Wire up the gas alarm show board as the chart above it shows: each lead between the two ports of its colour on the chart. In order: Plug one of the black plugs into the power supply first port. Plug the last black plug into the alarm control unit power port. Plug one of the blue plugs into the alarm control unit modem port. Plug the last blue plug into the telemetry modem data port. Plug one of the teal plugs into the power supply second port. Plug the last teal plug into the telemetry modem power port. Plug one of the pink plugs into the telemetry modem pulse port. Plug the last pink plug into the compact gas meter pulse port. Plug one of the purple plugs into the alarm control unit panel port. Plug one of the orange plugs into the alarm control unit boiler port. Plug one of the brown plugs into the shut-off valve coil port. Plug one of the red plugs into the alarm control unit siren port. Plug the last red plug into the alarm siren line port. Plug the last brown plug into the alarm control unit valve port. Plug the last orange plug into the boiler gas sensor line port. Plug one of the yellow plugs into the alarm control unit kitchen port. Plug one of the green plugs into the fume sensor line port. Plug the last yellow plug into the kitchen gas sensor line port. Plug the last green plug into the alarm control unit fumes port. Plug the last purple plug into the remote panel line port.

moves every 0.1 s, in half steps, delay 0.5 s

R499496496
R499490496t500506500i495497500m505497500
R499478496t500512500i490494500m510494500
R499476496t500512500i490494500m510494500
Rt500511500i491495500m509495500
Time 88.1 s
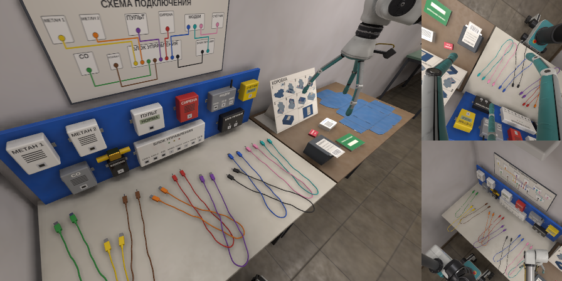C542 R619578406500600500419500442175t500404700i583548700m417548700e695518356

R499490496t500511500i490495500m510495500
Rt500511500i491495500m509495500
Rt500511500i491495500m509495500
Rt500511500i491494500m509494500
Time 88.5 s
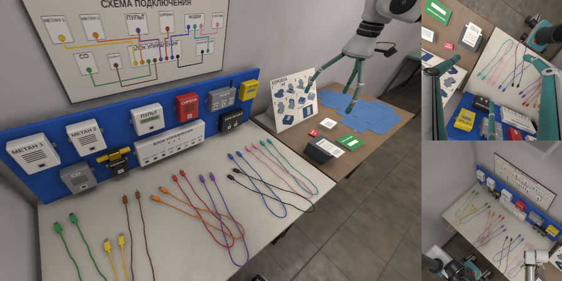C542 R619575405500600500419500442154t500417700i572542700m428542700e695517356

Rt500511500i491494500m509494500
Rt500511500i490494500m510494500
R499496496t500511500i490495500m510495500
R499494494t500511500i490495500m510495500
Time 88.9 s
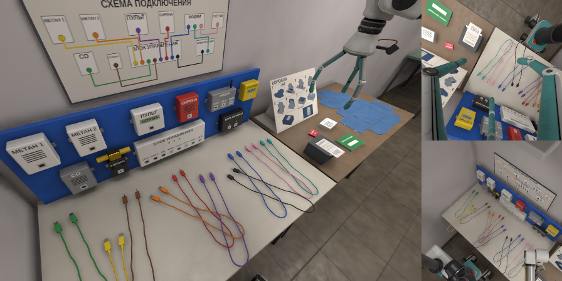C542 R618575405500600500419500442126t500432700i560535700m440535700e694517356

Rt500512500i490494500m510494500
Rt500512500i490494500m510494500
Rt500512500i490494500m510494500
Rt500512500i489494500m511494500
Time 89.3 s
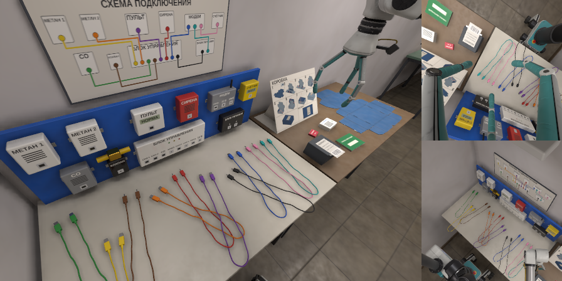C542 R618575405500600500419500442100t500445700i549528700m451528700e694517356

Rt500512500i489494500m511494500
Rt500513500i489494500m511494500
Rt500506500i489494500m511494500
Rt500506500i495497500m505497500
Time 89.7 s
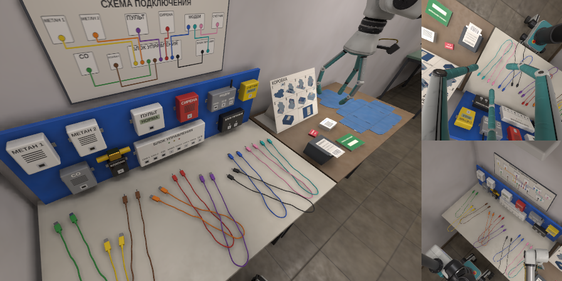C542 R618574405500600500419500442066t500463700i535520700m465520700e694517356

Ri495497500m505497500
Rt500512497i488493496m512493496 B498502501
Rt500505498i495497498m505497498 B492509504
Rt500498500i502501500m498501500 B483520507
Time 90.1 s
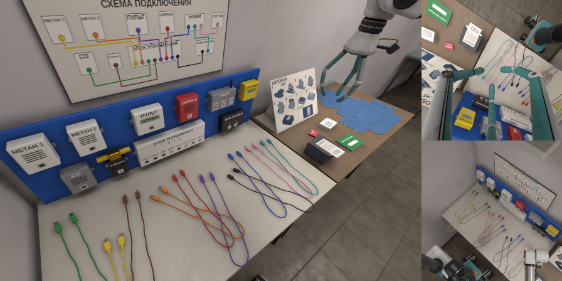C542 R618574405500600500419500442039t500476700i523513700m477513700e694517356

Rt500494502i506503502m494503502 B475530511
B468538514
B463544516
B459547518
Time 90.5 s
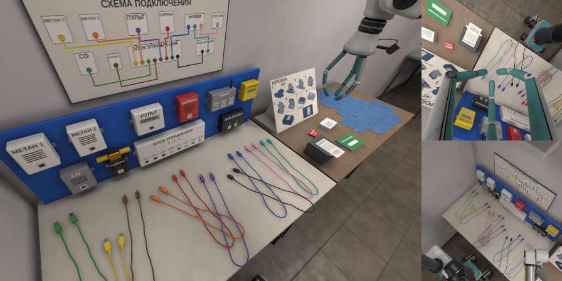C542 R618575404500600499419499442016t500485698i512507697m488507697e694517355

B458546518
B460544518
B464540516
B470534513
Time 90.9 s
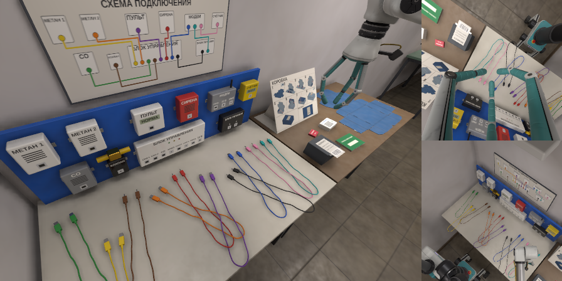C542 R606574384500600500421500438029t500479700i518510699m482510699e684517340

B477526510
B485517507
hold
hold
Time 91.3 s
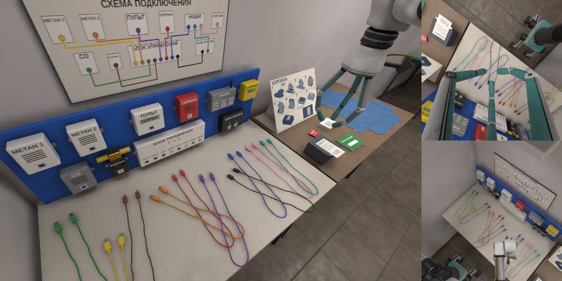C542 R593574359500600500425500434029t500479700i518510699m482510699e674517319

hold
hold
hold
hold
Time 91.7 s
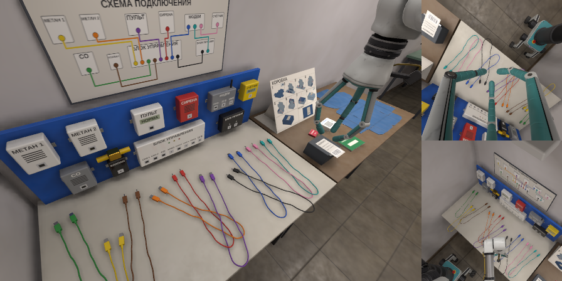C542 R589574348500600500426500433029t500479700i518510699m482510699e671517310

hold
hold
hold
hold
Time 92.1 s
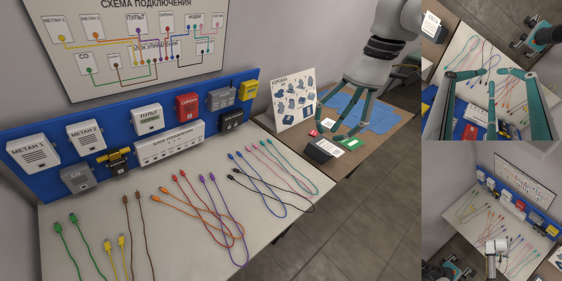C542 R590575350500600499426499433029t500479700i518510699m482510699e671517310

hold
hold
R496500501502502500500
R490502510506502503500
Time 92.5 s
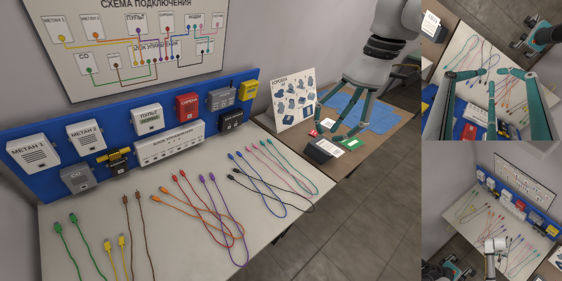C542 R589574349500600500426500433029t500479700i518510699m482510699e670517310

R484508523511504506500
R475512538514506511500
R468514553520510514500
R462516566525510519500
R453516579531510522500
R448514588536508525500
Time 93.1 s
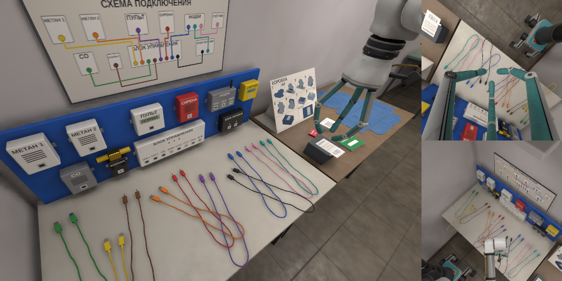C542 R588575351499600501426500433029t500479700i518510699m482510699e670517310

R442510597542506526500
R435504600546504528500
R429500601549498531500
R420492595551492533500e502512498
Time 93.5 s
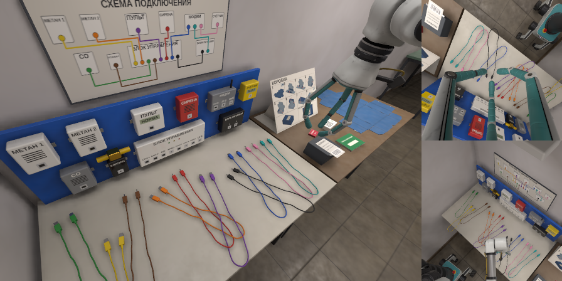C542 R582578363491599514422502438029t500479700i518510699m482510699e669518311

R413484586554484536500
R404474570554476536500
R396468548556466537500
R390458523557456535500
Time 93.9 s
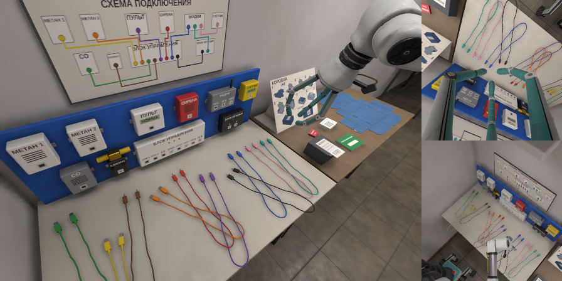C542 R572579379480592534420504441029t500479700i518510699m482510699e668521312

R387446498557448533500e504516499
R387430472558442529500e502510498
R393418450557436522500e502502498
R404408432558432516500e504500499
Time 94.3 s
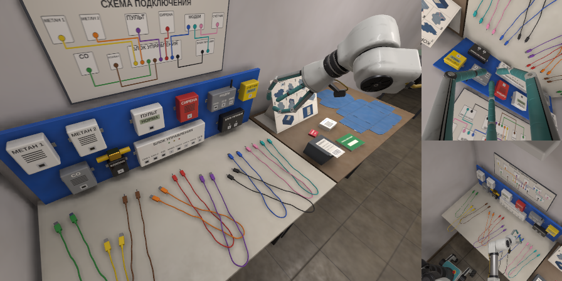C542 R557576395461574555424507436029t500479700i518510699m482510699e667523313

R418402422559432511500e503496496
R436406415559434502500e503490496
R454416415558436492500e502484498
R472432420558440484500e505486497
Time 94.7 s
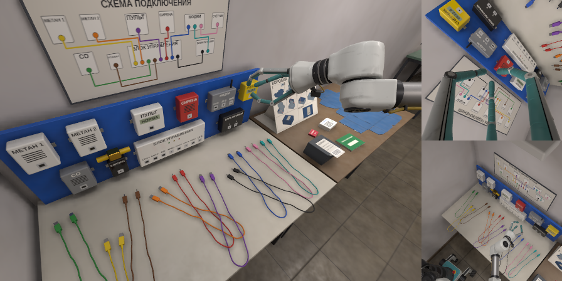C542 R538565396435547560442519421029t500479700i518510699m482510699e667524313

R489458427555444475500
R505482438553450467500
R521504453548458460500
R536526470545464455500
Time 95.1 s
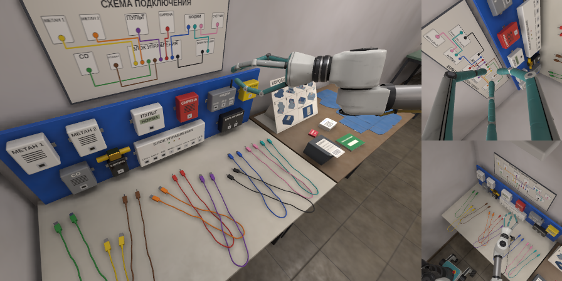C542 R523549384414526543471544415029t500479700i518510699m482510699e667522313

R549544488539472450500
R560554505534478447500
R570556519530486446500
R576554530528492448500
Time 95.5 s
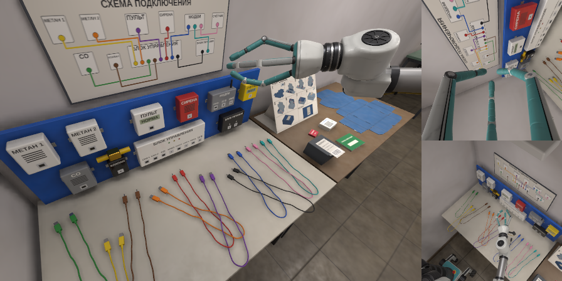C542 R521544371407530523506572431029t500479700i518510699m482510699e668519312

R580550539523496451500
R582546543520500455500
R579538545518504458500
R572528541515506464500
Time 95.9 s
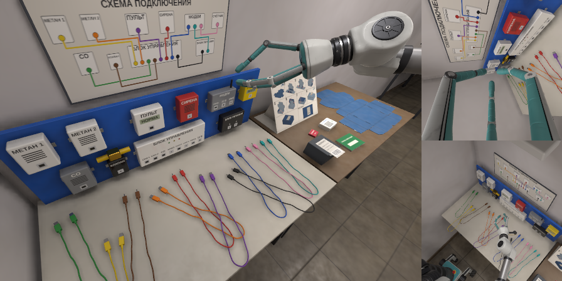C542 R530553370416550519536579450029t500479700i518510699m482510699e669515311

R563520536512506470500
R552514528510506475500
R539510521507504481500
R524504512
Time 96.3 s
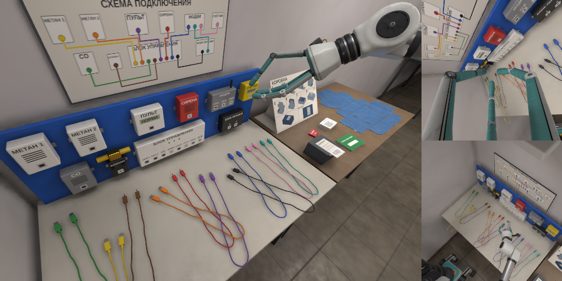C542 R544563378430567525556573459029t500479700i518510699m482510699e670514310

hold
R504498499
R501496496500502498500
R501496496
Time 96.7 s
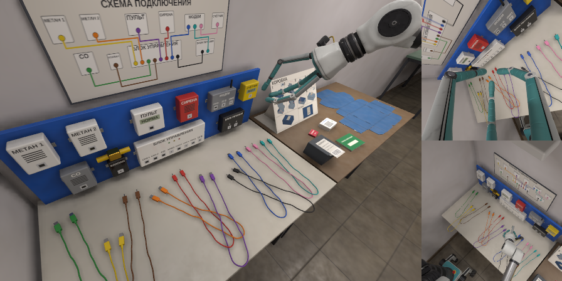C542 R554567384442575531564566462029t500479700i518510699m482510699e670513310

hold
hold
R499500496
R499506496e502522500
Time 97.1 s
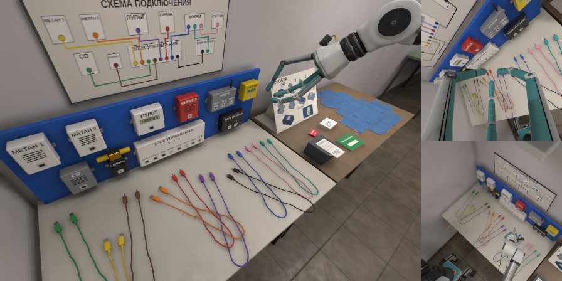C542 R556567385444576532566565462029t500479700i518510699m482510699e670513310

R499516496e502540502
R501528496e502556502
R501538496e502564502
R501550496e502574500
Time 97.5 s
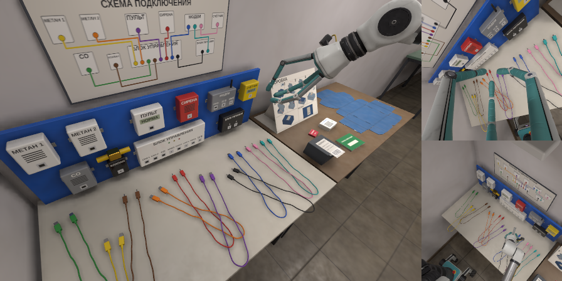C542 R556567385444577532566564461029t500479700i518510699m482510699e670513310

R501560496e502580502
R501570496e502584502
R501570496e502582502
R499566496e502580502
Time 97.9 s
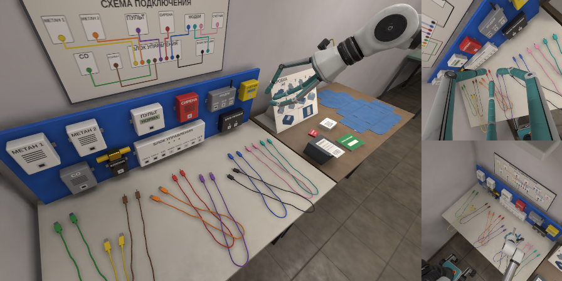C542 R556571385444577532566564461029t500479700i518510699m482510699e670520311

R499562496e502576502
R499560496e500574502
R499560496e500574502
R498558498e500574502
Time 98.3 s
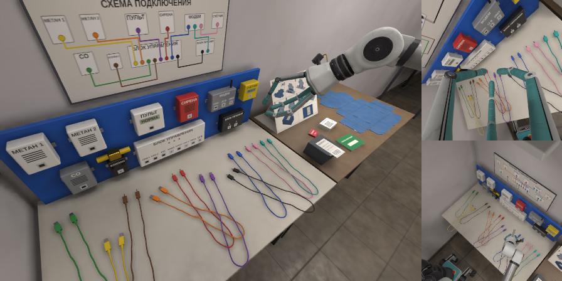C542 R556582385444577532566564461029t500479700i518510699m482510699e670532311

R500558498e500574502
R500560498e500574502
R501560496e502574502
R499560496e499572504
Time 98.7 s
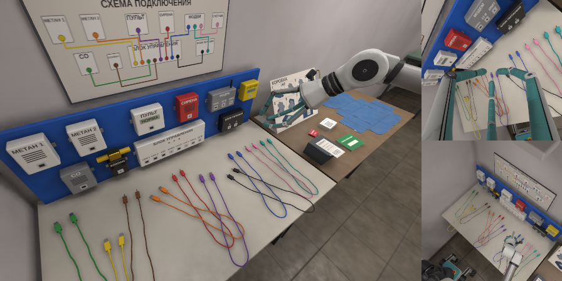C542 R556593385444577532566564461029t500479700i518510699m482510699e670544311

R499560496e499572504
R499562496e499572504
R500562498e499572504
R500562498e499572504
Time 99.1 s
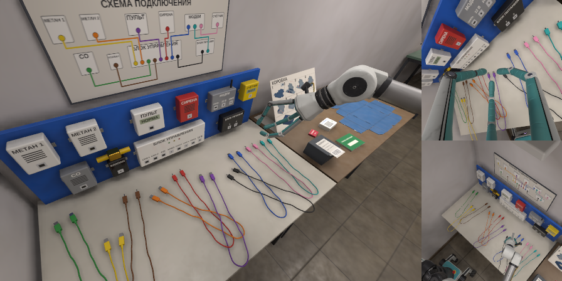C542 R556603385444577532566564461029t500479700i518510699m482510699e670556312

R498558498e499570504
R499558496e499568504
R499558496e499568504
R501558496e499568504
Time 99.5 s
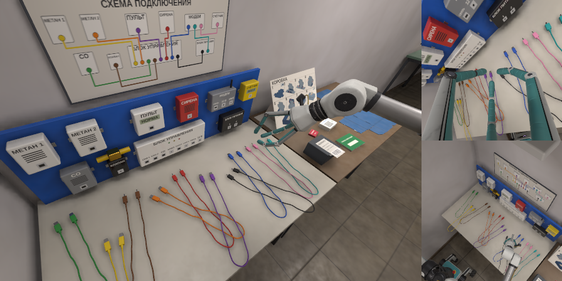C542 R556614385444577532566564461029t500479700i518510699m482510699e670567312

R501556496e499566504
R501554496e499564504
R501548496e499562504
R501540496e499558504
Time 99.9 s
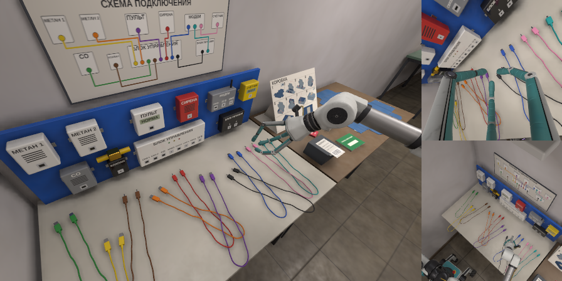C542 R556624385444577532566564461029t500479700i518510699m482510699e670578313

R501528496e500546502
R499516496e500530502
R501504496
hold
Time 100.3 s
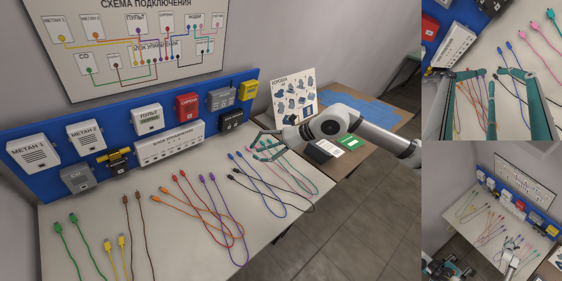C542 R556633385445577532566564461029t500479700i518510699m482510699e671589313

R501500496
hold
hold
hold
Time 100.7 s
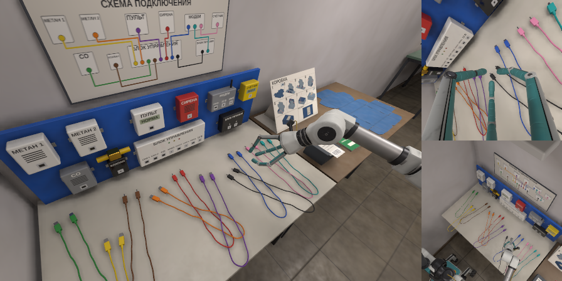C542 R556636385444576532566564461029t500479700i518510699m482510699e671594313

R498502498502500500500
R494528499505500507500
R489558502508500514500
R481594505512498523500
R474612508515498527500
R474606510514500525500
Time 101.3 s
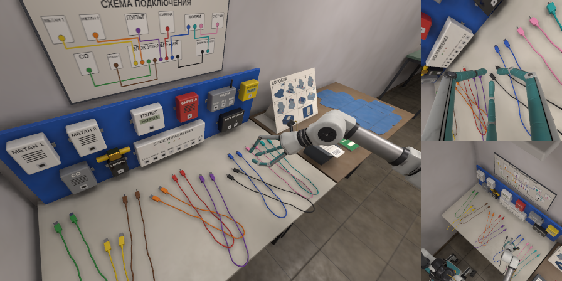C542 R556636385444576532566564461029t500479700i518510699m482510699e671595313

R477584512511502518500
R484550507
R489524502
hold
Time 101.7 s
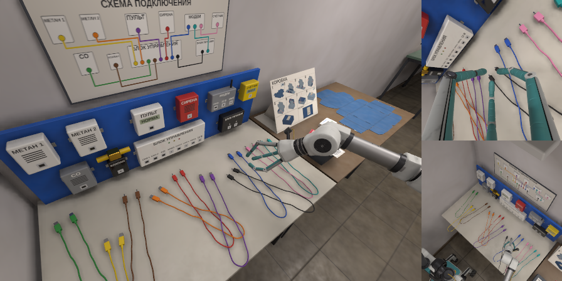C542 R553648386437569536560572466029t500479700i518510699m482510699e673595311

R497502495502500500500
hold
R499498496
hold
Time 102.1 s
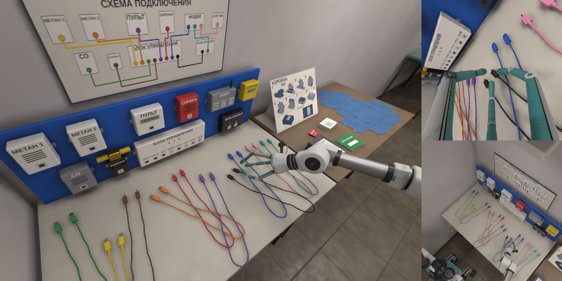C542 R550659388432562539553578469029t500479700i518510699m482510699e673597312

hold
hold
R497496495
hold
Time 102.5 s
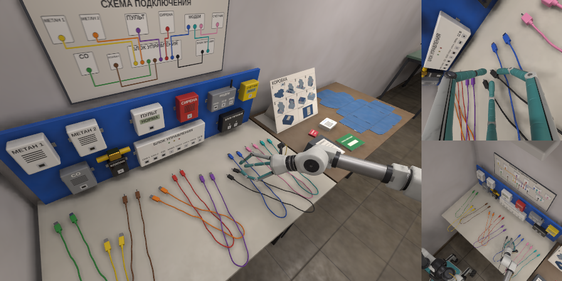C542 R550660388432562540553579469029t500479700i518510699m482510699e673597312

hold
R497496495
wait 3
R486504500500496500500
R475514502500492500500
R471524503500492500500
R473528503
R481528503
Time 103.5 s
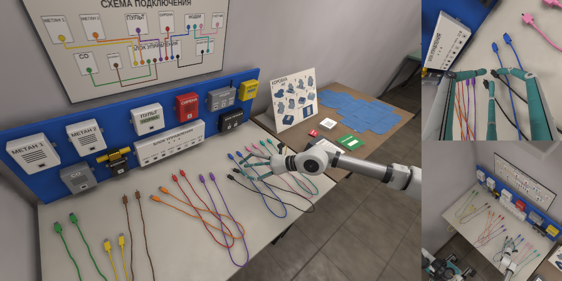C542 R549659388432562540553579469029t500479700i518510699m482510699e673597312

R490526500
R494522499
R498514498
R499510496
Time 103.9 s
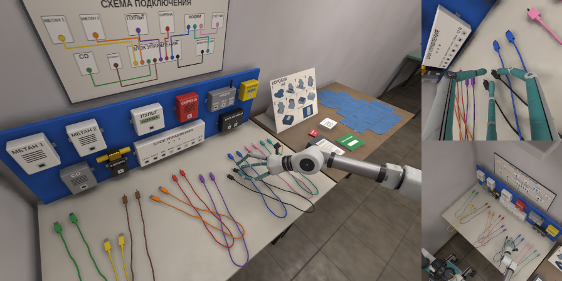C542 R546663389431562537555579471029t500479700i518510699m482510699e670599314

R497506495i501504502
Ri501505502
Rt500503500i499504502m502501501
Rt500505500i496502501m504500501
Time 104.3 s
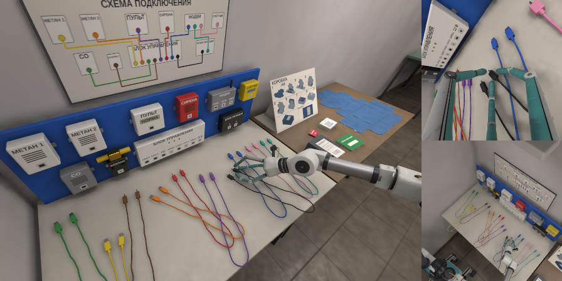C542 R545666390430561537554579471027t500479700i517507698m482509699e668600316

Rt500505500i496502501
Rt500504500i496502501m505499500
Rt500505498i494501499m506498498
Rt500511496i486496496m514494495
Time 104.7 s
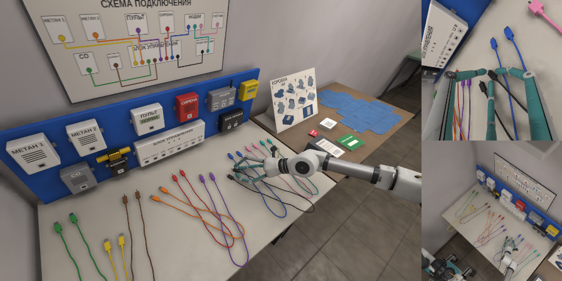C542 R545667390431561538554579471026t500480700i517506699m482508699e668600316

Rt500511496i485496495m515493495
Rt500512496i480494492m520491492
Rt500511496i477493491m522490491
Rm522490491
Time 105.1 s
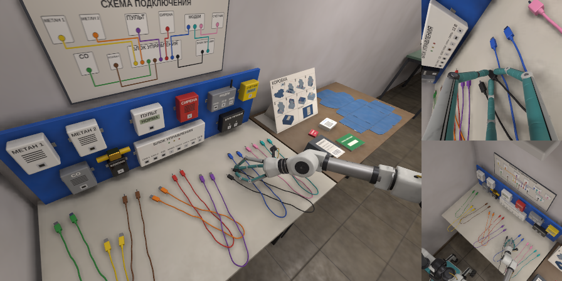C542 R545667390431561537554579472015t500487699i513503699m487506699e668600316

hold
R499488496
R499476496
R499460496
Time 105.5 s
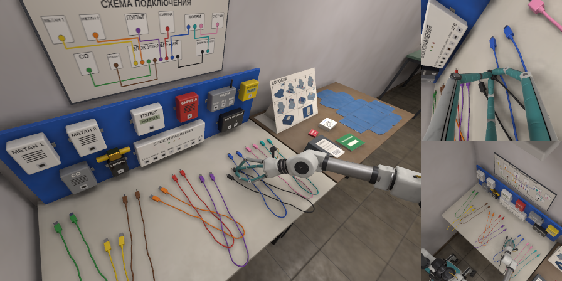C542 R544668390431562537555579471007t500495696i512501698m488504698e668600316

R499450496
R499458496
hold
hold
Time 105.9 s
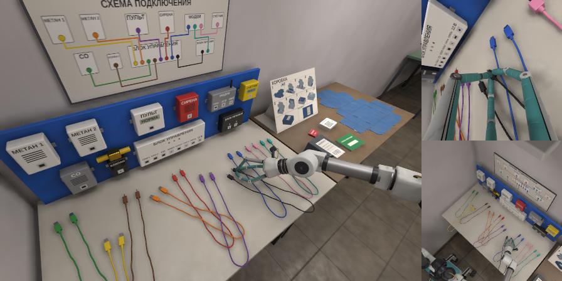C542 R544666390430562537554579471006t500495696i511501698m488504698e668600316

hold
R498494498
hold
R500484502500502500500
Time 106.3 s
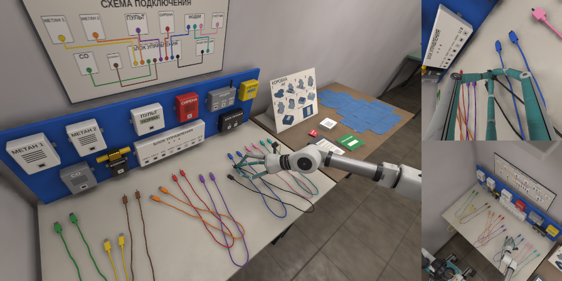C542 R544661389431562537554579471006t500495696i511501698m488504698e669599315

R499466508500506500500
R501452531500514502500
R501450563499522504500
R502464592499530504500
R503476610499536504500
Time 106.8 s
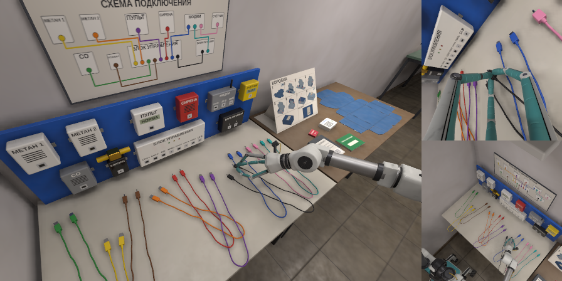C542 R544660390431562537554579471006t500495696i511501698m488504698e669599315

R504484616499540504500
R503490620499540504500e440506542
R502492622499540504500
R501494622499540504500
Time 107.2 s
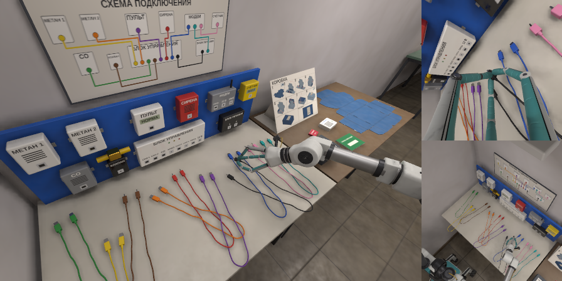C542 R545653401434561545549580464006t500495696i511501698m488504698e667599317

R497498619500538502500
R490502614500532502500
R484508599500522502500
R478510577
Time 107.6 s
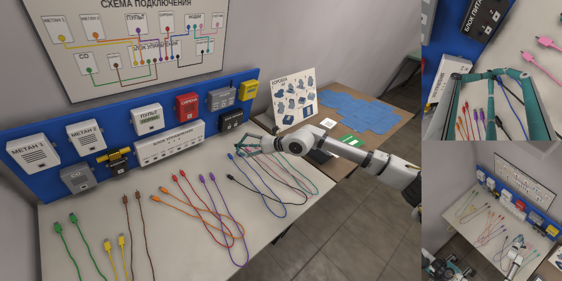C542 R546652422444560557538580454006t500496696i511501698m488504698e658600323

R481510551
hold
R494502509m522489491
hold
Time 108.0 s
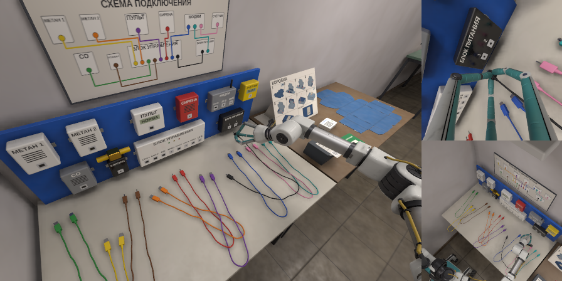C542 R545653441453560565529580447006t500496696i511501698m488504698e645601330

hold
R499496496
R499496496
R494498501502500498500
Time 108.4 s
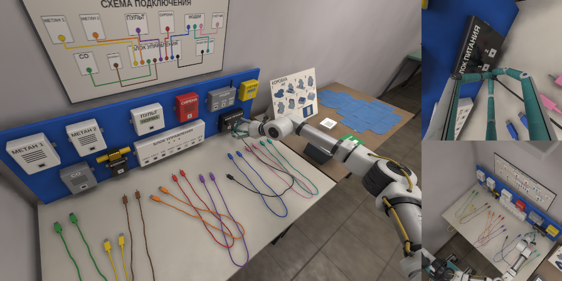C542 R544654446454560566528580447006t500496696i511501698m488504699e639603333

R491500506
R488500510
R488498510
R490496508
R493494505
R493496503
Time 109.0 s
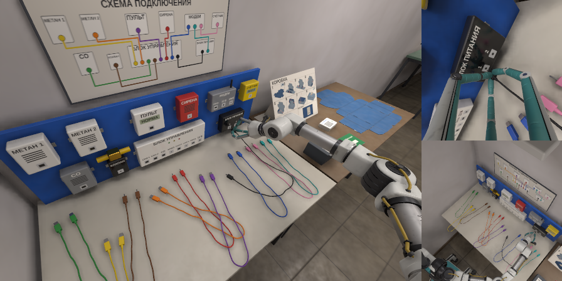C542 R543655447454559566529580448006t500496696i511501698m488504699e638603333

hold
hold
Rm522488490
hold
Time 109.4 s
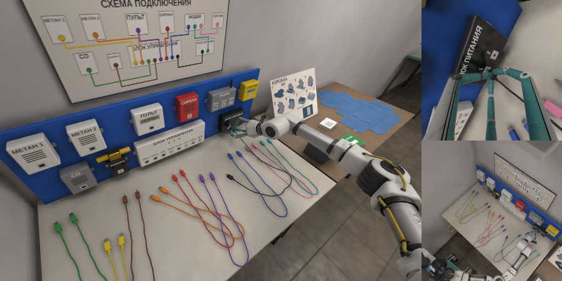C542 R542655449454559566529580448006t500496696i511501698m488504699e635604334

hold
R494496499
R491496503
R489494506
R486494512
R486494512
R485494514
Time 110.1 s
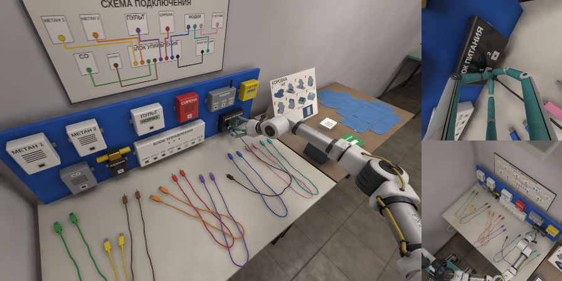C542 R542655449454559566529580448006t500496696i511501698m489505699e635604334

Rt500506499i477492491m521485491
Rt500504499i476492490
hold
Rm523484489
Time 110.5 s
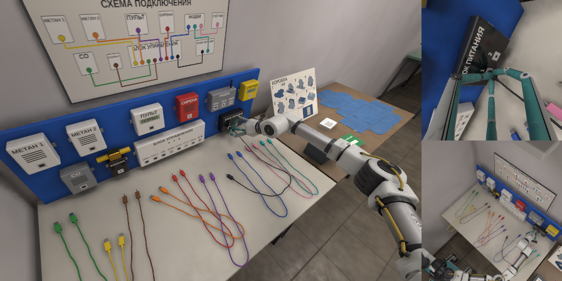C542 R541654450455560566529580448005t500498695i511502698m489507698e633604335

hold
hold
R496498497
R499498494t500503499i482494493m518488492
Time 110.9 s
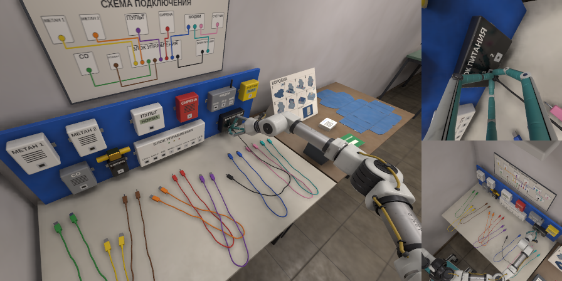C542 R540654451454560566529580448004t500499695i511502698m488506699e631604335

R499498492500500500500t500501500i494498498m506496498
R499498492t500500499i500501500m500501500
R499498492t500499500i501501500m499501500
R502498490t500501500i499501500m500501500
R507494485t500501500i499501500m500501500
R512488478t500497500i502503500m497502500
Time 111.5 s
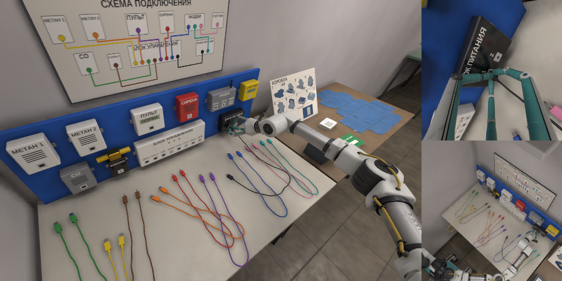C542 R540654451454559566529580448005t500498695i512501698m488506699e632604335

R520476469t500487502i505507500m494504500
R525460460t500484503i506509500m495503500
R529438450500496500500t500489503i503505501m498501500
R529422442500492498500i500502501
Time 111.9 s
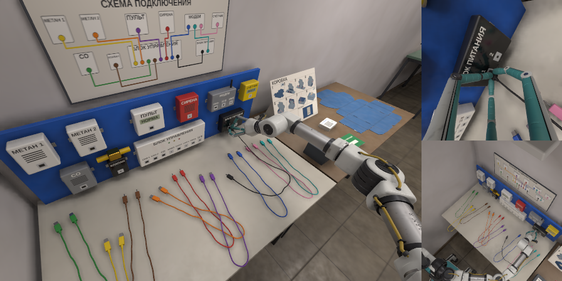C542 R541654450454559566529580448009t500496695i514502698m487507699e633604335

R526416421500488498500t500499501
R520424400500486498500e571474468
R511444380500484498500t500499500e574478462
R506466367500484498500t500499500
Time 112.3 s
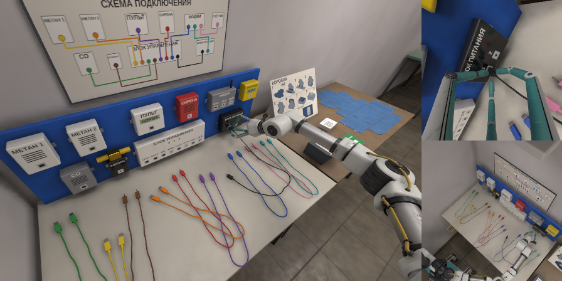C542 R545648444454559566529580448029t500481699i519510699m482510699e640602332

R499484360499482496500
R495492355499482496500
R495496355499482496500
R495498355500482498500
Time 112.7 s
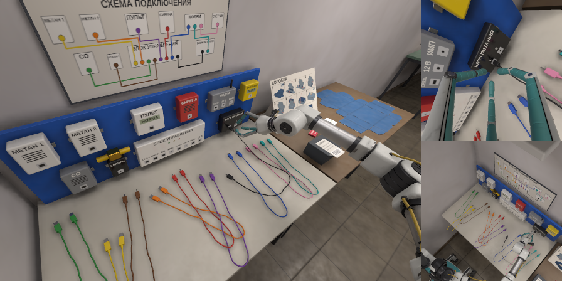C542 R547637428450559563534580451029t500480699i518510699m482510699e652597327

R495500357500482498500
R493508359500482498500
R489530370499482496500
R486558388499482496500
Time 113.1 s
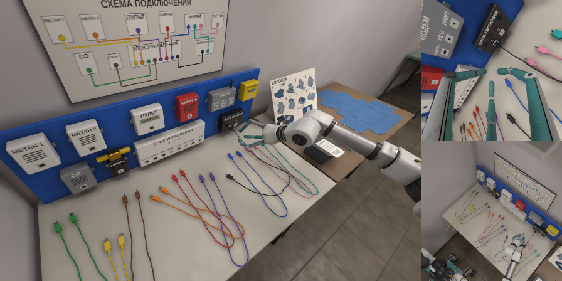C542 R546636405445560558540580455029t500479699i518510699m482510699e663596320

R483586424498484498500
R483604460
R486598487
R488580500500496500500
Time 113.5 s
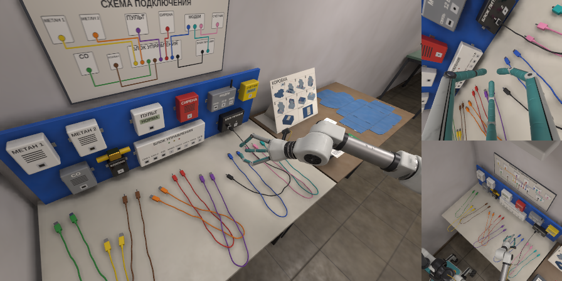C542 R545639384441561553545580459029t500479699i518510699m482510699e670595314

R492550501
hold
hold
hold
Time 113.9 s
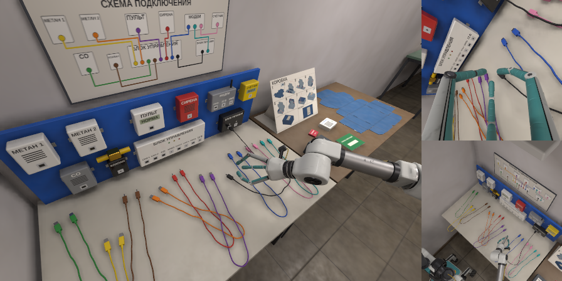C542 R542653377439561550548579461029t500479699i518510699m482510699e671596313

hold
hold
hold
R500498498
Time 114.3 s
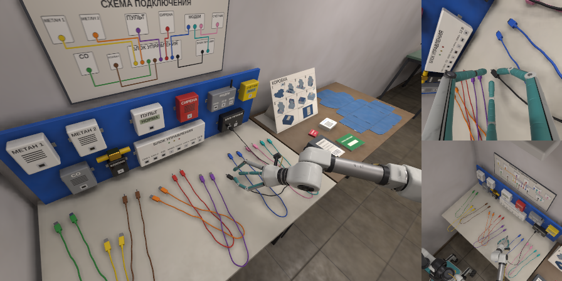C542 R541659377438561549548579462029t500479699i518510699m482510699e670597314

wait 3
R486506500
R473516503500502498500
R466526506
R472530507
R483530505500500500500
R491528503
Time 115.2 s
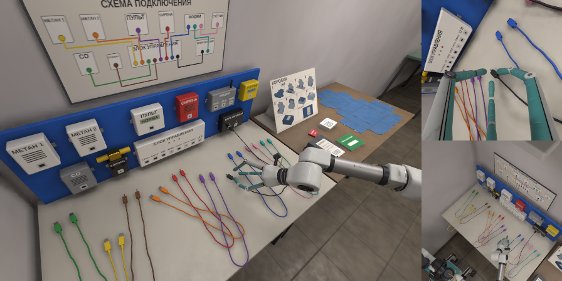C542 R541660378438561549548579462029t500479699i518510699m482510699e669597315

R496522499
R498514498
Rm500502501
Ri500503501
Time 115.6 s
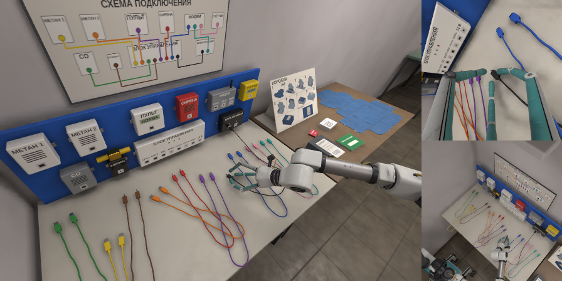C542 R537665380439562549548579462029t500479699i518510699m482510699e665599318

hold
Rt500504500i496501501m504501501
hold
Rt500504501i495500501m505500501
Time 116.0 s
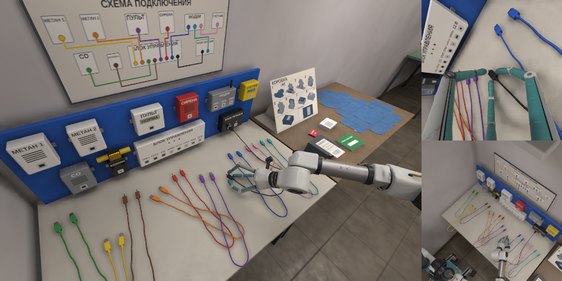C542 R536667380438561549548579462027t500479699i518507699m482507699e664600319

Rt500500501i499502500m501502500
Rt500505498i493499498m507499498
Rt500511496i486495495m514495495
Rt500512495i483494494m517494494
Rt500511496i480492492m521492492
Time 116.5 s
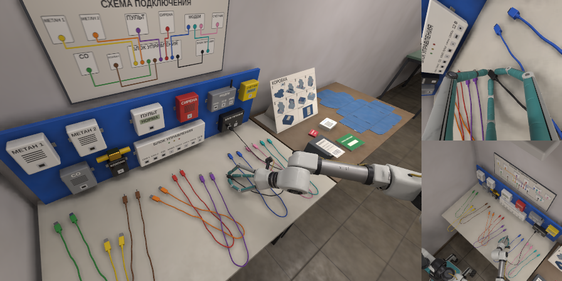C542 R536667380438561549548579462018t500484700i514505699m486505699e664600319

Rt500508497i479492491m522492491
Ri478492491
R499492496t500506498
R499484496i478493491
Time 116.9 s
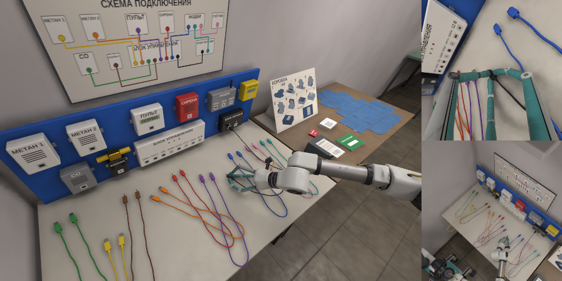C542 R536668380439562549548579462009t500493696i512503698m488502698e664600319

R498468498m522493491
R500454498
R499452496
R499466496
hold
Ri478494491
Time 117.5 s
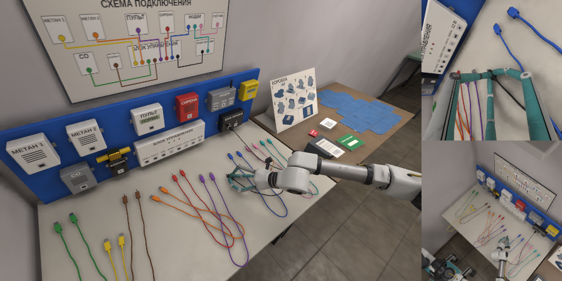C542 R536666380439562549548579462007t500494696i512502698m488502698e664600319

Rt500505498m523494491
hold
R498496500
R485488514500502500500
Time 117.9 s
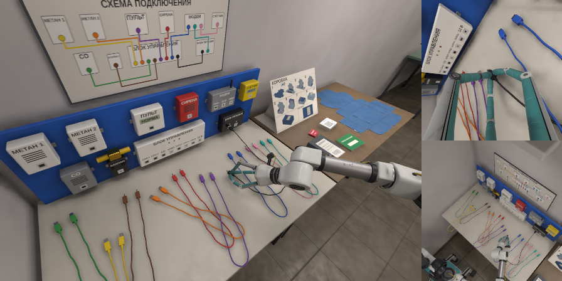C542 R536661380439562549548579462007t500494696i512502698m488502698e665599318

R468480531500506500500i477494491e465496526
R448474554500512500500e438502542
R432474571500518500500e418504552
R422476582502522500500e398510557
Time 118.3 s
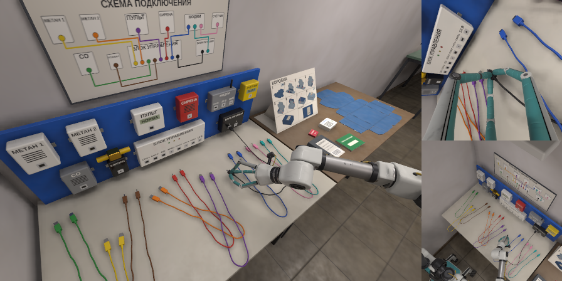C542 R536661380439562549548579462007t500494695i512502698m488502698e665599318

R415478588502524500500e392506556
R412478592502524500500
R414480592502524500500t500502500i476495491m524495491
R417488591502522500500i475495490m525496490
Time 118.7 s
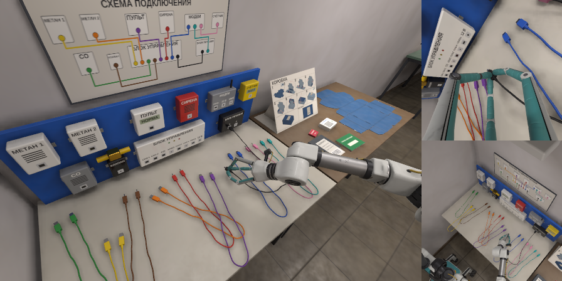C542 R530658387441562552546579459007t500494695i512502698m488502698e657599324

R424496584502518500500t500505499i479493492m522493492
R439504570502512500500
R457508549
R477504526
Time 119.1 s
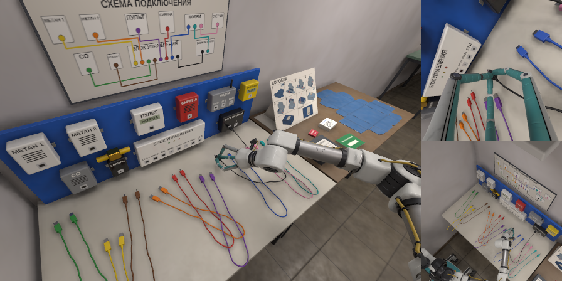C542 R518655401447562558541579454004t500498694i511502698m489501698e639600333

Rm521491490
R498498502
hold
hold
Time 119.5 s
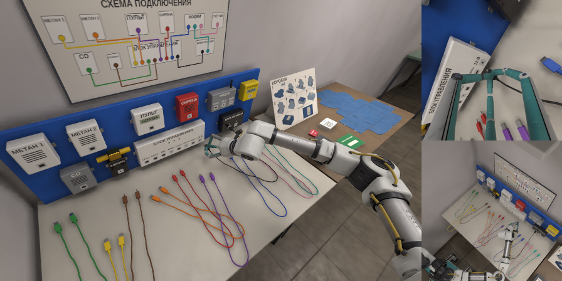C542 R507655415453562563537579451000t500500694i509497697m490502699e624602337

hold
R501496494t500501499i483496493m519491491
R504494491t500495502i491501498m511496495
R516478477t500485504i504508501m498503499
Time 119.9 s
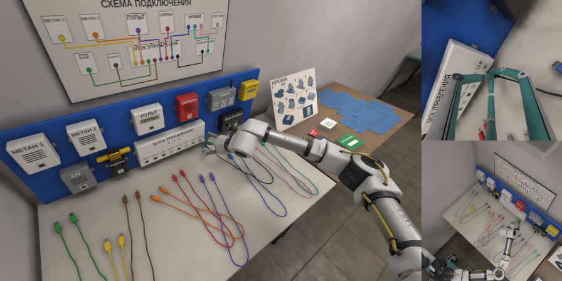C542 R505656418453561564537579451001t500501694i509495696m491503699e622602337

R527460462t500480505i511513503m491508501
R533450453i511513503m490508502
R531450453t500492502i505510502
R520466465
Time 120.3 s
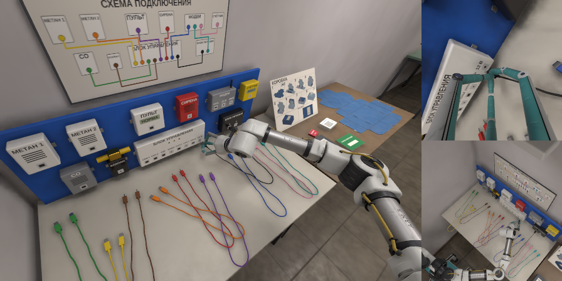C542 R505656417453561564536579451001t500500694i509493696m492503698e622602337

R512480480i499503500
hold
hold
hold
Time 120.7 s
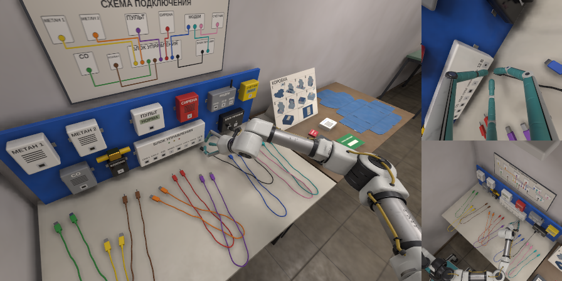C542 R509651412453561564536579451027t500480699i519506699m483510699e629600336

hold
hold
R500496498
hold
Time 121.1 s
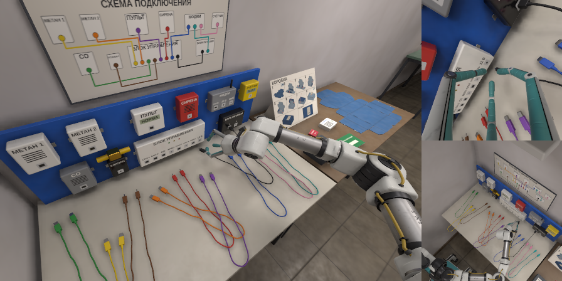C542 R511648409453561564536579451029t500479700i518510699m482510700e631599335

hold
R506504509500490500500
R511512520500480500500
R512524533500468500500
R507530538500458500500
R501536539500454500500
R497538540500456502500
R492534533502464502500
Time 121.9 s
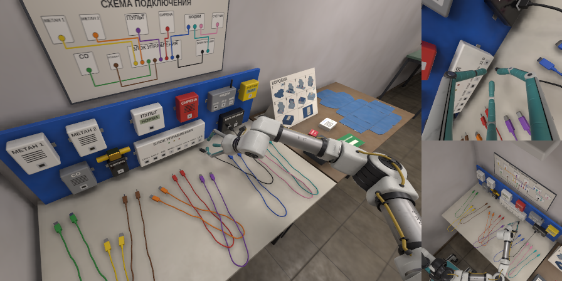C542 R512649411449562560540579453029t500479700i518510699m482511700e632600335

R488532524502474502500
R488520510504484503500
R493510503
hold
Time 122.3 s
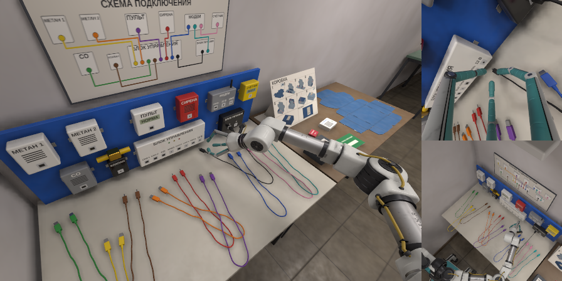C542 R512655416438563548550578462029t500479700i518510699m482511700e633604335

hold
hold
hold
hold
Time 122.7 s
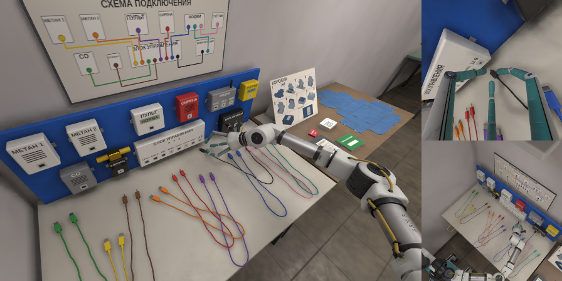C542 R510659419433562541553579468029t500479700i518510699m482511700e630609335

hold
R499496494
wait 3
R485504495
R470514495498500498500
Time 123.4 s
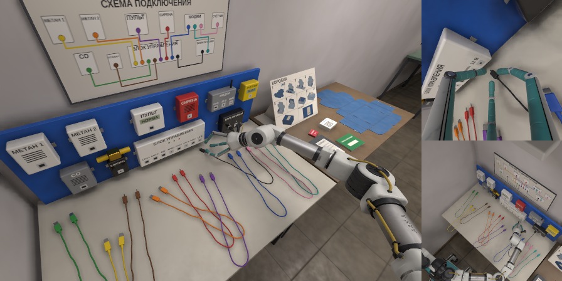C542 R510660419432561541553579469029t500479700i518510699m482511700e630609335

R466526498
R471530503
R483530503500502500500
R492526501
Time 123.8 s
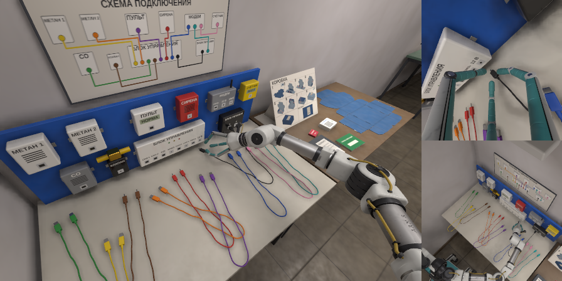C542 R509660419432561541553579469029t500479700i518510699m482511700e630609335

R496520497
R498512498
R499508496m500501500
hold
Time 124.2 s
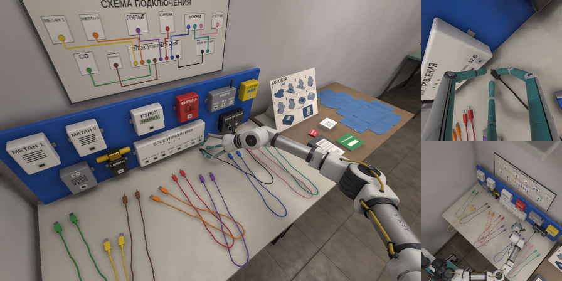C542 R505665419433562540553578468029t500479700i518510699m482511700e625611336

Ri501503501m500503501
Rt500503500i499502501m502502501
Rt500505500i497501501m504500501
Rt500505500i496500501m505500501
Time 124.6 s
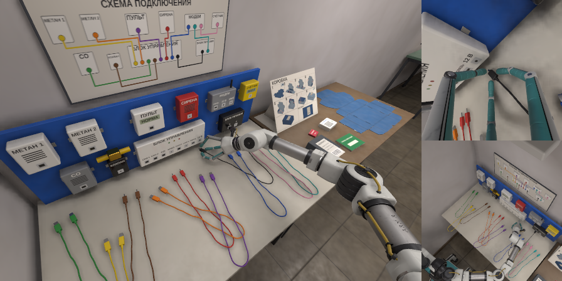C542 R504667420433562541553579468027t500479700i518508699m482508699e624612336

Rt500504500i496500501
Rt500503499i497501500m503501499
Rt500508497i490498497m510497496
Rt500511496i486495495m515494495
Rt500513495i480492492m520491492
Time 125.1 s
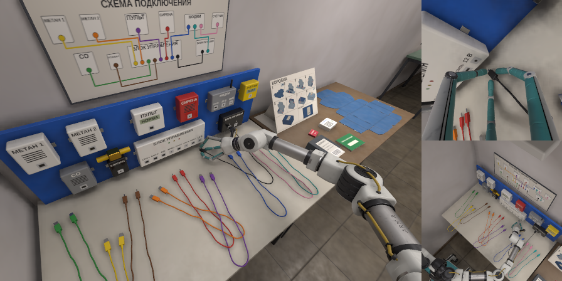C542 R504667419433562541553579468019t500484700i515506699m486506699e624613336

Rt500511496i479492491m521491491
Ri478492491m521492491
R501496494t500508497
R509494485
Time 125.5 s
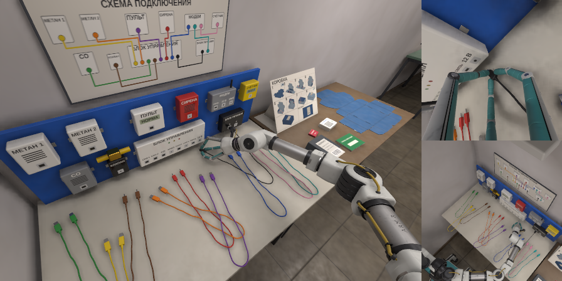C542 R504668420433562541553578468011t500490697i513504698m488504698e624613336

R519494473i478493491m522492491
R525492464e536490494
R528490458m522493491e540488493
R528488458e542484491
R527490460
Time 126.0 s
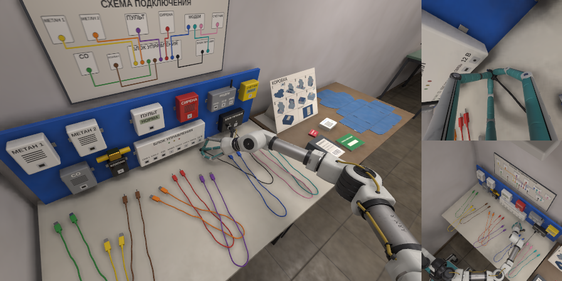C542 R504668419433562541553578468007t500495696i512502698m489502698e624613336

R520488469
R509482481t500507498i478494491
R502468490
R501456494i477494491
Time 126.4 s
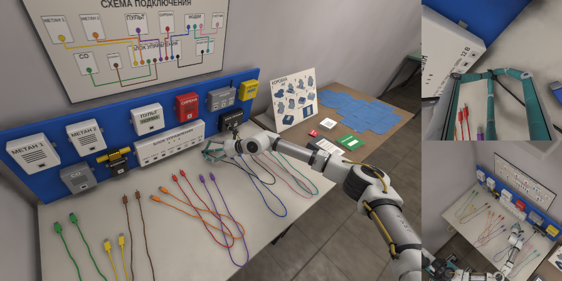C542 R508667414433562541553578468007t500495696i512503698m489503698e631610334

R499460494m523493491
hold
R499488496
hold
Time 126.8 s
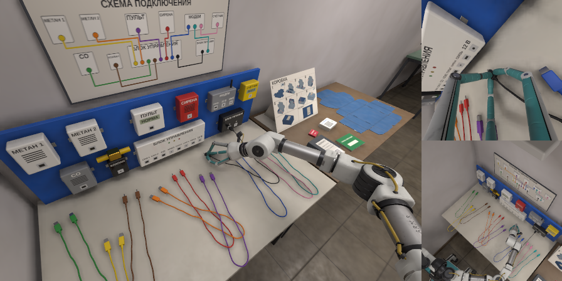C542 R511665410433562541553578468007t500495696i512503698m489503698e635608333

hold
hold
R497488495500506500500
R494478497500514500500t500506498
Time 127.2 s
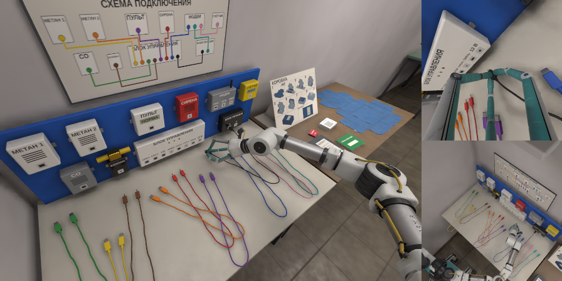C542 R511660410433562541553578468007t500495696i512503698m489503698e636606334

R490468498502524500500m524494490
R486464500502532500500i477494491
R481470507502538498500
R477476514502540500500
R476486520502540500500i476494491
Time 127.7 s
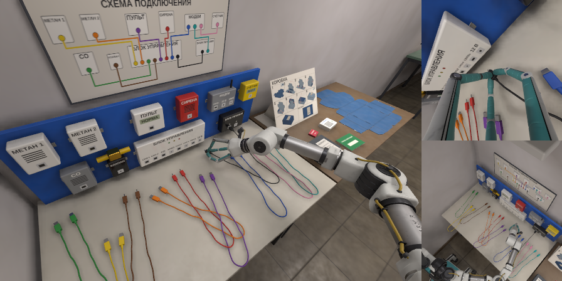C542 R511659410434562542552578466007t500495696i512503698m489503698e635605334

R476494522502538500500
R476500522502530500500i476495491
R478504520502520498500
R485504514
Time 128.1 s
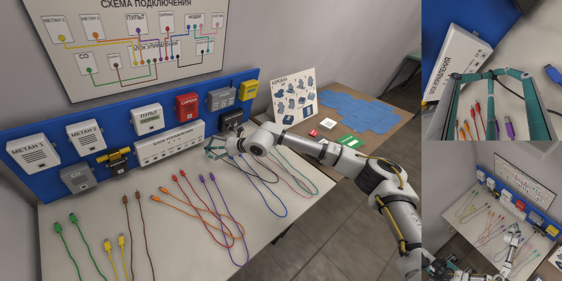C542 R509655412441562553546579459006t500495696i512503698m489504698e631602335

hold
R498498502502502500500t500505498
hold
hold
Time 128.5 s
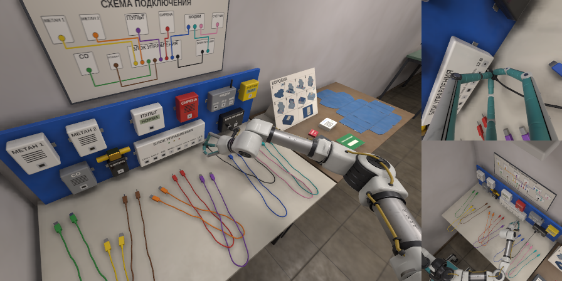C542 R505655417453561564537579451006t500495696i512504698m489504698e623601337

Ri476495491m524494490
R498496500500502500500
R493498505500504500500
R490498510e479498502
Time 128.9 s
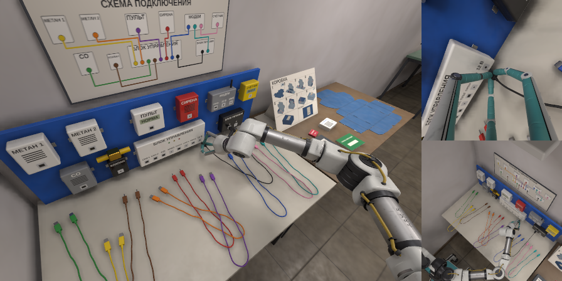C542 R505656418455561565536579451006t500495696i512504698m489504698e621602338

R488498512
R490496510
R493494507i476496491
R495496505
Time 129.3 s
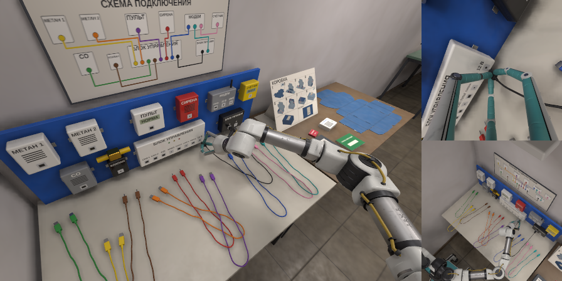C542 R504656419455561566535579451006t500495696i512504698m489504698e620602338

Rt500504499m524494490
hold
hold
R498496502
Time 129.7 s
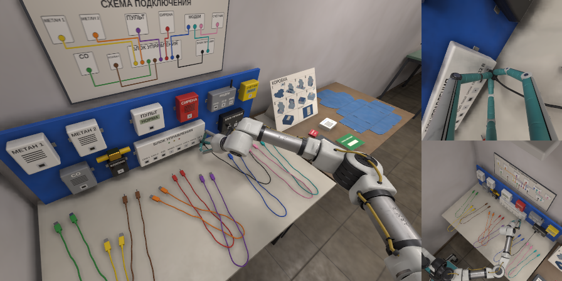C542 R503656421456561566535579450006t500496696i512504698m489504698e617601338

R495496503m525494490
R492494509
R490494512t500503499
R489494514t500502499
R489496514m524492490
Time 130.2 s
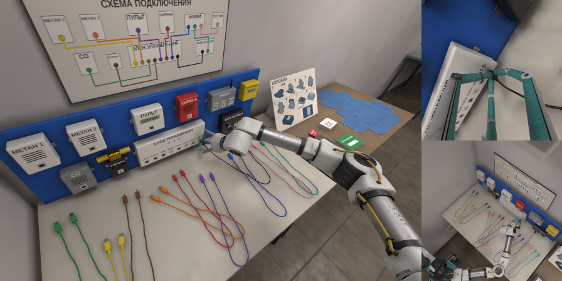C542 R502656421456561566535579450006t500496696i512505698m489505698e617601338

R490496512500500502500m524491490
Rt500499501i476492491
hold
hold
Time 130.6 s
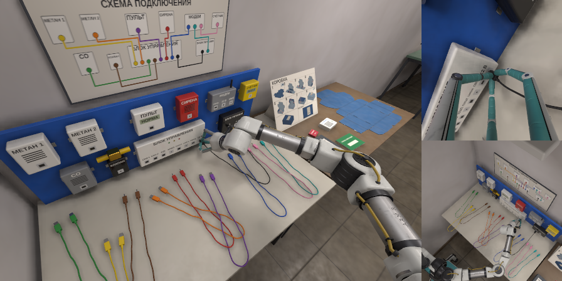C542 R502655422456561566535579450007t500498695i513507698m490507698e615601338

Rt500501500
hold
R498496502
R500498498
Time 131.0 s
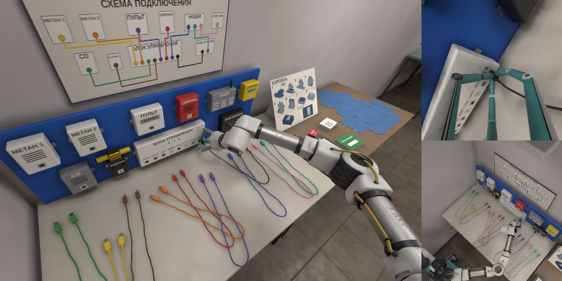C542 R501655423456561565535579449007t500497696i512507698m490507698e614601338

R503498494i487496496m513495496
R503498494t500501500i500501500m500501500
R503498494t500499500i501501500m499501500
R503498492t500499500i501501500m499502500
R506496489i499500500m501500500
R511492484i500501500m501501500
R517482475t500490501i505504500m495504500
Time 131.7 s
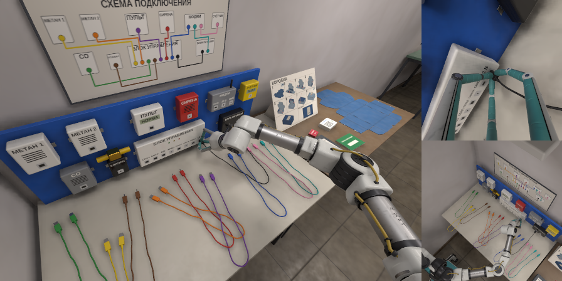C542 R501656423455561565535579450007t500497696i513506698m489506698e615601338

R522470465t500486502i507505500m493505500
R537462454500502500500t500488502i505503500
R557458445500506500500t500494502i500500501m499500501
R582464441500510500500t500497501i497499501e580482484
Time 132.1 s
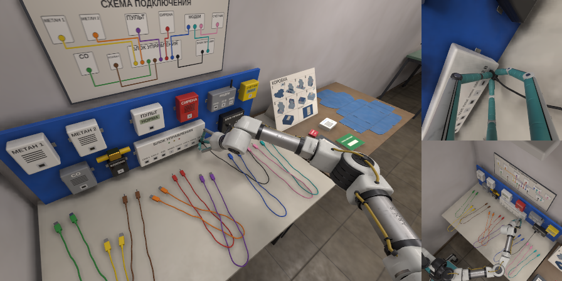C542 R502656422455561566535579450011t500495696i514507699m487508699e616601338

R606474442498512500500
R621486447498514500500
R630496452498516500500
R625514461498516500500
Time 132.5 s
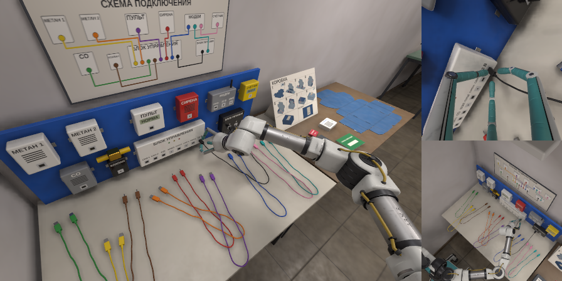C542 R507651416456561566534580450031t500481699i520512699m481512699e624599337

R612536473498516498500
R586554487498512498500
R549562501
R519552507
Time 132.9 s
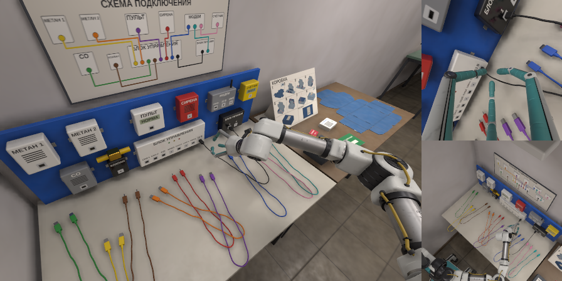C542 R526648408461561569530579447029t500480699i518511700m482511700e640597332

R505532505500502500500
R500512502
hold
hold
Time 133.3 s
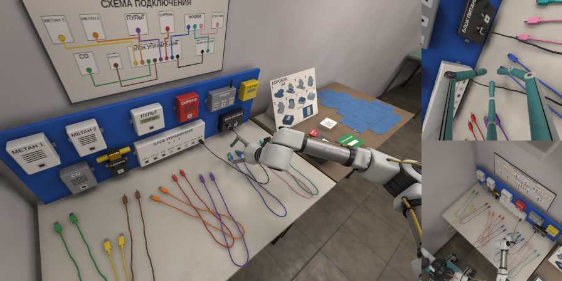C542 R541655405466561571526579445029t500480699i518511700m482511700e651599327

hold
hold
hold
R500496500
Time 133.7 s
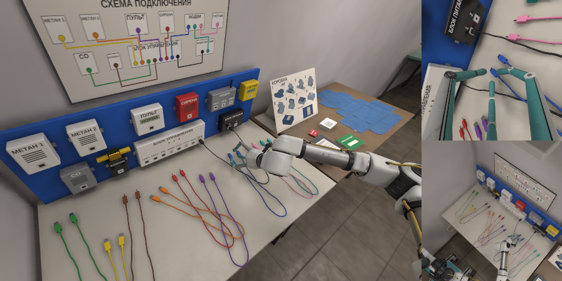C542 R542659406466561571526579444029t500480699i518511700m482511700e651600327

hold
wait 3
R489506504500498500500
R481514513
R478524518e473504513
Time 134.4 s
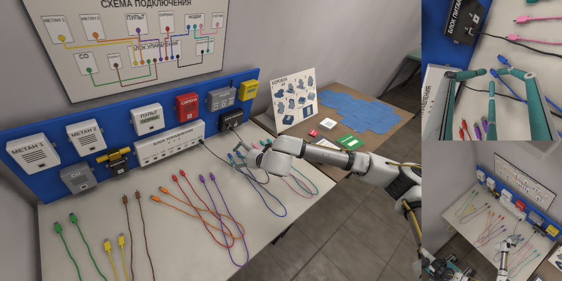C542 R542660406467562571526579444029t500480699i518511700m482511700e651600328

R482528519
R490528512
R495526505
R498520500
R498514498
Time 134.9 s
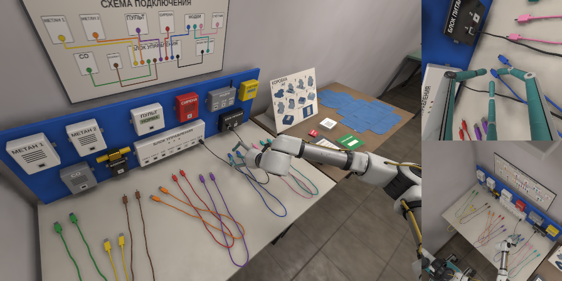C542 R540662408466562571526579444029t500480699i518511700m482511700e648600329

hold
Ri501502500
hold
Rt500502500i498501501m502501501
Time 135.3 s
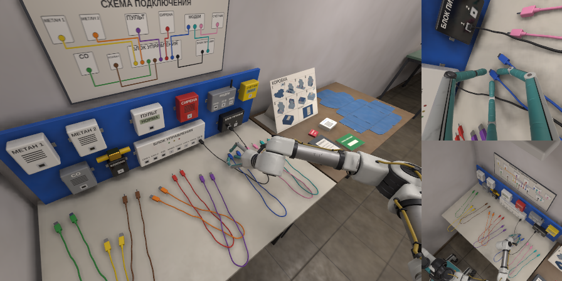C542 R539666410466562571526579444029t500480699i518511700m482511700e646601330

Rt500505500i496500501m504500501
R500504500
Rt500505500i496500500m504500500
Rt500504499i494499499m506499499
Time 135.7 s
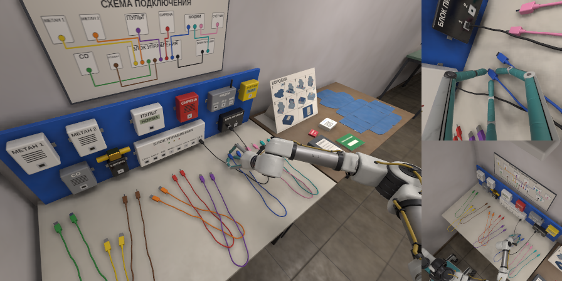C542 R538667410466561571526579444026t500480699i518508699m483508699e646601330

Rt500510496i486495495m514495495
Rt500510497i484494495m516494495
Rt500512496i479491492m521491492
Rt500511496i477491491m523491491
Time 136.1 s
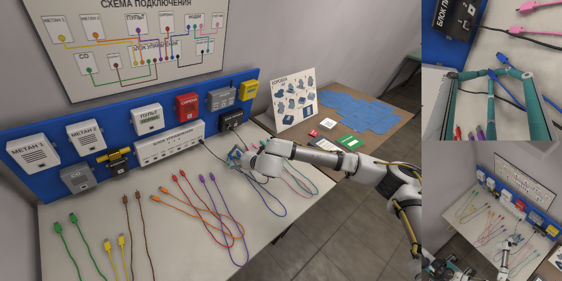C542 R538667410466561571526579444017t500485699i514505699m486505699e646602330

Rt500511496i476491490m524490490
R501494496
R501486496
R501476496
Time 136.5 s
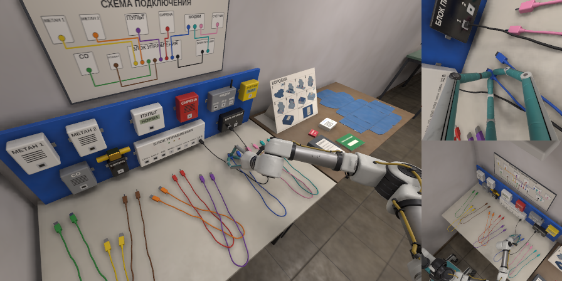C542 R538668410466562571526579444008t500494697i512503699m488503699e646602330

R498460498
R498450498
R498458498
hold
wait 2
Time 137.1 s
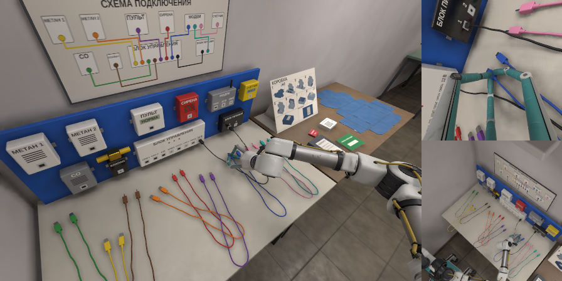C542 R539665410466562571526579444006t500495696i512502698m488502699e646601330

R501496496
hold
R499482496500498500500
R496458497500496500500
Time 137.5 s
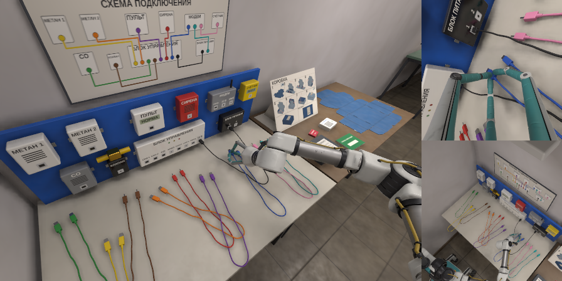C542 R538660410466562571526579444006t500495696i512502698m488502699e647600330

R479436494502494500500
R449426491502490498500
R415434487502486498500e447486523
R389452486502484498500e426488529
R377476486502484500500
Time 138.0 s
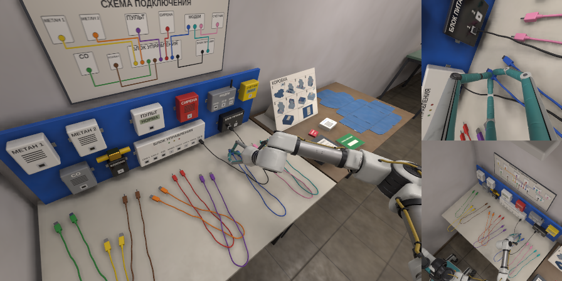C542 R538659410466562571527579444006t500495696i512502698m488502699e647599329

R368492487504484501500
R373512494504486501500
R381528505502486500500
R404540515502490500500
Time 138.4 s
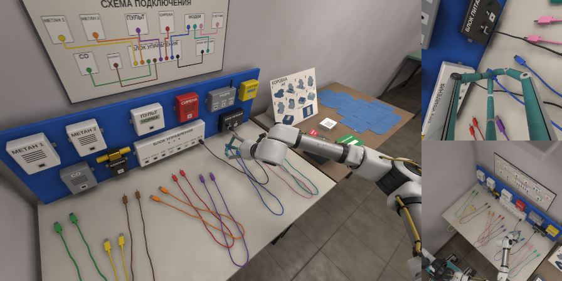C542 R529649409462561569530579447006t500495696i512502698m488502699e640597332

R431544522
R458536519
hold
hold
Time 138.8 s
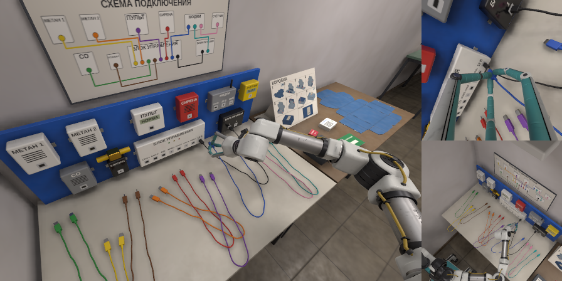C542 R509649408456560567535580450006t500495696i512502698m488502699e625598337

hold
R500498498
hold
hold
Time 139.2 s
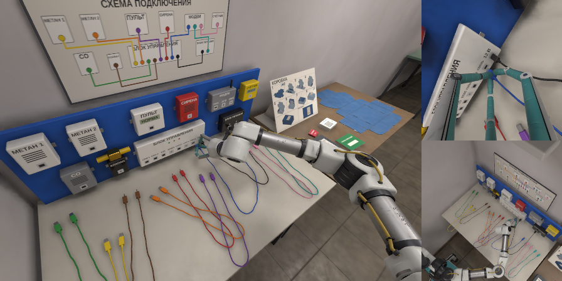C542 R497656412454560565536580452006t500495696i512503698m488502699e616601338

R495496503
R492496509e486496501
R490498512
R489496514
R490496512
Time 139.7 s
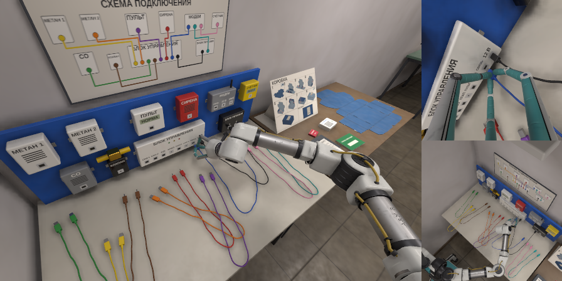C542 R497656412454560565536580452006t500495696i512503698m488502699e616602338

R490496510
R488494512
R487494514
R487494516500500500500t500508497i477489490
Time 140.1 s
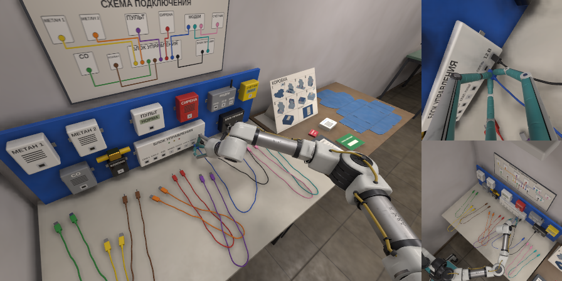C542 R496656414454560565536580452006t500495696i512503698m488502699e614601338

R489496516
R489496514
Rt500504498
Rt500504499i475487490
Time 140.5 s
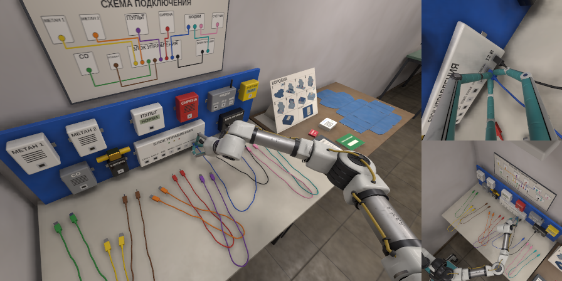C542 R494656416454560565536580452006t500496696i511504698m488503699e612601339

Ri476488490
hold
hold
R500500500m524489490
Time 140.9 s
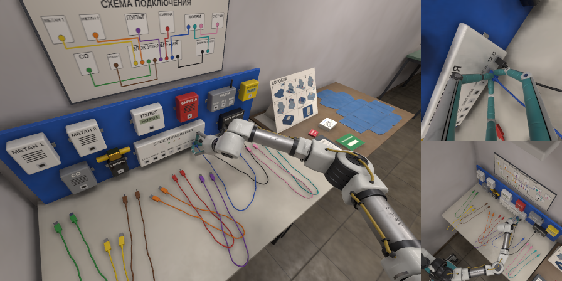C542 R493656418454561565537579452005t500499695i512504699m489504699e610601339

R503500496t500503499i482491493m518492493
R503500494t500501500i494497498m506497498
R503500494t500500499i500501500m500501500
R503500494t500499500i501501500m499501500
R503498492t500501500i499500500m501500500
R508494487t500501500i500501500m500501500
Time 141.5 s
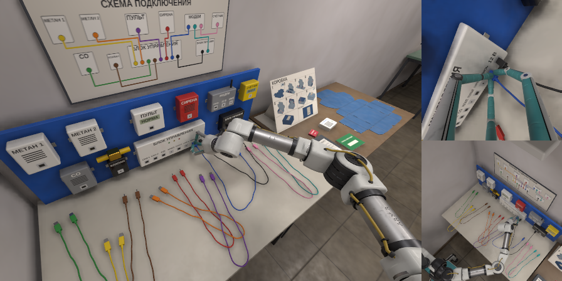C542 R493656417454560565536580452005t500498695i512504699m488504699e610601339

R514488480t500497500i503502500m498503500
R522476469t500488502i506506500m495506500
R529466461t500485503i505505500m495506500
R547458456i502503500m498503500
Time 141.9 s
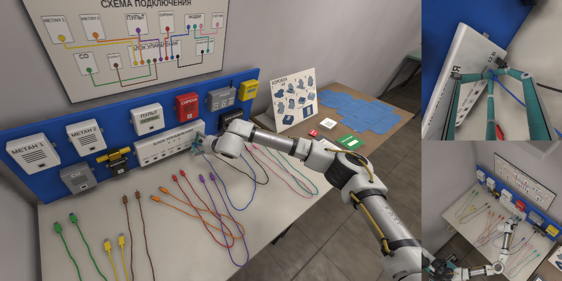C542 R494656417454560565536580452009t500496695i514504699m486504699e611601339

R567458457500502500500t500495501
R593466470498504500500t500498501
R613476482e602486478
R625486494498504500500
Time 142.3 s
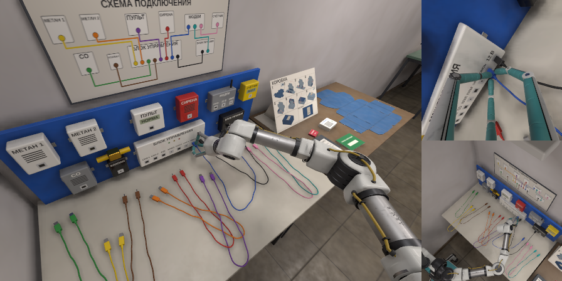C542 R496654414454560565536580452021t500488697i518508699m483509699e615600338

R632492501498504500500
R633496504498506500500
R633498506498506500500
R633502507498506500500
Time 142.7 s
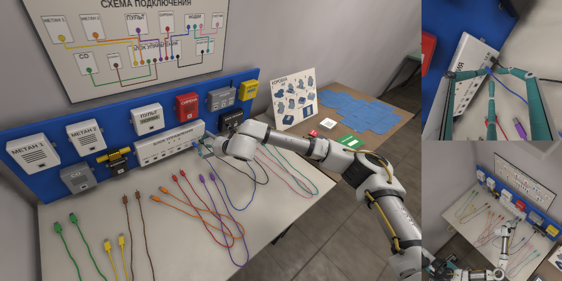C542 R510648408455560566535580451029t500480699i519510699m482510699e629598336

R628508511498506500500
R613528516
R592548520498504500500
R557560522
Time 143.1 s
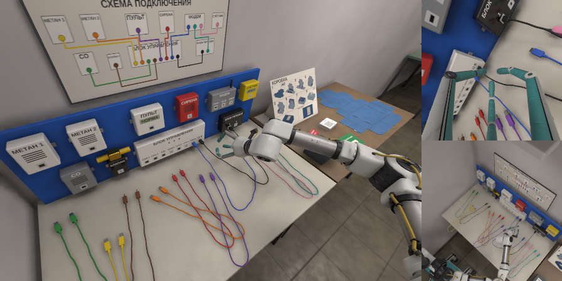C542 R529648409456561566534579450029t500480699i519510699m482510699e647597330

R525556519
R506538511
hold
R500504500
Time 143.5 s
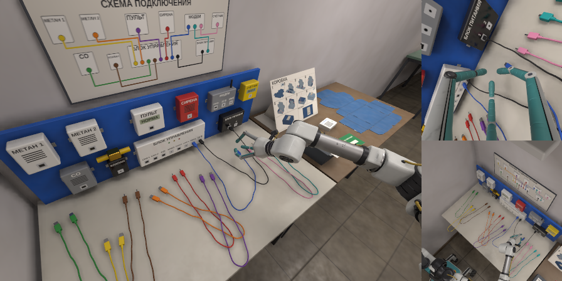C542 R550652412458561567533579448029t500480699i519510699m482510699e660597322

hold
hold
hold
R485506503502498500500
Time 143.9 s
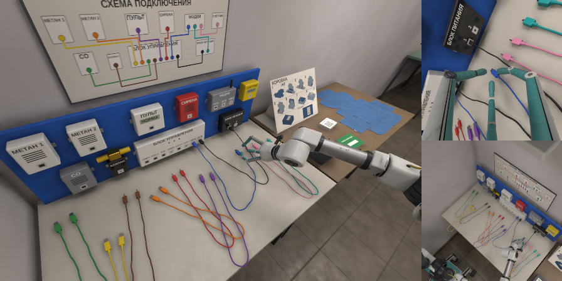C542 R554659414459562567532579447029t500480699i519510699m482510699e660599322

R474514512
R471524517
R477530516500498500500
R488528510
R493526505
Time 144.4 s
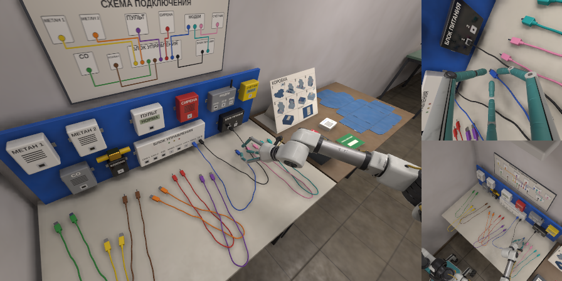C542 R553660415459561567532579448029t500480699i519510699m482510699e660599322

R496520501e493500505
R498514498
hold
R498506498500500500500i500502501m499502501
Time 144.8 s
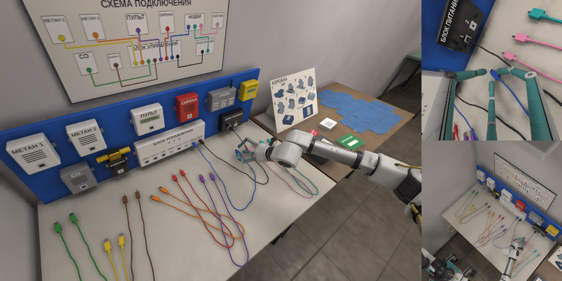C542 R549664418458562567533579448029t500480699i519510699m482510699e656600325

Ri499504501m499503501
Rt500502500i498503501m501502501
Rt500505500i496501501m503501501
Ri496501501m504500501
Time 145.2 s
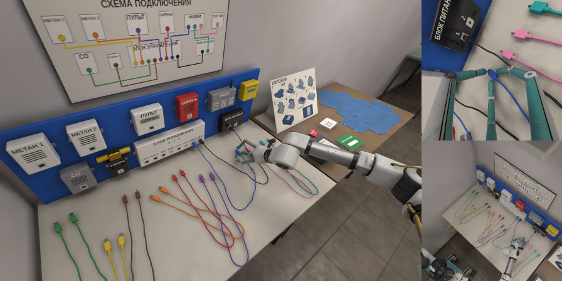C542 R549667418458561567533579448027t500480699i518508699m483508699e655600325

Rt500504500i495501501m504500501
Rt500503499i496501499m504501499
Rt500509497i489497496m511497496
Rt500511497i485494495m515494495
R501498496t500513495i480492492m520491492
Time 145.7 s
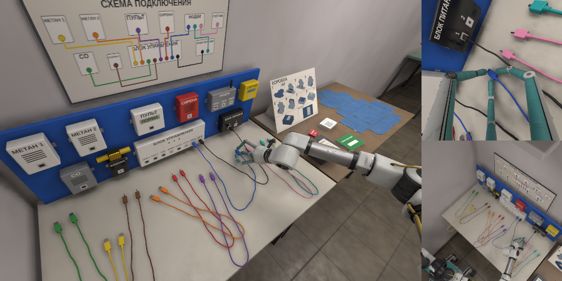C542 R549667418458561567533579448021t500483699i516506699m485506699e655600325

Rt500511496i478491492m522491492
Ri478492491
hold
R501488496m521492491
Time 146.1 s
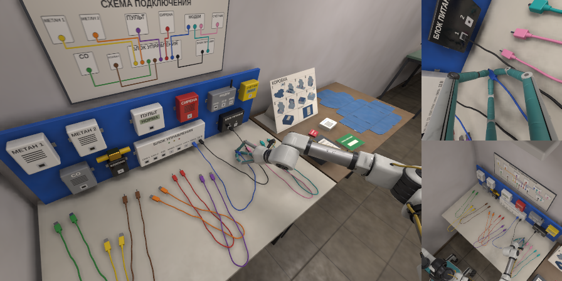C542 R549668418458561567533579448011t500491697i513504698m488504698e655600325

R501476496
R498458498
R498450498
R499458496m522492491
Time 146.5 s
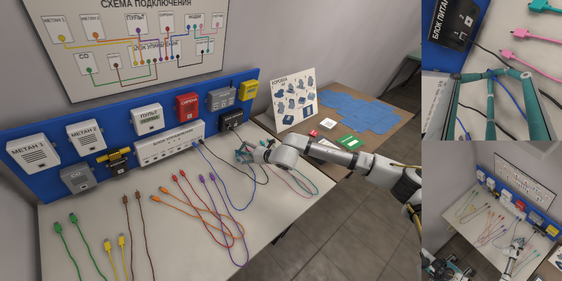C542 R549668418458561567533579448007t500495696i512502698m489502698e655600325

hold
hold
hold
hold
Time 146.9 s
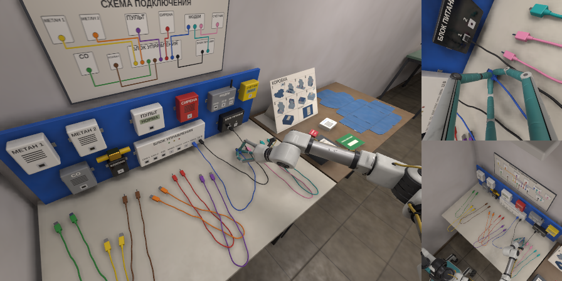C542 R549663418458561567533579448007t500495696i512503698m489503698e655600325

R498472498
R492446499
R482414499500498500500
R472396497500496500500
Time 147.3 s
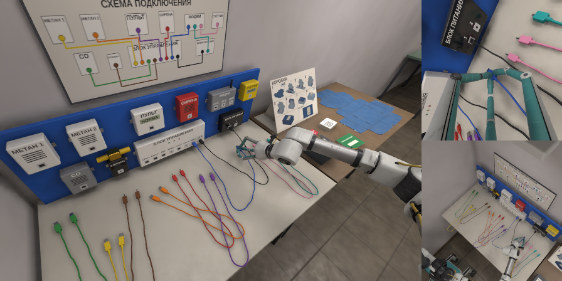C542 R549660418458561567533579448007t500495696i512503698m489503698e656599325

R460382499
R452380497502496500500e466476518
R445376498502496500500
R445378500502494500500
R440382508
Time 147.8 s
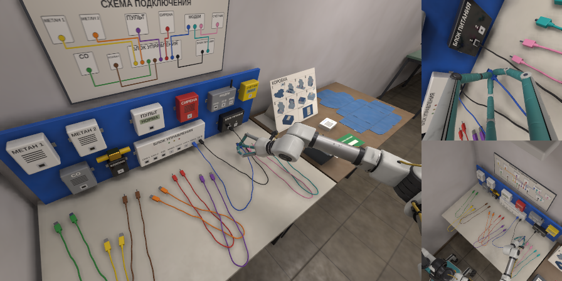C542 R547650418457561566533579448006t500495696i512503698m489503698e655597325

R436390517502496502500
R429412532502496502500
R428434548
R438466552
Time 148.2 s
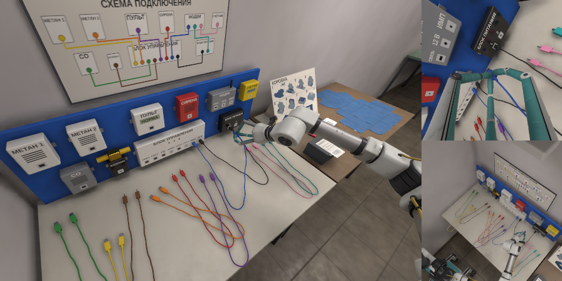C542 R540633419456561566534579449006t500495696i512503698m489503698e649593328

R451486548e431492520
R470496529
R485498514502500500500
hold
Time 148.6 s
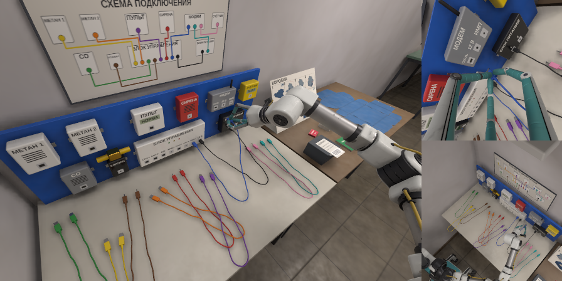C542 R529617422453560565534580450006t500495696i512503698m489503698e638590333

hold
hold
hold
hold
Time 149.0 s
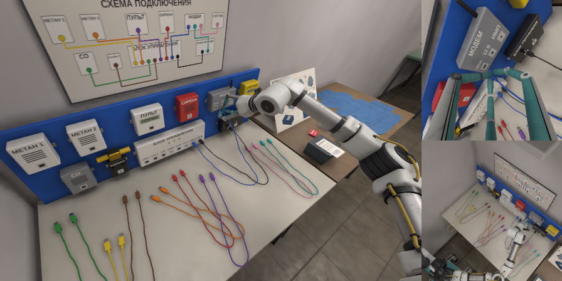C542 R522615430453560565535580451006t500495696i512503698m489503698e630589335

R496496501
R493496507498500500500
R490496510
R490496512
R490496512t500508497
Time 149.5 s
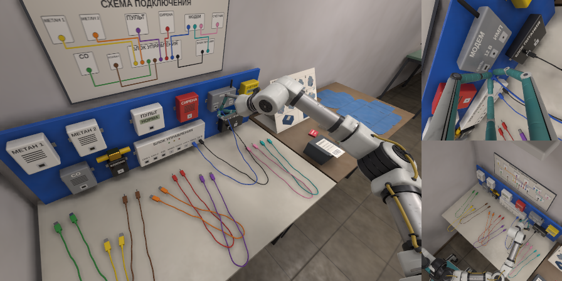C542 R521615431453560565535580451006t500495696i512503698m489503698e629589336

R490496510
R488496510i478492491
R487496514
R487496514t500506498m522490490
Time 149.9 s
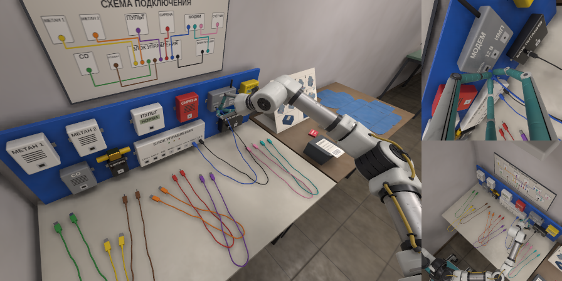C542 R520615432453561564535579450006t500495696i512503698m489503698e627588336

R487498514
Ri478490491
R490500510t500504499m522489491
hold
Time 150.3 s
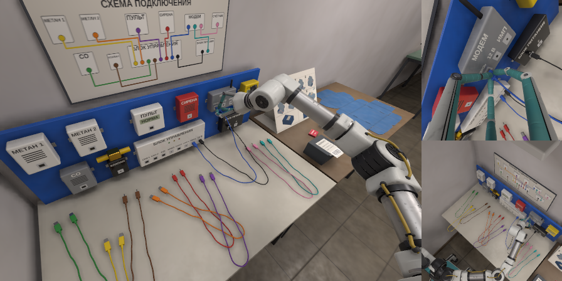C542 R519614434453561564535579450006t500497695i512504698m489504698e624588337

Ri477489490m523489490
hold
hold
Ri477490491
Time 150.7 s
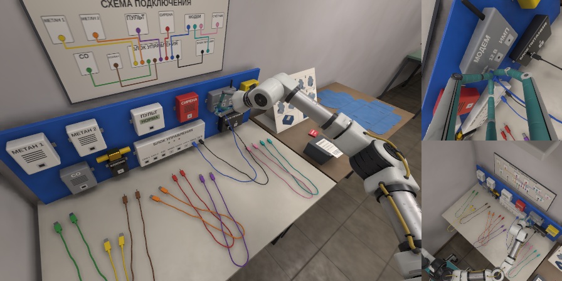C542 R518614435453561564535579450005t500498695i512504698m489504698e623588337

hold
hold
Rt500503499
R498498502
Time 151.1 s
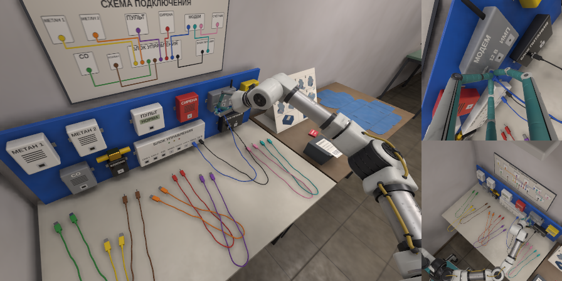C542 R518614435453561564535579450005t500498695i512504698m489504698e622588337

R501500496
R503500494t500502500i488495496m512495496
R503500492t500501500i500501500m500501500
Rt500500499i501501500m499501500
R501500492t500499500i501501500m499501500
R504496489t500500499i499500500m501500500
R509492483t500500499i500501500m500501500
R517482475t500492501i504504500m495504500
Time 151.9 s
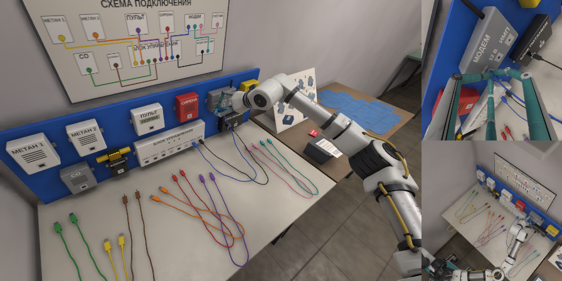C542 R518615435453561564535580450007t500497696i512504699m488504698e623588337

R525470464t500485503i506506500m494506500
R544462467500502500500t500487504i504505501m496505501
R570464484500504500500i501502501m499502501
R598480499498506500500t500498501
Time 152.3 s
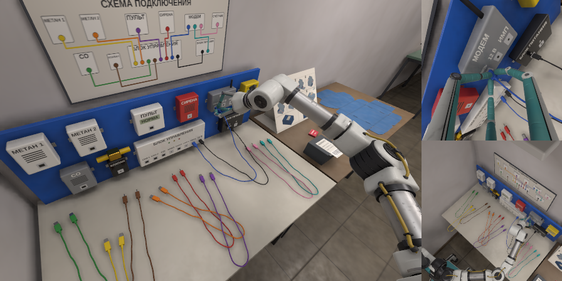C542 R519615434453561564535579450010t500496695i514505699m486505699e625589337

R615506504498510500500
R621534503498512500500
R620560501500512500500t500499501
R618576501500512498500
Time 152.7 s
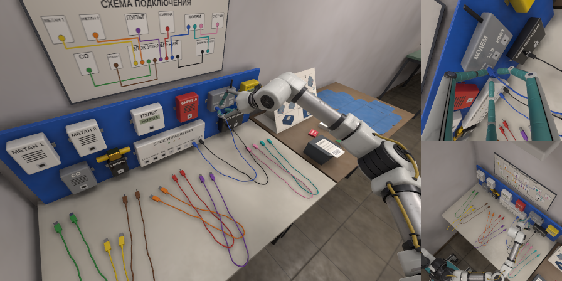C542 R527610430454560565534580450029t500481699i519511700m481511699e631588335

R615584502500512498500
R613586502500512498500
R613588502500512498500
R613588502500512500500
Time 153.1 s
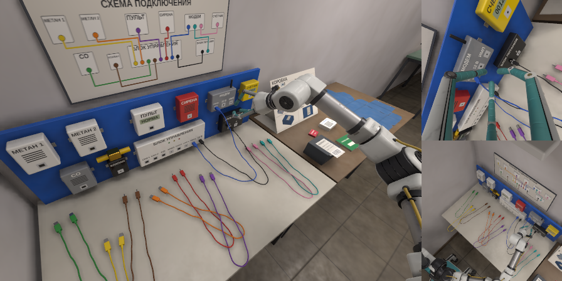C542 R546616431458561567531579447029t500479700i518511700m482510699e645590330

R613588502498514500500
R615588504498514500500
R615588502500514498500
R613588506500512498500
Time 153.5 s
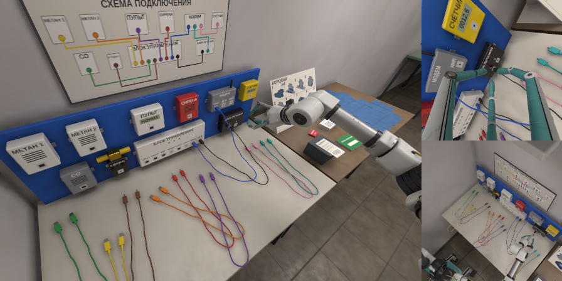C542 R565630432463561570528579446030t500479700i518511700m482510699e658594323

R608586509
R588576518500506500500
R558560527
R528538527
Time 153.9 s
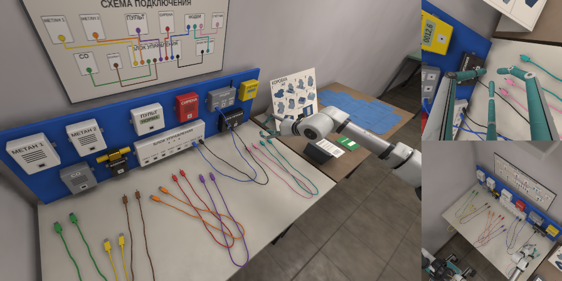C542 R582643433468562572524579443030t500479700i518511700m482510699e668596316

R511520518
hold
hold
hold
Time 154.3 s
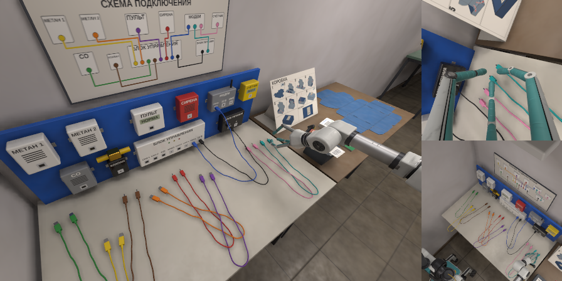C542 R597656436471561573522579443030t500479700i518511700m482510699e672596312

hold
hold
R497496495
hold
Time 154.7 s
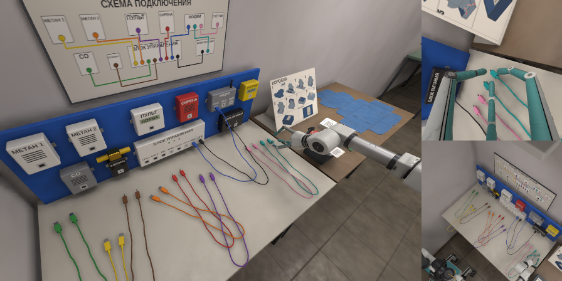C542 R599659439472561574522579443030t500479700i518511700m482510699e671597313

R497496493
R497496493
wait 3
R488506508500498500500
R479516517500494500500
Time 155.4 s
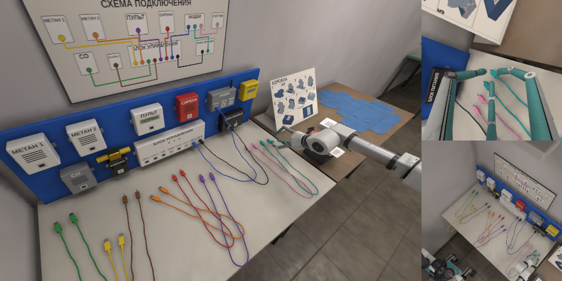C542 R598659439472561574522579443030t500479700i518511700m482510699e671597313

R476526522
R482530519
R490528512
R495526505
R496522499
R498514498
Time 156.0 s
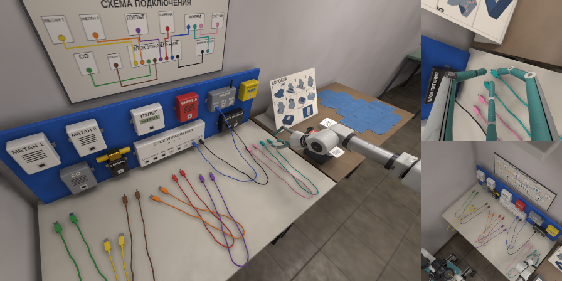C542 R596661440470562573523579443030t500479700i518511700m482510699e668598316

Rm500501500
hold
Ri500503501m500503501
Rt500504500i497502501m502502501
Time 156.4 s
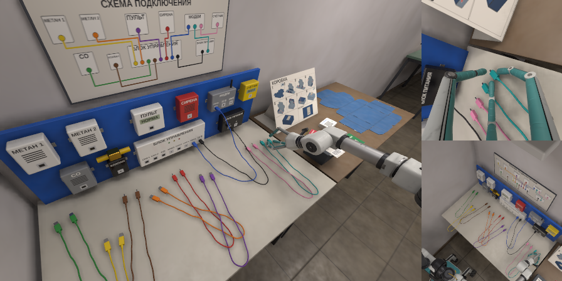C542 R595666443470561573523579443029t500479700i518509699m482510699e666599318

Rt500506500i495500501m504501501
R498504498t500506499i495500500m505500500
Ri496501500m505500500
Rt500505498i494499498m505500499
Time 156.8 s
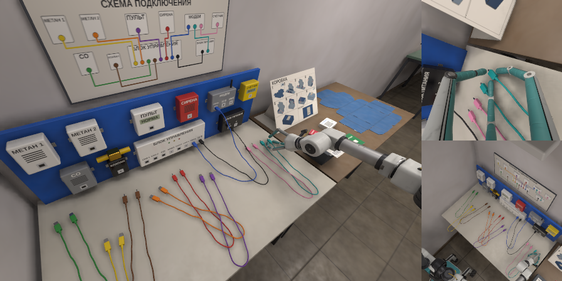C542 R595667443470561573523579443027t500479700i518507699m482508699e666599318

Rt500510497i487496496m511496496
Rt500515495i480491492m519492493
Rt500513495i478491491m521491491
R499496496m522492492
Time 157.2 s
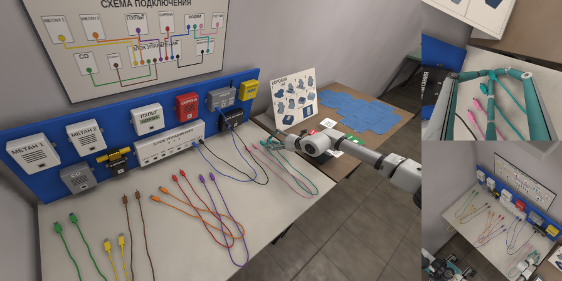C542 R595667443470561573523579443016t500486699i513505699m486505699e665600318

R499488496
R499476494
R499458496t500508497i478492491m522492491
R499448496
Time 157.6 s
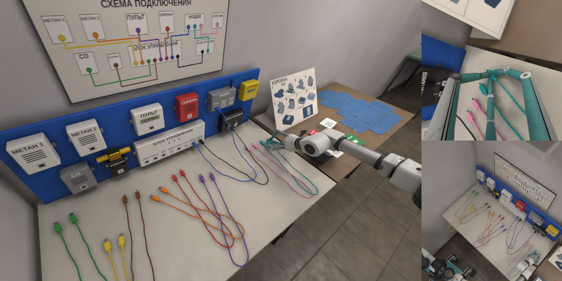C542 R595668443470561573523579443007t500495696i511503698m487503698e665600318

R499456496m522493491
hold
hold
Rt500507498
Ri478493491
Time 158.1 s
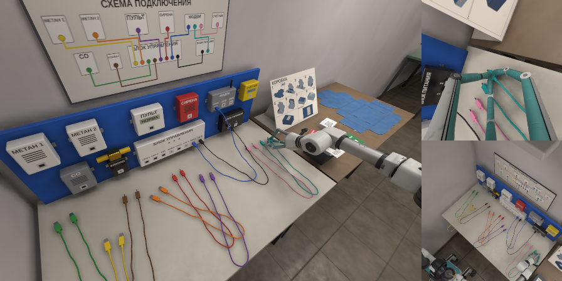C542 R595663443470561573523579443006t500495696i511503698m488503698e666599317

Ri477493491
R491484496500498498500m523493491
R478462498500496500500
R449448501502490500500
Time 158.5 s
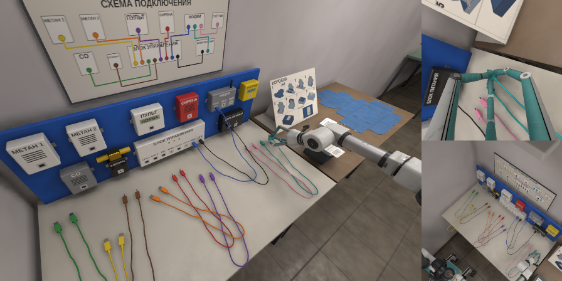C542 R595660443470562573523579443006t500495696i511503698m488503698e667598317

R414450505504484501500i477493490
R383466507504480501500
R364482510506476501500
R359492515506476501500
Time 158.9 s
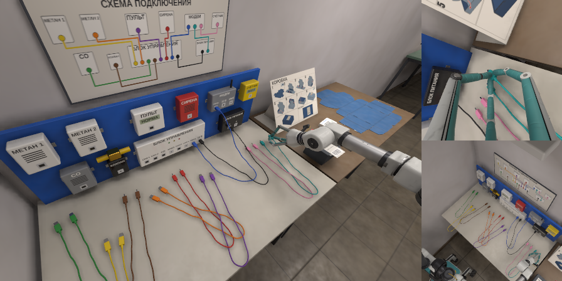C542 R593658443469562572524579443006t500496696i511503698m488503698e666598317

R362500524506478501500m523494490
R377508531504484503500
R404514536504490503500i476493490
R438512530t500506498
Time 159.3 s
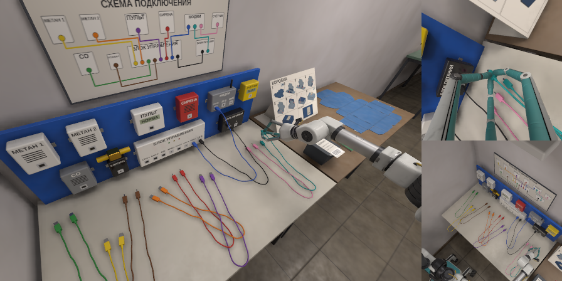C542 R577653445462560570529580447006t500496696i511503698m488503698e659600322

R468506519502498500500m524493491
R487500506i476494490
hold
hold
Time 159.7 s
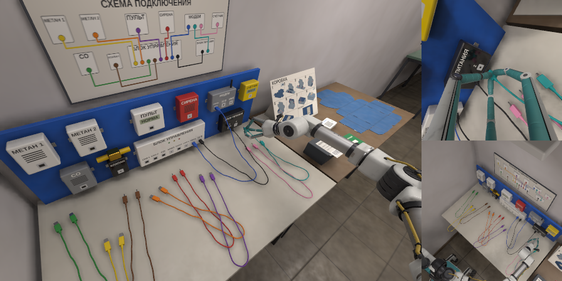C542 R557654450454559567534581452006t500496696i511503698m488504698e645604330

hold
R496494501502500500500t500505498
R493494507504500503500m524494490
R490494510
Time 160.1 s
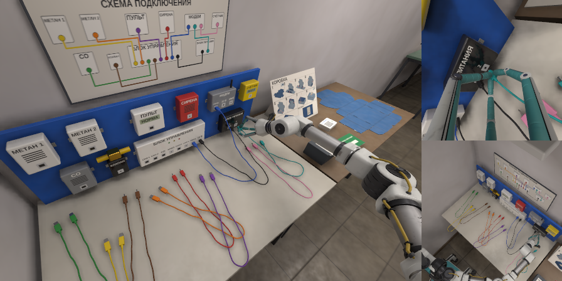C542 R553655453454558567534581453006t500496696i511504698m488504698e640605332

R490494510m525494490
R488494510i475494490
R488494510
R488492512i476494491m523494491
R485492514t500504499i476494490
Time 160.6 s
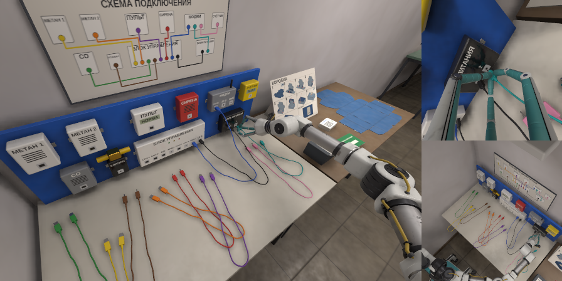C542 R552655455453557568533582454006t500496696i511504698m488504698e639606332

R483492513t500503499
R484494511t500501500m523490491
R484494509
Rt500505498i479488491m520487492
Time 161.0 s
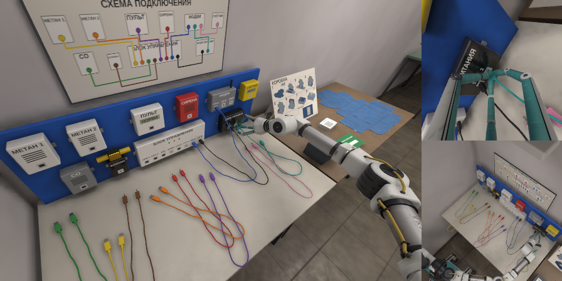C542 R551655456453557567533582454006t500497695i511505698m488506698e636607333

hold
Ri480491492m521490492
Rt500503499i479493492m522492492
hold
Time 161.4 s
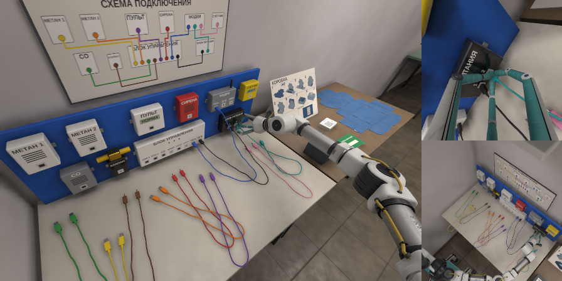C542 R550654457453557567534582454006t500499695i511506698m488509698e634607334

Ri478494492
Rm522492492
R492498501497500504500
R491498504494500509500t500502499
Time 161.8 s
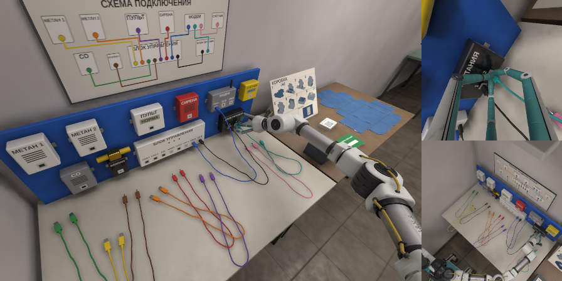C542 R549654458453557568533582454004t500501694i511503697m488506698e633607334

R489498504m522492492
R489498502502500500500i477495492
R487498502508500491500m522492492e485492505
R487498502513500484500
R487496502t500501500
R489496502502500498500i477495492
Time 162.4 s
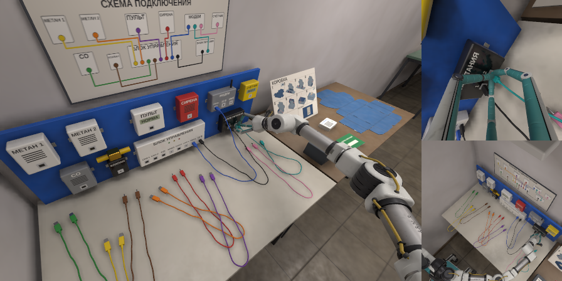C542 R549654458451557566531582452005t500501694i511503697m488506698e632608334

R494496501494500509500m523493491
R496498501489500516500
Rt500501500
R494498501500500502500i477496492
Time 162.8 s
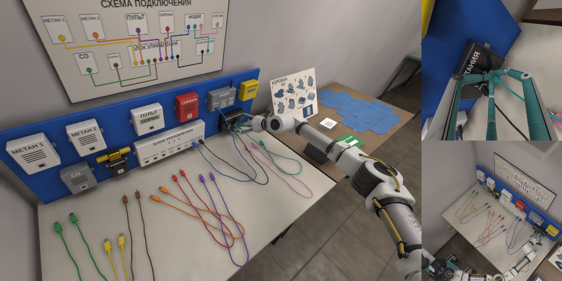C542 R549654459455557569536582455005t500501694i511504697m488506698e632605335

R492498501505500495500
hold
hold
hold
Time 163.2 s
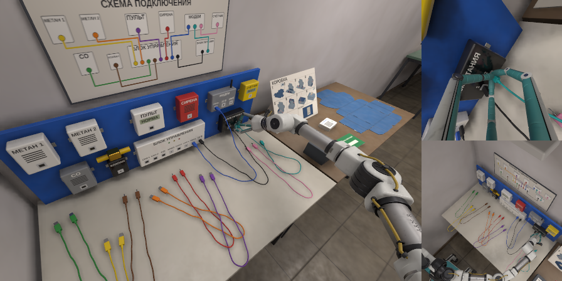C542 R549654459452557567531582452004t500501694i511504697m488507698e631607335

Rt500500501i476496492m524493491
hold
R494500499
R496500497
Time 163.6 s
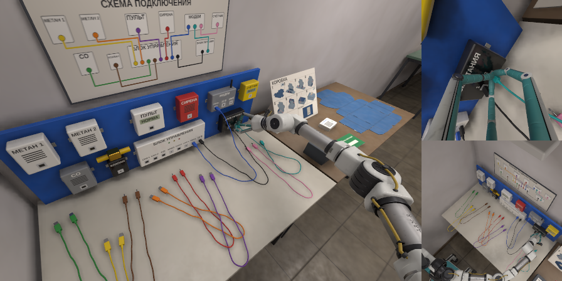C542 R549654459453557568533582453005t500501694i511504697m488507698e631606335

R499502494i483496495m518495494
R499502492i494499498m506498498
R499502492i500501500m500501500
R499500492t500499500i501501500m499501500
R502500490t500500499i499501500m501500500
R505496485t500499500i499501500m500501500
R510490477t500497500i502503500m497502500
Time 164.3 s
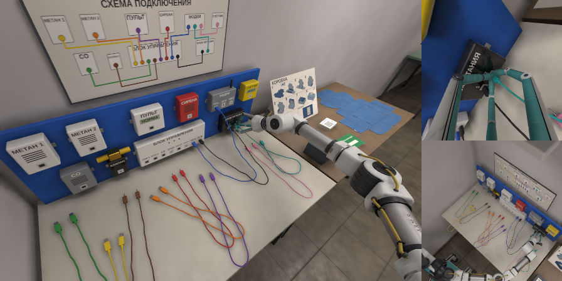C542 R549654459453557568533582454004t500500695i511504698m488507698e632606335

R520476467t500486502i506507500m493505500
R526460458t500481504i507508501m494504501
R531440453500504500500t500487503i504504501m498502501
R536428447498508500500i500500501m501499501
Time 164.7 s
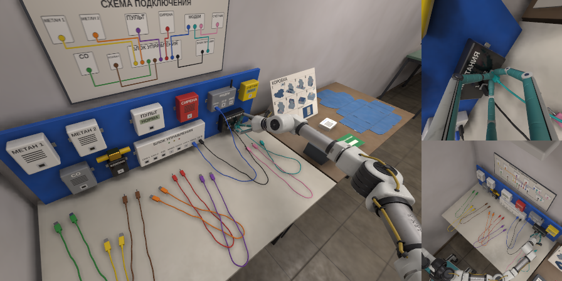C542 R549654458453557568533582454008t500499695i513504698m486507698e633606334

R551422442498516500500m502499500
R569426435496520497500
R587440432496522497500t500499501
R597458432494524497500
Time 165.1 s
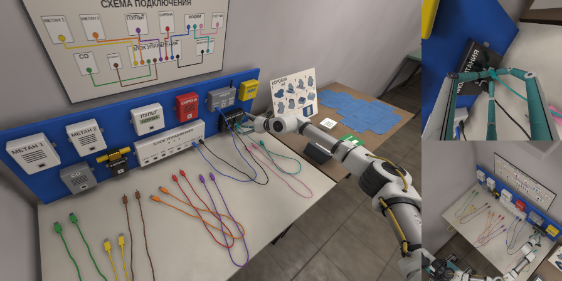C542 R553650453454557568533582454031t500480699i520512699m480512699e641603332

R605482434494524499500
R607502438494524499500
R597532448496524499500
R580562461496524497500
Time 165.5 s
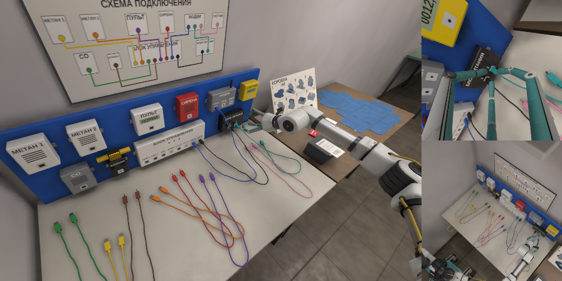C542 R561640445459557571529582450029t500480699i518510699m482511699e653597326

R550590481496522497500
R523600496496518499500
R503590505496512499500
R497572508
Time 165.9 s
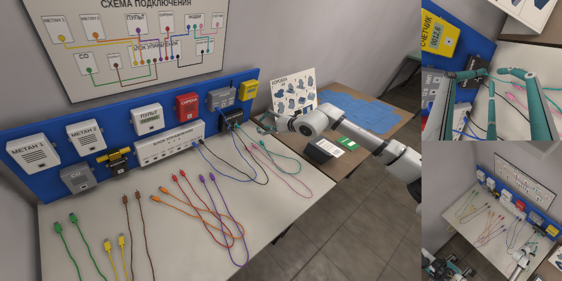C542 R580638434471560575522580444029t500479700i518510699m482511699e666596317

R497542504
R496520499
hold
hold
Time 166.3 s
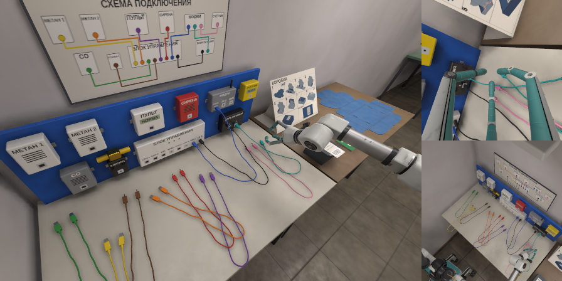C542 R587653433479561576516579441029t500479700i518510699m482511699e667597316

hold
hold
hold
hold
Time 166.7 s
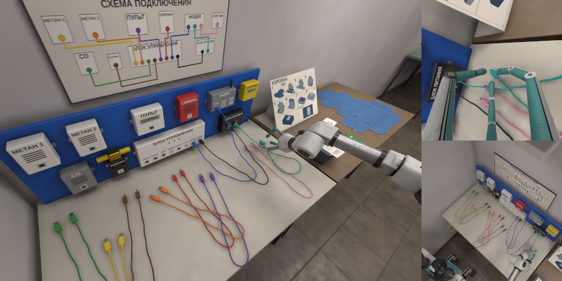C542 R587659434480562576515579440029t500479700i518510699m482511699e666598318

R500496498
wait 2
R490506508502498500500
R482516519
R479526525e465504526
R484530522
R491528515
R497526508
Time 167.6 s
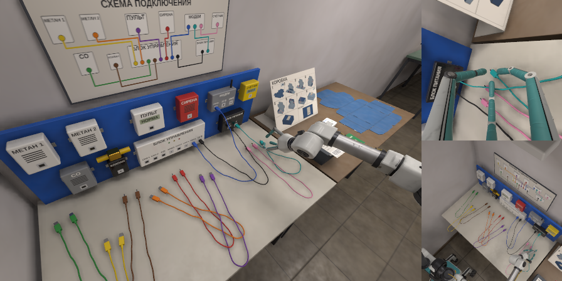C542 R586659434480562576516579440029t500479700i518510699m482511699e665598318

R498522502
R500514498
hold
hold
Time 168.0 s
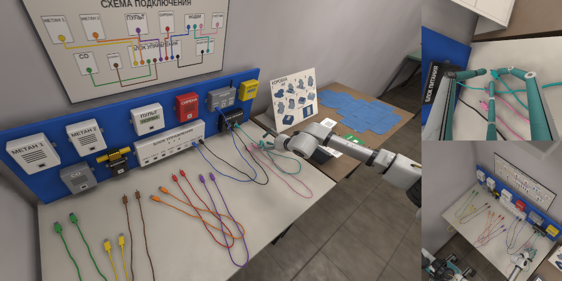C542 R584664438479561576516579441029t500479700i518510699m482511699e661598321

R500504498i500503501m500503501
Rt500504500i498502501m502502501
Rt500506500i496500501m504500501
Rt500506500i496500501m505500501
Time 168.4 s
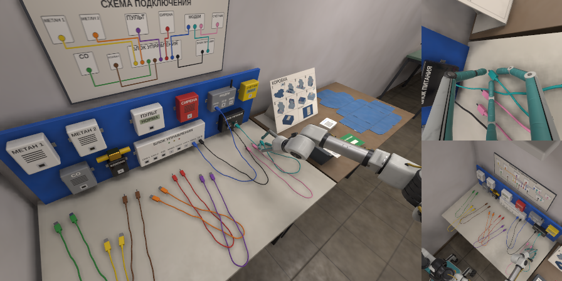C542 R583667439479561576516579441028t500479700i518508699m482508699e660599322

Rt500501499i499502500m501502500
Rt500506498i493499498m507499498
Rt500511496i486495495m514495495
Rt500517494i479491492m521491492
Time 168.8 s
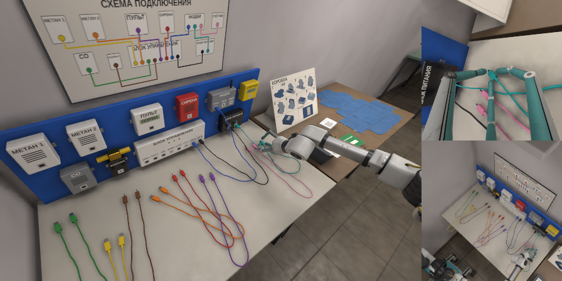C542 R583667439479561576516579441022t500483700i516507699m484507699e660599322

Rt500513495i479491491m522491491
R499496496t500507498i483494494m518494494
Rt500509497i480492492m521492492
R499494496i479491492
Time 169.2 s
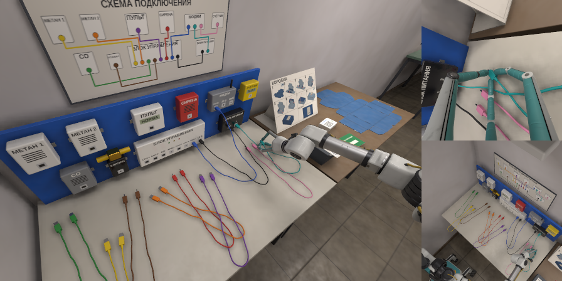C542 R584668439479561576516579441011t500491697i512504698m487504698e660599322

R499486496t500510496i478491491m522491491
R499476496
R500460498
R500450498
R501458496
hold
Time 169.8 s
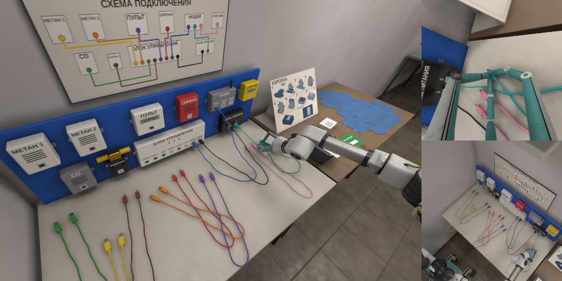C542 R583667439479561576516579441006t500496696i511503698m488503698e660599322

hold
R498494498
hold
hold
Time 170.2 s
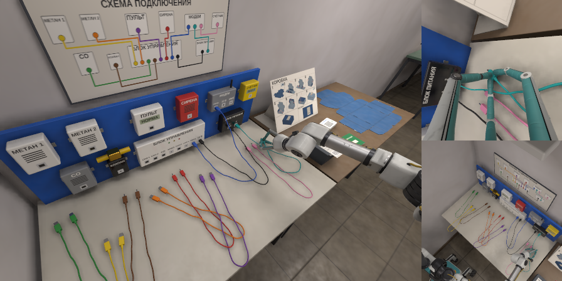C542 R584661439479561576516579441006t500496696i511503698m488503698e661598321

R497470495500498500500
R493440495500494500500
R477408490500488500500
R458394482502484498500
R435390476502480498500
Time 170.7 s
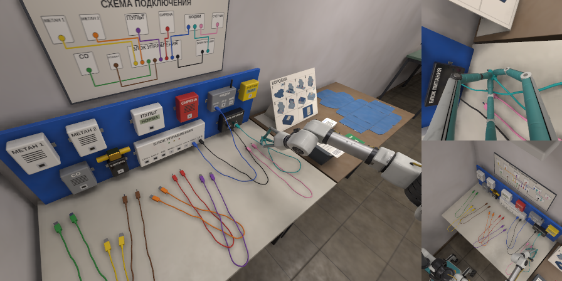C542 R583660439479561576516579441006t500496696i511503698m488503698e661598321

R418394471502478500500
R406400469502476500500
R400406468502476500500
R396410467502476500500
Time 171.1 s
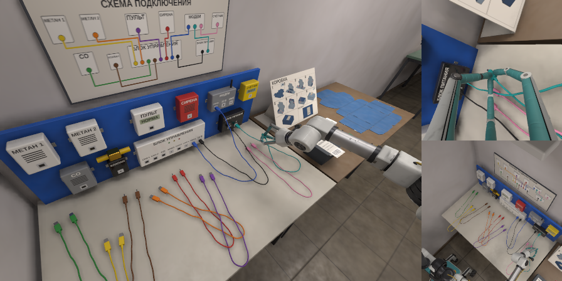C542 R581651438477561575518579441006t500496696i511503698m488503698e662597320

R394410467502476500500
R392412470502476500500e444480531
R390418480502476500500
R390434503502480500500
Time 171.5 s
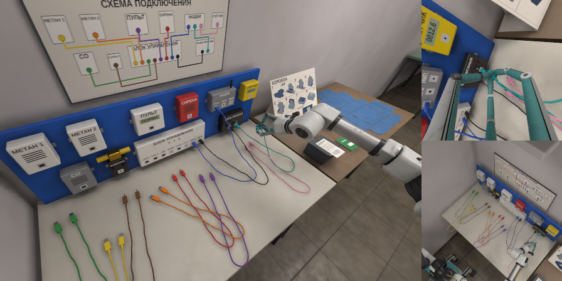C542 R568635434468561573525579445006t500496696i511503698m488503698e658595323

R394454524502486500500
R412478539
R436492541
R464500530
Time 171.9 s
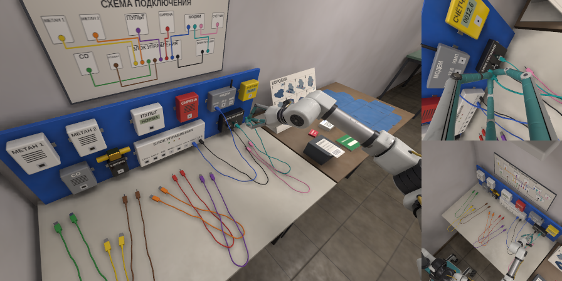C542 R550621430458560568532580449006t500496696i511503698m488503698e650592328

hold
hold
R498496498
hold
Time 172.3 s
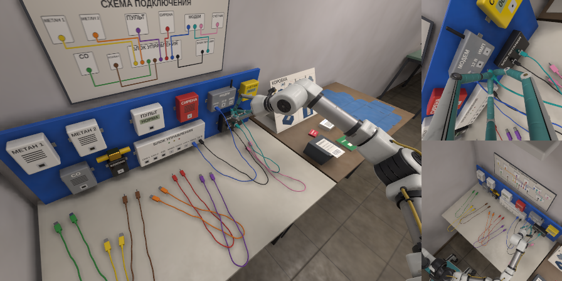C542 R534615434453560565536580452006t500496696i511503698m488503698e636590334

hold
R496496501498500498500
R493494505496500497500
R490494510
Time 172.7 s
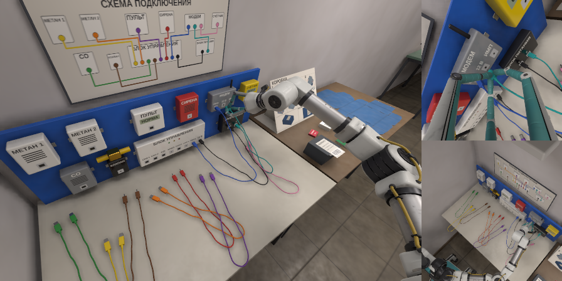C542 R531615437453560565536580453006t500496696i511503698m488503698e633590335

R488496510
R490496512
R490496510
R488494512
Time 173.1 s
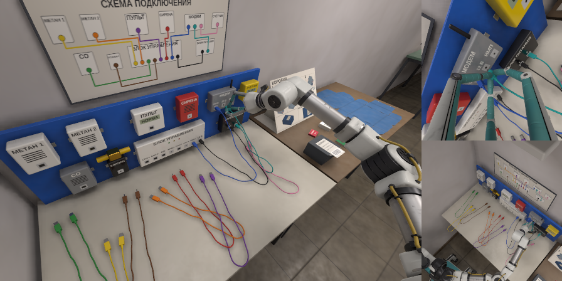C542 R530615438453561565537580452006t500496696i511503698m488503698e632590335

R485496514500500500500
R485496514
R485498514t500506498i478489491m523489490
R488498512t500505499i478487491
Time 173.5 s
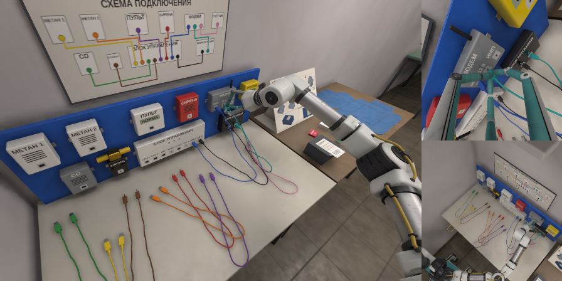C542 R529615440454561564537579451006t500497695i511504698m488503698e629590336

Ri479488491
Ri477488490
hold
hold
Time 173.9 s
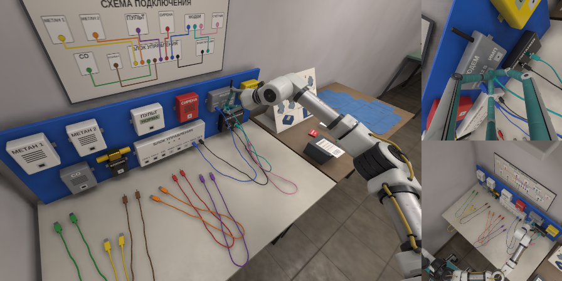C542 R528614441454562564537579451004t500499694i511505698m488504698e626589336

hold
R496502497
R501502494t500503499i482491493m518492493
R501502492t500501500i494497498m506497498
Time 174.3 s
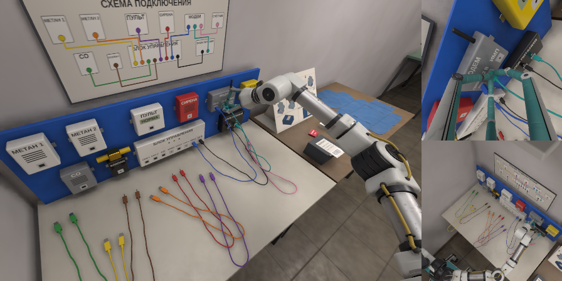C542 R527614442454562564537579451004t500499695i511505698m488504698e625589337

R501502492t500500499i500501500m500501500
Rt500500499i501501500m499501500
R502500490i499501500m500501500
R507494485i500501500m500501500
R512488478t500497501i502503500m497503500
R520476469t500487503i506506500m494505500
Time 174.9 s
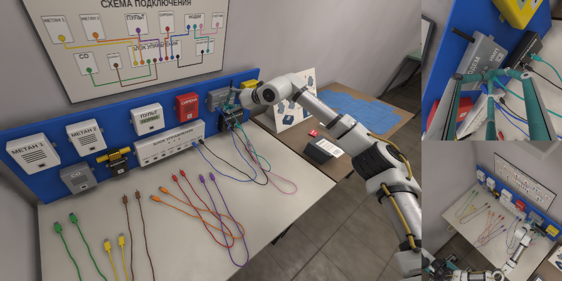C542 R527614442454561564537579451006t500498695i512504698m488504698e626590336

R531466463500502500500t500484504i506506500m495505501
R553462475498508500500i503503501m498503501
R577468489498516500500i499500501
R598482499496526499500t500498501
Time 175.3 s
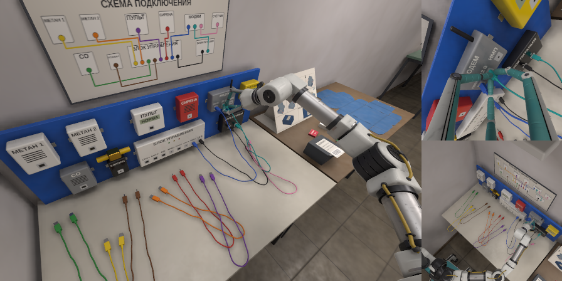C542 R528615441454561564537579451009t500497695i514505699m487505699e628590336

R610500499496536499500
R614520498494542499500e557498478
R614538496494544499500
R613554496494546499500
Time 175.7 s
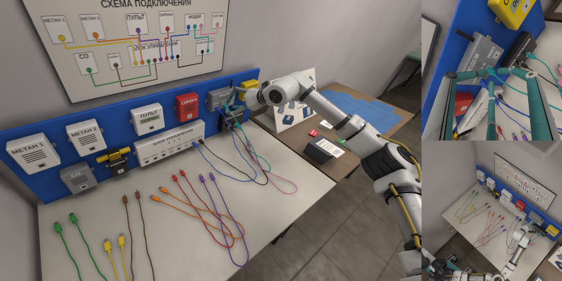C542 R534610437455561565536579450029t500481699i520511699m481510700e634588334

R609564495494546499500
R596578497494546499500
R582592496494544497500
R560606496494544497500
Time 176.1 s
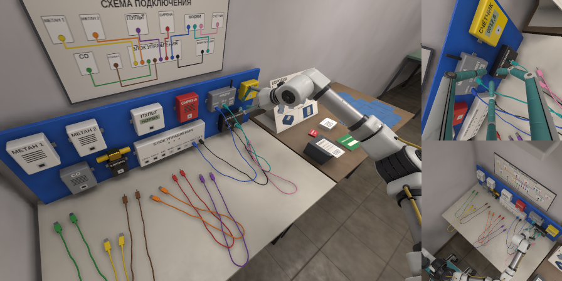C542 R552611437468563571525578442029t500479700i518510700m482510700e644588331

R537618496494544499500
R511624496494546499500
R489626492494544499500e427520532
R464614483496536497500
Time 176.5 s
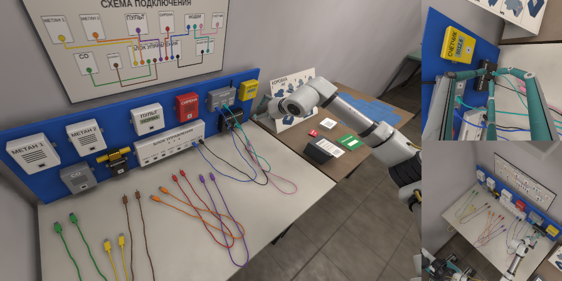C542 R570623437487565574510576435029t500479700i518510700m482510700e650590328

R448596474498528498500
R441566469
R444540470
R461516479
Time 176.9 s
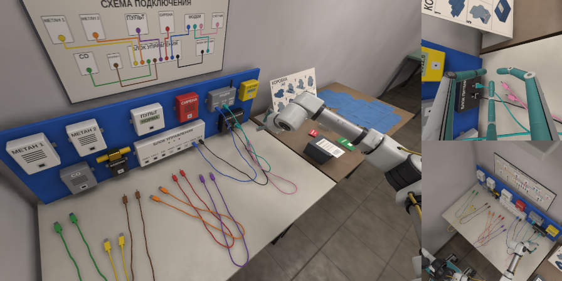C542 R577642437505568573494573432029t500479700i518510700m482510700e644594331

hold
hold
hold
hold
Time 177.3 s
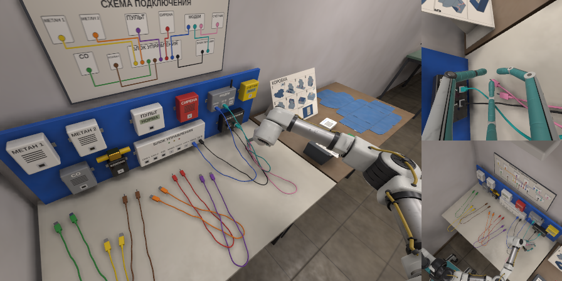C542 R570658434517569571485573433029t500479700i518510700m482510700e633596335

hold
hold
R494506513500500502500
R486514530500498502500
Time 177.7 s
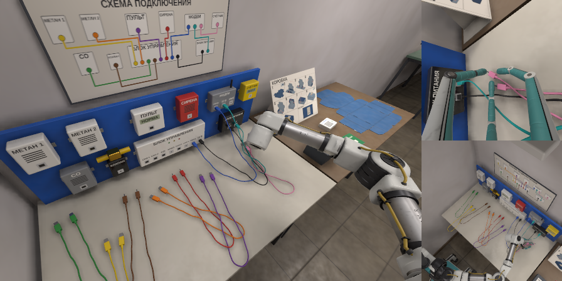C542 R567659432517569570484572433029t500479700i518510700m482510700e631597335

R488524534
R493528529
R499528516
R503526509500500500500
R502520502
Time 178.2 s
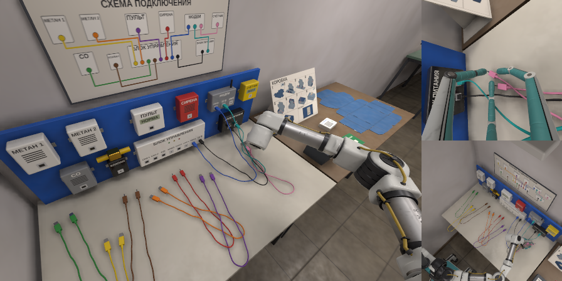C542 R565661435516569570484572433029t500479700i518510700m482510700e630597336

R500514500
Ri500501500
R500506498m500502500
Ri500503500
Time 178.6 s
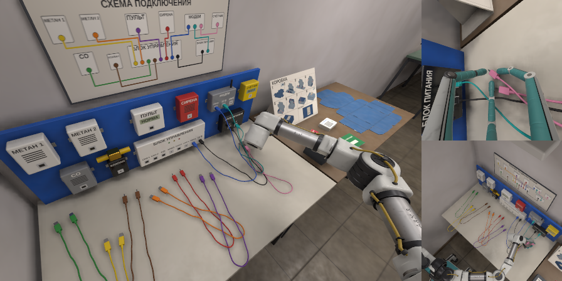C542 R565665438516569570484572432029t500479700i518510700m482510700e627599336

Rt500503500i497502501m503502501
Rt500505500i496500501m504500501
Rt500505500i496500501m504500501
Rt500501500i498501500m502501500
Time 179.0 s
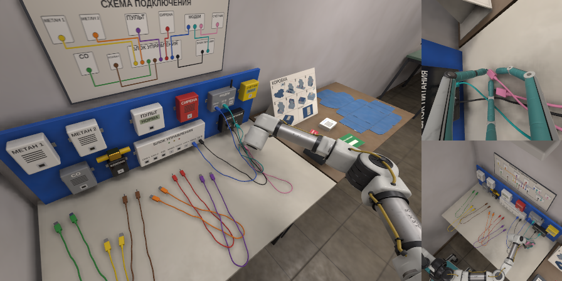C542 R565667438516569570484572432027t500479700i518507699m482508699e626600336

Rt500506498i492498498m508498498
Rt500512495i484494494m516494494
Rt500518494i477490491m523490491
Rt500510497i481492493m519493493
Rt500510497i480492492m520492492
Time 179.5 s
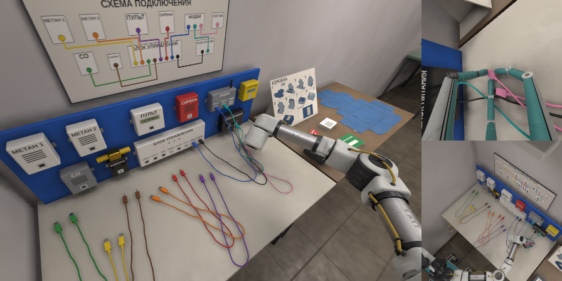C542 R565667438516569570484572432018t500485700i514505699m486505699e626600336

Rt500511496i478491491m522491491
R501496496
R501488496
R501476496
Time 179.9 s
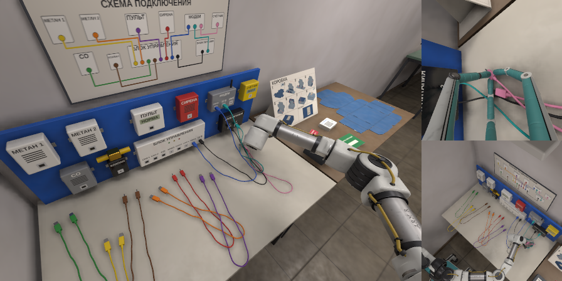C542 R565668438516570570484572432008t500493697i512503698m488503698e626600336

R498460498
R500450498
R500458498
hold
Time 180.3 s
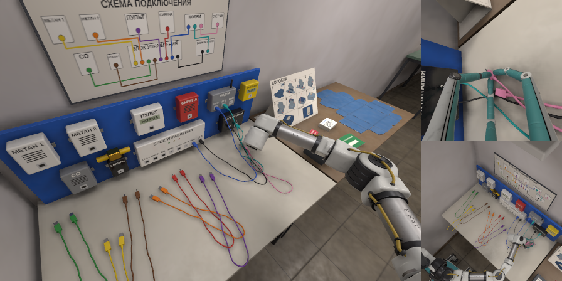C542 R565668438516570570484572432008t500493696i511503698m488503698e626600336

hold
hold
hold
R521488506502494500500
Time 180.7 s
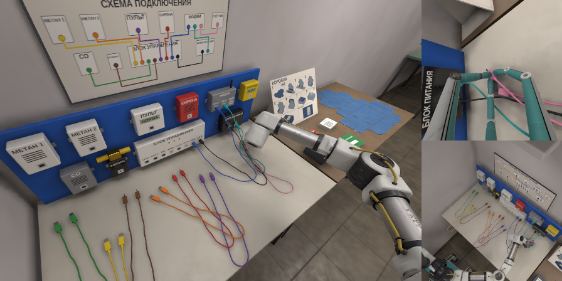C542 R565661438516570570484572432008t500494696i511504698m488504698e627598336

R540478513502488500500
R544454518504476501500
R528430513506464501500
R499414504508456499500e563480479
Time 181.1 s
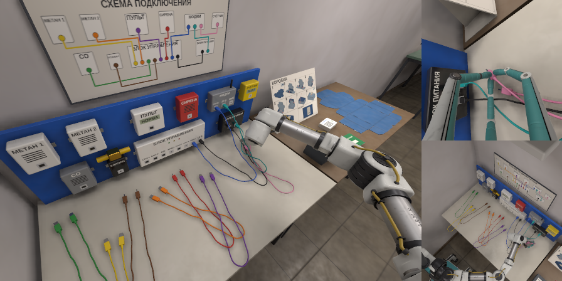C542 R565660438516570570484572432008t500494696i511504698m488504698e627598336

R476406496510452500500
R459406489510452500500
R452410485510450502500
R448412483508450501500
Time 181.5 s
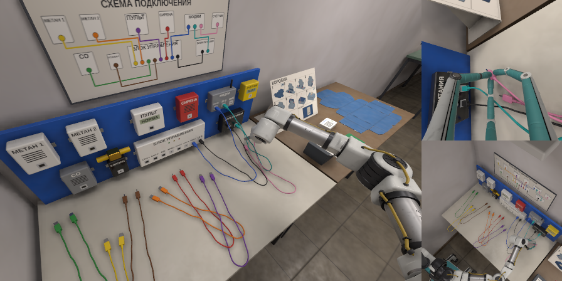C542 R570653442506568573494573432008t500494696i511504698m488503698e636597334

R446410484510450502500
R444410484510450500500
R443412488510452500500
R438414495508458501500
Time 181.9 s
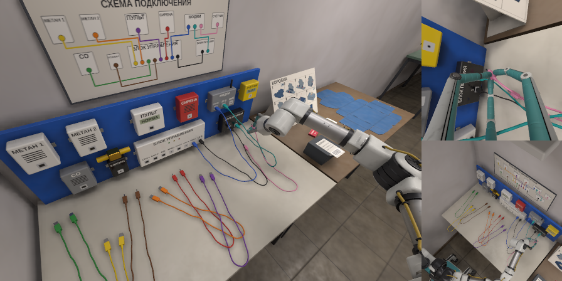C542 R564641441489565575509576436008t500494696i511504698m488504698e644594331

R435418503506466501500
R438434515504478501500
R447456525
R464476520e457490515
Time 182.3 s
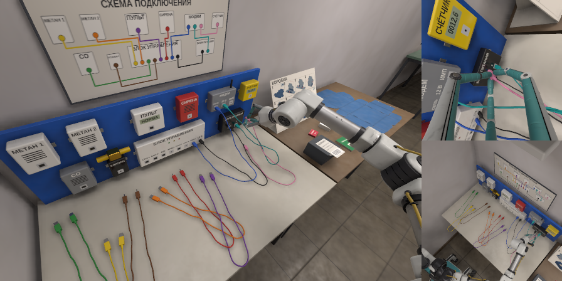C542 R553625439466561572528579446008t500494696i511504698m488504698e646592330

R482488511502498500500
hold
hold
hold
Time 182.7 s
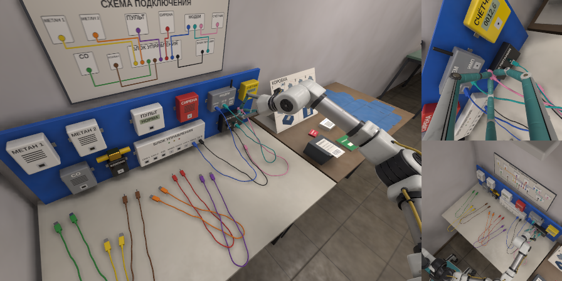C542 R543616441458560568534580451008t500494696i511504698m488504698e640591332

hold
hold
R499496496
hold
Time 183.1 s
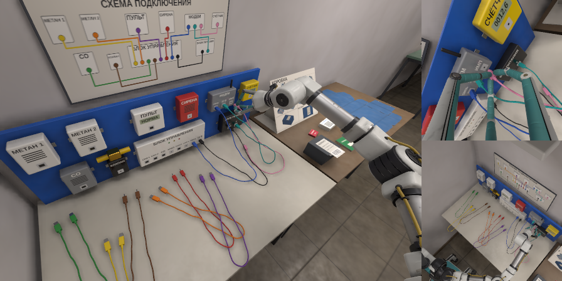C542 R541615443457559568534581452008t500494696i511504698m488503698e637589333

R496496499498498500500
R493496505497498495500
R490496508495496495500
R488496512
R485496514
R485496516
R485496518
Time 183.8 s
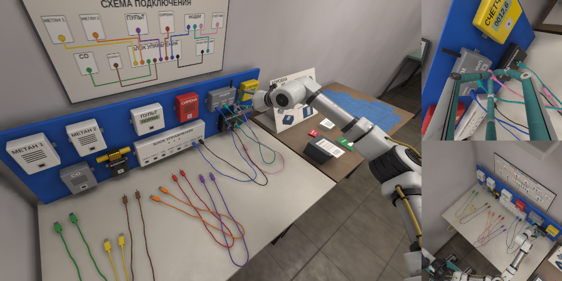C542 R541615443457560567535580451008t500494696i511504698m488503698e636589334

R485494518
R485496518i478488490m523489490
R485496514
R486496512t500506498i477487490m522487491
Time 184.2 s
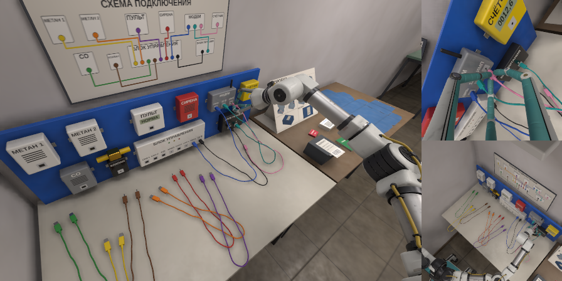C542 R539615445457562566537578450008t500494696i511504698m488504698e631589335

hold
Rt500503500i476490490
hold
hold
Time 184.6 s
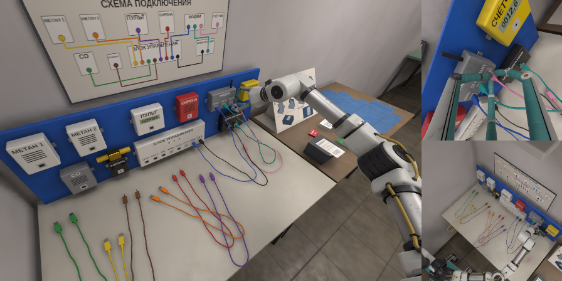C542 R537614448457562565537578450006t500498695i512504698m488506698e628588336

R493500503497500506500i475490490m523486490
R496500501494500511500m525487489
R498500498497500506500
R496500499505500495500
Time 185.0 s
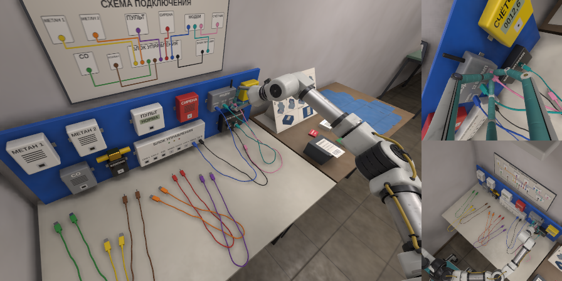C542 R537614448457562565537578450005t500499695i511504698m488506699e627588336

R494498497511500486500i475492490
R492498497513500484500
R494498499505500493500
R496496499497500506500
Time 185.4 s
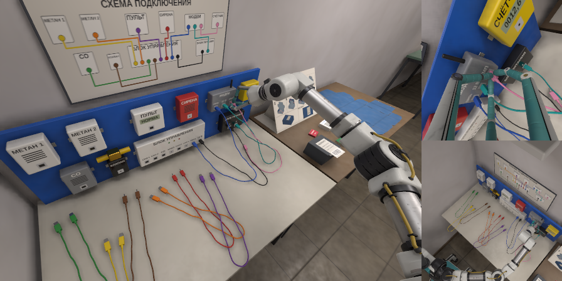C542 R537615449455562564535578448005t500498695i511504698m488505699e627589336

R498498502489500514500
R498498502489500516500i474493490m525489489
R496498501497500508500
R494498501505500497500i475494490
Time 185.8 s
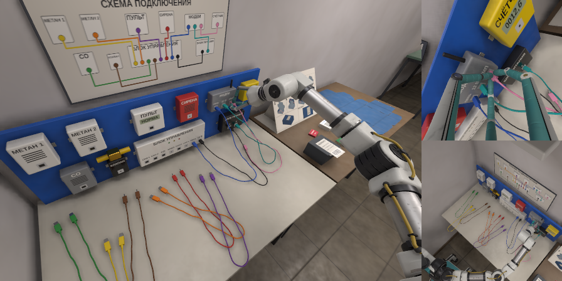C542 R537615449459562567539578452005t500498695i511504698m488504698e627588336

hold
R494498501505500495500
Rt500503499m524490490
hold
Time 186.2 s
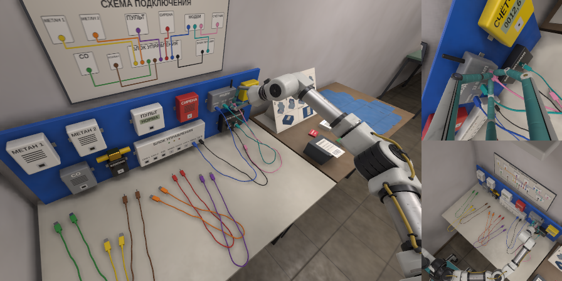C542 R537614449455562564534578448005t500498695i511504698m488505698e627589336

hold
R496500497
R499502496t500502500i481495493m519492493
R499502494t500501500i493498498m506497498
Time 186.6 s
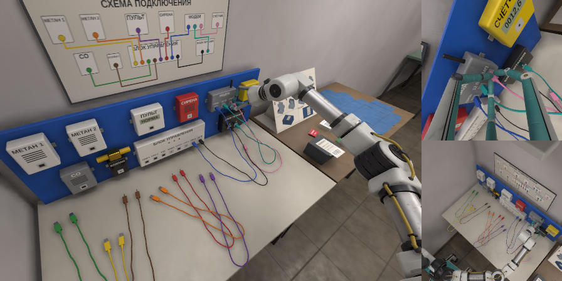C542 R537614449457562566537578450005t500498695i511505698m488505699e626588336

R499502494t500500499i500501500m500501500
R501500494t500499500i501501500m499501500
R501500492t500501500i499500500m501500500
R507496485t500500501i499501500m500501500
R512490478t500497500i502503500m497502500
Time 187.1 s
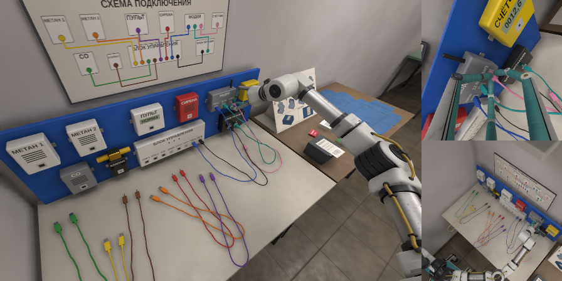C542 R537615449457562566537579450007t500497696i512505699m487505699e627589336

R520478467t500488501i505506499m494506500
R526464458t500484502i506506500
R533456451t500489503i503503501m498503501
R536454447i500500501
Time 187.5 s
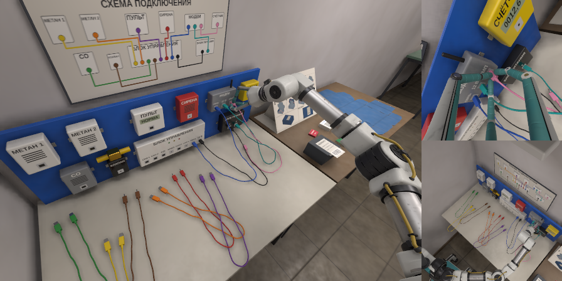C542 R537615448457562566537579450010t500496696i513505699m486505699e628589336

R535460451t500499501
R528466456
R517478471m501500500
hold
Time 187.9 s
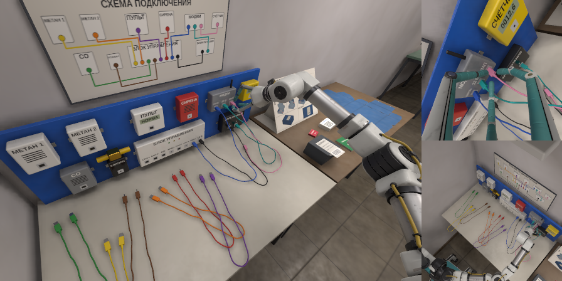C542 R541610442457561566536579450030t500480699i519511700m481511700e634588334

hold
R501496494
hold
hold
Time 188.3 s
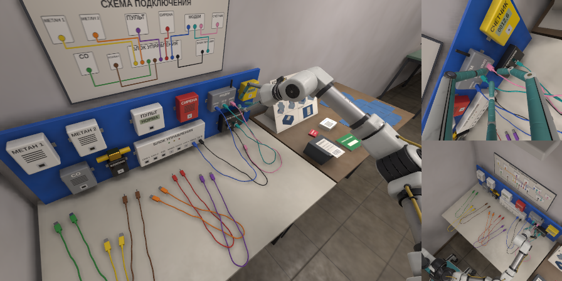C542 R546605436457561566536579450029t500480699i518510700m482511700e641587332

R501496494 B501500500
R504496491 B503500500
R509496485 B507500500
R514496480 B510500500
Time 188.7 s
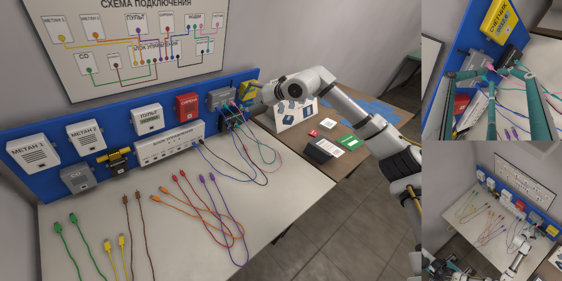C542 R546605436457562566537579450029t500480699i518510700m482511700e642587331

R518498477 B512500500
R521496473 B513500500
R523496472 B513499500
R521498473 B512499500
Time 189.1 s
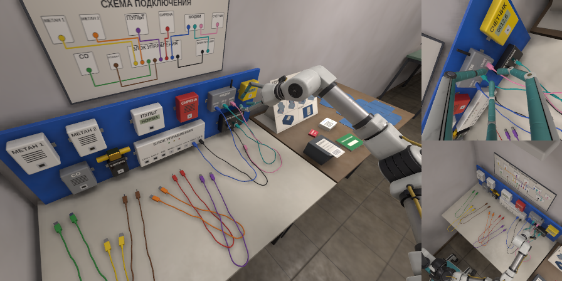C542 R546605436457562566537579450029t500480699i518510700m482511700e641587332

R519498475 B510500500
R514496480 B507500500
R507494485 B504500500
R504494491
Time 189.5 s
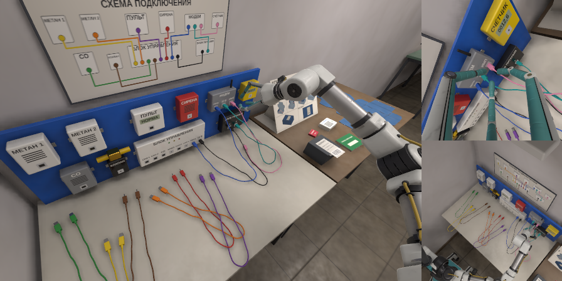C542 R545605436457562566537579450029t500480699i518510700m482511700e642588334

hold
hold
hold
R515498474500504500500
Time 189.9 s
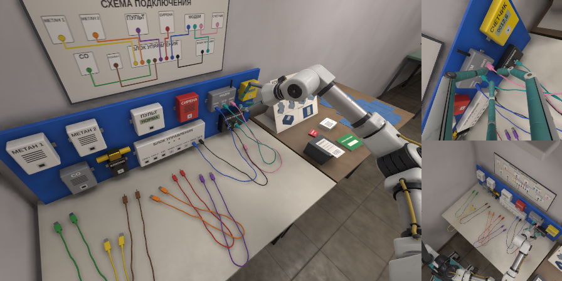C542 R546605436457562566537579450029t500480699i518510700m482511700e643588335

R531504451500508500500
R544522425500516502500
R544548410500522502500
R532582414500526502500
R516606424500528502500
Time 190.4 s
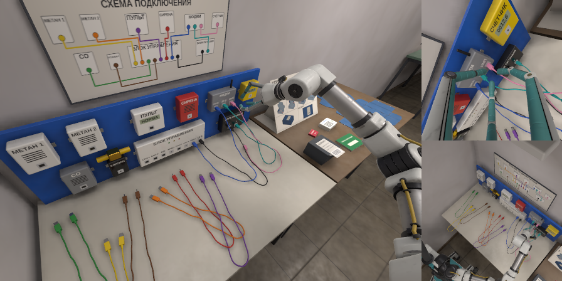C542 R546605435457562566536579450029t500480699i518510700m482511700e644588335

R503620438498528502500
R495628450498528500500
R489632459498530500500
R484634467500528502500
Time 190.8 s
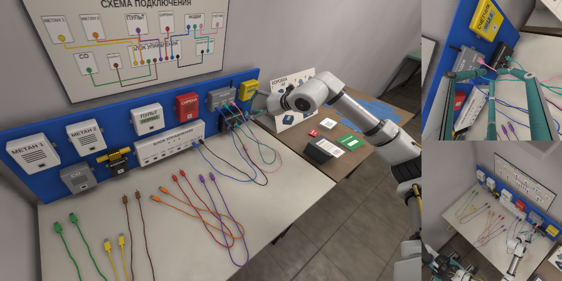C542 R553612423464561570530579447029t500479699i518510700m482511700e654591329

R480632478500526502500e454518528
R479624490500522502500e450520530
R479604502e455518526
R482580509500508500500e466514520
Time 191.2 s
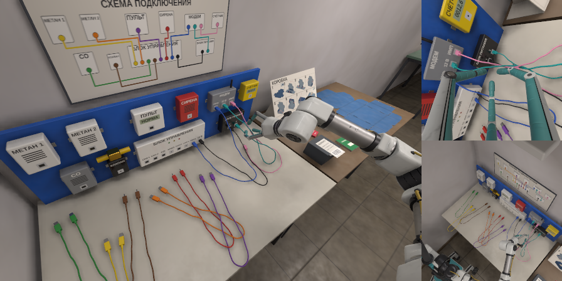C542 R554632415475561575521579442029t500479699i518510700m482511700e655594328

R488548508e477512512
hold
hold
hold
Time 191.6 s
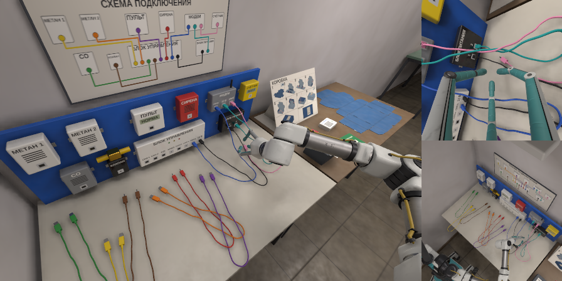C542 R551653413484561577512579440029t500479699i518510700m482511700e648597333

hold
R495500517
R491504537
R489508553
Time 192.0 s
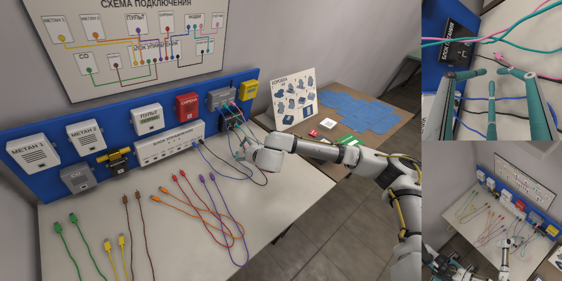C542 R550659415485561578511579440029t500479699i518510700m482511700e646598334

R490510555500498500500
R494512544
R501516529
R513512517
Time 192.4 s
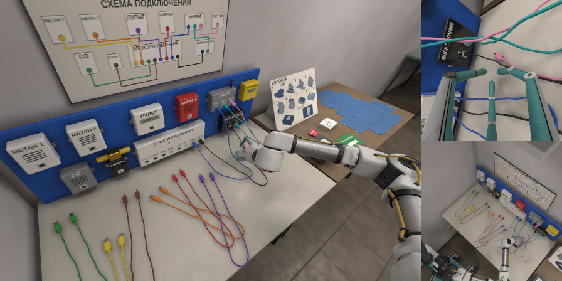C542 R549660418485561578512579440029t500479699i518510700m482511700e644598335

R527506511500500500500
R537498507
R542498505
R544498506
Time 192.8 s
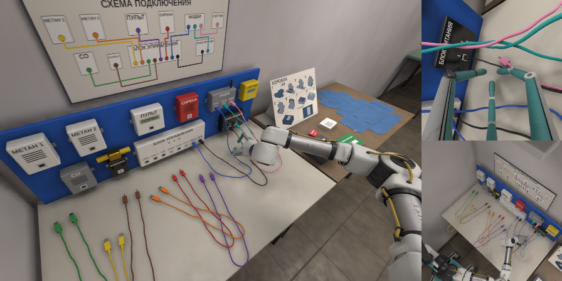C542 R548662425485562577512579440029t500479699i518510700m482511700e641599336

R544498506i501501500
R532504504
R518510501
R504516499
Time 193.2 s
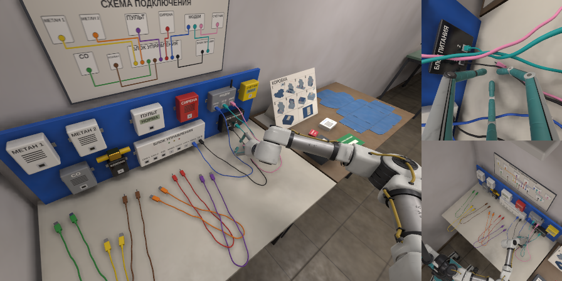C542 R553663427485562577512579439028t500479699i517510700m482511700e644599335

R498516498
R499514496
R499510496
hold
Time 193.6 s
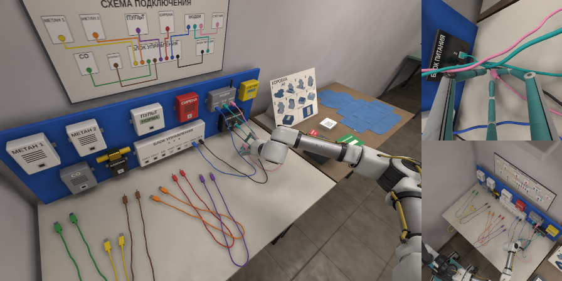C542 R559665428485562577512579439029t500479699i518510699m482511700e648599333

R498506498
Rm499503500
Rt500504500i496500500m505500500
Ri496500501m504500501
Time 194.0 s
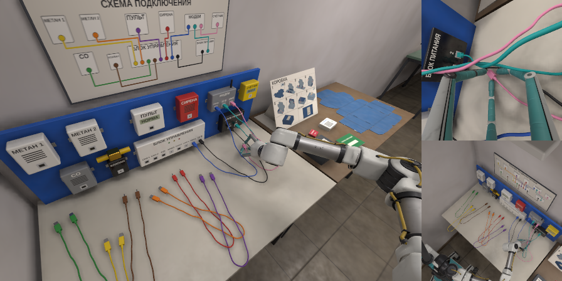C542 R559667428485561577512579440027t500479699i518508699m483508699e648600333

Rt500504500i496500501
Rt500501500i499502500m501502500
Rt500505499i493499498m507498498
Rt500511497i485494495m515494495
Rt500517494i478490491m522490491
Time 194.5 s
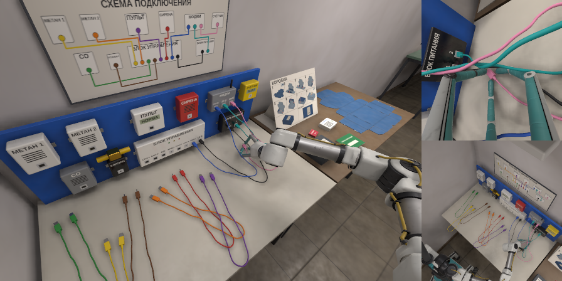C542 R559667428485562577512579440020t500483699i515506699m486506699e648600333

Rt500514495i482491493m518491493
Rt500508498i485494495m515493495
Rt500501500i493498498m508498498
R493492493t500499501i495500499m505499499
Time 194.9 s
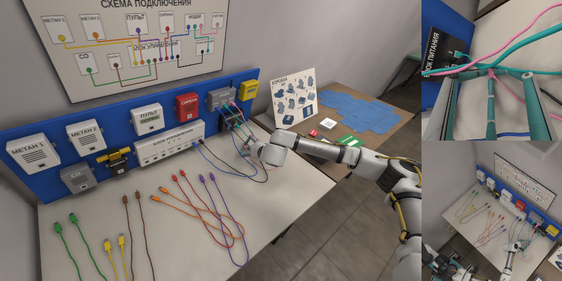C542 R559668428485562577512579439013t500487699i512505698m489504698e648600333

R480482484t500500501i494499499m506499498
R467468478
R464452475t500502500m507498498e484488509
R469452480t500504499i491497497m509497497
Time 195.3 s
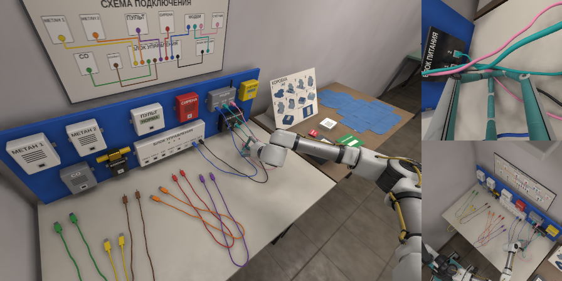C542 R559668428485562577512579439000t500494697i507502697m493502698e648600333

R480466486t500505498i490496496m511496496
Rt500506498i488495496m512495496
R497492495t500496502i501503501m499503501
Ri501503502m498503502
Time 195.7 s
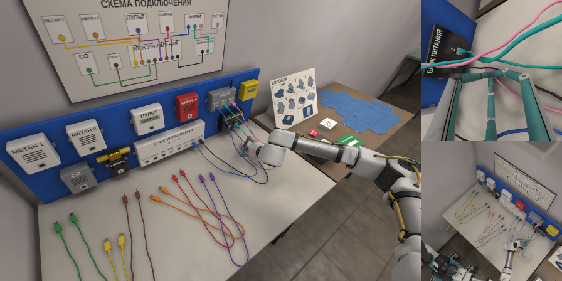C542 R555664426485562577512579439001t500494698i507502698m493502698e646599334

R500496498i501503502m498504502
R500498498i501501501m499501501
hold
R501506496i500499499m500499499
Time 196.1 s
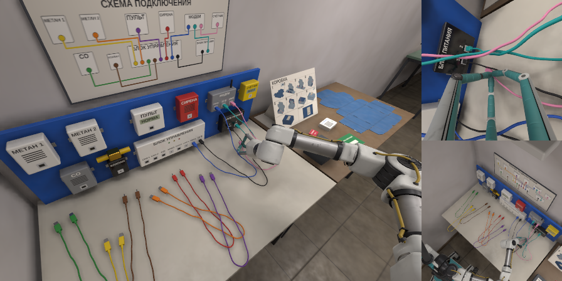C542 R552661424485562577512579439001t500494698i507502699m493502699e645598335

R501516496
R499526496
R498530498t500499500i501501500m499501500
R498524498t500493500i506504500m494504500
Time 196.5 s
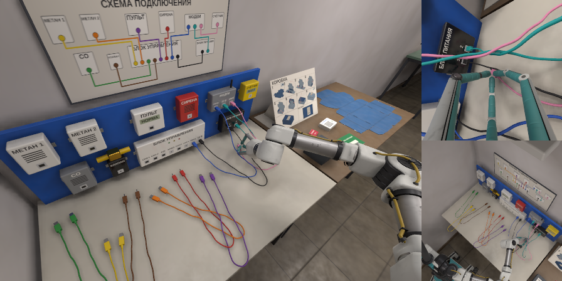C542 R552661424485562577512579439007t500491699i508505700m492505700e645598335

R500512498t500489500i510506500m490506500
hold
hold
R501498496
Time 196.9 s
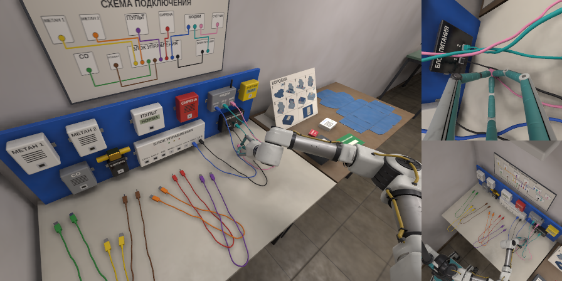C542 R552664424485562577512579439006t500490699i508504699m492505699e644599335

hold
R501492494
R501484492
R509468481
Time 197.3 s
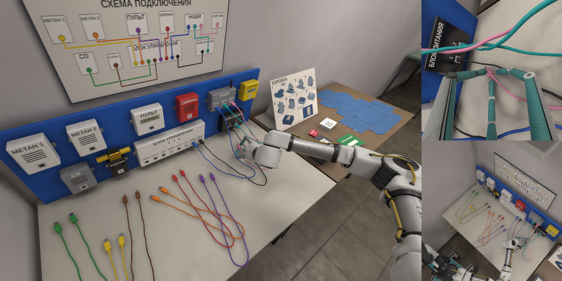C542 R552666424485562577512579439028t500480700i518510699m482510699e644599335

R520454467
R520456465
R515468474
hold
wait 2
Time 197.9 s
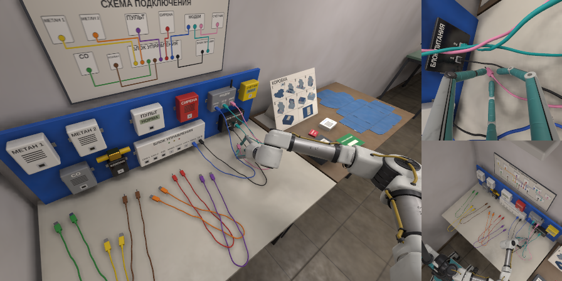C542 R553664423485562577512579439029t500480700i518510699m482510699e646599334

hold
hold
R483492493500502500500
R470488488500504500500
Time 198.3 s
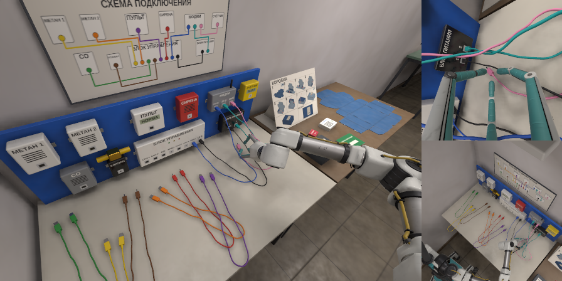C542 R555659419485562577512579439029t500480700i518510699m482510699e649598332

R460494485500506500500
R462502485
R473504489
R485502493
hold
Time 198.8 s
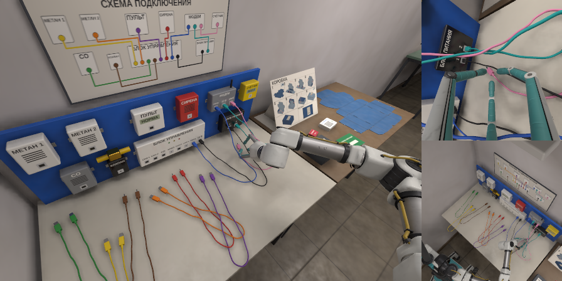C542 R554659419485562577511579439029t500480700i518510699m482510699e648598333

hold
hold
R497500516
R494504535502500500500
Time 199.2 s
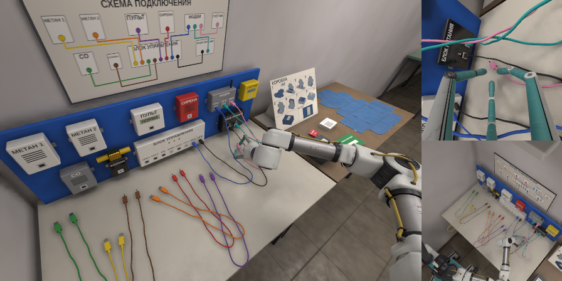C542 R549659417487562577510579439029t500480700i518510699m482510699e643599336

R491508551
R489510553
R492512543e474502512
R497514528
R511510516
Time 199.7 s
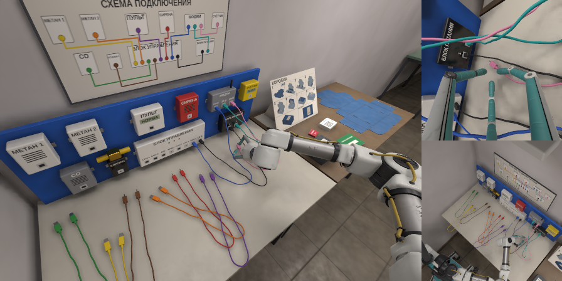C542 R548660420487562578510579439029t500480700i518510699m482510699e642599336

R523506508
R524508502
R513512498
R503516496
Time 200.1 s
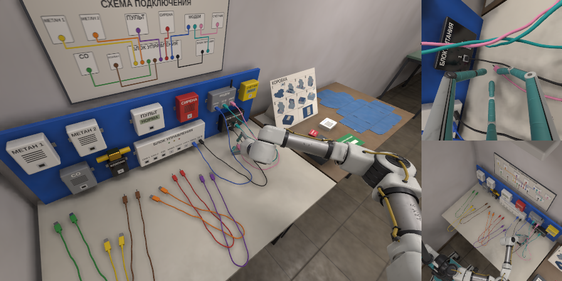C542 R547662427487562578510579439029t500480700i518510699m482510699e638599338

R498516498
R498514498
R498510498
R499508496
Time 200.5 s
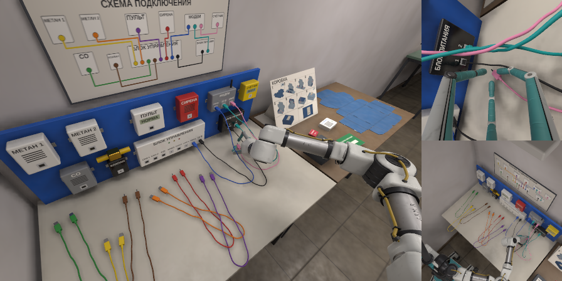C542 R550664429487561578510579440029t500480700i518510699m482510699e640599337

R498506498
Ri500503501
Rt500503500i497502501m502502501
Rt500505500i495501501m504501501
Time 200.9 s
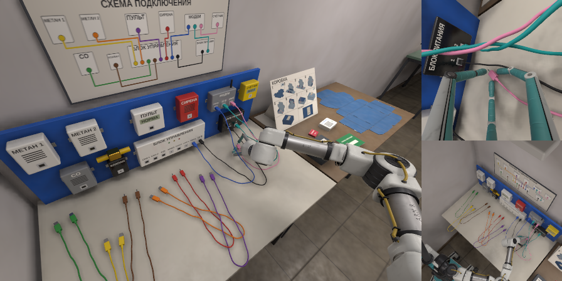C542 R550666429487561578510579440028t500480700i518509699m482509699e640600337

Rt500505500m504500501
Rt500501500i498502500m500502500
Rt500505498i493499498m507499498
Rt500511496i485494495m514494495
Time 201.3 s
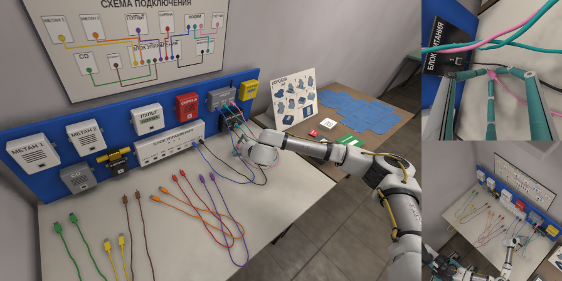C542 R550667428487561578510579440026t500480699i518507699m483507699e639600337

Rt500517494i478490491m522490492
Rt500513495i478491491m521491491
Rm521492492
Rt500509497m521492492
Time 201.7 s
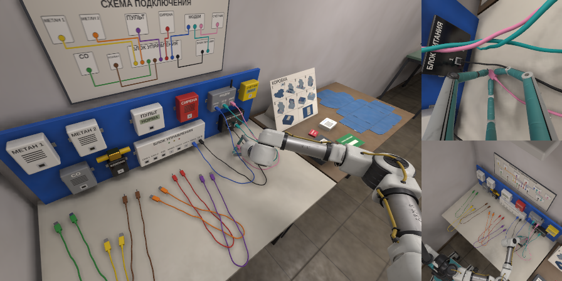C542 R550667429487561578510579440017t500485699i514505699m486505698e639601337

R499494496i478492491
R496486491
R490476486t500509497m522492491
R487460481i478491491
R485450479
R489458484
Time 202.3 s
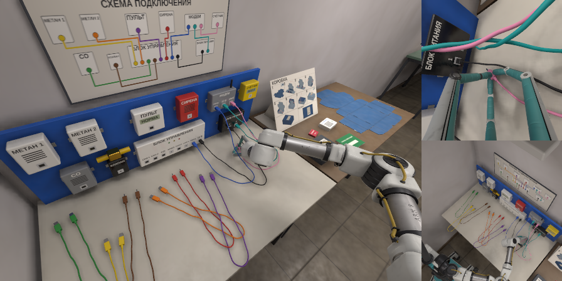C542 R550668429487561578510579440007t500495696i512502698m488503698e639601337

hold
hold
hold
hold
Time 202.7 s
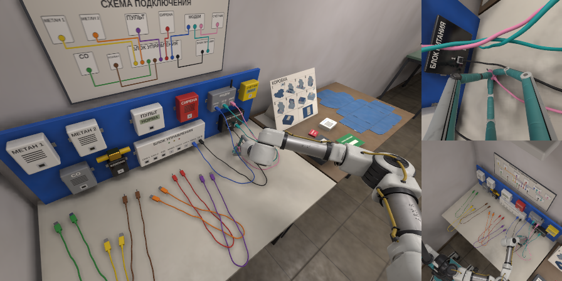C542 R548664427487561578510579440006t500495696i512503698m488503698e639600337

R517490475
R533480453500496500500
R548452437502490500500
R550422434502484502500
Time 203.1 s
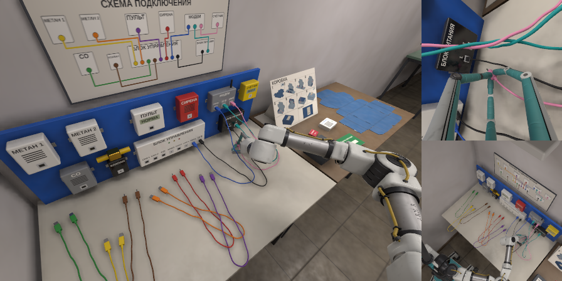C542 R547660426487561578510579440006t500495696i512502698m488503698e639599337

R540394446502478500500
R528374466502476500500
R521364494502474500500
R519366520502476500500
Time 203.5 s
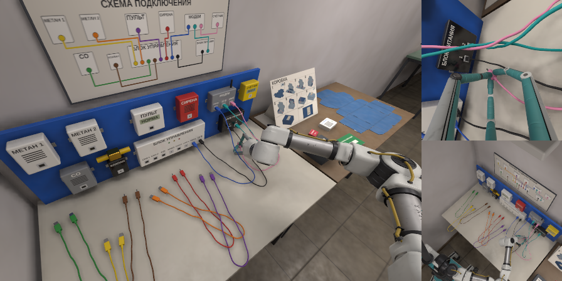C542 R552656419485561578512579440006t500495696i512503698m488503698e645598334

R527378554502476502500
R533398579502474502500
R543422603502474502500
R548444618504474501500
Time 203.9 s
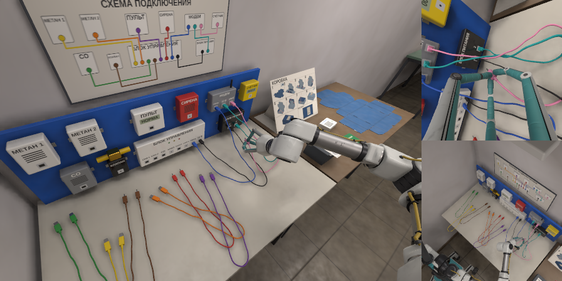C542 R556637414474560576519580443006t500495696i512503698m488503698e657595327

R550456627504474501500
R550466631504476501500e465498526
R542470629504482503500e447496537
R529472623
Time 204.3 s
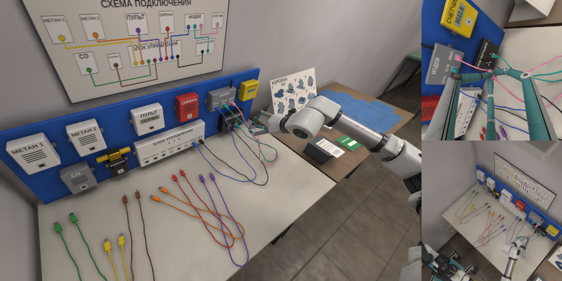C542 R561622427464560571527580446006t500495696i512503698m488503698e660593325

R508478603504494501500
R492484578
R488490545
hold
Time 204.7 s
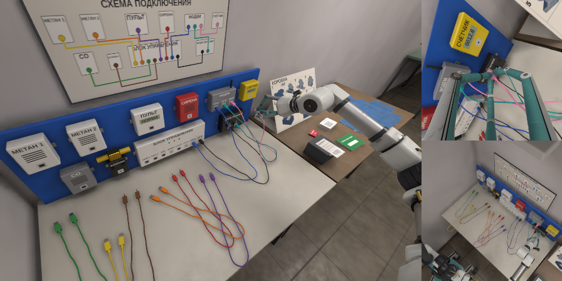C542 R567617445455560567532580450006t500495696i512502698m488503698e655593329

R497494504
R500494498502502500500
R498496498
hold
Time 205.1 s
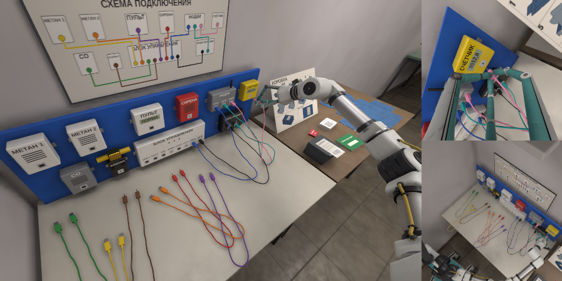C542 R568615460453559566533581451006t500496696i512503698m488503698e644592335

hold
hold
hold
hold
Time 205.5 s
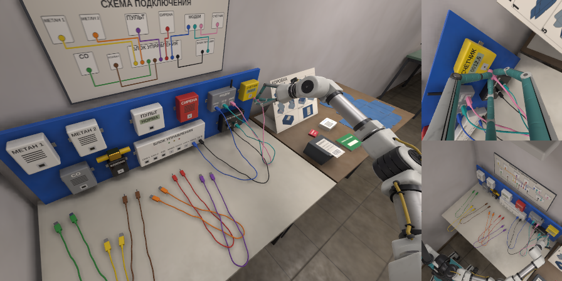C542 R567615461454558567533581452006t500496696i512503698m488503698e643592336

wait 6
R496494501498498498500
R491494506495496495500
R486492510495496495500
R486494512
R485494514
R485494516
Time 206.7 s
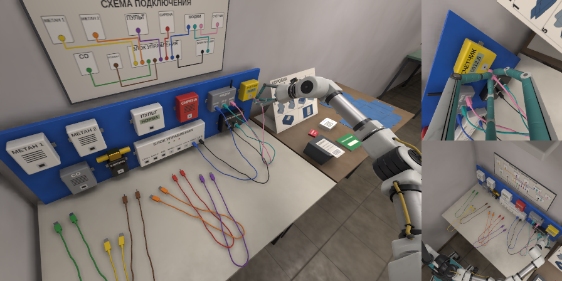C542 R567615462454559566533581452006t500496696i512503698m488503698e643592336

R483496515
R483494515
R483496515i477490491m522489491
R486496512
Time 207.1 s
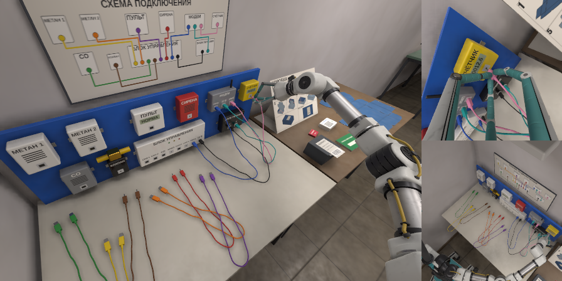C542 R565615464454561564536579450006t500496696i512503698m489503698e637591338

R486498510
R488498508t500504499m522488491
hold
Ri477489490
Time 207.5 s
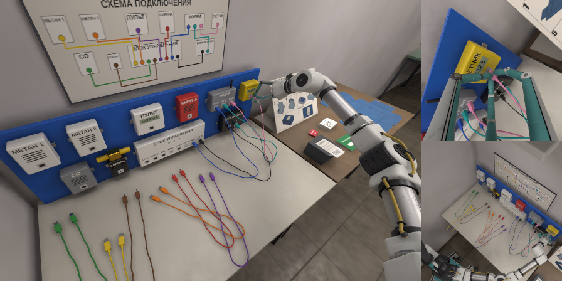C542 R564614466454562564536579450005t500498695i512504698m489505698e633591340

hold
Ri476489490
Rm522489491
hold
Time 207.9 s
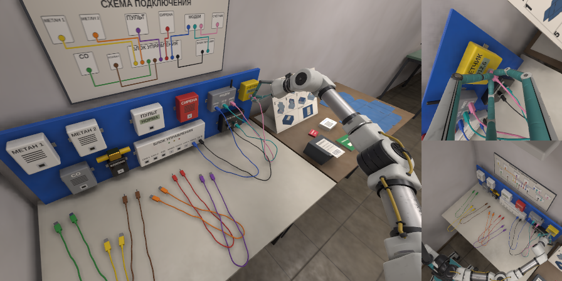C542 R564614467454562564536579450004t500500694i511504698m488505698e632590340

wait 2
R491500503497500506500
R492502501494500511500
R492502501499500506500
R492500499505500495500t500502500m525490490
R492498497513500486500
R491496496513500484500
R492496499505500493500
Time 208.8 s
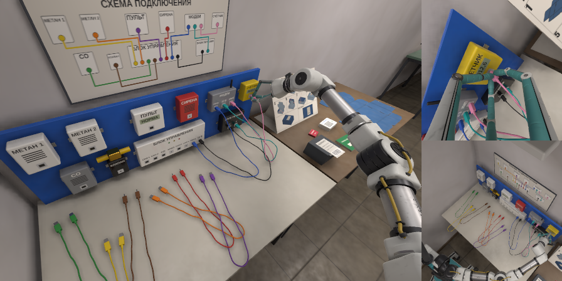C542 R563614467453562563534579449004t500499695i511504698m488504698e631591341

R496496499497498506500
R496498501491498515500
R498500502489500516500
R494498501495500507500t500504499i475491490m525491490
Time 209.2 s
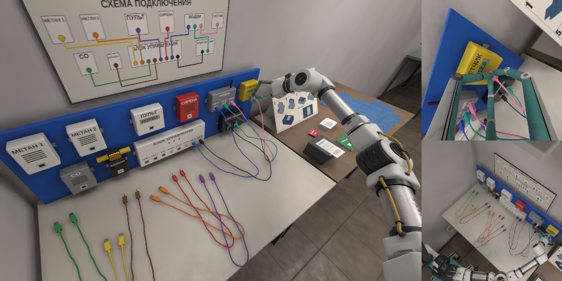C542 R563614467455561565537579451005t500498695i512504698m488504698e632590340

R492498501503500496500
R492498499507500493500
hold
hold
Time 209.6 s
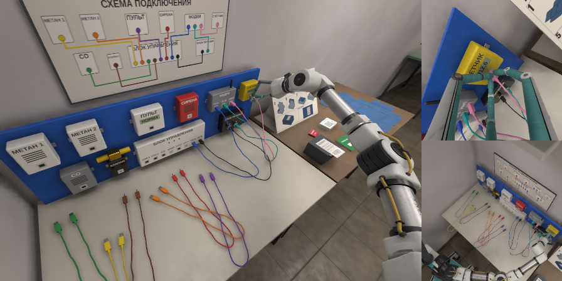C542 R563614467453561563534579449005t500498695i512503698m488504698e631591341

hold
hold
R494500497
R497502495t500502499i482493493m519494493
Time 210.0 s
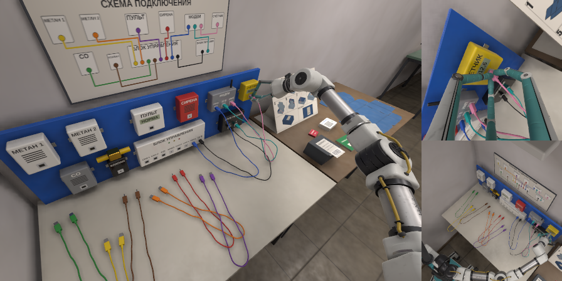C542 R563614467454561564536579450005t500499695i511504698m488504698e632591340

R497502493t500501500i494498498m507498498
R499502494t500499500i500501500m499500500
R499500492t500499500i501501500m499501500
R501500492i499500500
R505496485i499501500m500501500
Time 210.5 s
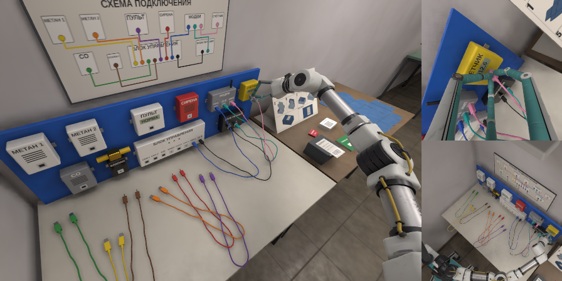C542 R563614467454561565536579451005t500498695i512504698m488504698e632591340

R510490477t500496500i502503500m497502500
R518478467t500486502i506506500m494505500
R522466455t500483503i506507500m495505501
R508462434t500489503i503504501m498503501
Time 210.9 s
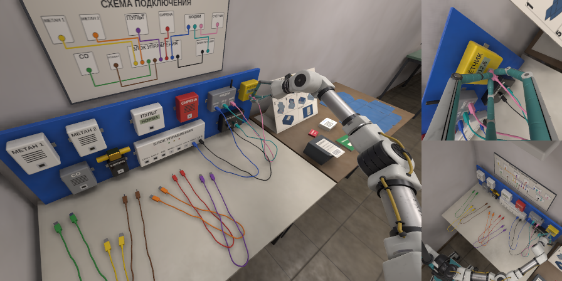C542 R563615467454561565536580451009t500496696i514504699m487505699e633591340

R488466410498502500500i499500501
R488476386498504500500i498499500
R503484370498506500500
R514502362500508500500m500501500
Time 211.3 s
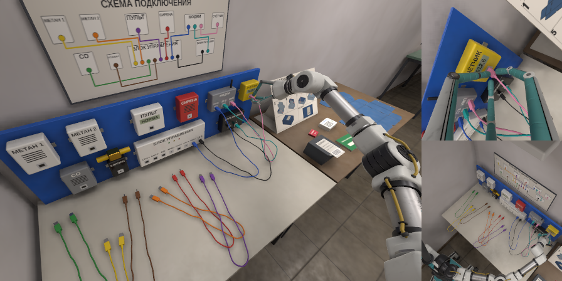C542 R566612462454561565536580451029t500481698i520511699m482510699e638591338

R511520362500508500500
R482542371498506500500
R457556378498506500500
R433566388498506500500
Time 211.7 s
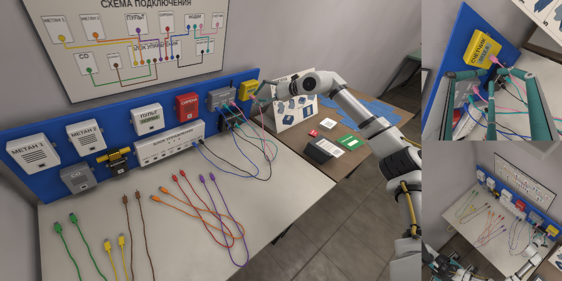C542 R565608445456561566534579450029t500479699i518510699m482510699e650591332

R422568393498508500500
R417568396498508500500
R415568397498508500500
R414570399498508500500e464496530
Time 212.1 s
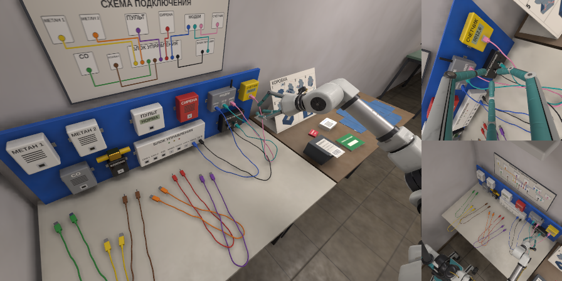C542 R562615425459560568532580449029t500479699i518510699m482511700e661592324

R414568399500508500500
R414568399500508500500
R416568400500508500500
R414570399500508500500
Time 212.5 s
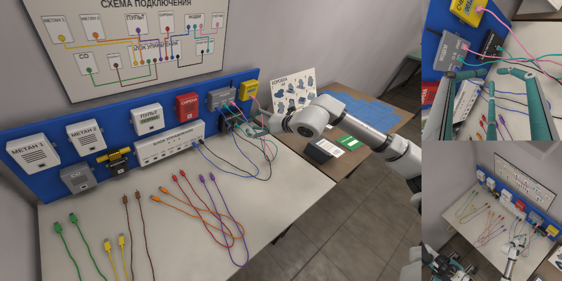C542 R549627409462561570530579447029t500479699i518510699m482511700e660593325

R414570399500508500500
R414568401500508500500
R414568403500508500500e384518548
R413568407e381522542
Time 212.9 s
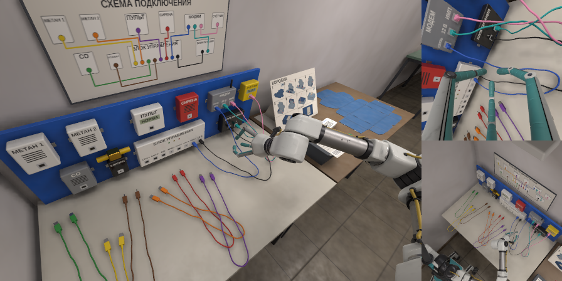C542 R537637395465561571527579446029t500479699i518510699m482511700e651593331

R416564416e382524534
R425552444
R438538473
R461522493
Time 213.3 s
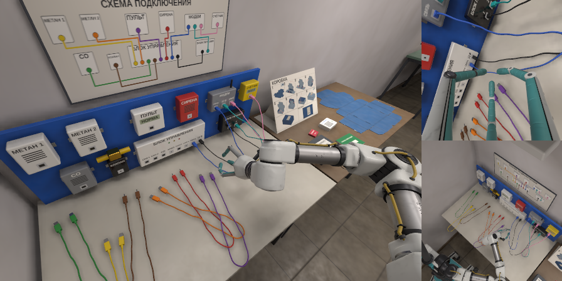C542 R523649380468561572525579444029t500479699i518510699m482511700e634595340

hold
hold
hold
R498498498
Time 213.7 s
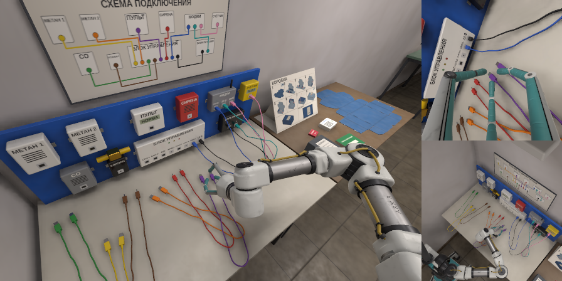C542 R511658370469561573524579444029t500479699i518510699m482511700e617599344

hold
hold
R489504506498498500500
R479514513
R478524518
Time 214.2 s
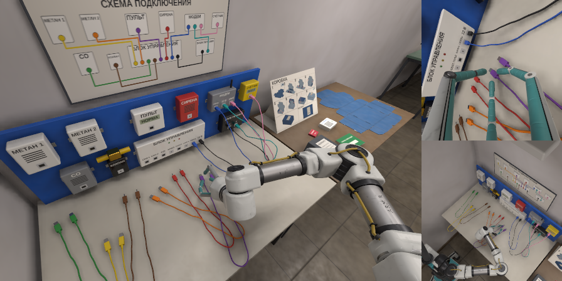C542 R508660371469561573524579444029t500479699i518510699m482511700e614599345

R483530517
R490528512
R497526508
R498520502
R500514500
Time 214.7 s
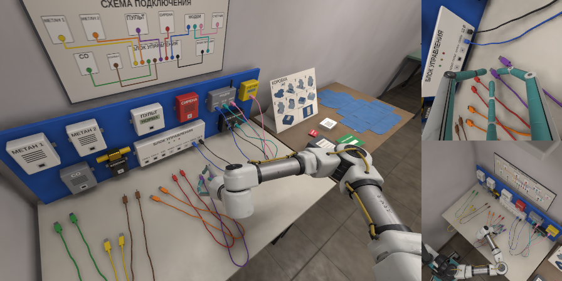C542 R505662373469562572525579443029t500479699i518510699m482511700e613600345

R500508498
Ri500502501
Ri500503501
Rt500502500i498503501m502502501
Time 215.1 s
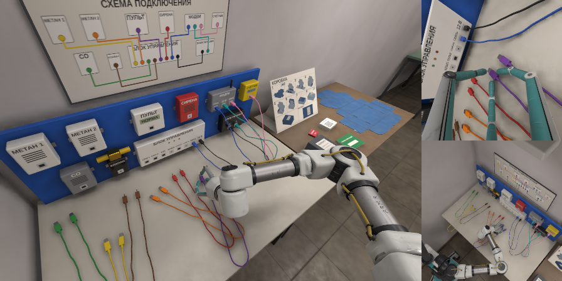C542 R505666374468562572525579443028t500479699i518510699m482509699e612603345

Rt500504500i496501501m504501501
Rm504501501
Rt500504501i496501501m504501501
Rt500501500i497502500m503501500
Rt500507498i490497497m510497497
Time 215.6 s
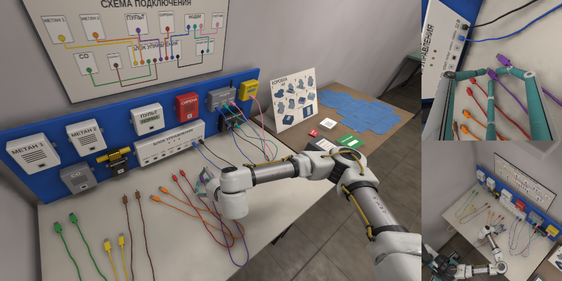C542 R505667374468562572525579444026t500480699i518507699m483507699e612603345

Rt500510496i485495495m514495495
Rt500514495i480492492m520492492
Rt500510495i479492491m521492491
Rt500507497i479492491m522492491
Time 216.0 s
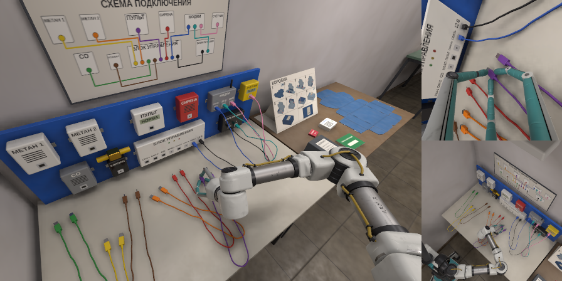C542 R505667374468562572525579443017t500485700i514505699m486505699e612603345

R500494498i478492491
R498486498
R498476498i478493491
R498460498e506480501
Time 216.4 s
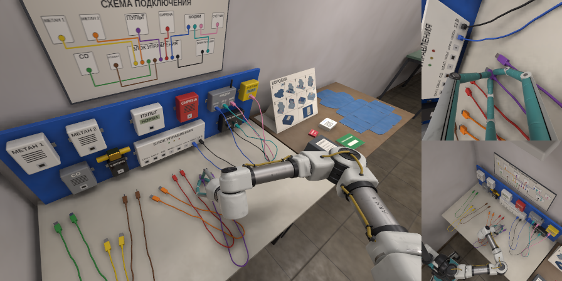C542 R505668374468562572525579443007t500495695i512502698m488502698e612603345

R500452498t500505499m522493491
R501460496
R501474496m523493491
Rt500505498
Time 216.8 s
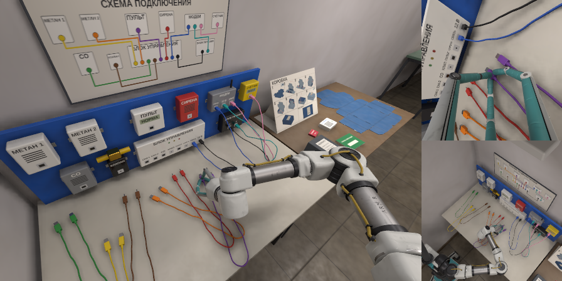C542 R505667374468562572525579443007t500495695i512502698m488502698e612603345

Ri477494491
hold
hold
Rm523494491
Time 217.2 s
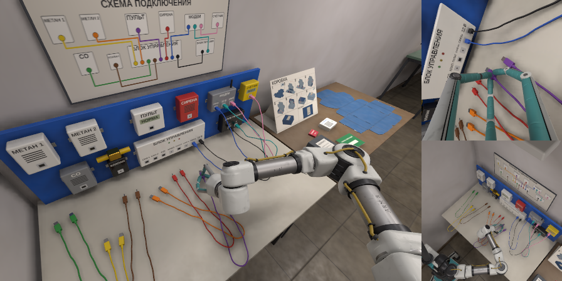C542 R505660374468562572525579443007t500494696i512502698m488502698e612600345

R500498498
R500500498
hold
hold
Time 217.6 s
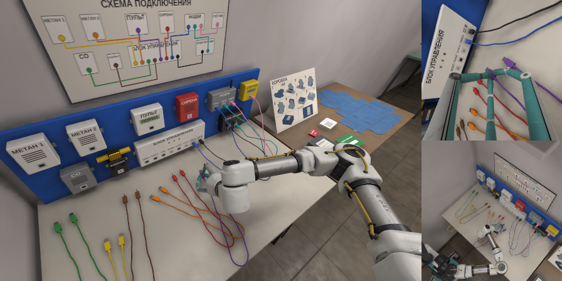C542 R505660374468562572525579443007t500495696i512503698m488502698e612599345

Rt500504499
Ri476494491m524494491
hold
hold
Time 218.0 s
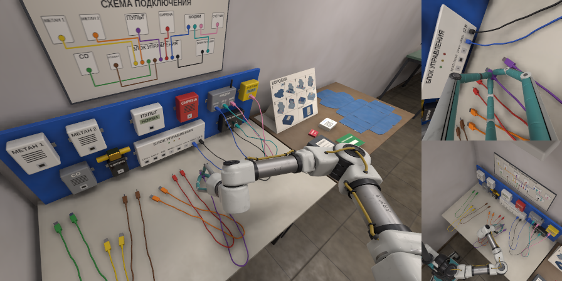C542 R505660374468562572525579443007t500495696i512503698m488503698e613600345

R483484515500496500500i476495490m524494490
R465472536502490500500
R440464564504482503500m524495490
R424466586506476503500e487490502
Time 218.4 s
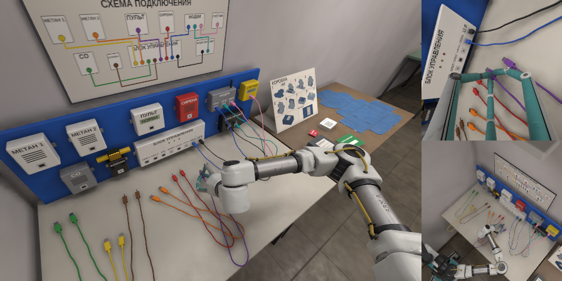C542 R505661374468562572525579443007t500495696i512503698m488503698e613600345

R413472598506472503500m525495490e479492502
R413480600506472503500e471496503
R426496586506478503500e469504503
R445506567
R466510541
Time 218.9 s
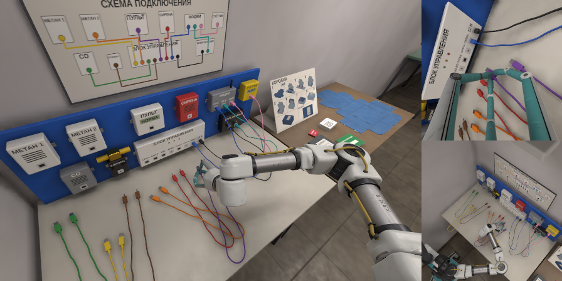C542 R498657381464561570528579446007t500495696i512503698m488503698e611599345

R482504519502498500500t500503499
R493500505i476495490
hold
hold
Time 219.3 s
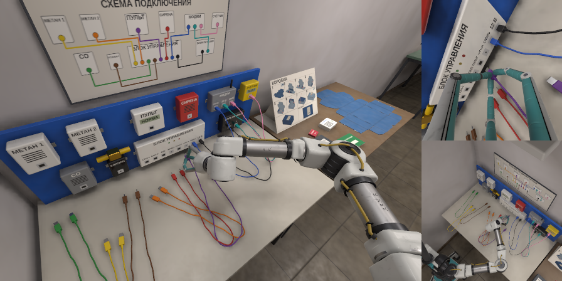C542 R485655396454559566534581452007t500495696i512503698m489503698e606598346

Ri475495490m525495490
R498496500
R495496505500498502500i476496490
R492496509
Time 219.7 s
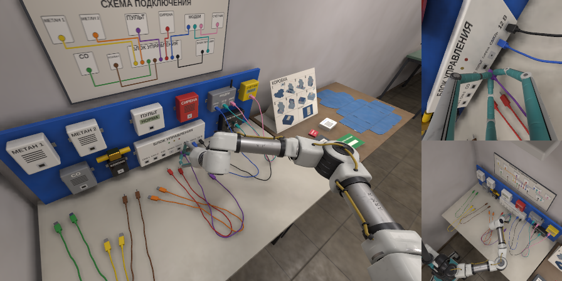C542 R482656401453558566535581453007t500495696i512503698m489503698e604599346

R490498510
R488496512t500502499i475495490
R487496516
R487496518m525496490
R486494520t500502500i476495491
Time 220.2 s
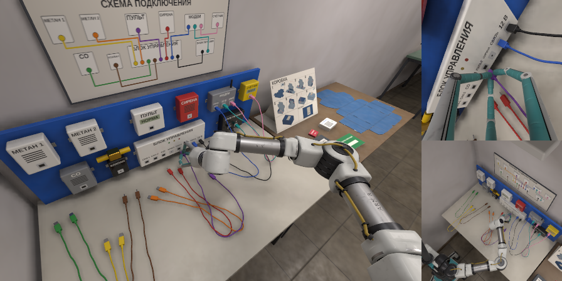C542 R481656401453558566534581453007t500495696i512503698m489503698e604599346

R487494518500500500500
R487494516i476495491
R489494514
Rt500499500m524492490
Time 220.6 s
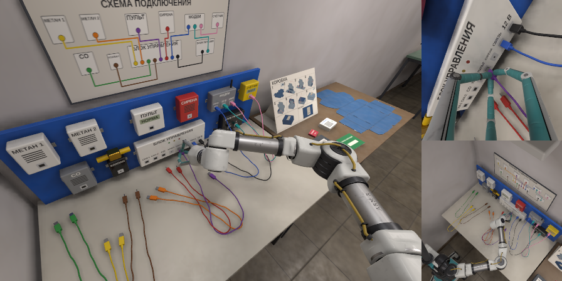C542 R479656403452558566534581453007t500495695i512504698m489504698e602599346

R492496511
Ri476491490
Rt500505498i479488492m520488492
hold
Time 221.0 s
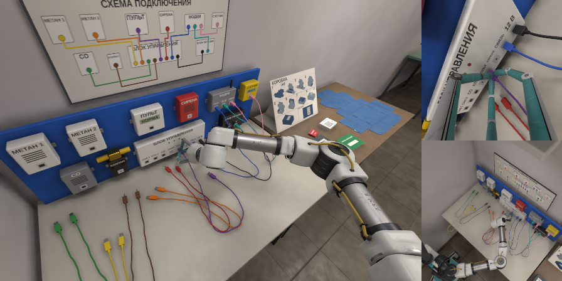C542 R478656405452559565535581452007t500497695i512507698m489507698e600599346

R497496506
Rt500504498i479490492m521490492
R500498500
R503498496t500503499i484493494m516493494
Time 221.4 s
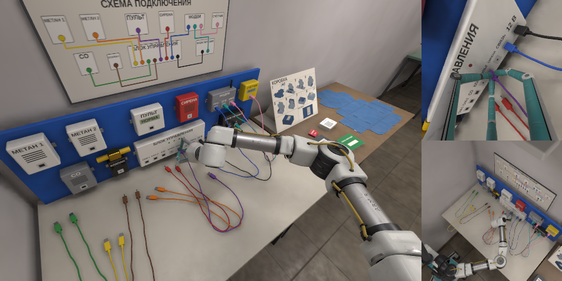C542 R477656406452559565535581452007t500496695i512506698m489506697e600599346

R503498494t500501500i494498499m506498499
R503498494t500499500i500501500m500501500
R503498494i501501500m499501500
R505498493t500501500i499500500m501500500
R508494487t500501500i500501500m501501500
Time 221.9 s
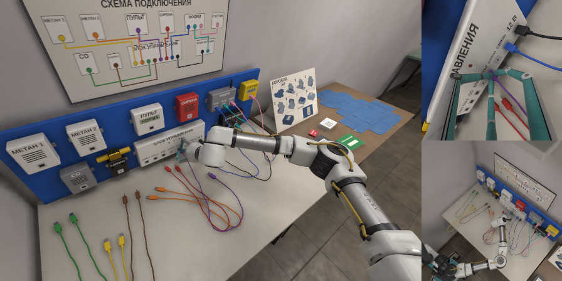C542 R478656406452559565535581452006t500497695i512505698m488504697e600599346

R514488480t500497500i503503500m498503500
R519476471t500495499i504503499m497503499
R525464460t500496500i503502500m497503499
R527458450500490500500t500493502m499502500e543480498
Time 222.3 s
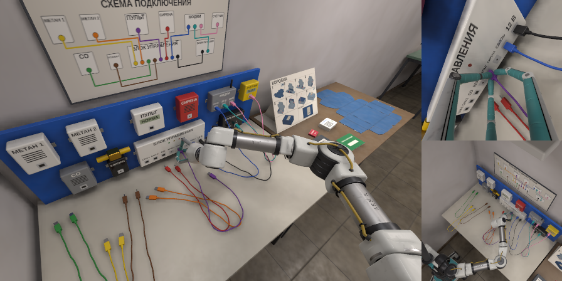C542 R478656405452558565534581453010t500495695i513505698m486505698e601599346

R523460439500478500500t500492503i501501501m499501501
R515470429498466498500t500492503i501502501m499501502
R502476421498458498500t500495502
R493484415498454498500t500497502
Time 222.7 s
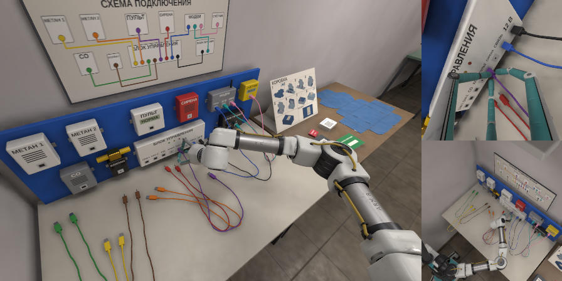C542 R481653402452558566534581453018t500491695i517508698m484508698e604598346

R487490414498452498500t500498501
R481494413498450498500m500501500
R476500417498450498500
R472508416498450498500
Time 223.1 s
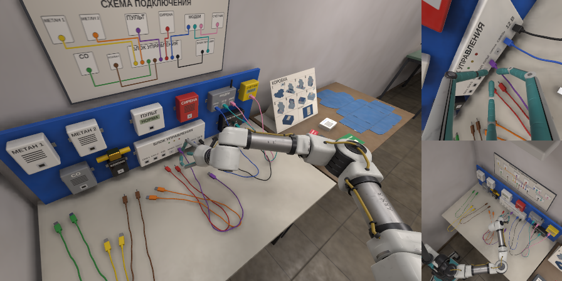C542 R483648389442559556543581459027t500481699i518510699m482510699e613596345

R471516422498452498500e502510500
R468528431498454500500e494516501
R465540447500458500500
R468550466500470500500
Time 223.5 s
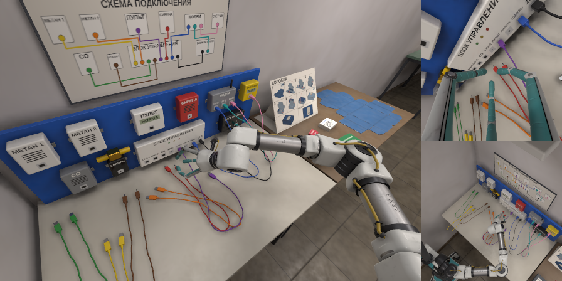C542 R479648375430561538554579472028t500480700i518510699m482511700e618596344

R473552481500482500500
R482540489
hold
hold
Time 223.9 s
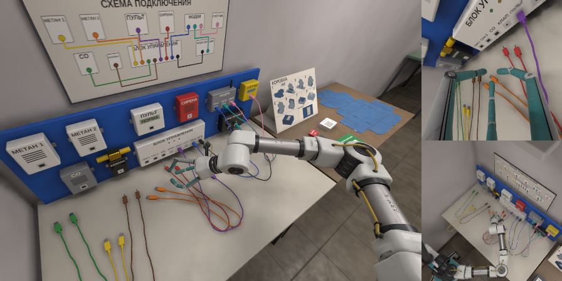C542 R473653363424562519560579486028t500480700i518510699m482511700e617597344

hold
hold
R485506491500498502500
R472514487
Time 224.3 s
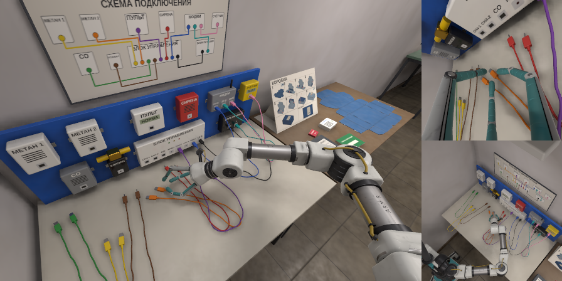C542 R470659362423562515561579489028t500480700i518510699m482511700e614601345

R466524488
R471530491
R480530496
R488526498
R494520497
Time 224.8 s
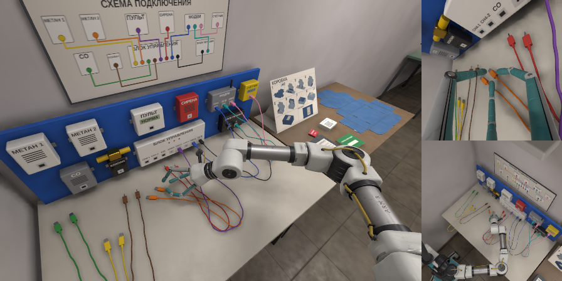C542 R469660361422561514560579489028t500480700i518510699m482511700e612602345

R499514496
R501508496
hold
Ri500502501
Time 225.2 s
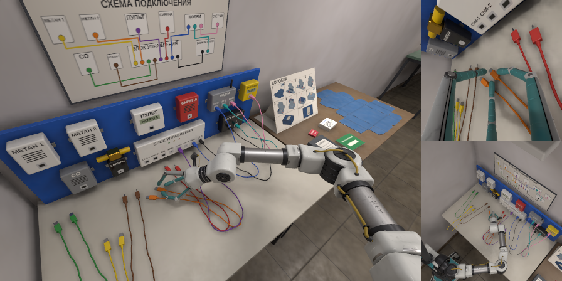C542 R464665361422561514560579489028t500480700i518510699m482511700e608605345

Rt500503500i499502501m502501501
Rt500505500i496500501m504500501
Rt500505500
Rt500504500i496500501m504500500
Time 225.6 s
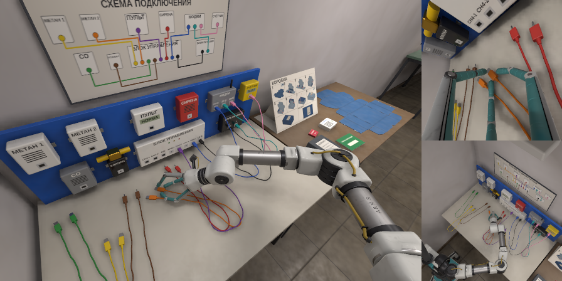C542 R464667361422561514560579489027t500480700i518508699m483508699e608605345

Rt500504499i496500499m505500499
Rt500509497i489496496m512496496
Rt500510496i486495495m515494495
Rt500512495i481492492m520491492
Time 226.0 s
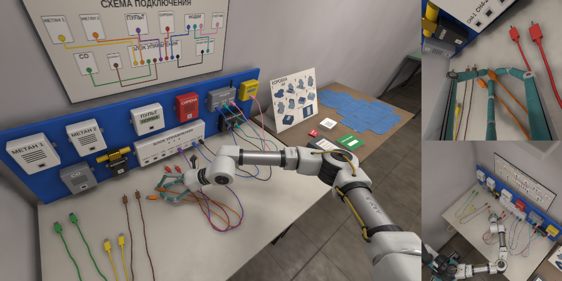C542 R464667361422561514560579489019t500484700i515506699m485506699e608605345

Rt500510496i478491491m522491491
hold
R499494496
R499486496i478492491m522492491
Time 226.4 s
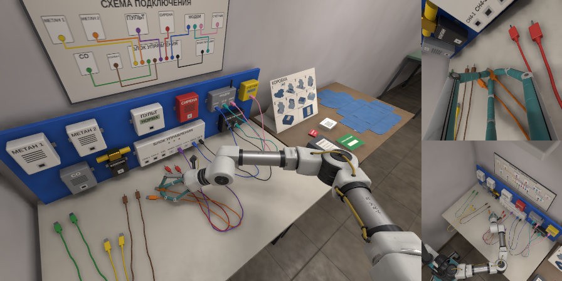C542 R464668361422561514560579489008t500494696i512503698m489503698e608606345

R499476496
R501460496t500507498
R501452496i478493491e504478503
R501460496e502482502
Ri477493491
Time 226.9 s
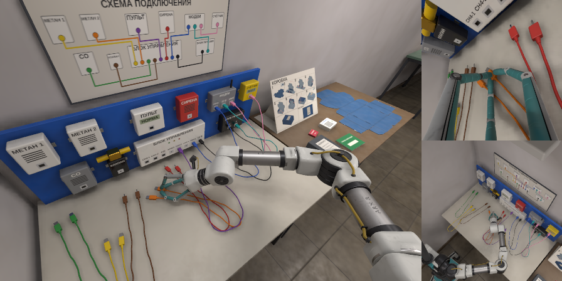C542 R464667361422561514560579489007t500495696i512503698m489503698e608605345

Rm523493490
hold
hold
hold
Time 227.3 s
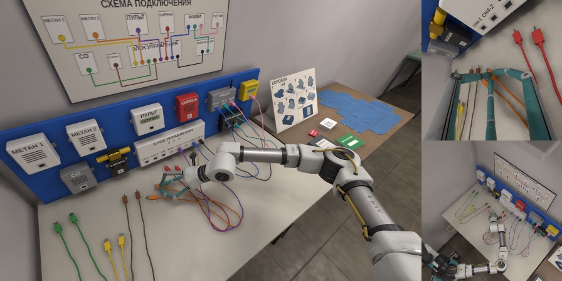C542 R464661361422561514560579489007t500495696i512503698m489503698e609602346

hold
hold
R499488504500508500500i477493491
R496482511500516500500
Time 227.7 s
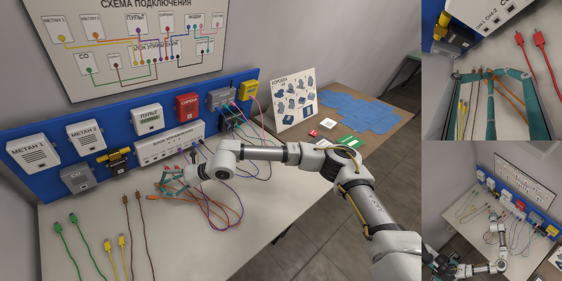C542 R464660361422561514560579489006t500495696i512503698m489503698e609602346

R495476517500528500500t500506498
R492478523500538500500i476494491m524493491
R491478529502546500500
R490478533502550500500
R488478534502552500500m524493490
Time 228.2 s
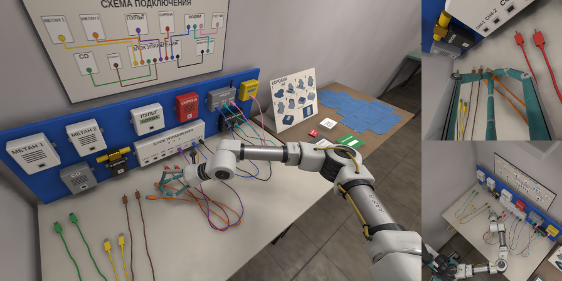C542 R464659362423561516560579487006t500495696i512503698m489503698e608601346

R486480534500552500500
R483482536500552500500m525494490e431494498
R483486538502550500500e426494495
R480490535502550500500e420496494
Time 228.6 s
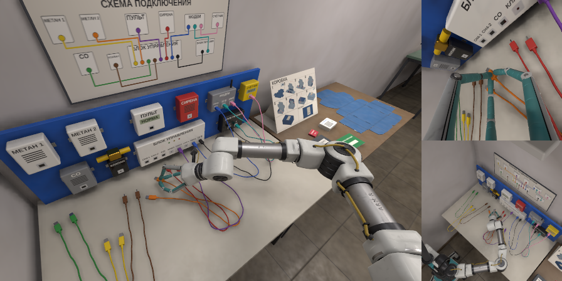C542 R463657367428561533555579474006t500496696i512504698m489503698e604598346

R478496533502546500500t500505498e419502490
R476504532502536500500e431506490
R476508532502522500500i475494490
R484508523
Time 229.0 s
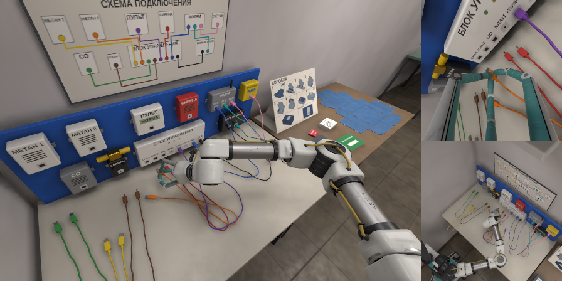C542 R462654375440561551546579460006t500496696i512504698m489504698e593597346

hold
R495500503500502500500
hold
hold
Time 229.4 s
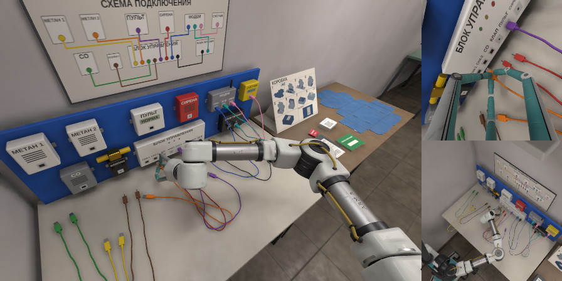C542 R459654381451561562537579452006t500496696i512504698m489504698e582597345

R500498498
Ri475495490m525494489
R498498500
R493500505502500502500t500504499
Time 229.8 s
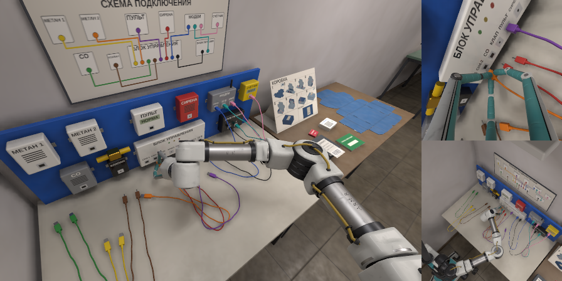C542 R458656383453561564535580451006t500496696i512504698m489504698e580598344

R490502510i476494491m525495490
R490500512
R487498514
R487496516i475495490
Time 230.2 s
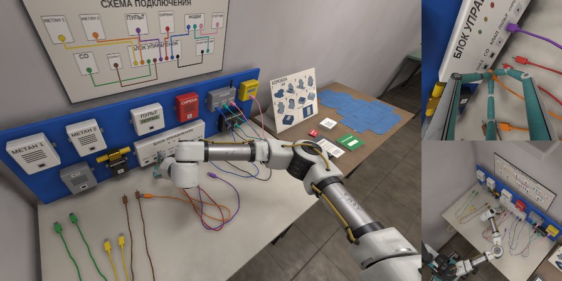C542 R458656384453561564535579450006t500496696i512504698m489504698e580598344

R487496518
R486494520t500503499
R486496520
R489496516
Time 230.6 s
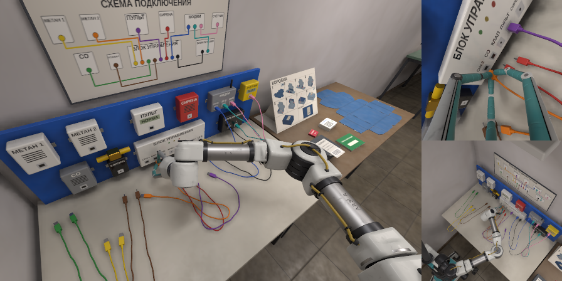C542 R456656386453560564534580451006t500496696i512504698m489504698e579599344

R489496516
Rt500499501m525491490
Ri476491491
R494498509502502500500
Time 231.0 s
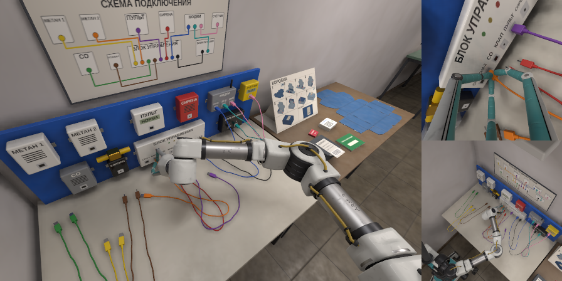C542 R454656388453560564535580451006t500498696i512506698m489506698e577599344

hold
Rt500501500
R497498508
hold
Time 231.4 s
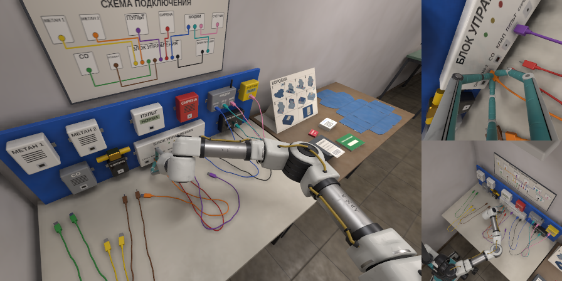C542 R453656389453560564535580451007t500498696i512507698m489507698e576599343

R500500502m525491490
R505500497i481493494m519493493
R505500495i493498498m507498498
R505500495t500500499i500501500m500501500
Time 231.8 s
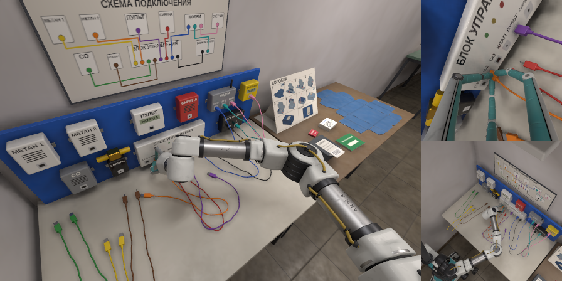C542 R453655389453560565535580451007t500498696i512507698m489507698e576599343

Rt500499500i501502500m499502500
R505498493t500501500i500501500m501501500
R508496487t500500499i500501500m501501500
R514488480t500497500i503502500m498503500
R521476471t500486501i506504500m494505500
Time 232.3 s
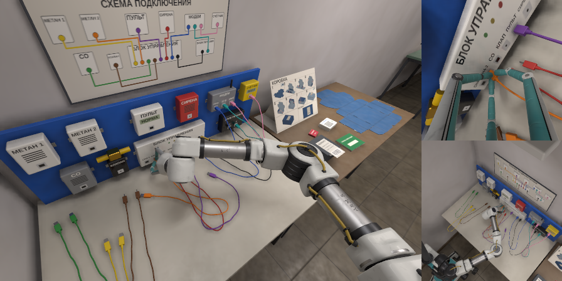C542 R454656389453560565534580451009t500496696i513507698m487507699e577599344

R526464458t500485503i506504501m493505500
R519458438500502500500i503502501m497502500e509476504
R509458418500504500500i499500501m501499501
R482466395498508498500i498499500
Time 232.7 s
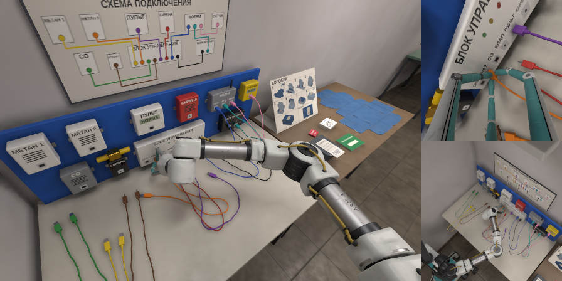C542 R455655387453560565534580451015t500493696i515509698m485509699e578599344

R460478381498512498500
R441486376498512498500
R433494374500514498500t500499500e382496457
R429498376500514498500e377498448
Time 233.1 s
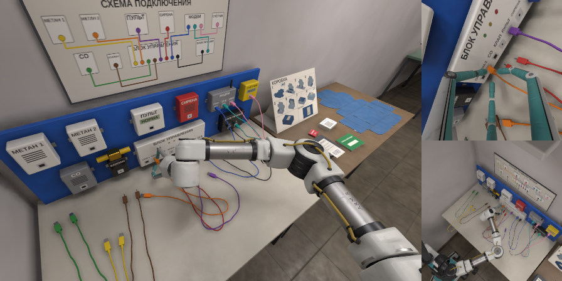C542 R458649378454560565533580451030t500480699i519511699m481511700e580596344

R426506379500514498500e377502439
R427528396498512498500
R434548417498510500500
R450560450
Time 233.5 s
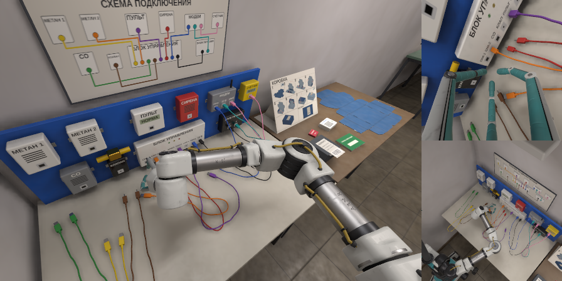C542 R451648361458561567531579448029t500480699i518511699m482511700e565594340

R469558480500504500500
R484540497
hold
R498506500
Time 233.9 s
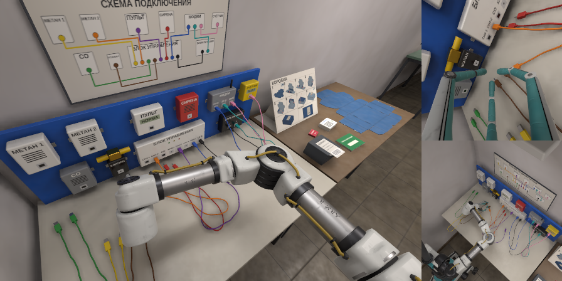C542 R439651344464562570528579445029t500479699i518511699m482511700e546596331

hold
hold
hold
R487506504
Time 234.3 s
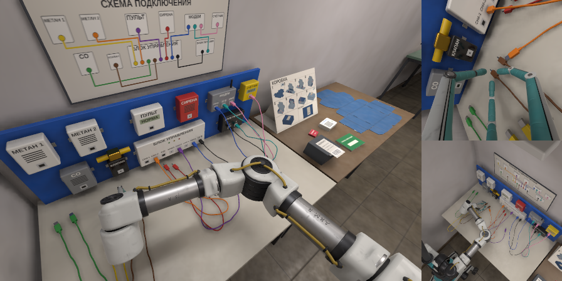C542 R435659342465562570527579445029t500479699i518511699m482511700e542600327

R476516512502502500500
R471526515
R479530517
R488528512
R495526507
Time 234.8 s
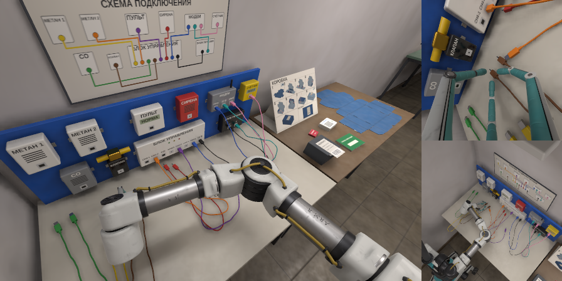C542 R435660342465562570527579445029t500479699i518511699m482511700e541600327

R498522502
R500516500
hold
Ri500502501m499502500
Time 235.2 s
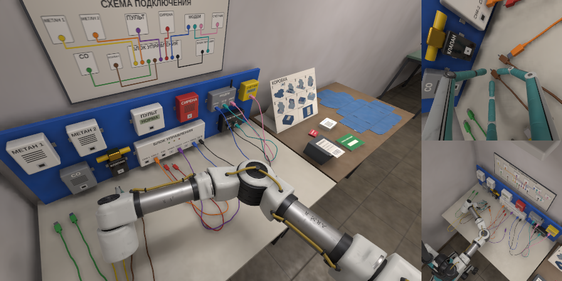C542 R431664345466561571527579445029t500479699i518511699m482511700e539603325

Rm499504500
Rt500504501i496501501m504500501
Ri496500501
Rt500504501i496500501
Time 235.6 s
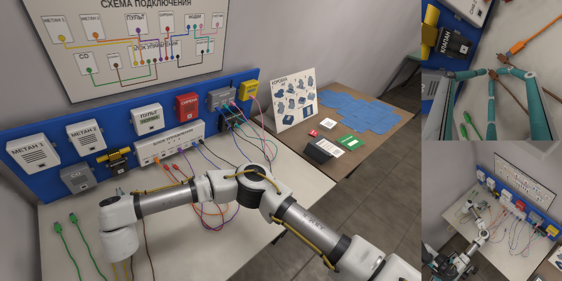C542 R431667346465561571527579445027t500479699i518508699m483508699e539605324

R500502498t500503499i497501499m503501499
Rt500509497i490497497m510497497
Rt500514495i483493494m517493494
Rm517493494
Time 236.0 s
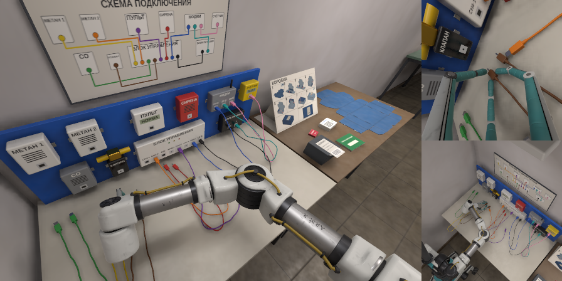C542 R431667346465561571527579445019t500483700i514505699m486505699e539605324

Rt500509496i479492492m521492492
Ri478492491m522492491
hold
R500492498m522492491
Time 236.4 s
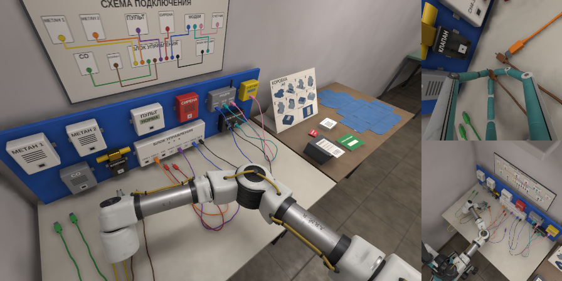C542 R431668346465561571527579445008t500493697i512503698m488503698e539605324

R500482498t500506498
R500468498i478492491
R500454498m523493491
R501454496i477493491
R501468496
hold
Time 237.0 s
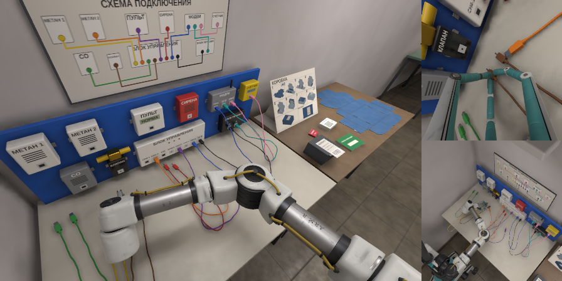C542 R431667346465561571527579445007t500495695i512503698m488502698e539605325

R500492498
hold
hold
R504480513500494500500
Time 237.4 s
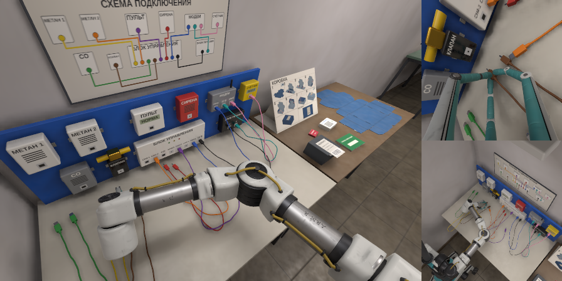C542 R431661346465561571527579445007t500495696i512503698m488502698e539602325

R504464533500486500500m524494490
R503454562502478500500t500505498
R498458579502472500500i476494490
R489476575502476500500
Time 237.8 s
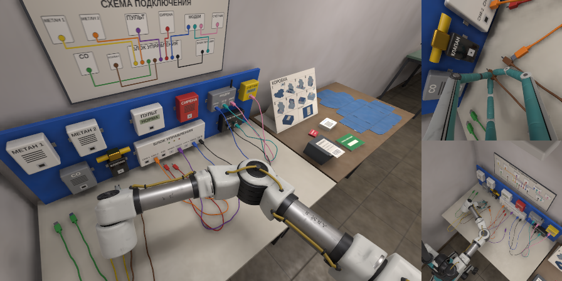C542 R431660346465561571527579445007t500495696i512503698m488502698e539601325

R481492562502482500500
R483502538t500505499
R489502518
hold
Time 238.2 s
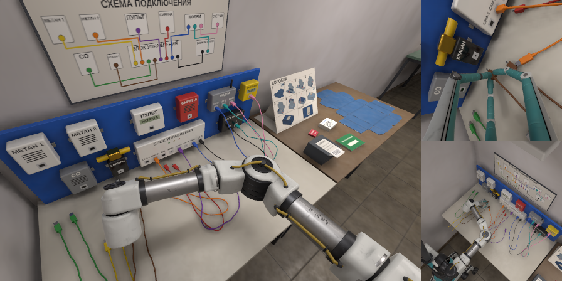C542 R431655352460561569531579448007t500495696i512503698m489503698e546598330

hold
hold
R496500501504500501500i475494490m525494490
R493500505508498503500
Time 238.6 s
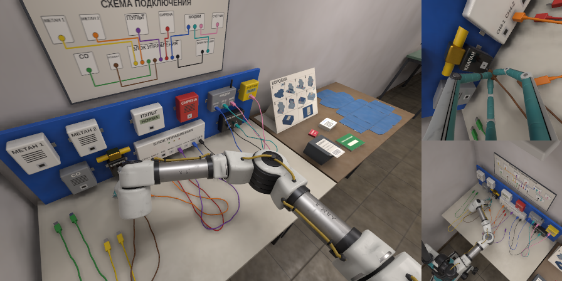C542 R428654362454561565536580451007t500495696i512503698m489503698e549599332

R490500508m525495490
R490500510
R487496516i476495490
R484496520m524495490
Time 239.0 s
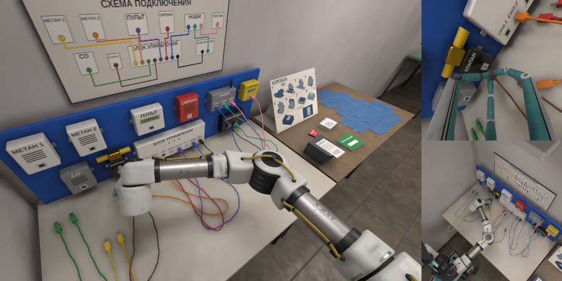C542 R428654362453560565536580452007t500495696i512503698m489503698e549599332

R486494520t500504498
R486496520t500502499e487496492
R488496520t500501500i477491491m525494490
R491496519
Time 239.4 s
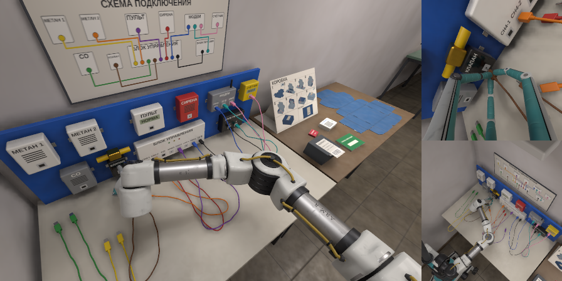C542 R426655364452558566535582454006t500495696i512503698m489503698e548600332

hold
R493498515
Rt500500501
R494498513502502500500
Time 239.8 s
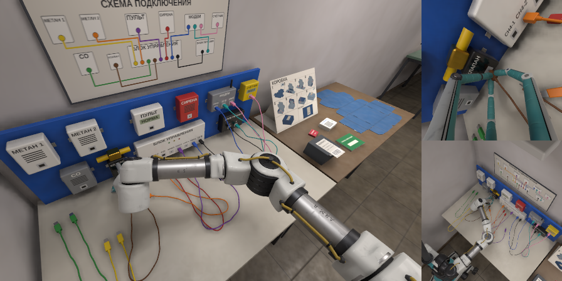C542 R424654366452558566536581454006t500497695i511507698m489505698e547599331

hold
Ri476491490
hold
R499500504
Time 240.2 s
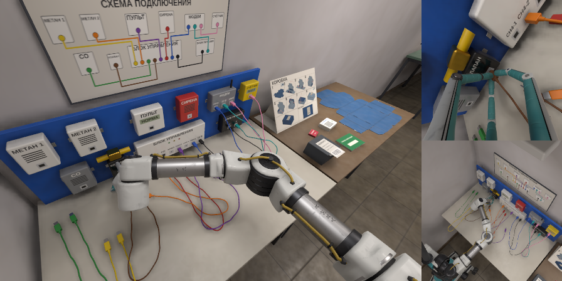C542 R424654367452558566536581454006t500497696i512506698m489506698e547599331

R502500498
R505502495i487496496m513497496
R505500495i500501500m500501500
R505500495t500500499i501501500m500501500
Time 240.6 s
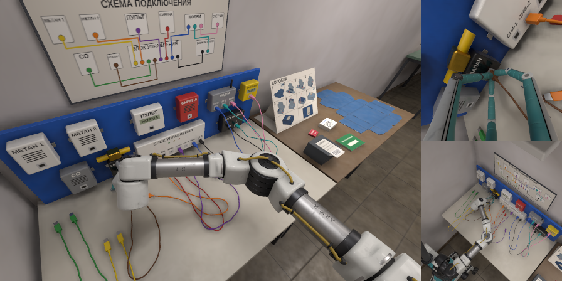C542 R424654367453558566535581454006t500497696i512506698m489506698e546599330

R505500495t500499500i501501500m499501500
R508498489t500500499i499500500m501500500
R511492484t500499500i500501500m501501500
R517484475t500491501i505504500m496505500
R524470466t500485502i506505500m494506500
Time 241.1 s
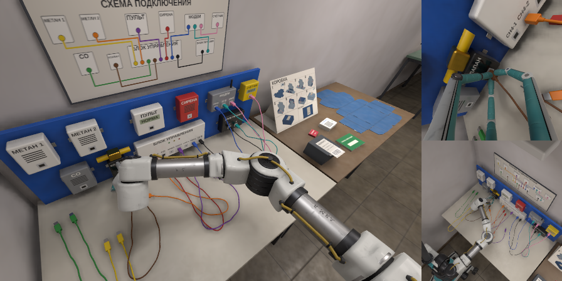C542 R424654367452558567535582454009t500496697i513506698m487506698e547599331

R541464465500498500500t500488502i505503501
R562464472t500495502i501501501m499501501
R587472493498494500500t500499501i499500501
R606480519498492498500
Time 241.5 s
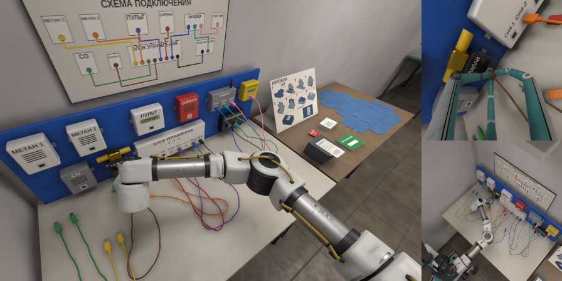C542 R426654365453558567535582454014t500492697i514507698m486507699e548598332

R616488543496492497500t500499500
R620492556496490497500e636494547
R621494560496490497500e641494539
R623496563496490497500e643494530
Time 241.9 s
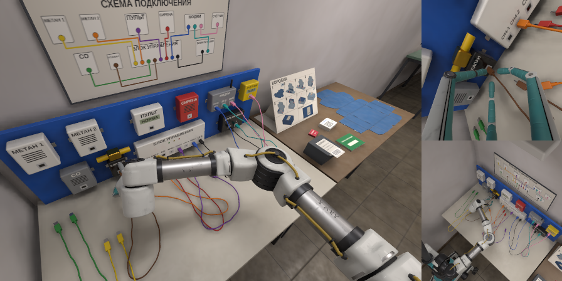C542 R432649361452558566535582455030t500480699i519511699m481511699e556595336

R623498565496490497500e642500521
R620504566496490497500e644504512
R608518566498490500500e629512505
R590540567498492500500e606518499
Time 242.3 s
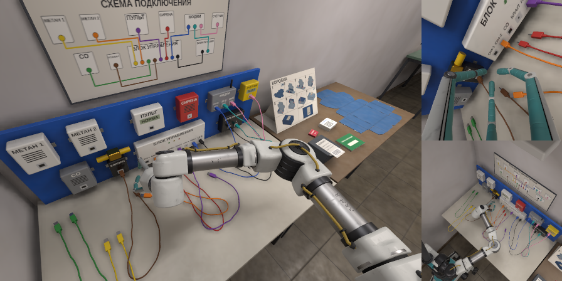C542 R450648368449559563538581455029t500479699i518511699m482511700e577594344

R561556556
R531560542
R510548524
hold
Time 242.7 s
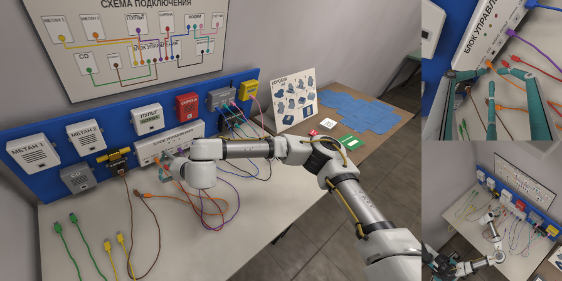C542 R470648378446561559542579456029t500479699i518511699m482511700e600594346

hold
R498502498
hold
hold
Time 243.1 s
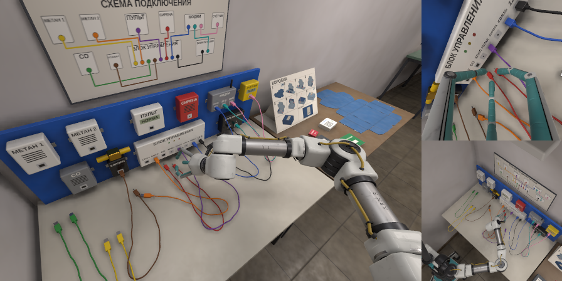C542 R479658387445561556543579457029t500479699i518511699m482511700e608598346

hold
R486506501500494500500
R472516507498490500500
R470526511
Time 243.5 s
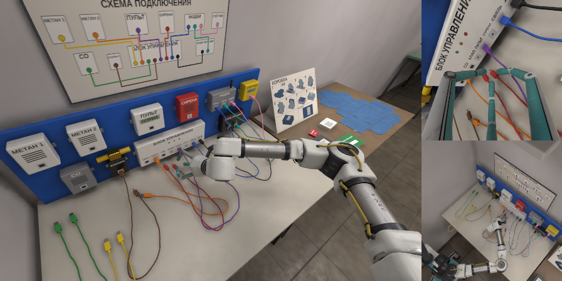C542 R479659388445561557543579457029t500479699i518511699m482511700e608599346

R476530512
R484530509
R491528504
R496522501
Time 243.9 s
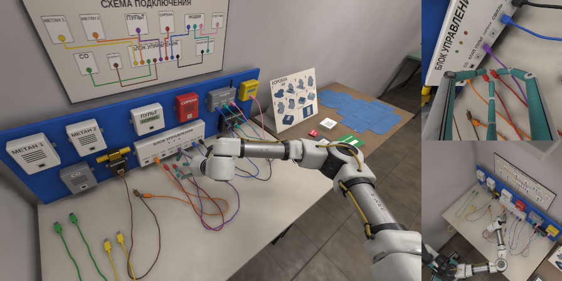C542 R477660388444561555544579457029t500479699i518511699m482511700e606599346

R500514498i500501500
R500508498
hold
Ri500504501
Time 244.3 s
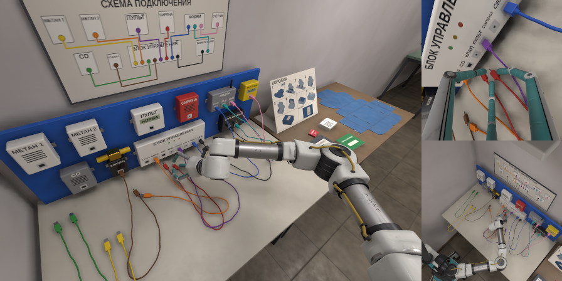C542 R474666390442562553545579458029t500479699i518509699m482510700e603602346

Rt500502501i498502501m502502501
Rt500504501i496500501m504500501
Rt500505500i495500500
Rt500502499i498502500m502502500
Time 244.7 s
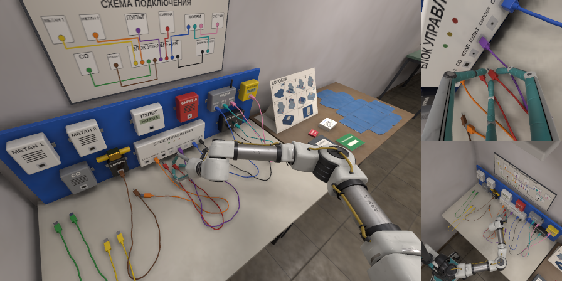C542 R474667390442562554545579458027t500479699i518507699m482508699e603602346

Rt500507498i492498498m508498498
Rt500512496i485494495m515494495
Rt500518494i478490491m522490491
Ri478491491
Rt500495502i497503500m503502500
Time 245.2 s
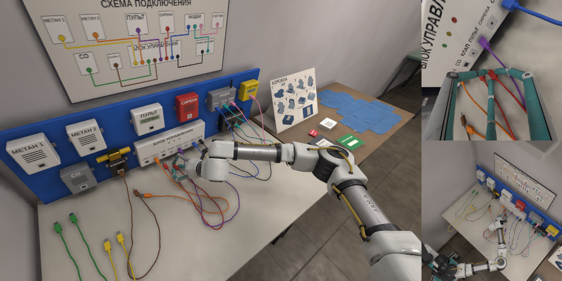C542 R474667390442562554545579458018t500484699i514505699m486505699e603603346

Rt500501501i488498497m511497497
Rt500508497i480493492m520492492
Rt500513495i476491490m524490490
R501498496i476491490
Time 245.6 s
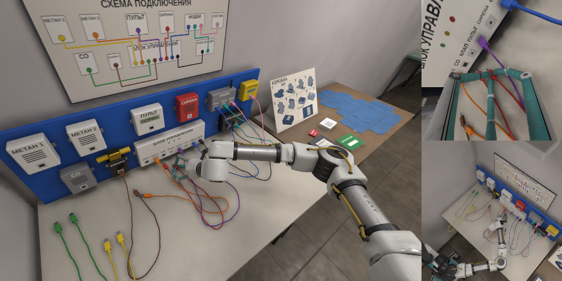C542 R474668390442562554545579458007t500495696i512502698m489503698e603603346

R506496489
R512494480
R517490475e514492500
R517488473
R514486480
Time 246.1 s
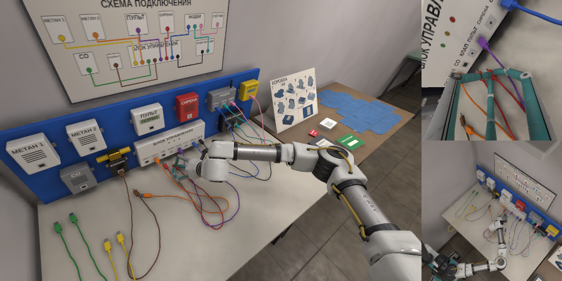C542 R474668390442562554545579458006t500495696i512502698m489503698e603603346

R506482487
R503468492
R501456496
R500460498
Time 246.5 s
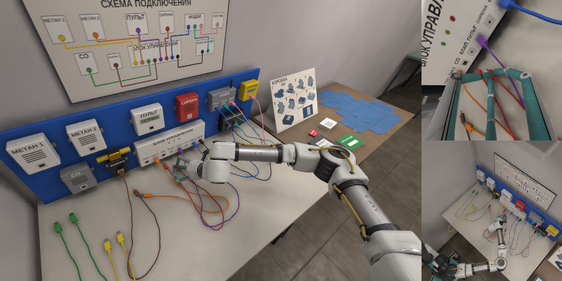C542 R476667387442562554545579458006t500496696i512502698m489503699e605602346

hold
hold
hold
hold
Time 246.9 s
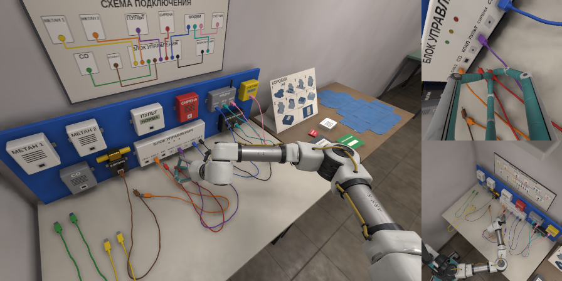C542 R477663386442562554545579458006t500496696i512502698m489503699e607600346

R501474496500502500500
R504450499502506500500
R518428511502512500500
R536422527500518500500e516470499
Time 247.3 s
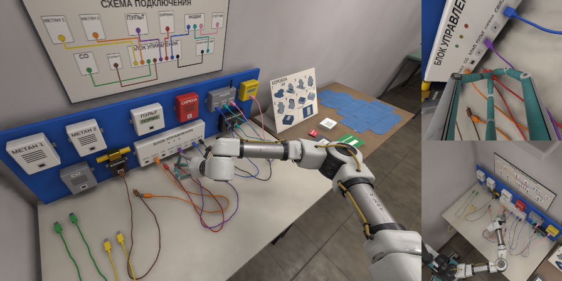C542 R477660386442562554545579458006t500496696i512502698m489503699e607599346

R556440549500522502500e535476496
R570468563500524502500e540488495
R560506574502522502500e527504497
R540532574502520500500
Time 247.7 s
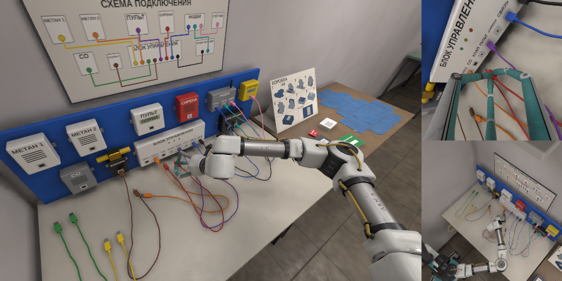C542 R478655387444561555544579457006t500496696i512502698m489503699e607597346

R515546562
R498540544500508500500
R494526523
hold
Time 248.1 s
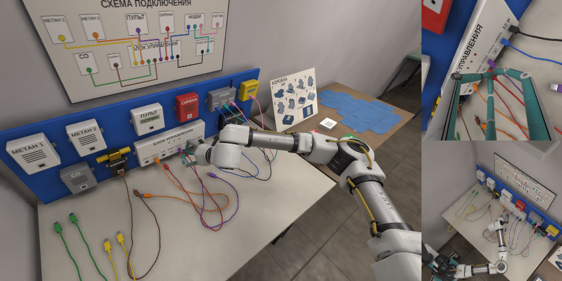C542 R488648396450561562537579452006t500496696i512502698m489503699e613594345

R498504502
R498498500502500500500
hold
hold
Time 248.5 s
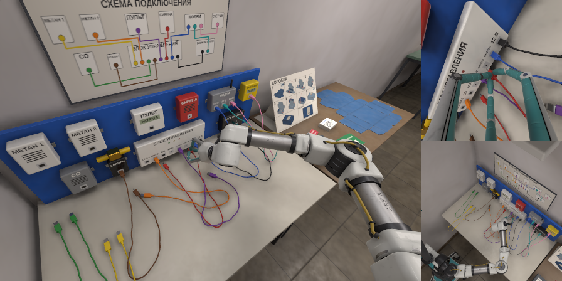C542 R490655405454561565534579450006t500496696i512502698m489503699e611597346

hold
R496496501
R493498507
R490498510498500500500
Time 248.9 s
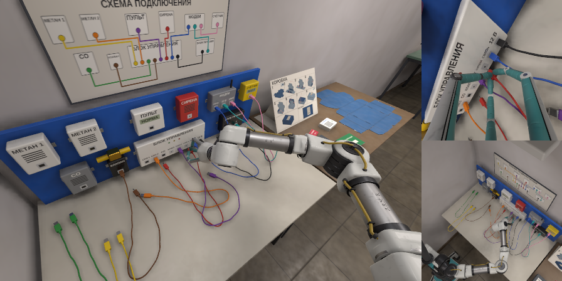C542 R489656406454561565534580450006t500496696i512502698m489503699e610597346

R490498512
R487496516
R486494520
R485494518
R484494520
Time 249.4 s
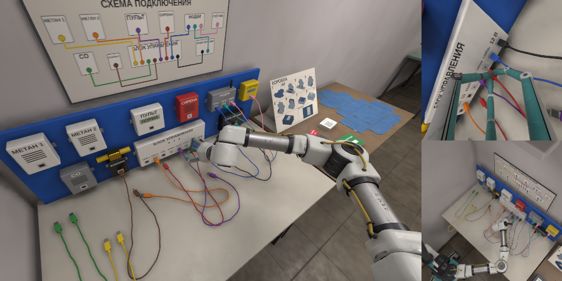C542 R488656407454561565534579450006t500496696i512502698m489503699e609597346

R487496516
R489494516t500507498i477489491
R489496514502498502500i477487490m523488490
Rt500505498
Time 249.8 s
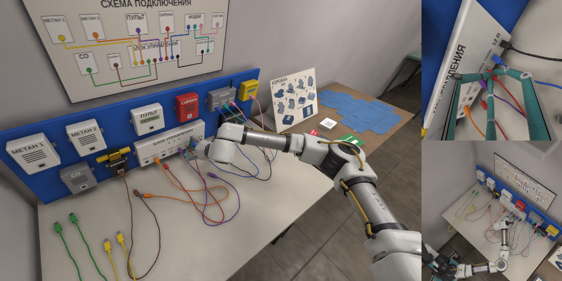C542 R487656409454561564534579449006t500497696i512503698m489503699e607598346

Rt500503499i477488490m523487490
Ri475489489m524487489
hold
hold
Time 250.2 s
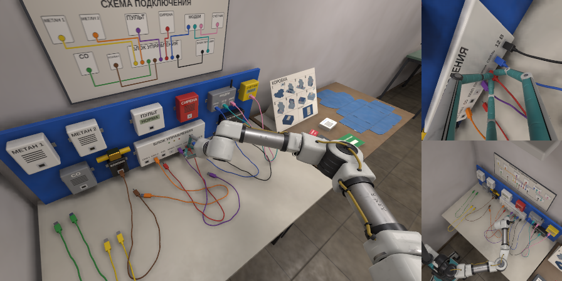C542 R486655411454562564535579449004t500500695i512504699m489505699e605598346

R498498500
R503500494t500503499i481492493m519491493
Rt500501500i493497498m506497498
R503500494t500500499i500501500m500501500
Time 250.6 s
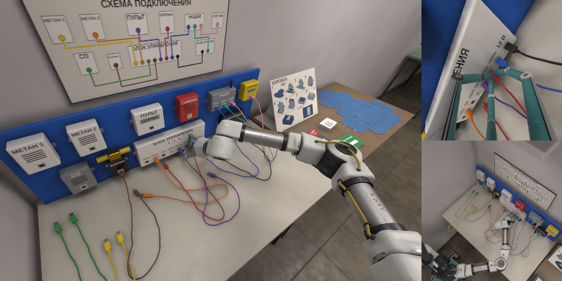C542 R485655412453561564534579449004t500499695i512503698m489505699e605598346

R503498492t500499500i501501500m499501500
R504498491t500501500i499500500m501500500
R509494485t500501500i499500500m501500500
R514490480t500498500i502502500m498502500
R520478469t500487502i506506500m494506500
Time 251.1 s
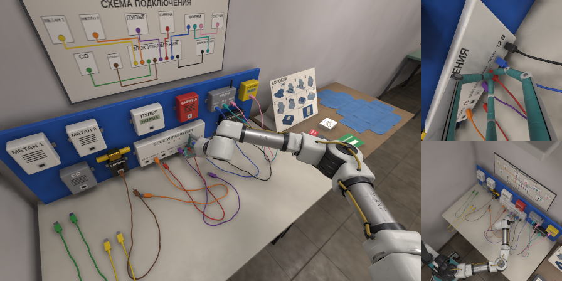C542 R485656412453561564534579450007t500498695i513503699m488505699e606598346

R523466460t500483503i506507500m493507500e527484497
R513460439500498500500t500488503i502504500m497503500e521480498
R494462422500496498500
R457478409500494498500t500499501
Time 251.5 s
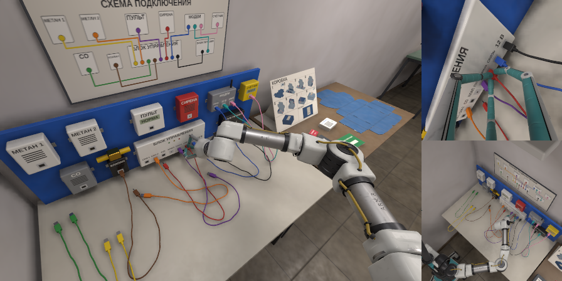C542 R487655410453561564534579450011t500495696i515505699m486506699e608598346

R425496407500492498500
R403518416500490498500t500499500e414508505
R400536433500490498500
R418548461
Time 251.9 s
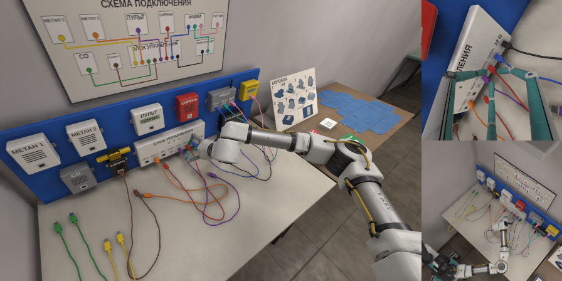C542 R489650402453561564535579450029t500480699i519510699m481511699e611595345

R442550484
R470536499500498500500
R486520500
hold
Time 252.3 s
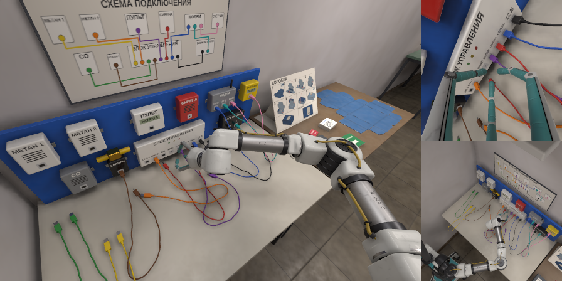C542 R473653388450561561538579452029t500479699i518510699m481511699e600596346

hold
hold
hold
R485506503500498498500
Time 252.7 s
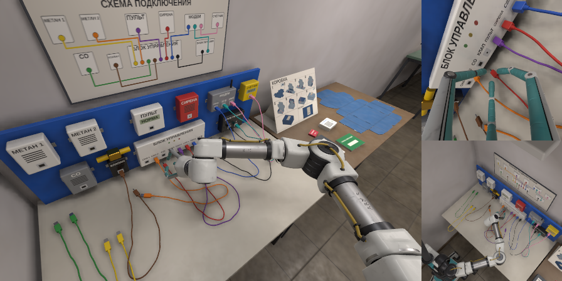C542 R468659387449561561539579452029t500479699i518510699m481511699e593599346

R472516509
R469526515
R475530514
R486528510
R493526505
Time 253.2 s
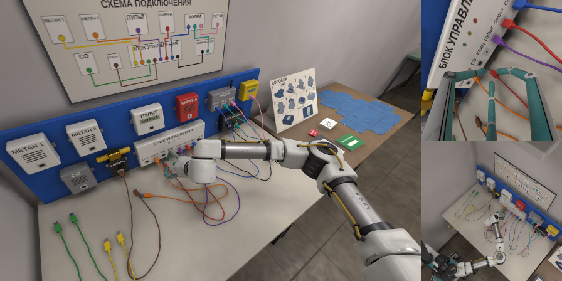C542 R467659388449562560539579453029t500479699i518510699m482510699e592599346

R498522502
R500516500m500501501
hold
R498506498i500502501m499503501
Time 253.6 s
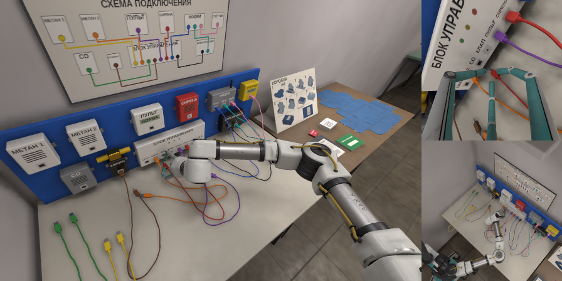C542 R463664390449562560540578453029t500479699i518510699m482510699e588601345

Ri500503501m499504501
Rt500504500i496501501m504500501
Ri496500501
Rt500504500i496500500m504500500
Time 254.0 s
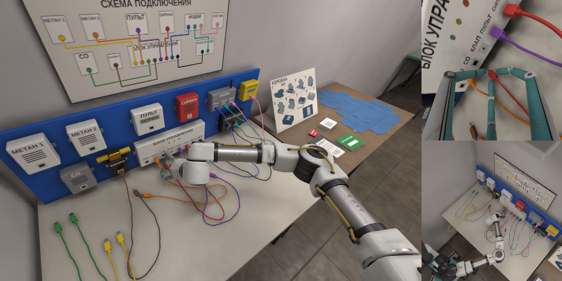C542 R463667391449562560540579453027t500479699i518508699m483508699e587603345

Rt500501500i499502500
Rt500505498i493499498m508498497
Rt500511496i485495495m516494494
Rt500516494i478490491m522490491
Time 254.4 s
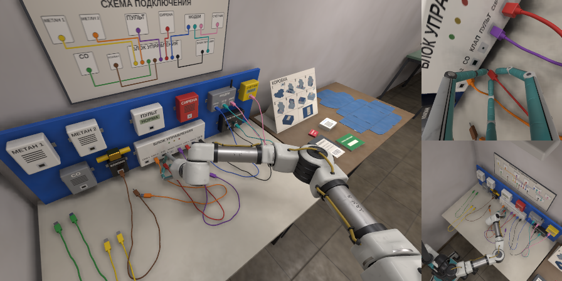C542 R463667391449562560540579453019t500483699i515506699m487505699e587603345

Rt500512496i478491491m522491491
Rt500509497i477492491m522491491
Ri478492492
hold
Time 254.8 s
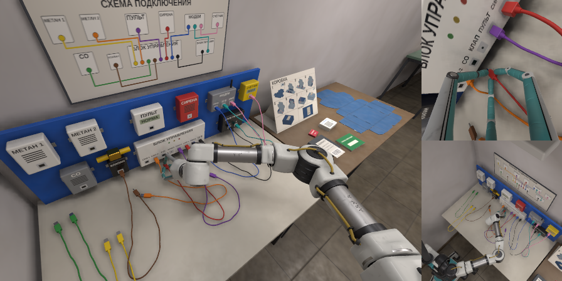C542 R463668391449562560540579453012t500489697i513504698m489503698e587603345

Ri477492491
R506496491m523492491
R514494478e512494502
R522492467e520492502
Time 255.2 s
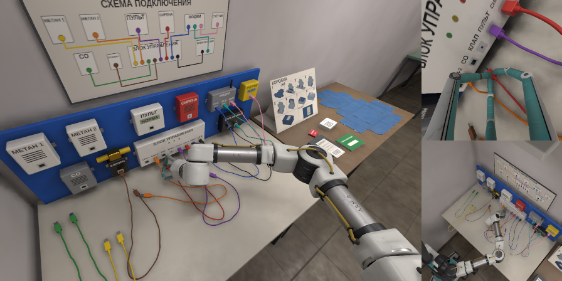C542 R463668391449562560540579453007t500495695i513502698m489502698e587603345

R527492460
R530492457m523492491
R530494457
R525490464
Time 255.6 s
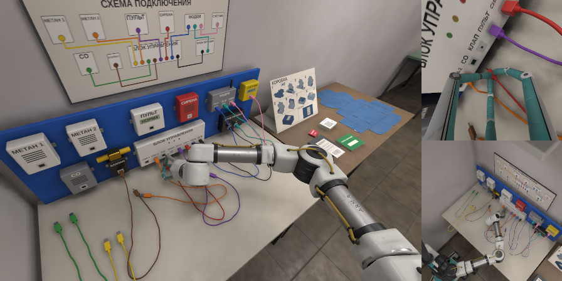C542 R463668390449562560540579453007t500495695i513502698m490501698e588603345

R514488476
R506476487
R501462494
R501458496
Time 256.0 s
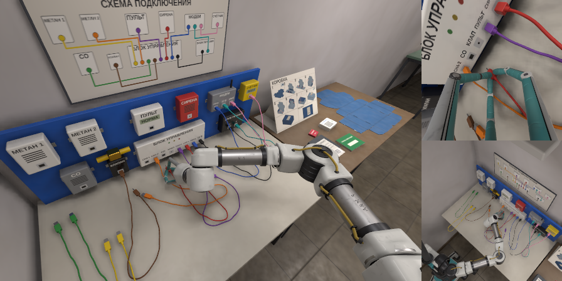C542 R468667383449562560540579453007t500495695i513503698m490501698e592602346

R501468496
hold
hold
hold
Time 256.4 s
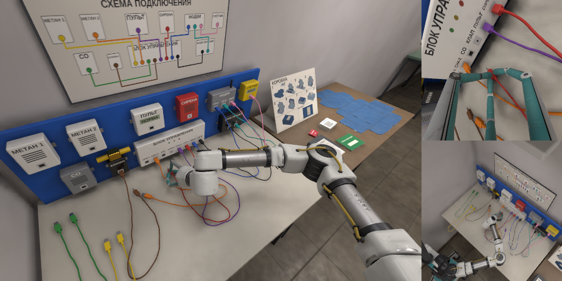C542 R470664381449562560540579453007t500495695i513503698m489501698e594601346

hold
R502468500
R506440501e510470502
R519406509
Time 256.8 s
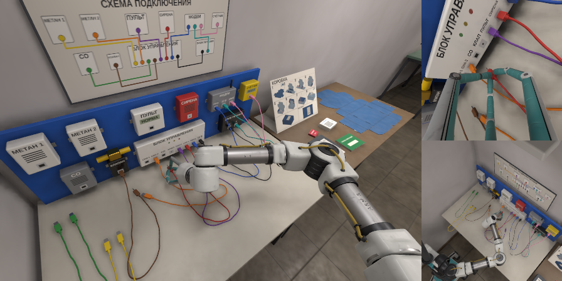C542 R470661381449562560540579453007t500495695i513503698m489501698e594600346

R536388517500502498500
R554382528
R567382536498504498500
R578388542498504498500
R581392547500504498500e570464492
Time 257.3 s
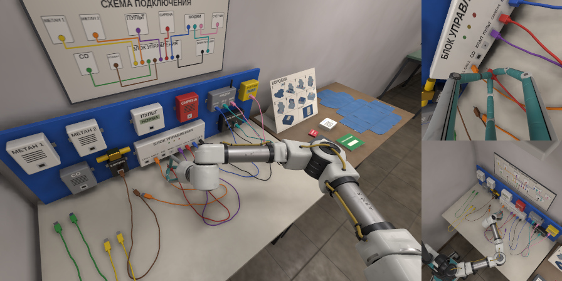C542 R470655381449562560540579453007t500495695i513503698m489501698e596596346

R584396552501504496500e571468490
R582398555i477491491e563472489
R565410569e546476490
R542426581500502498500e523484494
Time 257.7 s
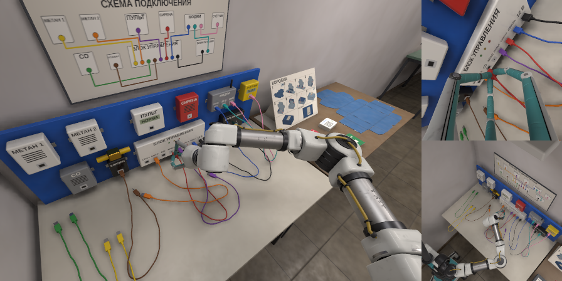C542 R480635387451562561540578452007t500495695i513503698m489501698e605589346

R514456580
R490480565
R485496540i477492491
hold
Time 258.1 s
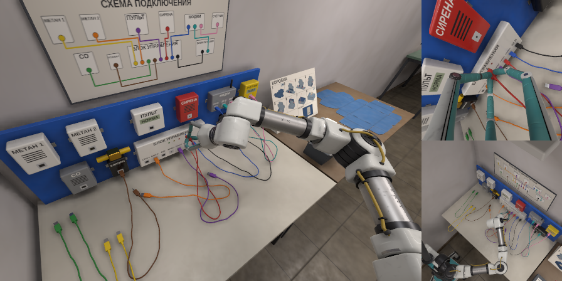C542 R492621395453563562540578451007t500495695i513502698m489501698e616584344

hold
hold
hold
hold
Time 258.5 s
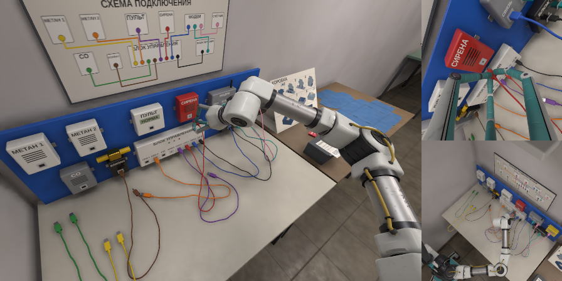C542 R495615408454564562541577451007t500495695i513502698m489501698e614583344

hold
hold
hold
R496498501498500500500
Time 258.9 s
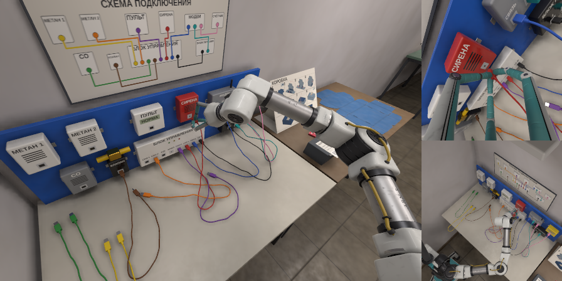C542 R494614409454563562540577451007t500495695i513503698m489501698e614583344

R491498506496500499500
R488498510
R487498514
R487498516
R485496518
R485496518
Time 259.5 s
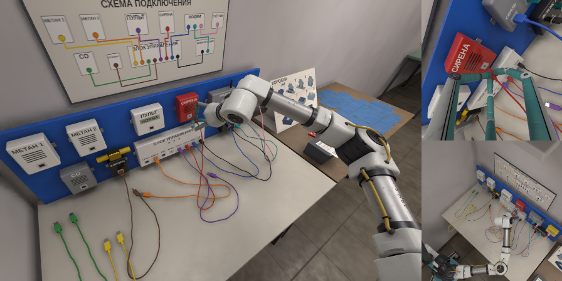C542 R493615409454564561540577450007t500495695i513503698m489501698e613583344

R487496518i477490491m523491490
R487500518
R489498516
R489500514t500505499m523489490
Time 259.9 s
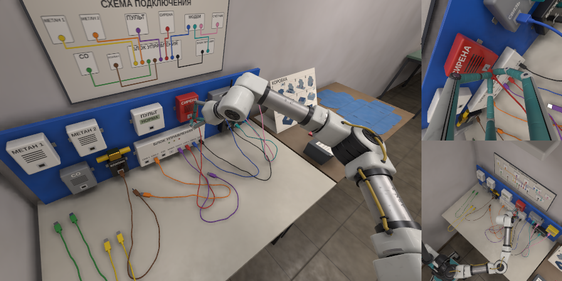C542 R491615412454565561541576450006t500495695i512503698m489502698e610583345

Rt500504499i478487491
Rt500502500m524489490
R495500505t500503499i477487490m525489489
hold
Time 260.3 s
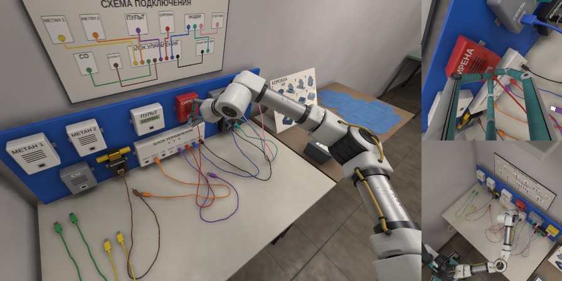C542 R490614414454565561541576449005t500497694i512505698m489503699e608583345

Rm525490489
R498500502
R500500498
R503500496t500502500i488493496m513495496
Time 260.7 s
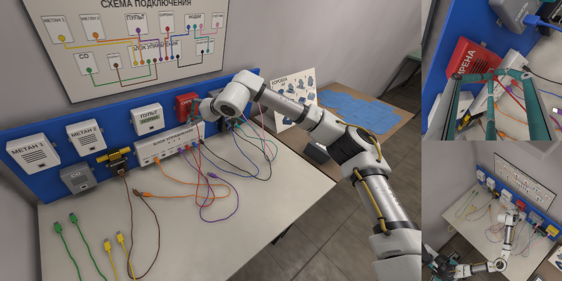C542 R490614415454565561541576449005t500498695i512505698m489503699e607583345

R503500494t500501500i500501500m500501500
R503500494500500498500t500500499i501501500m499501500
R503500494t500499500i501501500m499501500
R506498491t500500499i499500500m501500500
R509494483i500501500m501501500
R517484475t500492501i505504500m495505500
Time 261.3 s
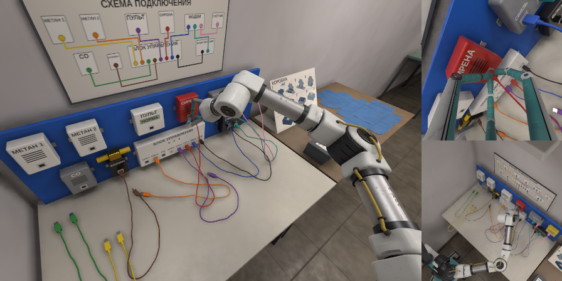C542 R490615414454565561541576450007t500497695i513505699m488503699e608583345

R525470464t500486503i505505500m494507499
R515464448500498502500t500486504m495506500
R491464427500494502500t500493503i500501501
R463482410500486502500m500501501e496490499
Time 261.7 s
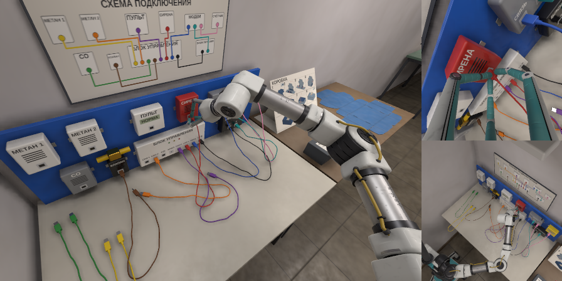C542 R491615414455565561541576450010t500495695i514505699m487503699e608583345

R447504399500482500500i499500500
R441534400500478500500t500499500m501500500
R436560405502476502500
R435578411502474502500
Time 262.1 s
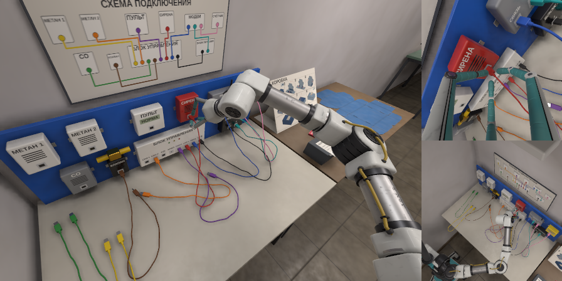C542 R493611408454565561541576450028t500481698i519510699m481510699e612582344

R432588415499474504500
R432590415499472504500
R430590414499472504500e471538505
R432590415502474502500
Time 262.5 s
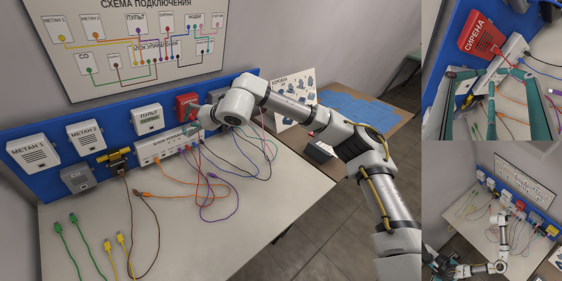C542 R483614391447564555546577455029t500479699i518510699m482510699e609582345

R432590417502474502500
R430592416502474502500
R430592416499474504500
R429590420499476504500e447546499
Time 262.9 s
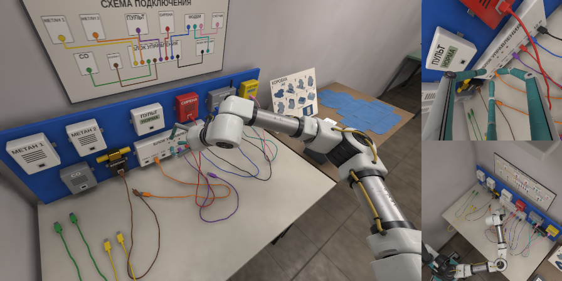C542 R473627379439563548550577461029t500479699i518510699m482510699e605588346

R428588426500480502500e440544495
R431578445e436538493
R438558471
R455536490
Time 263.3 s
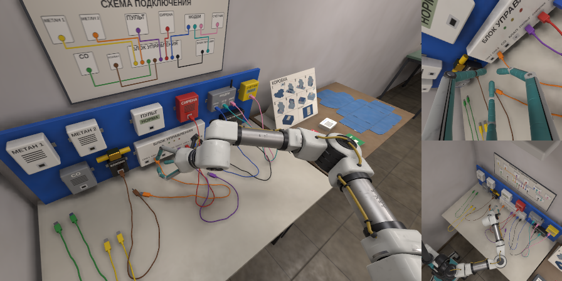C542 R461642366432562539554578469029t500479699i518510699m482510699e598594346

R474518499
hold
hold
hold
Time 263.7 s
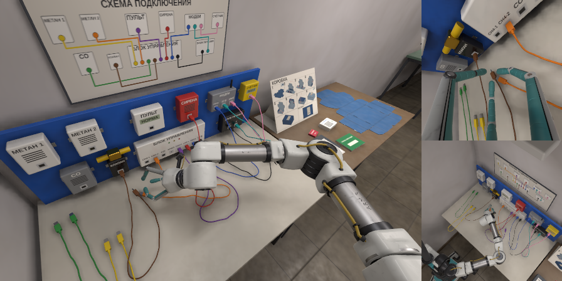C542 R448657355428562532556579475029t500479699i518510699m482510699e588600345

hold
R487506496502498500500
R474516495
R468526496
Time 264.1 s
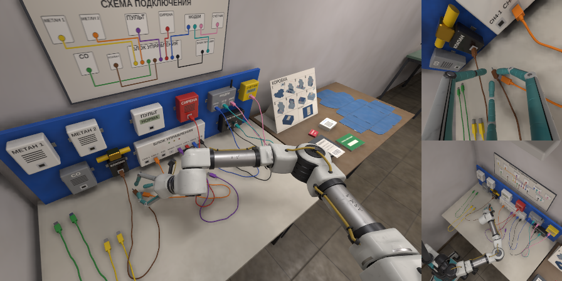C542 R445659355428562532556579475029t500479699i518510699m482510699e585602345

R471530501
R482530501
R490528500
R496522499
R500514500
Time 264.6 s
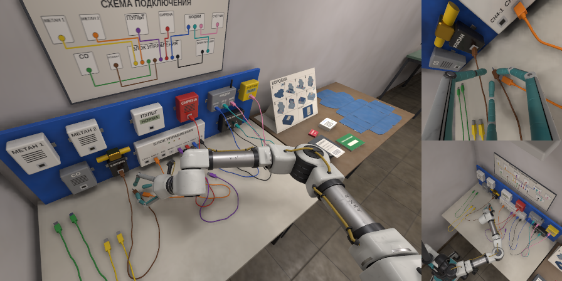C542 R442661355427561531556579476029t500479699i518510699m482510699e582603344

R500508498
hold
Ri501503501m500503501
Rt500502500i499501501m502502501
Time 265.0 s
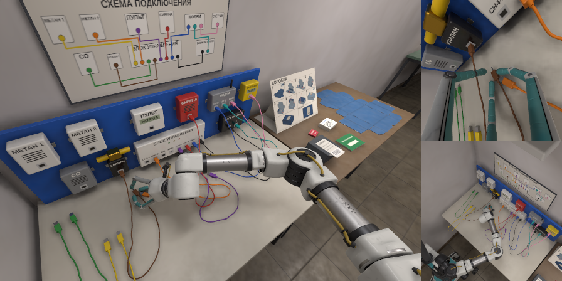C542 R439666355427561531556579476029t500479699i518510699m482510699e579606344

Rt500504500i497500501m504500501
Ri496500501
Rt500504500i495500500m504500500
Rt500502500i497501500
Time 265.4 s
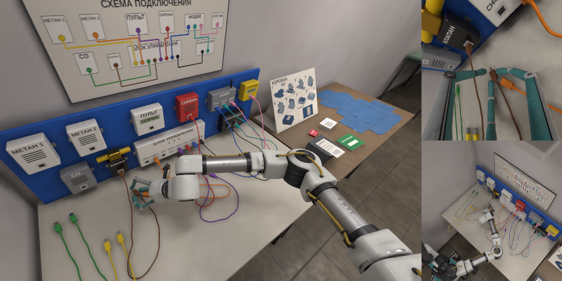C542 R439667355427561531556579476026t500480699i517508699m483508699e579606343

Rt500506498i491497497m510497497
Rt500512495i483493493m518493493
R501500496t500515494i478490491m522490491
Rt500510496
Rt500505498
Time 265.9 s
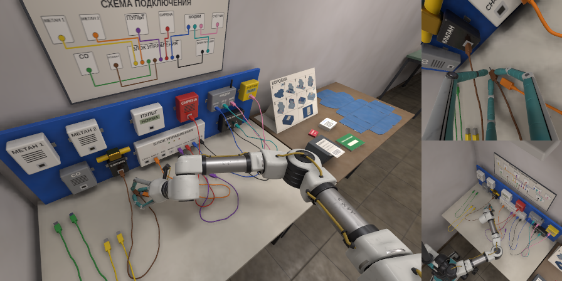C542 R439667355427561531556579476018t500485699i514506699m486505699e579607343

Rm521493491
hold
R500496498
R500488498i478494492m521493492
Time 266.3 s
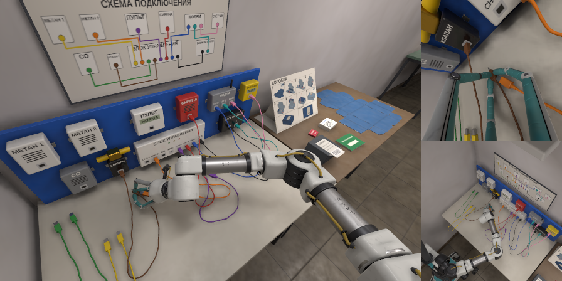C542 R439668355427561531556579476007t500495695i512502698m488503698e579607343

R501476496
R501460496e502478502
R501452496i478495491
R500458498
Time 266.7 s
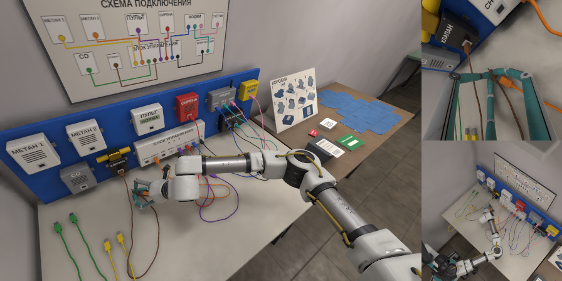C542 R439668355427561531556579476007t500494695i512502698m489502698e579607343

Rm521494492
hold
hold
Ri477495491
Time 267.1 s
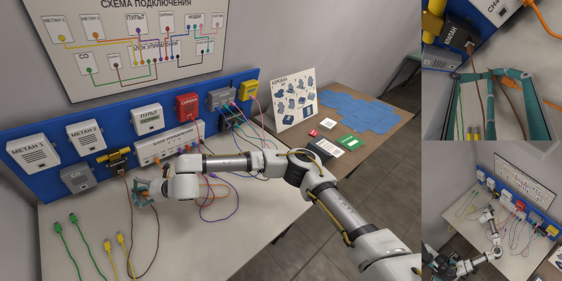C542 R439664355427561531556579476007t500494695i512502698m489502698e579604344

hold
R511494504500502500500
R530486515500506500500
R557478533500514500500t500504499m522494492
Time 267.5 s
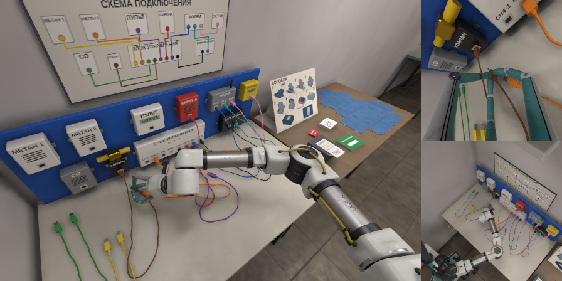C542 R439660355427561531556579476007t500494695i512502698m489502698e580602344

R583474547500522500500
R599476558500530500500e573486511
R608478566498534498500i477496491e576484509
R604482576498536498500m522494491e570486506
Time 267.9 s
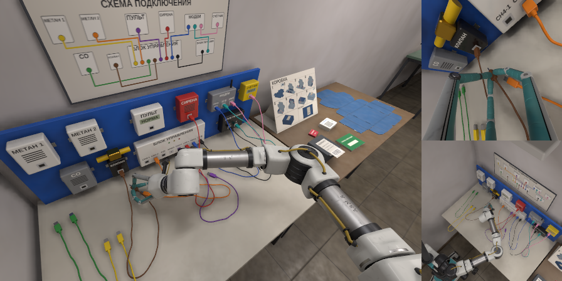C542 R440660356428561532556579476007t500494695i512502698m489502698e581602344

R596486588498536498500e560492503
R578492599500534498500e542496501
R558498610500530498500e526500501
R538504604500522498500m523495491e512504500
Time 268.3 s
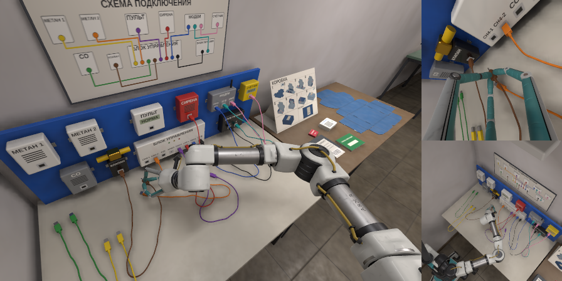C542 R455656366433561542552579468007t500494695i512502698m489503698e592600346

R524506592500514500500e506506499
R513504563
R506500536
hold
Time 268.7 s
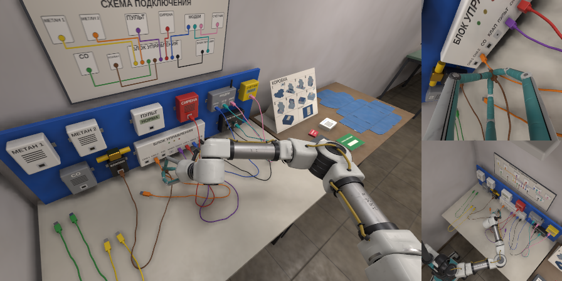C542 R470655382442562553546578458007t500494695i512503698m488503698e600599346

Ri476495491
Rt500508497i478491491m522491491
hold
hold
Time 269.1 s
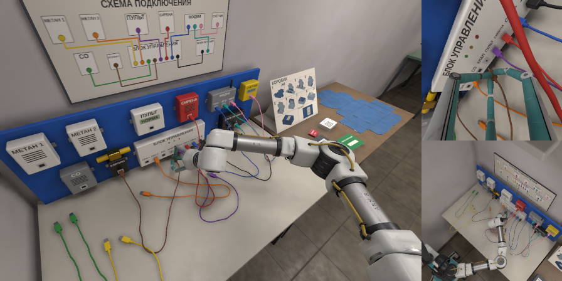C542 R473656394446562556543578455007t500495695i512503698m489503698e601599346

R499498496
hold
hold
R496498501
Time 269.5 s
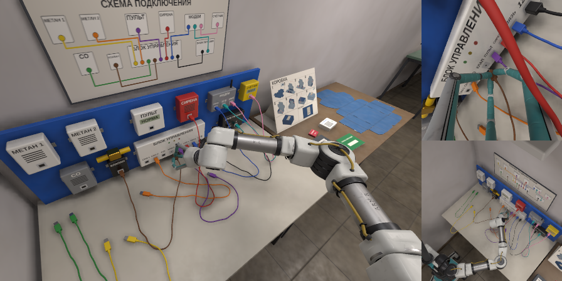C542 R473656395446562556543578455007t500495695i512502698m489503698e601599346

R493498507
R490496510
R490496512
R487496516
R484496520500498500500
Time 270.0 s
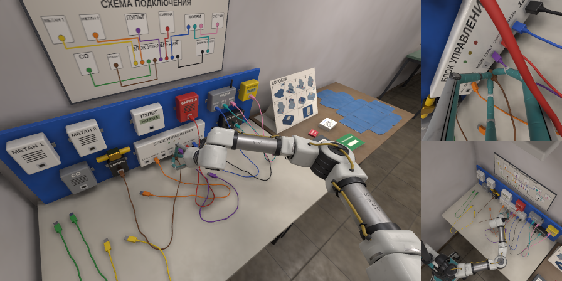C542 R473656396446562556543578455007t500495695i512502698m489503698e601599346

R484496520
R486494520t500507498
R487496518
R489496516t500505499i478489491m523490491
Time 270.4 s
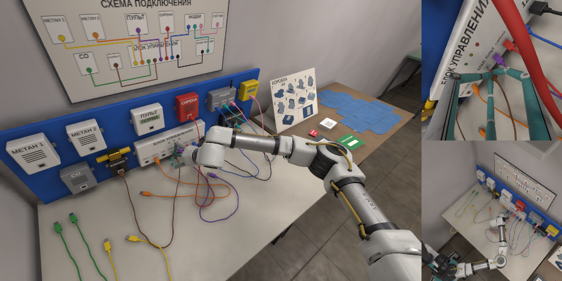C542 R471656398446562556543578455007t500495695i512502698m489503698e599600346

Rt500503499i479487491
R492498511t500502500m524491491
Ri480484491
Rm525494491
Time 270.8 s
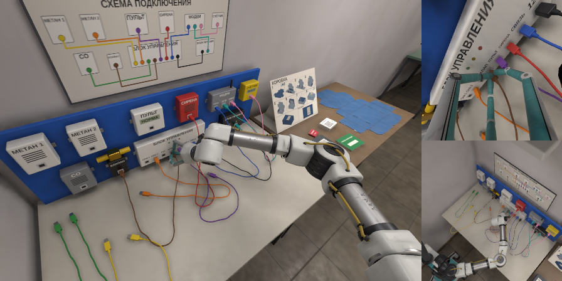C542 R470656400445563555544578455005t500498694i512506698m489503698e597600346

Rt500503499
Ri481483491m525495490
R492500509
R492500511i481482491m526496490
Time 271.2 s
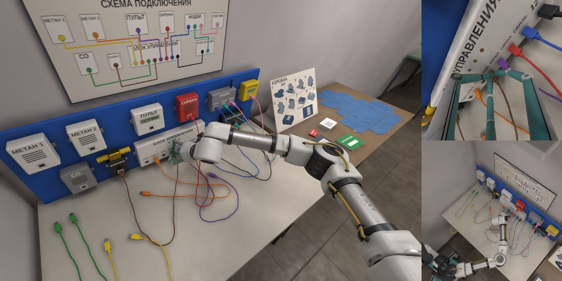C542 R469656401446563556544578455005t500498695i511506698m488501698e596600346

R495500507
R500502500t500504499i478488491m522492491
R505502495t500502499i489494496m511496496
R505502493t500501500i499500500m500501500
Rt500499500i501501500m500501500
R505500493t500499500i501501500m499502500
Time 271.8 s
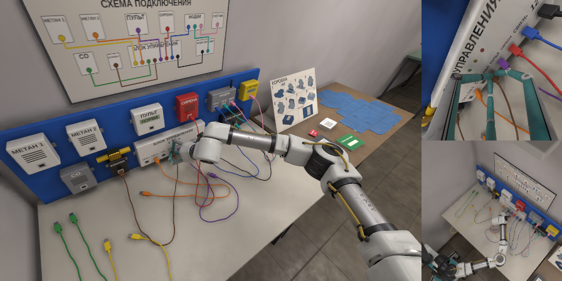C542 R469656401446563556543578455005t500498694i511506698m489502698e596600346

R508498489i500501500m501501500
R511494484i500501500m500501500
R517484475t500492501i505505500m496505500
R523470463t500486503i507505500m495508500e524484500
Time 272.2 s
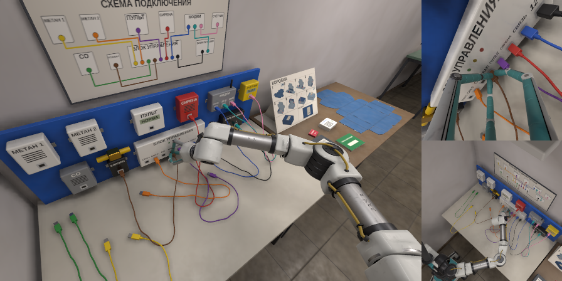C542 R469656401445562556543578455007t500497695i512506699m487502699e597600346

R525460450500494500500t500487504i505503501
R524456435500484500500t500493503i501500501m499503501
R512464419500472500500t500497501
R496474408500460500500
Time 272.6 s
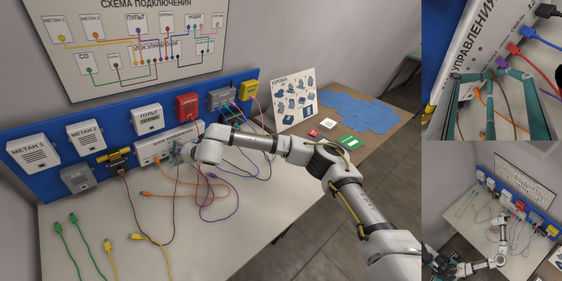C542 R471656399445562556543578455010t500496695i513507699m486503699e599600346

R477482400502454500500t500499500
R463488398502450500500
R456498397500448500500e500506500
R453506400500448500500e492510501
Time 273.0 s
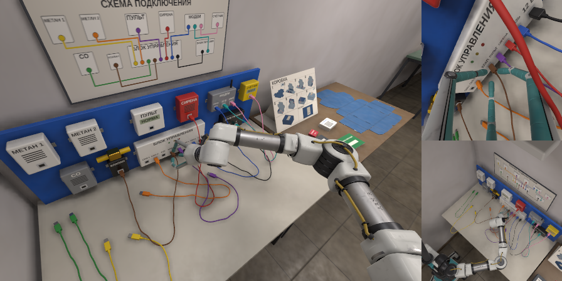C542 R474650389442562552546578458028t500481699i519511700m482510700e606597346

R449518408500448500500e482520501
R447536421500450502500e473534501
R450550440500460502500
R460558464
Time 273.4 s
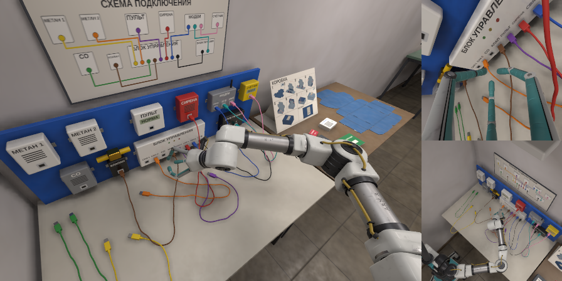C542 R469648373430562536556578472028t500480699i518510700m482510700e608597346

R471550481
hold
hold
hold
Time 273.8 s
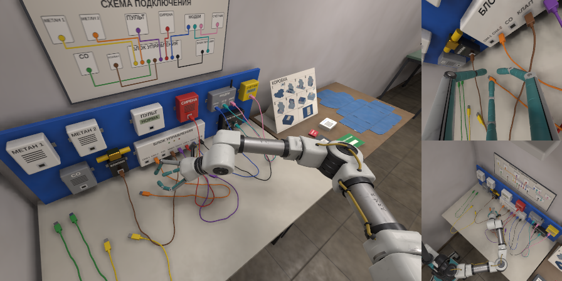C542 R460653358423562515561578488028t500480699i518510700m482510700e604600346

hold
hold
R485506491500496500500
R472514487500494500500
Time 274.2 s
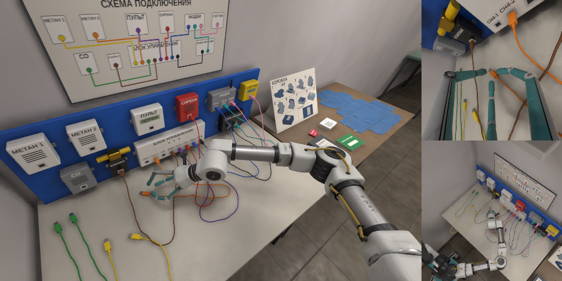C542 R456660356422562512561579491028t500480699i518510700m482510700e601604346

R466524488500494500500
R470530495
R480530496
R490526498
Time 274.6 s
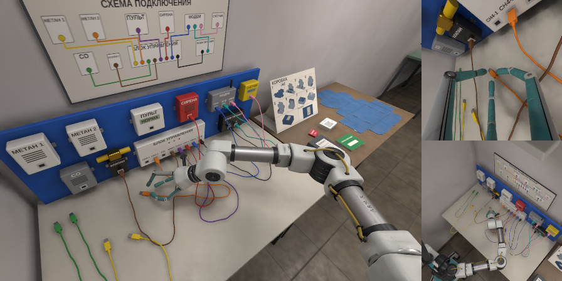C542 R456660356422562511561579491028t500480699i518510700m482510700e601604346

R494520497
R499514496
R499510496i500501500m500501500
hold
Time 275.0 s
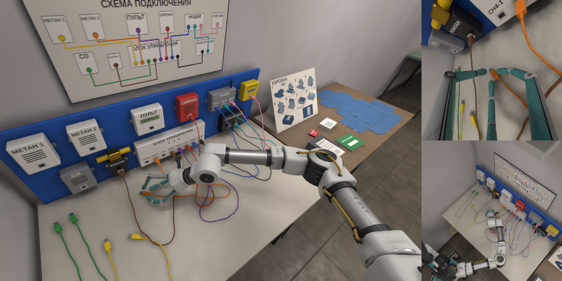C542 R451664355422562509561579493028t500480699i518510700m482510700e596607346

Ri500503500m499503500
Rt500502501i497502501m502502501
Rt500504501i496501501m504501501
Rt500505500
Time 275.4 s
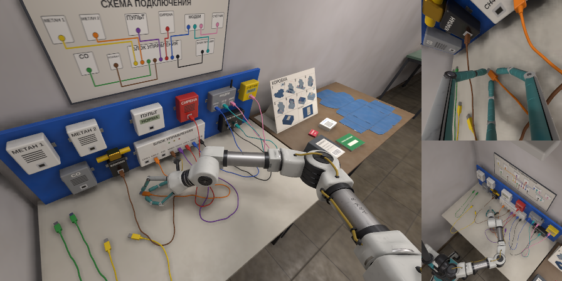C542 R450667355422561509561579493027t500480699i518508699m483508699e595609345

Rt500502499i498502500m501502500
Rt500507498i492498498m507499498
Rt500512496i485494495m515494495
Rt500517494i478490491m522490492
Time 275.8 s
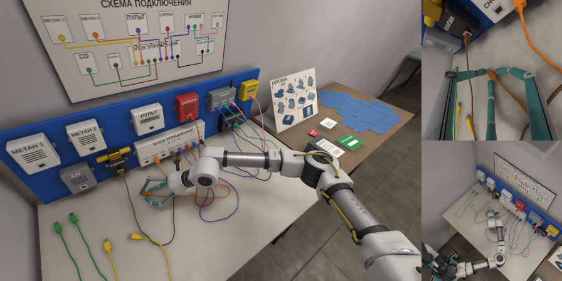C542 R450667355422561509561579493022t500482700i516506699m484506699e595609345

hold
Rt500495502i497503500m502503500
Rt500501500i489498497m511498497
Rt500508498i480493493m519494493
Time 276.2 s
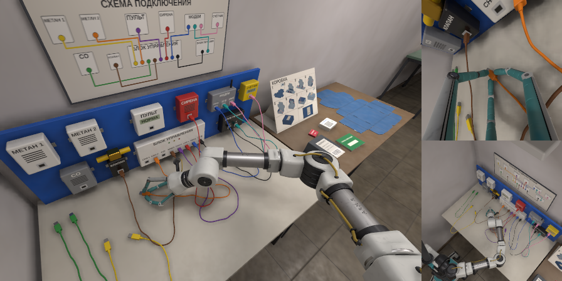C542 R450668355422562509561579493009t500493697i512503698m488503698e595609345

Rt500513495i477491491m522492491
R500496498m522492491
R501488496t500510496
R501476496t500509497
R501460496m523492491
R501450496i477492491
R501460496
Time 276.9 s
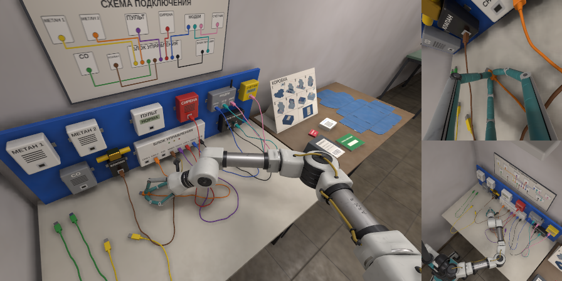C542 R450668355422562509561579493007t500495696i511502698m488503698e595609345

Rt500508497
R499488496i477492490
hold
hold
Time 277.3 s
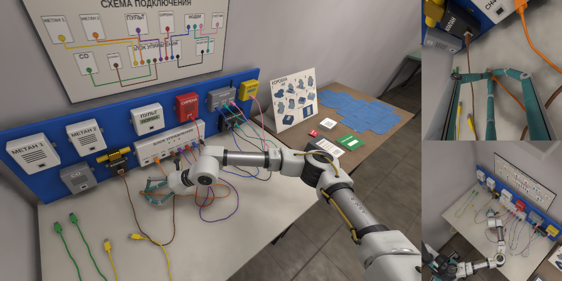C542 R450664355422562509561579493006t500495696i512502698m488503698e596607346

hold
R499472496500506500500
R497446493500512500500i476492490e493464503
R488418486500526500500
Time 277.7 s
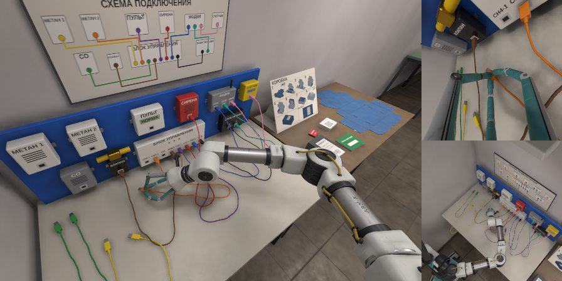C542 R450660355422562509561579493006t500495696i511503698m488503698e596606346

R478406478500536500500
R464400473502546500500m524492490
R452400471502550502500
R445400468502552502500i476493490
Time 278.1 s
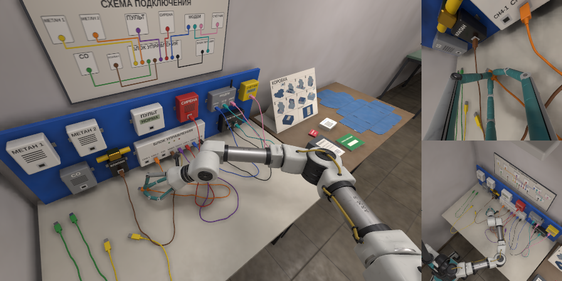C542 R450657355422562511561579491006t500495696i511503698m488503698e595604346

R439404465502554502500t500507497
R433404464502554502500
R431408463502554502500e363438447
R427410465502554500500t500507498e358436432
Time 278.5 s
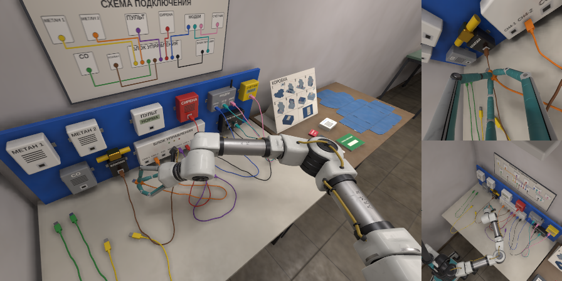C542 R446643353426561528558579478006t500496696i511503698m488503698e587593346

R424414470502552500500e358440420
R417424487502546500500m524493490e369456416
R415440509502538502500e381470416
R426464529i475493490
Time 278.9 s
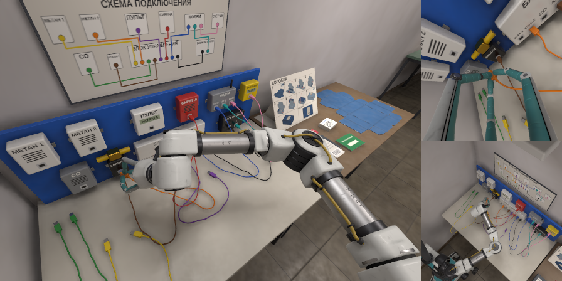C542 R436628349436561548548580463006t500496696i511503698m488503698e567584340

R442486538m524492490
R466498531
hold
R495498505
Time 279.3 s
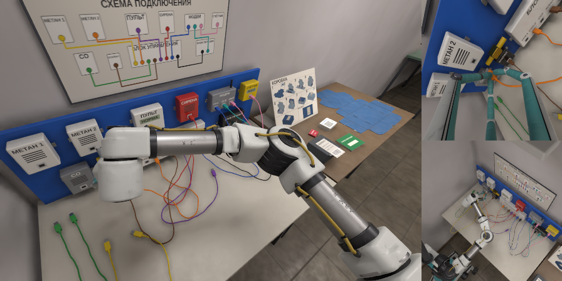C542 R424616348451560563537580452006t500496696i511503699m488504698e545575327

hold
hold
Ri475494490
Rt500506498
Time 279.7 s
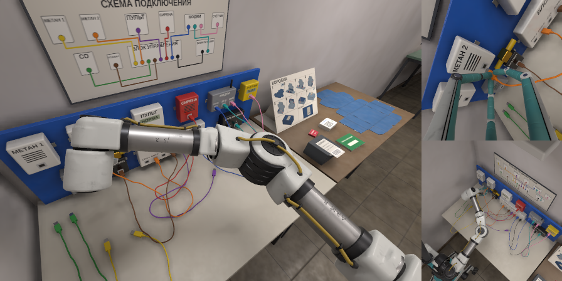C542 R417615354454560565534580450006t500496696i511503699m488504698e538575322

R496498499500502500500
R491498504498506498500m524493490
R488500508496508497500
R488500510
R489498514
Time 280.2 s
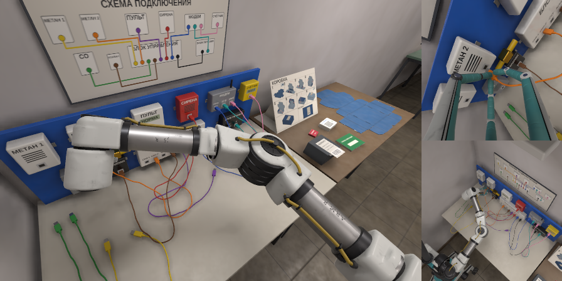C542 R416614354454560565534580451006t500496696i511503699m488504698e538575322

R487496518i475494490
R487496518
R489496518
R488498520
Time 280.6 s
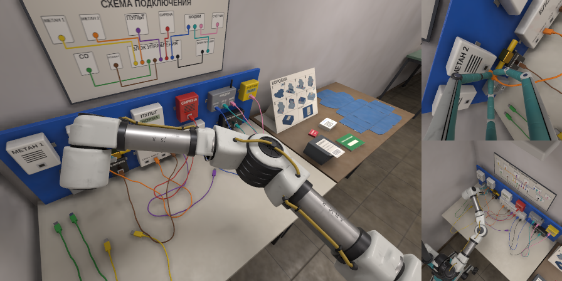C542 R415615356456561566533579448006t500496696i511503699m488504698e536576320

R491498519t500504499
R491498517t500502499
Rt500501500i475490490
hold
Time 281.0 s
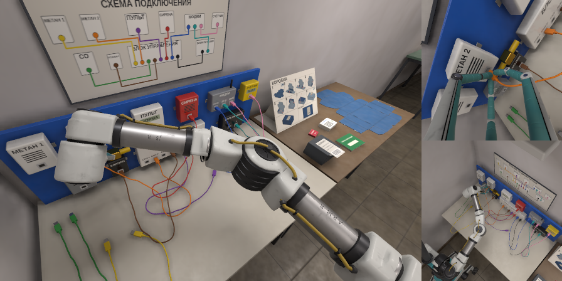C542 R413615358457561566533579448006t500497696i511505699m488505698e534576318

hold
hold
Ri474491489
hold
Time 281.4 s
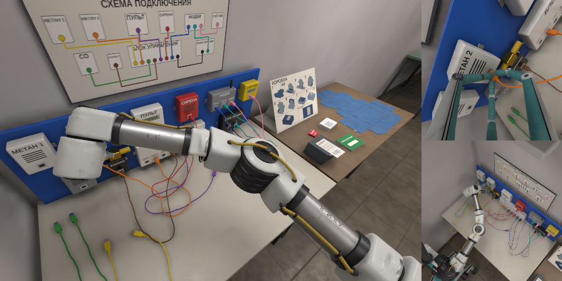C542 R413614359457562566533579448006t500499695i511507699m489507698e533576318

R502502502
R505502497i480493493m518492494
R505502497t500501500i493498498m506498498
R505502497t500500499i500501500m500501500
R505500495t500500499i501502500m500502500
R505500493t500501500i500501500m501501500
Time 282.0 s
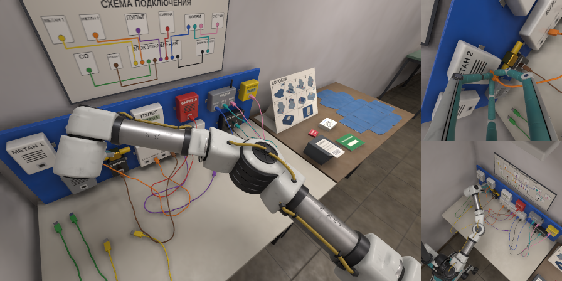C542 R412614360457562566533579448006t500498696i512506698m489506698e533576318

R508496487t500501500i500501500m501501500
R514490480t500497500i503502500m498503500
R522478469t500487501i507505500m494505500
R529466461500498500500t500484502i505504500m493506500
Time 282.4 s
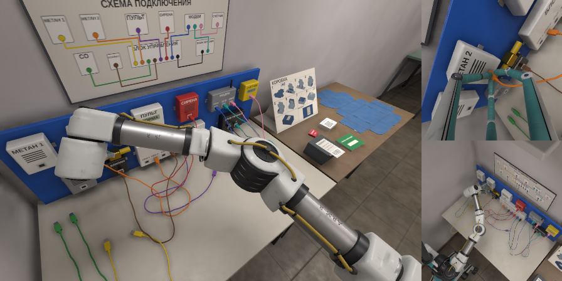C542 R413615359457561566533579448010t500496696i513506699m486506698e534576318

R540468446500490500500t500489503i502502501m496502501
R550478436500482500500m501500501
R561492432500470498500m503498501
R569504431500460498500m502499500
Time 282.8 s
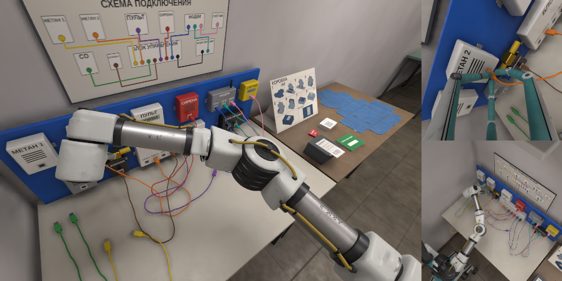C542 R415614357457561566533579448018t500490697i516508699m484509699e535575320

R573520434500454498500
R574532436498450498500
R576544440498450498500
R575552446498450498500
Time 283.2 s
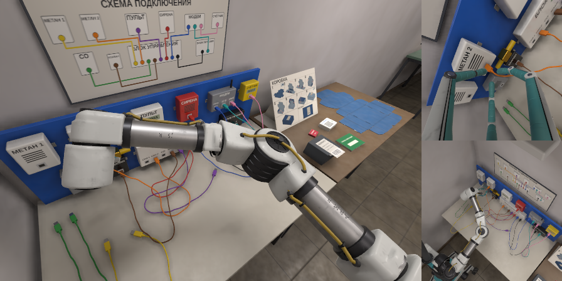C542 R423610347449561561538579453029t500479700i518510700m482511700e543573325

R572556450500450500500e609548548
R571558454500450500500
R569558453500450500500
R569560455498450500500
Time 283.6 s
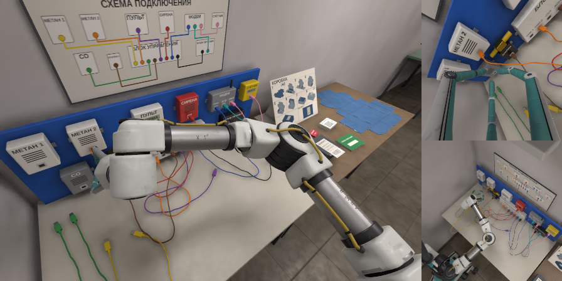C542 R432615337437561548549579463029t500479700i518510700m482510700e560577336

R569560455498450500500
R569560457498450500500
R567562455500450498500
R565562457500450498500
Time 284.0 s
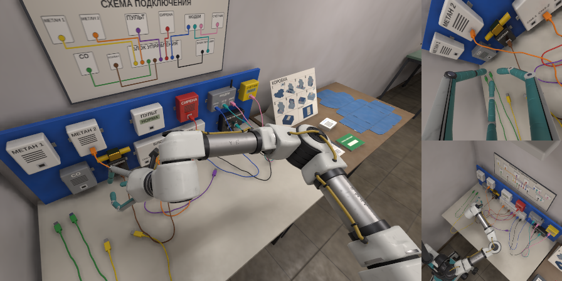C542 R444625327425561526558579480029t500479700i518510700m482510700e578584343

R562566460500450500500e581550500
R557570465500450500500
R547580476500458502500
R533590486500468502500
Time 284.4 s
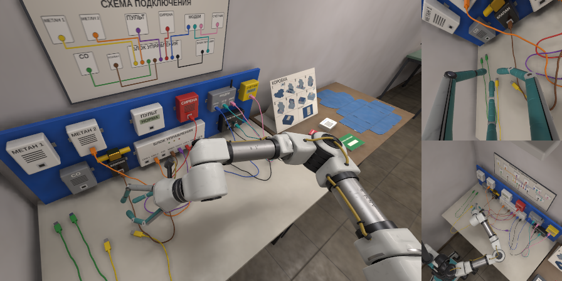C542 R455635319422562505562579496029t500479700i518510700m482510700e593593346

R517586497500480502500
R503572505
R497546508
R495524503500498500500
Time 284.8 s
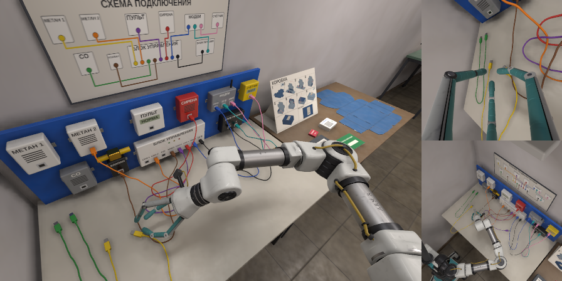C542 R463646313423562487561578511029t500479700i518510700m482510700e605601346

R498508500
hold
hold
hold
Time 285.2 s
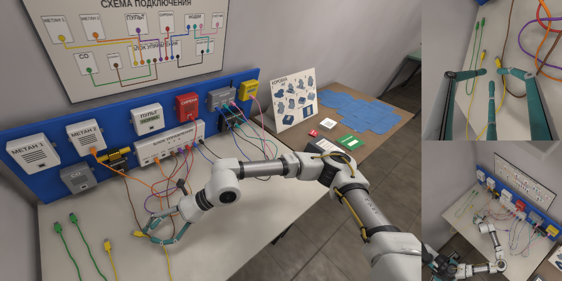C542 R465658313424561480559579516029t500479700i518510700m482510700e607609345

R481502493
R462506487
R446510482
R442512482500502498500e441502502
R456514486
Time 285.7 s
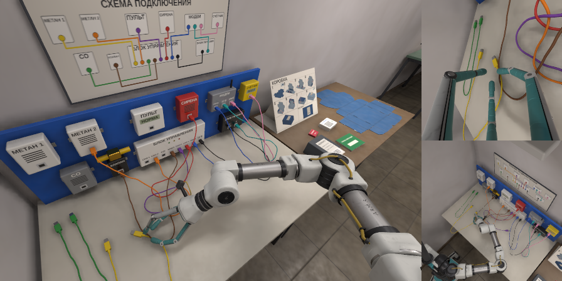C542 R465659314424561480559579516029t500479700i518510700m482510700e607610345

R469516492
R483512503
R489506514
R492500523
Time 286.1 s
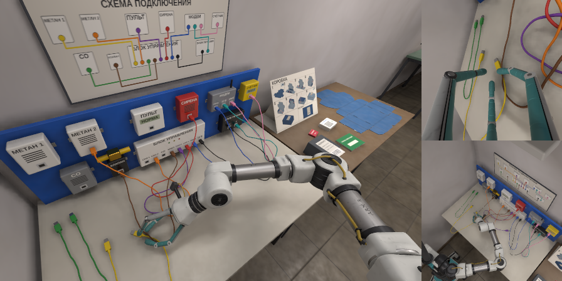C542 R458661312424562480560579516029t500479700i518510700m482510700e600610345

R491500525
R495504519i500501500
R497512508
R500516500
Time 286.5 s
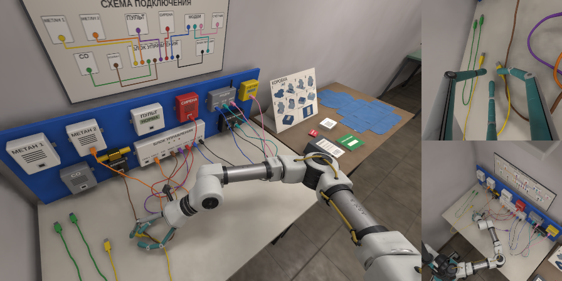C542 R454663313424562480560578515029t500479700i518510700m482510700e595611345

R501518496
R501516496
R501514496
hold
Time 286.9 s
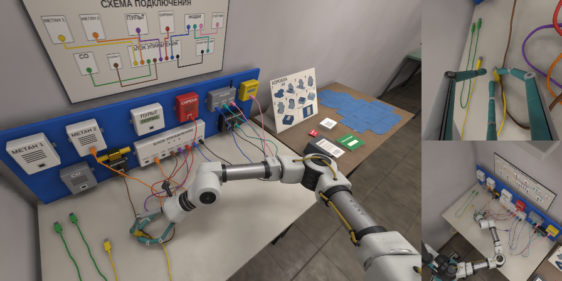C542 R453665316424562480560578515029t500479700i518510700m482510700e595612345

Ri500505501
hold
Rt500505500i496502501m504500501
hold
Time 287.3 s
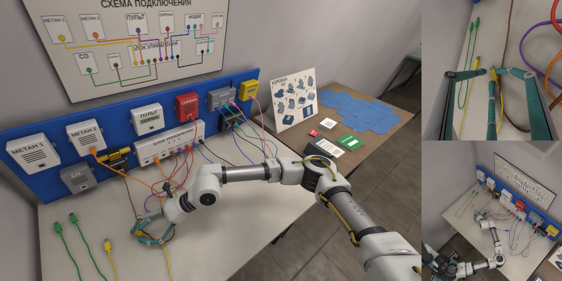C542 R453666316424562481560579515027t500479700i518507699m482509699e595613344

Rt500505500i496502501m505500500
Rt500502499i496503500m504501499
R499504494t500508497i489499497m511496496
Rt500513495i481495494m519492493
Rt500516494i476492491m523489491
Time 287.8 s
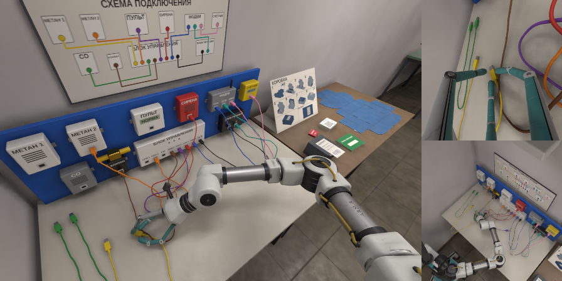C542 R453667316424562481560579515022t500482700i516505699m484507699e595614344

Rt500511496
Ri477495492
hold
R503494492
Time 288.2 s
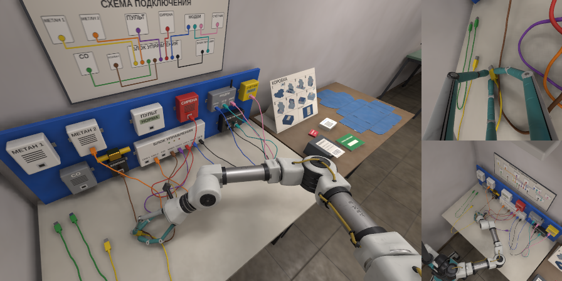C542 R453668316424562481560578515010t500493696i514501698m489504698e595614344

R511484484
R518470477
R521454473m521490492
R518452477
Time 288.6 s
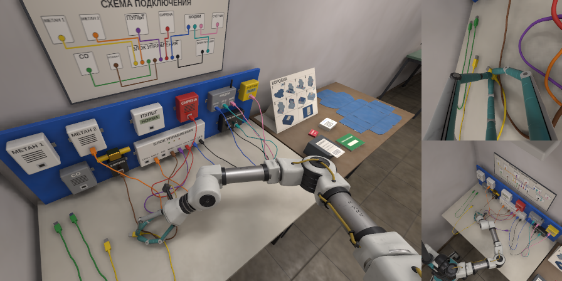C542 R453668316424562480560578515006t500495695i513500698m490503698e595614344

Ri476494491
R506482491t500508498
Rm521489491
hold
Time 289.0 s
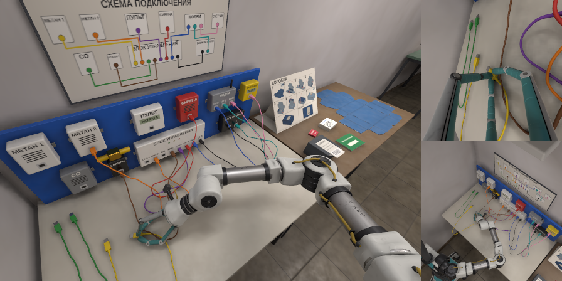C542 R455664314424562481560579515006t500496695i513500698m490505698e597612345

Rt500508497i475494491
R499498496500502500500
R495500495500512500500t500509497
R490502490500526500500
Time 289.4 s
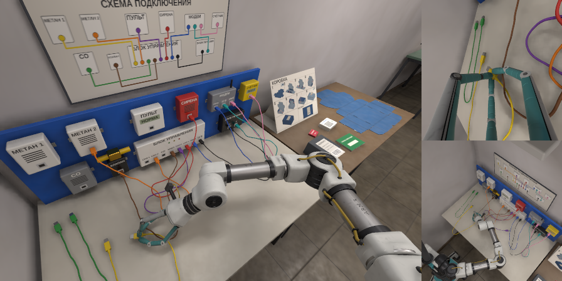C542 R456660312424562480560578515006t500497696i513499698m490505698e598610345

R486502487500538500500e471472503
R482500487502544500500e461480501
R480500488502548500500m522487491e452496497
R477500490502550500500e441514491
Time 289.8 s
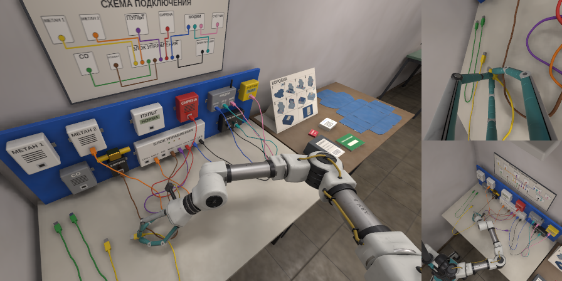C542 R456660312424562482560578514005t500497696i513499698m491506698e598609345

R477500492500552502500e435522488
R477500492500552502500
R477502492500552502500
R479506490502550500500
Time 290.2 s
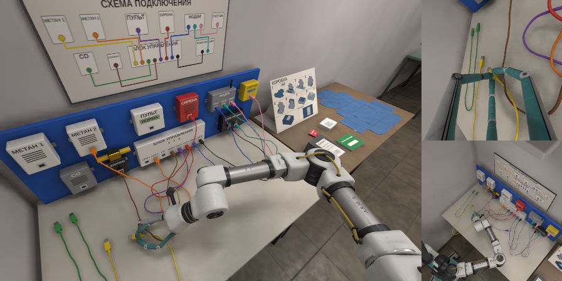C542 R454662311422562499562578501005t500498696i513499698m491506699e592606345

R479512492502540500500
R483520493502530500500i476492491
R489518496t500502499i483496494m514490493
Rt500491502i496504498m501498498
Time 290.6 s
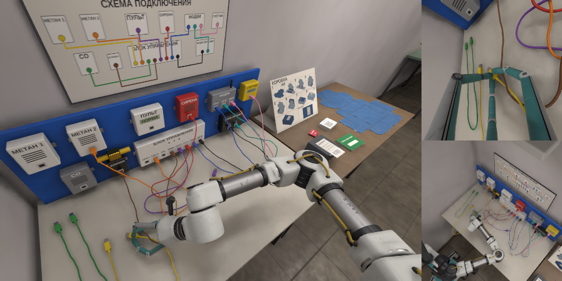C542 R450662312424562520560579484005t500498696i514499698m491506699e581610343

Rt500483503i504514501m491502500
R501500496t500483504i505515502m490504501
R501500496t500490502i506511502m491504501
Rt500497501i503505501m496502501
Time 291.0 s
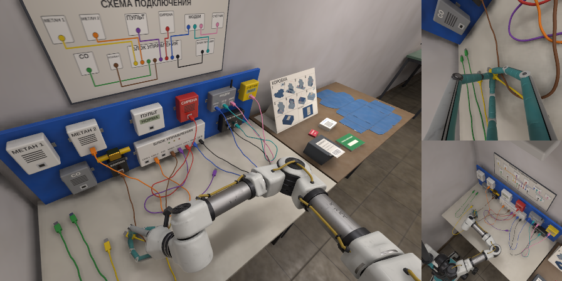C542 R448665312429562533556579474005t500497696i513497698m492507699e571614340

Ri500501500m499500500
Rt500501500i499499500m501499500
R503490496
R509480496
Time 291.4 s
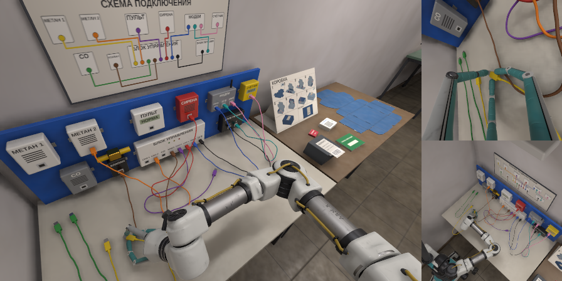C542 R447666312429561535555579473027t500480700i517509699m483510699e570615340

R525466494e519480509
R540458493e528474513
R536464494
hold
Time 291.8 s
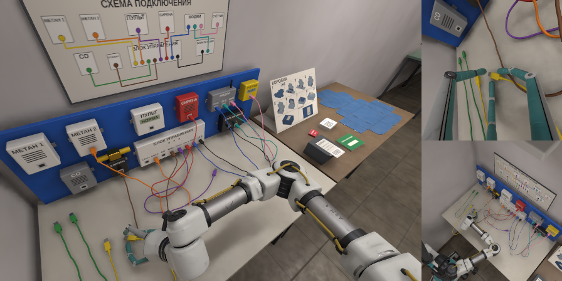C542 R448666312429562535555579473030t500479700i519510700m481511700e570615340

hold
hold
hold
hold
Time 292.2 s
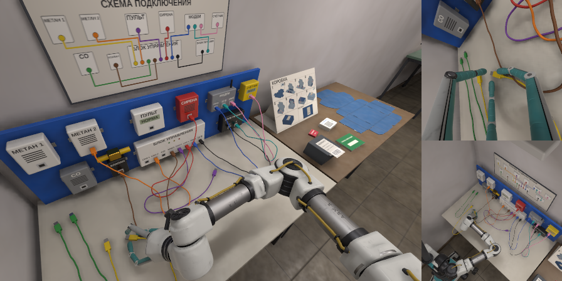C542 R451661311429561535555579473029t500479700i518510700m482510700e573612341

hold
hold
R500500502500490498500
R497500506500478498500
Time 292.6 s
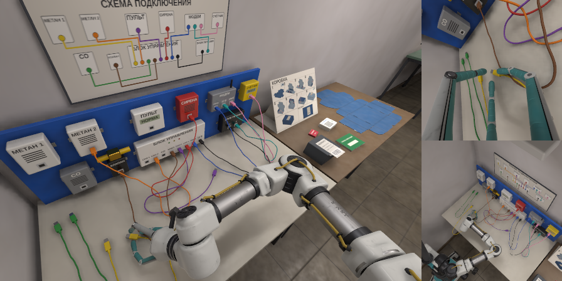C542 R453659311429561535555579473029t500479700i518510700m482510700e574611342

R498500510501470496500
R496500509499466496500
R496500509499464496500
R496500509499464496500
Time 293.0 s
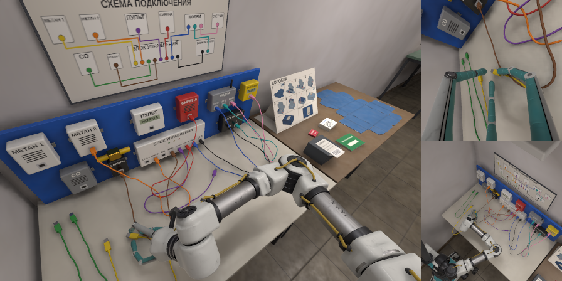C542 R453659311429562535555579473029t500479700i518510700m482510700e574611342

R496500509499464496500e541478509
R494500509499464496500
R494498509499464496500
R494498511499464496500
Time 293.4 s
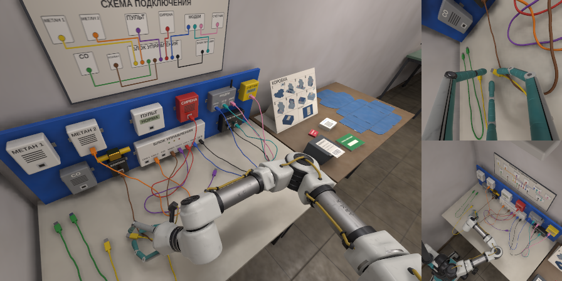C542 R452660312426564522561577484029t500479700i518510700m482510700e582609344

R494498511500464498500
R494500511500464498500
R492498511500464498500
R492498509499464496500
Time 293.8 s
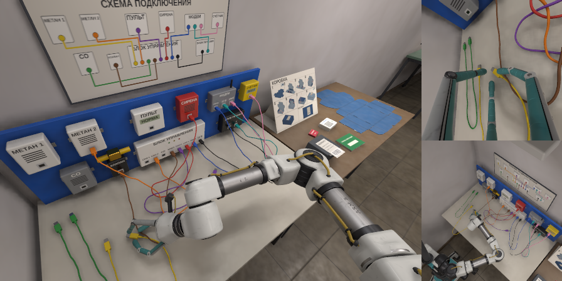C542 R452661313425566506566575496029t500479700i518510700m482510700e587605345

R492500509499462496500
R491502506498464498500
R487510504500474500500
R484520497
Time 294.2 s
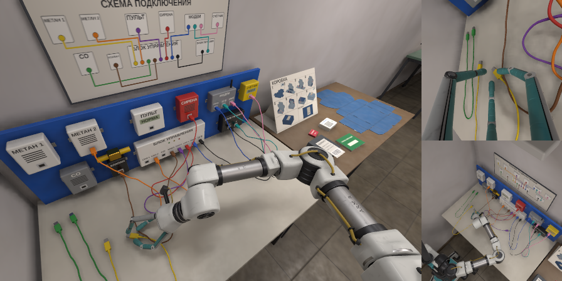C542 R451661314426567493567574507029t500479700i518510700m482510700e589605345

R487526494
R491526492
R497522495
R499516496
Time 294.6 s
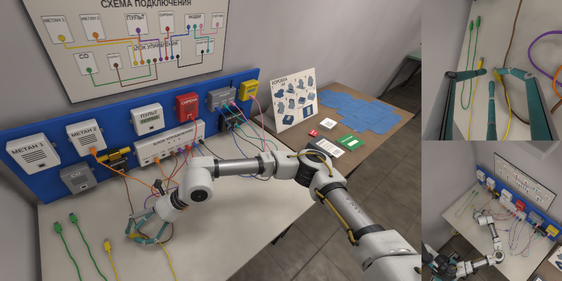C542 R450662315431569479566572520029t500479700i518510700m482510700e588609344

hold
R500508498500500498500i500502500
Rm500503501
Rt500506500i495500501m504500501
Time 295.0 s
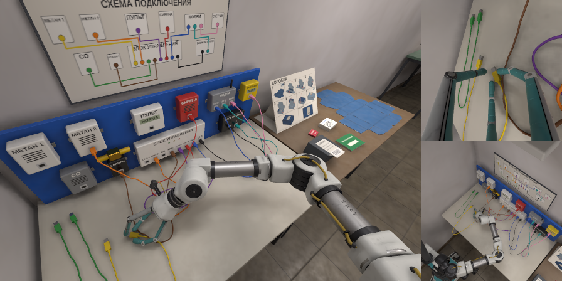C542 R448666314432569476565573523029t500479700i518510700m482510700e586612344

Ri496500501
Rt500505499i495500500m505500500
Rt500504499i495501499m505500499
Rt500508497i489497497m510497497
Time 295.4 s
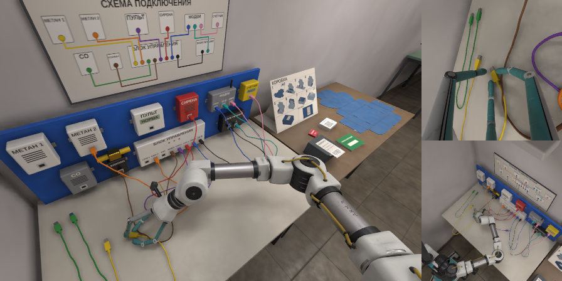C542 R448667314431569476565573523027t500479700i518507699m482507699e586613344

Rt500513496i482493494m517493494
Rt500515494i477490491m523490491
Rt500512496i477491491
R501494496t500511496i477491491m523491491
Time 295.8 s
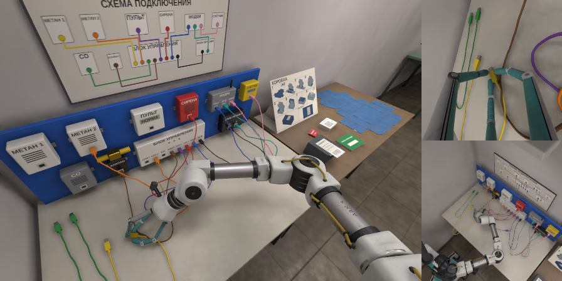C542 R448667315432569476565573523018t500486699i515505699m486505699e586613344

R501484496m522491491
R501470496e499484504
R498454498e501476504
R498452498
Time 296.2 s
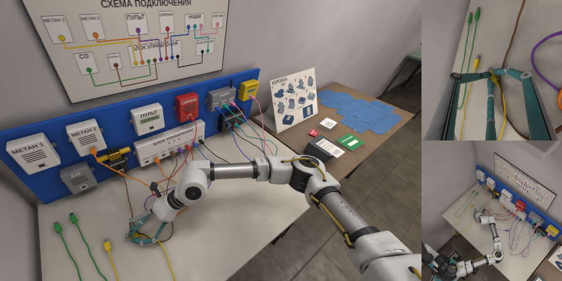C542 R448668314432569476565572523007t500495696i513503699m488503698e586613344

hold
R501482496
hold
hold
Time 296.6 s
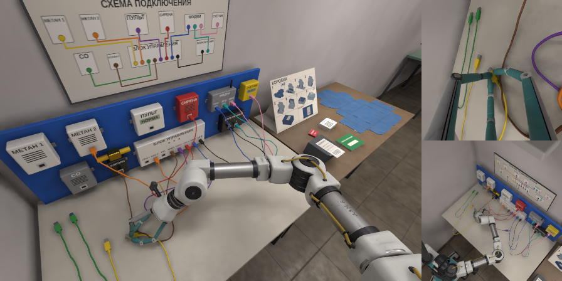C542 R448665314432569476565572523007t500496696i513503699m489503698e586611344

hold
hold
hold
hold
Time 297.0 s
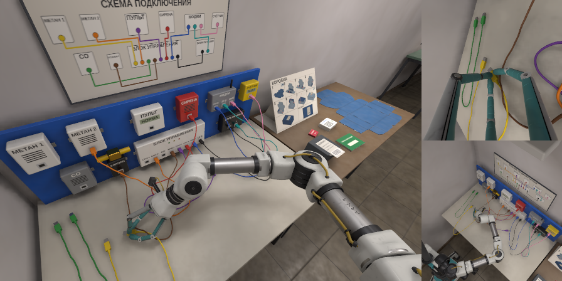C542 R448660314432569476565572523006t500496696i513503699m489503698e586608344

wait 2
R500494498
R501470496500504500500
R500442498500510500500
R502412500502522502500
R502396511502536502500
R507398532504544503500
R509410554504550503500
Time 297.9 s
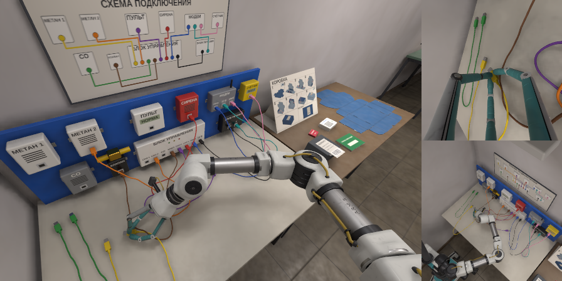C542 R448660314432569476565572523006t500496696i513503699m489503698e586608344

R510434579504550503500
R509456595502552502500
R510476605502552502500e512468500
R509488607502552502500e506474499
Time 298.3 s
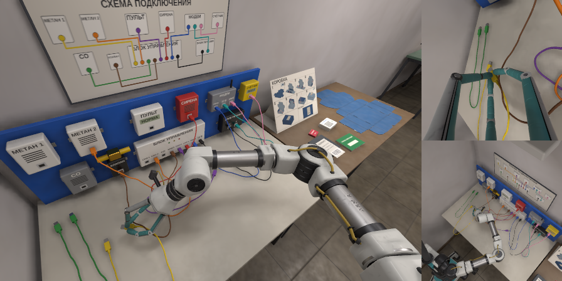C542 R448647316429568485567573514006t500496696i513503699m489503698e587597345

R509494609504552503500
R509498609504552503500
R507502611504552503500
R503510610504552503500
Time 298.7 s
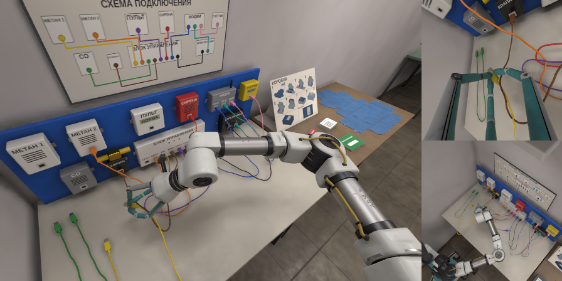C542 R450637333427567509567574494006t500496696i513503699m489503698e590589346

R497526605504552503500
R490542600504550503500
R482566588504540501500e446524492
R478582577504528501500e448534493
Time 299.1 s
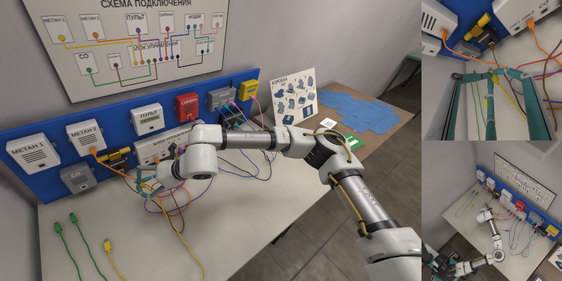C542 R452636350430566528563575478006t500496696i513503699m489503698e589586345

R478582557
R481572539502508500500
R486544520
R493522507
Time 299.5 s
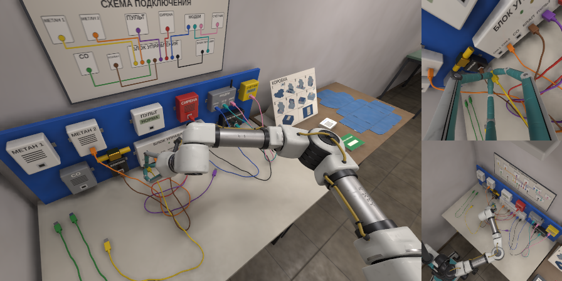C542 R452641368440565547553576463006t500496696i513503699m489503698e583588345

hold
hold
hold
hold
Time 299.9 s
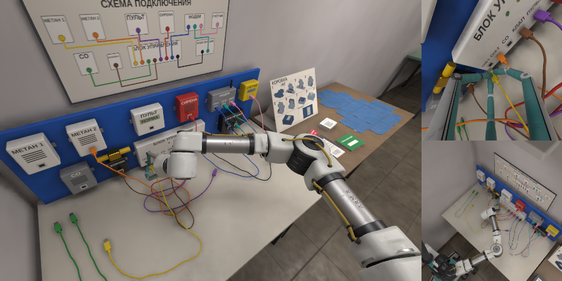C542 R449654379445565553550576459006t500496696i513503699m489503698e577594344

R496498501508506501500
R491500504514512502500
R489500506514510502500
R490498508
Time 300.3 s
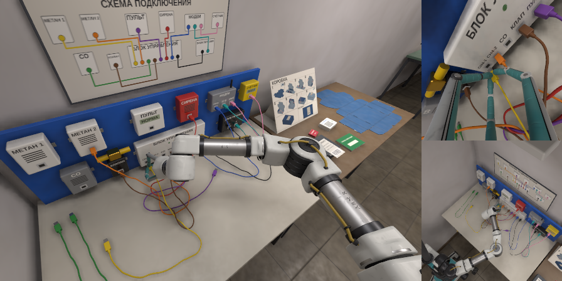C542 R448656379445564553550577459006t500496696i513503699m489503698e577594344

R492496509
R495496507502502500500
R495498503
hold
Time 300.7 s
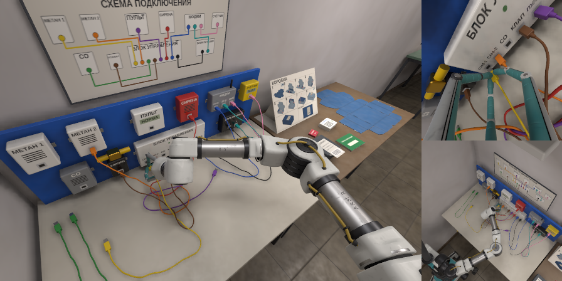C542 R447656381447561559547579461006t500496696i513503699m489503698e574595343

Ri476490490m522490491
hold
hold
R495498505
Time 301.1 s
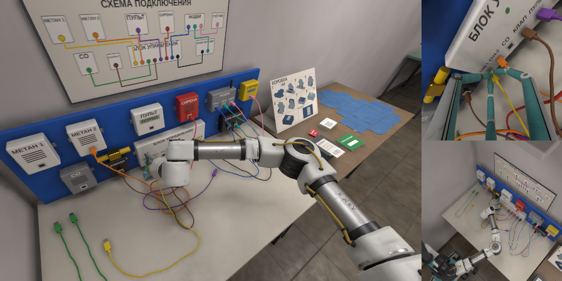C542 R446656382447560560546580462006t500497696i513503699m489503698e573595343

R492496511
R489496514
R489496518i477489490m523491491
R487498518
R489498516t500506498i478487490m524493490
R491498515
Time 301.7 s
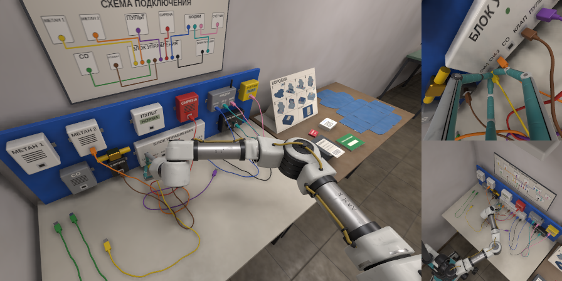C542 R446656382447560560546580461005t500498695i512504699m489503698e572595343

hold
Rt500504499i479485490m525493490
hold
hold
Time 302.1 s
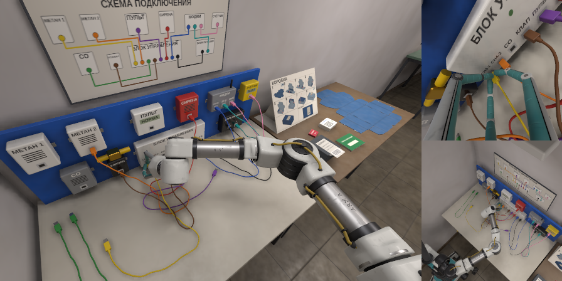C542 R445655384448560560547580461004t500499695i511506699m489502698e571595342

R496502509497500508500i479483490m525494490
R499502508494500511500
R499502508499500506500
R497502508505500497500t500503499m526495490
R495502507512498488500
R495500507513498484500
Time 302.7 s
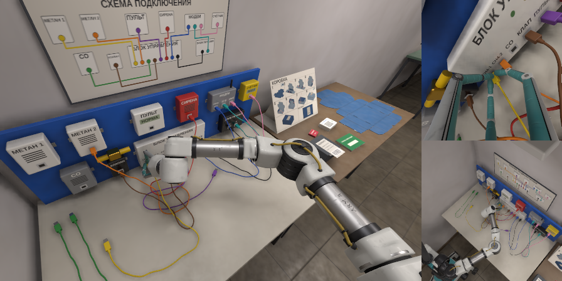C542 R445655384448560560547579461004t500500695i512506699m489503698e571595342

R495498507507498493500e487492496
R496498509497500506500
R498498510491500515500m526496490
R498498510489500516500
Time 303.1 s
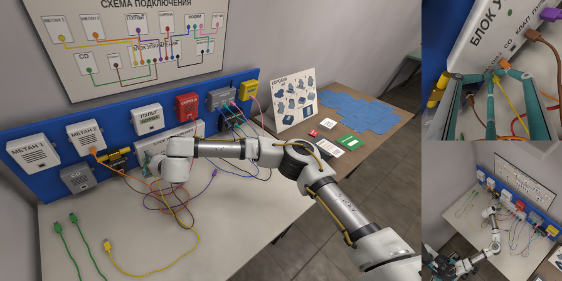C542 R445655384447560560545580460004t500499695i512505699m489503698e571595342

R496500509497500508500t500503500m526496490
R494500509505500497500
hold
hold
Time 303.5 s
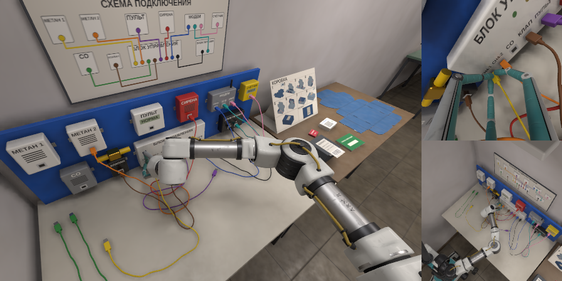C542 R445655384448560561548579462004t500500694i512505699m489503698e571595342

Rt500502500
hold
hold
R497500508497500506500
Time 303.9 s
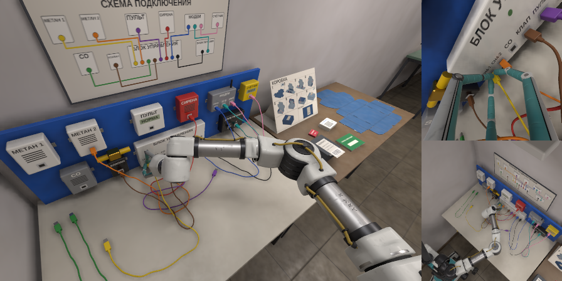C542 R445655384446560560545580460004t500500695i513504699m490504698e571595342

R499500506494500509500
R499500506497500506500
R497500506505500495500i477487490m526496490
R495500505513500486500
R495498505513500484500i476488490
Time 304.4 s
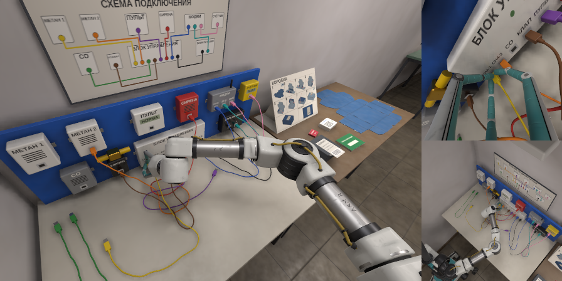C542 R445655384447560560546580461004t500500695i513504699m490504698e571595342

R497498506507500493500i475487489
R499498508499500504500
R501500508492500513500
R501500508489500516500
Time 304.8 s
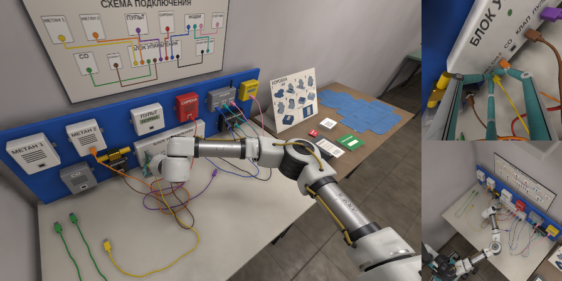C542 R445655384447560560546580461004t500500695i513504699m490504698e571595342

R499500508495500507500
R497500508505500497500
R495500507
Rt500501500i475488490
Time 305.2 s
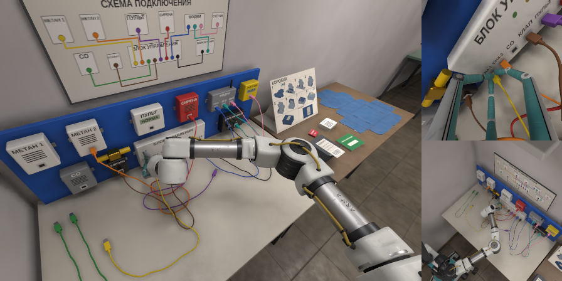C542 R445655384448560561547580462004t500501695i513505699m490504698e571595342

hold
hold
R497500508497500506500
R498498510494500509500e512504502
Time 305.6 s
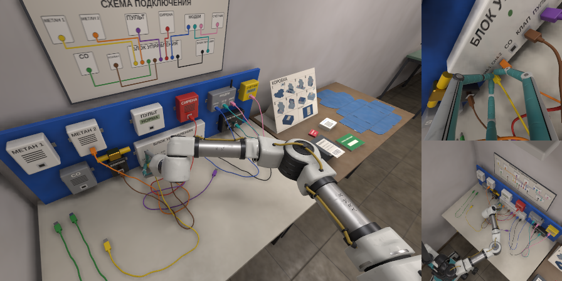C542 R445655384446560559545580460004t500501695i513504699m490505698e572595342

R496500509497500506500
R497500508505500495500i475488489m527496489
R495500507511500486500t500500501
R495500507513500484500i475489489
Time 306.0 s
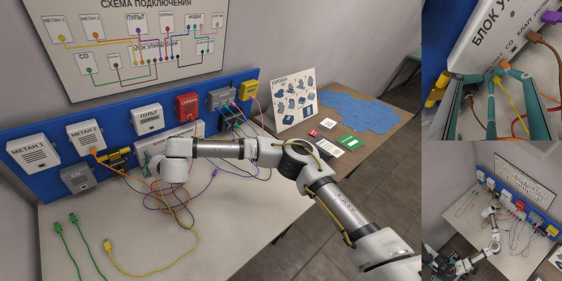C542 R445655384447560560546580461004t500501695i513505699m490505698e572595342

R495498507507500493500
R497498508499500504500
R498500510491500515500i475487489
R500500510489500516500
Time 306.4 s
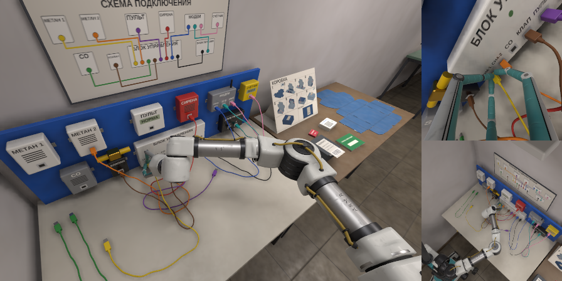C542 R445655384447560560546580461005t500501695i513505699m490505698e571595342

R498500510497500508500
R494500509505500497500
Ri474489489m527495490
R494500509505500495500
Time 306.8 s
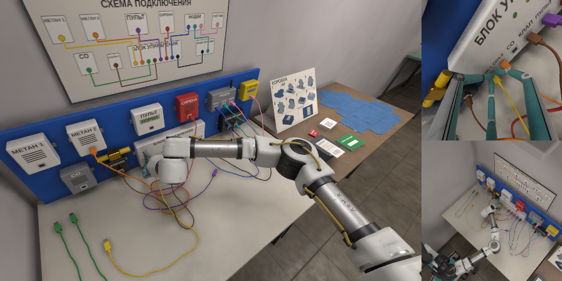C542 R445655384447560560546580461005t500501696i513505699m490506698e571595342

hold
hold
hold
R497500508497500506500
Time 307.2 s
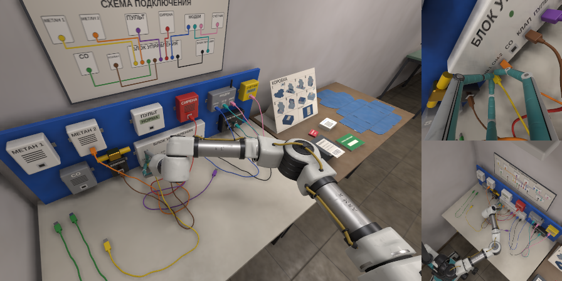C542 R445655385447560560546580461005t500501696i513505699m490506698e571595342

R499500508494500511500
R499500506499500506500
R497500506505500497500
R495500505513500486500
R495498505513500484500
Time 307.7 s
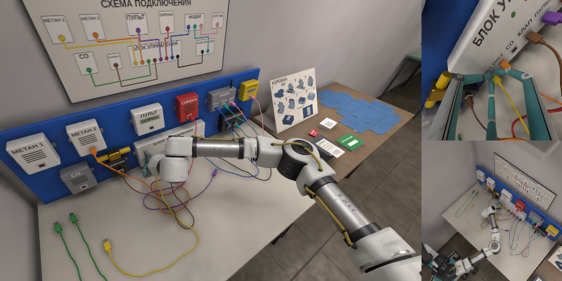C542 R445655385447560560546580461005t500501696i513506699m490506698e571595342

R495498505507500493500
R497498508497500504500
R498498510491500515500e515508507
R498498510489500516500
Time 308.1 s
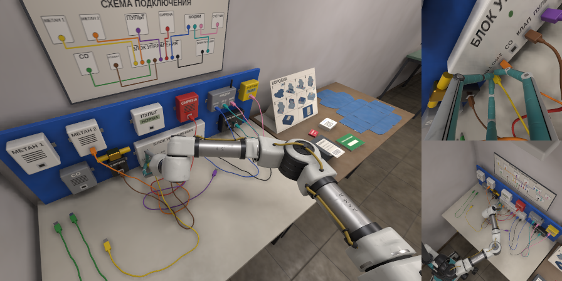C542 R445655385446560559545580461005t500500696i513505699m490506698e571595342

R496500509497500508500
R494500509505500497500
Rt501500500i474489489m527494490
Rt501500500
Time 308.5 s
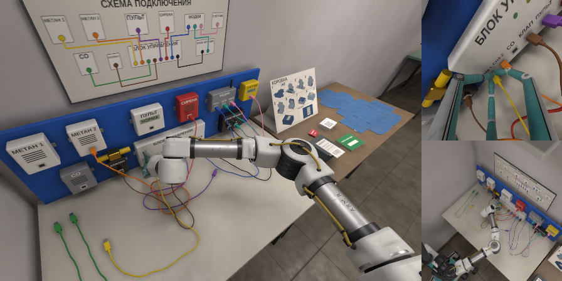C542 R445655385447560560547579462005t500500696i513506699m490506698e571595342

Rt501500500
Rt501500500
Rt501500500
Rt501500500
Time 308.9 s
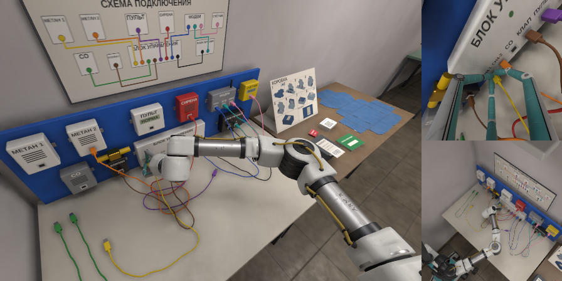C542 R445655385446560559545580460005t500500696i513506699m490506698e571595342

R497498506t501500500
R500498502t501500500
Ri487494495m514497496
R500498502i499500500m500500501
R500498502t500499500i501501500m499501500
Rt500498500i501501500m499501500
Rt500497500i502501500m500501499
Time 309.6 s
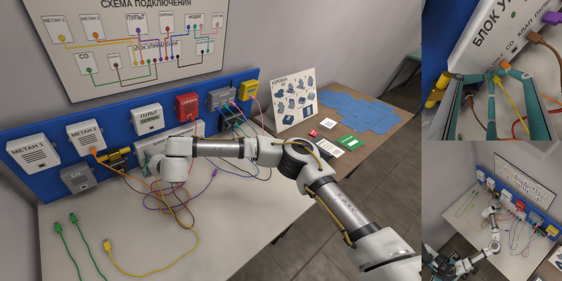C542 R445655385447560560546580461005t500500696i512506699m490505698e571594342

Rt500497500i503502500m499501499
Rt500486502i509506501m493505500
Rt500485503i510508501m492506501
Rt500485503i511509501m495504501
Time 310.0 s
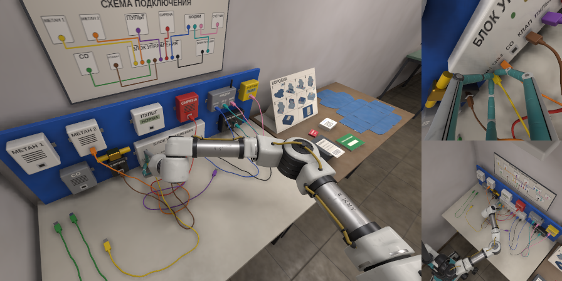C542 R445655385447560560546580462008t500499696i513506699m487506699e571594342

Rt500484504i510510502m500501501
R502500498t500482504i509511502m502499500
R507500493t500481505i509512503
R510500492t500480505i509512503
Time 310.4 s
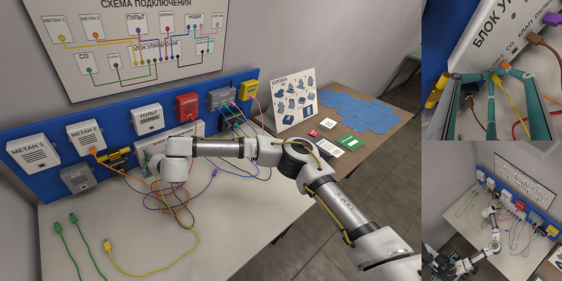C542 R444655385447560560546580462017t500493696i516506698m482509699e571594342

Rt500481505i508512503
R504500499t500483504i508513502
Rt500485503i507513502
Ri507513502
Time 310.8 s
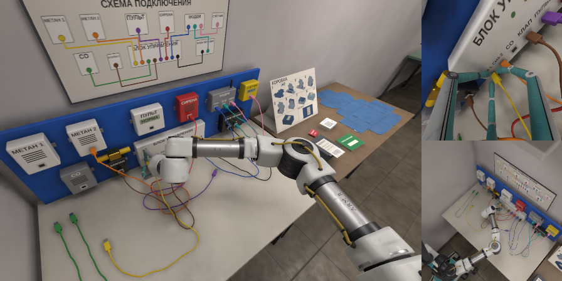C542 R445655384447560560546580462027t500485697i521509698m481511699e572594342

hold
R499500506500502500500t500496501i503501501m501499500
R499500506498508502500t500501500i499494500
R499502506495516503500t500503500i498493500
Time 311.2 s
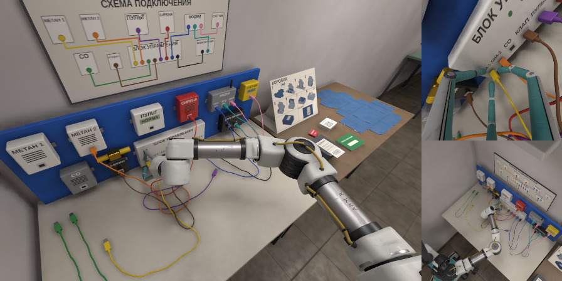C542 R446655382447560560546580462036t500477700i523516700m481511699e573594343

R501506504493522503500i497494500
R500506500491524504500t500502499i498497499m504498499
R500502498493518503500t500499500i499498500m501500500
R500500498m499501500
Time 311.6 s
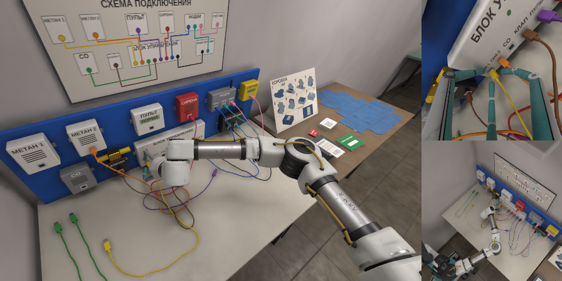C542 R446655382447560560546580461037t500476700i523519700m481511699e572594343

hold
R500498498500502500500t500501500i498499500m502499500
Rt500504500i496498500
Ri496498500m504498500
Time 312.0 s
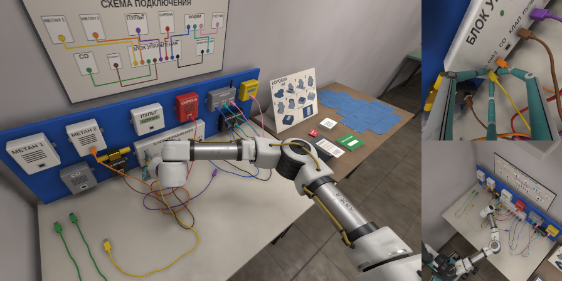C542 R447656383453561564540579454027t500481699i518511699m484509699e569595341

Rt500504500i496498500m504498500
Rt500501500m502499500
Rt500507497i490495496m510494496
Rt500514494i481490491m520488491
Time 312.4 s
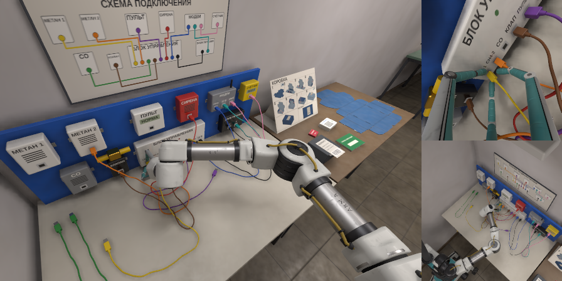C542 R447657383455562564538579451024t500482699i516509699m484509699e568595341

Rt500519492i475486487m527485487
Rt500511496i479490491m522489491
Rt500506498i484493493m518492493
R501496496i483493493m519492493
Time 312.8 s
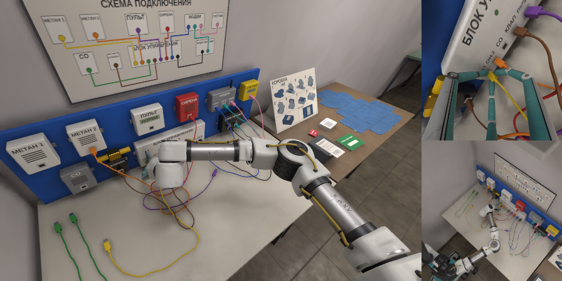C542 R447657383455562564538579451018t500485699i512507699m485509700e568595341

Rt500507498i482493493
Rm520492493
Rt500508497i481492492m521491492
Ri480492492
Rt500509497m522491491
Ri479491491m523491491
Ri478491491
Rt500510497m524490490
R498498498504502499500i477491490m525490490
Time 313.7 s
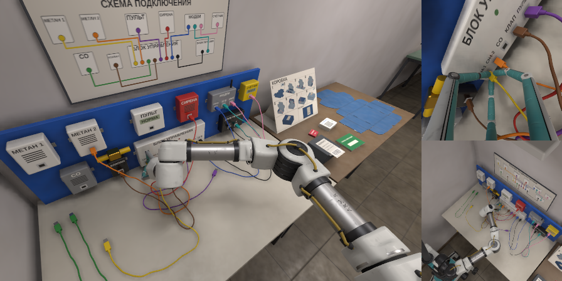C542 R447657383455562564538579451010t500491696i510504698m487506698e568595341

R496500497509508497500t500511496i476491489m526490489
R494500499511510498500i475490489m526489489
R491498503m527489488
R493496507t500511496i474489488m528488488
R492496509
R494496511t500509497i473488488
Ri473487487
hold
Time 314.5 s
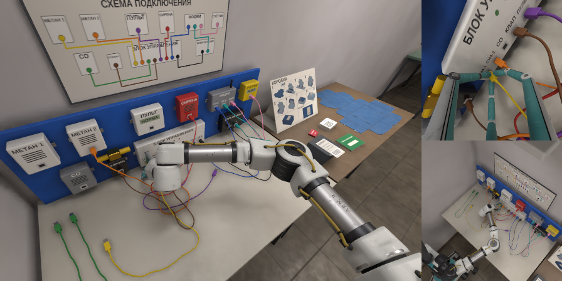C542 R446657383458559569537580453010t500493696i510505698m487507698e565595340

Rt500507498i472487487m527487488
hold
hold
R495498507497500508500i472487487m528486487
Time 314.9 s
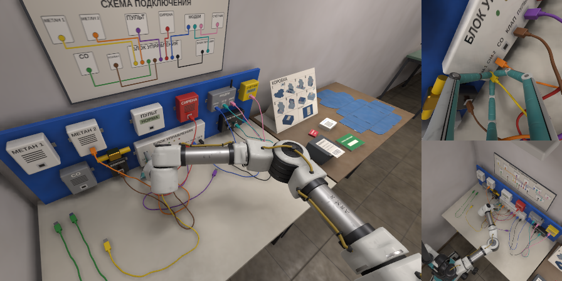C542 R446656384458559569537580453009t500494695i510507698m488508698e564595340

R497498508494500511500
R497500508499500506500i473488488m529486487
R495500507505500495500
R493500505513500486500i472488487m528487488
R493498505513500484500
R495498507507500493500
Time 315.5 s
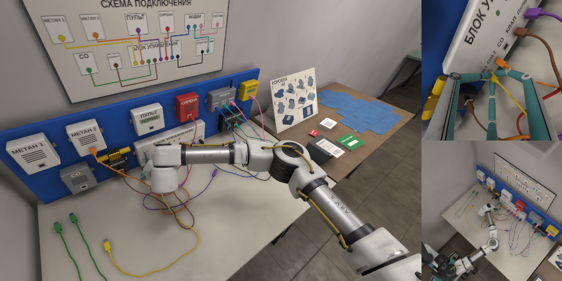C542 R446656384457559568534580452009t500495695i510507698m488509698e565596340

R496496509497500506500e502500500
R498498510491500515500
R498498510489500516500
R496498509497500508500t500505498i472488487m529488488
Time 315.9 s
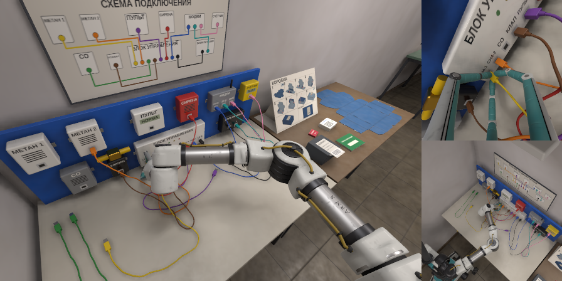C542 R446657384460559570539580455010t500494695i510507698m487509698e563595339

R494498509505500497500m529488487
Ri472489487
hold
Rt500505499
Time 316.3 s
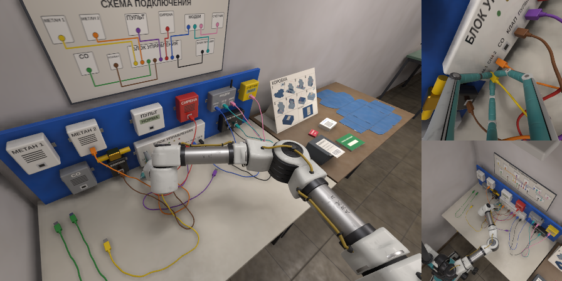C542 R446656384457559568535581453009t500495695i510507698m487509698e565595340

Ri471488487
hold
Rm529488488
R494498509499502504500
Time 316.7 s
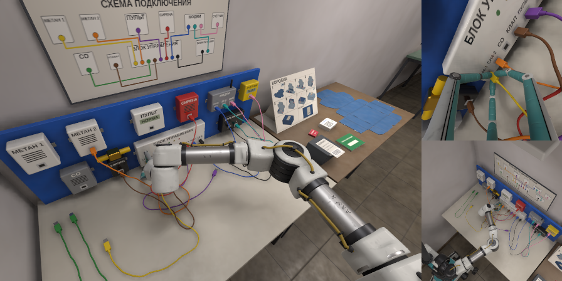C542 R446656384458559569537581454010t500495695i510508698m488510698e564595340

R496498509494502509500t500504499
Ri472489487
R495500507502500500500m529488487
R495500507510500492500i471489487
R493498507513500484500
hold
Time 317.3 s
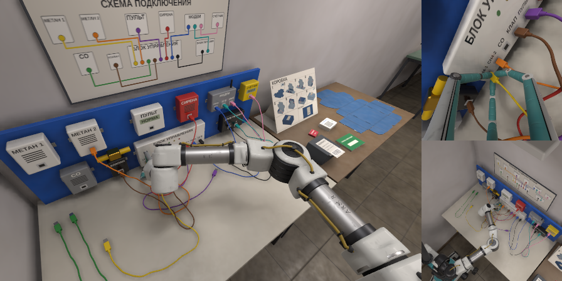C542 R446656384457559568535581452010t500495695i510508698m488510698e564595340

R495496507502500498500
R496498509494500509500t500503499
R498498510489500516500m530489487
hold
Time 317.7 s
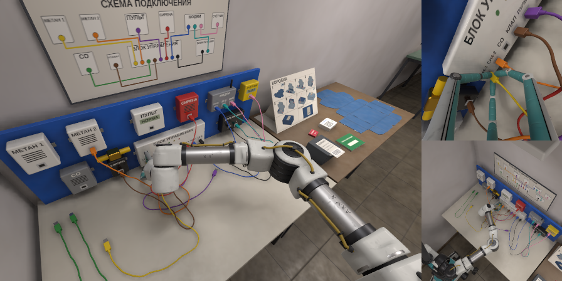C542 R446656384459559570537581454010t500495695i510508698m487510698e563595339

R494498509502500502500
R492498509507500495500i471489487
Rt500502500
hold
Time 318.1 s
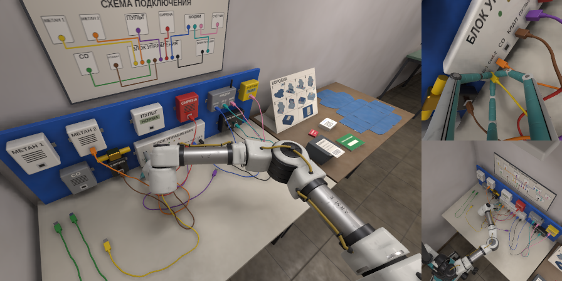C542 R446656384458559569536580453010t500495695i510509698m488510698e564595340

R494498509
hold
hold
R497498508497500506500
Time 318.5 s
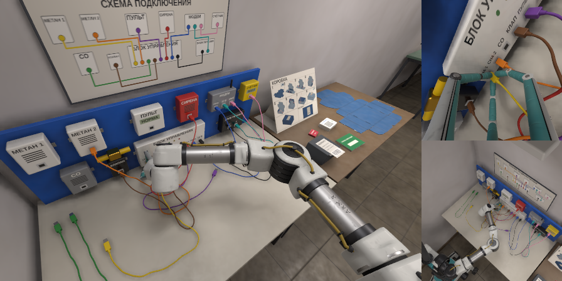C542 R445656384458559569536581453010t500495695i510509698m488511698e564596340

R497498508494500511500
R497500508497500506500i470489486
R495500505505500495500
R493500505511500486500t500502500
R493498505513500484500
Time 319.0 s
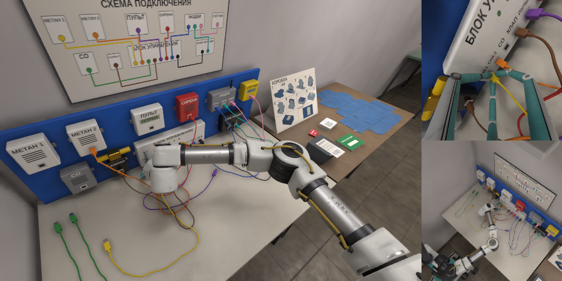C542 R446656384458559569536581453010t500495695i510509698m488511698e564596340

R495498507507500493500
R497496508499500506500
R498498510491500515500e517506507
R498498510489500516500
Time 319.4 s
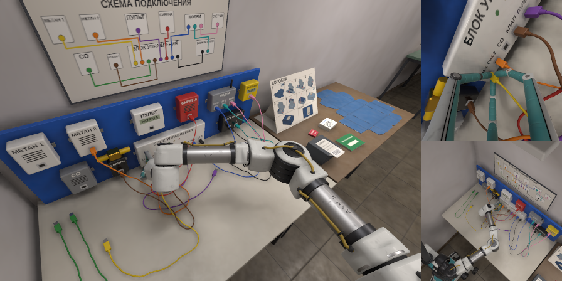C542 R446656384459559569538580454010t500495696i510509698m488510698e564596340

R497498508497500508500t500502499
R495498505503500496500i469490486m530489487
R495498503505500493500
Rt500502500i470490486
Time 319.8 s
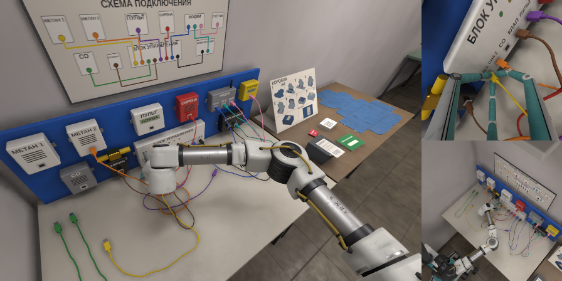C542 R445656384458559569536581453010t500495696i510508698m488510698e564595339

R497498504
Ri469490486
hold
hold
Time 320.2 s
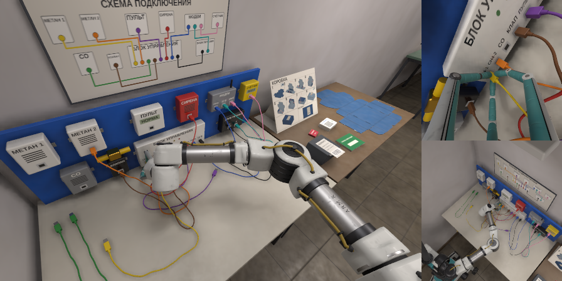C542 R445656385458559569536580453010t500494696i510508697m488510698e564595339

R500500500
R503500496t500501500i477492491m523492491
R505500495i492498498m508497498
R505500495t500500499i500501500m500501500
R505500495t500499500i501501500m499501500
R505498493t500501500i499501500m501501500
R508496487t500501500i500501500m501501500
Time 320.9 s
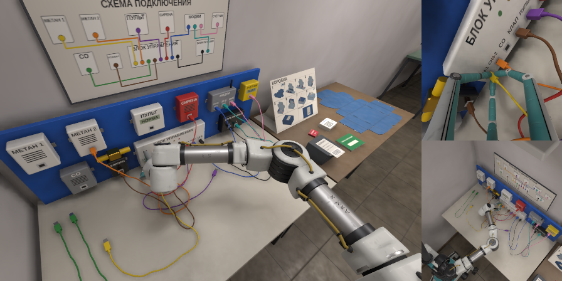C542 R445656385458559569537581454010t500494696i510508697m487509698e564595339

R514488480t500498500i502502500m499503500
R520478469t500498499i503502499m499503499
R527462460i502501500
R533444449t500497500
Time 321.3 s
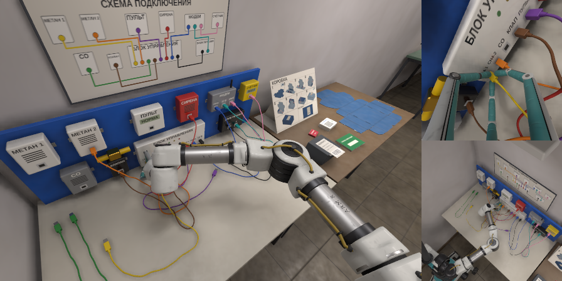C542 R446657384458559569537581454014t500491697i512508698m485509698e564595340

R541428442500498500500t500494502i502500501m499499501
R546410435500496500500t500493502i503500501m499498501e543452512
R550400428498494500500t500494502m499498501e545446510
R545396421498494500500e536442504
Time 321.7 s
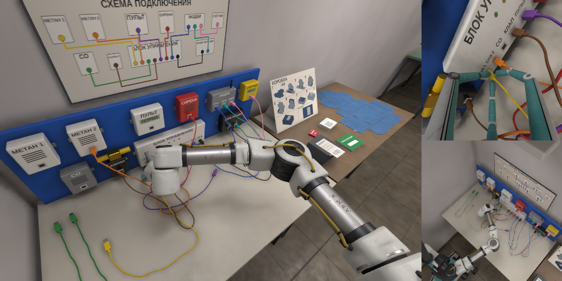C542 R448655381458559569537581454019t500490696i514510697m484512698e567593341

R534398413498494500500t500498501
R503410403498494500500i501500501
R472426397498494500500
R435452397496492499500t500499500
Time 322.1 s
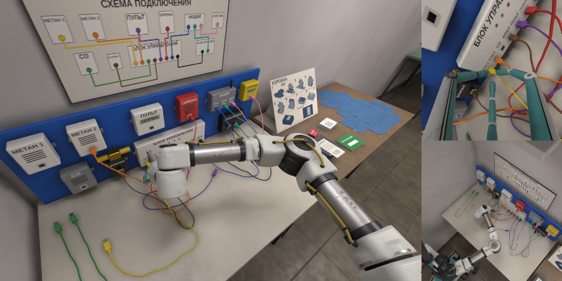C542 R455641371456559568537581454026t500482698i517510699m482511699e573586342

R412472403
R397488408496492501500e400494458
R390498413498492502500
R390514421498492502500
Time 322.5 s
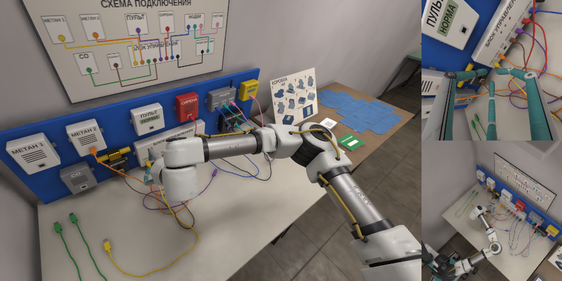C542 R457627356454559566539580455028t500480699i518510700m482511699e573578341

R395536430498492502500
R410570449498492502500
R428596471498492502500
R445616488498492502500
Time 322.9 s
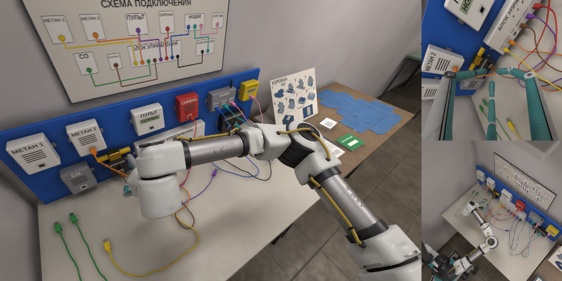C542 R444624343452561563540579455029t500479699i518510700m482511699e557576335

R454624498498492502500
R443616492498492502500e463568477
R426602481500492502500
R407574463500494502500
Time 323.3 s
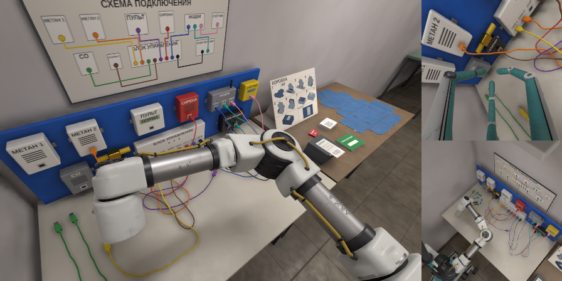C542 R426633333449561560542579455029t500479699i518510700m482511699e544582328

R399548451
R409526451
R428512459
R456506474
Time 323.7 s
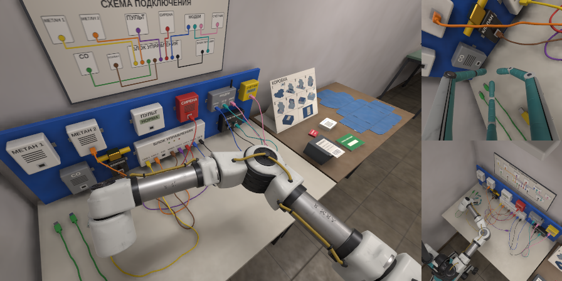C542 R418650332446562557543578455029t500479699i518510700m482511699e537593324

R478502486
hold
hold
hold
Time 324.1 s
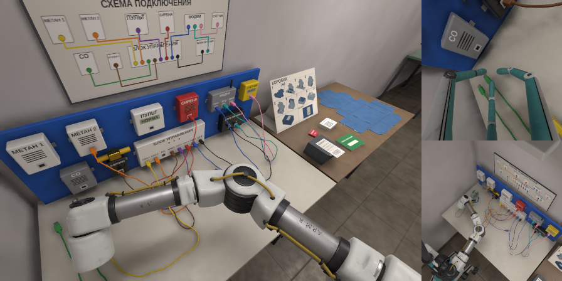C542 R403659326445562556544578456029t500479699i518510700m482511699e525598312

R484506501500498502500
R471514505
R466524508
R474530510500498500500
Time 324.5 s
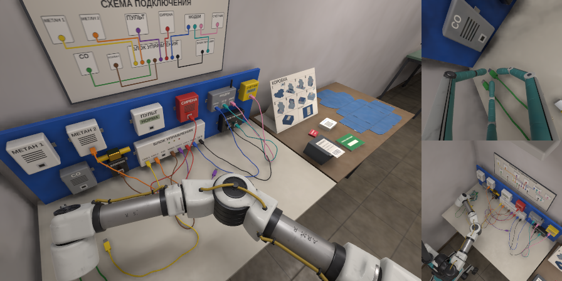C542 R399659324445562556544579456029t500479699i518510700m482511699e523599310

R484530507
R493528505
R498522500
R500516498
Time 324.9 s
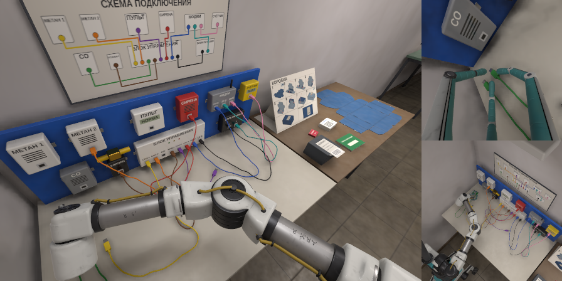C542 R394662325444562555544579456029t500479699i518510700m482511699e521600307

R500508498i500501500m500500501
hold
hold
Rt500502500i497502500m502501501
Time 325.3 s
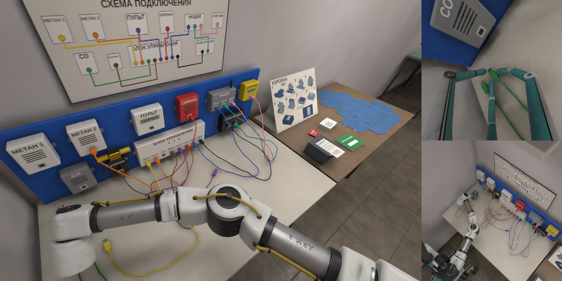C542 R393666326444562555544579456028t500479699i518510700m482510699e520603305

Rt500504500i496500500m504500500
Rt500504500m505500500
Rt500504500i496500500
Rt500501500i498501500m502501500
Rt500506498i491498497m509497497
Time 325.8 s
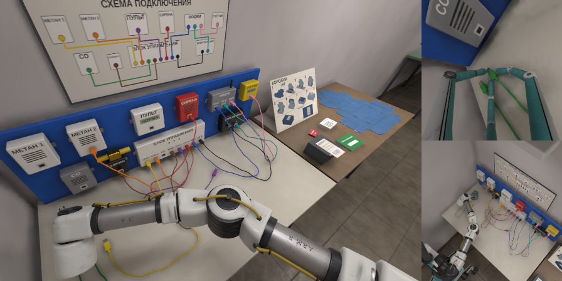C542 R393667326444562555544579457026t500480699i517507699m483507699e520604305

Rt500512496i484493494m517493494
Rt500515494i479490491m521490491
hold
Rt500504498i481494493m518494492
Rt500504499i480494493m520493492
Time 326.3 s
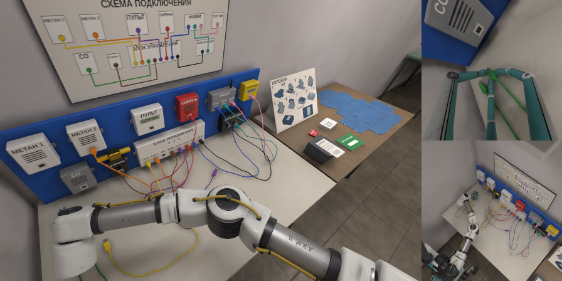C542 R393667326444562555544579457017t500485699i514505699m487505699e520604305

Ri479494492
R500496498t500505498m521493492
R500488498m521494492
R500476498
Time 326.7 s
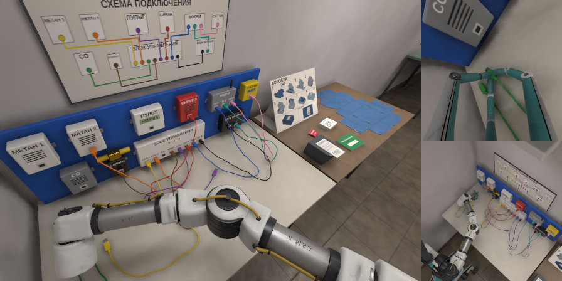C542 R393668326444562555544579457007t500495695i512502698m489502698e520604305

R501462496
R501452496i478494492
R501460496
Rt500504499m522494492
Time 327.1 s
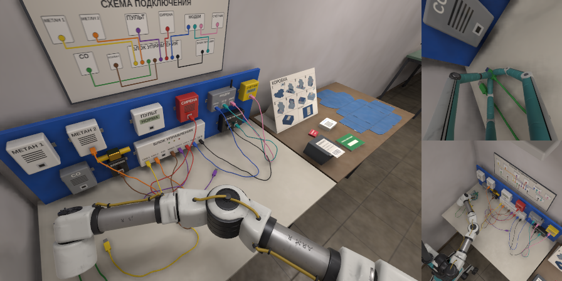C542 R393668326444562555544579457007t500494695i512503698m489502698e520604305

hold
hold
Rm522495491
hold
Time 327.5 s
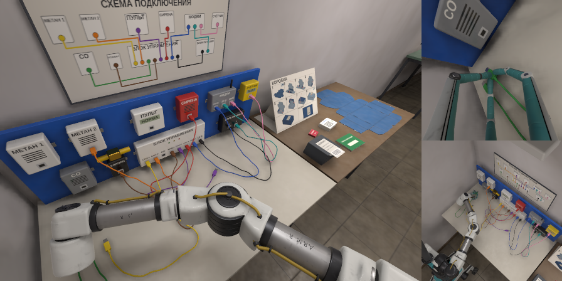C542 R393662326444562555544579457007t500494695i512503698m489502698e520601306

R502486498502502500500i478495491
R506466501502504500500
R518452513502510502500i477495491
R539452531502514502500m523495491
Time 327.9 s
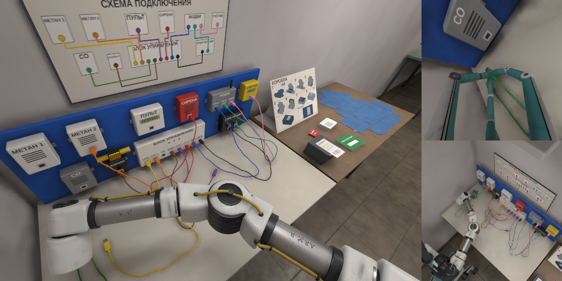C542 R393660326444562555544579456007t500494696i512503698m489502698e520600306

R549466554502520502500
R547486569502520500500
R528502570502518500500
R506510560
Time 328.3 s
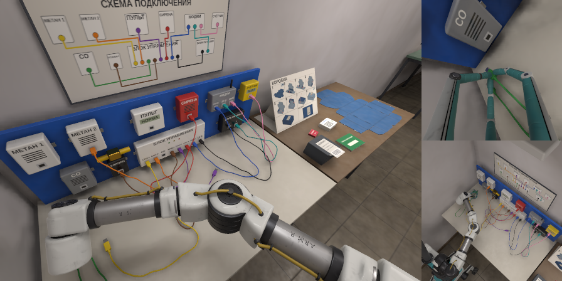C542 R393658326444561556543579456007t500494696i512503698m489502698e521598306

R493510541
R492506521m523496491
Ri477496491
hold
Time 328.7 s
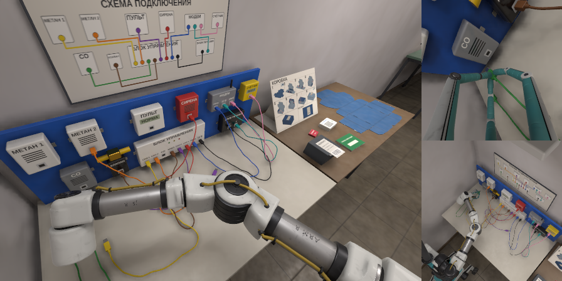C542 R401653337450560562537580453007t500494696i512503698m489503698e524596311

Rt500503499i476496491
Rm524495490
R500498500
R495498503498500500500
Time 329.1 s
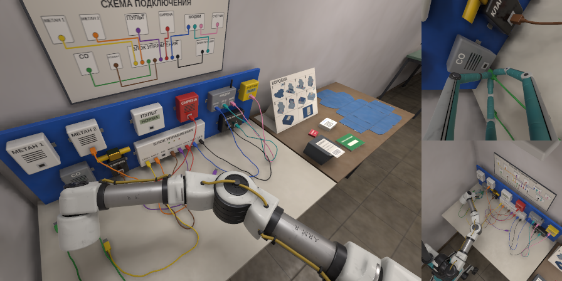C542 R400655342452560564536580452007t500494695i512503698m489503698e523597310

R492498509496500501500m523496491
R490498510
R490498512m524496490
R487496516
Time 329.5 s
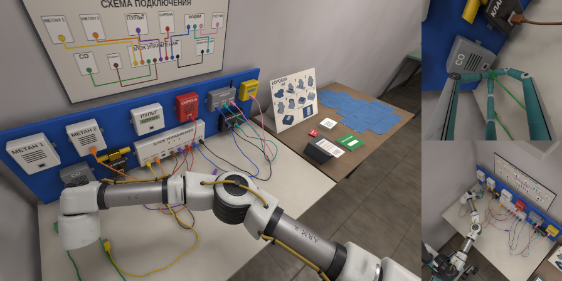C542 R400655342452560564536580452007t500494695i512503698m489503698e523597310

R487496518t500502500
R489496518
R488496520
R489496518m524495491
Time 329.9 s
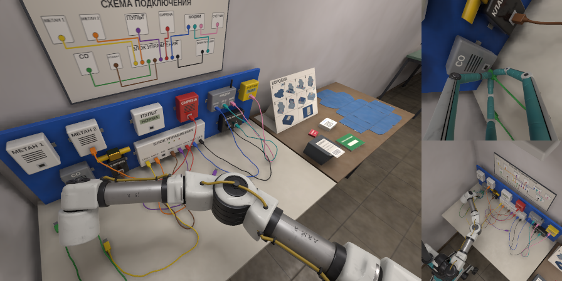C542 R399655344452561563536579451007t500495695i512503698m489503698e523598309

R491494519
R493496517m523493491
Rt500499500
Ri477491491
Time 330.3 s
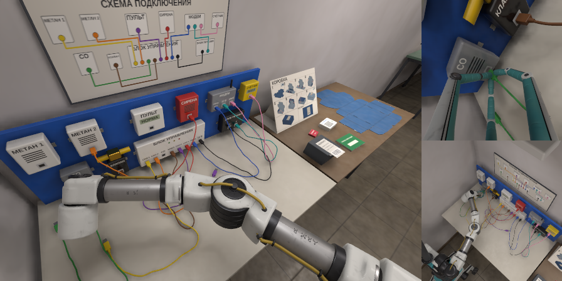C542 R397655347451561562536579450007t500496695i512505698m489505698e521598307

hold
Rt500505498i480489492m520489492
hold
R501498506t500504498
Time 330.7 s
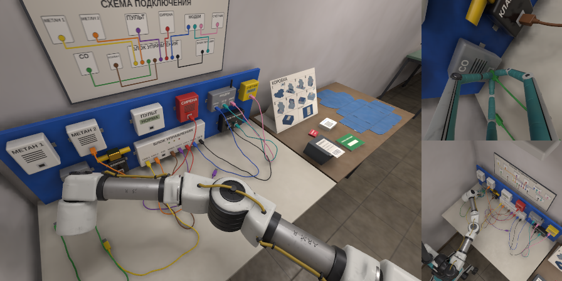C542 R396654348452561562536579450008t500496696i512507698m489506698e521598306

R504498501
R507500497502502500500t500501500i490495497m511495497
R507498497t500500501i500501500m500501500
R505498497t500499500i501502500m500502500
R505498497i501502500m499502500
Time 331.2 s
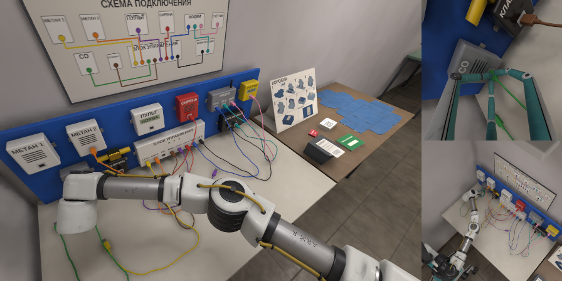C542 R396655348451561562536579450006t500497695i512506697m489505698e521598306

R508496491t500501499m502501499
R513492486t500500499m501501500
R519482475t500496500i503502500m498503499
R524470466i502501500
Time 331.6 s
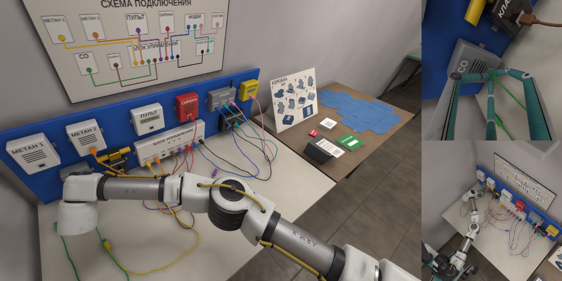C542 R397655348452561563535579450009t500495696i513505698m487505699e521598307

R530460455i501500500
R535456449t500493502i501501501m499501501
R535458449t500491503i502502501m499502501
R533464453t500492503i502502501m499502501
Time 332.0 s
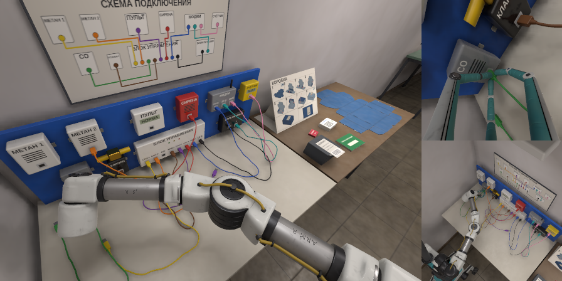C542 R398654347452561563535579450011t500495694i514507698m485506699e522597309

R525474464t500495502m499501501
Ri501501501
Rt500498501
hold
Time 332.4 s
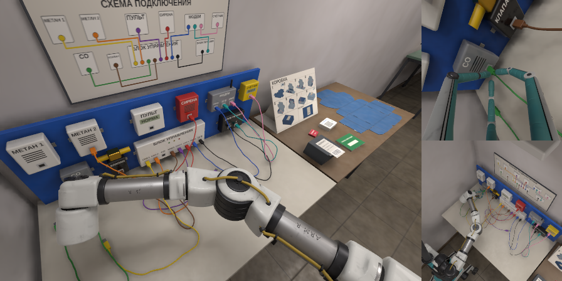C542 R403648339452561563535580451022t500485697i516509698m483509698e526593313

hold
R501496496
R505496497 B501501500
R509498496 B503502500
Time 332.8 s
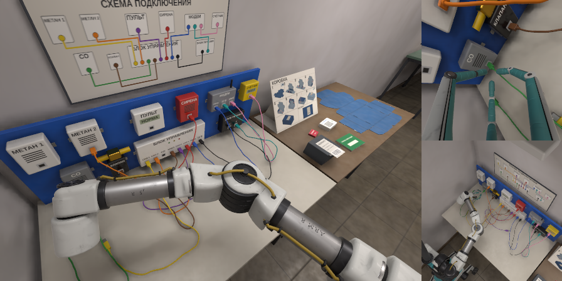C542 R406645335452561563535579451028t500480699i518510699m482510699e527591314

R515498495e509494508 B506504500
R521500494 B508506500
R526498490 B509507500
R530498489 B510507500
R536498490 B512508500
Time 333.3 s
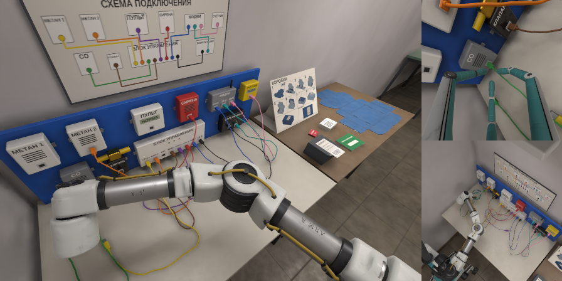C542 R406644335452561563535579450029t500479699i518510700m482510699e527591315

R538498493 B513508500
R538498491 B512508500
R539496489 B511508500
R539496489 B511508500
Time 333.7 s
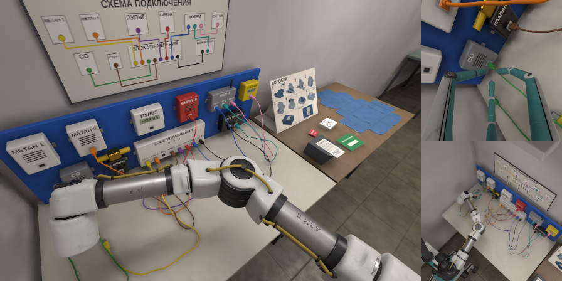C542 R405645335452561563535579450029t500479699i518510700m482510699e525590318

R532498492 B510507500
R528500493 B508506500
R521496494 B506504500
R515496495 B504503500
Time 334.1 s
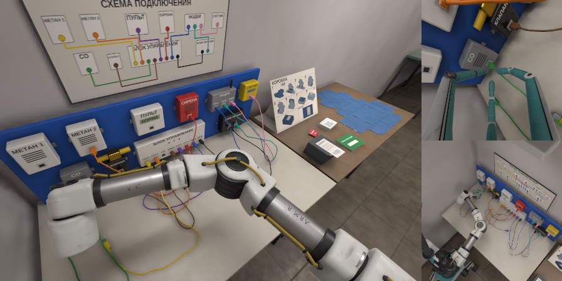C542 R405645335452561563535579451029t500479699i518510700m482510699e523589323

R509498496
hold
hold
hold
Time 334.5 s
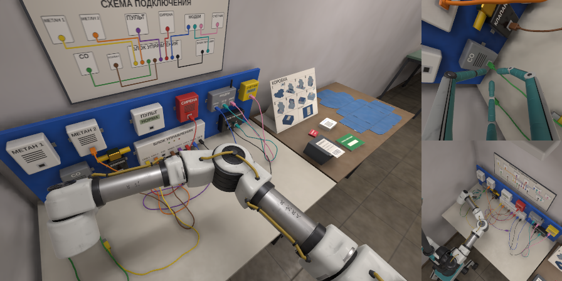C542 R405645335452561563535579451029t500479699i518510700m482510699e521588327

hold
hold
R518498477
R538500456500498500500
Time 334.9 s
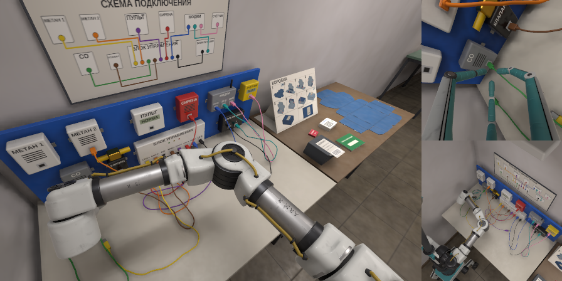C542 R406645335452561563535579450029t500479699i518510700m482510699e521588328

R561502430500496500500
R576504414500496498500
R587506402500496498500
R591506398500496498500e509492506
R594510397500494498500
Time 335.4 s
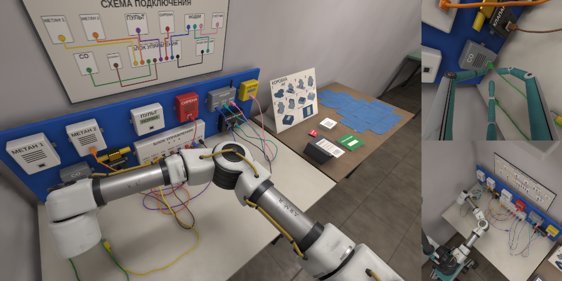C542 R407645334452561563535579450029t500479699i518510700m482510699e522588328

R591516398
R579536411501496496500
R564556428501496496500
R538566458
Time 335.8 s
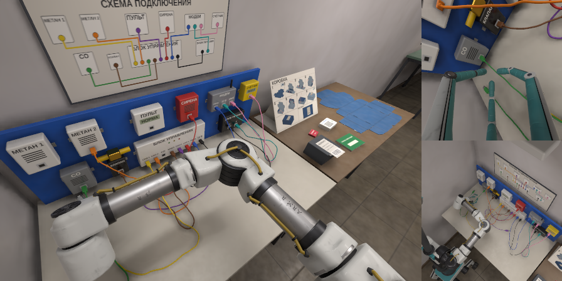C542 R421646318450561562537579452029t500479699i518510700m482510699e525587330

R515562482
R501540494
R498522498
hold
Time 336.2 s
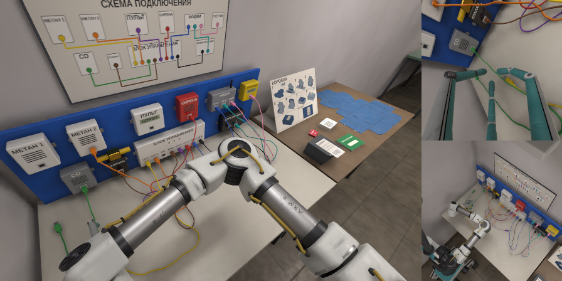C542 R434651303449561560539579453029t500479699i518510700m482510699e524589329

hold
hold
R496500520496498497500
R495502540491496492500e537492529
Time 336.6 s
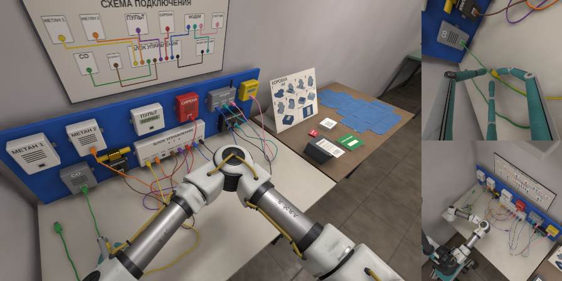C542 R436659301449562560540579453029t500479699i518510700m482510699e523593329

R494502558488494490500
R493504560488492490500
R490512547491494492500
R485518526
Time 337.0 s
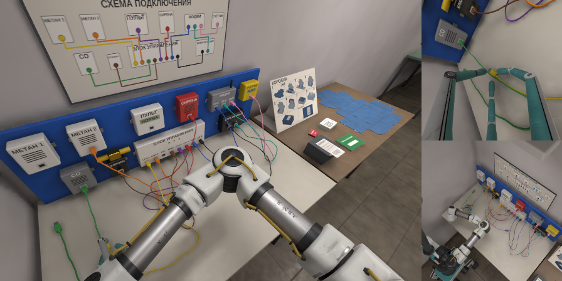C542 R436659302449562560540578453029t500479699i518510700m482510699e523594329

R479518502
R474512485
R472504475
R473502471
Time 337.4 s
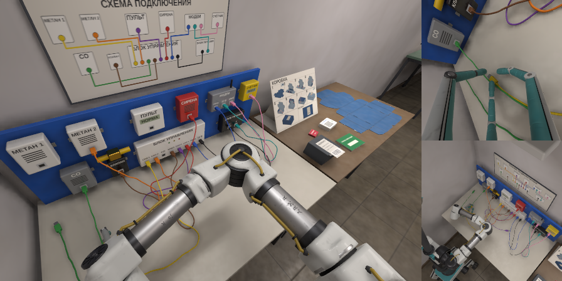C542 R435661311450568554546573450029t500479699i518510700m482510699e531592335

R478500476m499501500
R483500481
R490504488
R495506493
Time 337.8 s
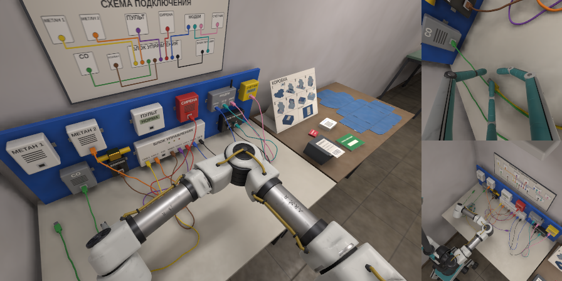C542 R432664311451569553547572449028t500479699i518510700m482510699e529594333

R500508498
R506506501
R515504505
R523500506
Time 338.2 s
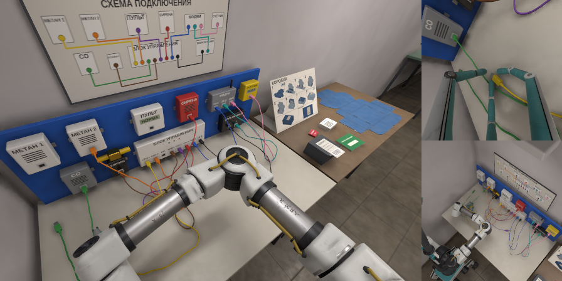C542 R428664307451569553547572449029t500479699i518510700m482510699e525595331

R531498510
R530498512
R523498510
R513498504
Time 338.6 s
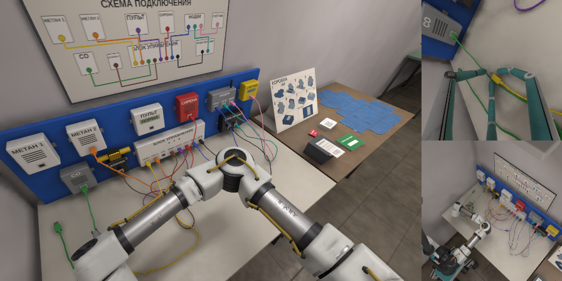C542 R429666307451569553547572449029t500479699i518510700m482510699e526596331

hold
hold
hold
hold
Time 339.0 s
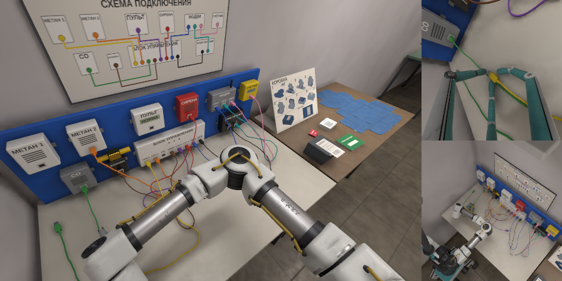C542 R433666309451569553547572449029t500479699i518510700m482510699e529596334

hold
R506498503
R512498510e516494511
R519498518
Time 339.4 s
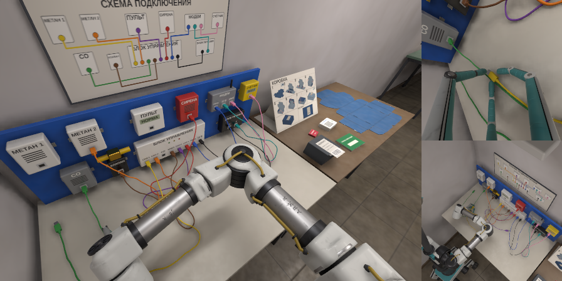C542 R434666310451569553547572449029t500479699i518510700m482510699e530596334

R521498520
R519500518
R514500511
hold
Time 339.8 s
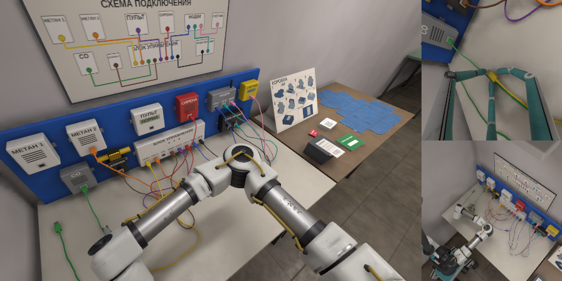C542 R435666311451569553547572449029t500479699i518510700m482510699e531596335

R504498501
hold
Rm501501500
hold
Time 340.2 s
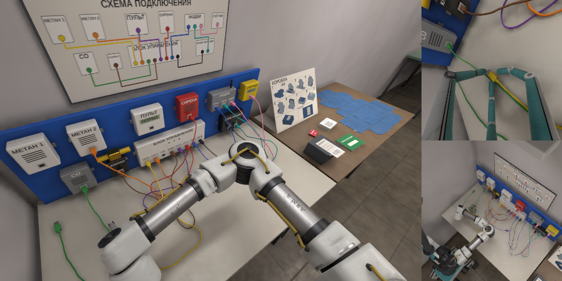C542 R438666314451569553547572449029t500479699i518510700m482510699e534595337

hold
hold
R498504498m501501501
R498508498t500503500i497499500m502499500
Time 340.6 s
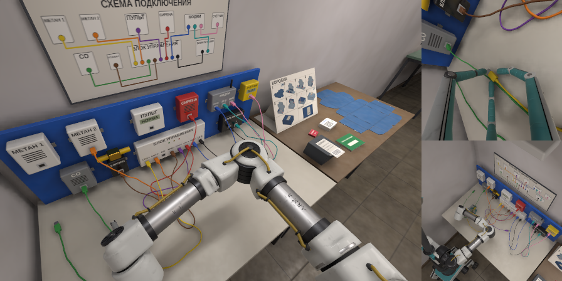C542 R438666314451569553547572449029t500479699i518510700m482510699e535595337

R498510498t500505500i495498500m504498500
R500510500t500505500i495497500m504499500
R500508500t500504500i496498500m504500501
Rt500503499i496499499m504501500
Rt500508497i489495496m511497497
R500504500t500513495i483492493m517494494
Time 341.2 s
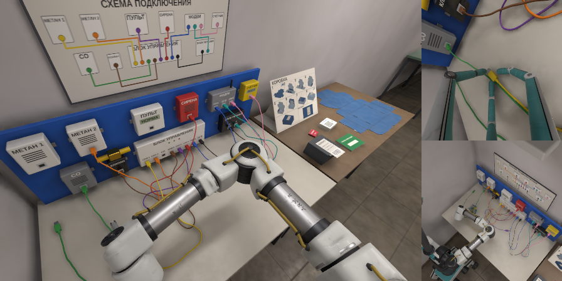C542 R438666314451569553547572449023t500482699i515509699m484507699e535595337

Rt500515495i478490491m522492492
Rt500511496i478491491m522492492
Ri478491491
R502496500t500510497
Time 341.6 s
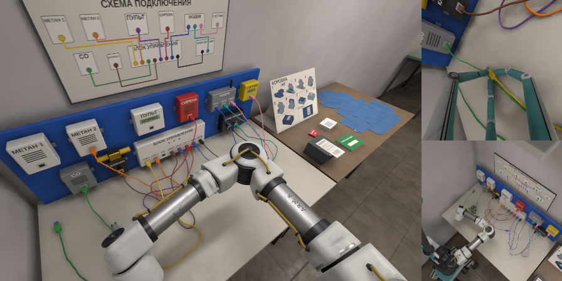C542 R438667314450569553547572449015t500487699i513505699m486504699e535596337

R502486500
R504470503i478491491m523492491
R506454503i477490491
R506452503
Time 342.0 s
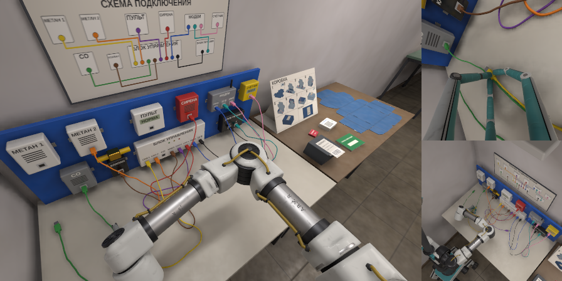C542 R438668314451569553547572449007t500495696i511503698m488502698e535596337

Rt500506498i480492493m519494493
Rt500502499i484495494m516497495
hold
R500496498
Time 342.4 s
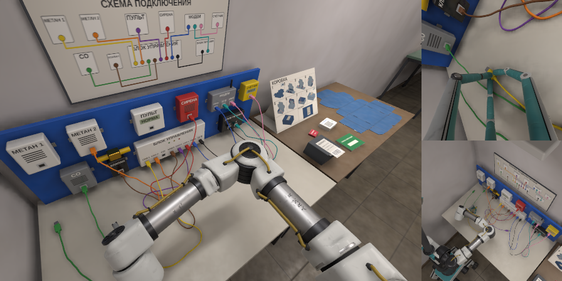C542 R439663315451569553547572449005t500498696i511502698m488501698e536594338

hold
R500492498
R498470498e502482500
R494442499502502500500m516496494e500466498
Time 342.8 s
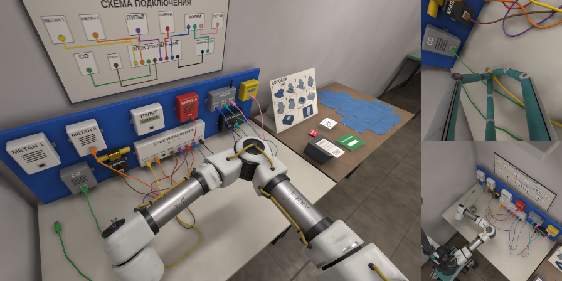C542 R439661315451569553547572449005t500497696i511502699m488501698e537592338

R478414500504504501500e490452490
R457396502504506501500e475448479
R434392506506506501500e463448471
R417394510506506501500
R404400513506506501500
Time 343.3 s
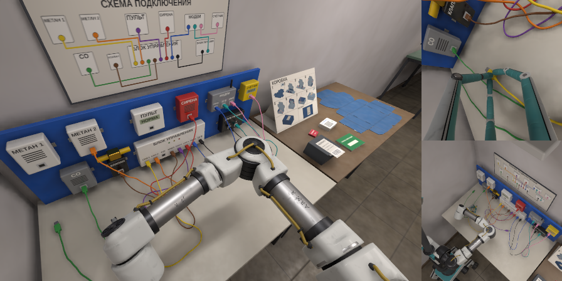C542 R439658315451569553547572449005t500497696i511502699m488501698e537590338

R398404514506506501500
R394408514508506503500
R392410515508508503500
R391414519508508503500t500504499i481493493m518495494
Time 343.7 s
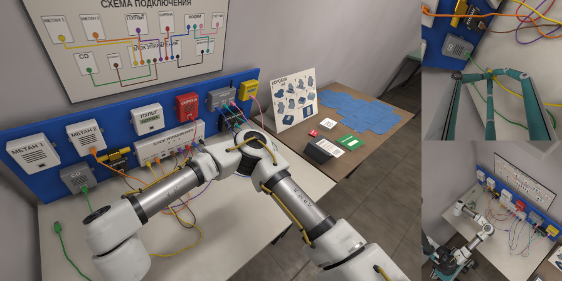C542 R432643317452568556545574450005t500497696i511502699m488501698e531581334

R390420525508506503500t500505498i480493492m519494493
R394436538506504503500t500507498i478491491m522493492
R399454551t500508497i477491490m523492491
R419478557504502503500t500507497
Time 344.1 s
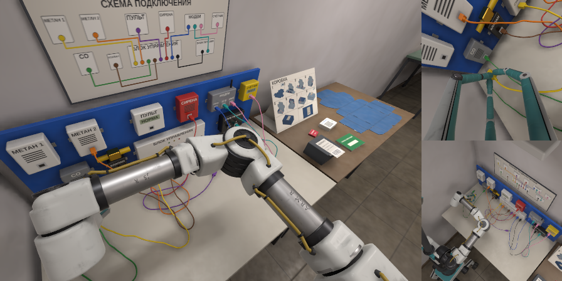C542 R413626320454565560543576451005t500497696i511502699m488501698e521575325

R442494553
R467502535
Rt500504499i480493492m519494493
R495500505t500501500i483495494m516496495
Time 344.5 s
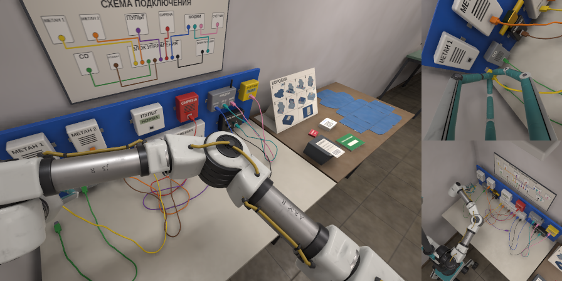C542 R398616325456564563541577451004t500498696i511502699m488501698e511572313

hold
Rm516496494
Ri484495494
hold
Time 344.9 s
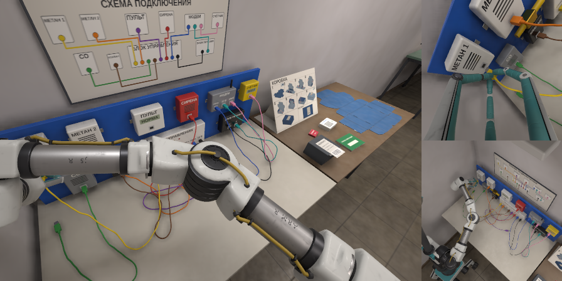C542 R389614333456563564540578451004t500498695i511502699m488501698e507574309

R498498498498500500500
R493498503496500497500
R489498506
R488498510496500497500
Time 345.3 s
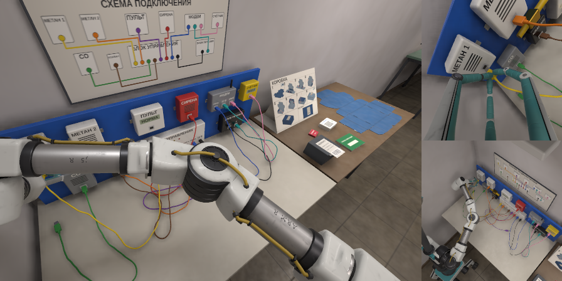C542 R388615334456562565540578452005t500497696i511502699m488501699e507574310

R488498512
R487498516
R487498518
R488498520t500503499i482494493m517495494
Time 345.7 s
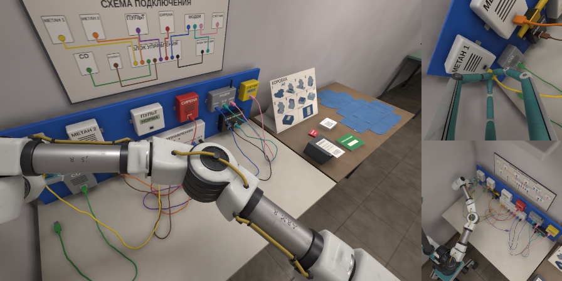C542 R387615335456564564540577451005t500497696i511502699m488501699e507574309

R488498520t500504499i480491492m520493493
R490498521t500505498i478489490m522492491
R491500519t500505498i477488490m523490490
hold
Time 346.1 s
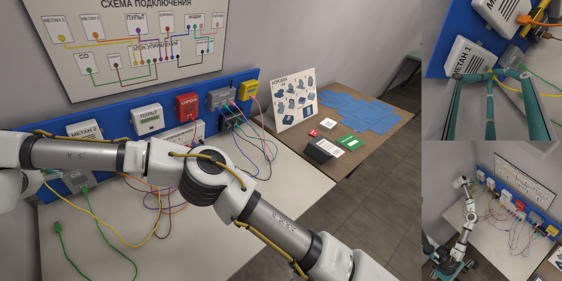C542 R386615337457565563541576450005t500498696i511503699m488502698e505574307

Rt500503499i478487490
Rm523490490
hold
Rm523491490
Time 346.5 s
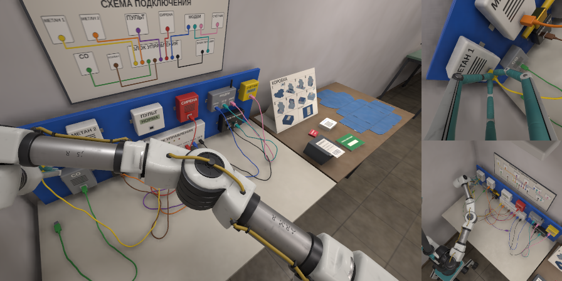C542 R384614338457565562541576450003t500500695i511504698m488502698e504575306

R499502508502500500500t500503499i479492492m521497493
hold
hold
R501502504m521497492
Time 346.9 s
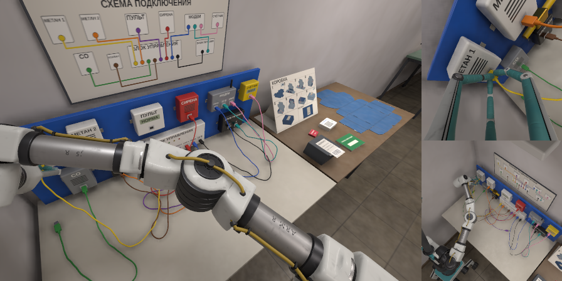C542 R384614339457565563541576450003t500502694i510501698m489497697e504575305

R504504503i479494492m519495492
R504504501t500495501i486498495m513499495
Rt500484505i499505500m500506500
Rt500477506i508511502m492511502
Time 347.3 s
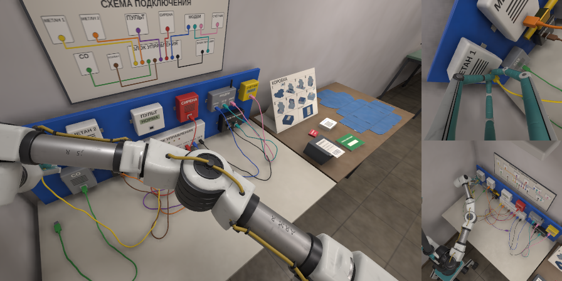C542 R384614339456564563541576450003t500503693i510500698m489497697e504575306

Rt500480505i510512503m490512503
Ri511512502m490513503
Rt500494501i504504500m497508501
Rt500493502i500500499m501503500
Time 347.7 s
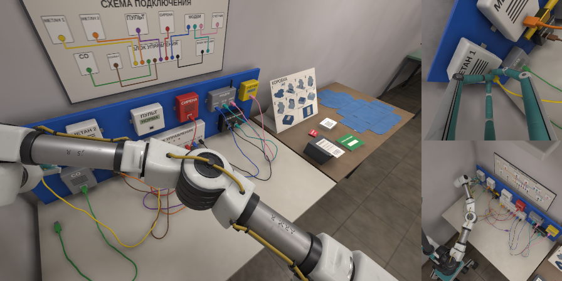C542 R384614339456564563541577450003t500498694i510499697m489497697e505575306

Ri499498500m502500500
R500498500t500492502
R502498498t500491502m501499500
hold
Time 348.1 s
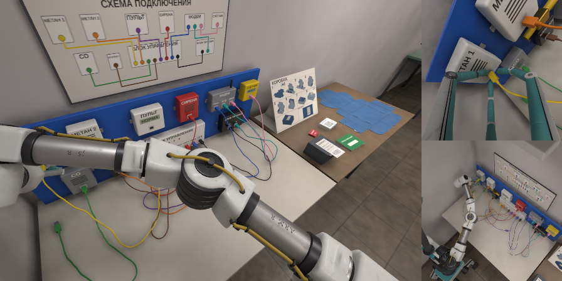C542 R384615339456564563541576450031t500483698i520513699m479512700e505575306

Rt500490502
hold
Rt500491502
Rt500491502
hold
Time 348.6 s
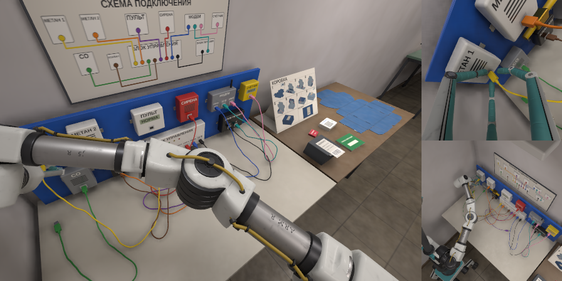C542 R384615339456564563541576450030t500480699i519511699m481511700e505575306

R500498500500502502500t500499500i497499499m504498499
R498500498501508504500t500505499i492495498m509495497
R499502496501512508500t500510497i487493495m513492495
R499504492502514511500t500498501i502501501m497501501
R502502490501512508500i505504502m494504502
R501500492501508506500i506505503m493505503
Ri502502501m497502501
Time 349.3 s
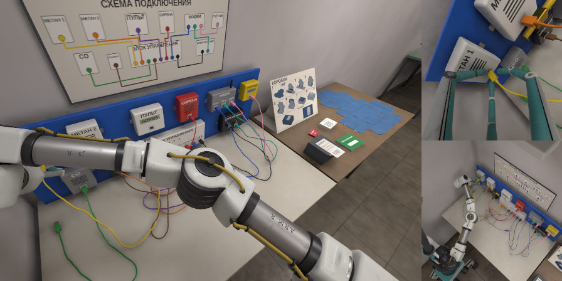C542 R384615339457564563540577450024t500481699i516509698m485509699e505575306

R501498496m500499500
Rt500505500i495497499m505497499
Ri495497500
Rt500505500i495497500m505498500
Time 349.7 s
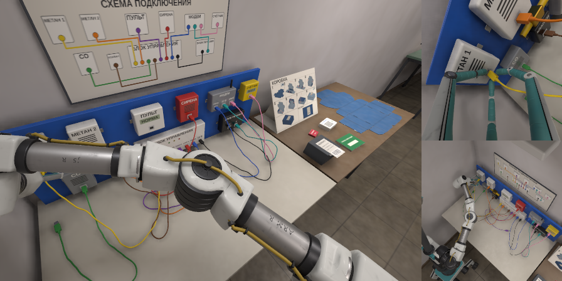C542 R384615338458562567533579448029t500479699i518510700m482511700e504575305

Rt500501500i499499500m501499500
Rt500506498i492495497m507496498
Rt500513495i483490492m516491493
Rt500514495i481489492m518490492
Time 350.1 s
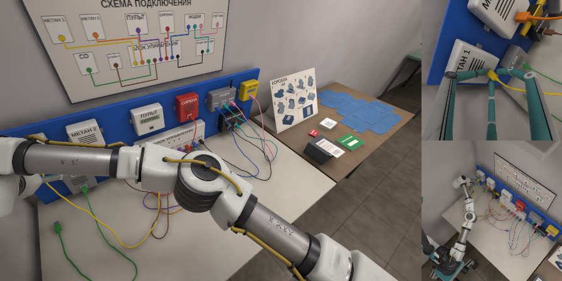C542 R384615338458561567532579447021t500484699i515509700m485509699e504575305

Rt500512495i478489490m521489490
Rm521490491
Ri477490490m522490490
Rt500511496m523490490
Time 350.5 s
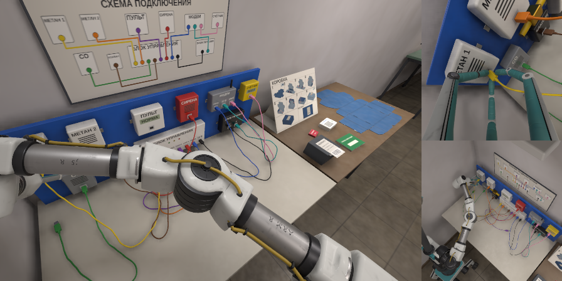C542 R384615338458561567532579447011t500491697i512506698m488505698e504575305

Ri476489490
Ri476489489m524490489
Rt500512495i475489489
Rm525489489
Ri474489488m526489489
R502498500502496498500
R503498505502492498500
R501498508502492498500i473489488
R498498510
R496498509
R496498511t500510497m527489488
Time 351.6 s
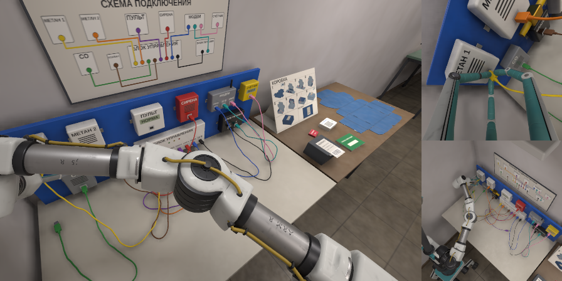C542 R384615338458561567532579447009t500493696i512505698m489505698e504575305

R496498511t500509497
Ri473487487
Ri472487487
hold
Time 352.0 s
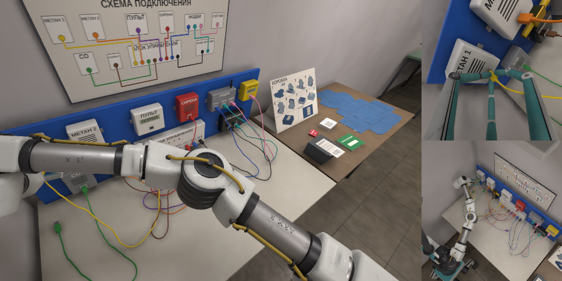C542 R384615339456561566535579449009t500494695i511506698m489506698e505575307

hold
R498500512497500508500t500507498
R498498514494500511500
R498500514497500506500i471487487m528488487
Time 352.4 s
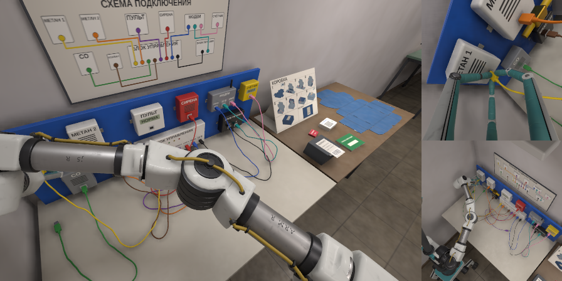C542 R384615339456561565535579449009t500495695i512507698m489507698e505575306

R496500511505500497500
R494500509510500488500m527488488
R494498509513502484500i472487487
R494498509507502493500
R498498512499502504500t500506498
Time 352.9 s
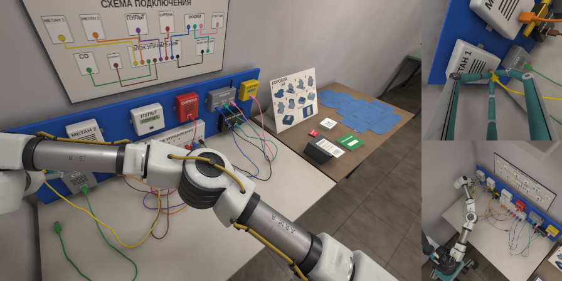C542 R384615339454561564533579448009t500495695i512507698m489507698e506576309

R500498512491500515500i471487487m528488487
R500500514489500516500m529488487
R498500514496500509500i472487487m528488487
R496500511504502499500m527488488
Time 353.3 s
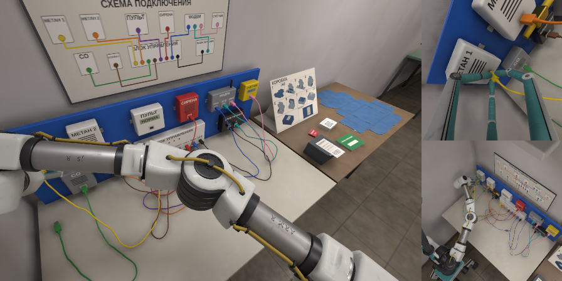C542 R384615339457562566537579451009t500496695i511508698m489508698e503575304

R497498508507502493500i470488486m528488487
R497498506
Rm529488487
Rm528489488
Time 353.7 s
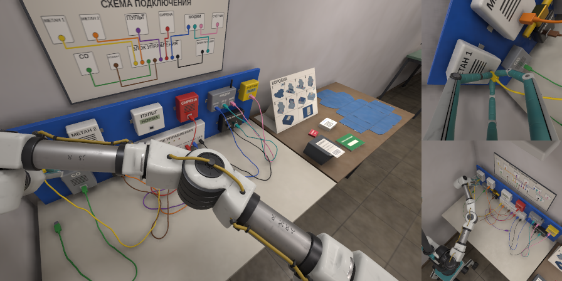C542 R384615340454562564533579448009t500495695i512508698m489508698e506576308

Rt500505498
hold
R501500504
R506502501i470488486m529490487
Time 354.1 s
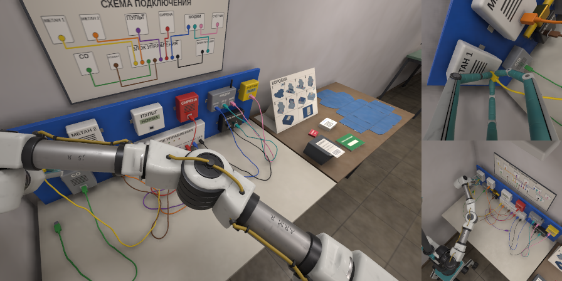C542 R383615340456561566535579450009t500495695i511508698m489508698e504575306

R507502497t500503499i484494494m515495495
R507500497t500501500i500501500m500501500
R507500495500500500500t500500499i501501500m500501500
R507500495t500500499i501502500m500502500
R510498492i500501500m501501500
R513494484t500500501i501501500m501502500
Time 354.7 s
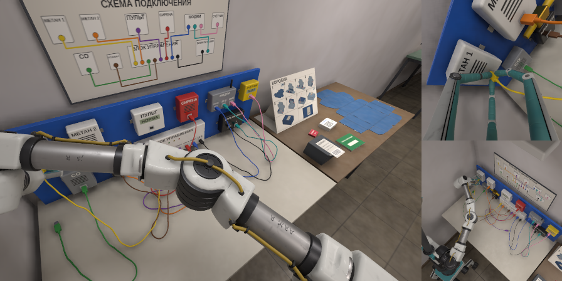C542 R384615340456561566535579450009t500494696i511507698m488507698e505575307

R519484475t500498500i502501500m499503499
R525470464t500497500
R515464448t500498500m500502499
R495466428500498500500t500495502i502500501m499500501
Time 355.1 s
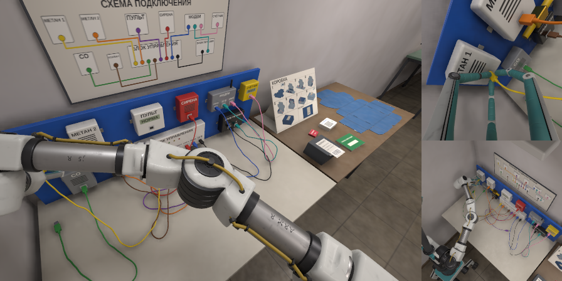C542 R384615340456561566535579450014t500492695i513509698m485508699e505575308

R477486415500496500500t500493503i502500501
R477512411t500492502i503501501m499499501
R490548421500494500500t500495502m499500501
R507584440500494500500t500497501
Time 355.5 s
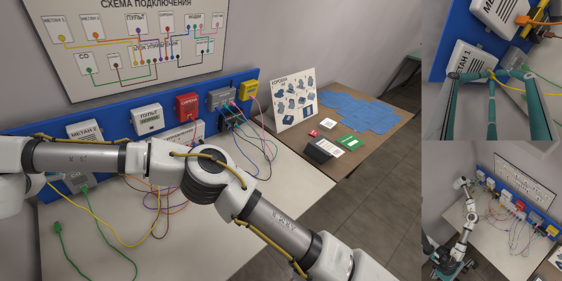C542 R388612335455561566535579450019t500490696i514510698m484511698e507573309

R520612457500492500500i501500500
R526626468t500499500
R530630471498492498500
R530630471498492498500
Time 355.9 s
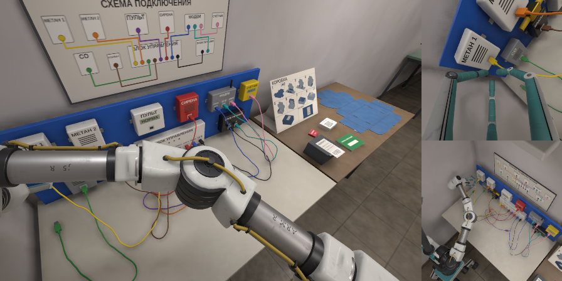C542 R384613322454561565536579451027t500481699i517510699m483510699e503573303

R527630474
R524628478498494500500
R514612488
R501584506
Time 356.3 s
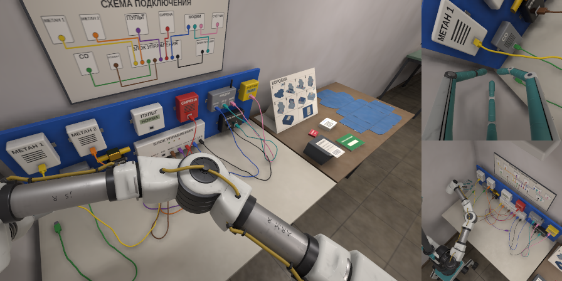C542 R387629316452561563537579452029t500480699i518510699m482511700e504581307

R493552515
hold
hold
hold
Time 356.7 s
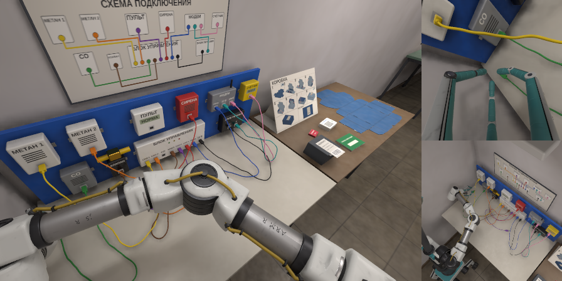C542 R391653312450562561540579453029t500479699i518511699m482511700e505591310

hold
R483508505502498500500
R468516510
R463526512
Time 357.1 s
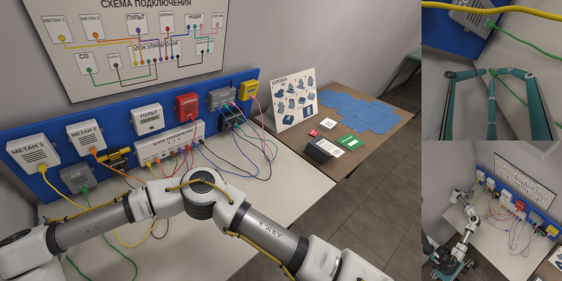C542 R390659314450562560540579453029t500479699i518511699m482511700e505595310

R472530511500498500500
R484530509
R493528505
R498522502
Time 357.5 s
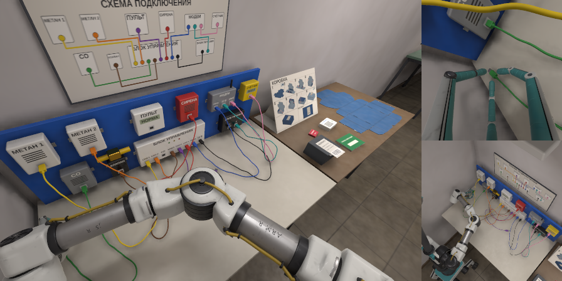C542 R388661315449561560540579453029t500479699i518511699m482511700e504596309

R500514498
Rm499501500
R500508500
Ri500503501m499504501
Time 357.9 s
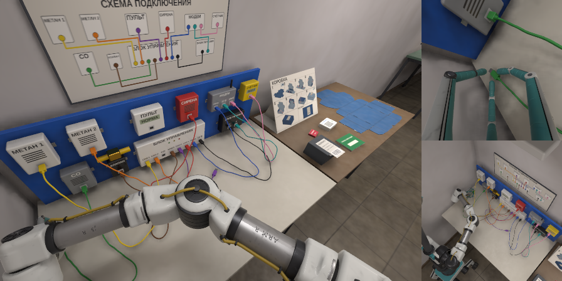C542 R384666317449562560540579453029t500479699i518511699m482511700e502599307

Rt500505500i496501501m503501501
hold
Rt500505500i496501501m504501501
Rt500502500i498502500m502502500
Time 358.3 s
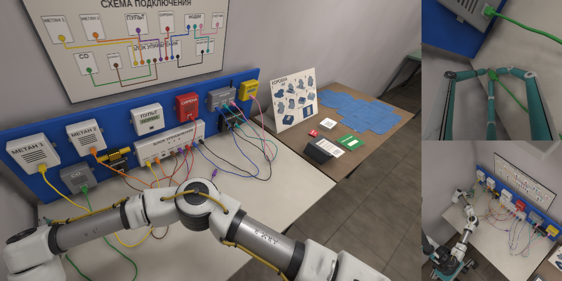C542 R384667317449561560540579454027t500479699i518508699m483507699e502600307

Rt500507498i491498498m509498498
Rt500513495i483493494m517493494
hold
Rt500510496i480492492m520492492
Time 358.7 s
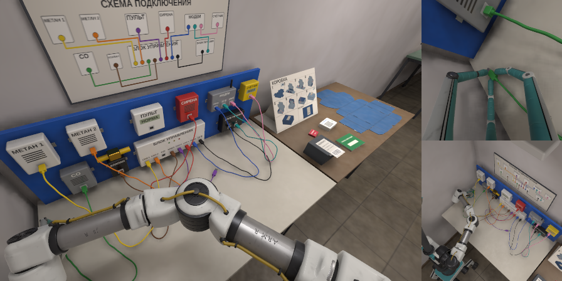C542 R384667317449561560540579454018t500485699i514505699m486505699e502600307

Ri478492491m522492491
hold
R501492496
R501484496m522493491
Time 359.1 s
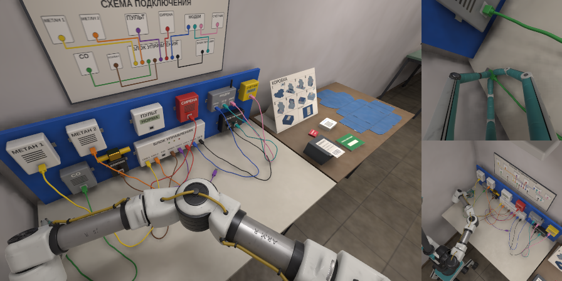C542 R384668318449562560540579454007t500494696i512502698m488502698e502601307

R500468498
R500454498
R500454498i478493491
R500466498
hold
Rm523493491
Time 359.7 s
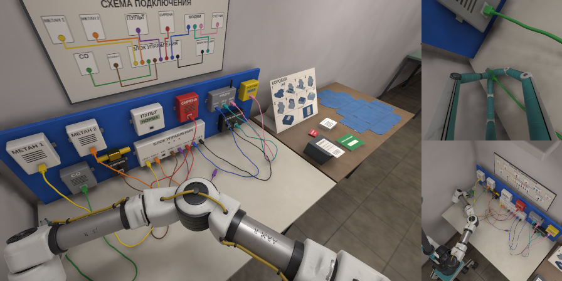C542 R384665317449562560540579453007t500495696i512503698m488503698e502600307

Ri477493491
Rt500506498
R503494494
R516480478m523494491
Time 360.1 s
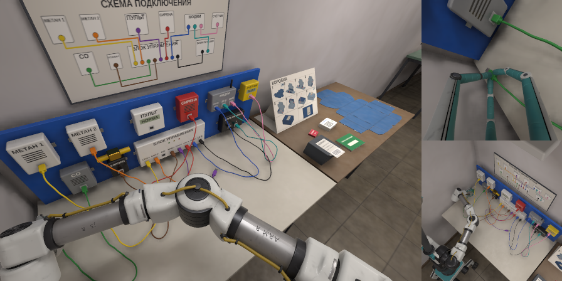C542 R384661317449562560540579454007t500495696i512503698m488503698e503597307

R532462457i477494491e507472507
R550442434e508454510
R567426421502502500500e512448512
R583422421e515448517
R599420432e526446527
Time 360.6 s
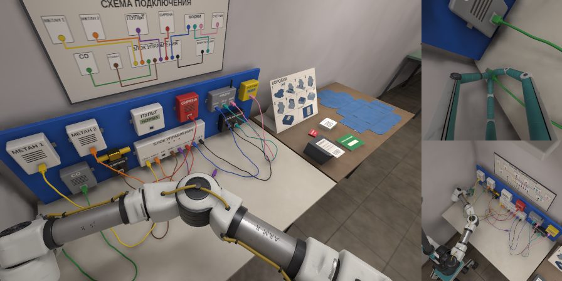C542 R385659316449562560540579453007t500495696i512503698m488503698e503596308

R615426462500504498500i476494490m524494490
R627436492
R632450526500504498500
R633462550500504498500
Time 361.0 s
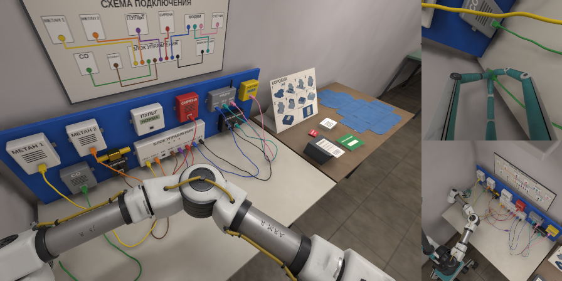C542 R396648304448561560540579454007t500495696i512503698m488503698e505588310

R630472568
R626478577500504500500e609480583
R620484589m524495490e616484578
R613486593502506498500t500505499m525495490
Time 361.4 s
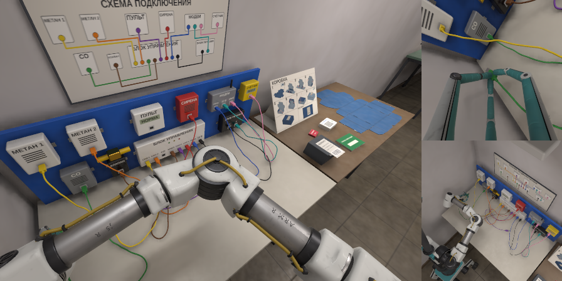C542 R415638303449561561539579454006t500495696i511503698m488503698e514580319

R608490599
R606494602500504498500
R603494604500504500500i476494490m524495490e646504557
R601496607500504500500e650506547
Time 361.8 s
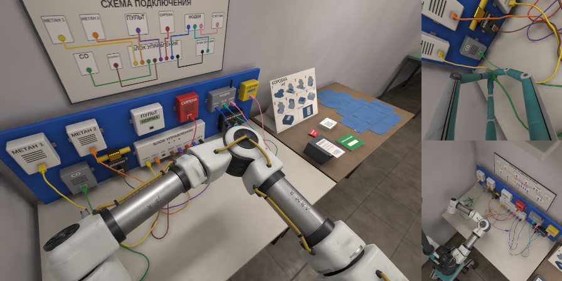C542 R433635314450561562538580453006t500495696i511503698m488503698e531576333

R596496611e652510537
R591500614500504498500m525495490e649516529
R587502617500504498500e649520521
R580504622i476495490e642524511
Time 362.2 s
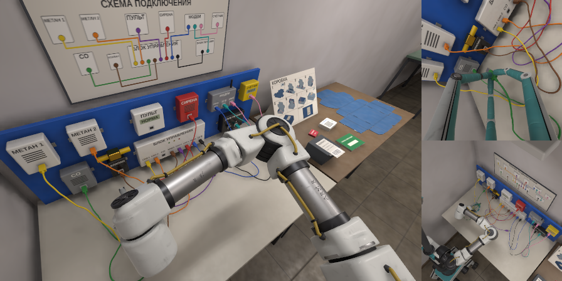C542 R451634331451561563538580453006t500495696i512503698m489503698e553576343

R565508627502504500500m524495490e623524504
R545516632i475495490
R510532628
R477550620t500504498
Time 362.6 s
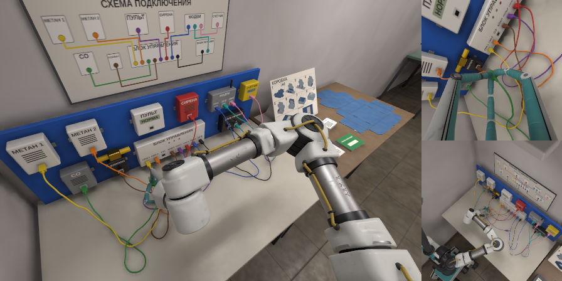C542 R468635352453561564537579452006t500495696i512504698m489504698e576577348

R457572604m525495490
R450586585t500503499e460540507
R458584562
R468570541t500509497i478490491m522490491
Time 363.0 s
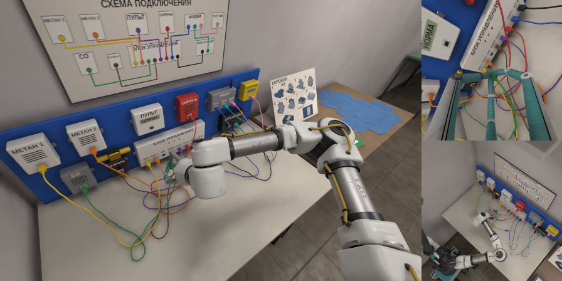C542 R474638373454560565536580452006t500496696i511504698m488504698e593581348

R482546523
hold
Ri477490491m523490491
hold
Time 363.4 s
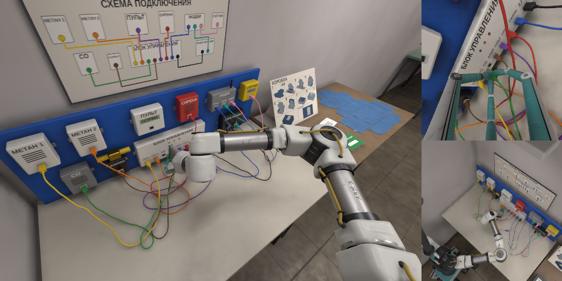C542 R468650386454561565536580451007t500495696i511504698m489504698e588587349

hold
Rt500509497
R496498499
R491498503502498502500
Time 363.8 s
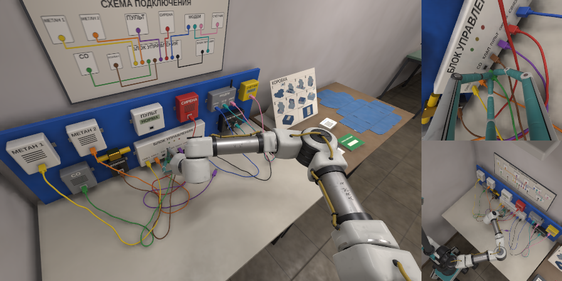C542 R466656390454560565536580452006t500496696i512503698m488503698e586590350

R488498508503498505500
R488498510
R487498514
R487496516
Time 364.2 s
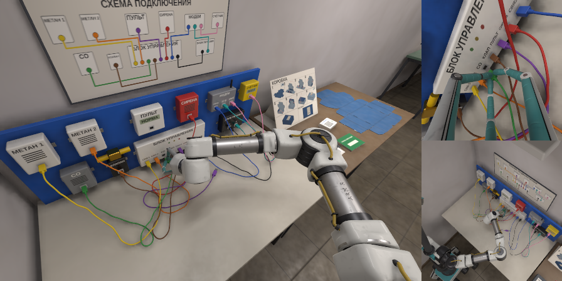C542 R466656390454560565536580452006t500496696i512503699m488503699e586590350

R487496518
R487494518
R486496520
R487496518
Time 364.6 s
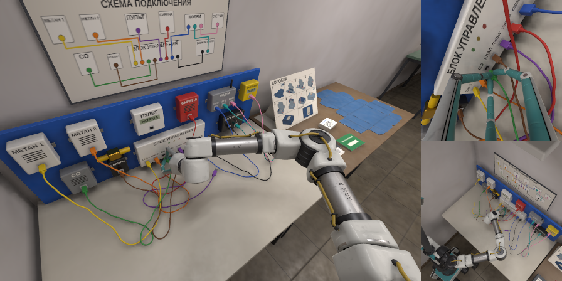C542 R463656392452559565535581453006t500496696i511503699m488503699e585591350

R489496516
hold
hold
hold
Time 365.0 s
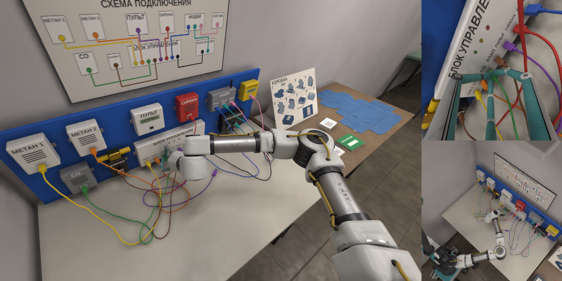C542 R462656394452559565535581453005t500498696i511505699m488504699e584591350

hold
R496500509497500508500
R499500508494500511500e518504499
R499500506497500506500
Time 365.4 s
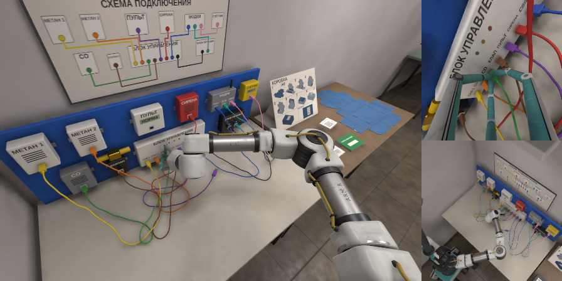C542 R461655394452559565535581453004t500500694i511506699m488504699e583591350

R497500506505500495500
R495500505511500486500
R495498505513500484500
R495498507507500493500
R497498508499500506500
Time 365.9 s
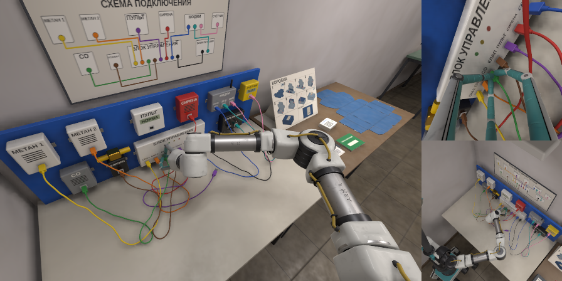C542 R462655394450559564533581451004t500500695i511505699m488504699e585591350

R499498508491500515500
R498498510489500516500
R496498509495502507500
R494498509502502498500
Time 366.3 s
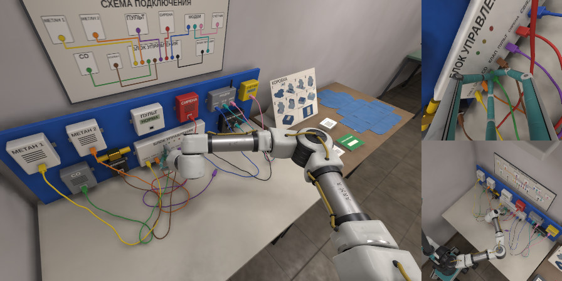C542 R461655394454559566538581455004t500500695i511506699m488503699e582590350

R495500507507500493500
hold
R494500509504500499500
hold
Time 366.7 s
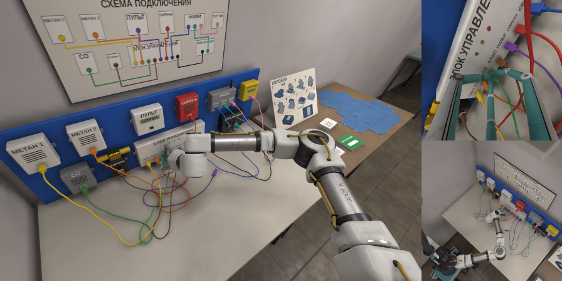C542 R462655394450559564533581451004t500500695i511505699m488504699e585592350

hold
hold
hold
R497498506497500506500
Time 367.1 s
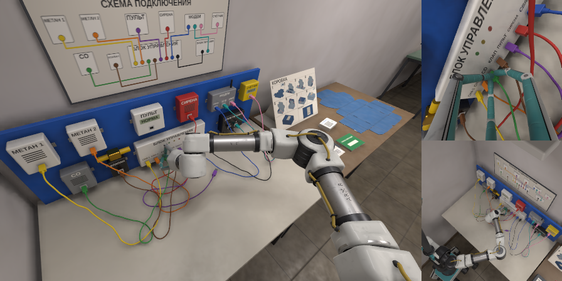C542 R461655395452559565535581453004t500500695i511506699m488504699e583591350

R496498509492500511500
R496500509497500506500e502500500
R495500507505500497500
R493500505511500486500
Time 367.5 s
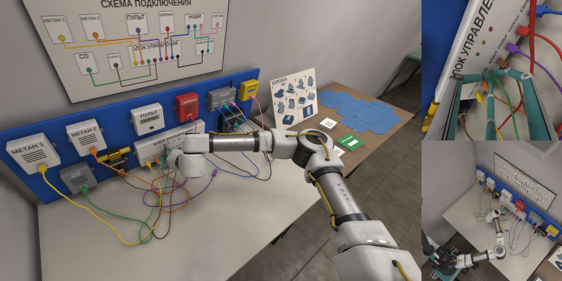C542 R461656395452559565535581453004t500500695i511505699m488503699e583591350

R493500505513500484500
R495498507505502493500
R495498507497502506500
R496500509491500515500
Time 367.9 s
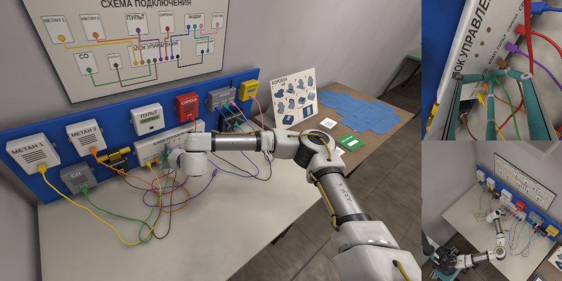C542 R461655395451559564534581452004t500500695i511505699m488504699e584591350

R496500509491500517500
R496500509497500508500
R493500507505500497500
R493500507
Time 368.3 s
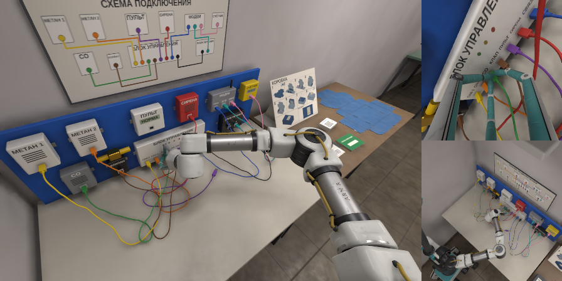C542 R461655395453559566536581453004t500500695i511506699m488504699e582590350

hold
hold
hold
R498500502
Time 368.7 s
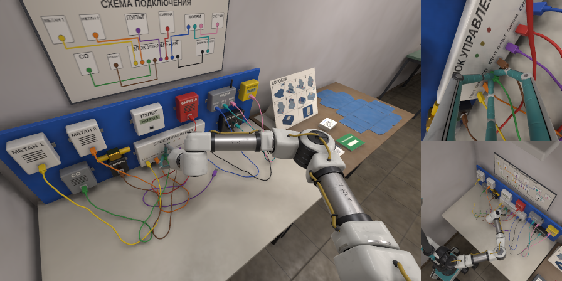C542 R461655395451559564534581452004t500500695i512505699m489504699e584591350

R503502494t500505498
R505502493t500499500i483491493m517493493
Rt500490503i495499498m505501498
R503500494t500484504i504505500m496507500
R503496492t500487504i502505501m498506501
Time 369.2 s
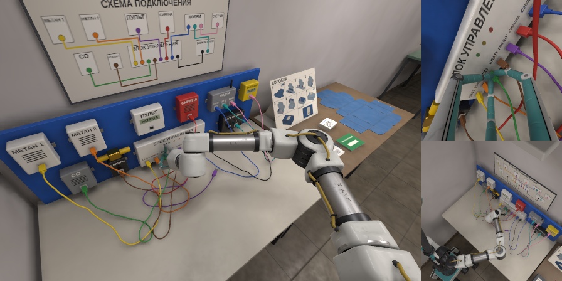C542 R461655395452559565535581453004t500500695i512505699m488503699e583591350

R508494487t500489502i506507501m494509501
R514488480i506507501m494507501
R522478469t500497500m494506501e518486499
R527464460500502498500i504505501
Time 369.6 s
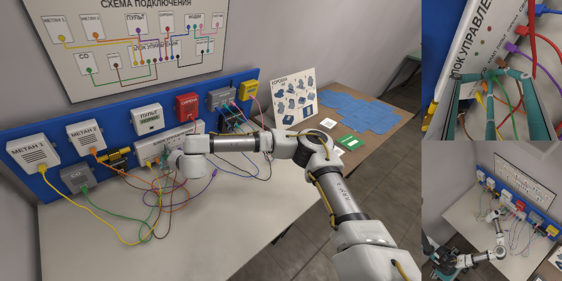C542 R461656395451558565535581453016t500486698i514505699m486506698e584592350

R530444457500510500500m500499500
R530426457500522500500i499499500m502497500
R542420457498534500500i498497500
R555422455498542500500i498497499
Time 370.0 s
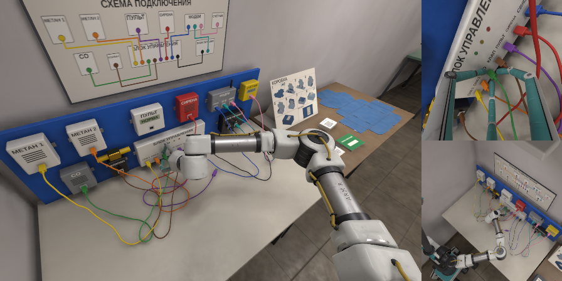C542 R463655393452558565535581453032t500479700i519511700m481513700e586591350

R574438458498548500500e483464495
R586454461498550500500e487472496
R596472464498552498500e490482498
R601484469498552498500e494490499
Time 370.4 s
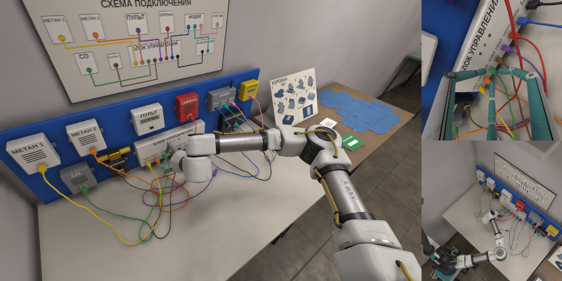C542 R470644386460559570529581449031t500479700i519512700m481511700e587586349

R605492472498552498500e498496500
R604496474498552500500e498494498
R606504476498554500500e500488498
R601514479498554500500e495474495
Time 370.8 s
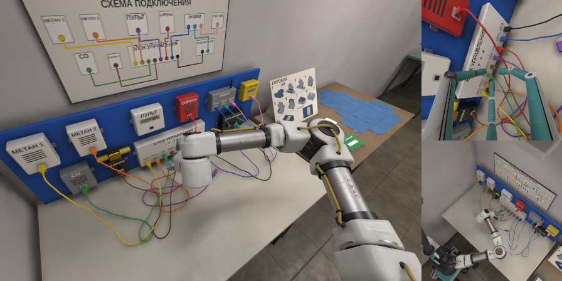C542 R483637381477559577516581443030t500479700i518511699m482511700e585581349

R590536486498554498500e483470495
R574558493498552498500e468472494
R549582501498546498500e450480495
R525596510498538500500e436484493
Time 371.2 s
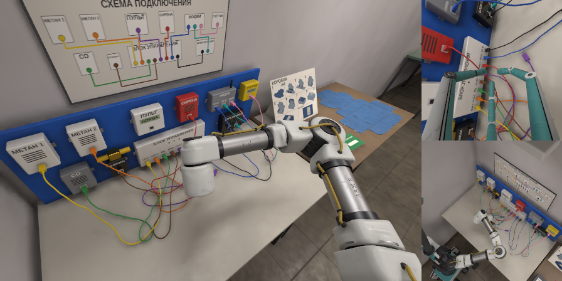C542 R501636377499560580499580440030t500479700i518511699m482511700e585579348

R506590513498524500500e444500496
R498574512
R497550506
hold
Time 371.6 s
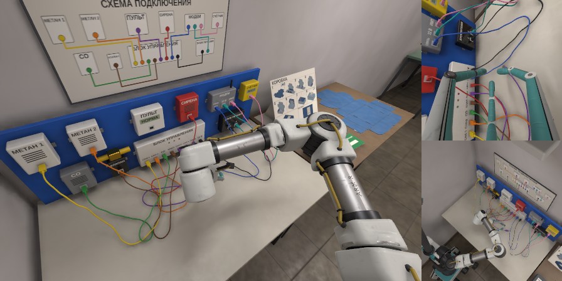C542 R515645375521561576483579441030t500479700i518511699m482511700e580575348

R498508500500500500500
hold
hold
hold
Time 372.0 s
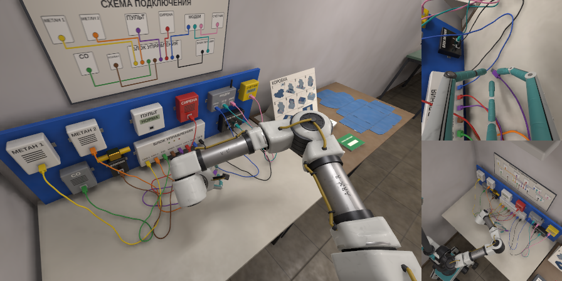C542 R517658377530562573477579443030t500479700i518511699m482511700e573575347

R498504512
R497514526
R501524531
R503530527
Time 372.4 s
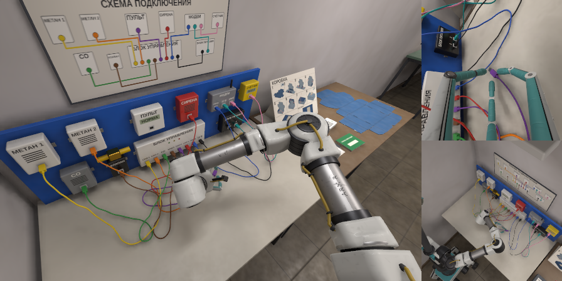C542 R516660377530562573477579443030t500479700i518511699m482511700e572576347

R503528517
R503526509
R502522502
R500514498
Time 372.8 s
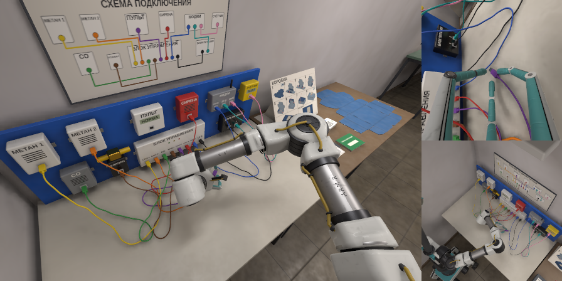C542 R516662381530562573477579443030t500479700i518511699m482511700e572577348

Rm500501500
R500506498
Ri500503501m500504500
Rt500505500i496501501m505501501
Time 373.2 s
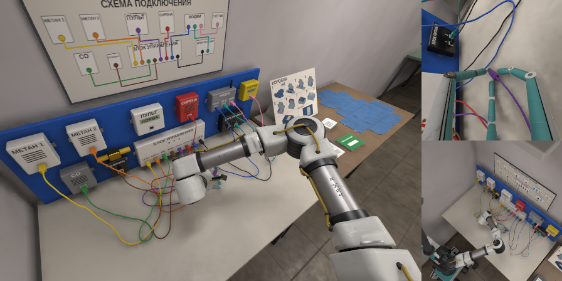C542 R517667383530561573477579443028t500479700i518509699m482509699e572580348

Rm504501501
Rt500505500i496501501m504501501
Rt500501500i499503500m502502500
Rt500506498i493499498m508499498
Rt500512496i485495495m516494495
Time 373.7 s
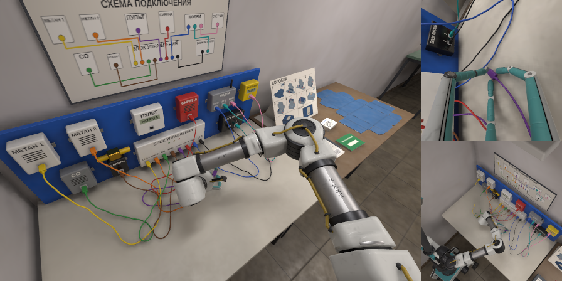C542 R516667383530561573477579443027t500479700i518507698m482507699e572580348

Rt500517494i478491492m522490491
Ri478491492m521491491
Rm522492491
Rt500508497
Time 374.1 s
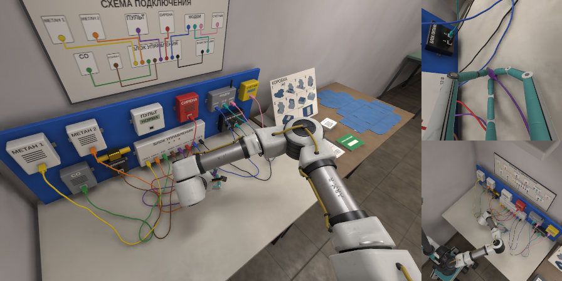C542 R516667383530561573477579443017t500485699i515505699m486505699e572581348

R500492498
R500484498i478493491
R500468498t500507497
R501454496
R499452496e511478498
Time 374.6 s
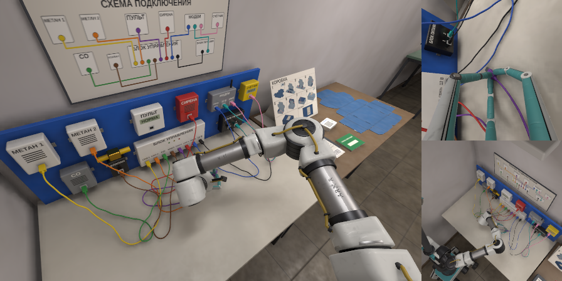C542 R517668383530562573477579443007t500495696i512503698m489502698e572581348

R498466498m523493491e505480497
Re502490498
R500492498t500506498i477493491
hold
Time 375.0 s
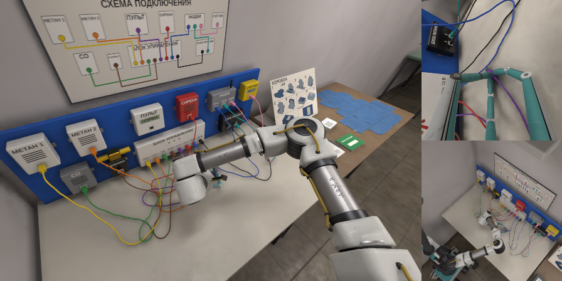C542 R517664383530562573477579443007t500495696i512503698m489502698e573579348

hold
R498472498500496500500
R497446495500490500500i477494491
R487422494500478500500m523493490
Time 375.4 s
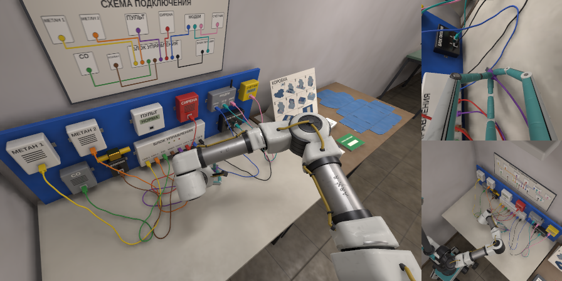C542 R517660383530562573477579443007t500495696i512503698m489503698e574576347

R475412490500466500500
R458410486502458498500m524494490
R446412484502454500500
R434418482502452498500i476494490e526460488
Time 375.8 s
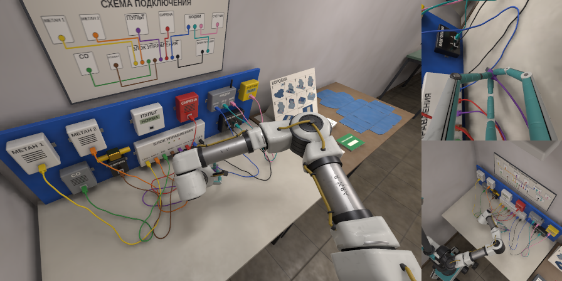C542 R516656383527562574479579442007t500495696i512503698m489503698e575575347

R428424481502452500500t500505498e526464488
R424428480502452500500e522470490
R422432480502452500500e522478492
R422434482502450500500e526482492
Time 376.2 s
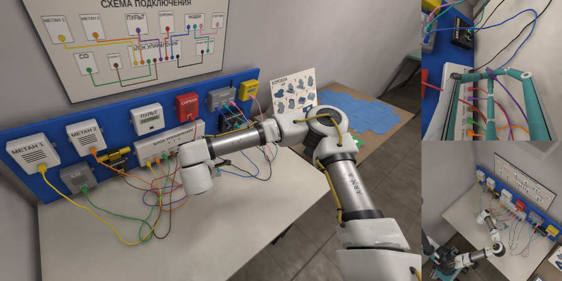C542 R510644382513561578490579439007t500495696i512503698m489503698e582568346

R422434482502450500500
R422432484500450500500
R421430486502452500500t500505499m525494490
R419434490502452500500
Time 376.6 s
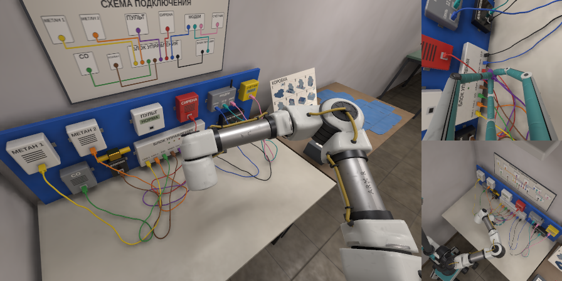C542 R495631379489561579509579440006t500495696i512503698m489503698e585562344

R415440497502452500500i475494490m525495490
R410448512502460500500e490500500
R408462528500472500500i476495490m524495490e467502502
R420480540e455502502
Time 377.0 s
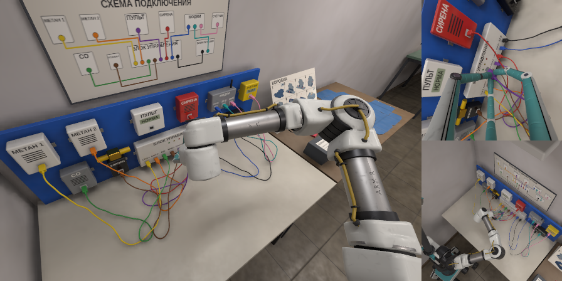C542 R481621377469561573525579445007t500495696i512503698m489503698e588560343

R438496542
R464502530t500504498i475494490
R483500515502498502500m525494490
hold
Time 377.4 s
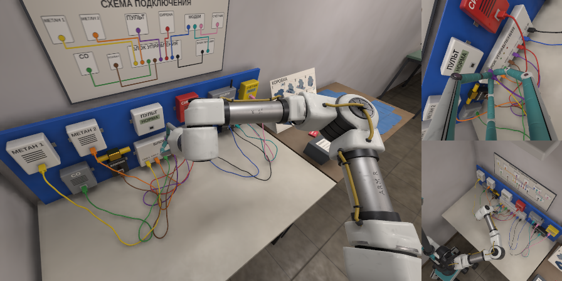C542 R465613379455561565536579451006t500496696i512504698m489504698e587559343

Ri475495490m524495490
Rt500503499
hold
hold
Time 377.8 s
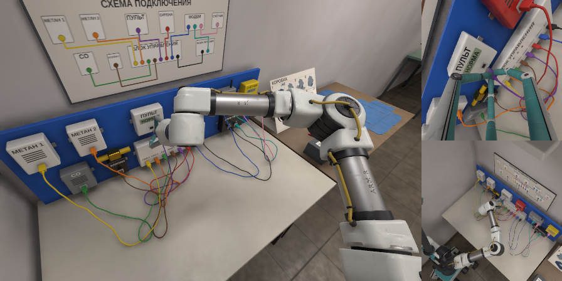C542 R459614384454561565537579452006t500496696i512504698m489504698e581559343

Rm525495490
hold
R498498500
R493496505496498497500
R490494508
R488494510t500502500
R488496512
R487496516
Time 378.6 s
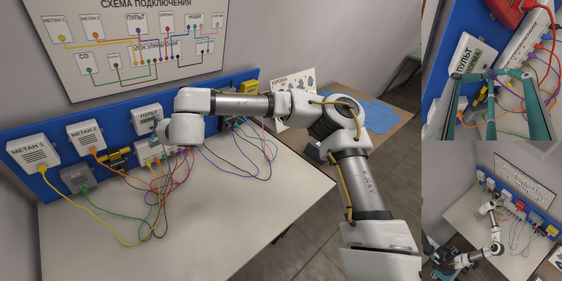C542 R459614385453560565536580452007t500496696i512504698m489504698e582560343

R486496520
R487496518
R487498518
R489498516
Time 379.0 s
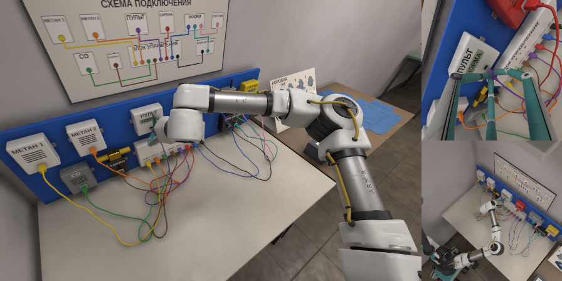C542 R458613386453562563538579451007t500495696i512504698m489504698e580560343

R489498514
Ri475492490
hold
Rt500499500
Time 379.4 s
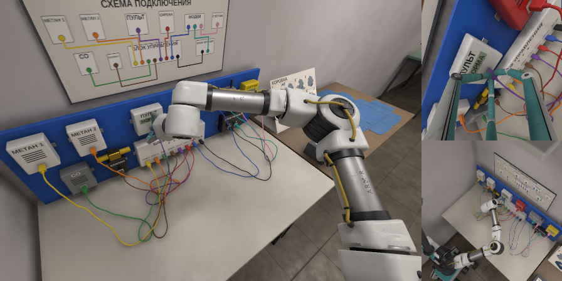C542 R456613389453562563538578451007t500497696i512506698m489506698e579561343

hold
hold
R500500500t500501500
R503502496i481494493m519494493
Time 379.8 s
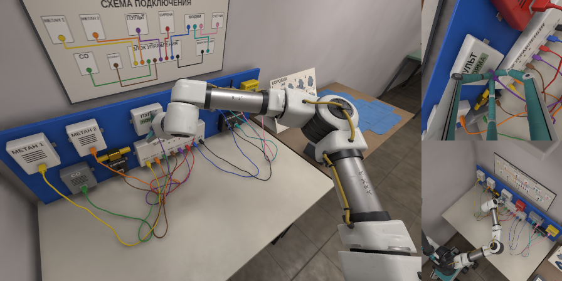C542 R455613390453562563538578451007t500497696i512507698m489507698e578561343

R505502495t500501500i493498498m507498498
Rt500500499i500501500m500501500
R503500494t500499499i501502500m499502500
R503498492t500501500i500501500m501501500
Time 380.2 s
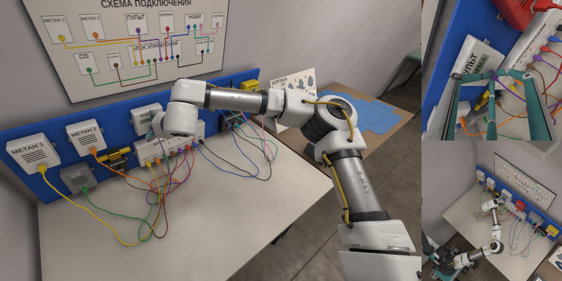C542 R455613390453562563538578451007t500496696i512507698m489507698e578561343

R509494485t500499500i500501500m501501500
R514488478t500497500i503502500m499503500
R520476469t500488502i506504501m496504500
R528466458498500498500t500490502i504503501m497503500e523484494
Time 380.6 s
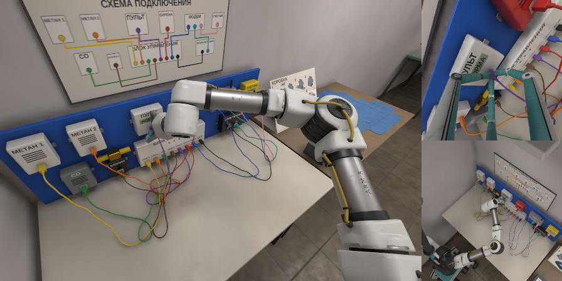C542 R456613390453562563538579451010t500495696i513507698m487506699e579561343

R539468442493502495500t500487502i507505501m493504500e528476491
R552476426487502492500t500490502i506504501
R560484413482504489500i504502500m495502500
R565488408480504486500m498501501
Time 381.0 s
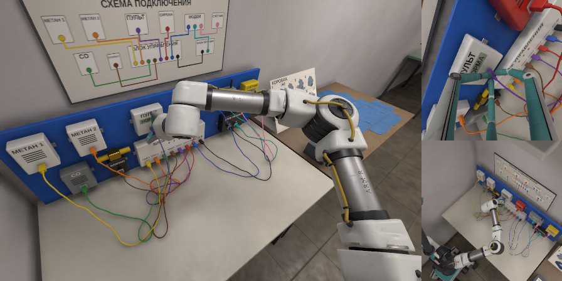C542 R457612387453562563538579451018t500490696i516509698m485509699e580560343

R558488417482504487500t500499500i499499500
R546490433484502489500t500499500
R528492456
R514494476
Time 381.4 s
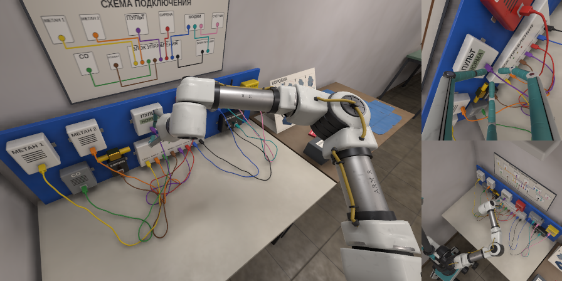C542 R465609377456567560540575447039t500475699i523514699m478513699e585556342

hold
hold
R501498496500500498500
hold
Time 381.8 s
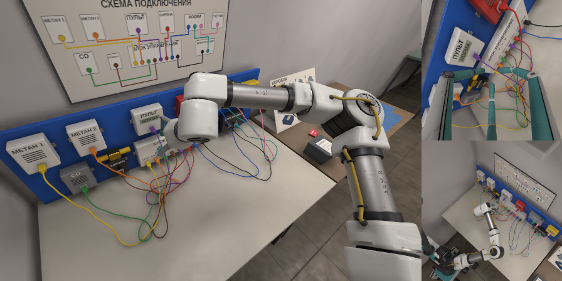C542 R473608365461574554543567440039t500474700i522513699m477513700e589555341

hold
R503518515502500500500t500505500i496498500m505497500
R506540534504500503500e519524509
R510568557507500505500t500501500i499500500m502499500e526540515
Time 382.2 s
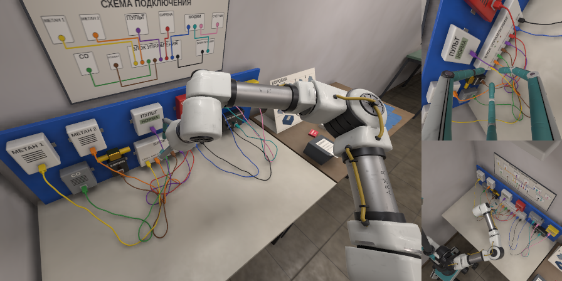C542 R474608364461575554543566439039t500474700i522513699m477513700e589555341

R514586572509500508500t500506498i493496498m507495497e531552518
R514598580511500508500t500501500i499499500m500499500e533562520
R514606582511500508500e527562519
R508612579513500508500m497502501e517560519
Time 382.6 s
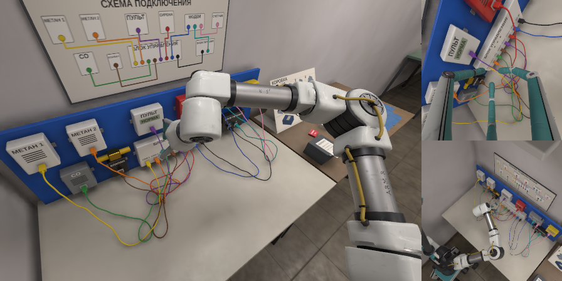C542 R474610366461575554543567439032t500478700i519511699m481511700e590556341

R501614571513500508500
R495616562513500508500
R489614553511500506500
R487598538509498506500e479546513
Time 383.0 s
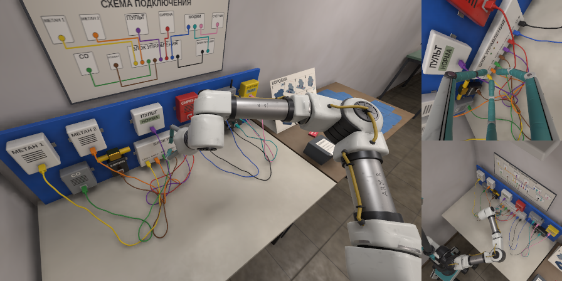C542 R476625379459570558541571443027t500480699i517510699m483509699e594564344

R488578524507498505500
R492548513
hold
Ri500502501
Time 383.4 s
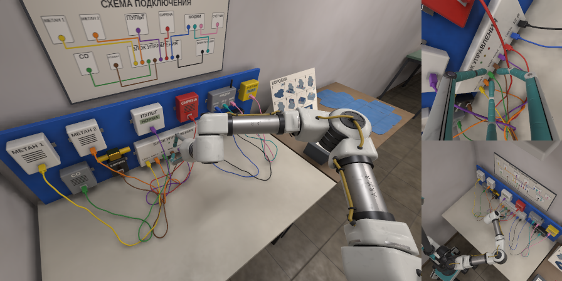C542 R476644391456565562537576447029t500479700i518510699m482510699e594573347

hold
hold
R495500503497500504500
R490502512495502507500
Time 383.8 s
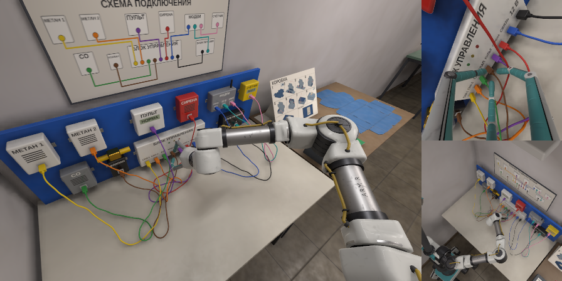C542 R474654394454562564536579450028t500479700i518509699m482510699e592578348

R487504518494502511500i499502500
R486506520494502513500
R486508520492500513500
R488508520492500513500i500502500
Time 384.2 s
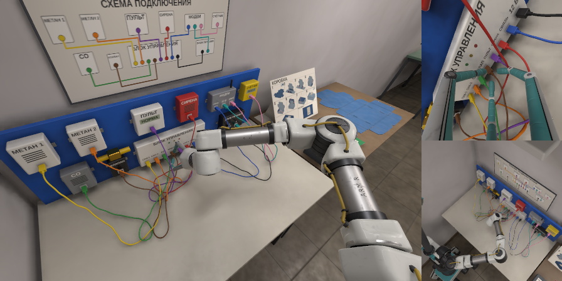C542 R474654395454562564536579450029t500479700i518510700m482510699e591578348

R491504515
Ri501503500
hold
Rt500503500i499501500m502499500
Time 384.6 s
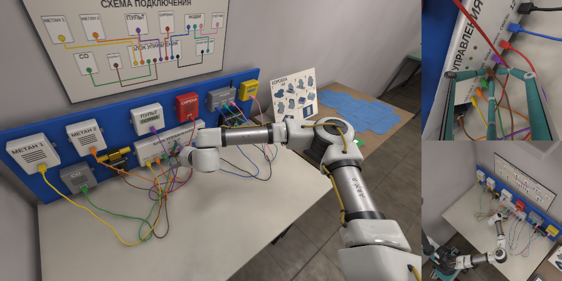C542 R471655398451561562531579446028t500479700i518510700m482510699e591580348

Rt500505500i497499501m504498500
Rt500505500i497498501
Rt500504500i497499501m504498500
Rt500503499i497499499m503498499
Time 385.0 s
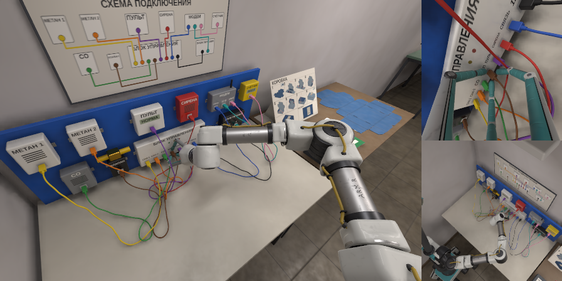C542 R470656400449561560528578444028t500479700i516510699m482510699e592581348

Rt500510497i488494496m513493496
Rt500514495i482491493m518490493
Rt500517493i476488489m525487489
Rt500518493i472486487m528485487
Rt500516494i472487487
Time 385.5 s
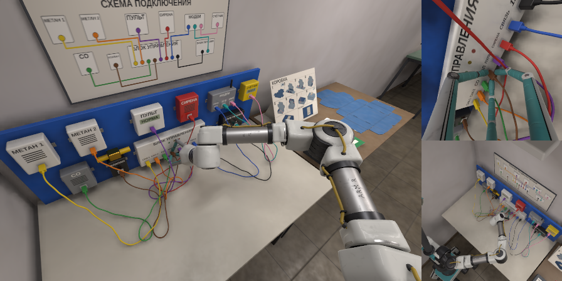C542 R470656400449561560528578444018t500486700i513506700m486508699e592581348

hold
hold
R496498497505500495500
R494498499510502490500
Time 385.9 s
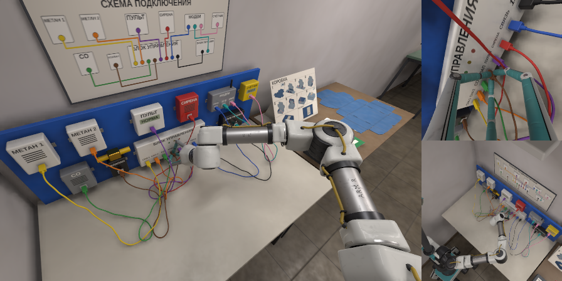C542 R470656400449561560528578444008t500494696i511503698m488505699e592581348

R492498501515502486500
R489498504517502487500
R489498506512500490500
R490498510507500493500
hold
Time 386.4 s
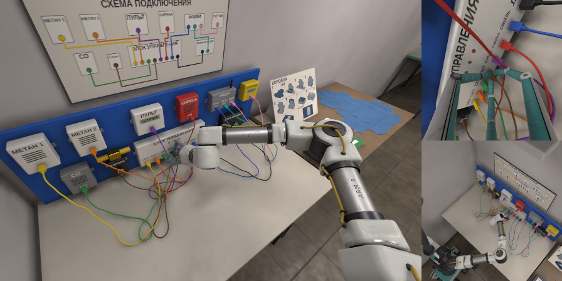C542 R470656400450561562529579446007t500495696i511504698m488505699e591581348

R492498509
hold
hold
R498500502e498498500
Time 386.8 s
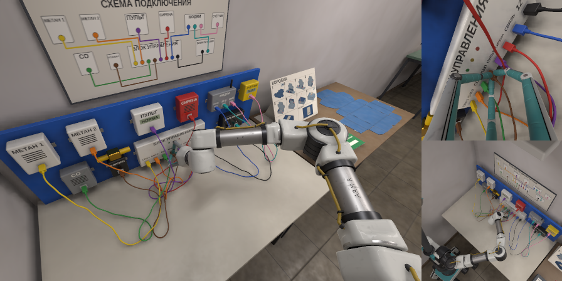C542 R470656400454560566534580451007t500496696i511505698m488506699e587580349

R503502494
R503502492t500506498i480490492m520489492
R503500492t500494502i494498498m507497498
R503500492t500486504i504505501m497504501
R503498492t500489503i503505501m498503501
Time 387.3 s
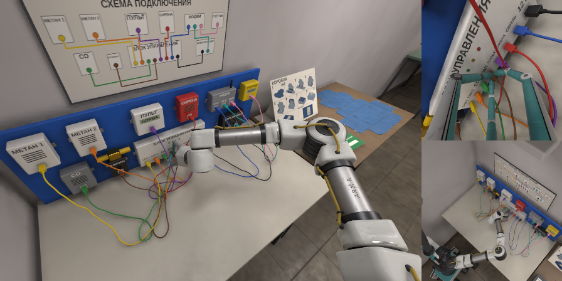C542 R470656400455560566535580451006t500497695i511505698m488506699e586580348

R508494487t500488502i507508501m494507501
R514488480t500495500i506506500
R520478469i506505501m494506500
R527466460t500499500i506504501m495504500
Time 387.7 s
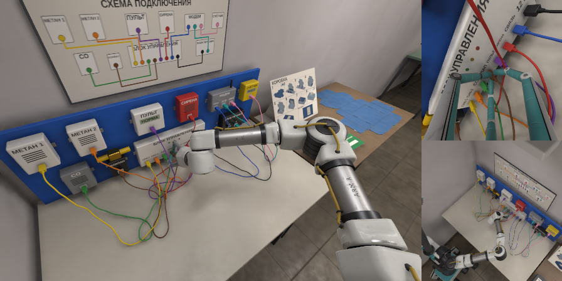C542 R470656400454560566535580451012t500490698i512504699m487505699e586580348

R540450456496500497500t500495500i508505501m495503500e548476492
R553438455493500495500i504502500m497501500
R563426452489500492500i501499500m499499500
R570416451485500491500
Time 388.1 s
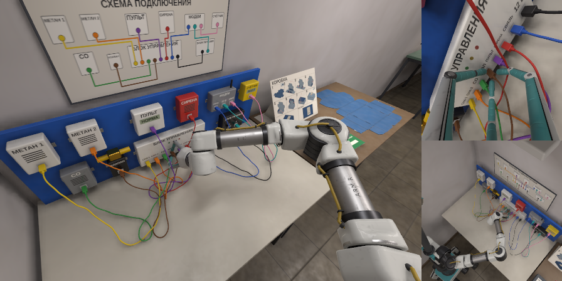C542 R472655397454560566535580451031t500479700i519512699m481512700e589579348

R573406456483498491500
R572400462484498489500i499499500e576474475
R566400469484498489500e567476475
R559402476486498489500e555478477
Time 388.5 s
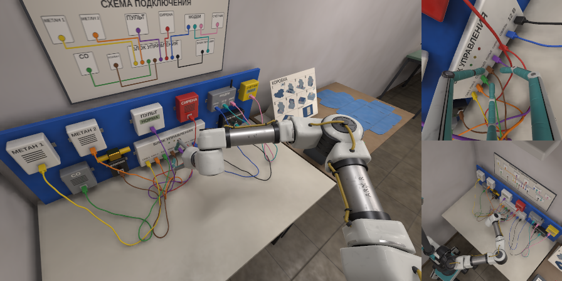C542 R479647391456562564536578449042t500474700i524515700m477514700e597575347

R548416482487500492500
R535432488491500494500
R521456494
R511476496496500497500
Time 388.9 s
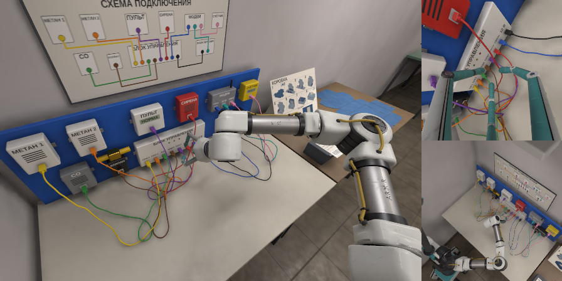C542 R491632384459570558540572443040t500474700i523513700m477513700e610571343

hold
hold
hold
hold
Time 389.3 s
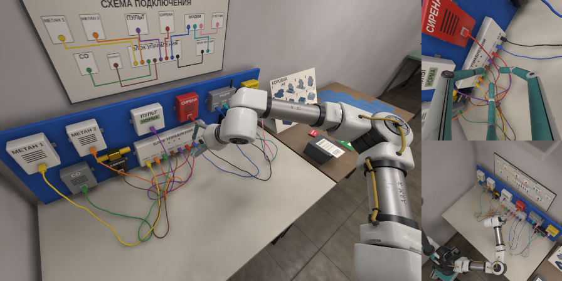C542 R498621382461575554543566439040t500474700i523513700m477513700e615568340

R484518497504496501500t500505500i495498500m505498500
R468538498506494503500t500506499i492495498m508496498
R449566499507490505500t500501500i498499500m502499500
R435582501509486508500t500504499i495497499m505497499
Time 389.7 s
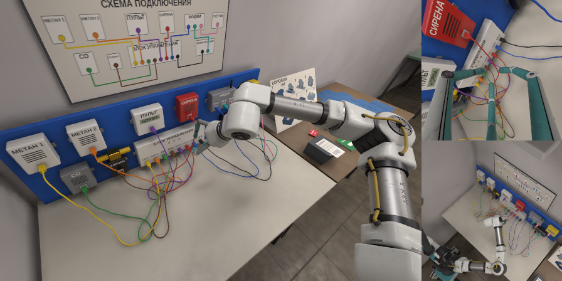C542 R499620382461575553543566438040t500474700i523513700m477513700e615568340

R425590501510484510500t500500501i501501501m499500501e456524521
R416592501510484510500e444522520
R408588502510484510500
R404582503510484510500
R402574505510484510500
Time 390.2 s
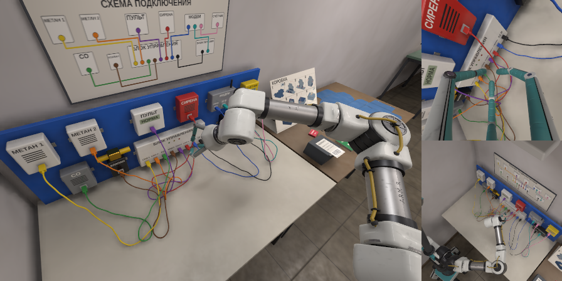C542 R492629382458573554545569443029t500479699i517510699m482510699e611570342

R406564505511484508500
R418550504509486508500
R437538503507490505500e444524508
R461522501505494505500m500501500e467512504
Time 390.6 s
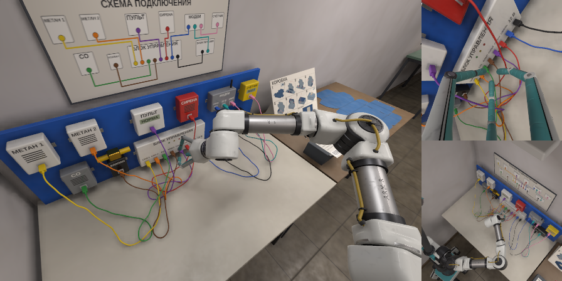C542 R479641383450568554546573450029t500479700i517510700m482510700e600574346

Re486504501
hold
hold
hold
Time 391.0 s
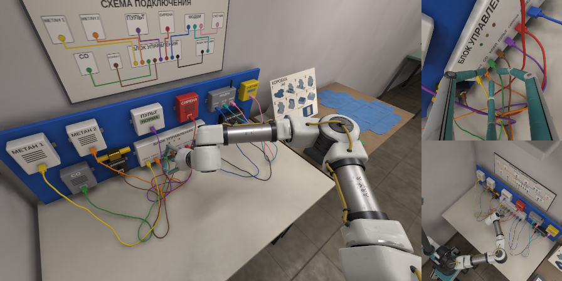C542 R464652385443563553547577457029t500479700i518510700m482510700e589578348

hold
R494500501
R487502504
R481506507
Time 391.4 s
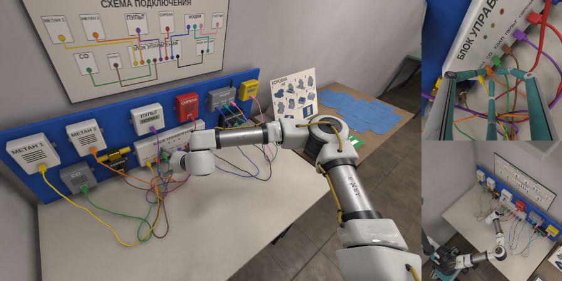C542 R460654385441561553546579459029t500479700i518510700m482510700e587578348

R480506509
R480506511i501498500
R477506512
R475508514i502495500m499501500
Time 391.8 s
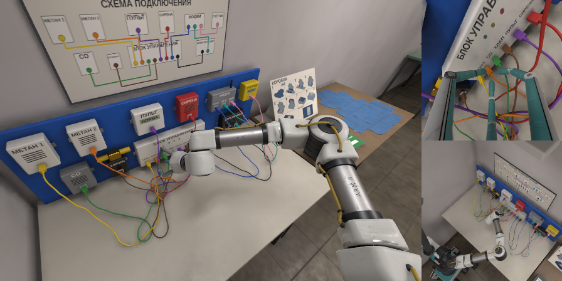C542 R459654385441562553546579459029t500479700i517512700m482510700e586578348

R475508514t500504500i500494500m502499500
R482508509t500506500i498496501m505497500
Rt500506500i499498501
Rt500502500i502500501m501499500
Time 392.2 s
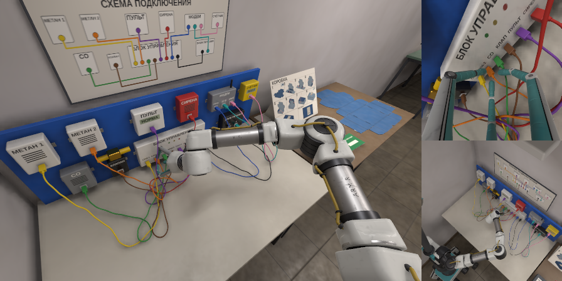C542 R457655387442562553546579459030t500479700i518515699m482510700e583579348

Rt500508498i493495498m509495497
Rt500514495i485490494m517490493
Rt500514495i484490494m518490493
Rt500516494i476486490m526487489
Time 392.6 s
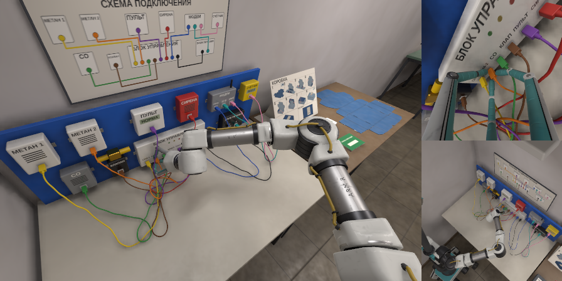C542 R454656388442562553546579459019t500485700i513509699m486508700e580580348

Rt500518493i473484488m529486487
hold
Rm528486487
hold
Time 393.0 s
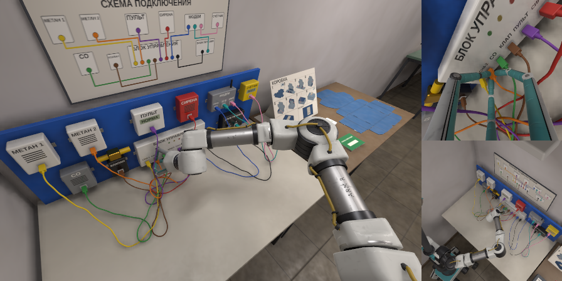C542 R454656388442562553546579459009t500494697i511507698m488505699e580580349

hold
R497498506
R494496509
R492496513
R491496515
R492498513
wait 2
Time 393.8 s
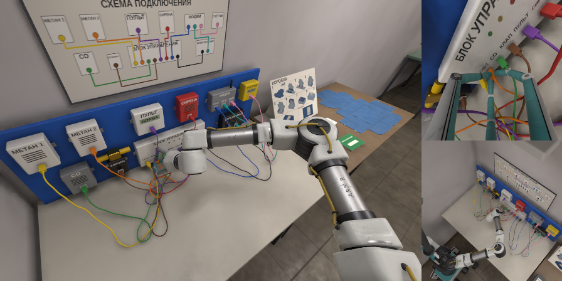C542 R454656388441561553546579459008t500495697i511508698m488504699e580580349

hold
R497502504
R502502500t500512495
R502502498t500506498i482485492m521493492
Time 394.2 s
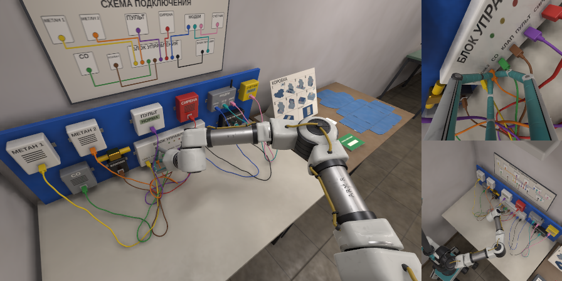C542 R454656389442562553546579459006t500498695i510510698m488502699e580580348

R503502496t500493502i496493498m507501498
R503502496t500485504i505500501m497507501
R503500496t500488503i504500501m498507501
R508496491t500488502i508503502m494511501
R513490482t500495500i508503501m495508500
R521478471i508505501e523486498
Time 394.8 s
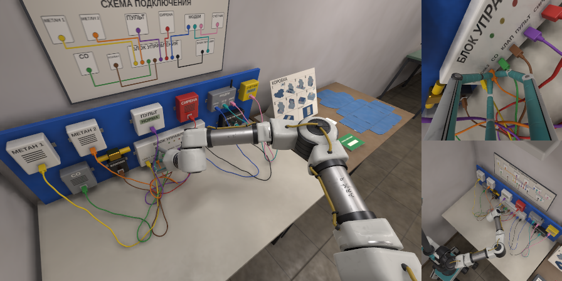C542 R454656389441562553546579460008t500495696i511508698m488501699e580580349

R531466465500502500500t500499500i508505501m496503500
R552456471496504497500t500495500i506504500m493504500
R575452481495508495500i502502500m496500500
R595444491493512495500m499498500
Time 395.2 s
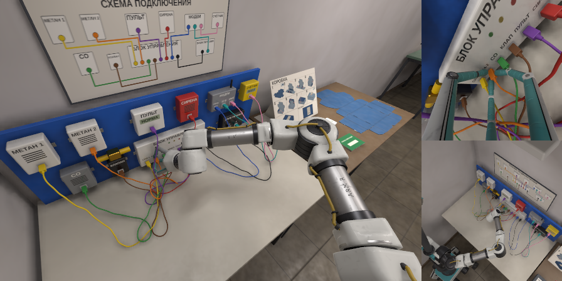C542 R455656388441562553546579459027t500479700i516508699m482512700e582580349

R607436493491514492500t500499500
R610426489489514492500e597478481
R606418484487514492500e591478478
R601410481488514490500e582476474
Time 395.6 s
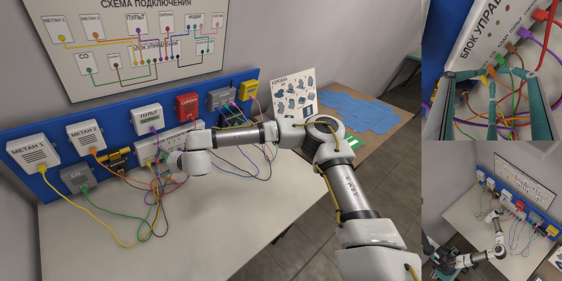C542 R460651384442562553546578458040t500476699i524513700m476516700e589577348

R595402478490516490500
R588400475490514490500
R580404476490514490500
R567418479491512492500
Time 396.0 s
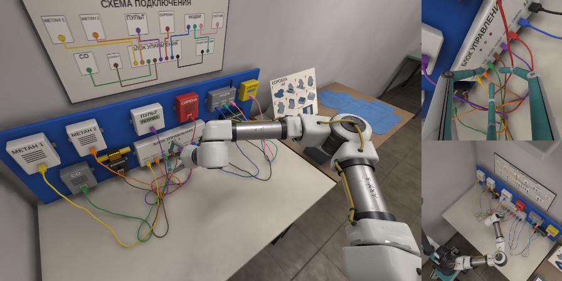C542 R478641383448567554545575451040t500474699i523514700m477513700e604573345

R550434483493510495500
R531458487
R516476493
hold
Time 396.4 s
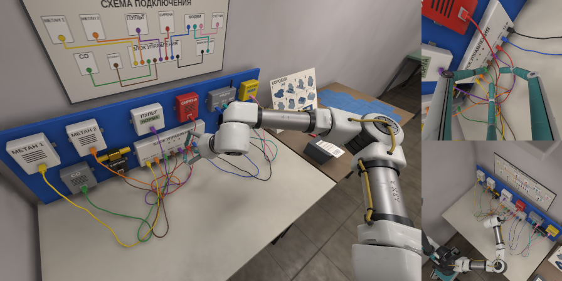C542 R493627380456572554544569443040t500474699i523514700m477513700e615570341

hold
hold
hold
hold
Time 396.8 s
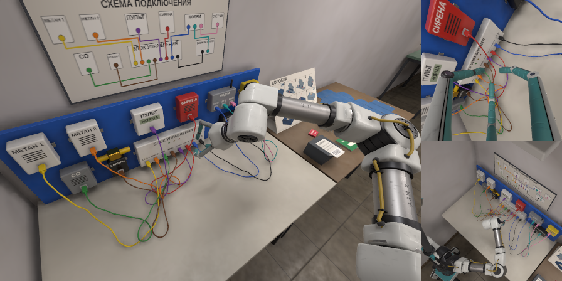C542 R502617377461575553543566438040t500474699i523514700m477513700e619569339

hold
hold
hold
hold
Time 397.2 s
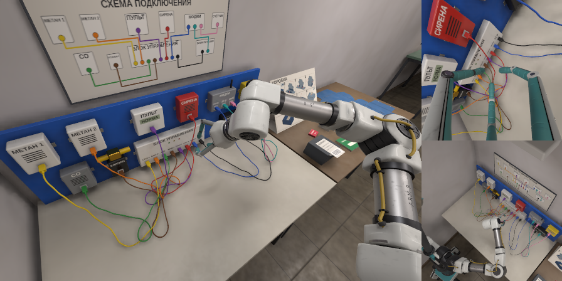C542 R502617377461575553543566438040t500474699i523514700m477513700e619569339

hold
hold
hold
hold
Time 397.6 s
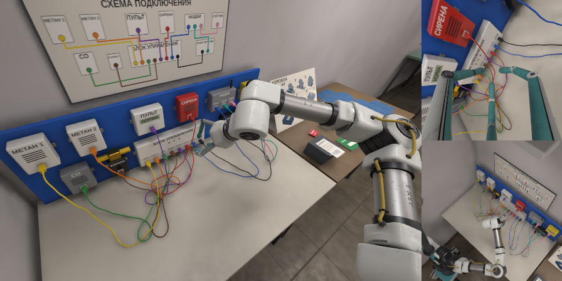C542 R502617377461575553543566438040t500474699i523514700m477513700e619569339

hold
hold
hold
hold
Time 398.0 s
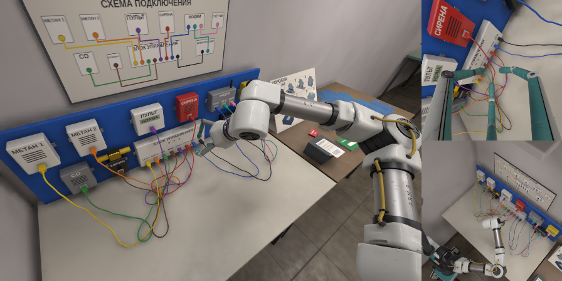C542 R502617377461575553543566438040t500474699i523514700m477513700e619569339

done
